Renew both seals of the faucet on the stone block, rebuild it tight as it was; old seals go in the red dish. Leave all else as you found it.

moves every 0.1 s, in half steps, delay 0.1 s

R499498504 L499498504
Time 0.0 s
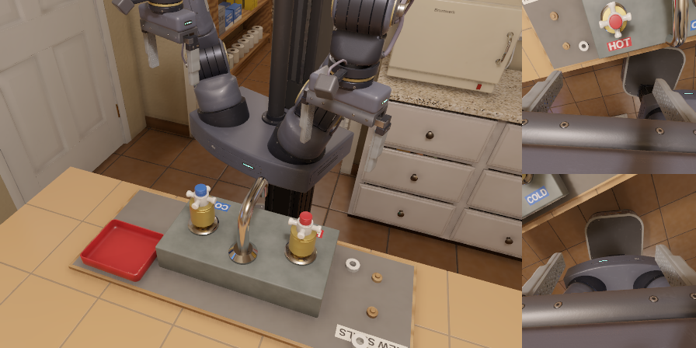C539 R459589439500600500422500562110e450540517 L535594380500600500422500562110e566542452

R501494504 L499492504
R501480502e500482500 L499478502e500482500
R501462502e501464498 L501462502e500464500
R499454502e500456500 L501454504e500456500
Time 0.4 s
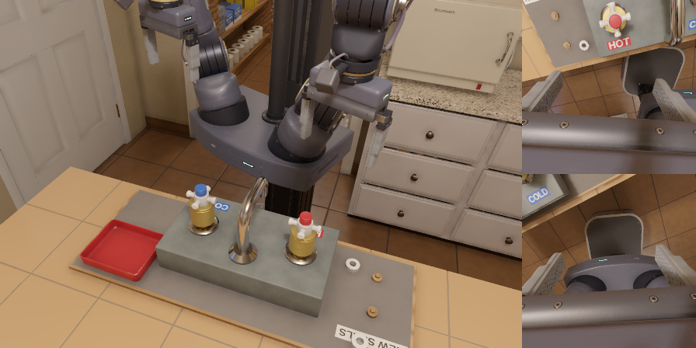C539 R459586439500600500422500562110e450539517 L535590380500600500422500562110e566540452

R499454504e500458500 L499454504e500458500
R499460504e500458500 L499460502e500458500
R499476502e500468500 L499474502e500468500
hold
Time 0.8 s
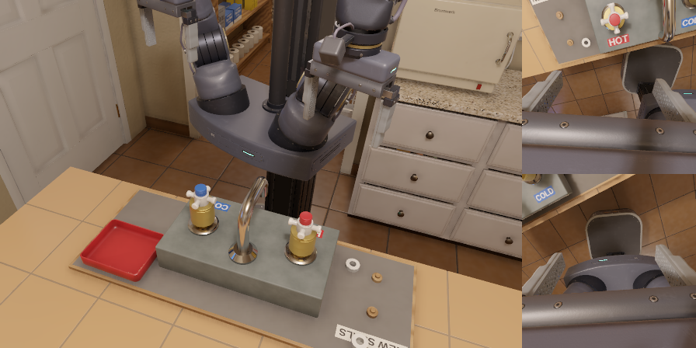C539 R459577440500600500422500562110e450529517 L535582380500600500422500562110e566531452

hold
hold
R501496504
hold
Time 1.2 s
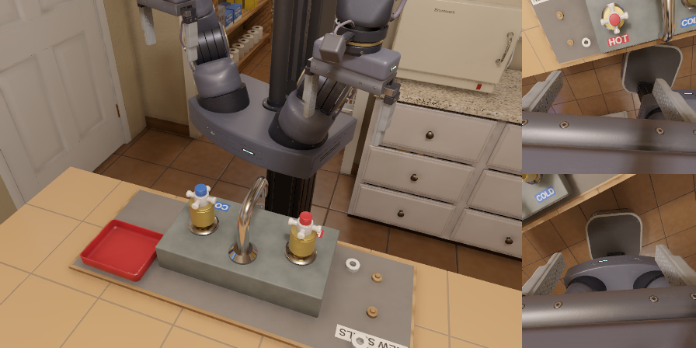C539 R459577439500600500422500562110e450527517 L535581380500600500422500562110e566529452

R497498505 L492498508
R486498507 L475496516
R470498513 L449496528
R449498520 L418496545
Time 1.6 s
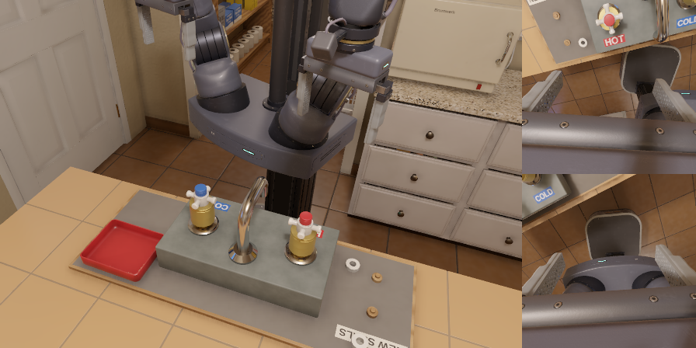C539 R457577440500600500422500562110e450527517 L531581382500600500422500562110e566529452

R433502526 L397496556
R420508531 L387498561
R415514532 L384504563
R415524532 L385508561
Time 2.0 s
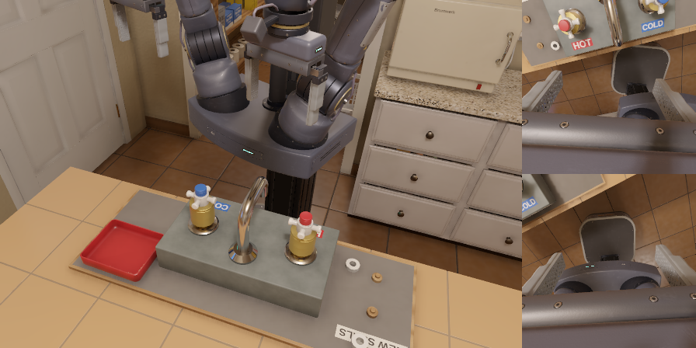C539 R442578445500600500422500562110e446527522 L509581394500600500422500562110e564529451

R422536529 L385514561
R433548526 L387522560
R449556520 L397534556
R467556514 L408550551
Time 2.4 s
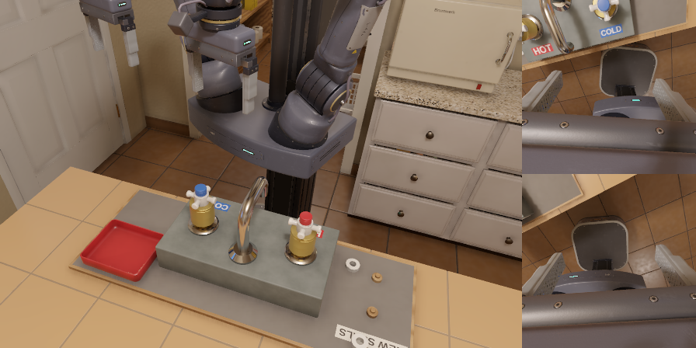C539 R426587451500600500422500562110e442528527 L484585407501600500422501562110e555530444

R484546506 L433554536
R495530503 L466544518
R501516502 L490530506
hold
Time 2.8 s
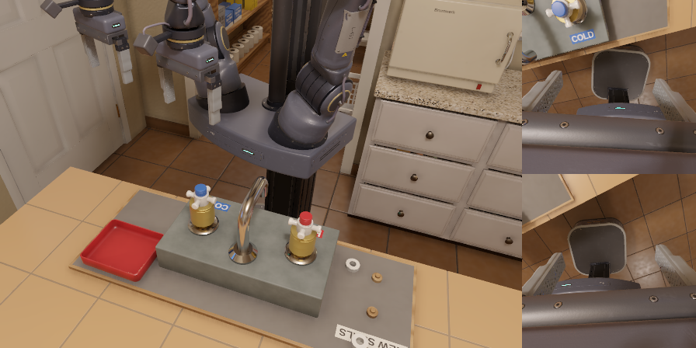C539 R422596452500600500422500562110e440528528 L471596413500600500422500562110e545531439

L501502502
L501498502
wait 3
L501496502
R503498503 L503496503
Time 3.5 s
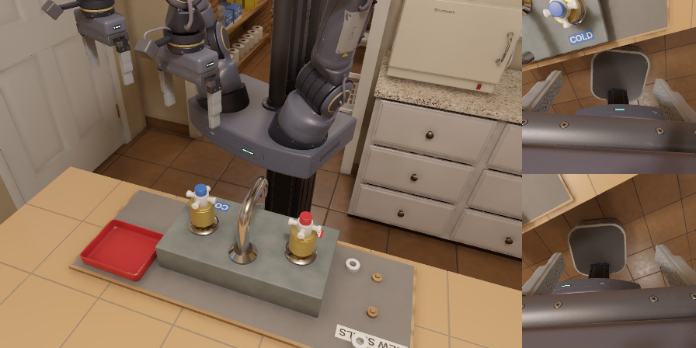C539 R423597452500600500422500562110e440528528 L471597413500600500422500562110e545531439

hold
R501498502
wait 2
B502507508
B506520524
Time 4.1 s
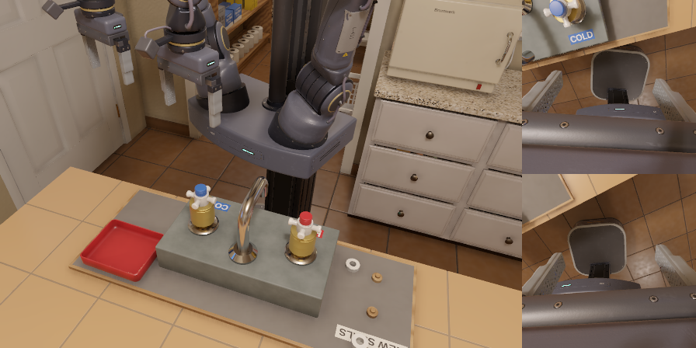C539 R423597452500600500422500562110e440528528 L472597413500600500422500562110e546531439

B510534541
B512545554
B513551561
B513552562
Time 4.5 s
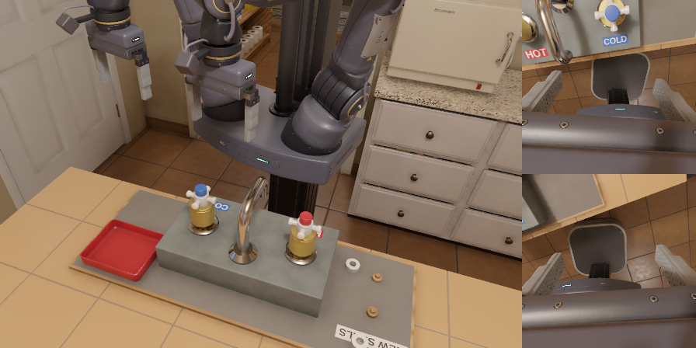C539 R439597431500600500415500553110e448528508 L492597398500600500415500553110e563531432

B513550560
B511542551
R499500504498500499500 B508530537
B504515519
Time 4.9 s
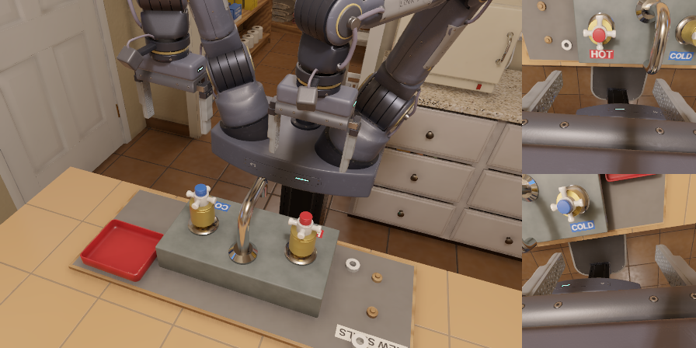C539 R469597402500600500407500537110e464528480 L527597378500600500407500537110e591531424

hold
hold
hold
hold
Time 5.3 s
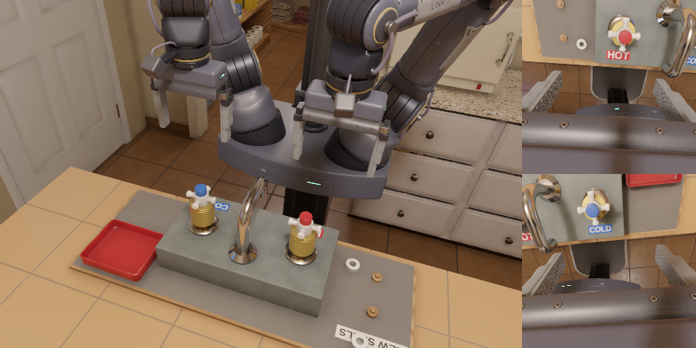C539 R475597398500600499406500534110e467528476 L533596377500600500406500534110e596531424

R504498501
hold
hold
hold
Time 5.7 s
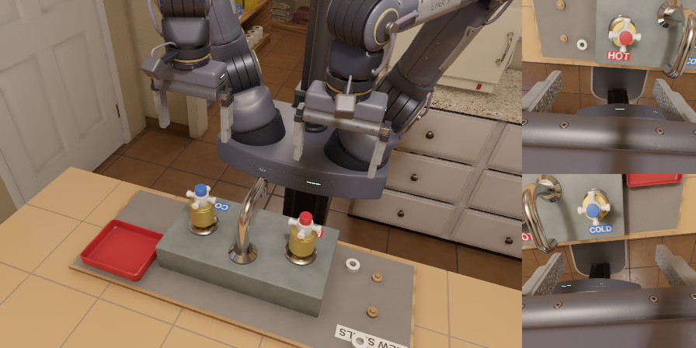C539 R475597398500600500406500534110e467528475 L534597376500600500406500534110e596531424

hold
R504512486500500500460 L487514493500500500460
R509532467500500500460 L473532483500500500460
R511560451500498500460 L462560471500498500460
R514578448 L458578470
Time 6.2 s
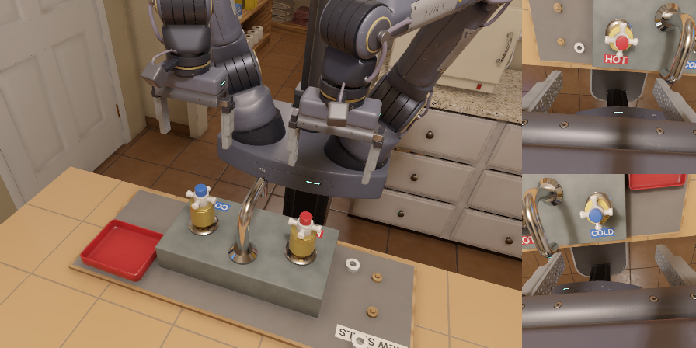C539 R476600394500600500406500534110e468529471 L531600374500600500406500534110e593532421

R511570466 L472570482
R505548489500500500460 L491548496500500500460
R501520502498500499460 L501520504498500501460
R501506502498500499468 L501506504498500501468
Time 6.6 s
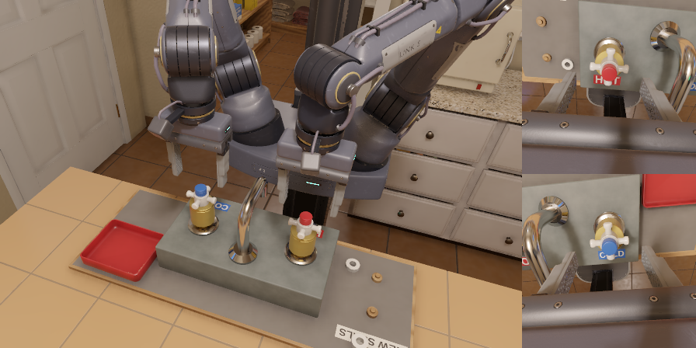C539 R478614386500600501406500533070e470531461 L525614370500600501406500533070e587535413

R499498502
L500498500
hold
hold
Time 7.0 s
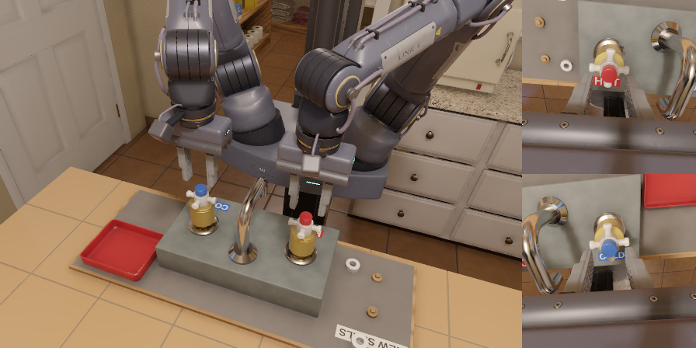C539 R478615386501600500406501533038e470532460 L525615370500600500406500533038e587535413

hold
R501514502 L501514502
R501530504499498502500 L499530502
R501532502 L499532502
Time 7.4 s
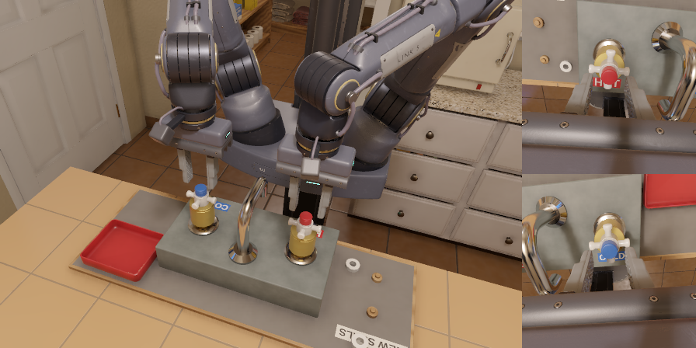C539 R478617386500600500406500533038e470532460 L525617370500600500406500533038e587535413

R501522502500500500500 L501522502
R499510504 L501510502
R499502502
hold
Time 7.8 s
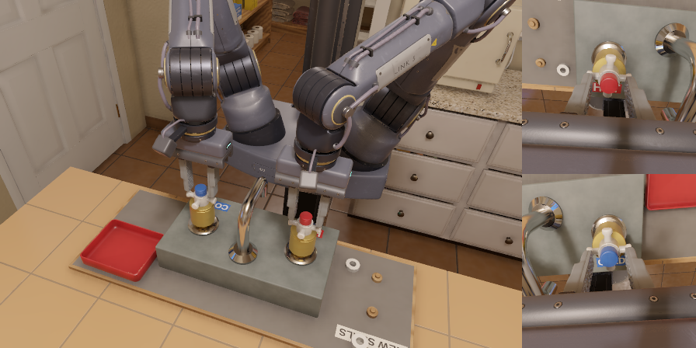C539 R478622387500600500405500533038e470532458 L525622370500600500406500533038e586536412

R501500502500500500471 L501500502500500500471
hold
hold
hold
hold
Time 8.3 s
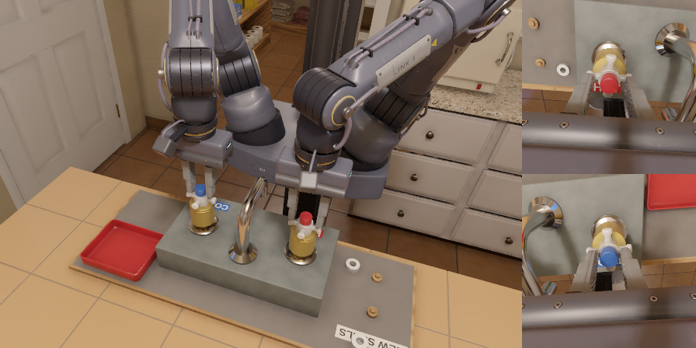C539 R478622387500600500406500533021e470532458 L525622370500600500406500533038e586536412

hold
hold
hold
hold
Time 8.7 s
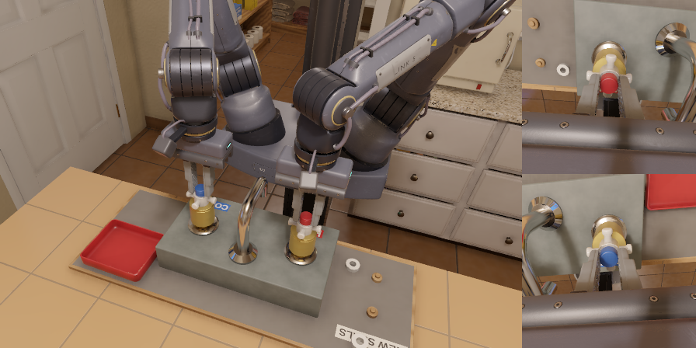C539 R478622387500600500406500533021e470532458 L525622370500600500406500533021e586536412

hold
R499484502
R499468502 L499494502
R499452504 L499478502
R499462512 L501462504500500500500
R494490531 L510454509
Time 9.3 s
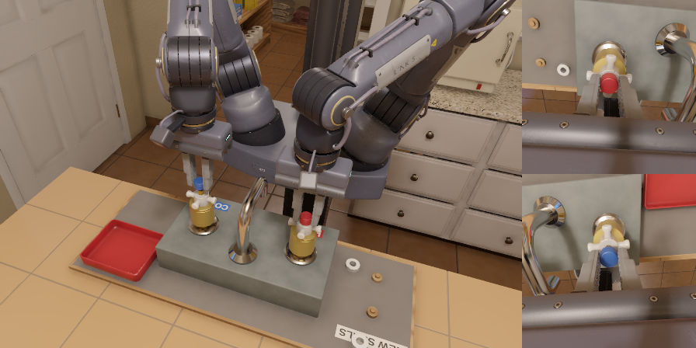C539 R477616387500600500406500533021e470532461 L525621370500600500406500533021e586536412

R488520553 L521472516
R483552566 L541510533
R482574568 L560548547
R488580555 L561578545
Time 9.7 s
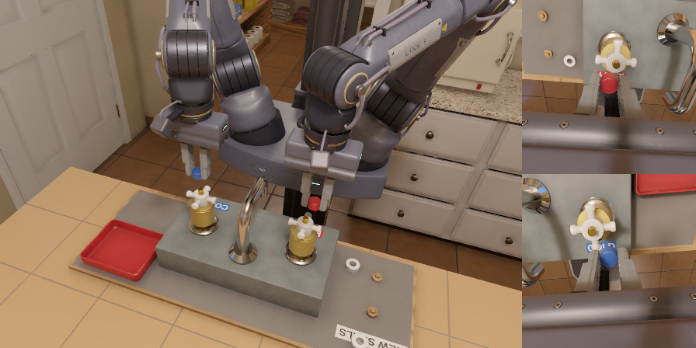C539 R475620396500600500406500533021e467530468 L530616374500600500406500533021e591534417

R492578537 L548594537
R495566519 L529588522
R497554510 L513574512
R499534504 L503548505
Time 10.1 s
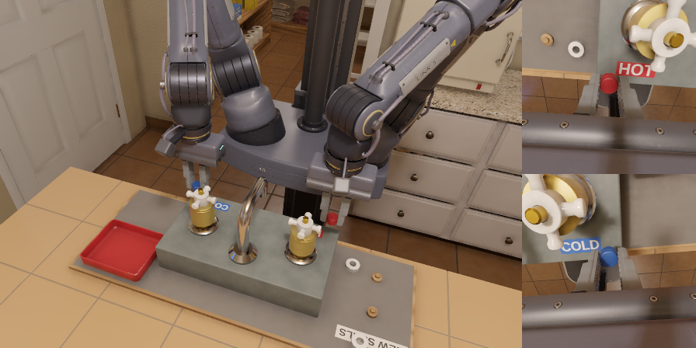C539 R473637405500600500406500533021e466530466 L540635381500600500406500533021e594533418

R501520504 L501528504
R501508502 L501512502
hold
hold
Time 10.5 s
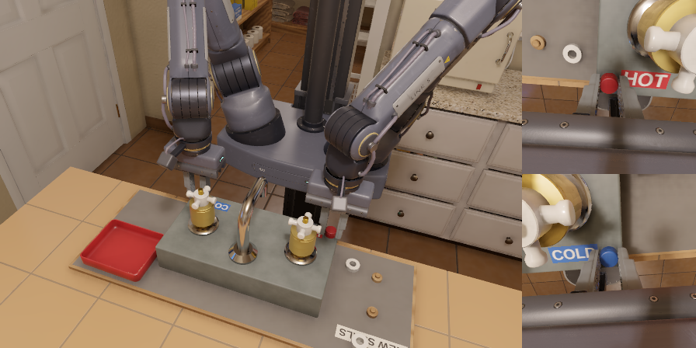C539 R473643405500600500405500533021e466531463 L540643382500600500406500533021e592535414

hold
R499500502500500500512 L499500502500500500512
hold
hold
hold
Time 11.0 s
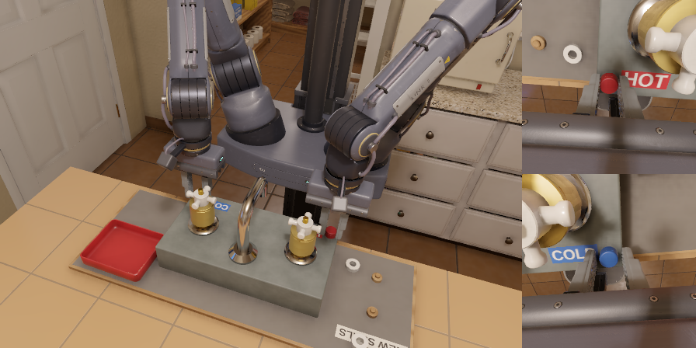C539 R473643405500600500406500533033e466532463 L540643381500600500406500533021e592535414

hold
hold
R501486502500500500540 L501486502500500500540
R501466502500500500540 L499466502500500500540
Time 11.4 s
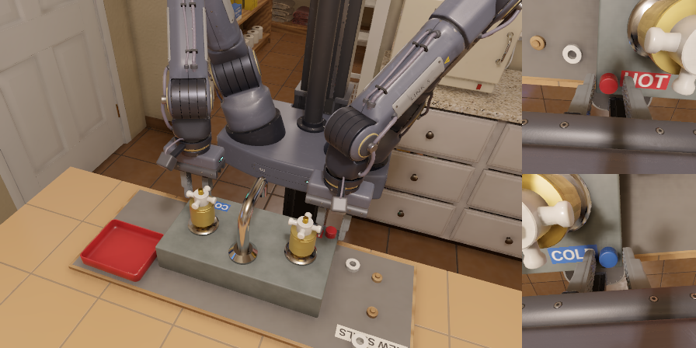C539 R473643405500600500406500533040e466532463 L540643382500600500406500533040e592535414

R503434497500500500527 L496434499500500500527
R505402487 L489402493
R510396463 L469396477
R518416430 L441416456
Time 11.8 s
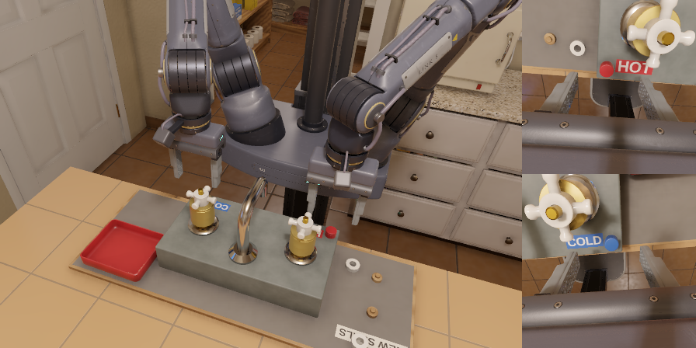C539 R474626403500600500406500533074e466529470 L538626380500600500406500533073e595532420

R522460417 L431460449
R518508430 L443508458
R512536462 L467536477e471522459
R505540487 L486540492
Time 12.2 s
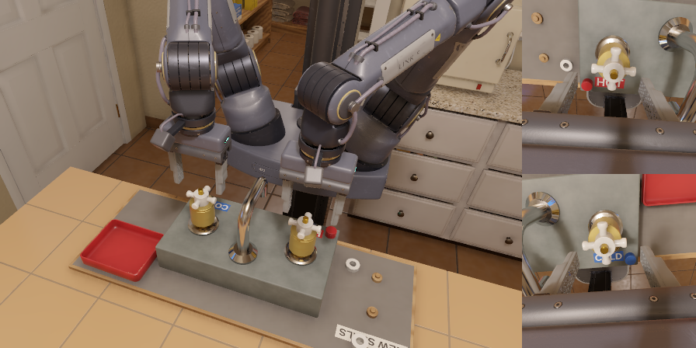C539 R477621387500600501406500533074e469532461 L526621370500600501406500533074e587535413

R502530501498500501470 L498530501499500502470
R501514502 L501514502
R501502502
hold
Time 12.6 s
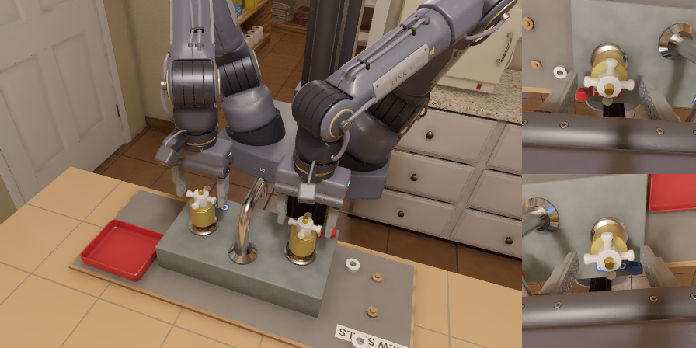C539 R478626387499600500405499533070e470533457 L525626370500600501406499533074e585537410

hold
hold
hold
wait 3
R499480502 L499482502
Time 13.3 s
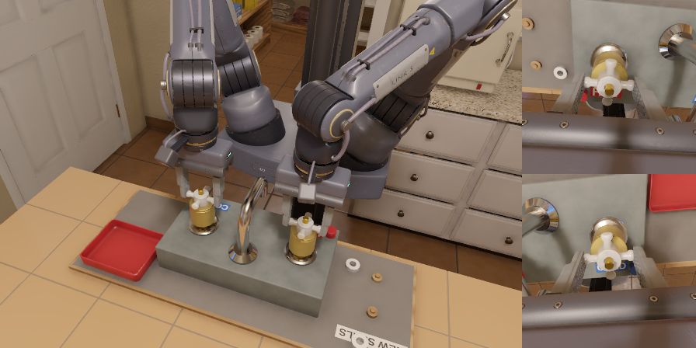C539 R478626387499600500406500533057e470533457 L525626370500600501406499533057e585537410

R499460502 L499462502
R501442502 L501440502
R500436500 L502434501
R493452494 L502454492
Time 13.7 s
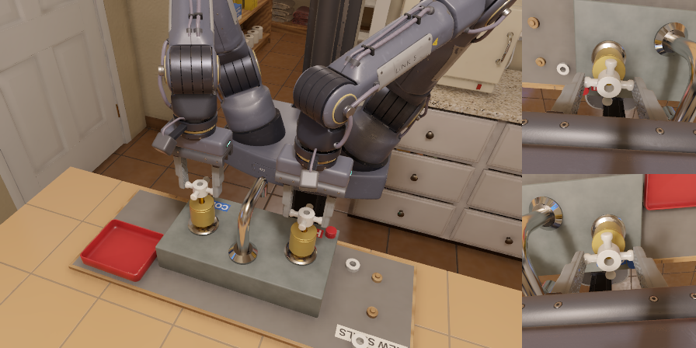C539 R478619387500600500406500533057e470532460 L525619370500600500406499533057e587536412

R485486486 L503488480
R468532471 L507532456
R455570459 L512568439
R456586462 L511586443
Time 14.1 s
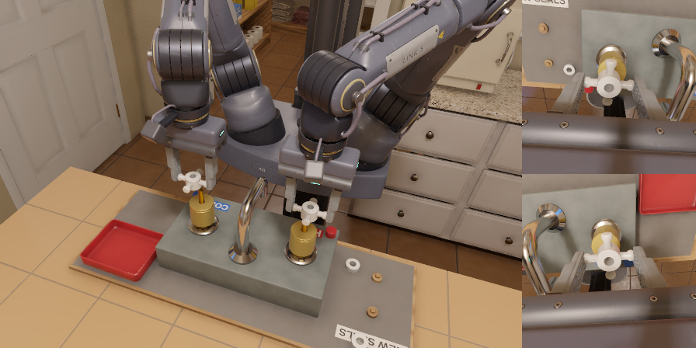C539 R474616383500600500405500533057e469533457 L526616365500600501406499533057e586537410

R464590472 L509588457498500499500
R481578485 L506576477
R493564496 L502566492
R499542502 L500542500
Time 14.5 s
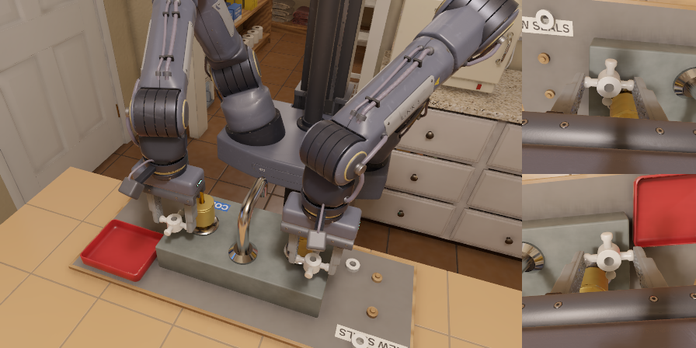C539 R466635376500600500406500533057e467540446 L527635354500600501406500533057e582544401

R499524502 L501524502
R501510502 L501510502
R501502502
hold
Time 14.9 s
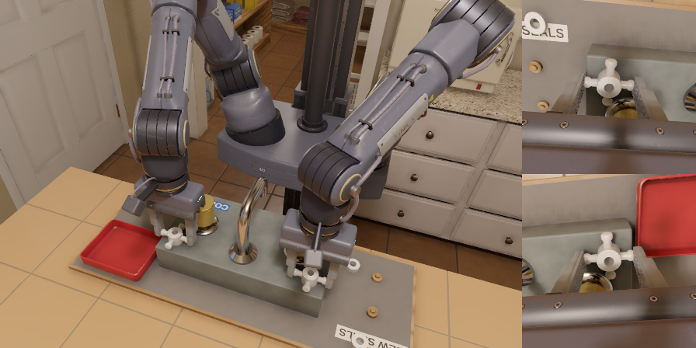C539 R466642376499600500406499533057e466542443 L527642354500600500406500533057e580546399

hold
R501500502501500498512 L501500502500500500512
hold
R501500502500500500500
hold
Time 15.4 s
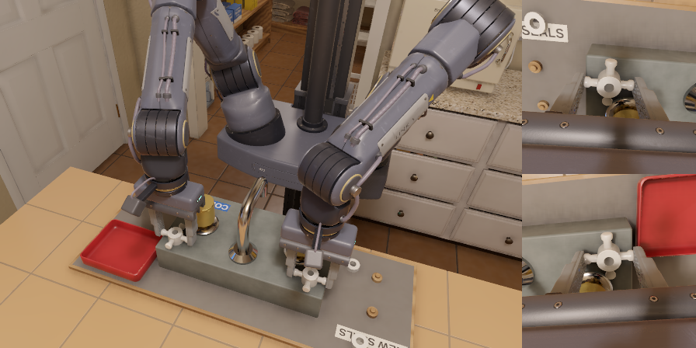C539 R466642376500600500406500533059e466542443 L527642354500600500406500533065e581546399

L499498502
hold
R499490502 L499486502
R500478500 L501466502
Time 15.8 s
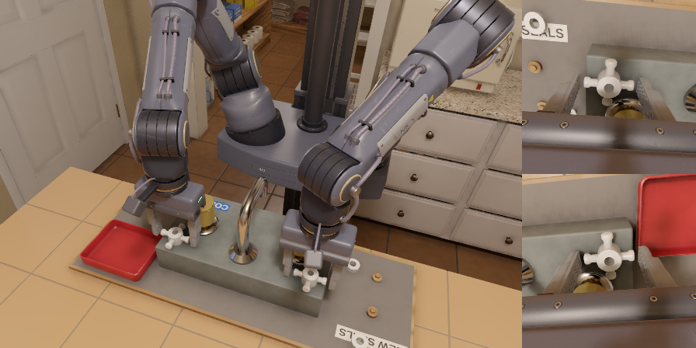C539 R466642376500600500406500533069e466542443 L527642354500600500406500533069e580546399

R502464501 L501436502
R501450502 L499408502
R501448504500520500494 L499408504500514500494
R502460507500552500500 L499432504500540500500e517494506
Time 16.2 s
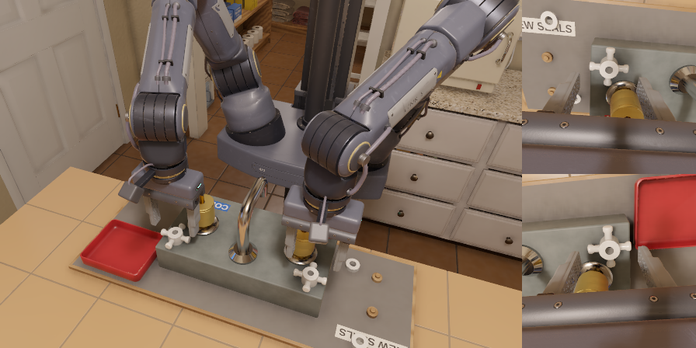C539 R466633376500600500406500534069e467540446 L527626354500600500406500534069e582542403

R508472508500576500500 L499458510500570500500
R513478512500586500500 L499474518500596500500
R516480517500588500500 L497482528500612500500
R518482519500590500500 L495490534500618500500
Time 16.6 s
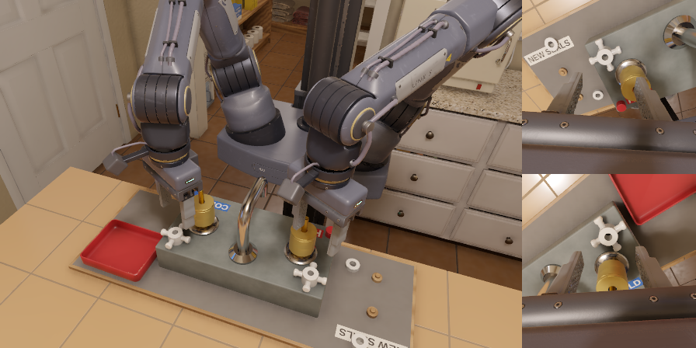C539 R468628378500600500439500579063e471537449 L527618357500600500440500580063e586541404

R520486520500590500500 L495498534500618500500
R522490520500588500500 L495504534500616500500
R520492520500588500500 L496508532500614500500
R521494522500590500500 L496512532500618500500e518516486
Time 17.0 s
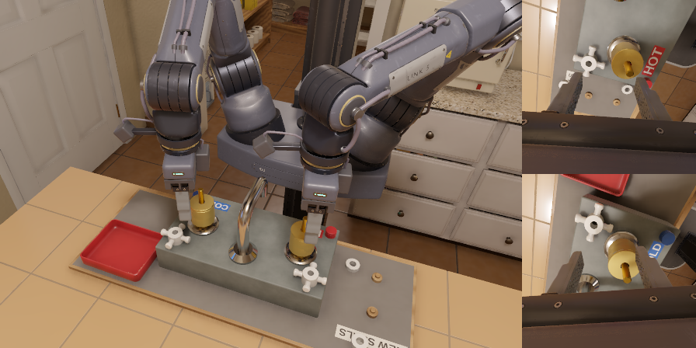C539 R472625382500600500502500600063e477534452 L526618364500600500524500597063e590541404

R522496520500590500500 L495518528500618500500e518520480
R522498520500588500500 L496522522500616500500
R518506519499590502500 L497526518500618500500
R509518513499588502500 L499530512500616500500
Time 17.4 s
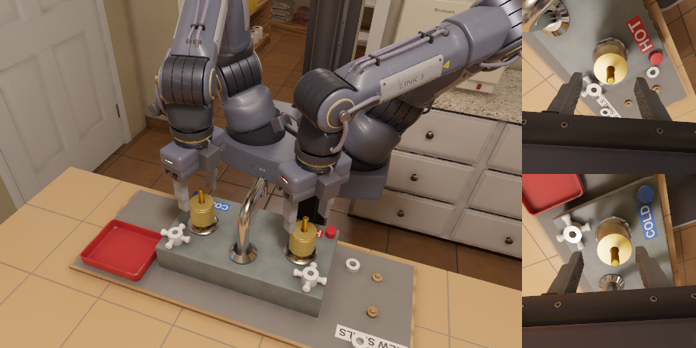C539 R477625386500600500564500577063e484531455 L525622369500600500590500543063e594545401

R505524505500588500500 L500530506500614500500
R501526502500590500500 L499532502499616502500
R501524502500582500500e542512480 L499530502501610502500
R501522504500570500500e555516479 L501526502500600500500
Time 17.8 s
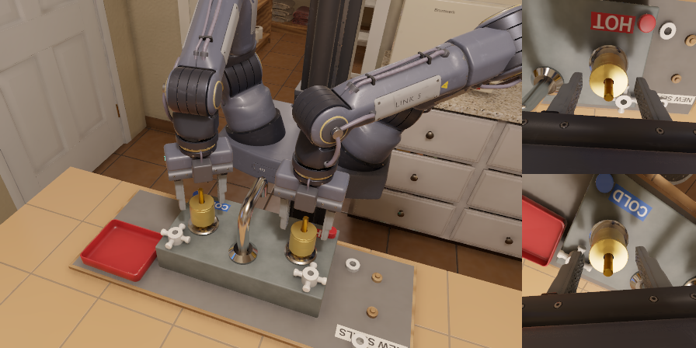C539 R478630386500600500598500520063e491532454 L525630370500600500591500458063e596551395

R499514502498548499500e552514483 L499516502500572500500
R499506502498522499500 L499508502500534500500
hold
hold
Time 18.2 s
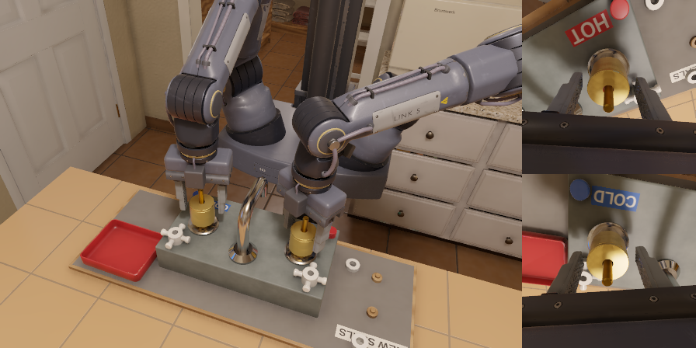C539 R478633386500600500600500491063e501534451 L525633370500600500565500424063e598555391

hold
R499498502500500500470 L499498502500500500470
hold
hold
hold
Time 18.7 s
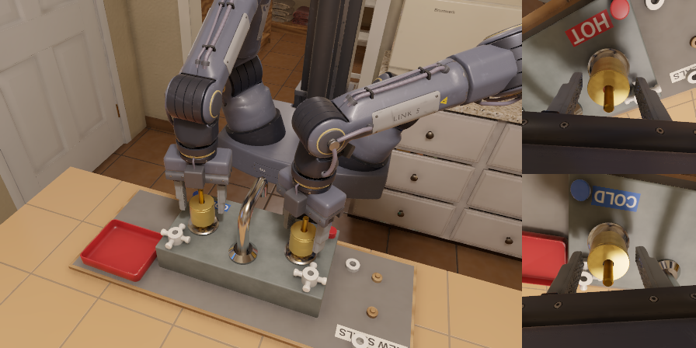C539 R478633386500600500600500491063e501534451 L525633370500600500565500424059e598556391

hold
L501498502
hold
hold
R499500502500474500500 L501498502500472500500
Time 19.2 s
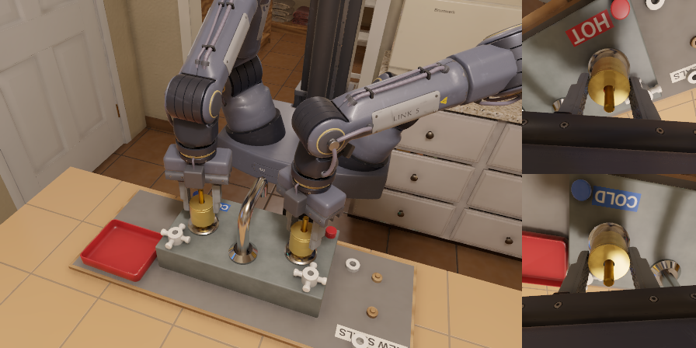C539 R478633387500600500600500491045e501534451 L525633370500600500565500424046e598555391

R499500502500426500500 L501498502500426500500e494488509
R499500502500390500500 L499498502498390499500
R499500502500380500500 L499498502500380500500
R500500500500380500500 L499498502501380498500
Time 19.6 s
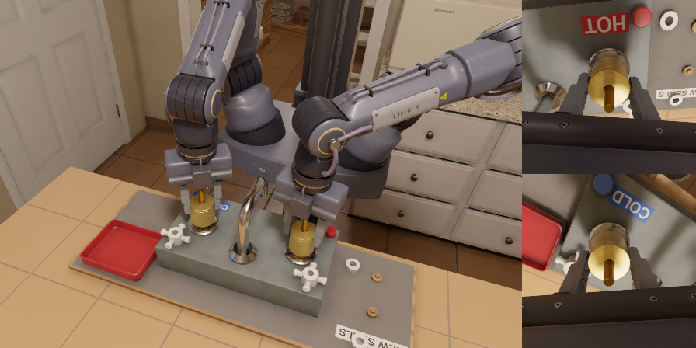C539 R478633387500600500593500537045e495533451 L525633370500600500592500462046e596553393

R500500500500382500500 L499498502501382498500
R502500501500380500500 L501498502501380498500
R501500502500382500500 L501498502501382498500e484484514
R501500502500382500500 L501498502501382498500
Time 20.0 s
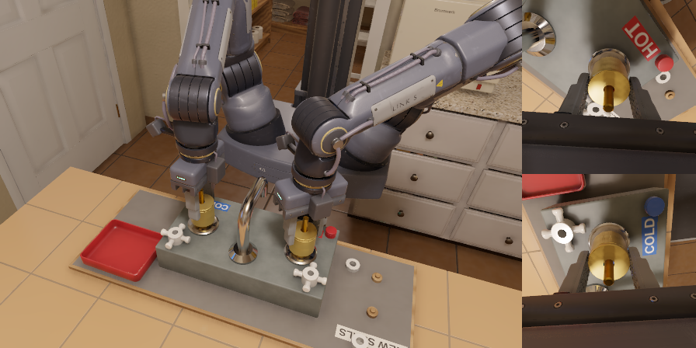C539 R477633386500600500528500596045e485533453 L525633370499600500587500549046e593547398

R501500502500382500500 L501498502501382498500
R501500502500382500500 L501498502501382498500
R501498502500380500500 L501498502501380498500
R501498502501380498500 L501498502501380498500
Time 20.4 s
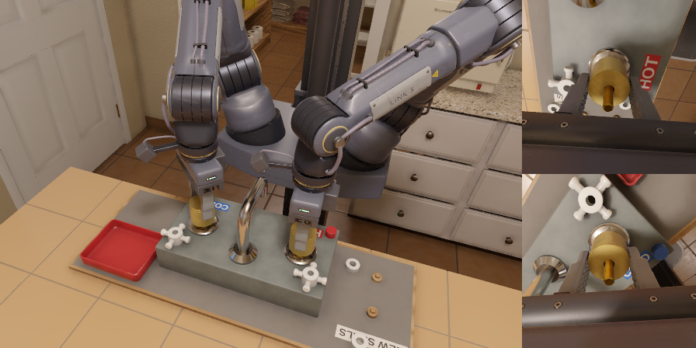C539 R478633386499600500443500582045e477533454 L525633370500600500517500599046e589543402

R501500502502382501500 L501498502502380501500
R501498502502380501500 L501498502502380501500
R501498502502384501500 L501498502502384501500e485492511
R501498504502380501500 L499498502500380500500
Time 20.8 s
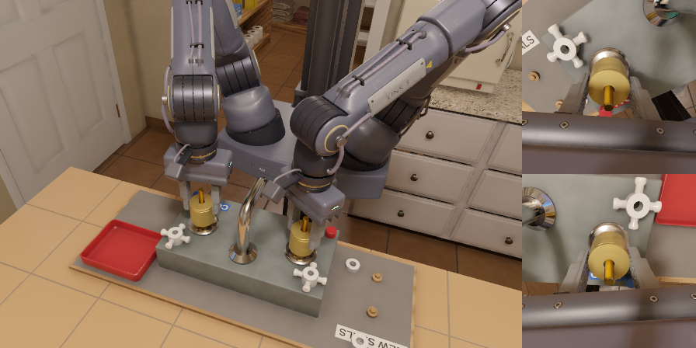C539 R478633386500600500400500507045e470534454 L525633370500600500433500574046e585539407

R499498504502380501500 L499498502500380500500
R499498504502380501500 L501498502500380500500
R499498502502382501500 L501498502500382500500
R499498502500382500500 L501498502500382500500
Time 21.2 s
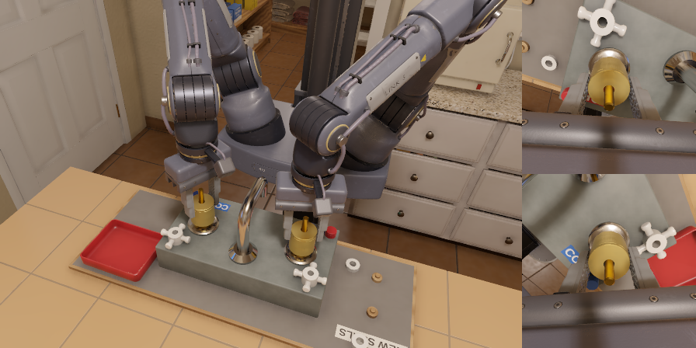C539 R478633386500600500433500426045e463536454 L525633370500600500400500493046e581537410

R499498502500384500500 L501498502500382500500
R499498502500382500500 L501498502500382500500
R499498502500382500500 L501498502500382500500e482496512
R499498502500380500500 L501498502500380500500
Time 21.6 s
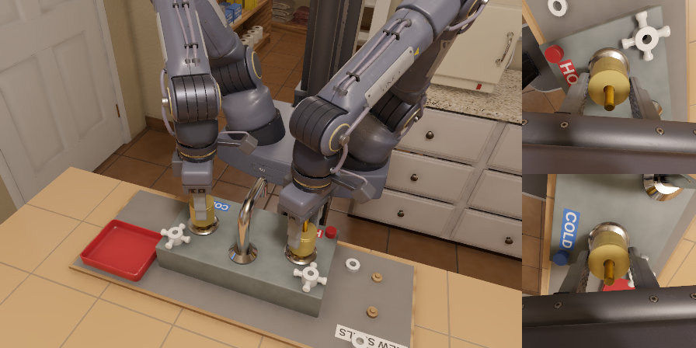C539 R478632386500600500516500401045e457539454 L525633370500600500443500418046e576535414

R499498502500382500500 L499498502500384500500
R499498502500382500500 L499498502500382500500
R499498502500380500500 L501498502500380500500
R500498500500410500500 L501498502500410500500e465494522
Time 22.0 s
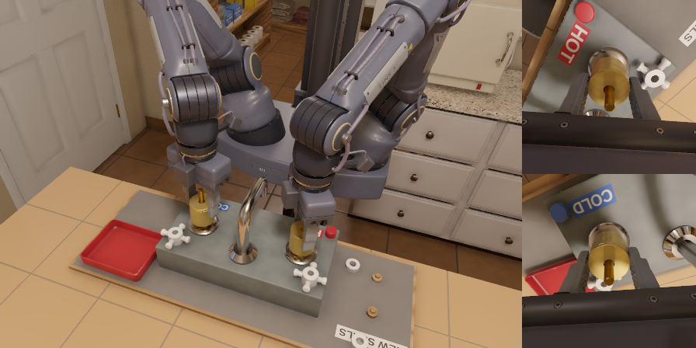C539 R478632387500600500588500452045e452542453 L525633370500600500529500404046e572533418

R500498500500458500500 L499498502500456500500
R500498500500490500500
hold
hold
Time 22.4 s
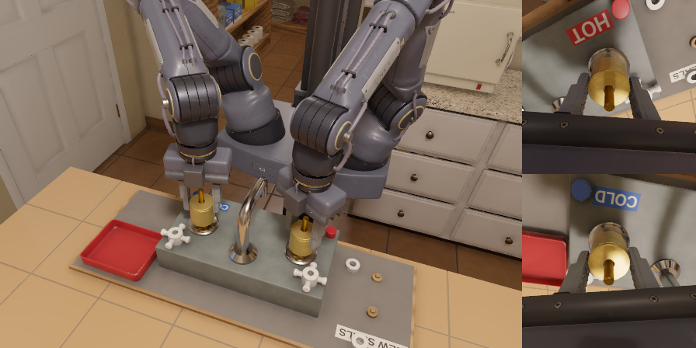C539 R478632387500600500600500491045e449543453 L525632370500600500566500425046e567533421

hold
R500500500500500500510 L501498502500502500510
L501498502500500500509
hold
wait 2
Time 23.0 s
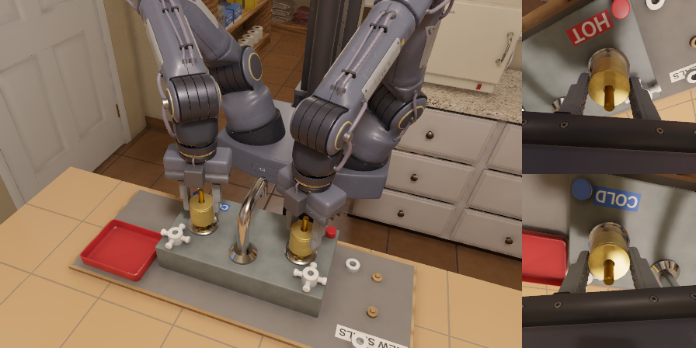C539 R478632387500600500600500492045e449543453 L525632370500600500566500424049e567533421

hold
hold
hold
R501498502500510500500 L501498502500510500500
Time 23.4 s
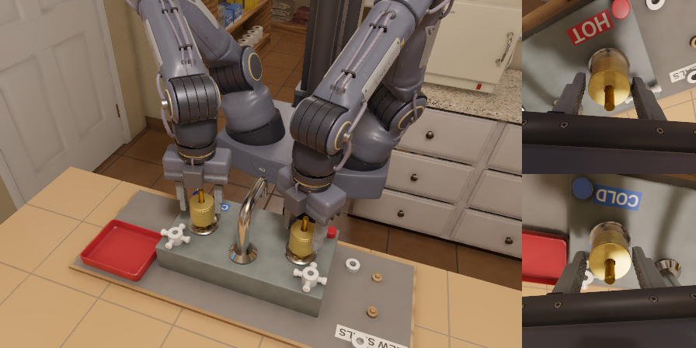C539 R477633386500600500600500491055e449544453 L525632370500600500565500424055e567532421

R501498502500552500500 L499498502500550500500
R501498502499594502500 L499500502500594500500
R503498503499612502500 L502500501500614500500
R501498502500620500500 L504498501500620500500
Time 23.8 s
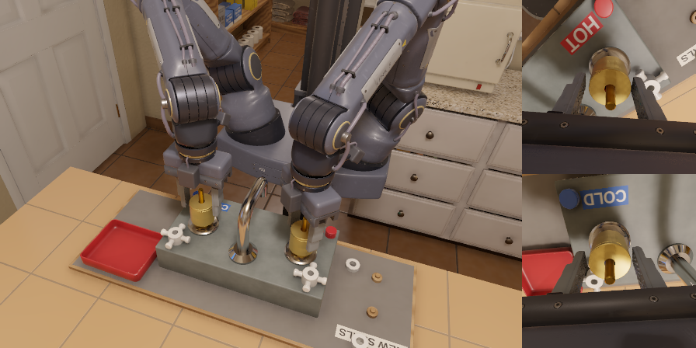C539 R477633386500600500590500456055e451542453 L524632370500600500534500406055e570533420

R502498501500620500500 L502498501500620500500
R502498501500616500500 L501500502500616500500
R501498502500618500500 L501498502500618500500
R499498502499618502500 L501498502500618500500
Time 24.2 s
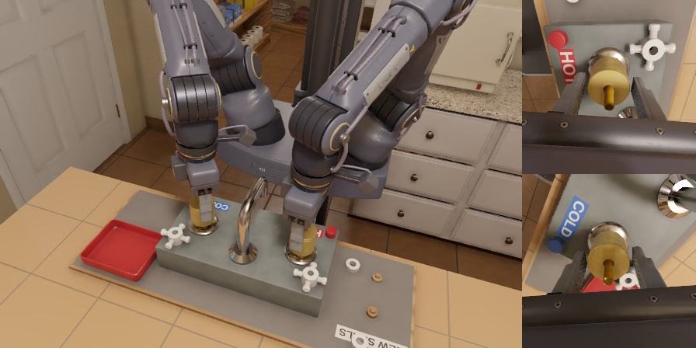C539 R478632386500600500521500402055e457539453 L525633370500600500447500415055e575534416

R499498502499618502500 L499498502500618500500
R501498502498618499500 L499500502502616501500
R501500502498620499500 L501500502502620501500
R501500502500616500500 L501500502500618500500e524514477
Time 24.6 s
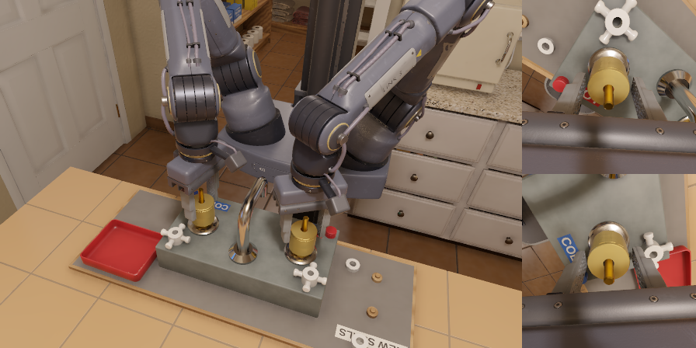C539 R478632386500600500436500423055e463536454 L525632370500600500401500489055e579536412

R501498502500620500500 L499498502499620502500
R499498502500618500500 L502498501500616500500
R499498502500620500500 L502498501500620500500
R501500502500620500500 L499500502500620500500
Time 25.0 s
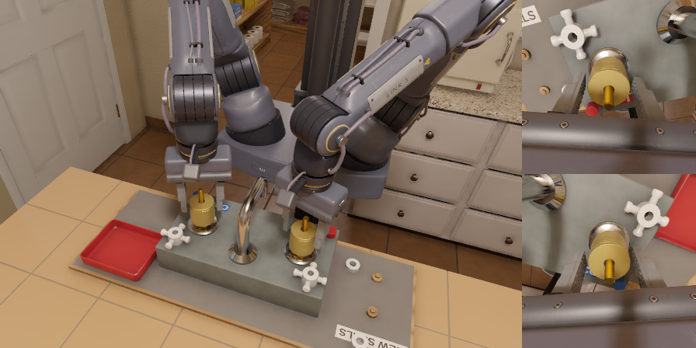C539 R478632386500600500400500500055e469534454 L525632370500600500428500569055e584539408

R501498502500618500500 L499500502500618500500
R501498502500618500500e540496496 L501498502500620500500
R499498502500618500500 L499498502500620500500
R499500502500618500500 L501498502500616500500
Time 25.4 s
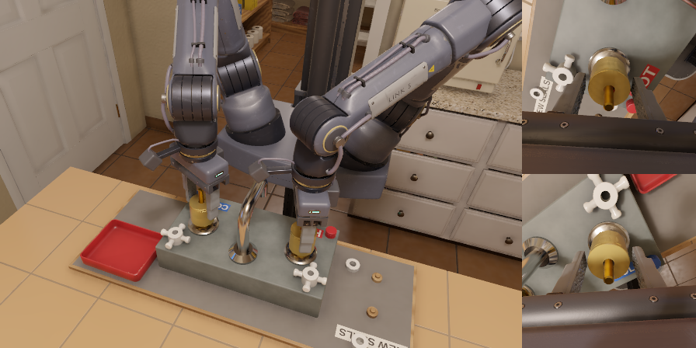C539 R478632386500600500439500579055e476533454 L525632370500600500511500599055e588542404

R499500502500618500500 L499498504500618500500
R501498502499620502500 L499500502499620502500
R501498502499620502500 L501500502500620500500
R501498502498618499500 L501498502500618500500e519526476
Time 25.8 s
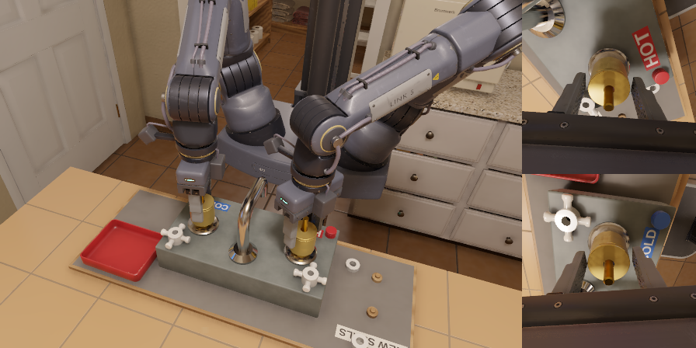C539 R478632386500600501524499597055e484533453 L525632370500600500585500553055e591545400

R499500502498616499500 L499498502500616500500
R499500502500618500500 L499500502500618500500
R499500502500620500500 L499500502500620500500
R499498502500610500500e564514486 L499500502500610500500
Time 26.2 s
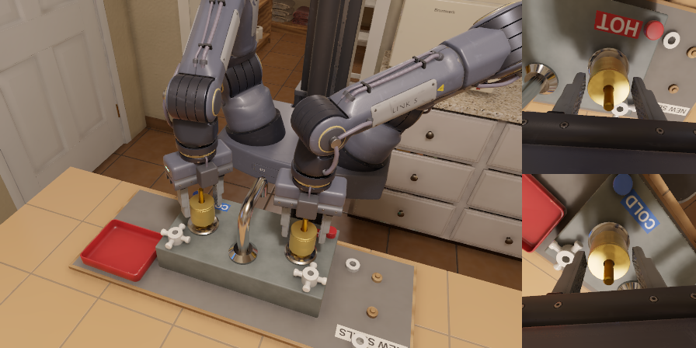C539 R478633386500600500591500542055e494533452 L525632370500600500595500468055e595551395

R501498502500568500500 L499498502500568500500
R502498501499524502500 L501498502500526500500
hold
hold
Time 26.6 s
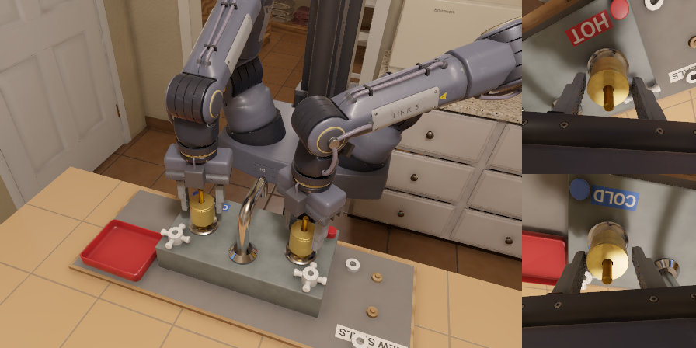C539 R478632386500600500600500490055e503535450 L525632370500600500565500424055e597554393

hold
hold
R499498502500500500478 L499498502500500500478
hold
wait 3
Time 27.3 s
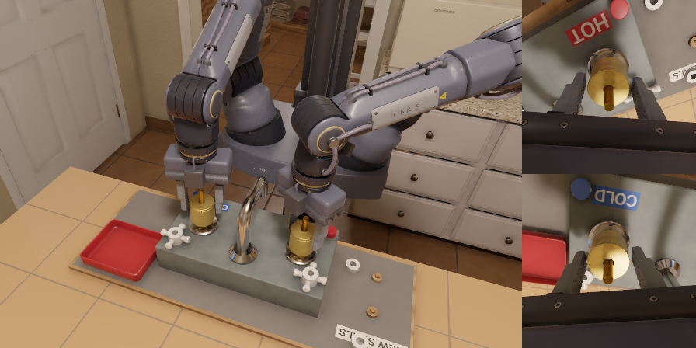C539 R478632386500600500600500491055e503535450 L525632370500600500565500424053e597554393

hold
hold
L499500502
R501500502500472500500 L499500502500472500500
R501500502500426500500 L499500502500424500500
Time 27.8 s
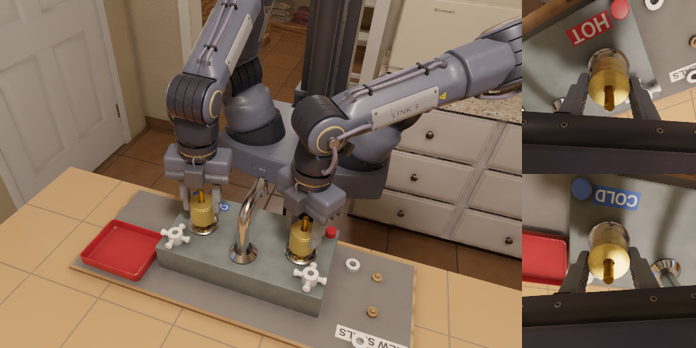C539 R478632386500600500600501491045e503535450 L525632370500600500565500424046e597554393

R499500502501394498500 L499500502500394500500
R499500502501382498500 L499500502500384500500e488482515
R499500502501382498500 L499500502500382500500
R499500502501382498500 L499500502500382500500
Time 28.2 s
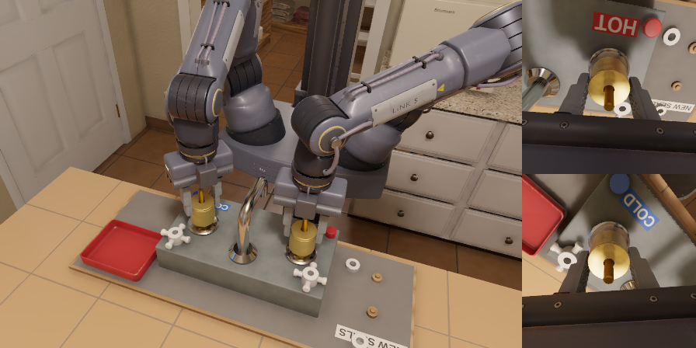C539 R478632386499600500582500558045e494533452 L525632370500600500599500484046e594550396

R499500502501380498500 L499500502500380500500
R499500502501382498500 L499500502500382500500
R499500502501382498500 L499500502500380500500
R499500502502384501500 L501500502500382500500
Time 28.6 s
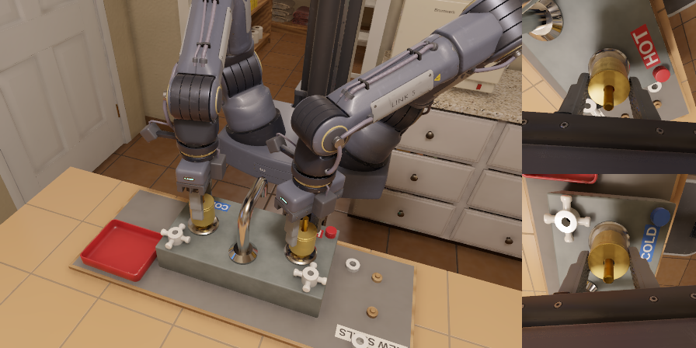C539 R478632386500600500506500600045e484533453 L525632370500600500574500568046e591545401

R499500502502382501500 L501500502501382498500
R499500502502382501500 L501500502501382498500
R499500502502382501500 L501500502501382498500e485490511
R499500502502382501500 L501500502501382498500
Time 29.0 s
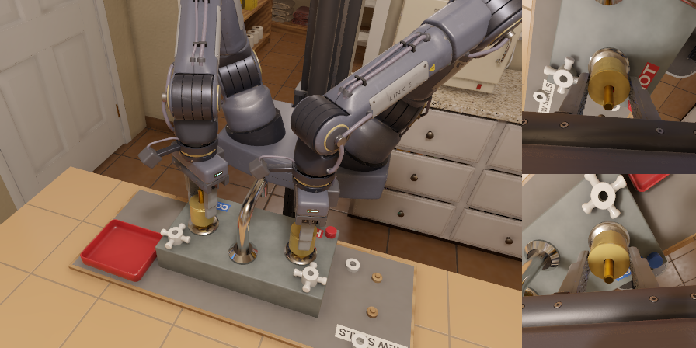C539 R478632386500600499426500567045e476533454 L525632370500600500493500600046e587541405

R499500502502382501500 L501500502500380500500
R499500502502380501500 L501500502500380500500
R499500502502380501500 L501500502500382500500
R499500502499382502500 L499500502500382500500
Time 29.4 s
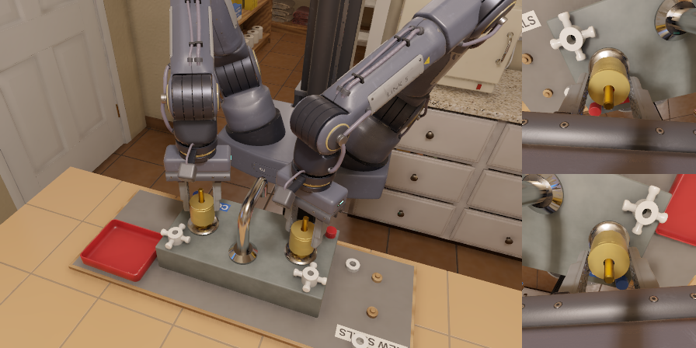C539 R478632386500600500401500484045e469534454 L525632370500600500418500557046e583538409

R500500500499382502500 L499500502500380500500
R502500501500382500500 L499500502500382500500
R502500501500382500500 L499500502502384501500
R502500501500380500500 L499500502500382500500
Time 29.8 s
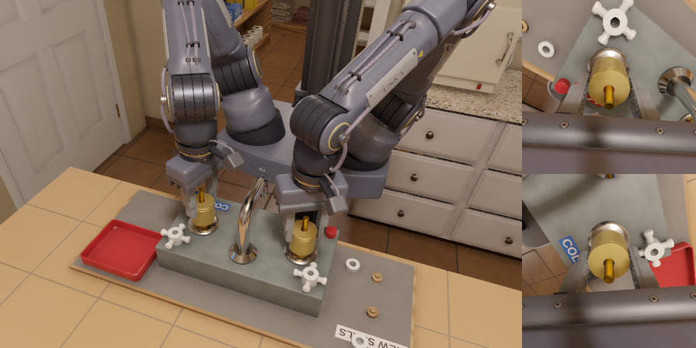C539 R478632386500600500451500413045e463537454 L525632370500600500404500471046e579536413

R501500502500380500500e482508499 L499500502500380500500
R501500502500380500500 L499500502500380500500
R501500502500384500500 L499500502500384500500
R501500502500382500500 L499500502500382500500e478496513
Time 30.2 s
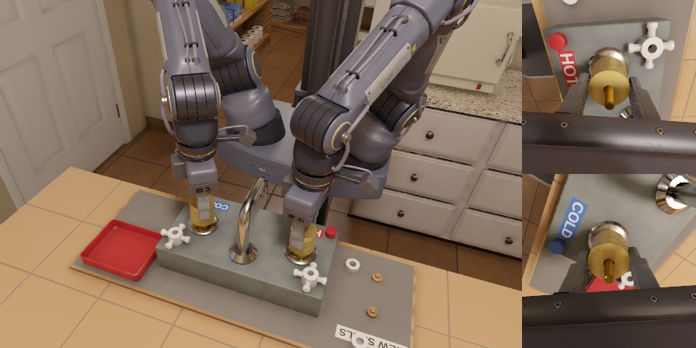C539 R478632386500600500538500407045e458539454 L525632370500600500463500407046e574534417

R501500502500380500500 L499500502500380500500
R501500502500380500500 L499500502500380500500
R501500502500408500500 L499500502500408500500e463498523
R501500502500458500500 L499500502500458500500
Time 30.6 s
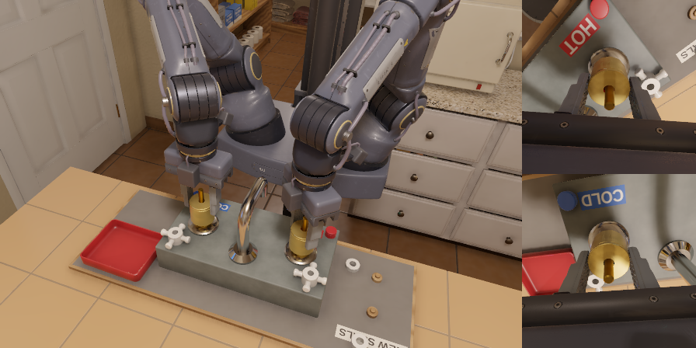C539 R478632386500600500596500472045e452542453 L525632370500600500550500413046e569533421

R501500502500490500500 L499500502500490500500
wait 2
R501500502500500500510 L499500502500500500510
L499500502500500500509
hold
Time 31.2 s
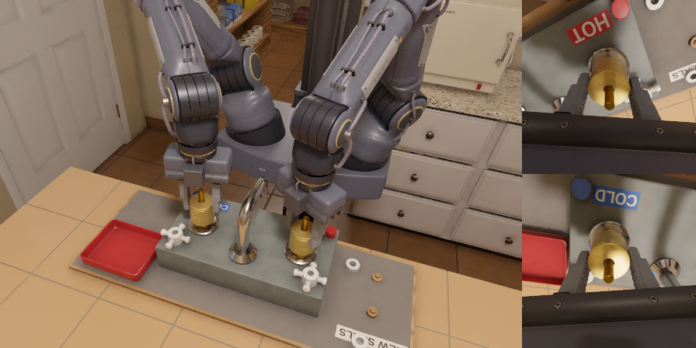C539 R478632386500600500600500491045e451542453 L525632370500600500566500425046e566532423

hold
R499498502
hold
R501498502500526500500 L501498502500528500500
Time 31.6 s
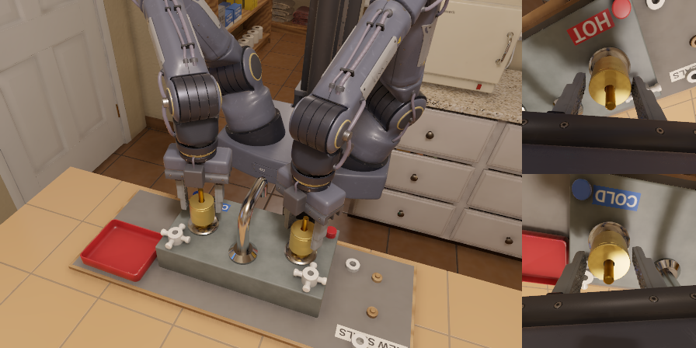C539 R478632386500600500600500491055e451542453 L524632370500600500566500425055e566532423

R502498501500574500500 L501498502500576500500
R500498500500608500500 L502498501500608500500
R501498502500618500500 L502498501500618500500
R501500502500620500500 L501498502500620500500
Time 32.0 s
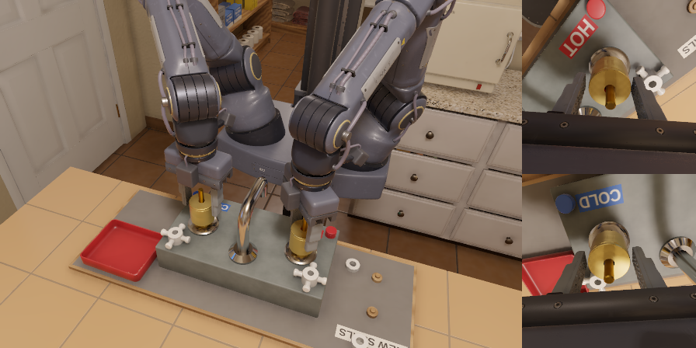C539 R478632386500600500584500446055e454541454 L524632370500600500523500403055e569533421

R499500502500618500500 L501500502500616500500
R499498502499618502500 L501500502500618500500
R502498501499618502500 L502498501500618500500
R501498502500620500500 L502498501500620500500
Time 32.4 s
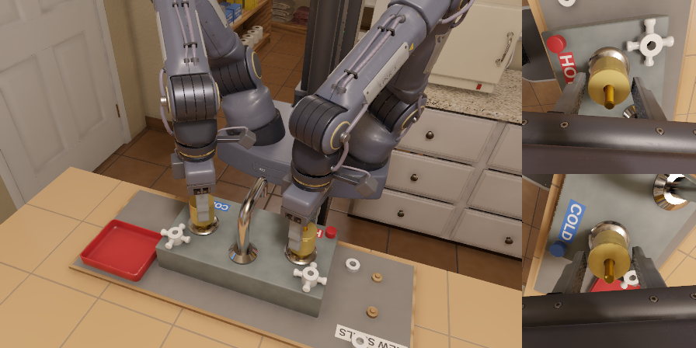C539 R477632386500600500511500401055e459538454 L524632370500600500439500421055e574534417

R499498502500620500500 L501500502500620500500
R499498502500620500500 L499500502500620500500
R501500502500620500500 L501498502500620500500
R501500502500620500500 L501498502500620500500
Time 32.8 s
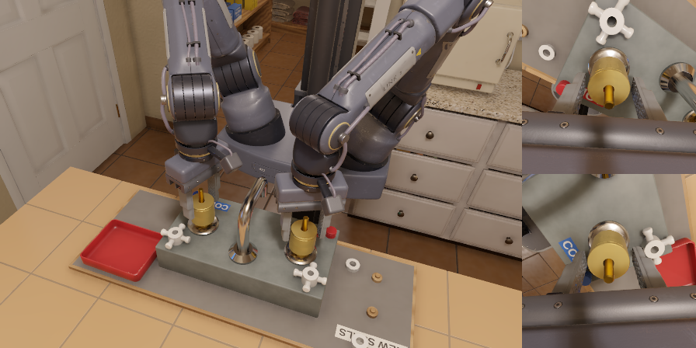C539 R477632386500600500429500430055e465536454 L525632370500600500400500499055e579536413

R501498502500618500500 L501500502500618500500
R501498502500618500500 L499500502500618500500
R502500501500618500500 L499498502500618500500
R499500502499618502500 L501498502500618500500e521516474
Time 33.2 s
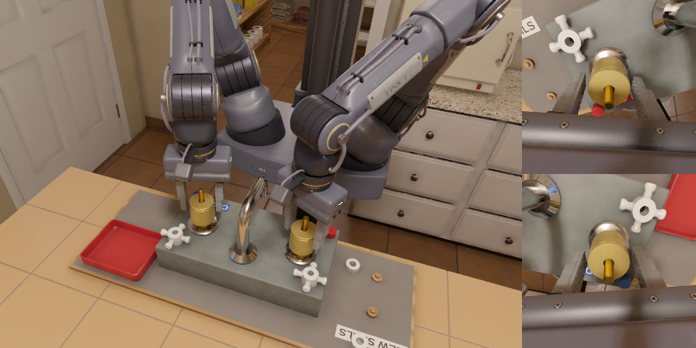C539 R478632386500600500401500513055e471534454 L525632370500600500437500578055e583538409

R499498502499618502500 L501500502500618500500
R501498502500618500500 L501500502500618500500
R501500502500618500500e542498497 L499500502500618500500
R499498502500618500500 L499498502500618500500
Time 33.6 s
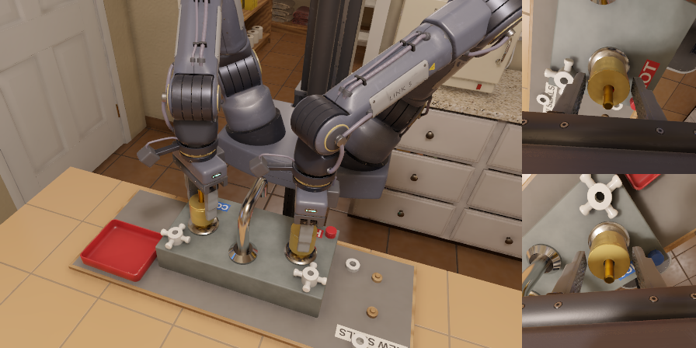C539 R478632386500600500448500585055e478533453 L525632370500600500522500598055e588541404

R499498502498618499500 L501498502500618500500
R499498502498618499500 L499498502499618502500
R501500502500618500500 L499500502500620500500
R501500502500618500500 L499500502500618500500
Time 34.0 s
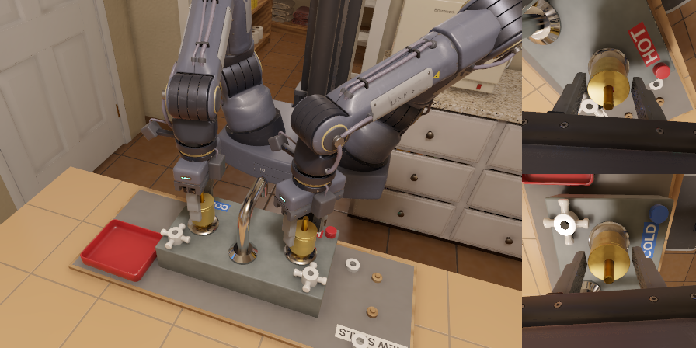C539 R478632386500600500534500594055e487532453 L525632370500600500590500544055e591545400

R499498502500616500500 L499498502499616502500
R499498502500620500500 L499498502499620502500
R499500502500618500500 L501498502500618500500
R499500502500594500500e553516487 L501500502500594500500e514524479
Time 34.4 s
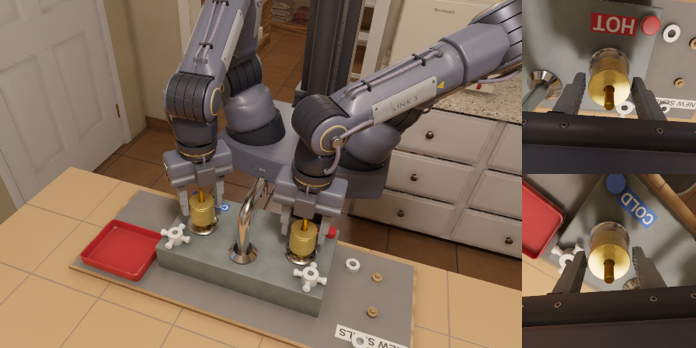C539 R478632386500600500594500533055e497534451 L525632370500600500591501458055e594549396

R499498502500542500500 L499500502500544500500
R501498502499508502500
hold
R499500504500500500500 L499498502
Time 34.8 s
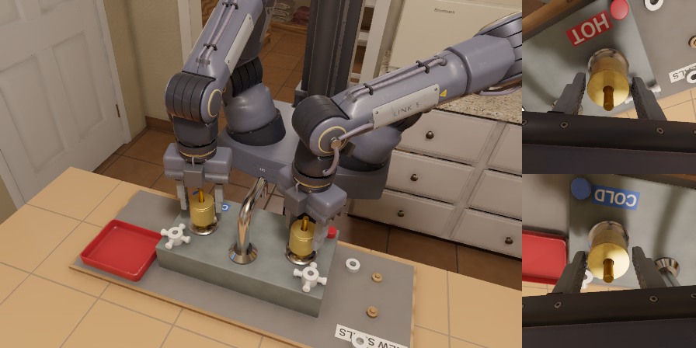C539 R478632386500600500600500491055e504535450 L525632370500600501565500424055e596552394

R499500502500500500478 L499498502499500502478
hold
hold
hold
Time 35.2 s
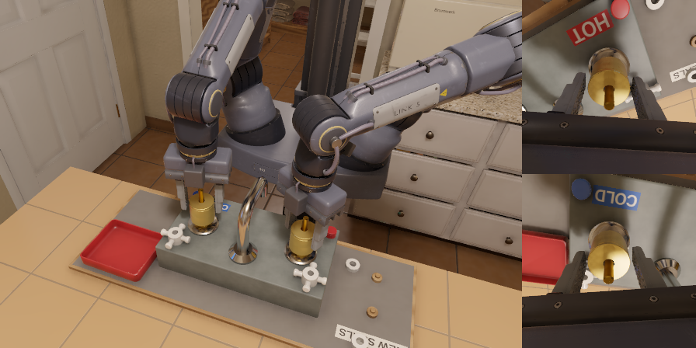C539 R478632386500600500600500491051e504536450 L525632370499600500565501424055e596552394

hold
hold
hold
hold
R501498502500472500500 L499498502499472498500
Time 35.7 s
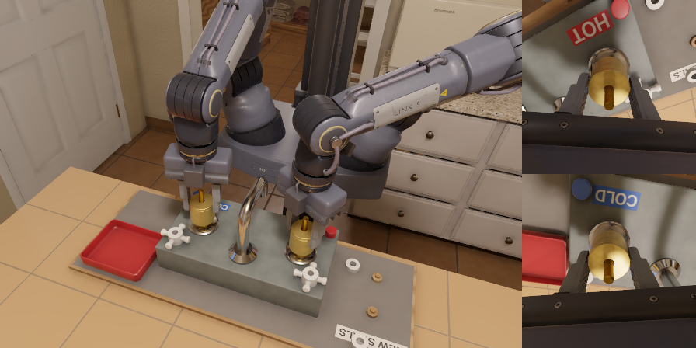C539 R478632386500600500600500491045e504535450 L525632370499600500565501424046e597552394

R501498502500426500500 L499498502499424498500
R499498502501392498500 L499498502498392499500
R499498502502380501500 L499498502498382499500
R499498502500380500500 L499498502501382498500
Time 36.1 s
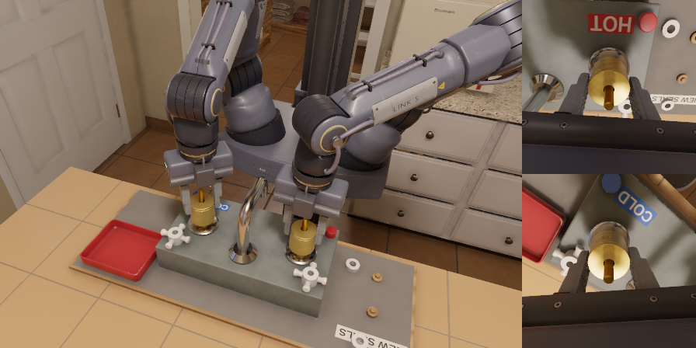C539 R478632386500600500588500548045e498534451 L525632370499600500596501474046e595549396

R499498502501384498500 L499498502501382498500
R499498502501382498500 L499498502501380498500
R499498502500380500500 L499498502501380498500
R499498502500382500500 L499498502501382498500e484488512
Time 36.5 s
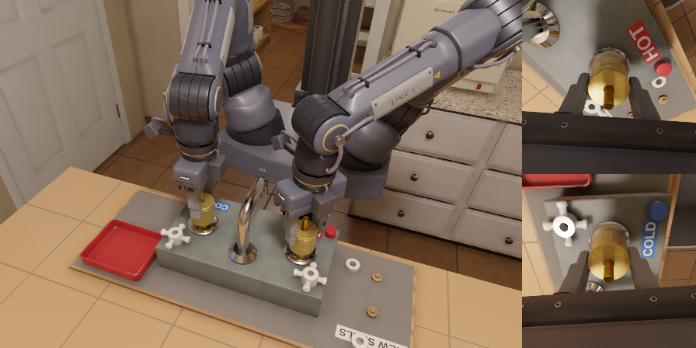C539 R478632386500600500517500599045e488532453 L525632370499600500581501559046e591544401

R499498502502382501500 L499498502501382498500
R499498502502382501500 L499498502500382500500
R499498502502382501500 L499498502500382500500
R499498502502384501500 L499498502502382501500
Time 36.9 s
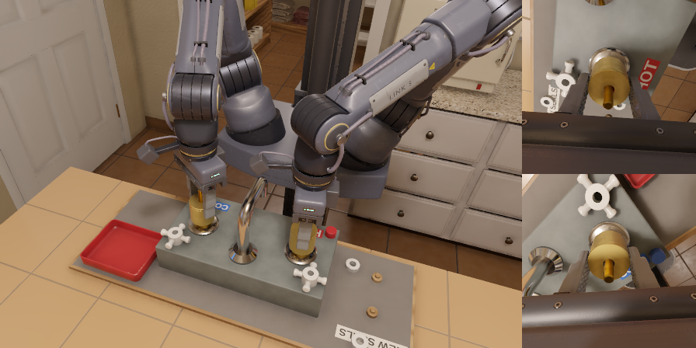C539 R478632386500600499434500575045e479533454 L525632370500600499505501600046e587541405

R499498502502382501500 L499498502502382501500
R499498502502382501500 L499498502502382501500
R499498502502380501500 L499498502502380501500
R499498502502380501500 L499498502502380501500
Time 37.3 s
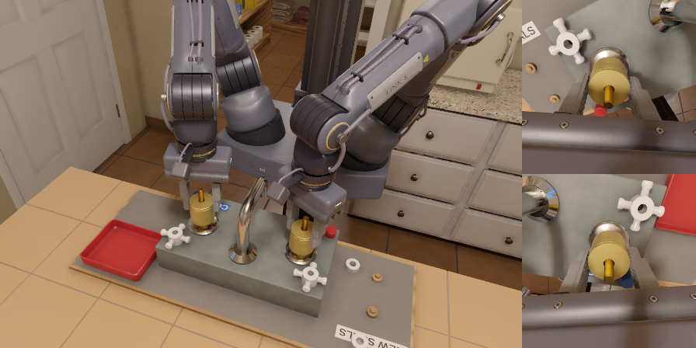C539 R478632386500600500400500495045e471534454 L525632370500600500425500566046e583538409

R499498502500382500500 L499498502500382500500
R499498502500382500500 L499498502500382500500
R499498502500380500500 L499498502500380500500
R501498502500382500500 L499498502500382500500
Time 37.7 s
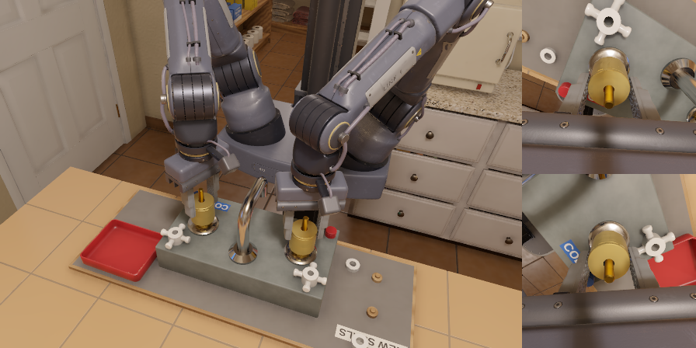C539 R478632386500600500442500418045e465536454 L525632370500600500402500482046e578536413

R501498502500384500500 L499498502500384500500
R501498502500382500500 L499498502500382500500e484494512
R501498502500380500500 L499498502500380500500
R501498502500382500500 L499498502500382500500
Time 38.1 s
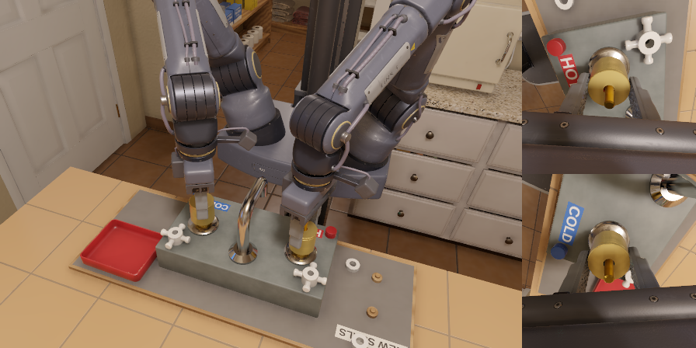C539 R478632386500600500527500404045e459538454 L525632370500600500453500412046e574534417

R501498502500382500500 L499498502500382500500
R501498502500382500500e482510497 L499498502500382500500
R501498502500380500500 L499498502500380500500
R501498502500408500500 L499498502500408500500e462498525
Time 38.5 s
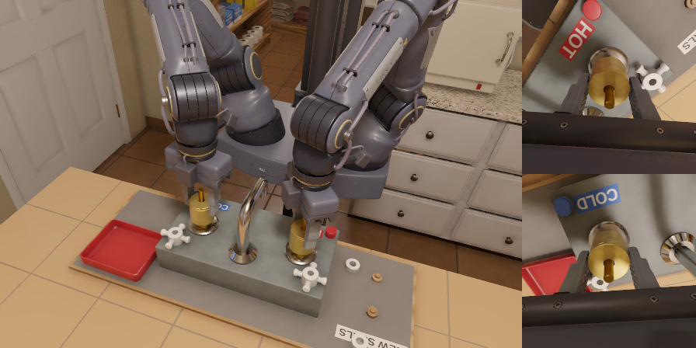C539 R478632386500600500587500451045e454540454 L525632370500600500529500404046e569533421

R499498502500456500500 L499498502500456500500
hold
hold
R499498502500500500510 L499498502500500500510
L499498502500500500509
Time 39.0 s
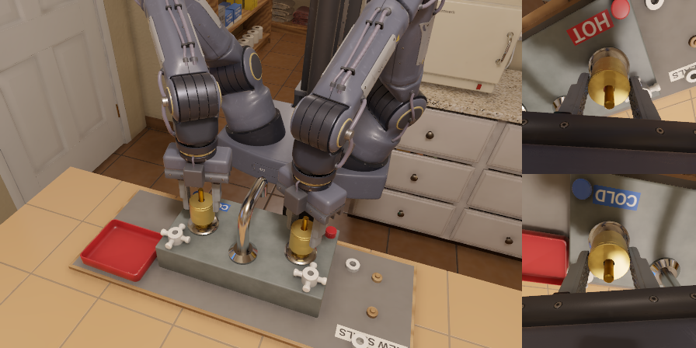C539 R478632386500600500600500491045e452542453 L525632370500600500566500424046e564532424

hold
hold
R501498502
hold
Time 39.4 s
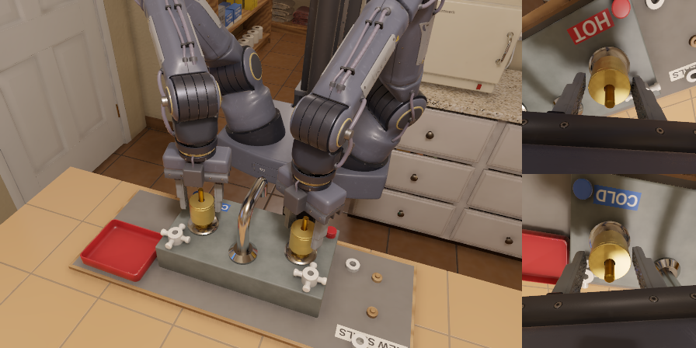C539 R477632386500600500600500491055e452542454 L524632370500600500566500425055e564532424

R501498502500508500500 L501500502500510500500
R501498502500550500500 L501500502500550500500
R502500501500594500500 L504500501500594500500
R502500501500612500500 L504498501500614500500
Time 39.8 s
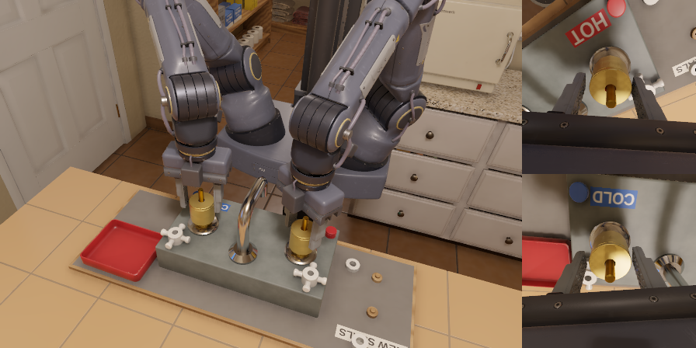C539 R477632386500600500599500483055e453541454 L524632370500600500559500419055e565532423

R501498502500618500500 L501498502500618500500
R501498502499618502500 L499498502500618500500
R501498502499618502500 L501498502500618500500
R501498502500620500500 L501498502499618502500
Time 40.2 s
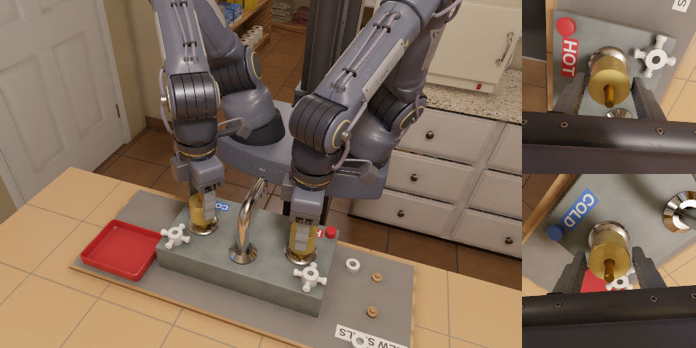C539 R478632386500600500543500410055e458538454 L524632370500600500468500405055e571533419

R499498502500620500500 L501498502499620502500
R499498502500620500500 L502500501500620500500
R501498502500618500500 L502500501500616500500
R501500502500620500500 L499500502500620500500
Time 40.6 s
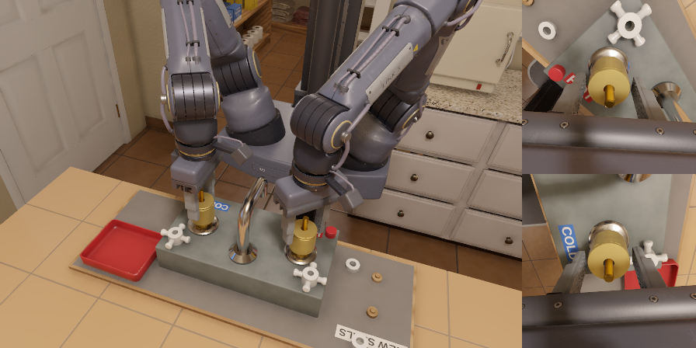C539 R477632386500600500456500410055e463536454 L525632370500600500406500466055e576534415

R501500502499616502500 L499498502500618500500
R501500502499618502500 L501498502500618500500
R501498502500620500500 L501498502500618500500
R499498502500620500500 L501500502500620500500
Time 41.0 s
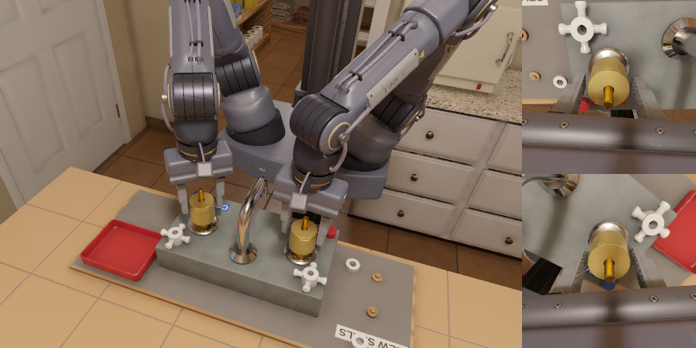C539 R478632386500600500403500478055e469534454 L525632370500600500414500552055e581536411

R500498500500620500500 L499500502500620500500
R500498500498618499500e538494496 L499498502500618500500
R499498502498618499500 L499498502498618501500
R501500504500620500500 L501498502499620502500
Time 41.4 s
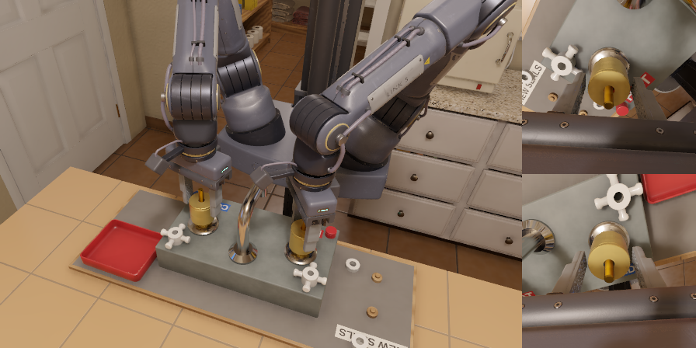C539 R477632386500600500422500563055e476533454 L525632370500600500487500599055e584539407

R501500502500618500500 L501498502500618500500
R499498502500620500500 L499500502500620500500e519522476
R499498502500618500500 L499500502500618500500
R501498502500618500500 L501498502498620499500
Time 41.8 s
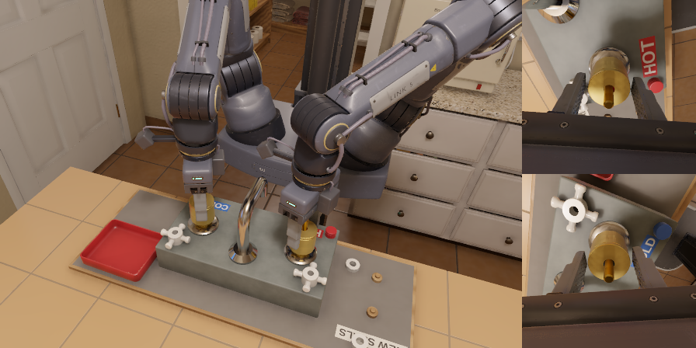C539 R478632386500600500501500600055e485532453 L525632370500600500570500572055e589542403

R501500502500616500500 L499498502498618499500
R499500502500618500500 L501500502500618500500
R499500502500618500500 L499500502500618500500
R501498502499616502500 L499498502500616500500
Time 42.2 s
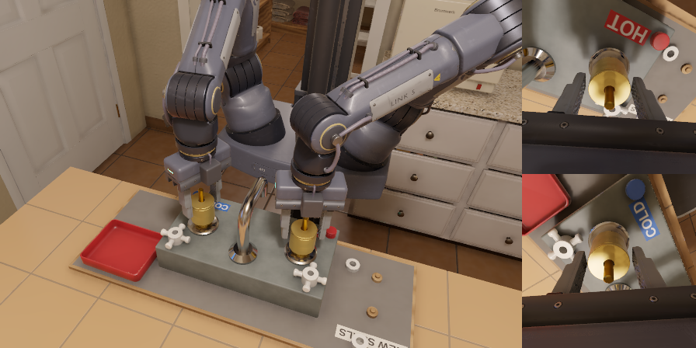C539 R478632386500600500579500561055e494533452 L525632370500600500599500489055e592546399

R501498502499610502500e559516487 L499498502500610500500
R499498502500568500500 L501498502500568500500
R499498502500524500500 L499500502500526500500
hold
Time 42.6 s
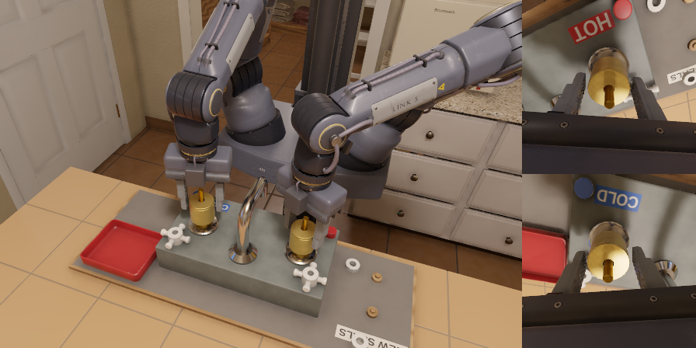C539 R478632386500600500600500492055e504536450 L525632370500600500567500425055e595550396

hold
hold
hold
R499500502500500500478 L501498502500498500478
hold
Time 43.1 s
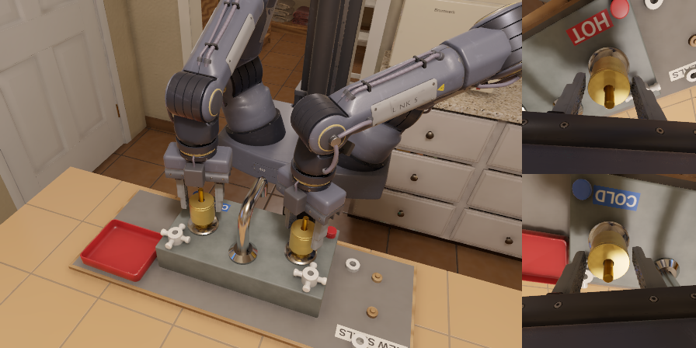C539 R478632386500600500600500491055e505536450 L525632370500600500565500424055e595550396

hold
hold
L499498502
hold
R501498502500474500500 L499498502500474500500
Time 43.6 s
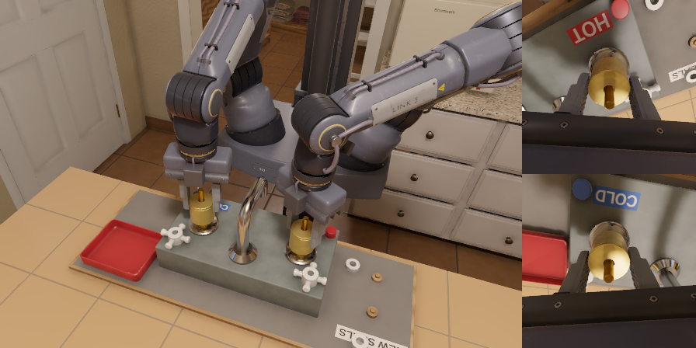C539 R478632386500600500600500491045e505536450 L525632370500600500566500424046e595550396

R501498502500426500500 L499498502500428500500
R501498502500396500500 L499498502500396500500
R499498502501386498500 L499498502500386500500e488484515
R499498502501384498500 L499498502500384500500
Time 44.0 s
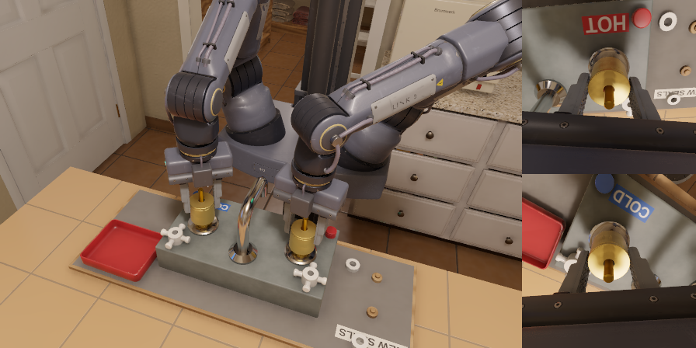C539 R478632386499600500593500537045e499534451 L525632370500600500593500462046e593547398

R499498502501382498500 L499498502500380500500
R499498502501386498500 L499498502500384500500
R499498502501382498500 L499498502500384500500
R499498502501382498500 L499498502500384500500
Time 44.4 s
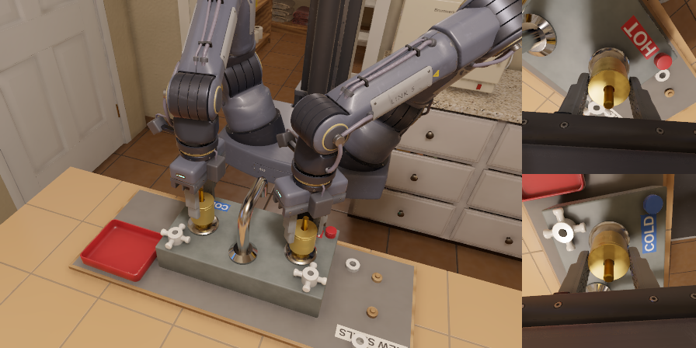C539 R478632386499600500530500595045e488533453 L525632370500600500588500548046e590543402

R499498502500386500500 L501498502500384500500
R499498502502382501500 L501498502500382500500
R499498502502382501500 L501498502500382500500
R499498502502382501500 L501498502500382500500
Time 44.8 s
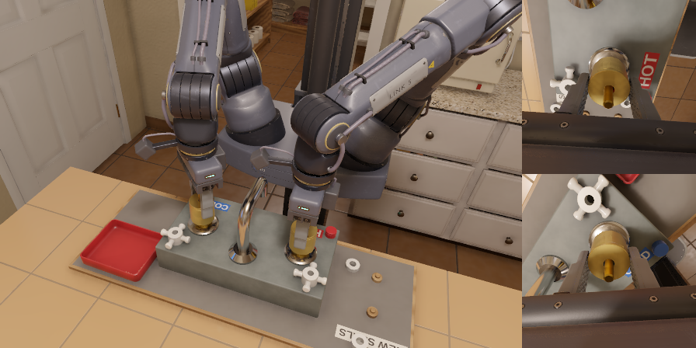C539 R478632386500600500446500584045e480533454 L525632370500600500520500598046e586540406

R499498502502384501500 L501498502500382500500
R499498502502384501500 L501498502500382500500
R499498502502382501500 L501498502500382500500
R499498502500384500500 L501498502500384500500
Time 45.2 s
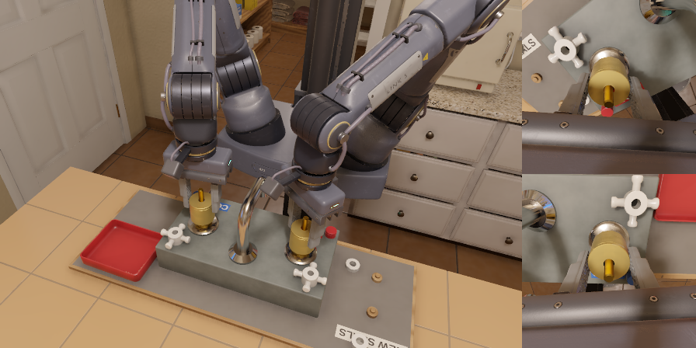C539 R478632386500600500401500511045e472534454 L525631370500600500435500576046e582537410

R499498502499382502500e480506497 L499498502502382501500
R499498502499384502500 L499498502502386501500
R499498502500384500500 L499498502500384500500e485494511
R499498502500384500500 L499498502500382500500
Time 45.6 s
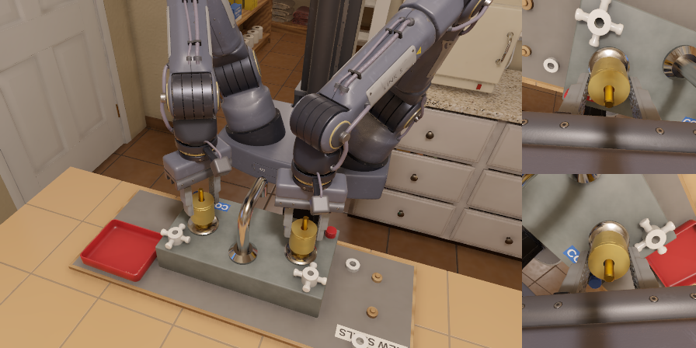C539 R478632386500600500429500430045e466535454 L525631370500600500400500499046e577535414

R501498502500382500500 L501498502500382500500
R501498502500384500500 L501498502500384500500
R501498502500382500500 L499498502500382500500
R501498502500380500500 L499498502500382500500
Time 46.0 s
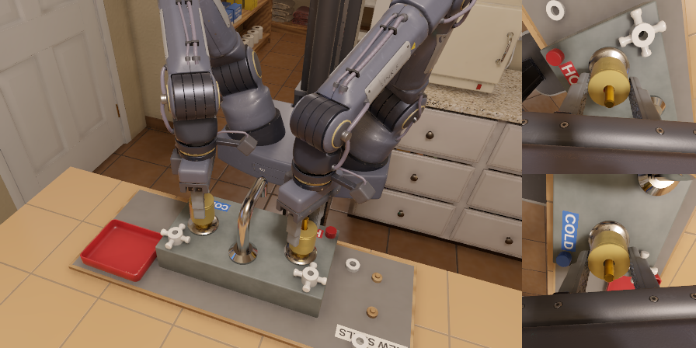C539 R478631386500600500508500400045e461537454 L525631370500600500437500423046e574533417

R501498502500380500500 L499498502500382500500
R501498502500386500500 L499498502500384500500
R501498502500382500500 L499498502500382500500
R501498502500394500500 L499498502500396500500
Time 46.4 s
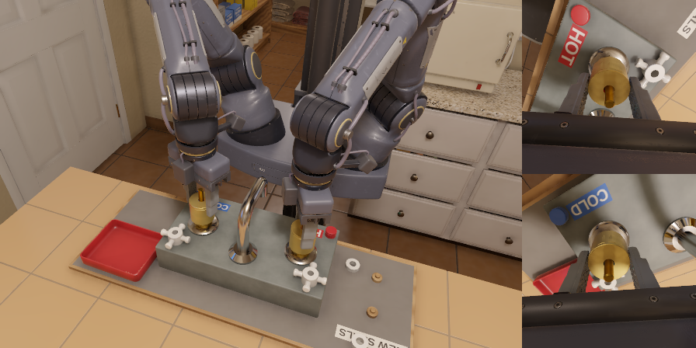C539 R478631386500600500582500443045e455540454 L525631370500600500520500402046e568532422

R501496502500416500500 L499496502500416500500e458500528
R501494502500434500500 L499496502500434500500e445502535
R499494502500440500500 L501496502500440500500e424510546
R499496502500458500500 L501494502500458500500e432512540
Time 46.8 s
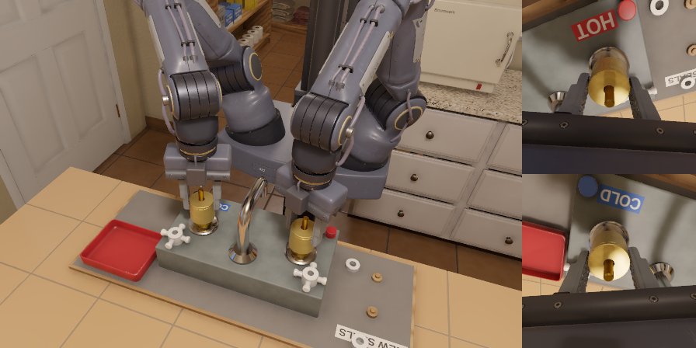C539 R478631386500600500600500507045e451542454 L525631370500600500577500436046e559532428

hold
hold
hold
R501498502500500500500
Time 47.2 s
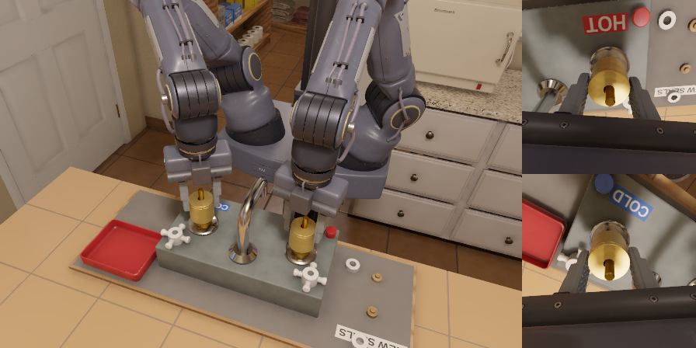C539 R477631386500600500597500525045e450543454 L524630370500600500587500451046e550534434

R501492502500504500500 L502494501500502500500
R501476502500518500500 L502480501500508500500e493500511
R502458501500540500500 L501464502500524500500e489500520
R502442501500574500500 L501446504500558500500e506494518
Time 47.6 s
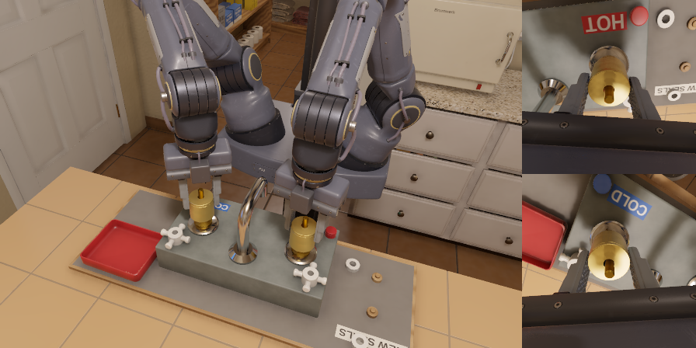C539 R477629386500600500598500520045e450542455 L525629370500600500586500449046e550533435

R501436502500600500500 L501434502500586500500e533484507
R503432503500612500500 L502428501500596500500e550482497
R502434501500614500500 L502430501500596500500e559484488
R500436500499612502500 L502432501500594500500
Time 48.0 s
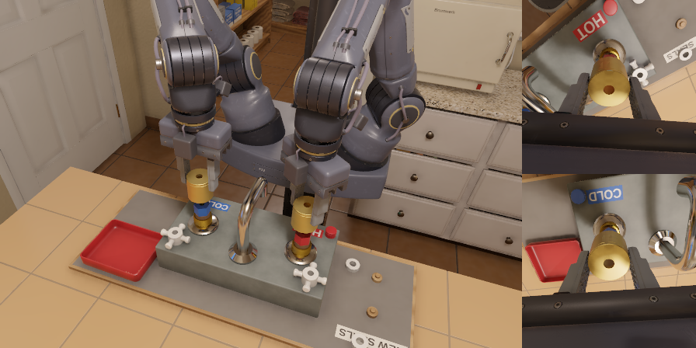C539 R478615387500600500588500453045e455537459 L524616370500600500545500411046e556530437

R501442504499608502500 L503438503500586500500
R505458512500602500500 L504456509500574500500
R509484521500594500500 L506484518500566500500
R511516530500600500500 L509520529500576500500
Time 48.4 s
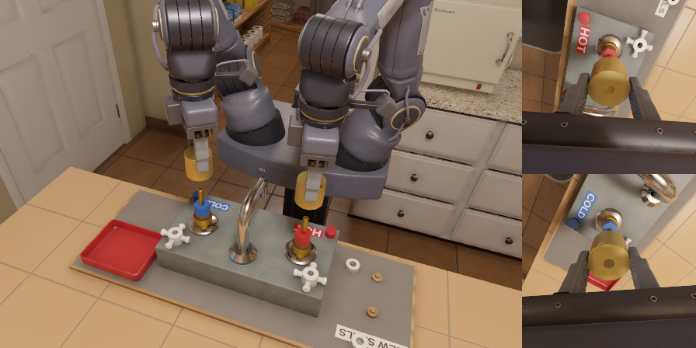C539 R478604387500600500526500403045e460534463 L525603371500600500482500402046e567528435

R512540534500608500500 L513544537500588500500
R512550534500610500500 L513554537500592500500
R512554534500614500500 L512558534500598500500
R511554530500614500500 L512560532502596501500
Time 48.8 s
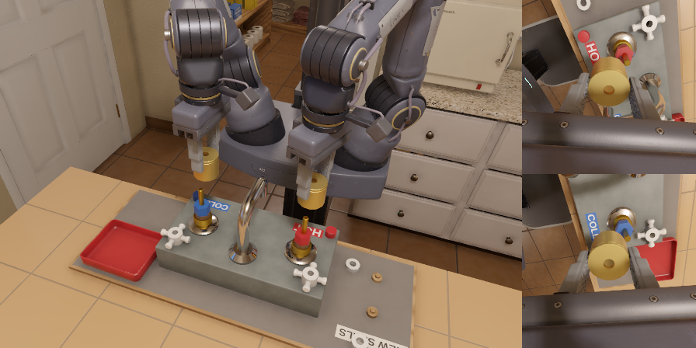C539 R480611394500600500449500414045e463531467 L527611377500600500427500432046e574527435

R510556525500612500500 L511562528502596501500
R509558523500612500500 L509562523499596502500
R507560520500610500500 L505562520499590502500
R506558516500594500500 L505558514500566500500
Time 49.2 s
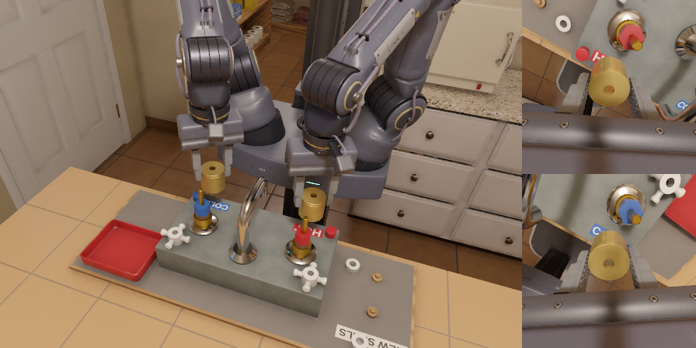C539 R482624399500600500402500481045e466530467 L529625383500600500400500498046e577528432

R504552509498566499500 L502546507500540500500
R500540506498536499500 L501532504500520500500
R501524504 L501518502
L501506502
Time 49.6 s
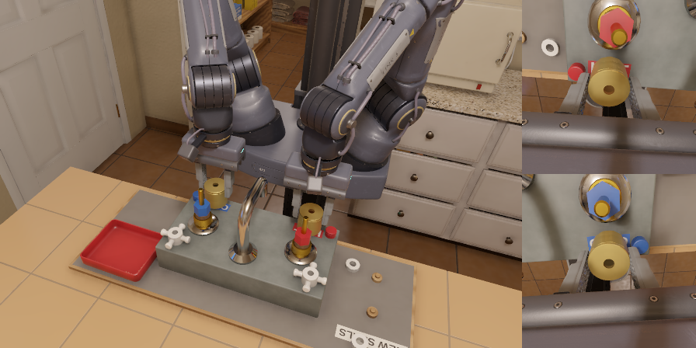C539 R483636401500600500405500532045e469531463 L530636385500600500406500533046e575529427

R501500502500500500500
hold
hold
R500498500500500500512 L501500502500500500512
hold
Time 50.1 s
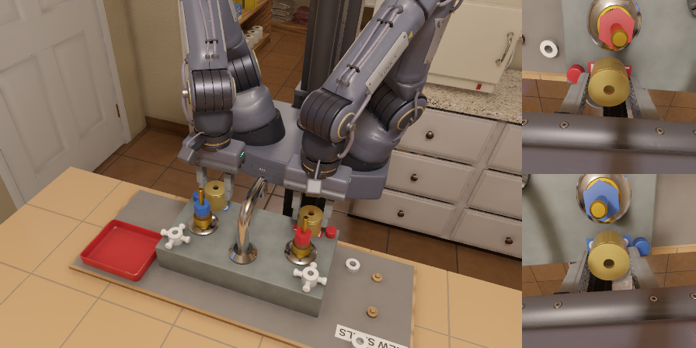C539 R483637402500600500406500533045e469531463 L530637385500600500406500533046e575529427

hold
R501500502
R501496502 L500494500
R501486502 L500478500
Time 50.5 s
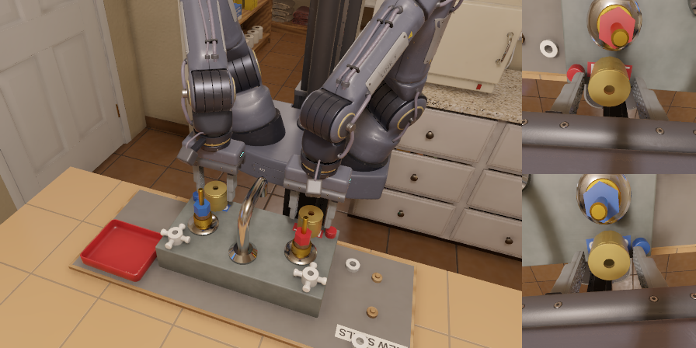C539 R483637401500600500406500533057e469531463 L530637385500600500406500533058e575529427

R499470502500500500488 L499460498500500500485
R496448501 L494448482
R485432494 L487450463
R464430487 L478466443
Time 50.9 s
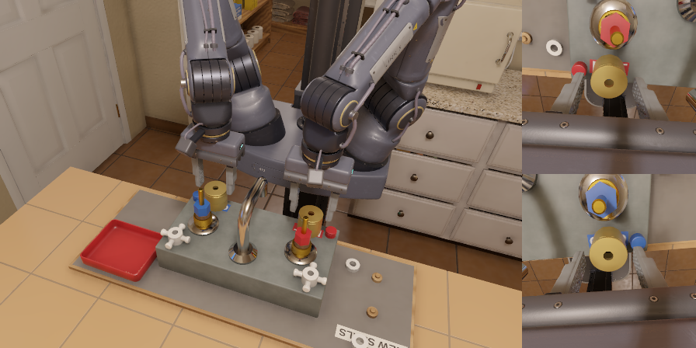C539 R482630401500600500406500533057e468530466 L529630383500600500406500533058e577529428

R449436481 L477488436
R445448480 L485514455
R453464484 L493534480
R468482489 L499538496
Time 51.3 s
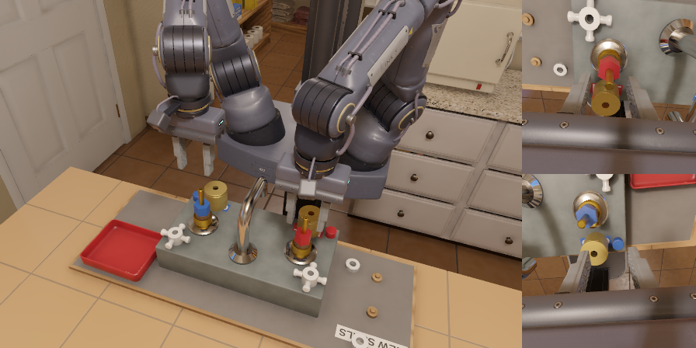C539 R473617397500600500406500533045e466530470 L525627371500600501406500533043e571532422

R479494494 L502530501
R490498497 L501516502
hold
hold
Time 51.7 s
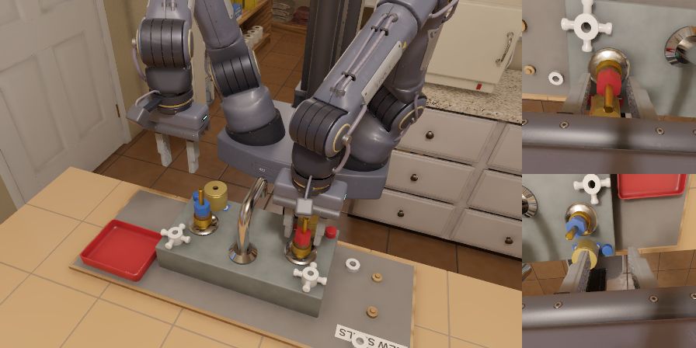C539 R467614395500600500406500533045e465530469 L525633370500600500406500533043e569533420

L502498501498500499470
hold
hold
hold
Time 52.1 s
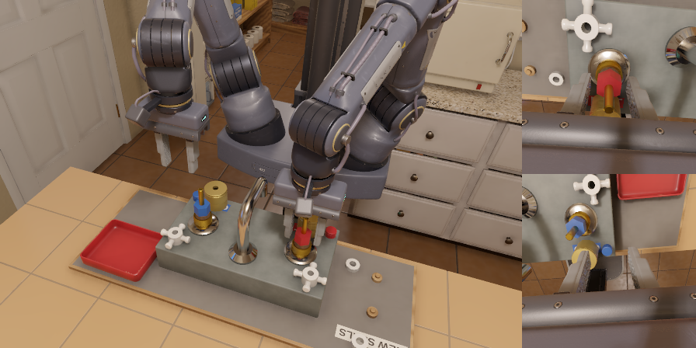C539 R467614395500600500406500533045e465530469 L525633370500600500406500533036e569533420

hold
hold
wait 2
L501486502
L501472502
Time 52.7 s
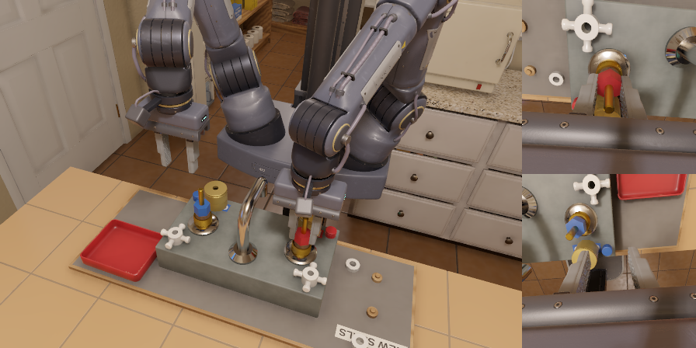C539 R467614395500600500406500533045e465530469 L525633370500600500406500533026e569533420

L499454502
L499440502e512488518
L501438502e512490518
R501500502 L501452502e509494513
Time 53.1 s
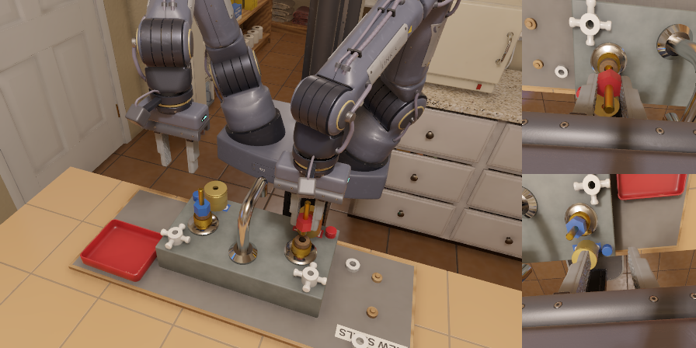C539 R467614395500600500406500533045e465530469 L525623370500600499406500533026e571531423

L502474501e505498505
hold
L501500502
hold
hold
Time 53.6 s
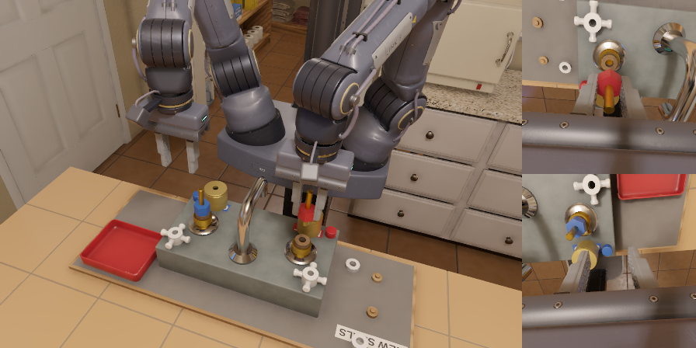C539 R467615395500600500406500533045e465530469 L525618370500600500406500533026e573530425

hold
L508498500
L517496498
R501498502 L533492494
R504496501500500500497 L548488490
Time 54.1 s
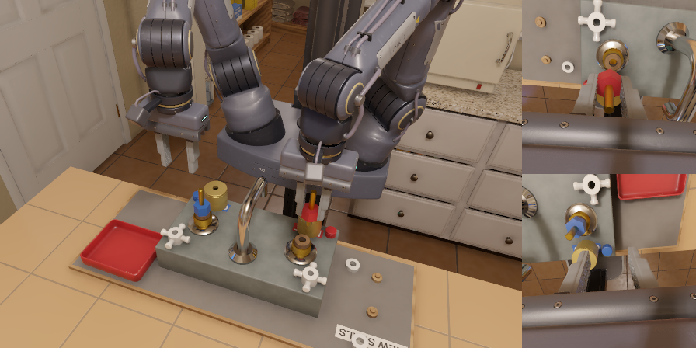C539 R467615395500600500406500533045e465530469 L527618369500600500406500533026e574530425

R511482499 L566484486
R525468492 L574484484
R557462478 L578484485
R591464462 L581484484
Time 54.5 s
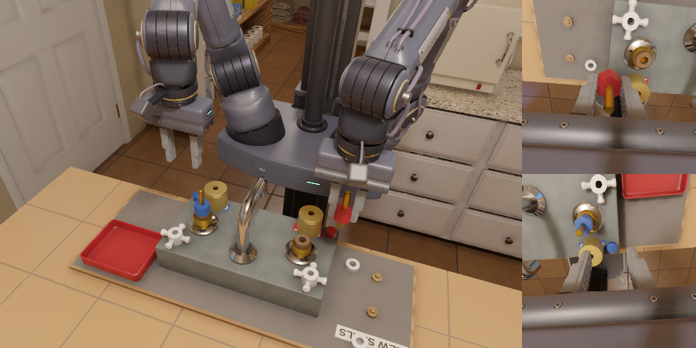C539 R471610394500600500406500533042e466530469 L541615366500600500406500533026e582529427

R609474454 L581486484500500500500
R618488450e556510442 L581488484
R616504452 L574492484
R615516454 L568496485500500500500
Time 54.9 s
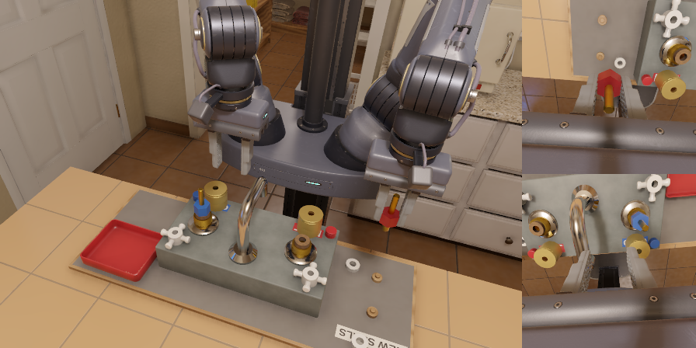C539 R495606383500600500406500533042e475531459 L559612362500600500406500533026e591529429

R612536453 L559502488
R602554456 L545506493
R583576466 L528508497
R560590476 L511508499
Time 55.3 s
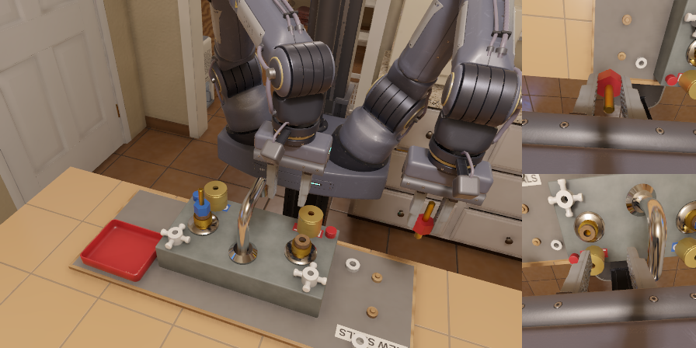C539 R519615373500600501406499533042e488537445 L571613359499600500406500533026e595529429

R532588488 L501506502
R511574497
R499550502
R497530503498500499472
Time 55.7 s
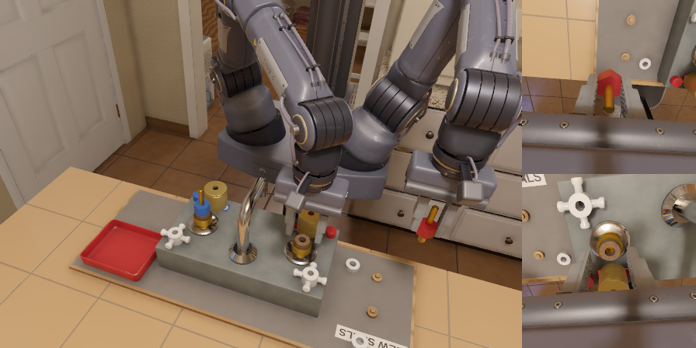C539 R525633370500600501406500533042e495544436 L572615359500600500406500533026e595529429

R498512501
hold
R498498501
hold
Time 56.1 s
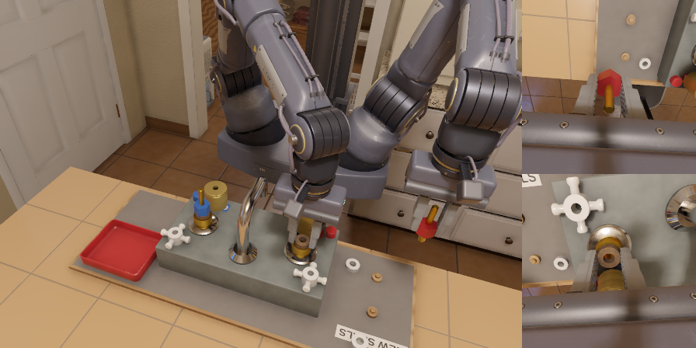C539 R525636370500600500406500533027e495545435 L572615359500600500406500533026e595529429

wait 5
L497498503
hold
hold
hold
R499476502 L493498496
R495450503 L487500488
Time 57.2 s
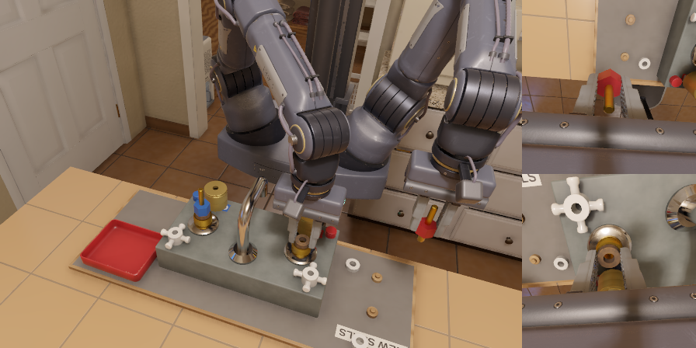C539 R525636370500600500406500533027e495545435 L571615359500600500406500533026e595529429

R480414507 L474504479
R458394512 L465508466
R426400514 L456516455
R398418519 L450522448
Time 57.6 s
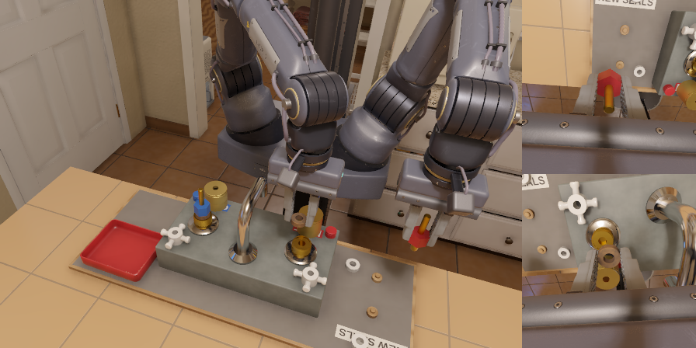C539 R521619371500600499406500533027e491540441 L566616354500600500406500533026e590530424

R381442521 L448530445
R370460524 L450538448
R367482525 L456546455
R367498525 L463554461
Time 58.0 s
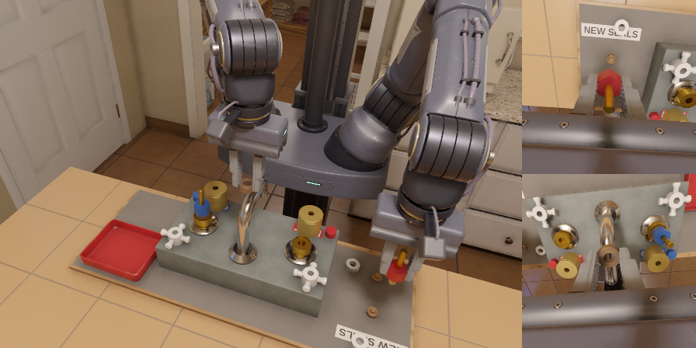C539 R495606374500600500406501533024e478534451 L555623341500600500406500533026e579537411

R365516525 L469562467e460538456
R372534523 L479564478
R377554522 L488558489
R385568520 L495546497
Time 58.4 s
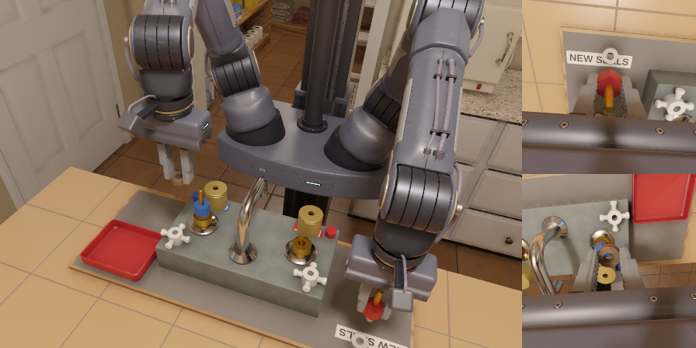C539 R467609379500600500406500533025e467534457 L549636334500600500406500533026e571545402

R402588518 L500530500
R422604515 L501518502
R448610509 L501506502
R469606506 L501500502
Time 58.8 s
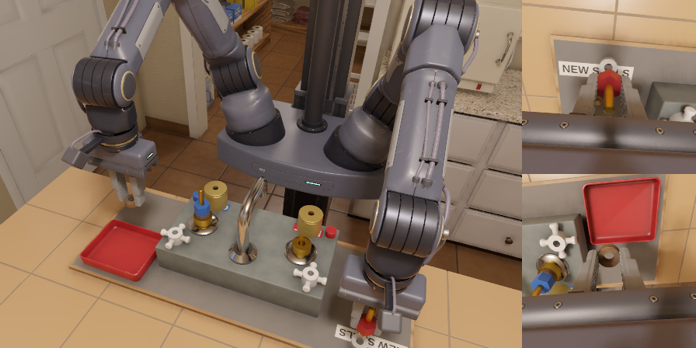C539 R445628383501600500406500533025e459538454 L548644333500600500406500533026e569547399

R486580505
R497548503
R499522502
hold
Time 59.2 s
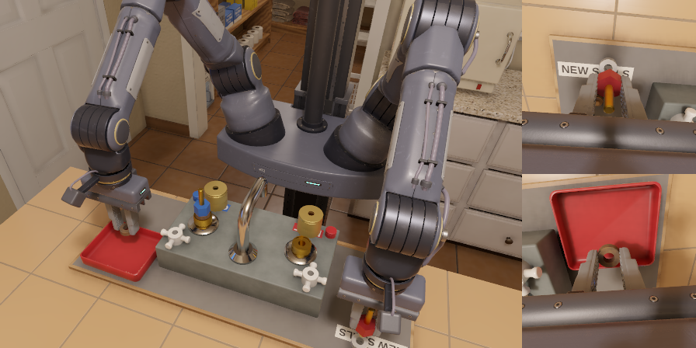C539 R440646384500600500406500533025e456544447 L548645333500600500406500533026e569547399

R501498502
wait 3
L502498501
hold
hold
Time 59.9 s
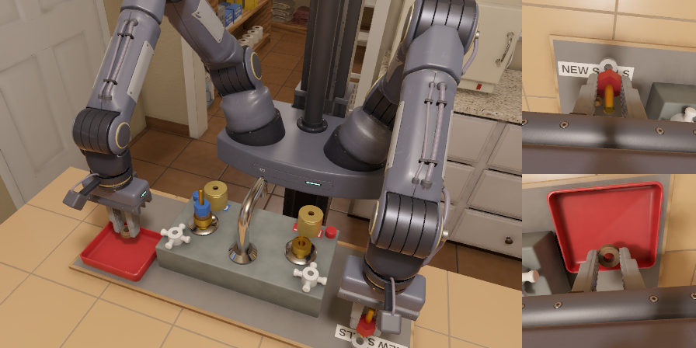C539 R440647384500600500406500533025e456544447 L548644333500600500406500533026e569547399

hold
R501514502 L501514502
R501530502 L503528505
R500534500 L501530504
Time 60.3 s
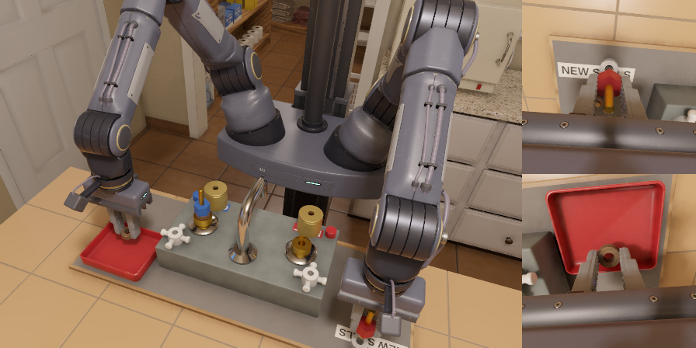C539 R440650384500600500406500533025e455544446 L548647333500600500406500533026e569548398

R499528502 L499524504
R499522502 L499520502
R501514502 L501518502
R501506502 L501512502
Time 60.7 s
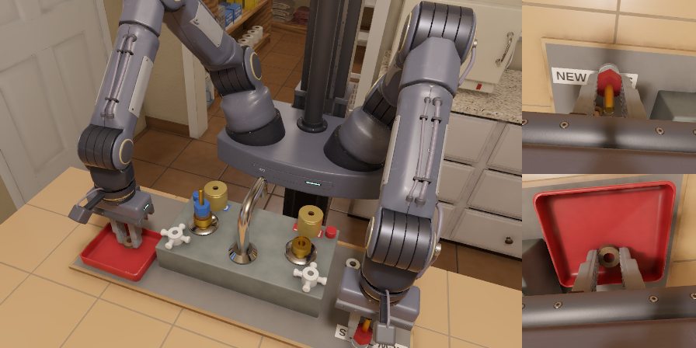C539 R440656384500600500406500533025e455547443 L548652334500600500406500533026e568550397

hold
hold
hold
R500498500500500500515 L501494502
L501478502
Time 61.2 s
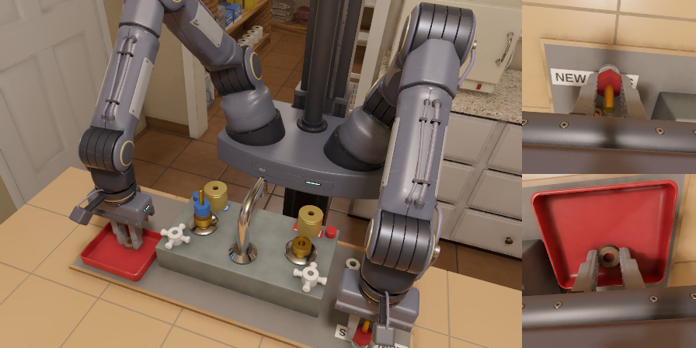C539 R440656384500600500406500533025e454547443 L548652334500600500406500533026e568550396

L497450505
L492426514
L482418530
R501496502500500500507 L471418546
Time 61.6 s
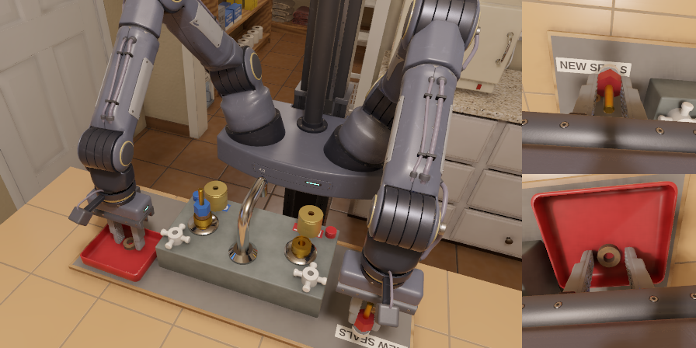C539 R440656384500600500406500533040e454547443 L547641335500600500406500533026e570546400

R501480502 L462430560
R501456504 L457442569
R499422512 L453450579
R500396525 L453462579
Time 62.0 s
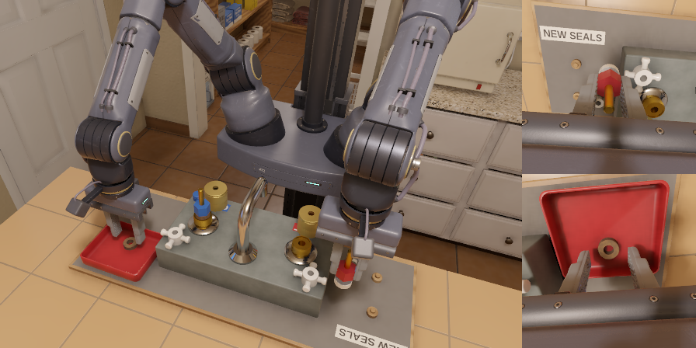C539 R440650384500600500406500533044e455545445 L538626349500600500406500533026e571537412

R499384545 L451472578
R498386562 L451480576
R498398572 L461488564
R498416570 L474500545
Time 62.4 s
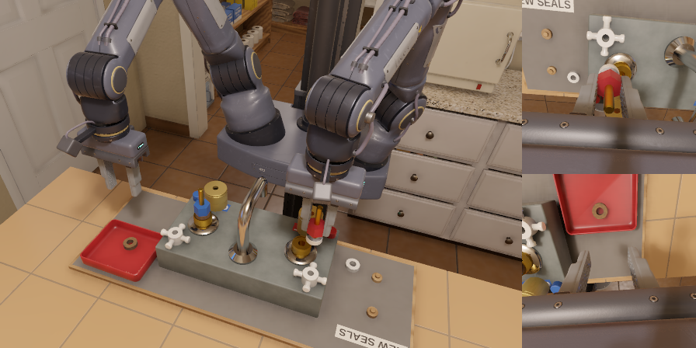C539 R440625395500600499406500533044e457535462 L527621366500600500406500533026e572532422

R499442553 L486510523
R499470535 L496514507
R501488519 L499510502
hold
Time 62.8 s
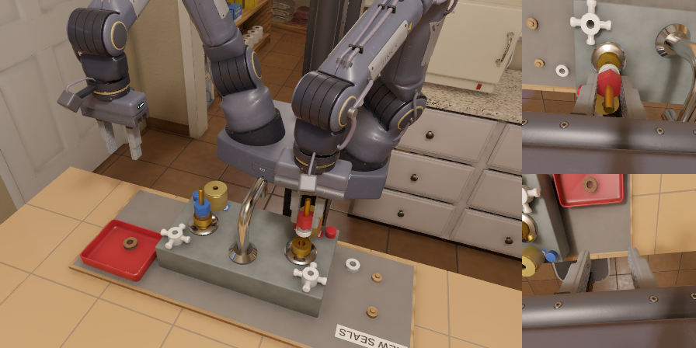C539 R439615405500600500406500533044e459531476 L525623370500600500406500533026e571531424

hold
hold
L502514501
L502528501
L502528501
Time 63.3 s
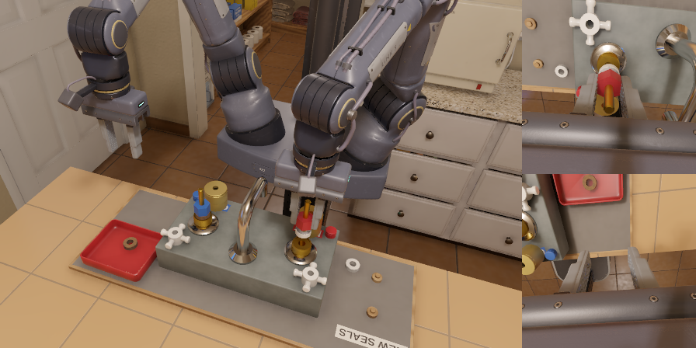C539 R439614405500600500406500533044e459530477 L525625370500600500406500533026e570531424

L502524501
R501498502 L501518502e486502496
L501512502
L501512502
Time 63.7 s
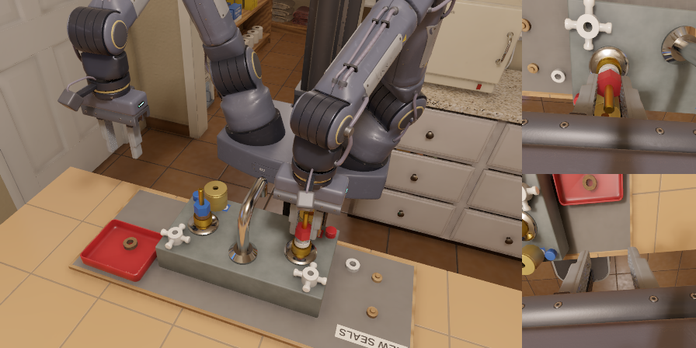C539 R439614405500600500406500533044e459530477 L525630370500600500406500533026e568532422

L502516501
L502518501
L502518501
hold
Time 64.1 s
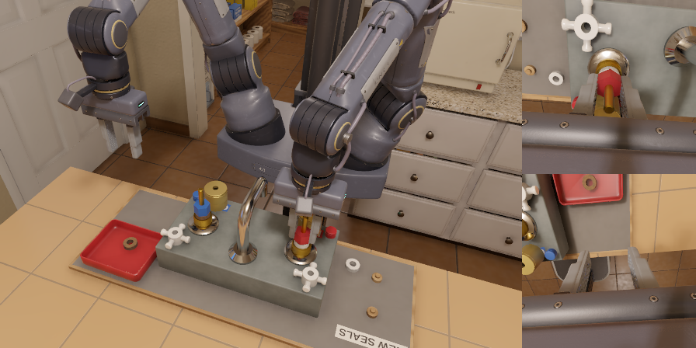C539 R439615405500600500406500533044e459530477 L525633370500600500406500533026e567533421

hold
hold
hold
L502498501
hold
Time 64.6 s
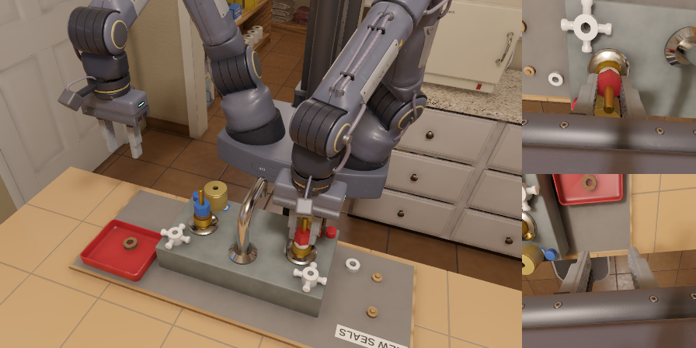C539 R439615405500600500406500533044e459530477 L525633370500600500406500533026e566533421

hold
hold
L501498502
hold
hold
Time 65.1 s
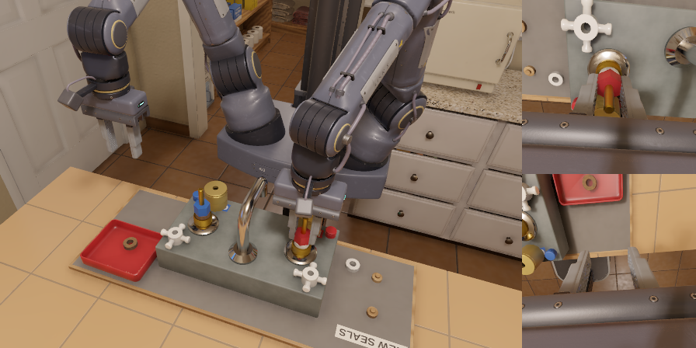C539 R439614405500600500406500533044e459530477 L525633370500600500406500533026e567533421

hold
L501498502500500500512
hold
hold
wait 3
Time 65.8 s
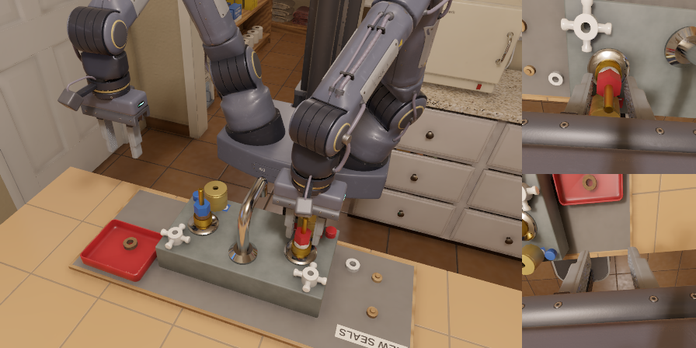C539 R439614405500600500406500533044e459530477 L524633370500600500406500533038e567533421

L502496501500500500505
L502486501
L502468501
L495432503
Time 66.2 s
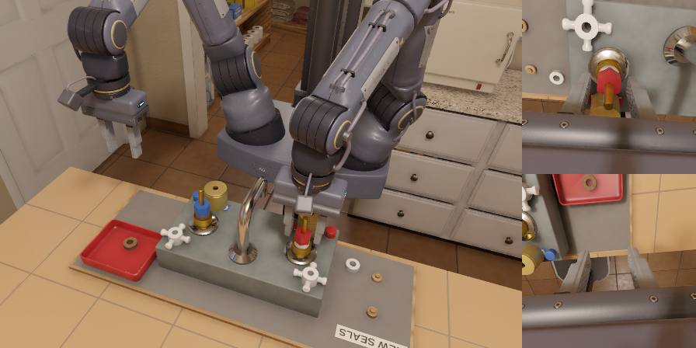C539 R439615405500600500406500533044e459530477 L525631370500600500406500533043e567533422

L479402509
L449404520
L422422529
L399446538
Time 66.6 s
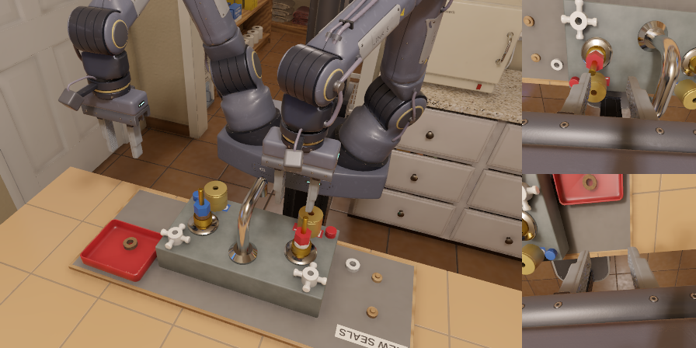C539 R439614405500600500406500533044e459530477 L517612372500600500406500533043e569530426

L390474542
L383500544
L388524541
L402552536
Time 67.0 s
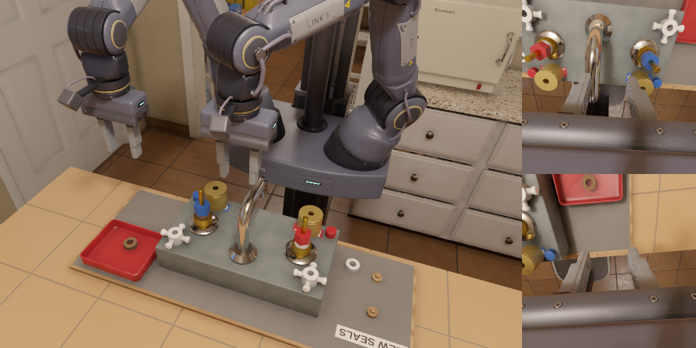C539 R439615405500600500406500533044e459530477 L492608381500600500406501533043e556533428

L422576529
L454590517
L483588508
L499568504
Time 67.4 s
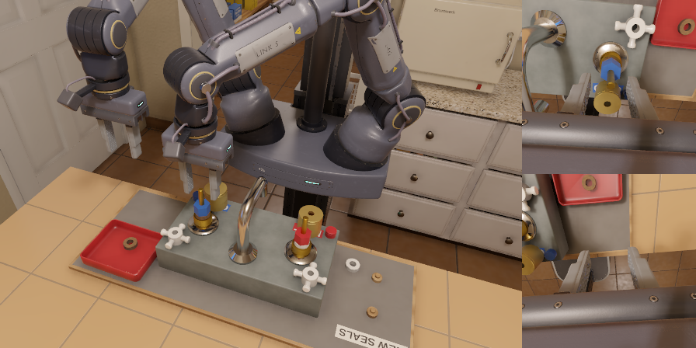C539 R439615405500600500406500533044e459530477 L478625386501600500406501533043e541541427

L502540501499500502470
L504518501
hold
hold
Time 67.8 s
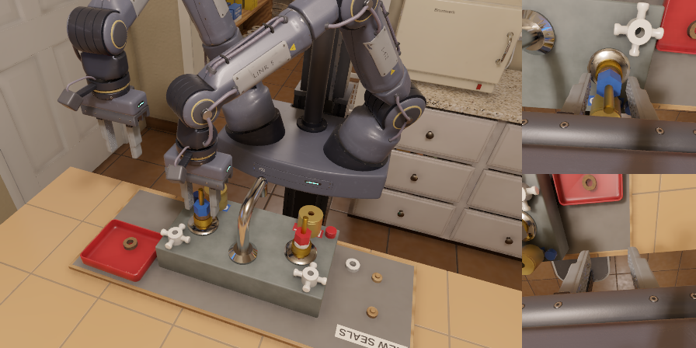C539 R439615405500600500406500533044e459530477 L477634386500600500406500533036e538544425

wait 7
L504496499
hold
hold
L502496501
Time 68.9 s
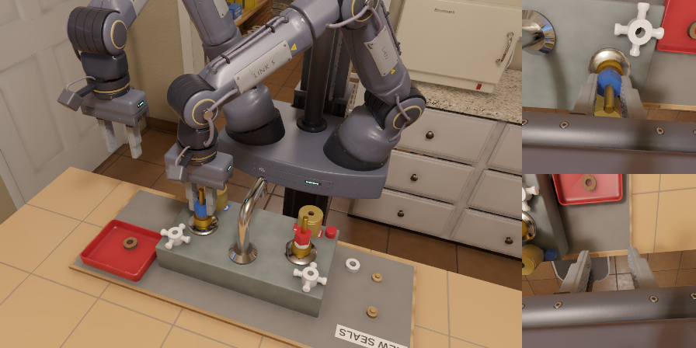C539 R439615405500600500406500533044e459530477 L478633386500600500406500533026e539543425

L502486501
L502472501
L504452501e507490512
L504440501
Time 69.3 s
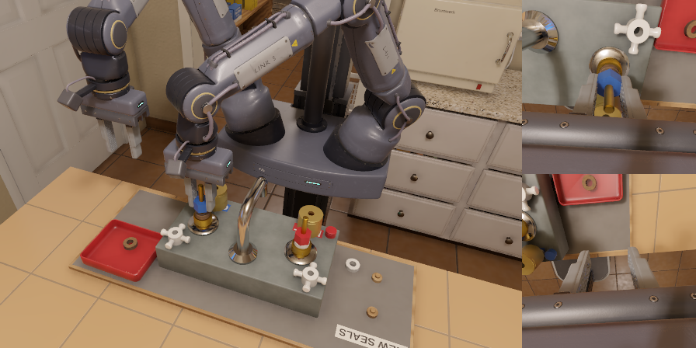C539 R439615405500600500406500533044e459530477 L478630386500600500406500533026e539543425

L501442502
L504454501
L502472501
hold
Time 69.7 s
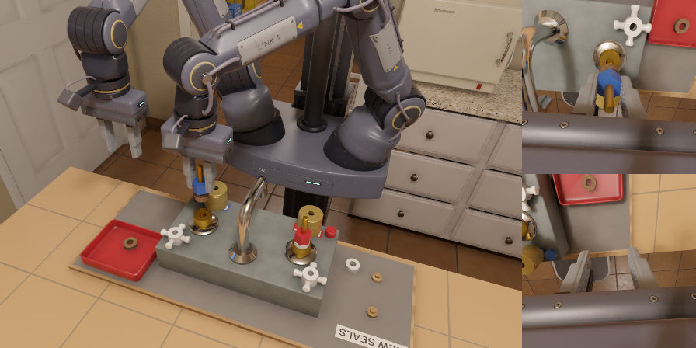C539 R439615405500600500406500533044e459530477 L478618386500600500406500533026e542540428

hold
L503500503
hold
hold
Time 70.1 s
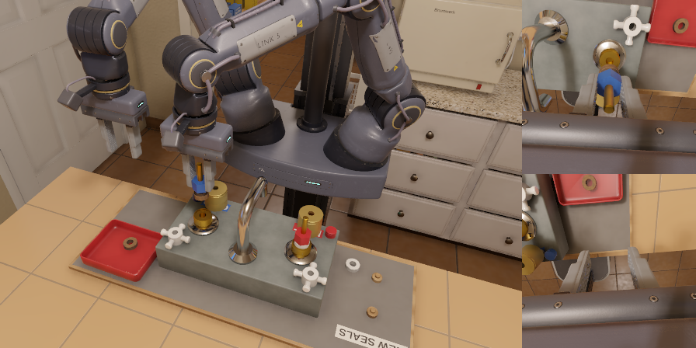C539 R439615405500600500406500533044e459530477 L478618386500600500406500533026e542540428

R522486493494500482500 L510488501507500522500
R545474487487500462500 L518480501515500545500
R567464480480500443500 L527470501522500559500
R581460474475500429500 L527466501526500569500
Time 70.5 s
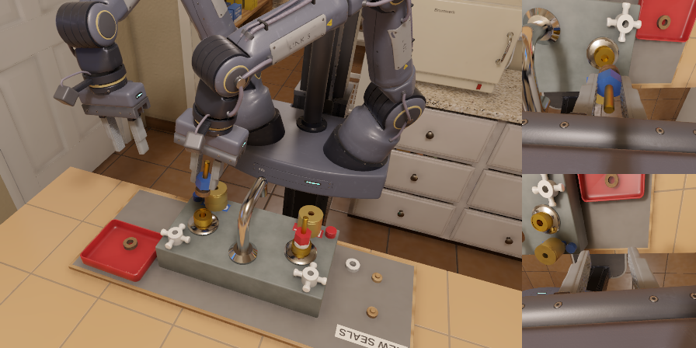C539 R445611403519598494408520533044e458530478 L480616386478597507408477532026e552536426

R588456471473500423500 L529460501526500575500
R589458469473500423500 L531458502526500575500
R588460471473500423500 L531454500526500573500
R586462471473500421500 L533454498526500573500
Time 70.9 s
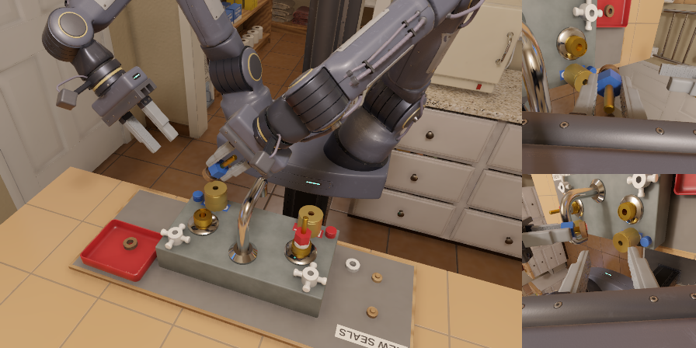C539 R464602396568569476435572523044e454532478 L486607386431569524435427522026e579533418

R586464473473500421500 L535450499526500575500e564528459
R581468474474500425500 L536450497524500574500e547532456
R579476475477500436500 L530454497520500565500
R570484477484502457500 L523464500516500550500
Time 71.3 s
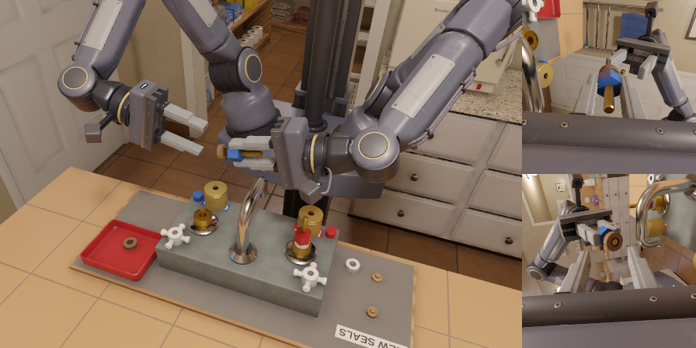C539 R482595390593516468485599505044e446538470 L493597385407518532483402506026e594538409

R554492485493502478500 L514478502509502527500
R537496493498500493469
R517498498
L499498504500500500500
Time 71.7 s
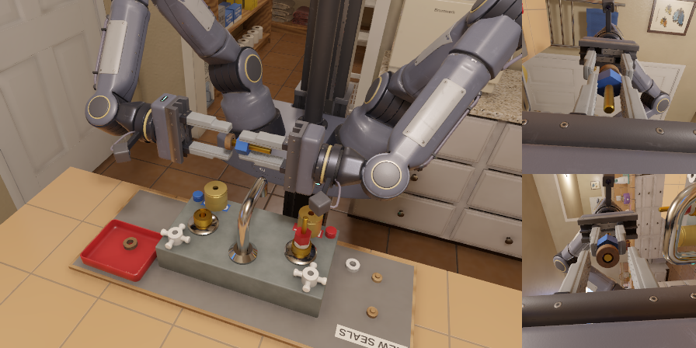C539 R492594387594500467500600500044e444541464 L496593385406500533500400500026e597542404

hold
hold
L501498502
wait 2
R481500508 L520498495
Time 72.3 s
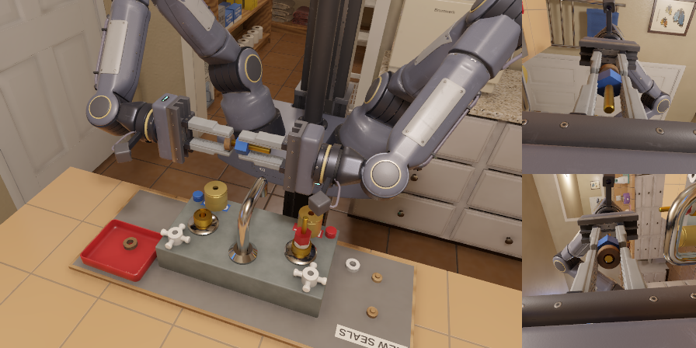C539 R492594387594500467500600500027e444541464 L496594385406500533500400500026e597542404

R457502514502500507500 L545500487497500495500
R419516516510500532500 L578514477490500468500
R393534515520500559500 L606530474480500441500
R380554500526500575500 L621546474474500425500
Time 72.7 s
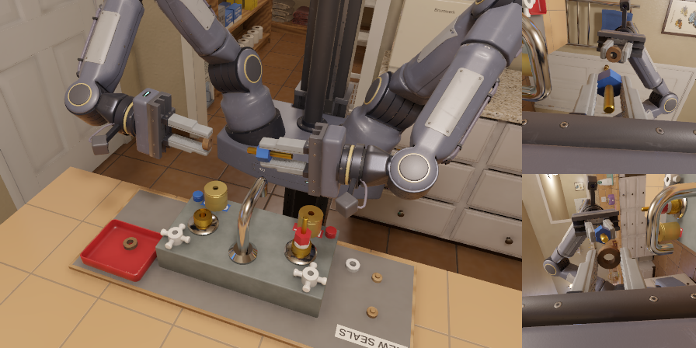C539 R479597389593517467484598506027e444540467 L508596381407517533484401505026e600540409

R384572478527500577500 L620562475473500423500
R390590461527500579500 L618580477473500421500
R400600455527500579500 L614592484474500419500
R413610455528500582500e534520418 L604606490472500418500
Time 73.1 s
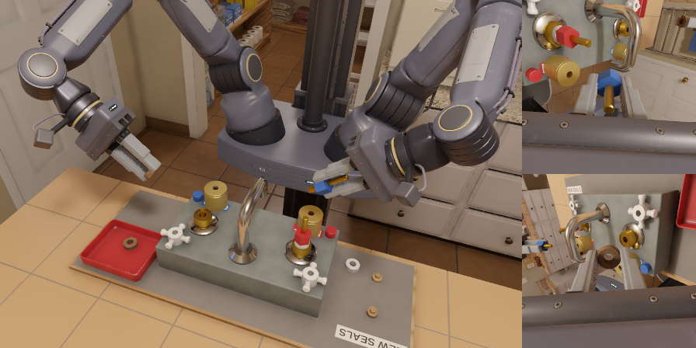C539 R454613384567571477433571523027e447540464 L533611376433571524433429523026e603533423

R428614459527500579500e548522411 L588612494473502421500
R446614469524500574500 L568612493474502425500
R458610479522500568500 L547608494474500431500
R476582490514500549500 L523580498482500452500
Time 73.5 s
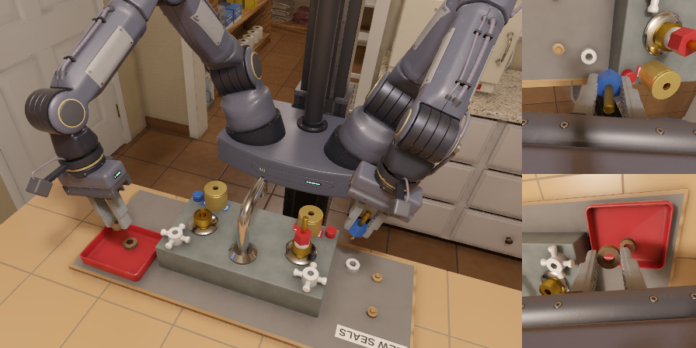C539 R439638376518598494407519533027e455545446 L551635374482598507407481532026e598531424

R492552498507498527500 L510550503490502475500
R501524504503498511500 L503522503496502491500
L501506502499500498500
L499500502
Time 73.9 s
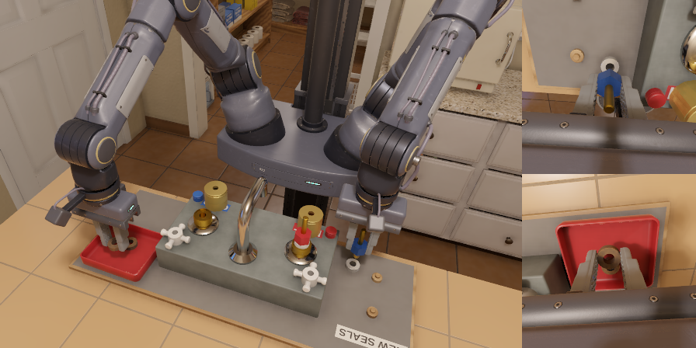C539 R437648375500600500406500533027e462548437 L553644374500600500406500533026e589532419

hold
hold
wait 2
L497500503
hold
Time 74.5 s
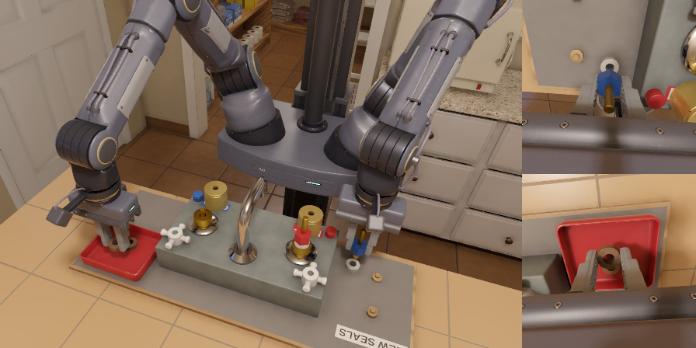C539 R437648375500600500406500533027e463548437 L553644374500600500406500533026e589532419

hold
hold
R500514500 L501512502
R500530500 L501526502
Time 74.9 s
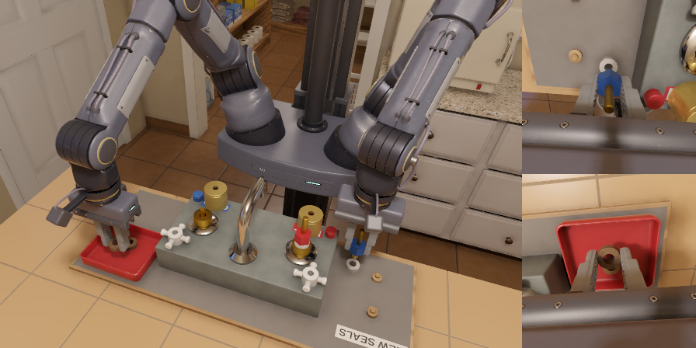C539 R437648375500600500406500533027e463548437 L552645374500600500406500533026e589533419

R501534502 L501530502
R501528502 L501526502
R501522502 L501522502
R499516502 L501518502
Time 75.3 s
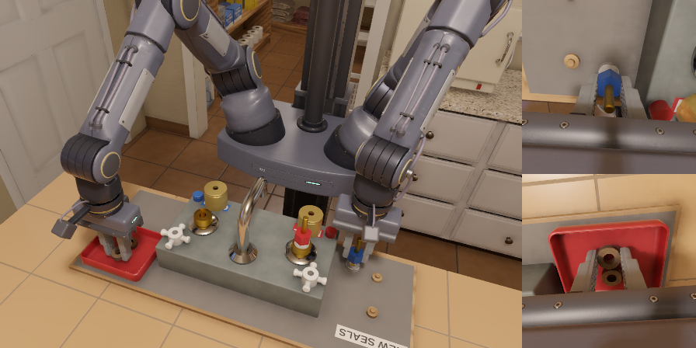C539 R437655375500600500406500533027e462551435 L553651374500600500406500533026e587534415

L499510502
R501500502
hold
L501504502
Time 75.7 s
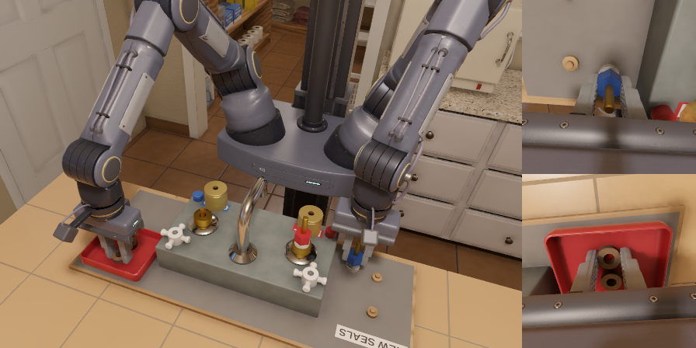C539 R437657375500600500406500533027e462552434 L553652374500600500406500533026e586535414

R500498500500502500513 L501502502
L501486502
R501498502 L499462504
L491424504
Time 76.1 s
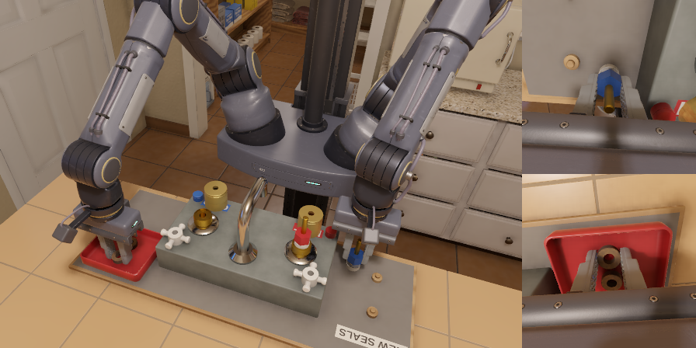C539 R437657375500600500406500534027e462552434 L553651374500600500406500533026e586535415

L482396504
L467382506
R499498502500500500505 L450386510
R499488502 L431398513
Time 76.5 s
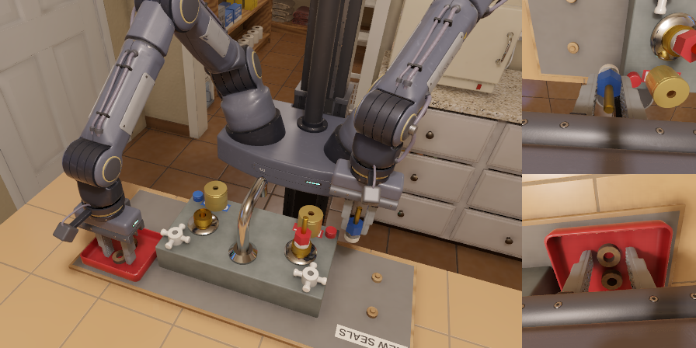C539 R437656375500600500406500534045e462552434 L547628375500600500406500533026e592530425

R499472502 L414406515
R501446504 L400422517
R502424509 L392436519
R502410523 L385452522
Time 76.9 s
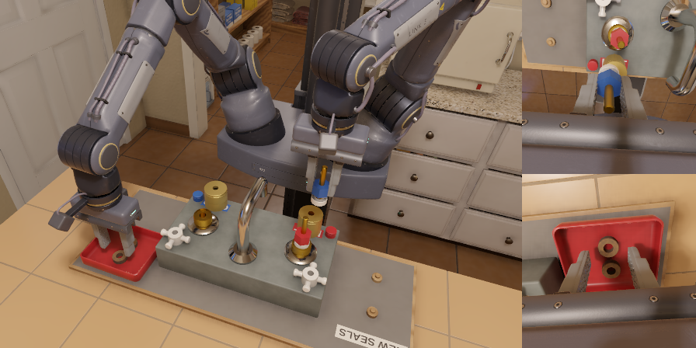C539 R437648376500600500406500534045e462549436 L527609378500600500406500533026e587529426

R503410538 L383468521
R505412553 L377484522
R504416563 L374500523
R506426574 L379524522
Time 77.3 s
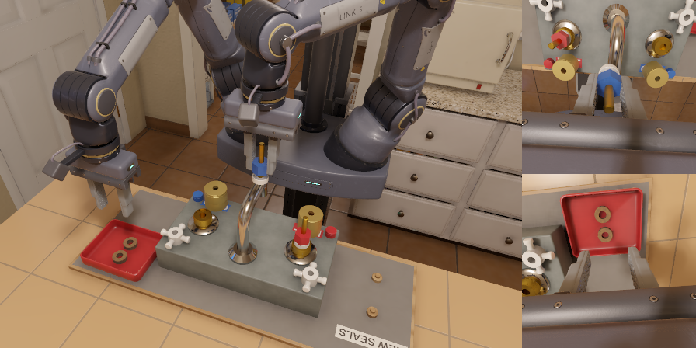C539 R438629384500600500406500534045e464539449 L501604382500600501406500533026e570532422

R507436576 L392544519
R506448572 L418566514
R506462564 L446578509
R507480545 L474566504
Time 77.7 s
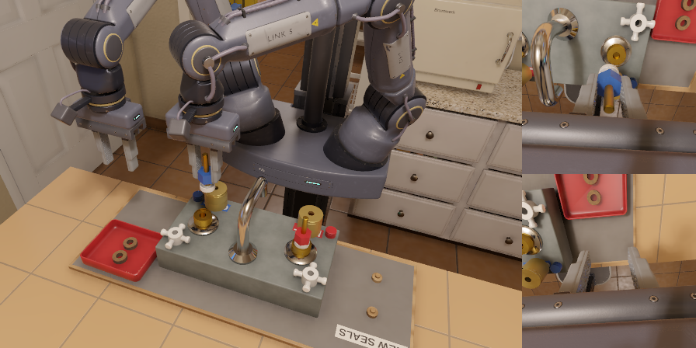C539 R438616400500600500406500534045e464531468 L479615386501600500406500533026e550540419

R505492528 L496546501
R503498513 L504520499
hold
hold
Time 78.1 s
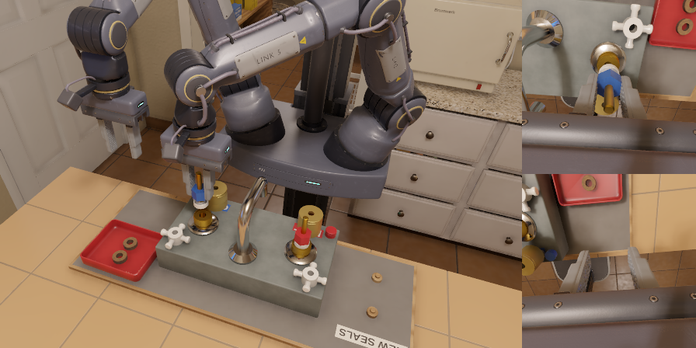C539 R439615405500600500406500534045e464529475 L477623386500600500406500533026e546543417

hold
R504498501
L504498501
L506498500
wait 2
L501498502
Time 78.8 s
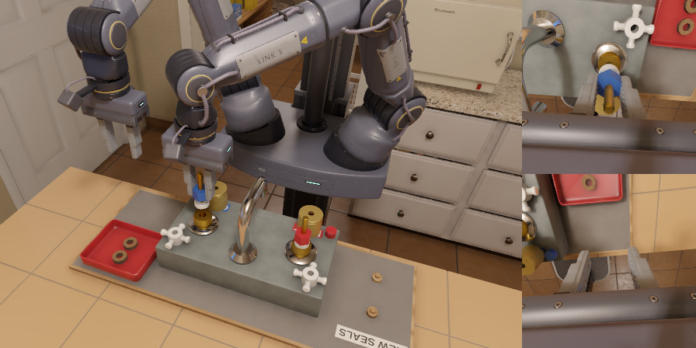C539 R439615405500600500406500534045e464529475 L478623386500600500406500533026e547543417

hold
L501506502
L502520501
L504528501
L504526501
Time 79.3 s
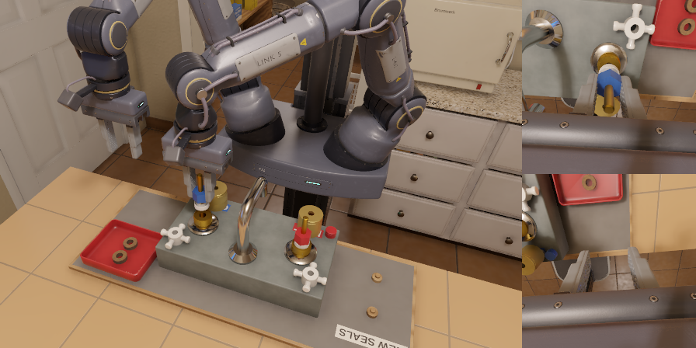C539 R439615405500600500406500534045e464529475 L477626386500600500406500533026e546543417

L503520503
L502514501
L502512501
L502512501
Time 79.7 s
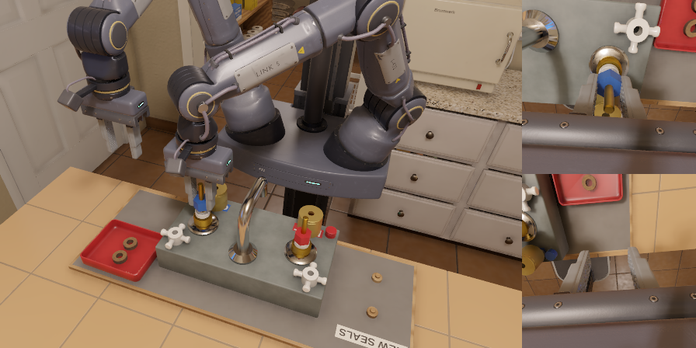C539 R439615405500600500406500534045e464529475 L478630386500600500406500533026e545544416

L502516501
L502520501
L502516501
hold
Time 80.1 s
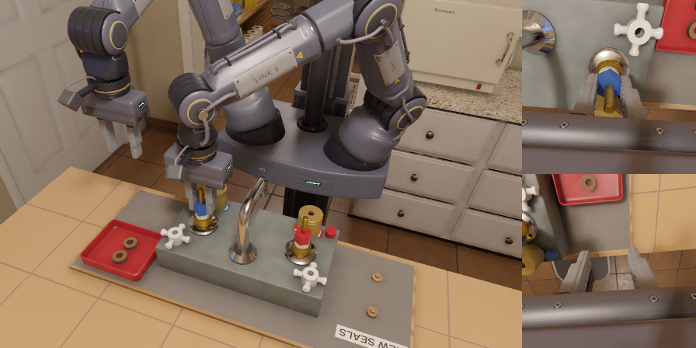C539 R439615405500600500406500534045e464529475 L477633386500600500406500533026e544545415

hold
L502498501
hold
hold
hold
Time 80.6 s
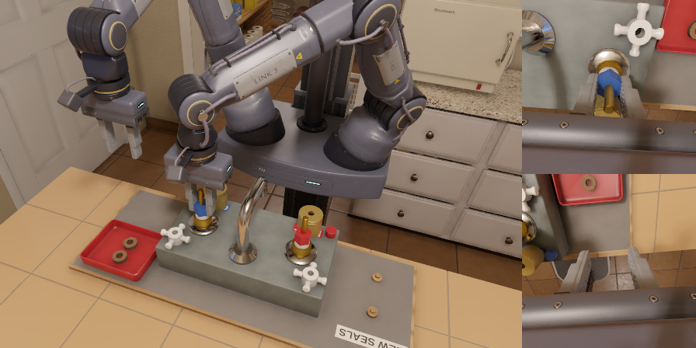C539 R439615405500600500406500534045e464529474 L477633386500600500406500533026e544545416

L502498501500500500512
hold
hold
hold
R501492502500500500518 L503492503500500500525
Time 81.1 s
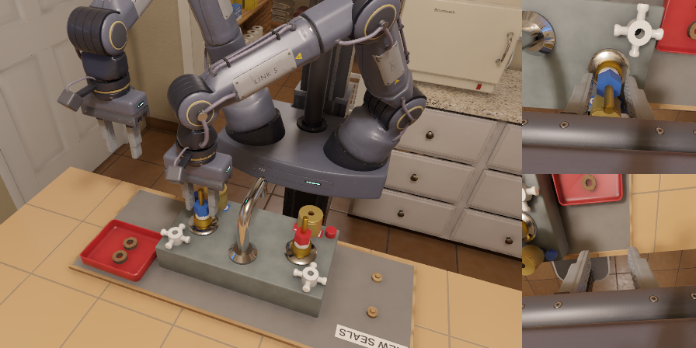C539 R439615405500600500406500534045e464529475 L477633386500600500406500533038e544545415

R501476502 L503476503
R506462502 L508450502
R515458500 L522412502
R535466499 L548390500
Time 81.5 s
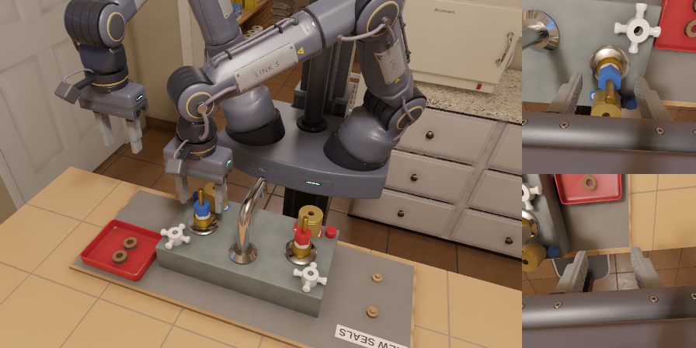C539 R439610405500600500406500534059e464529476 L478628386500600500406500533063e546544416

R571480496 L583398499
R601498493 L614430499
R616512491 L631464499500500500500
R620526490 L639494497
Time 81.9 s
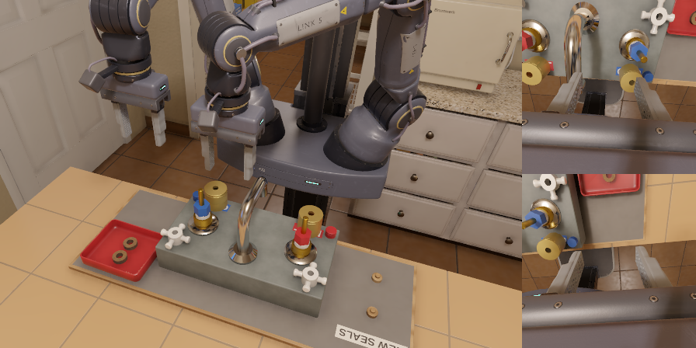C539 R453606404500600500406500534063e466528479 L494608386500600500406500533063e563534421

R616542493 L635526498
R599560495 L618554498
R571574496 L587580500
R544574497498498499500 L556588500
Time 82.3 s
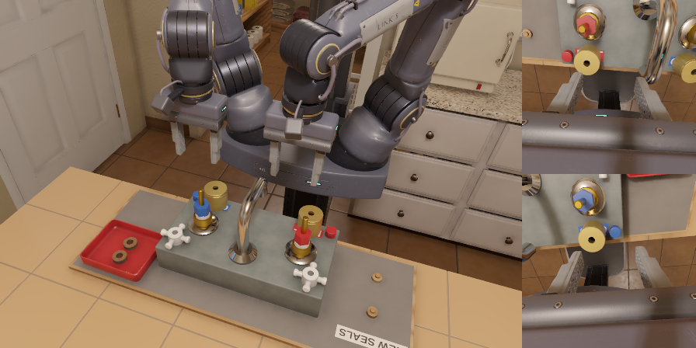C539 R477615402500600501406499534063e471527474 L523613385499600500406499533063e584529427

R516556500 L527568501
R503532503 L507540504
R499514504 L499516504
hold
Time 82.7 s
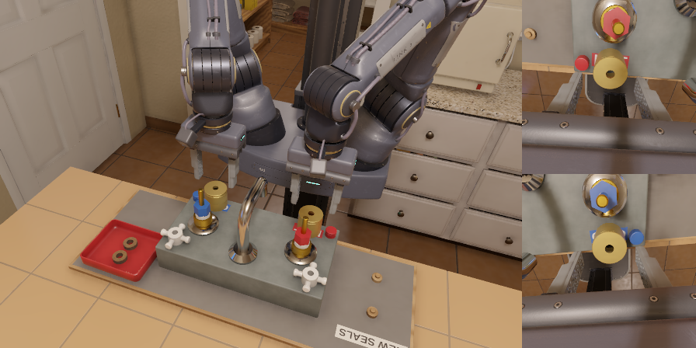C539 R483628401500600500406500533063e474528468 L530628385500600500406500533063e585530425

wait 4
L499500502
hold
hold
R486492490500480500500 L499498502
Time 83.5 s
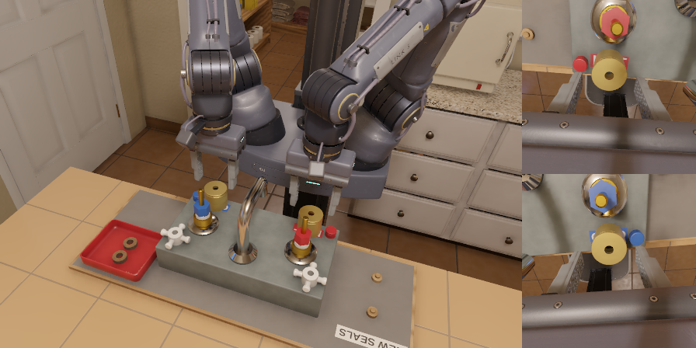C539 R483629402500600500406500533063e474528468 L530628385500600500406500533063e584530425

R469484477500458500500
R453484467500442500500
R447490464500434500500
R463506474500450500500
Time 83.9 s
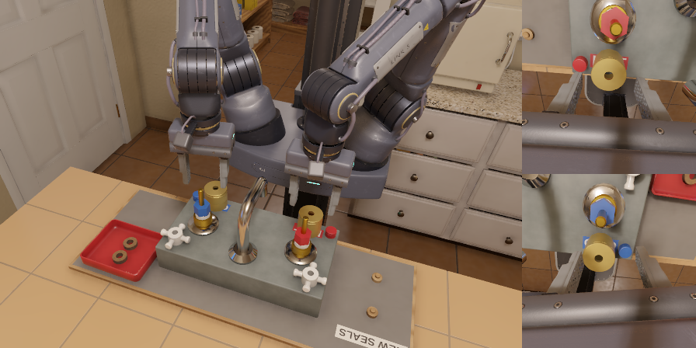C539 R477626397500600500400500506063e471529465 L530628385500600500406500533063e584530425

R484518490500474500500
hold
R499504502499498502500
hold
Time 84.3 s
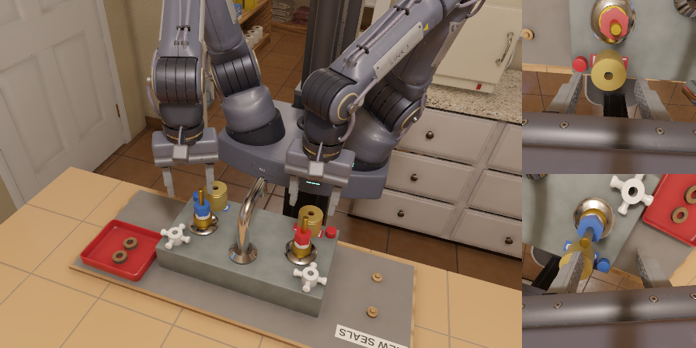C539 R472628393500600500402500482063e469531461 L530628385500600500406500533063e584530425

hold
R517492515500520500500
R533484525500542500500
R548482537500562500500
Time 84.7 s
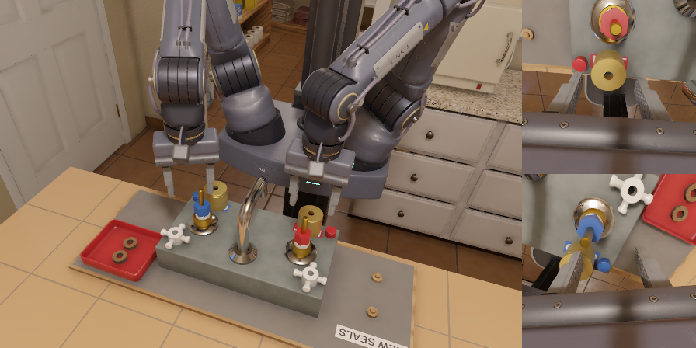C539 R473628394500600500401500487063e469531462 L530628385500600500406500533063e584530425

R553490541500568500500
R538504530500550500500
R517516515500526500500e516496500
R503514503
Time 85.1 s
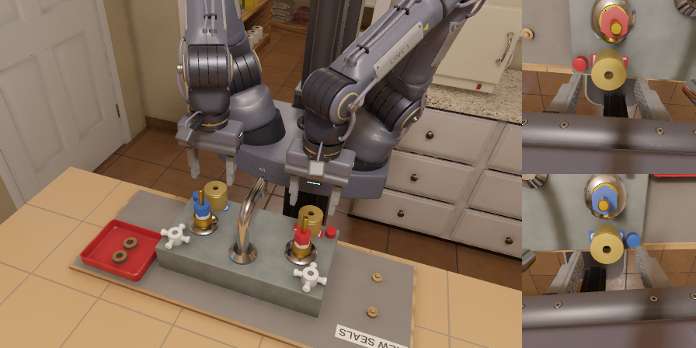C539 R482626401500600500404499529063e473528468 L530628385500600500406500533063e584530425

hold
hold
hold
R501514502 L499514502
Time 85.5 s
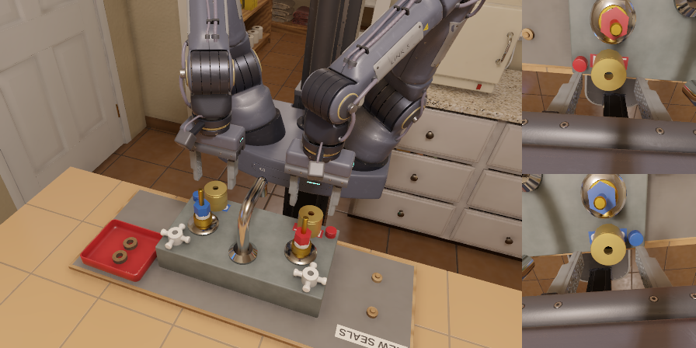C539 R482628401500600500406500533063e475528467 L530628385500600500406500533063e584530424

R501530502 L500530500
R502540501 L500540500
R502536501 L501536502
R501522502 L501522502
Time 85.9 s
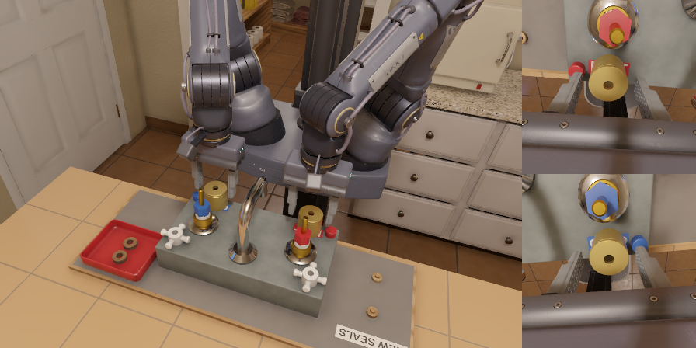C539 R483635401500600501406500533063e475529464 L530635385500600501406500533063e582531422

R501506502498500499500
hold
R499498502500500500470 L501498502498500499470
hold
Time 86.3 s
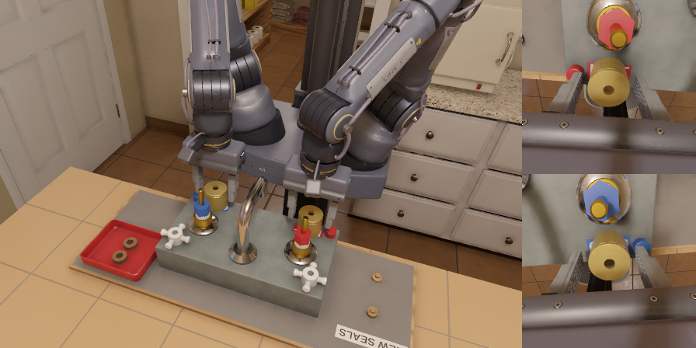C539 R483637401500600500406500533063e476529462 L530637385500600500406500533063e581531421

hold
hold
hold
hold
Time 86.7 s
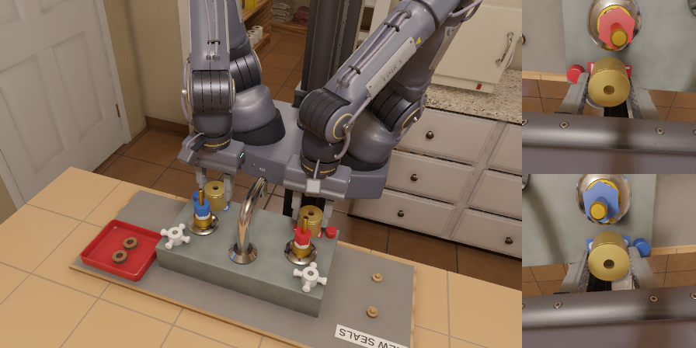C539 R483637401500600500406500533045e476529462 L530637385500600500406500533046e581531421

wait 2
R501482502500490500500 L499484502499496502500
R501462502500472500500 L499468502499486502500
R500450500500438500500 L499452498500456500500
R497444495500406500500 L498440493500424500500
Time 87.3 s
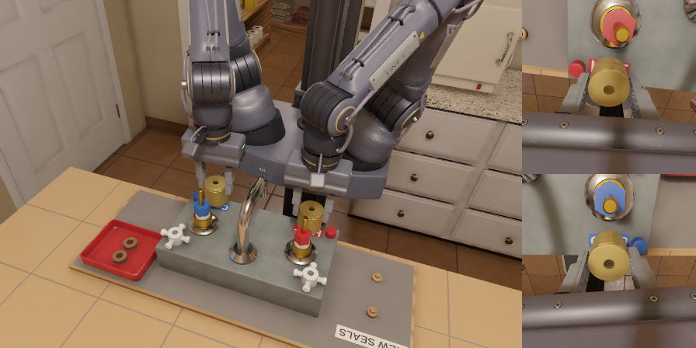C539 R483632401500600500402500517045e475529465 L530633385500600500403500524046e582530423

R496444491500392500500 L495436488500410500500
R495444486500388500500 L494436484500406500500
R494446482500388500500 L493440480502406501500
R493446478500386500500 L492442475500404500500
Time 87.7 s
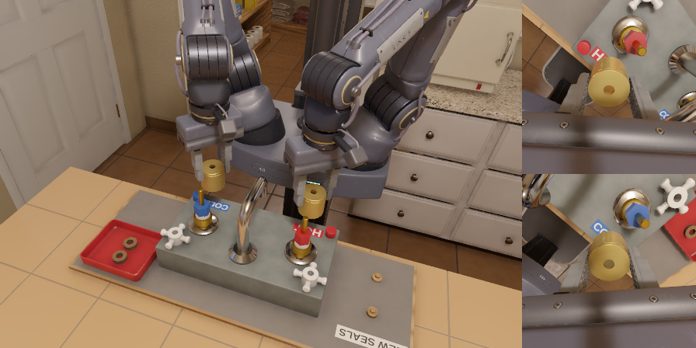C539 R482620398500600500419500441045e469529469 L528619381500600500409500458046e583528428

R492450475500388500500 L491444473500406500500
R492452475500390500500 L491446473500408500500
R491454471500388500500 L490448468500408500500
R490458468498388499500 L489456470500412500500
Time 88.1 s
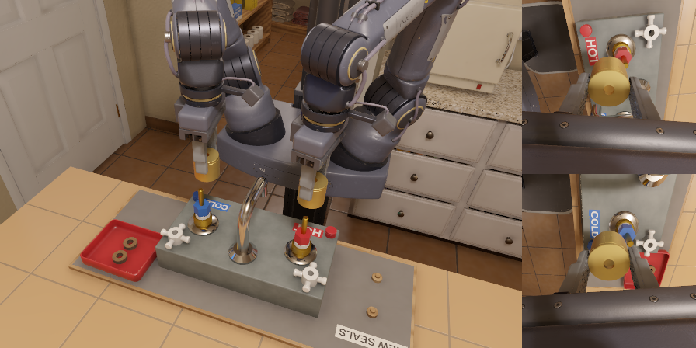C539 R480609393500600500490500400045e466530467 L526607375500600500458500409046e579528430

R489476470498394499500 L491482477500422500500
R491498477500398500500e493510478 L495512486498428499500
R497526489499398502500 L498538493498424499500
R501546498498392499500 L501554498500414500500
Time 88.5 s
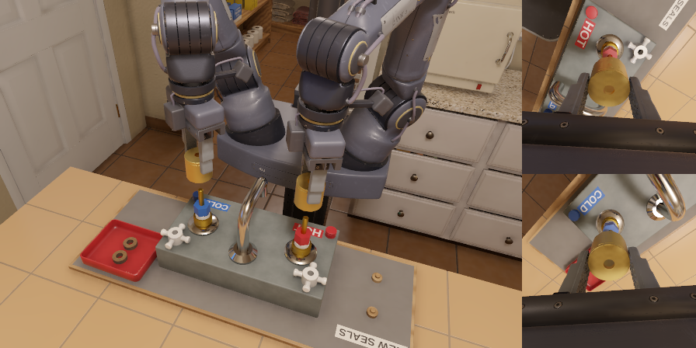C539 R478606387500600500564500423045e463533463 L525606370500600500516500401046e574529429

R501556502500388500500 L501562502500406500500
R499554502500392500500 L501562502500410500500e447508511
R501550502500412500500 L501554502500436500500e440510515
R501550504500432500500e474520481 L501550502500458500500e441512513
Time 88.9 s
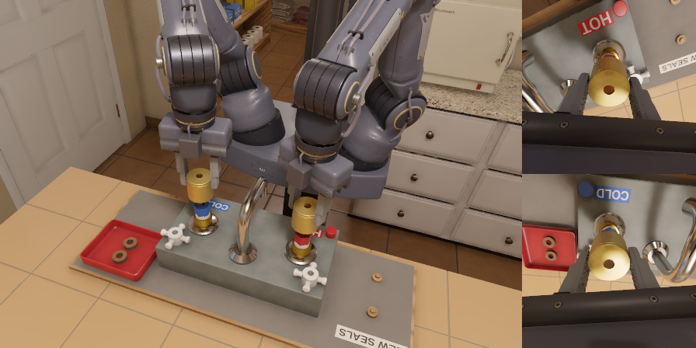C539 R478618386500600500600500493045e459536459 L525620370500600500573500432046e565530430

R501544502498456499500e470522482 L501540502498476499500e450512510
R502534501498482499500e479516486 L501526502e468510504
R501520502 L501514502e484506500
Le492504498
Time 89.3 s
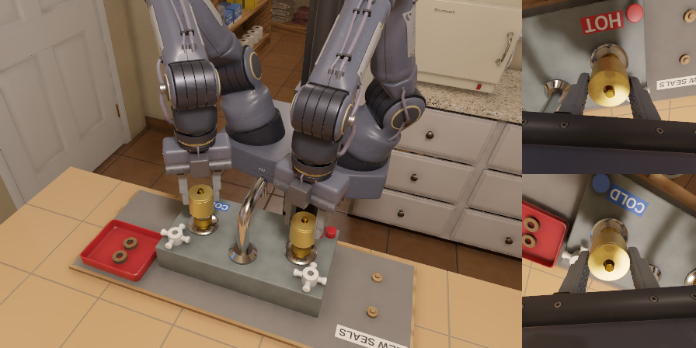C539 R478628386500600500598500521045e454539456 L524628370500600500583500444046e555532433

R501498502
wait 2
R501502502 L501502502
R501510502 L501510502e488506497
R501514502 L501516502e480508499
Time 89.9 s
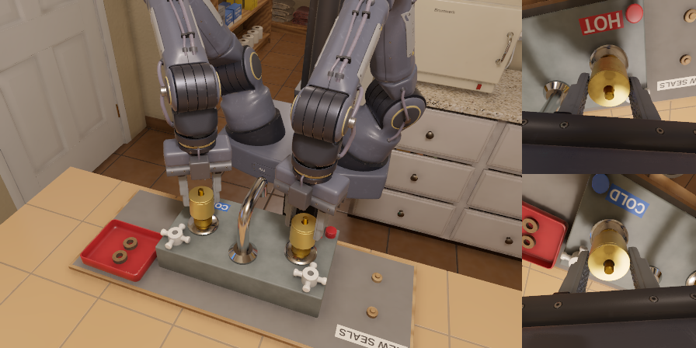C539 R478628387500600500598500520045e453540455 L525628370500600500582500443046e554532433

R502516501 L502516501e480508499
R502510501 L502508501e486506498
L501502502e494504498
R501500502 Le496502499
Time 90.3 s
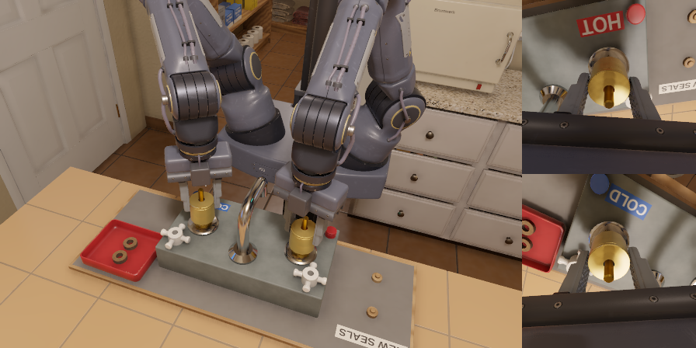C539 R478631386500600500598500520045e453541454 L525631370500600500582500443046e551534433

hold
hold
R501500502500532500500 L501500502500530500500
R501500502500580500500 L501500502500580500500
R501500502500608500500 L501500502500610500500
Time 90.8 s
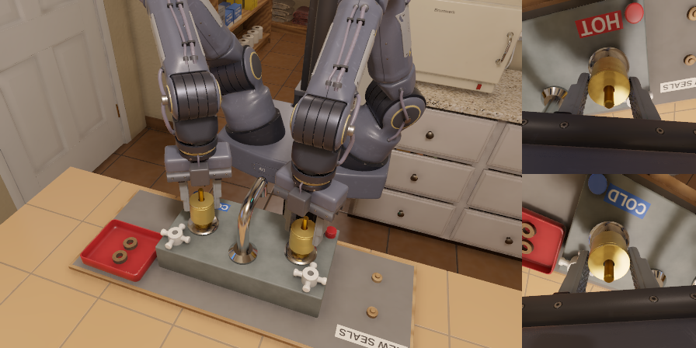C539 R478631386500600500599500511045e454540454 L525631370500600500577500436046e552533432

R503500503500618500500 L501500502500618500500
R504500501500620500500 L501500502500620500500
R504500501500618500500 L501500502500618500500
R504500501500618500500 L502500501500618500500
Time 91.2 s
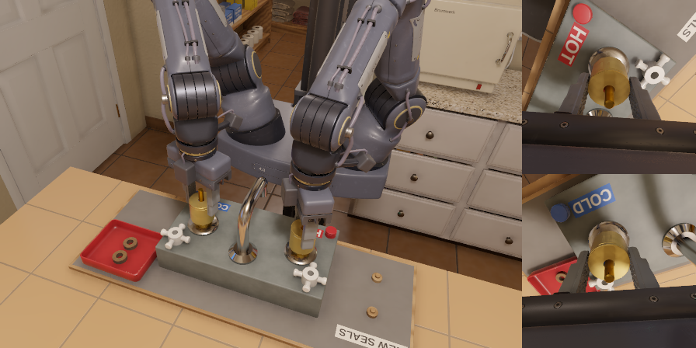C539 R478631386500600500573500432045e459538454 L525632370500600500502500400046e560532427

R504500501500618500500 L500500500502618501500
R502500501500618500500 L500500500502616501500
R502500501500618500500 L500500500500618500500
R502500501500616500500 L500500500500616500500
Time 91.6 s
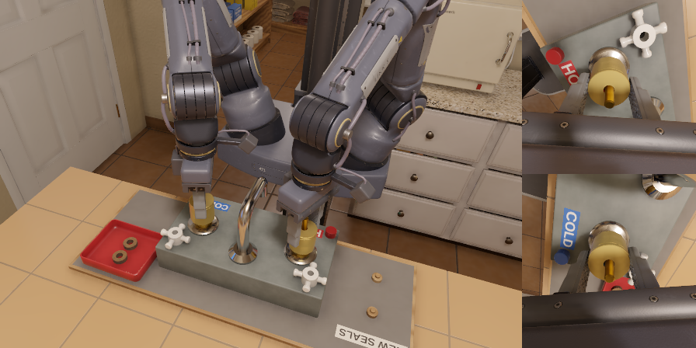C539 R478632386500600500492500400045e464536454 L525632370500600500423500436046e567532422

R502500501500618500500e534492496 L500500500500616500500
R502500501500618500500 L500500500500618500500
R502500501500618500500 L500500500500620500500
R502500501500618500500 L500500500500618500500
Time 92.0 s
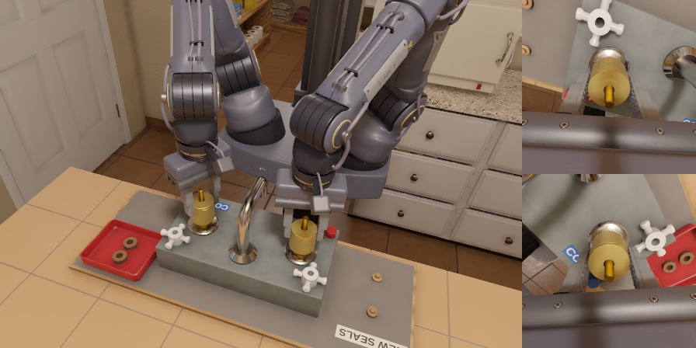C539 R478632386500600500417500444045e471534454 L525632370500600500402500520046e573533418

R502500501500620500500 L500500500500620500500
R502500501500618500500 L500500500500618500500
R500500500500620500500 L500500500500620500500
R499500502500620500500 L499500502500618500500
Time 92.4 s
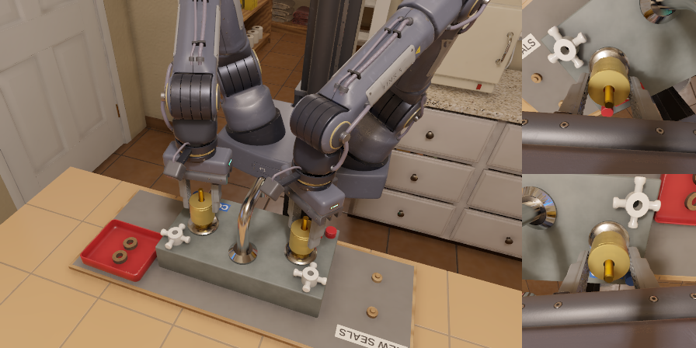C539 R478632386500600500404500529045e477533454 L525632370500600500455500589046e578535413

R499500502500620500500e545500495 L499500502500620500500
R499500502500620500500 L499500502500622500500
R501500502499620502500 L499500502500620500500
R501500502500618500500 L499500502500618500500
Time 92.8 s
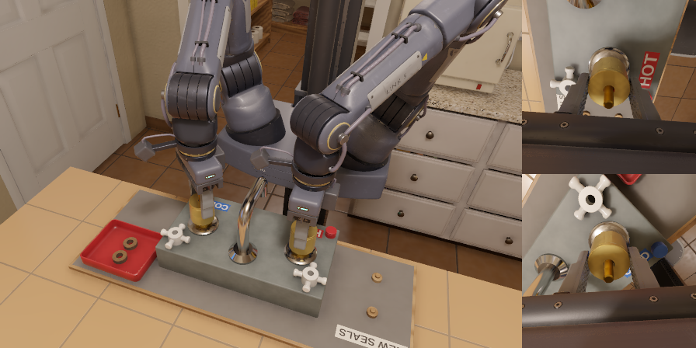C539 R478632386500600500463500593045e486532453 L525632370500600500542500591046e582538409

R501500502500618500500 L499500502500618500500
R501500502500618500500 L499500502500618500500
R501500502500620500500 L499500502500620500500
R501500502500620500500 L499500502500620500500
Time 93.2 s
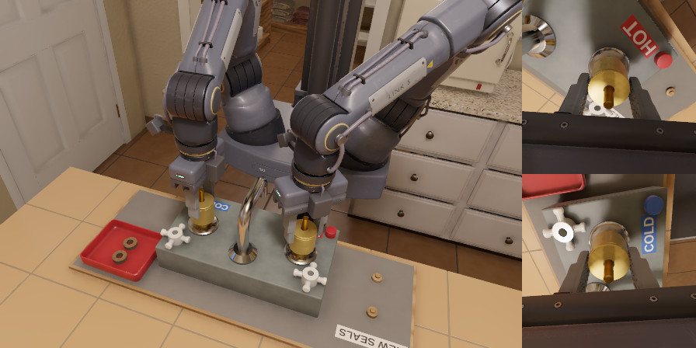C539 R478632386500600500550500587045e496533452 L525632370500600500597500525046e586540405

R501500502500620500500 L501500502500620500500
R501500502500588500500 L501500502500588500500
R501500502500538500500 L501500502500538500500
hold
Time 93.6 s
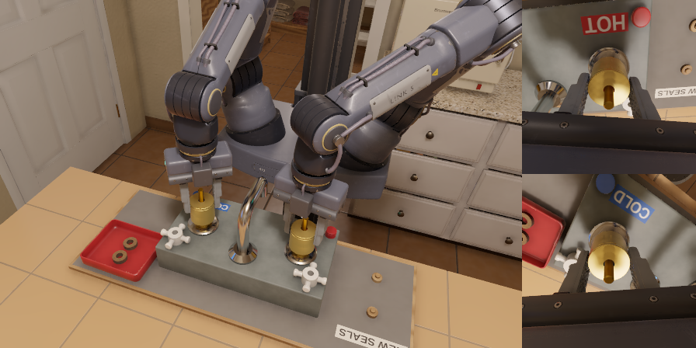C539 R478632386500600500597500524045e506536450 L525632370500600500585500447046e590543402

hold
R501500502500498500510 L499500502500500500510
L499500502500500500509
hold
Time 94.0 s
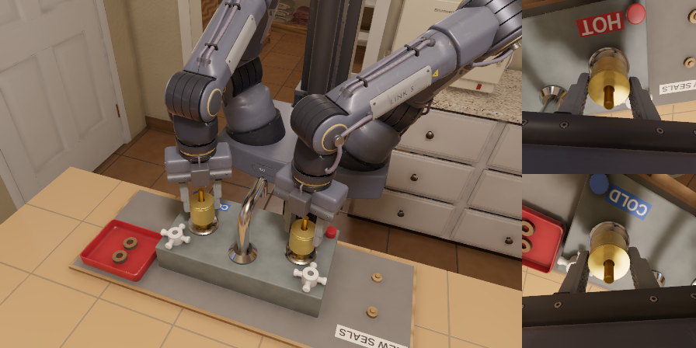C539 R478632386500600500598500520045e506536450 L525632370500600500582500443046e590544402

hold
hold
hold
R499500502500488500500 L501500502500488500500
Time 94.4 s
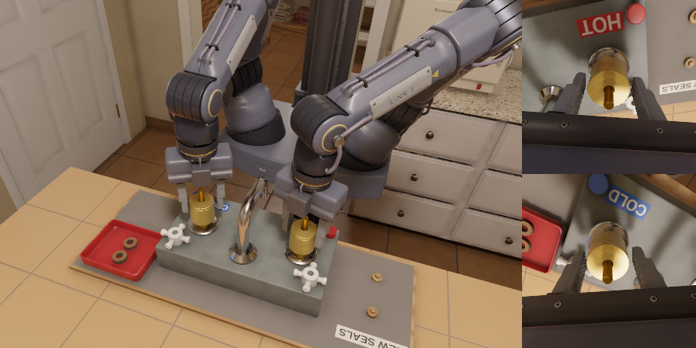C539 R478632386500600500598500520055e506536450 L525632370500600500582500443055e590544402

R499500502500446500500 L501500502500444500500
R499498502500404500500 L499498502500402500500
R499498502500386500500 L497496503500386500500
R499498502500382500500 L499498504500384500500
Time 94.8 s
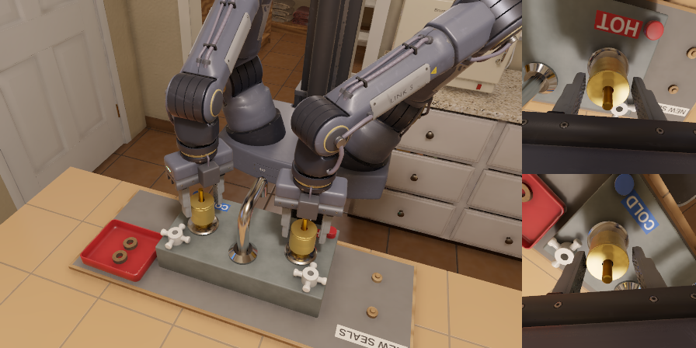C539 R478632386500600500576500565055e501535451 L525632370500600500600500491055e588542403

R499498502500382500500 L499498502500382500500
R499498502500382500500 L499498502500380500500
R499498502500382500500e462498503 L500498500500382500500
R499498502500382500500 L502498501501382498500
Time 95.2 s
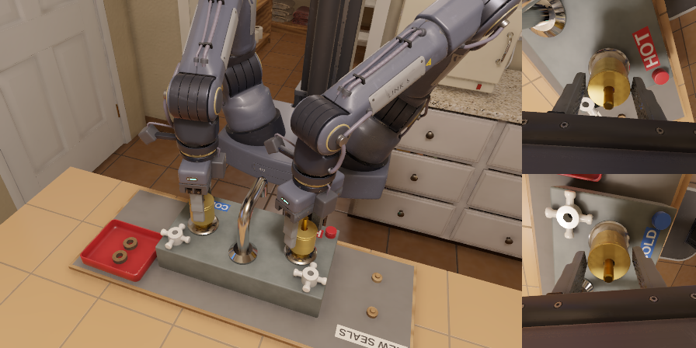C539 R478632386500600500497500600055e490533452 L525632370499600500569500572055e585539407

R499500502500384500500 L501498502501382498500
R499500502500382500500 L499498502500380500500
R501498502500382500500 L499500502500384500500
R501498502500382500500 L499500502500384500500
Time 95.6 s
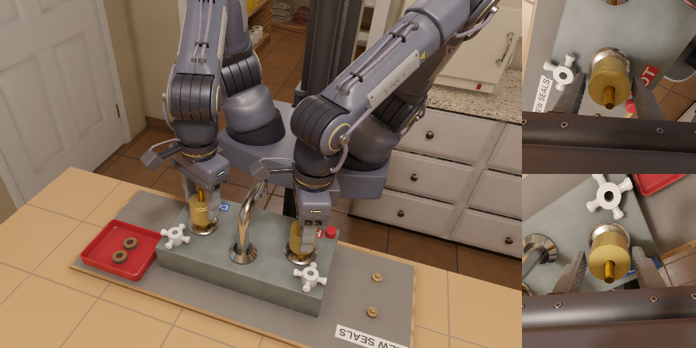C539 R478632386500600500420500561055e482532453 L525632370500600500488500599055e580536411

R501500502500380500500 L499500502500380500500
R499500502500384500500 L501498502501382498500
R499498502502380501500 L501498502501380498500
R499498502502380501500 L499498502500380500500
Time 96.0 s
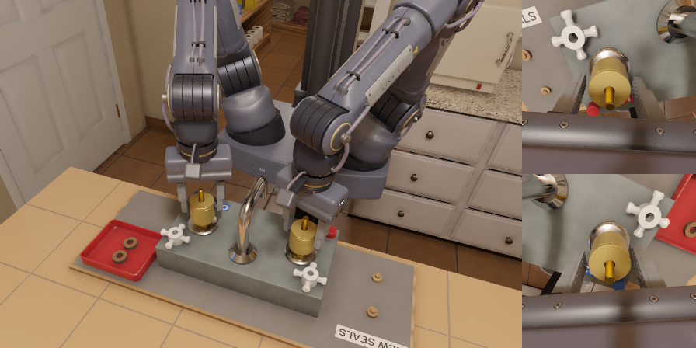C539 R478632386500600500403500476055e474533454 L525632370500600500415500553055e576535415

R501498502500380500500 L499498502500380500500
R501498502500382500500 L501498502500382500500
R499498502500380500500e478506498 L501498502500380500500
R499500502500380500500 L501500502500380500500
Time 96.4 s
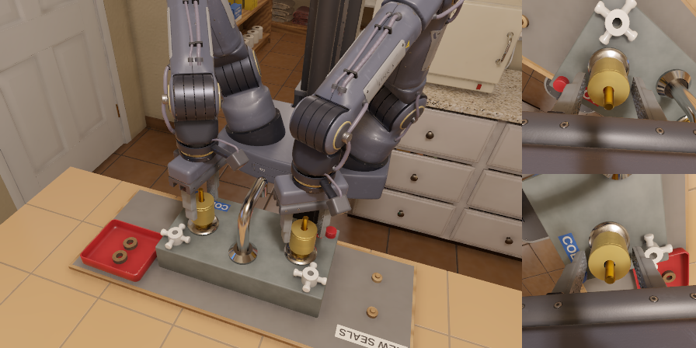C539 R478632386500600500460500408055e467535454 L525632370500600500406500465055e571533419

R502500501500384500500 L501500502500384500500e463498523
R501500502500382500500 L501500502500382500500
R499498502500382500500 L499498502500380500500
R499498502500384500500 L499498502500382500500
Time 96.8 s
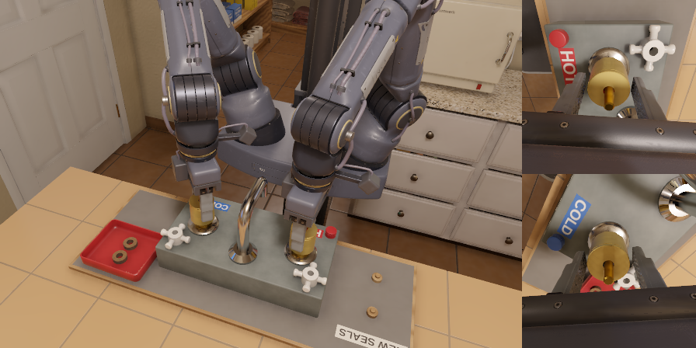C539 R478632386500600500546500411055e462537454 L525632370500600500468500405055e564532424

R502498501500380500500 L501498502500382500500
R501498502500380500500 L501500502501382498500
R501500502500382500500 L501500502501382498500
R501500502501392498500 L499498502500392500500e445512529
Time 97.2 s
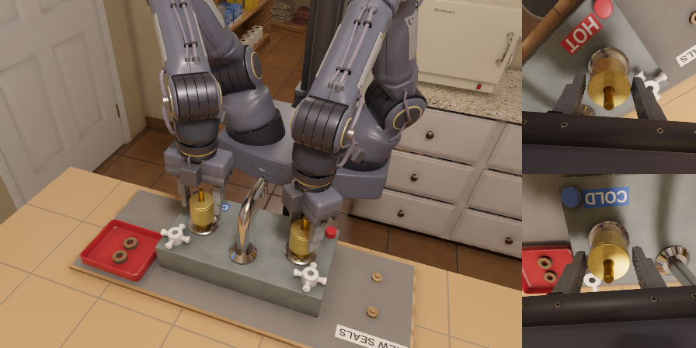C539 R478632386500600500598500480055e456540454 L525632370500600501554500416055e556533430

R502500501501434498500 L501498502500436500500
L502498501498478499500
L502500501
hold
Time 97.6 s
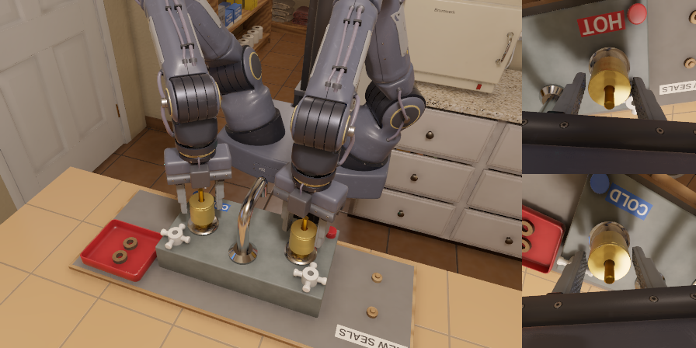C539 R478632386500600500598500520055e452541453 L525632370500600500583500444055e548534434

R501498502500500500478 L501500502500502500478
hold
hold
hold
hold
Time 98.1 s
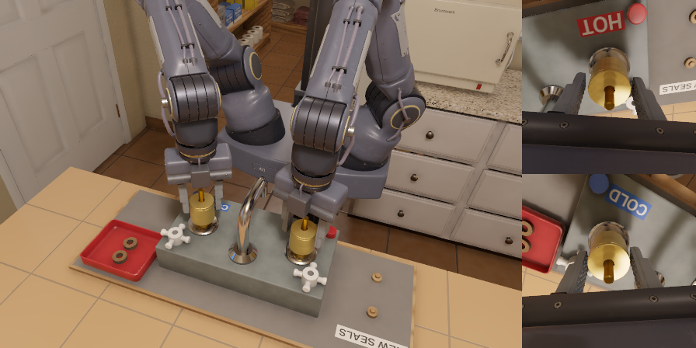C539 R478632386500600500598500520045e452541453 L525632370500600500583500444055e548534434

hold
R501498502499512502500 L501498502500512500500
R501498502499554502500 L501498502500554500500
R501498502499598502500 L501498502500598500500
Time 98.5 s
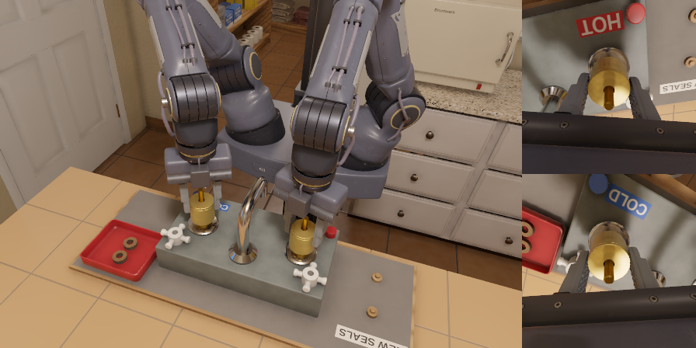C539 R478632386500600500599500517045e453541453 L525632370500600500581500441046e549534434

R501498502499614502500 L501498502500614500500
R501498502499618502500 L501498502500618500500
R501498502499618502500 L501498502500618500500
R501498502499620502500 L501498502500620500500
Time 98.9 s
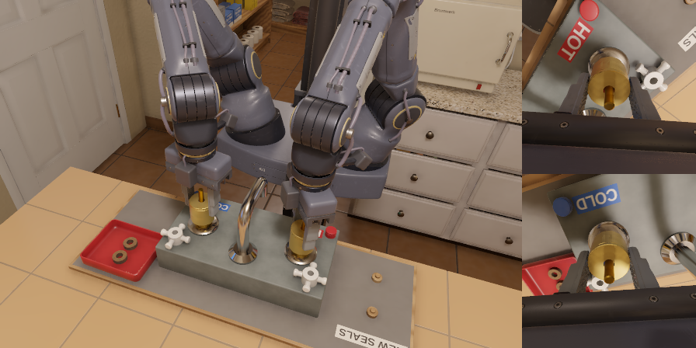C539 R478632386500600500581500441045e457539454 L525632370500600500514500401046e557532429

R501498502499618502500e533488498 L502498501500618500500
R501498502500620500500 L502498501500618500500
R501498502500618500500 L502498501500616500500
R502498501500616500500 L502498501500618500500
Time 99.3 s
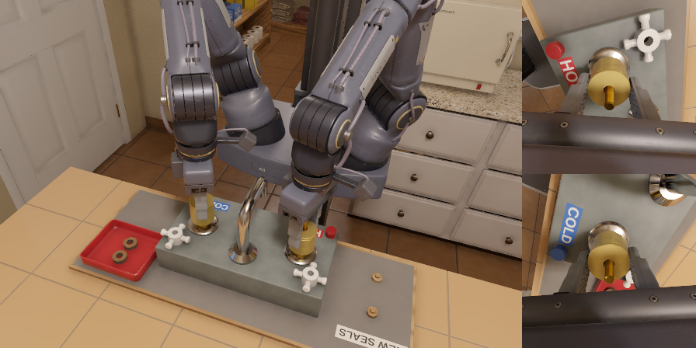C539 R478632386500600500503500400045e464536454 L525632370500600500430500428046e565532424

R502498501500616500500 L502498501500618500500
R502498501500618500500 L500498500500618500500
R502498501500620500500 L500498500500618500500
R502498501500618500500 L500498500500618500500
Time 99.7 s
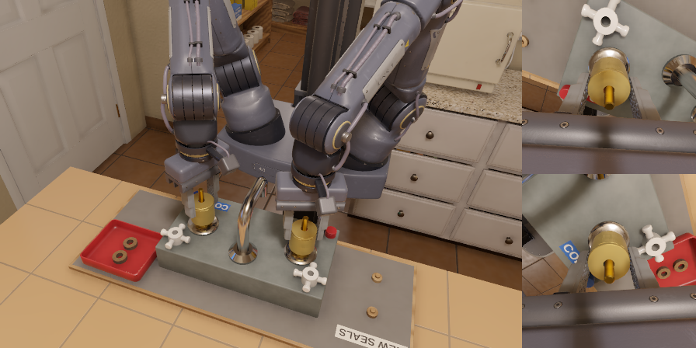C539 R478632386500600500424500435045e470534454 L525632370500600500400500510046e571533419

R502498501500618500500e538494496 L500498500500618500500
R502498501500620500500 L500498500500618500500
R502498501500616500500 L500498500500616500500
R502498501500618500500 L500498500500618500500
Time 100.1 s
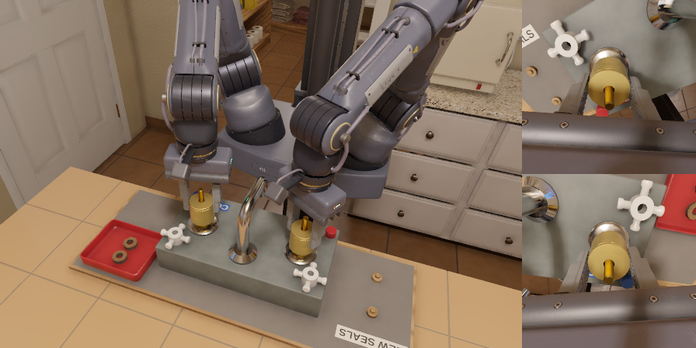C539 R478632386500600500402500519045e477533454 L525632370500600500445500584046e576535414

R502498501500618500500 L499498502500620500500
R502498501500620500500 L499498502500622500500
R502498501500620500500 L499498502500618500500
R502498501498618499500 L499498502500616500500
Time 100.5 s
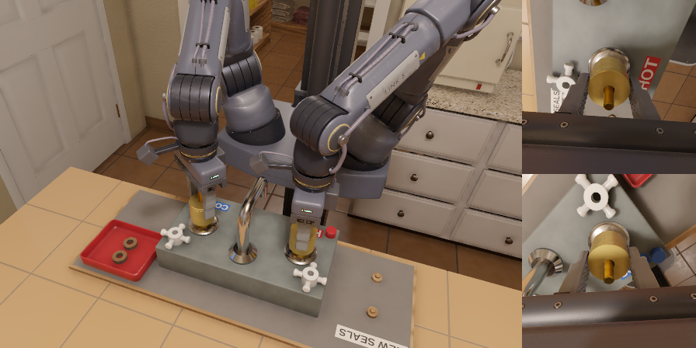C539 R478632386500600500453500588045e485532453 L525632370500600500532500595046e581537410

R501498502498620499500 L499498502500620500500
R501498502500618500500e552508491 L499498502500618500500
R501498502500618500500 L499498502500618500500
R501498502500620500500 L501498502500620500500
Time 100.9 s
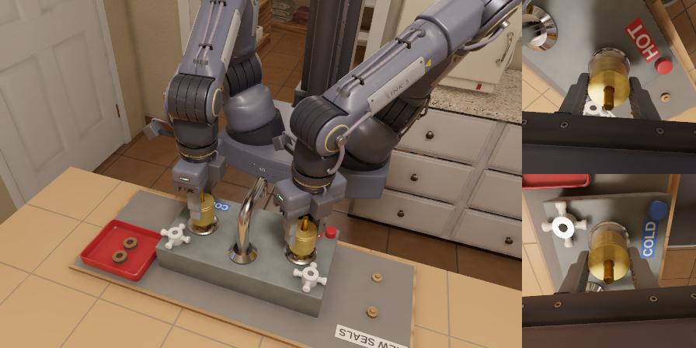C539 R478632386500600500540500592045e495533451 L525632370500600500593500535046e585539406

R501498502500618500500 L501498502500618500500
R501498502500604500500 L501498502500606500500
R501498502499562502500 L501498502500564500500
R501498502499522502500 L501498502500522500500
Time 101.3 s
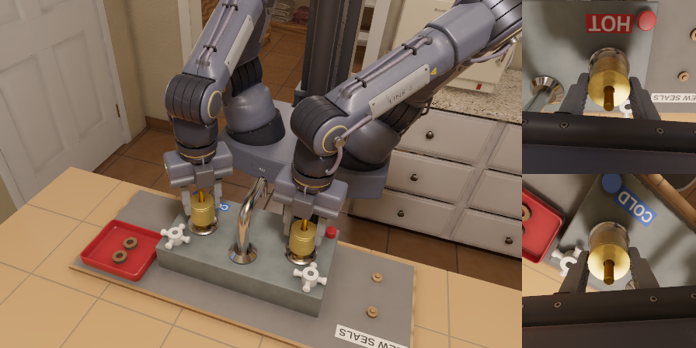C539 R478632386500600500596500530045e505536449 L525632370500600500588500452046e589543403

hold
hold
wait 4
R501498502500498500510 L503498503500500500510
L503498503500500500509
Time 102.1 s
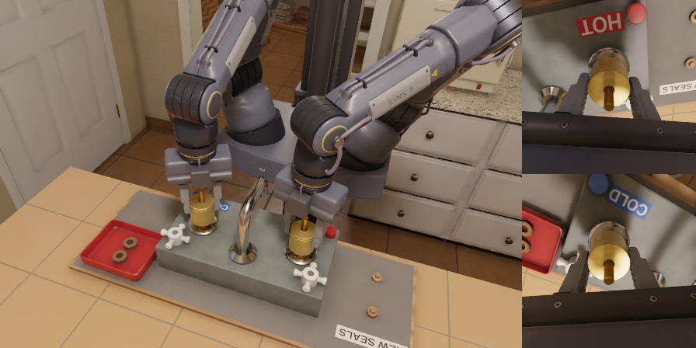C539 R478632386500600500598500520045e507536449 L525633370500600500582500443046e589543402

hold
hold
R499500502500488500500 L499498502500488500500
R498500501500446500500 L498498501500446500500
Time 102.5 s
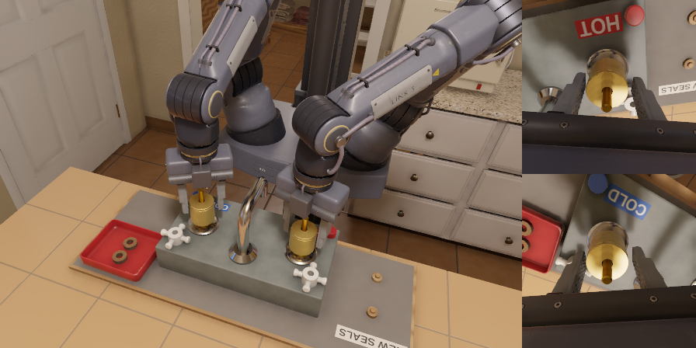C539 R478632386500600500598500521055e507536449 L525632370500600500583500444055e590543402

R498498501500404500500 L498498501500404500500
R499498504500386500500 L499498504500386500500
R499498504500382500500 L499498502500382500500
R499498502500382500500 L501500502500380500500
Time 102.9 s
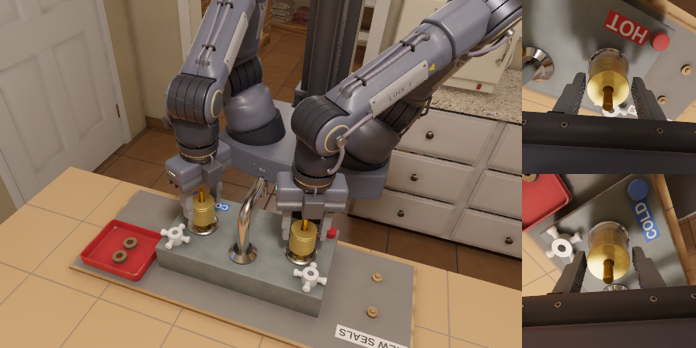C539 R478632386500600500560500580055e499534451 L525632370500600500599500512055e587541405

R499498502500382500500 L501500502500380500500
R501498502500380500500 L499498502500382500500e474486520
R501498502500380500500 L499498502500380500500
R499500502501382498500 L499498502500380500500
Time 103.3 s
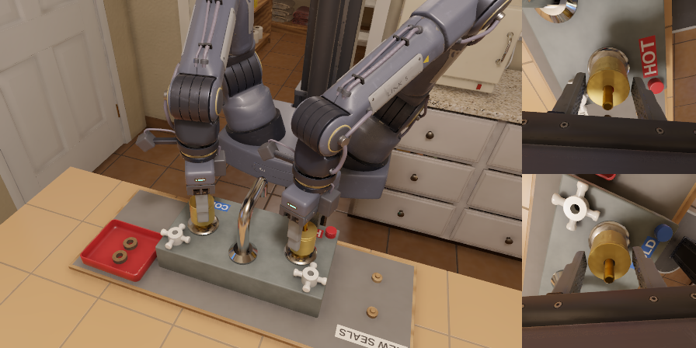C539 R478632386499600500475500597055e488532452 L525632370500600500553500585055e583538409

R499500502500382500500 L501498502501382498500
R499498502500380500500 L501498502501382498500
R501498502500382500500 L499498502500382500500
R501498502500384500500 L499498502500382500500
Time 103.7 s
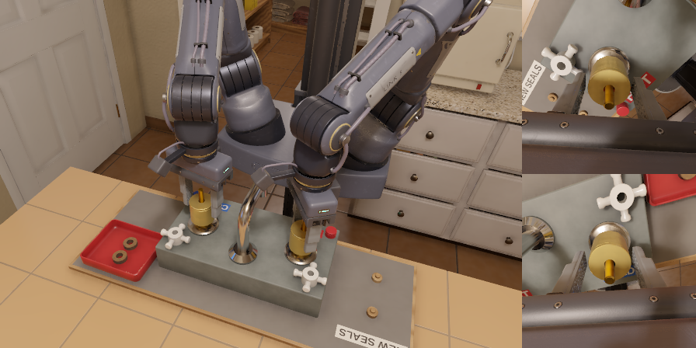C539 R478632386500600500408500540055e479533453 L525632370500600500465500594055e578535413

R499498502500384500500e475506500 L501500502500384500500
R499500502500382500500 L501500502500382500500
R501500502500380500500 L501498502500380500500
R501498502500384500500 L499498502500384500500
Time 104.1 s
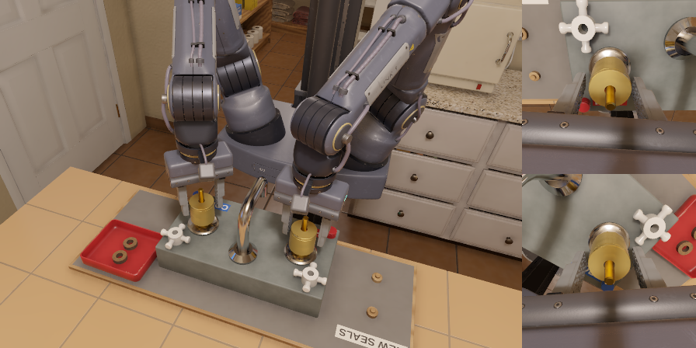C539 R478632386500600500411500454055e472534454 L525632370500600500405500532055e573534417

R501498502500380500500 L499498502500380500500
R499498502500382500500 L500498500500380500500
R499498502500382500500 L501500502500382500500
R501498502500382500500 L501500502500382500500
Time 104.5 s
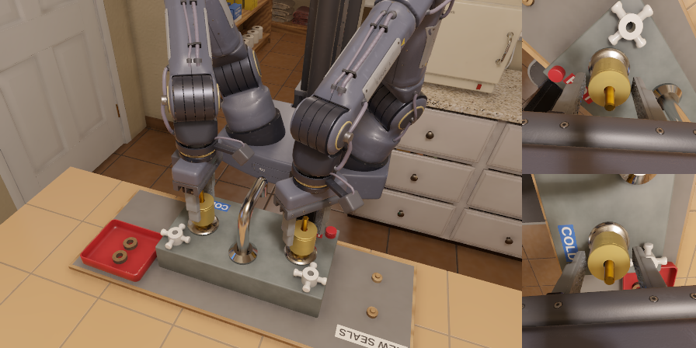C539 R478632386500600500481500402055e466536454 L525632370500600500416500445055e568533421

R501500502500382500500 L501498502500384500500
R502500501500380500500 L499498502500382500500
R502498501500382500500 L499498502500382500500
R499498502498380499500 L501498502500380500500
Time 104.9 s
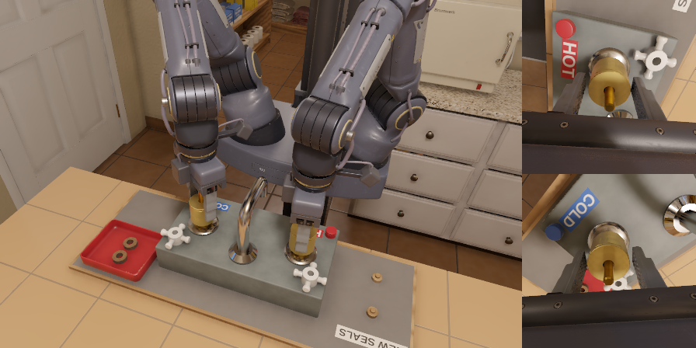C539 R478632386500600501564500423055e460538454 L525632370500600500489500401055e561532426

R499500502498380499500 L501498502500380500500e452508527
R501500502499384502500 L501500502500382500500
R501500502500394500500 L502500501501394498500e441516530
R501498502500438500500 L502500501500438500500
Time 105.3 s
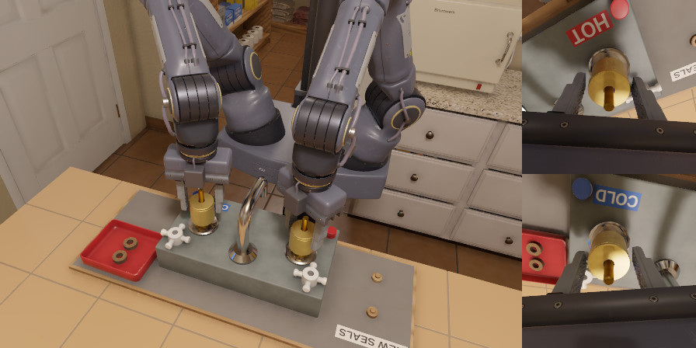C539 R478632386500600500600500502055e454541453 L525632370500600500571500430055e551534432

R502498501500480500500 L499498502
hold
hold
R499498502500500500478 L502500501500500500478
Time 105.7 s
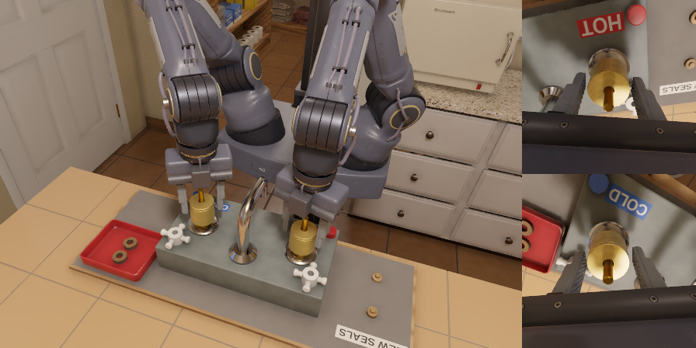C539 R478632386500600500598500520055e452542453 L525632370499600500583500443055e547535435

hold
hold
L501498502
hold
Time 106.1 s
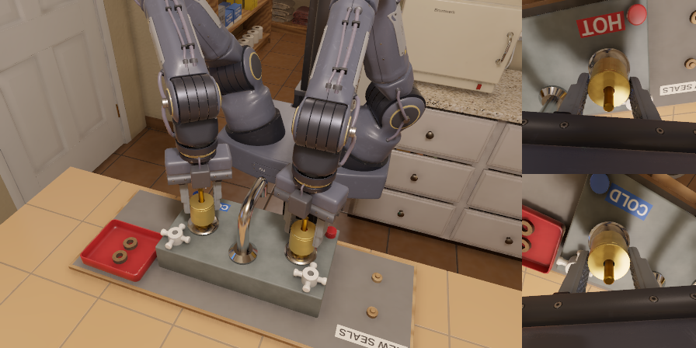C539 R478632386500600500598500520045e452542453 L525632370499600500583501444046e547535435

hold
R501498502500512500500 L501498502500512500500
R501498502500556500500 L501498502501556498500
R501500502500598500500e529486501 L501498502501598498500
R501500502500616500500 L502498501500616500500
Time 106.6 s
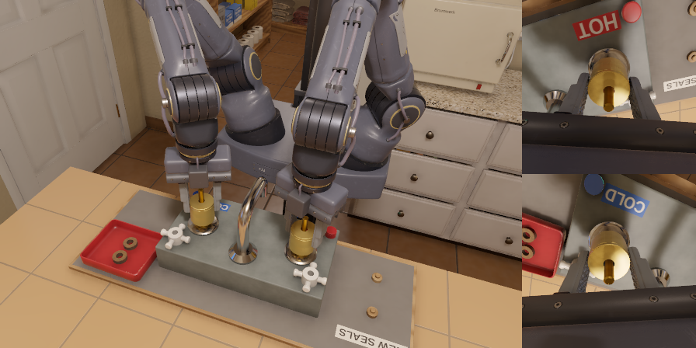C539 R478632386500600500600500502045e453541453 L525633370500600500571500430046e548534434

R501500502500618500500 L502498501500618500500
R501500502500618500500 L501498502499618502500
R501500502500618500500 L501498502499618502500
R501500502500620500500 L501498502500620500500
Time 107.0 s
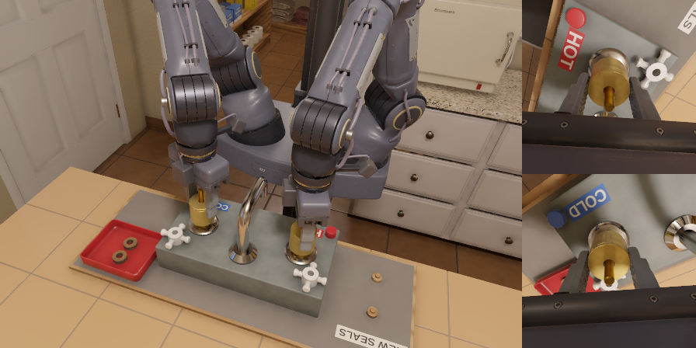C539 R478632386500600500566500425045e459538454 L525633370500600500491500400046e557533428

R501500502500618500500 L501498502500616500500
R501500502500618500500 L501498502499618502500
R502500501500618500500 L501498502500620500500
R502500501500620500500 L501498502500620500500
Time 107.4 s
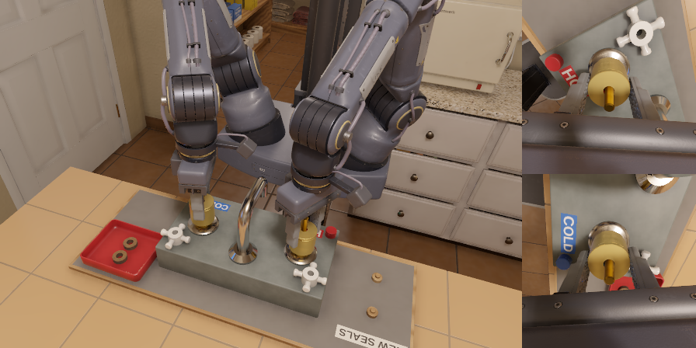C539 R478632386500600500482500402045e465536454 L525633370500600500417500445046e565533423

R502500501500618500500 L501498502502616501500
R502500501500618500500 L501498502502616501500
R502500501500616500500 L501498502500618500500
R502500501500620500500e538492496 L501498502500620500500
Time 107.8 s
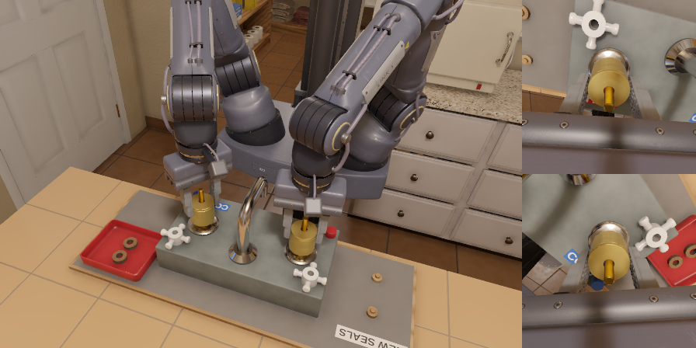C539 R478633386500600500412500453045e471534454 L525633370500600500405500530046e571533418

R502500501500620500500 L501498502502618501500
R502500501500618500500 L501498502502618501500
R502500501500618500500 L503498503500620500500
R502500501500620500500 L503498503500620500500e516508486
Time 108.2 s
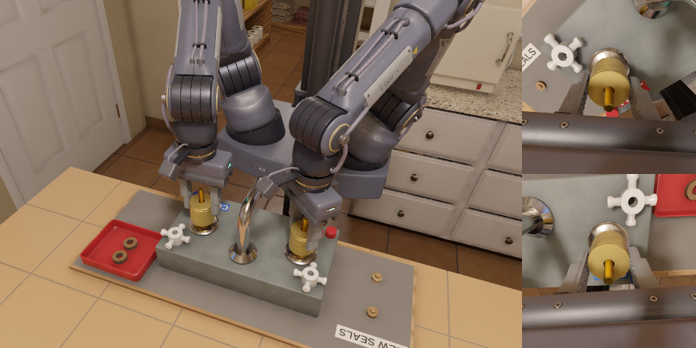C539 R478633386500600500408500540045e479533453 L525633370500600500465500593046e577535414

R502500501500620500500 L503498503500620500500
R502500501500618500500 L503498503500618500500
R501500502500618500500 L503498503500618500500
R501500502500620500500 L501498502500620500500
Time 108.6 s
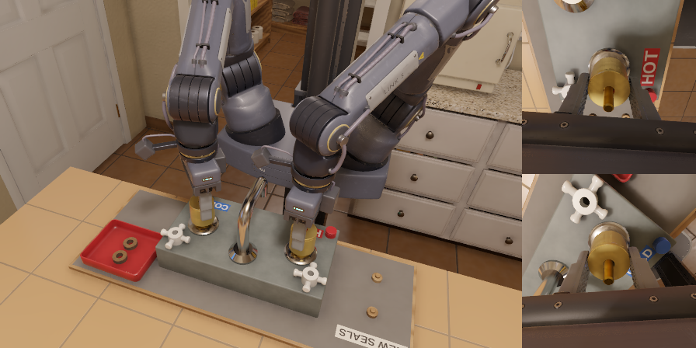C539 R478633386500600500473500596045e487533453 L525633370500600500551500586046e581537411

R501500502500618500500 L501498502500618500500
R501500502500618500500e555510487 L502498501500618500500
R501500502500620500500 L502498501500620500500
R501500502500618500500 L502498501500620500500
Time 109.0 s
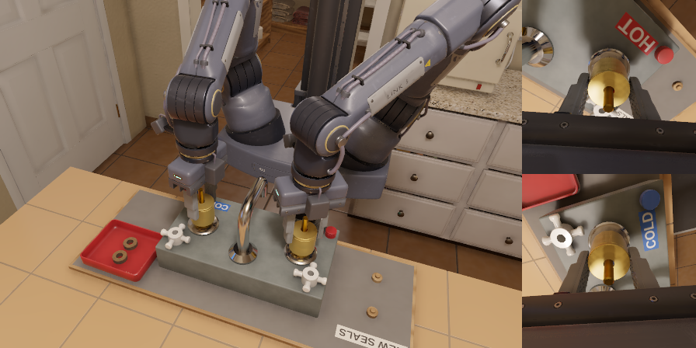C539 R478633386500600500559500580045e497534451 L525633370500600500599500513046e585539407

R501500502500606500500 L502498501500606500500
R501500502500564500500 L502498501500564500500
R501498502500522500500 L501498502500522500500
hold
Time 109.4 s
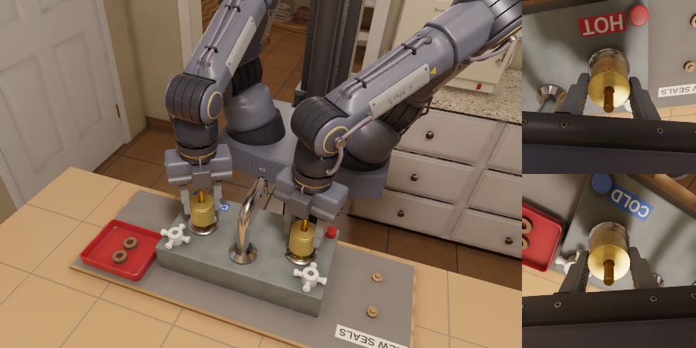C539 R478633386500600500598500521045e506536449 L525633370500600500583500444046e588542403

hold
R501498502500498500510 L501498502500498500510
L501498502500498500509
R501498502500500500500
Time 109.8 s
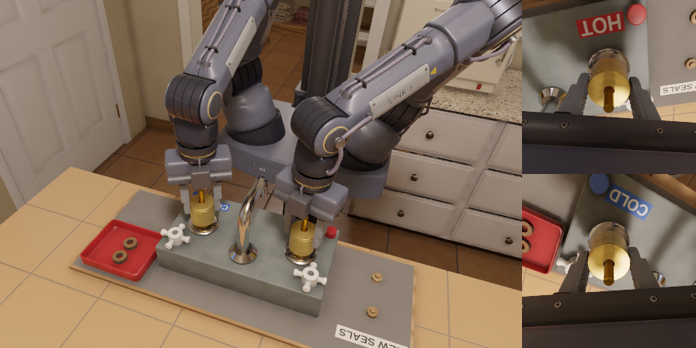C539 R478633386500600500598500520045e507536449 L525633370500600500582500443046e588542403

hold
L501498502500500500500
R499500502
R499500502500488500500 L499500502500490500500
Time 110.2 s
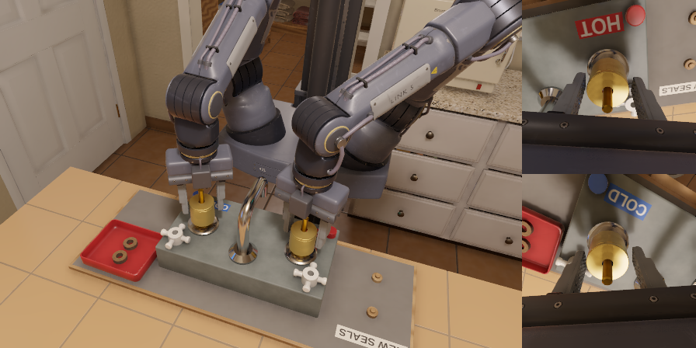C539 R478633386500600500598500520055e507536449 L525633370500600500582500443055e589542403

R499500502500446500500 L499500502500446500500
R499498502500404500500 L499498502500402500500
R499498502500384500500 L499498502500384500500
R498498501500380500500 L499498502501382498500
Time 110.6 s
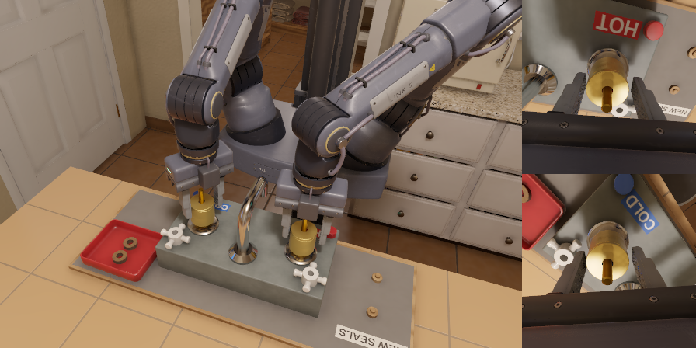C539 R478633386500600500576500565055e502535450 L525633370500600500600500490055e587541405

R499498502500382500500 L499498502501382498500
R499498502500384500500 L499498502500382500500
R499498504500382500500 L499498502498382499500
R499498502500382500500 L501498502498382499500
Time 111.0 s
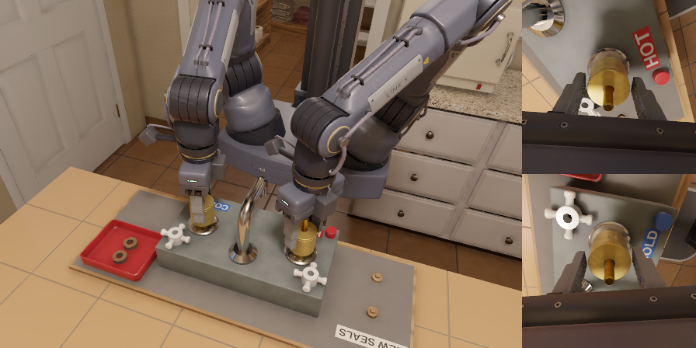C539 R478633386500600500497500600055e491533452 L525633370500600500570500571055e583538409

R501500502500382500500 L499498502500382500500
R501498502500380500500 L499498502500380500500
R499498502501382498500 L499500502500382500500
R499498502500382500500 L501500502500380500500
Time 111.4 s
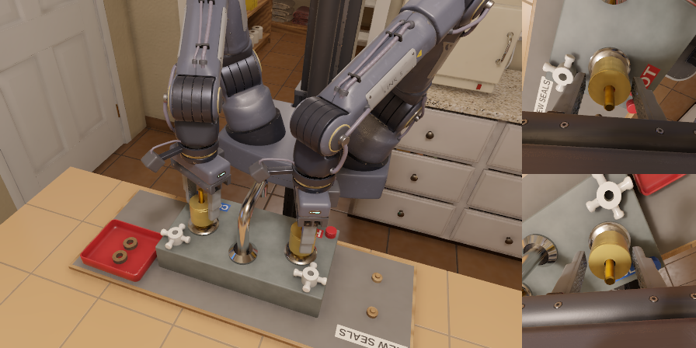C539 R478633386500600500420500560055e481532453 L525633370500600500488500599055e578536413

R499500502500384500500 L501498502500382500500
R501500502500382500500 L501498502500382500500e470494521
R501498502500384500500 L499498502500384500500
R501498502500382500500e478506498 L499498502500382500500
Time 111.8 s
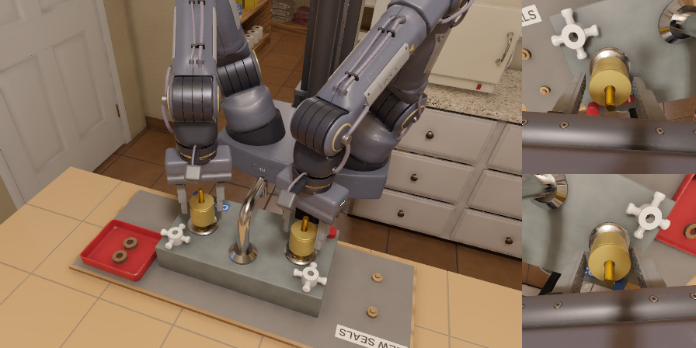C539 R478633386500600500403500475055e473534454 L525633370500600500415500552055e573534417

R499498502500380500500 L501498502500382500500
R499500502500380500500 L501500502500382500500
R499500502500382500500 L499500502500380500500
R501498502499382502500 L499498502500382500500
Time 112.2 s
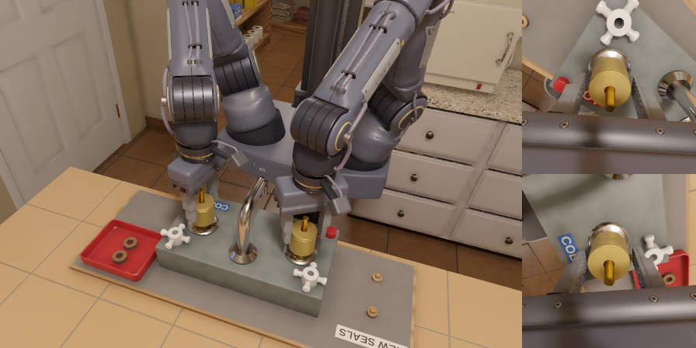C539 R478633386500600500460500409055e467535454 L525633370500600500406500466055e567533421

R501498502500382500500 L501498502500382500500
R501498502500382500500 L501500502500382500500
R502500501500382500500 L501500502500382500500
R502500501500384500500 L501498502500384500500
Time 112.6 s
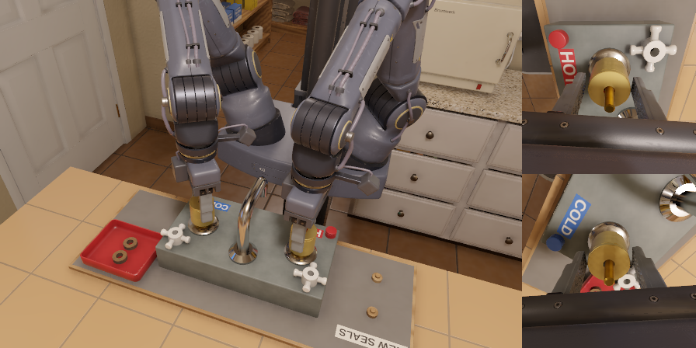C539 R478633386500600500546500411055e461537454 L525633370500600500468500405055e560532426

R501498502500380500500 L502498501500380500500
R501498502500380500500 L501500502500380500500
R499500502500380500500 L501498502500382500500
R499500502500392500500 L501498502501392498500e443518529
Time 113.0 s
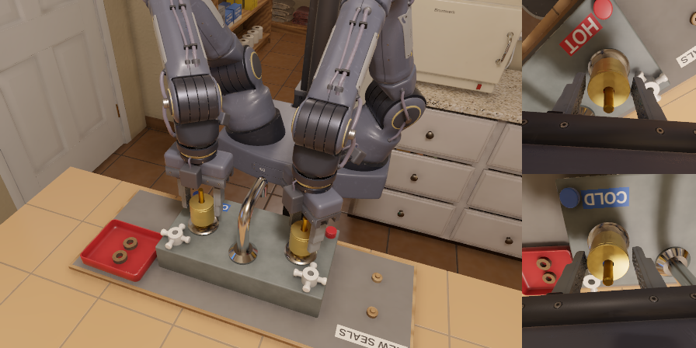C539 R478633386500600500598500480055e455540453 L525633370500600500554501416055e552533431

R501498502500434500500 L500498500501434498500
L500500500498480499500
L504500501
hold
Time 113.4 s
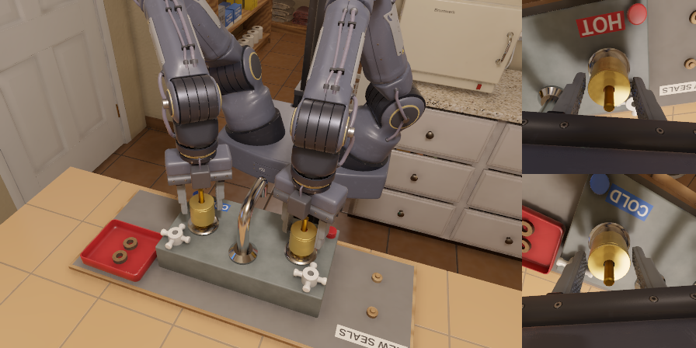C539 R478633386500600500598500520055e452542453 L525633370500600500583500444055e544536436

R502498501500500500478 L501498502500502500478
hold
hold
hold
hold
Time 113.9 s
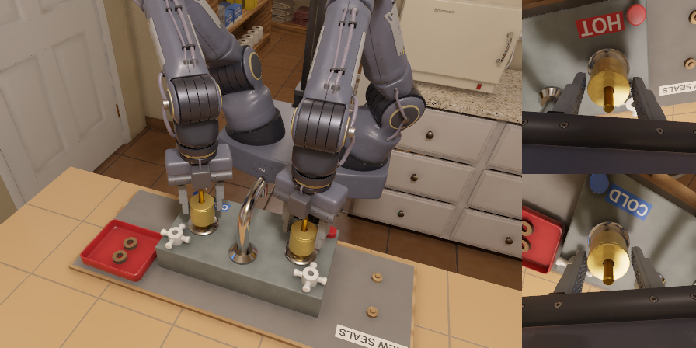C539 R478633386500600500598500520045e452542453 L525633370500600500582500443053e545536436

hold
R501500502500512500500 L502498501500512500500
R501500502498556499500 L502498501500554500500
R501500502498598499500 L502498501500596500500
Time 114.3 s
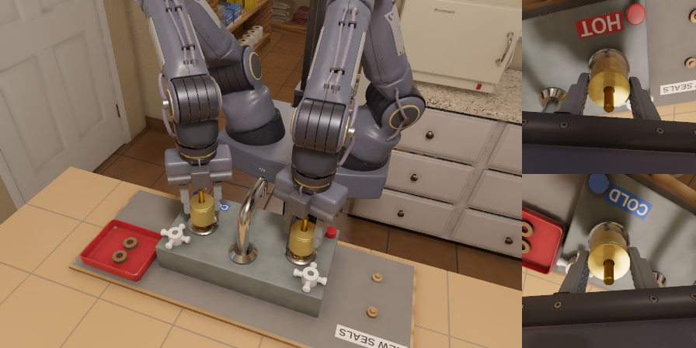C539 R478633386500600500599500517045e452542453 L525633370500600500580500440046e545536435

R501500502500616500500 L501500502500616500500
R501500502500618500500e533484500 L501500502500618500500
R501500502500618500500 L501500502500618500500
R503500503500618500500 L501500502502618501500
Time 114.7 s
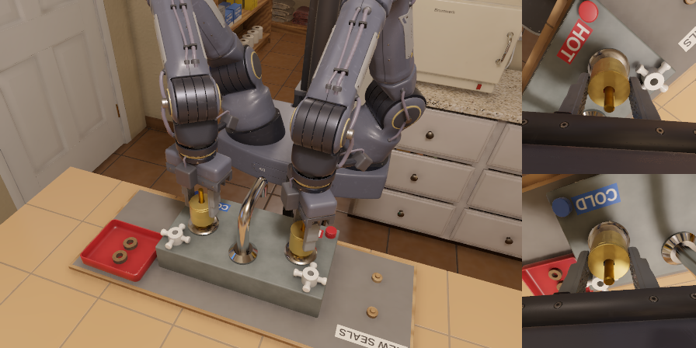C539 R478633386500600500580500440045e458539453 L525633370500600500513500401046e554533430

R504500501500620500500 L501500502502620501500
R504500501500618500500 L501498502502620501500
R504500501500620500500 L501498502502620501500
R502500501500620500500 L501498502502618501500
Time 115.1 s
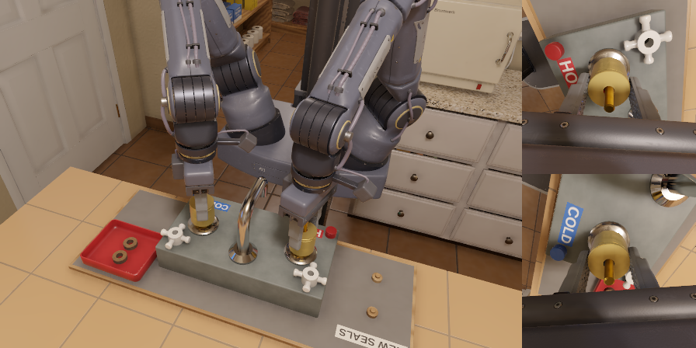C539 R477633386500600500505500400045e463536454 L525633370500600500431500428046e562532425

R502500501500616500500 L501498502502616501500
R502500501500618500500 L501498502502620501500
R502500501500618500500 L501498502500618500500
R502500501500622500500 L501498502500620500500
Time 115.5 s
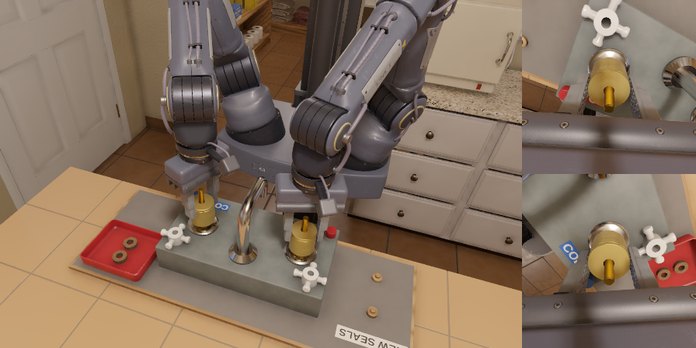C539 R478633386500600500425500434045e469534454 L525633370500600500400500509046e569533420

R502500501500618500500 L501500502500618500500
R502500501500618500500 L501500502500618500500
R502500501500618500500e541496494 L503500503500618500500
R502500501500618500500 L503500503500618500500
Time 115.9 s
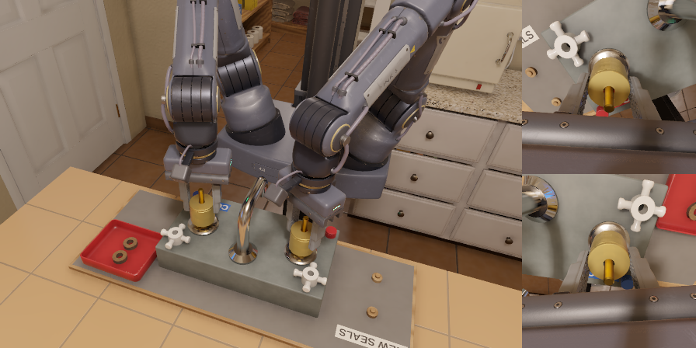C539 R478633386500600500402500518045e476533453 L525633370500600500445500584046e575534415

R502500501500620500500 L503500503500618500500
R502500501500620500500 L503500503500620500500e514508485
R500500500500618500500 L503500503500618500500
R500500500500620500500 L503500503500620500500
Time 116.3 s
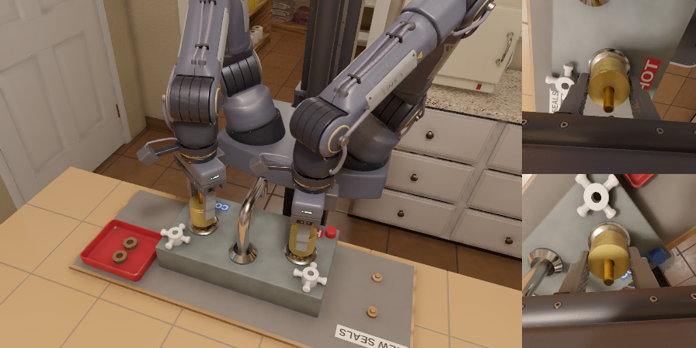C539 R478633386500600500452500588045e485532453 L525633370500600500530500595046e579536412

R500500500500618500500 L503500503500618500500
R499500502500616500500 L503500503500616500500
R499500502500618500500 L502500501500618500500
R501500502500616500500 L502500501500616500500
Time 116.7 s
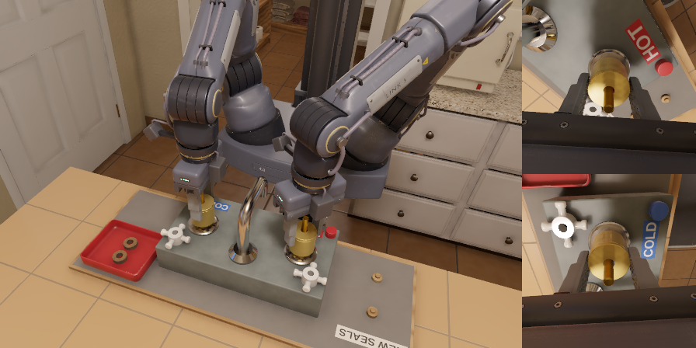C539 R478633386500600500539500592045e494533451 L525633370500600500593500536046e583538408

R501500502500598500500 L502500501500598500500
R501500502500584500500e542514488 L502500501500584500500
R501500502500570500500 L501498502500570500500
R501500502500560500500 L501498502500562500500
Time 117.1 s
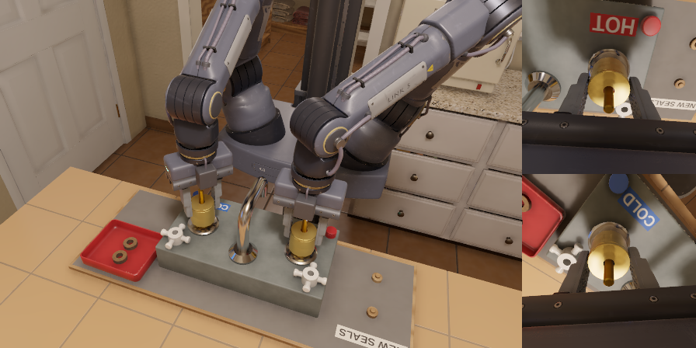C539 R478633386500600500592500540045e503535450 L525633370500600500593500462046e587541404

R501500502500554500500 L501498502500554500500
R501500502500546500500 L501498502500546500500
R501500504500532500500 L502500501500526500500
R501500502 L502500501500512500500
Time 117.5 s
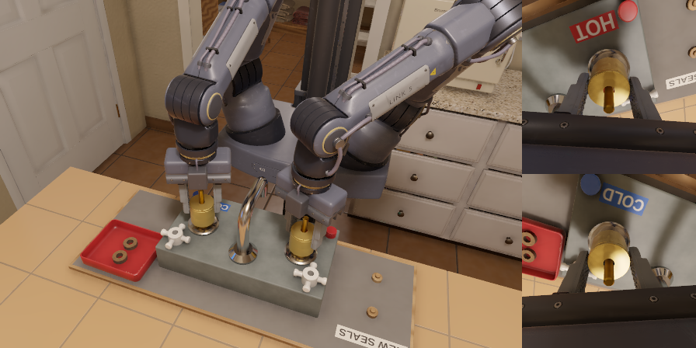C539 R478633386500600500600500503047e508537448 L525633370500600500571500430047e589542403

hold
hold
R501500502500518500500
R501500502500534500500
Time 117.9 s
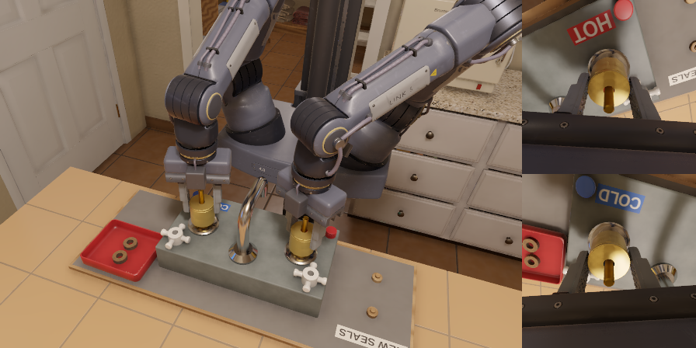C539 R478633386500600500600500499046e509537448 L525633370500600500569500427046e589543402

R501500502500540500500e532518490
R501500502500540500500e543524486
R501500502500538500500e543528484
R501500502500534500500e539528485
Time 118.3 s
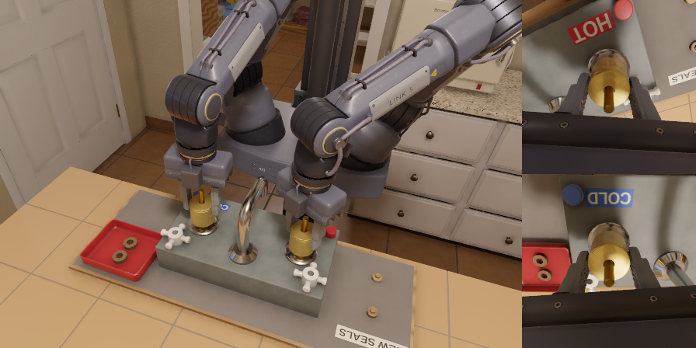C539 R478633386500600500596500473046e515541447 L525633370500600500569500427046e589543402

R501500502500522500500
R502500501500514500500
hold
hold
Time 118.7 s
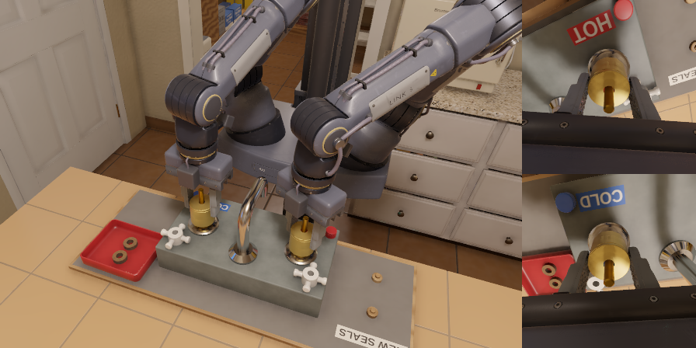C539 R478633386500600500591500459045e520544445 L525633370500600500569500427046e589543402

R501498502500500500500
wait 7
R501498502500500500512 L501500502500504500512
hold
hold
hold
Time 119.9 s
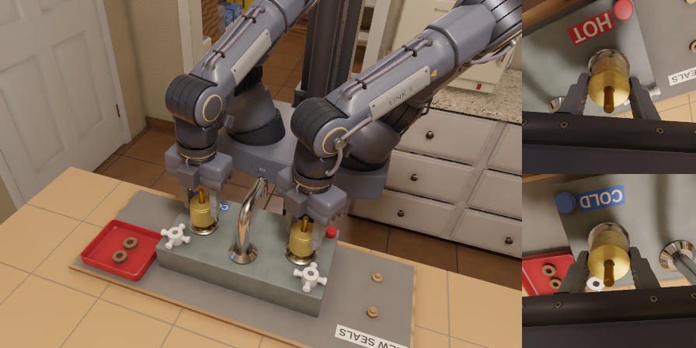C539 R478633386500600500591500459054e520544445 L525633370500600500568500427053e589543403

hold
hold
R498496501500502500517 L499494502500500500516
R499484502500504500500e513508499 L499476502
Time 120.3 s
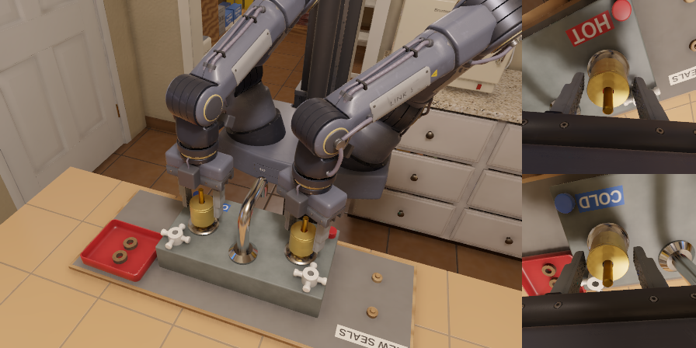C539 R478633386500600500591500459064e520544445 L525633370500600500567500426065e589543402

R499470502500500500500e518508501 L499458502500494500500
R501458502500482500500e506496510 L499456502500468500500
R499456502500462500500 L500464500500438500500
R496464501500436500500 L499474496500412500500
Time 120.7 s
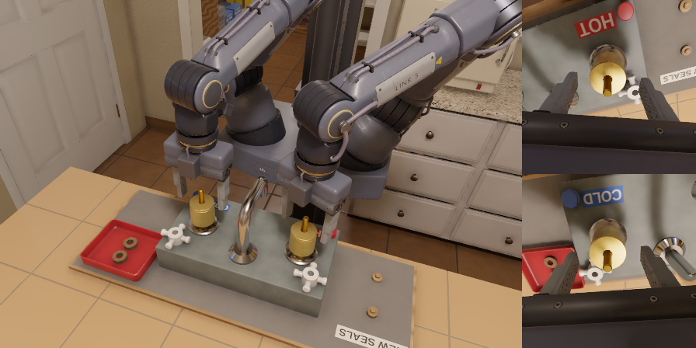C539 R478626386500600500594500466074e522544446 L525626370500600500579500438074e590541405

R495468497500412500500 L500476492498392499500
R491470494500402500500 L501480490501382498500
R487472493500402500500e439472513 L501482488500382500500
R484478490500404500500 L504486485500384500500
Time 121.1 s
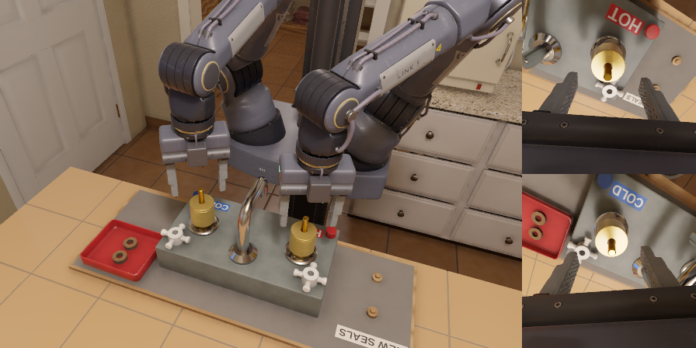C539 R477619385500600500595500530074e514538451 L525621367500600501599500514074e587538409

R481484485500402500500 L504486485500382500500
R480490482500404500500 L502488484501384498500
R479496484500404500500 L503490482501384498500
R479504484500402500500 L503492480498382499500
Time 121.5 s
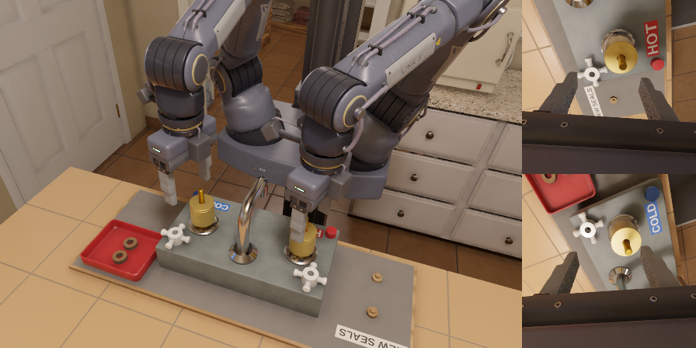C539 R472616381500600500551500586074e501534451 L526618363500600501552500585074e584536411

R479510484500402500500 L503492480498382499500
R483514487500404500500 L503492482500384500500
R485518488501402498500 L505492481500382500500
R488522491501404498500e469508486 L505496481500384500500
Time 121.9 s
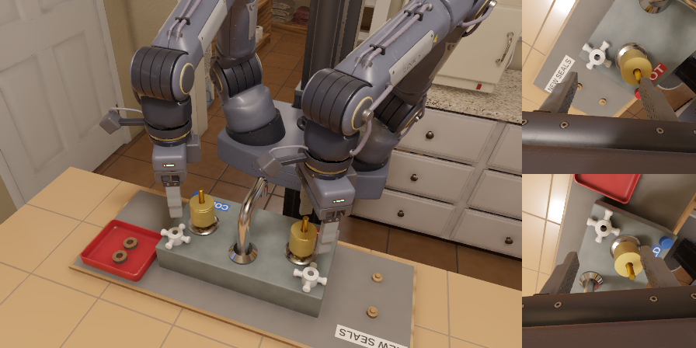C539 R468619378500600500479500598074e491535449 L527617359500600500466500594074e579536413

R491526494498404499500 L503500482500390500500
R495528497500402500500 L504508486500402500500
R494528498500410500500 L503524490500428500500
R498534499500428500500 L501556496500460500500
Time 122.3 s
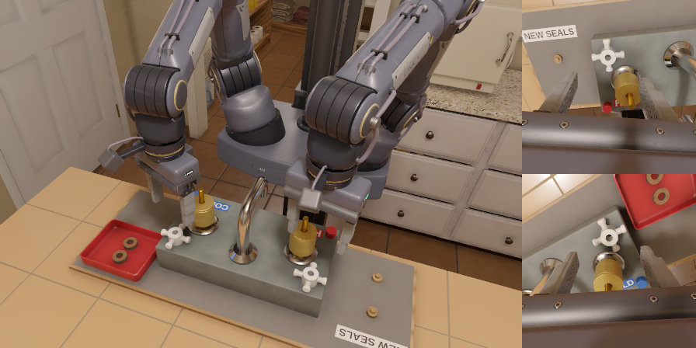C539 R466625376500600500419500559074e484536447 L527618355500600500410500544074e575536413

R499538502500454500500 L502578501
R501536502500478500500 L501570502500498500500
R501526502 L501544502
R501512502 L501520504
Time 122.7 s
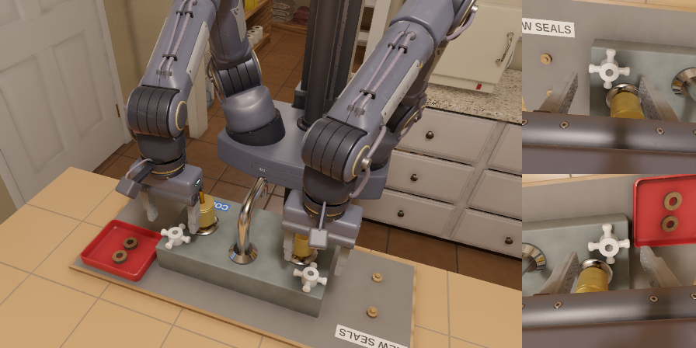C539 R466633376500600500406500533074e480538444 L527633354500600500406500533074e571538410

hold
L499498502
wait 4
L499498502
hold
hold
R501502502 L499502502
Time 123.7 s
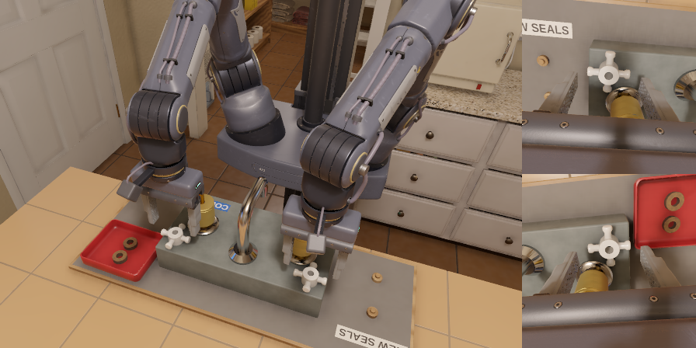C539 R466634376500600500406500534074e480538444 L527634354500600500406500534074e570539409

R501516502 L500514500
R499528502 L502528501
R500534500 L502534501
R499530502 L501530502
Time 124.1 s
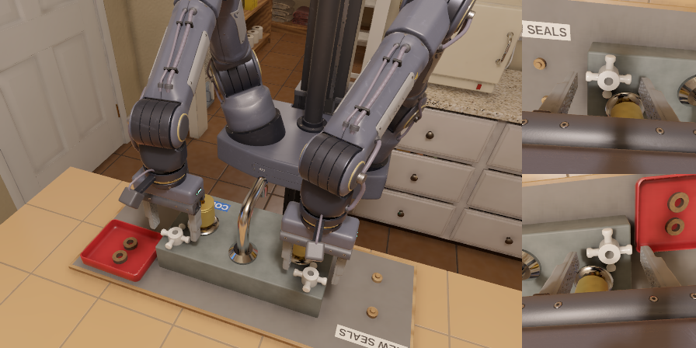C539 R466638376500600500406500533074e480539442 L527639354500600500406500534074e570540408

R499518504 L501518502
R501504502
hold
R501498502499500502470 L499498502500500500470
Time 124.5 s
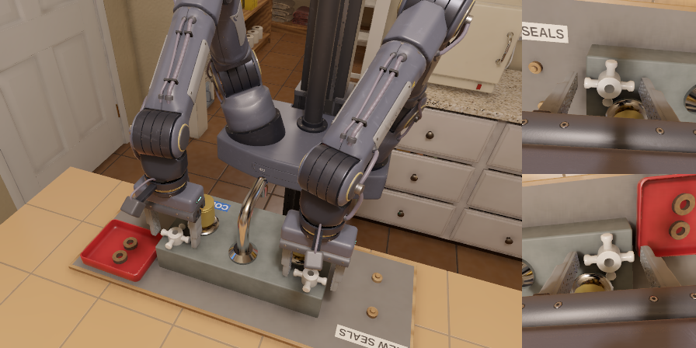C539 R466642376500600500406500534074e480541440 L527642354500600500406500533074e569541406

hold
hold
hold
hold
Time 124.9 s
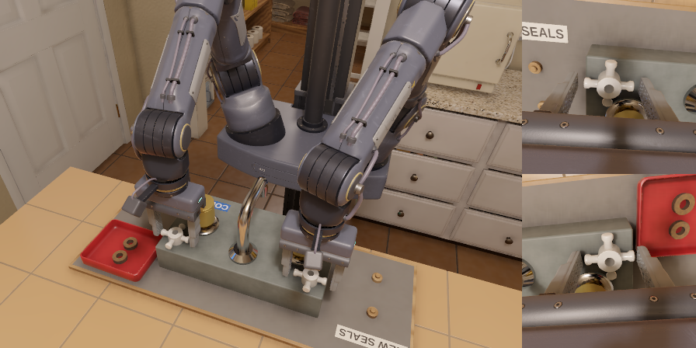C539 R466642376499600500406499534066e480541440 L527642354500600500406500533073e569541406

hold
hold
hold
R499478502 L499478502
R501452502 L501450504
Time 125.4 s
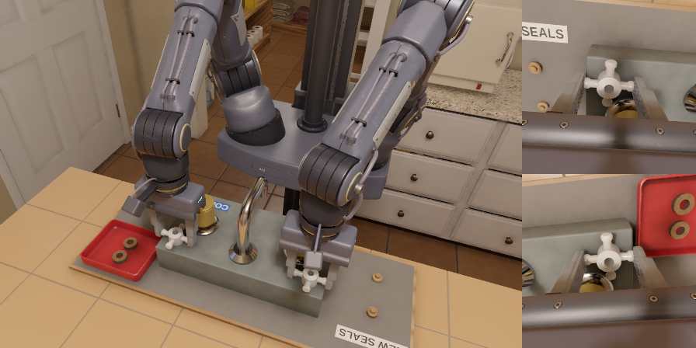C539 R466642376499600500406499534057e480541440 L527642354500600501406500533057e568541406

R513416514 L497416520
R526396525 L495398536
R538400537e513464561 L493400550
R541420540e512470557 L492418556
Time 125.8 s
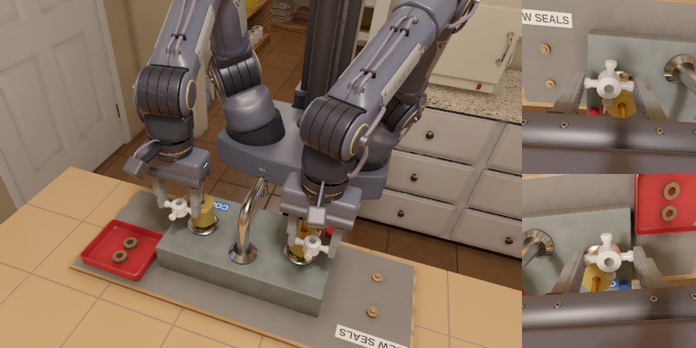C539 R470623379499600500406500534057e481535449 L526623359500600500406500533057e573536413

R540440537e508478550 L492440554
R531466531501500498500e504486534 L495466544
R518504517 L495504526
R506536508 L497536510
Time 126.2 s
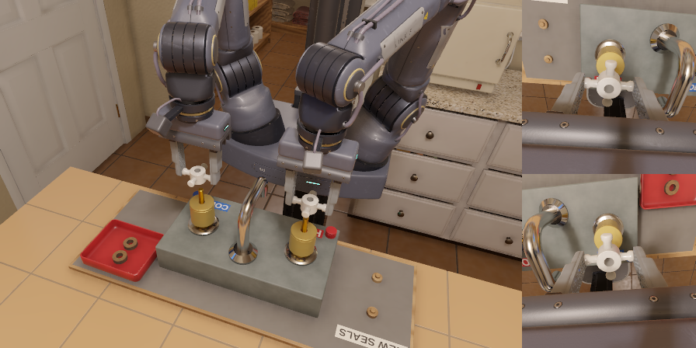C539 R478612386500600500406500533057e483529460 L525612369500600500406500533057e578531422

R501538502 L499540502
R501526502 L501526502
R501510502 L501510502
R499502502
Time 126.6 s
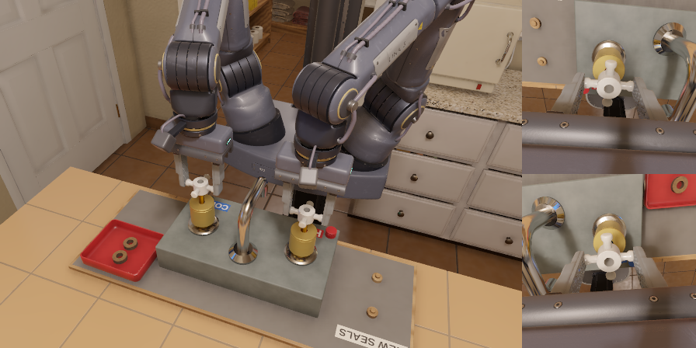C539 R478620386500600500406500534057e483530459 L525620370500600500406500533057e577532421

hold
hold
R501516502 L501516502
R501534502 L501534502
R500534500 L500534500
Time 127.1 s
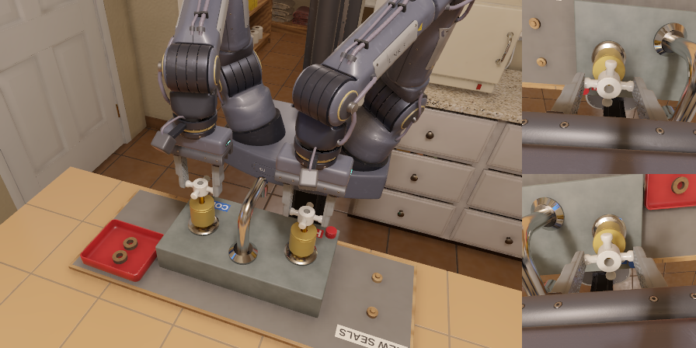C539 R478621386500600500406500534057e483530458 L525621370500600500406500533057e576532420

R501522502 L499522502
R501508502 L501508502
hold
hold
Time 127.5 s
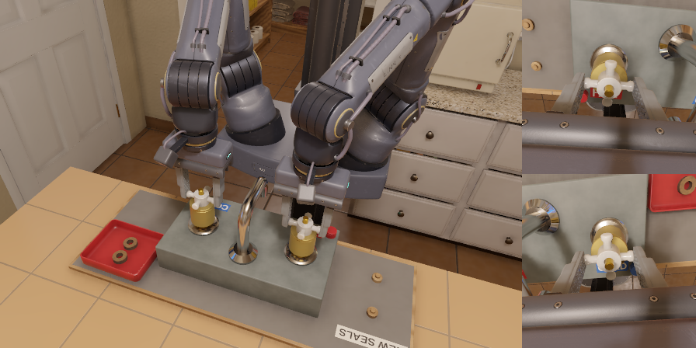C539 R478627386500600500406500534057e484531456 L525627370500600500406500534057e575533419

R499500502500500500512 L499500502500500500512
hold
hold
hold
hold
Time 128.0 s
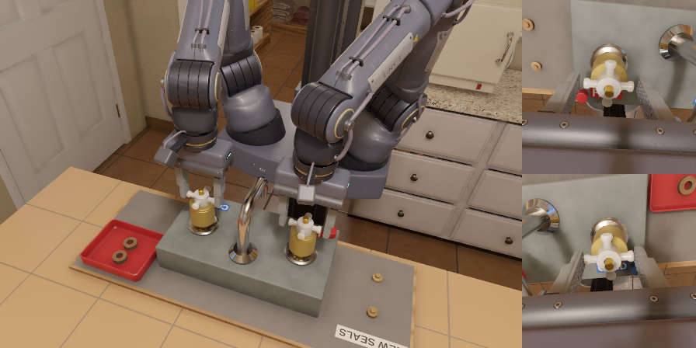C539 R478627386500600500406500534066e484531456 L525627370500600501406500533069e575533418

L501498502
R501488502 L501488502
R501468502 L501468502
R500452508500500500469 L505452505498500499469
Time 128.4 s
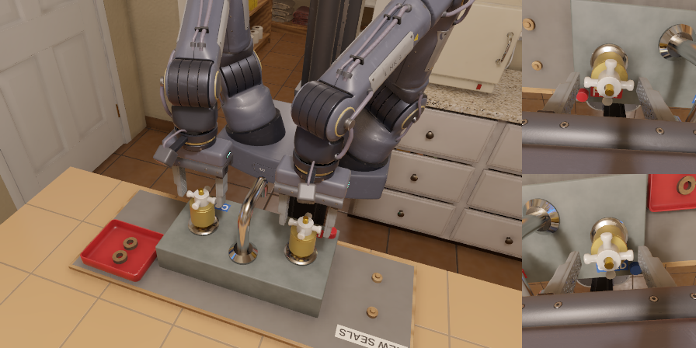C539 R478625386500600500406500533069e484531456 L525625369500600501406500533069e575533419

R497448520 L513448514
R491468543 L534468529500500500500
R481508574 L562506549
R478548583 L571548554
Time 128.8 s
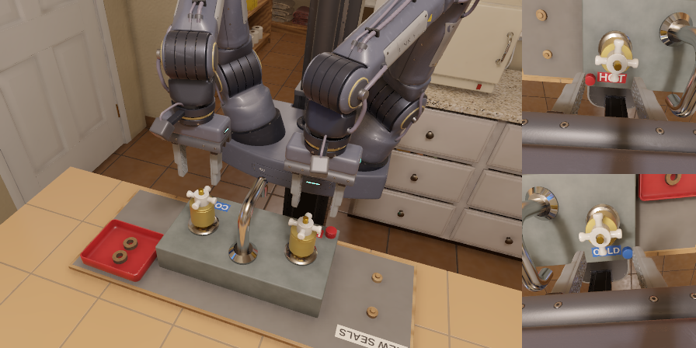C539 R476618393500600500406500533049e481528463 L530618374500600500406500534049e581530424

R485580566 L555578541
R489584541 L535584526
R496560515 L514562510
R498532506 L503534503
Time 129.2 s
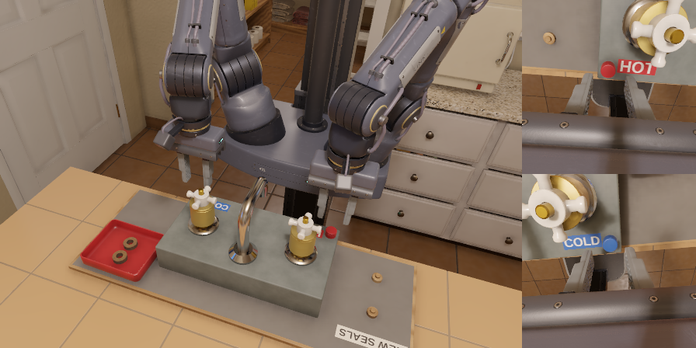C539 R473633405500600500406500534038e478527468 L540633381500600500406500534038e587529426

R501512504
L501500504
hold
hold
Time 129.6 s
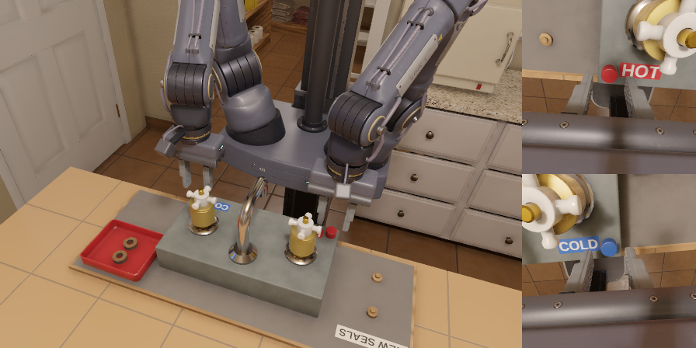C539 R473636405500600500406500534038e478528466 L541636381500600500406500534038e585530425

R500514500 L500514500
R500530500 L500528500
R500530500 L500530500
R501524502e511506482 L501524502
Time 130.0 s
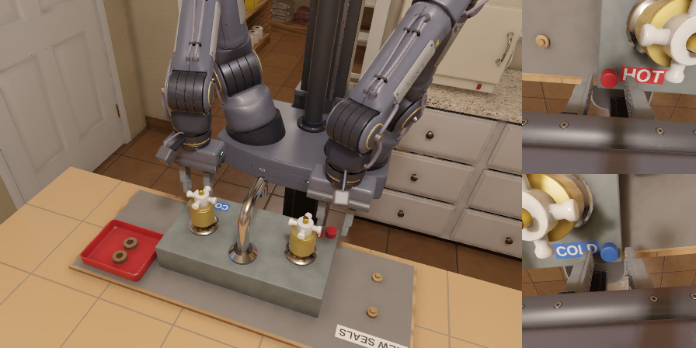C539 R473640405500600500406500533038e478529463 L540640381500600500406500534038e584530423

R501512502 L501512502
hold
L499498502
R499498502500500500471 L499500502500500500471
hold
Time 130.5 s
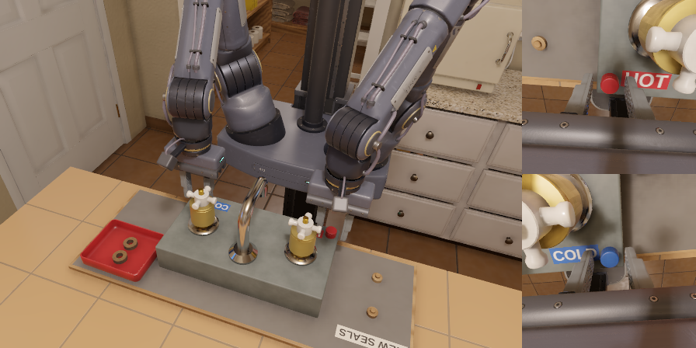C539 R473643405500600500406500534038e480530461 L541643381500600500406500533038e582531422

hold
hold
hold
hold
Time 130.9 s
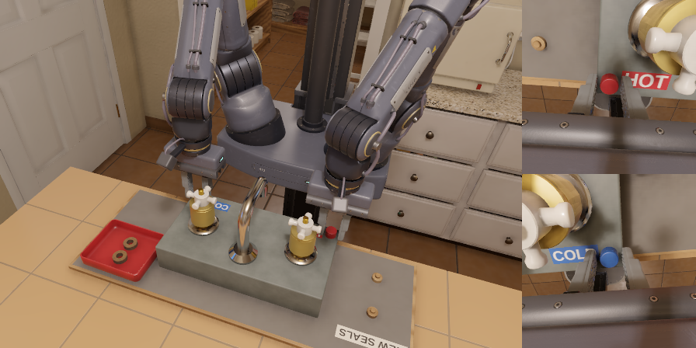C539 R473643405500600500406500534023e480530461 L541643381500600500406500533022e582531421

hold
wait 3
R499478502 L499478502
R501454498 L498454499
R505418487 L486422492
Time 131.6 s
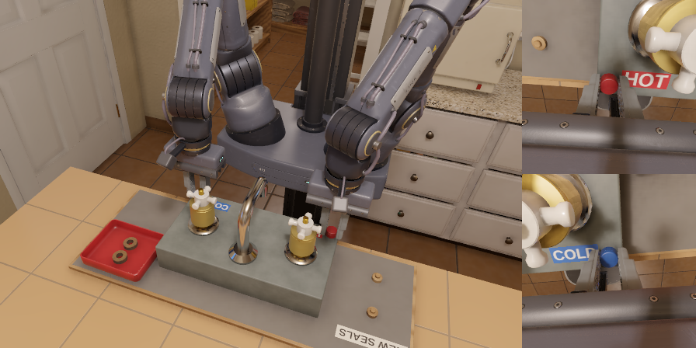C539 R473641405500600500406500534021e480529462 L540641381500600500406500534021e583531422

R509396471 L472402480
R512400455 L458406470
R515416442 L449422464
R518446439 L449448464
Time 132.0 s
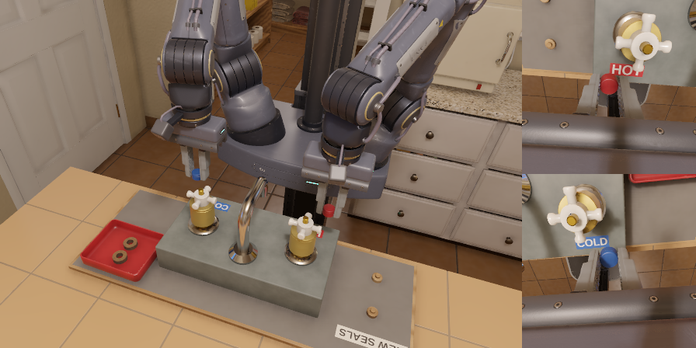C539 R475621399500600500406500533021e479527469 L535622377500600500406500533021e585529426

R517474444 L457472468
R512506464 L470500480
R506530485 L484524492
R503532497 L494526498
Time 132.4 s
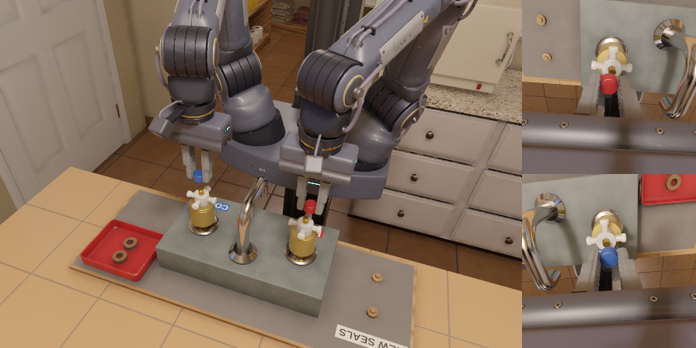C539 R478615387500600501406500534021e483529461 L526616370500600500406500534021e578531422

R500524500 L499520502
R499512502 L501510502
hold
hold
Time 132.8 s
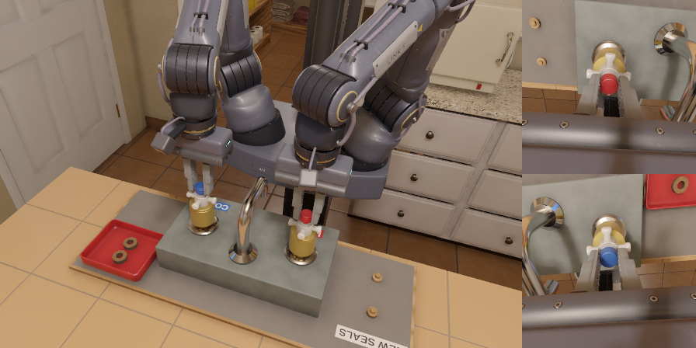C539 R478621386500600500406500534021e483530458 L525621370500600500406500533021e577532420

hold
R501508502 L499508502
R501518502 L499518502
R499520502 L502520501
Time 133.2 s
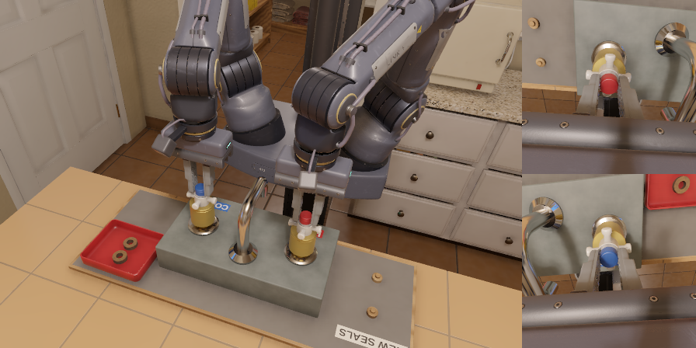C539 R478622386500600500406500534021e483531458 L525622370500600500406500533021e576532420

R499524502 L502524501
R499526502 L502526501
R499522502 L502522501
R499508502 L501508502
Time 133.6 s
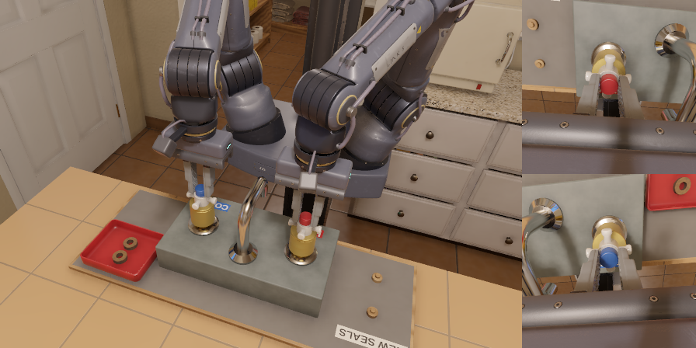C539 R478622386500600499406500533021e483531457 L525622370499600499406500533021e576532419

R499496502 L501496502
R501492502 L501494502
L501494502
hold
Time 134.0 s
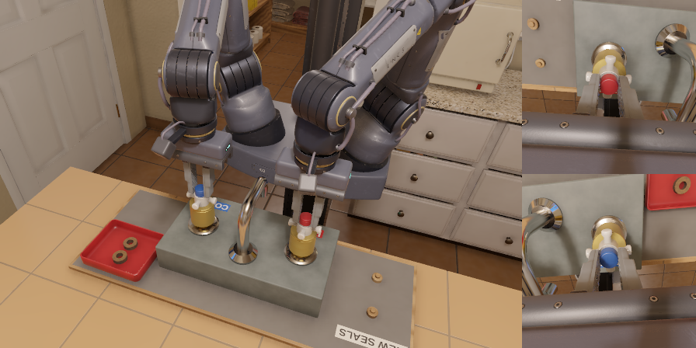C539 R478622386500600501406500534021e483531457 L525622369500600500406500533021e576533420

hold
R501498502 L501498502
hold
hold
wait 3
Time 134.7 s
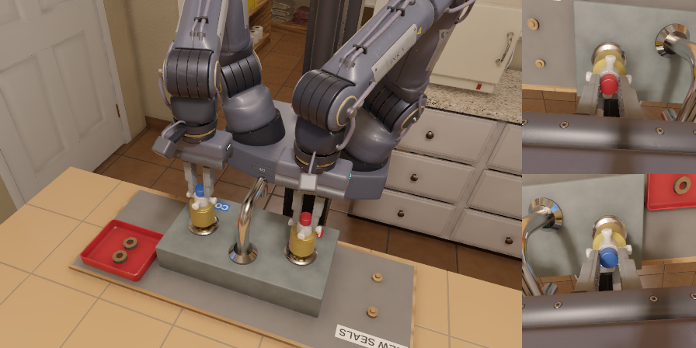C539 R478622386500600500406500533021e483531458 L525622369500600500406500533021e576532420

hold
hold
R501498502500500500512 L499498502500500500512
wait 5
R499494502500500500540 L501494502500500500540
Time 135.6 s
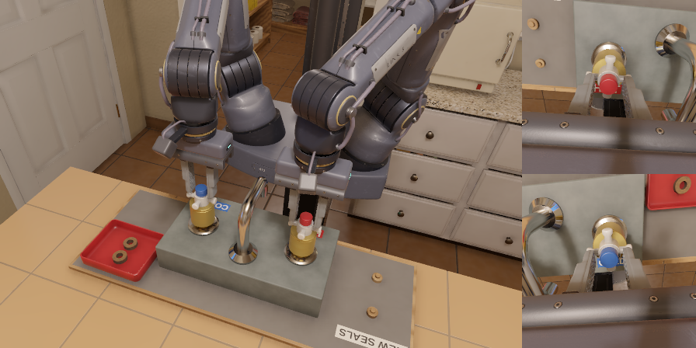C539 R478622386500600500406500533033e483531458 L525622369500600500406500533033e576532420

R499472502500500500540 L501472502500500500540
R498444508498500499533 L505444505500500500533
R491416529 L523416516
R482404553 L546404531
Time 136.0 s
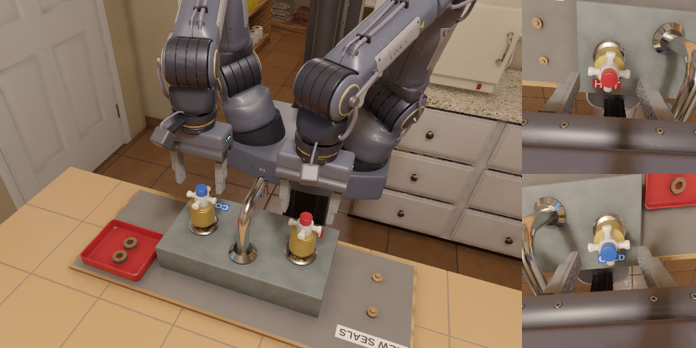C539 R478616387500600500406500533076e482530460 L525616370500600500406500533073e578531422

R471416579 L573416546
R466444592 L586444551
R473474573502500501500 L568474540
R482494547 L545492526
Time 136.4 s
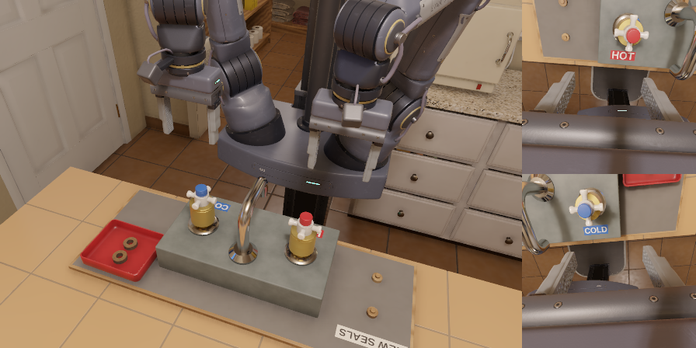C539 R472599402500600499406501533080e474526479 L539599378500600500406500533080e594528433

R490502522 L522502512
hold
R501500502
hold
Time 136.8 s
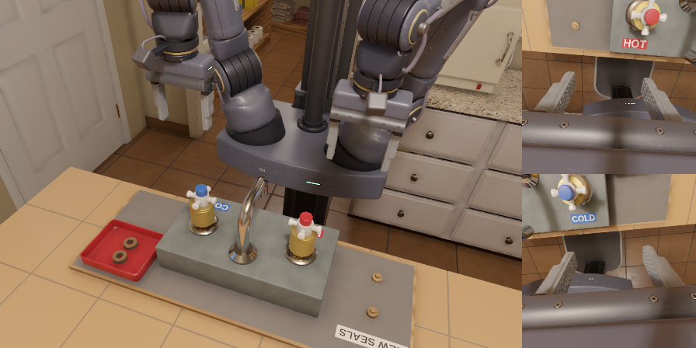C539 R469598408500600500406500533080e471526485 L545598381500600500406500533080e599527437

hold
hold
hold
hold
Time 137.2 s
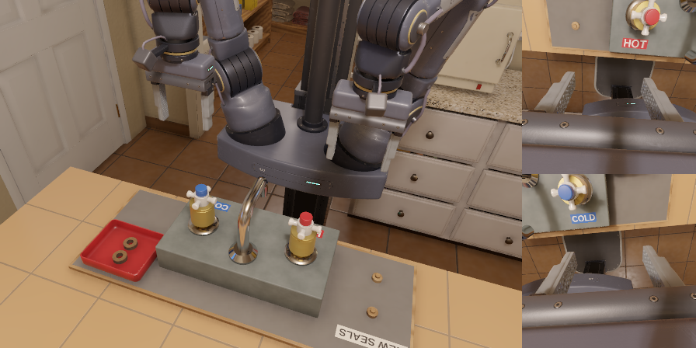C539 R469598408500600500406500533080e471526485 L545598381500600500406500533080e599527437

hold
hold
hold
hold
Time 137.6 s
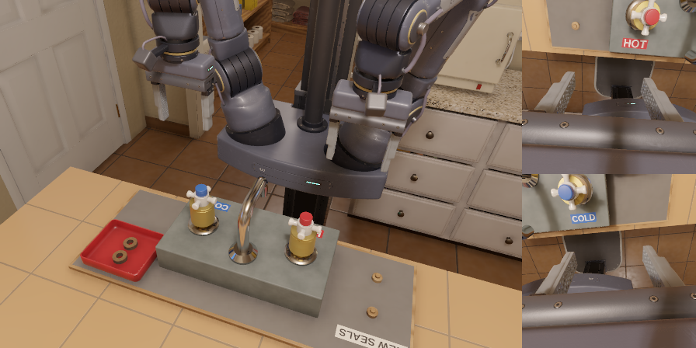C539 R469598408500600500406500533080e471526485 L545598381500600500406500533080e599527437

done
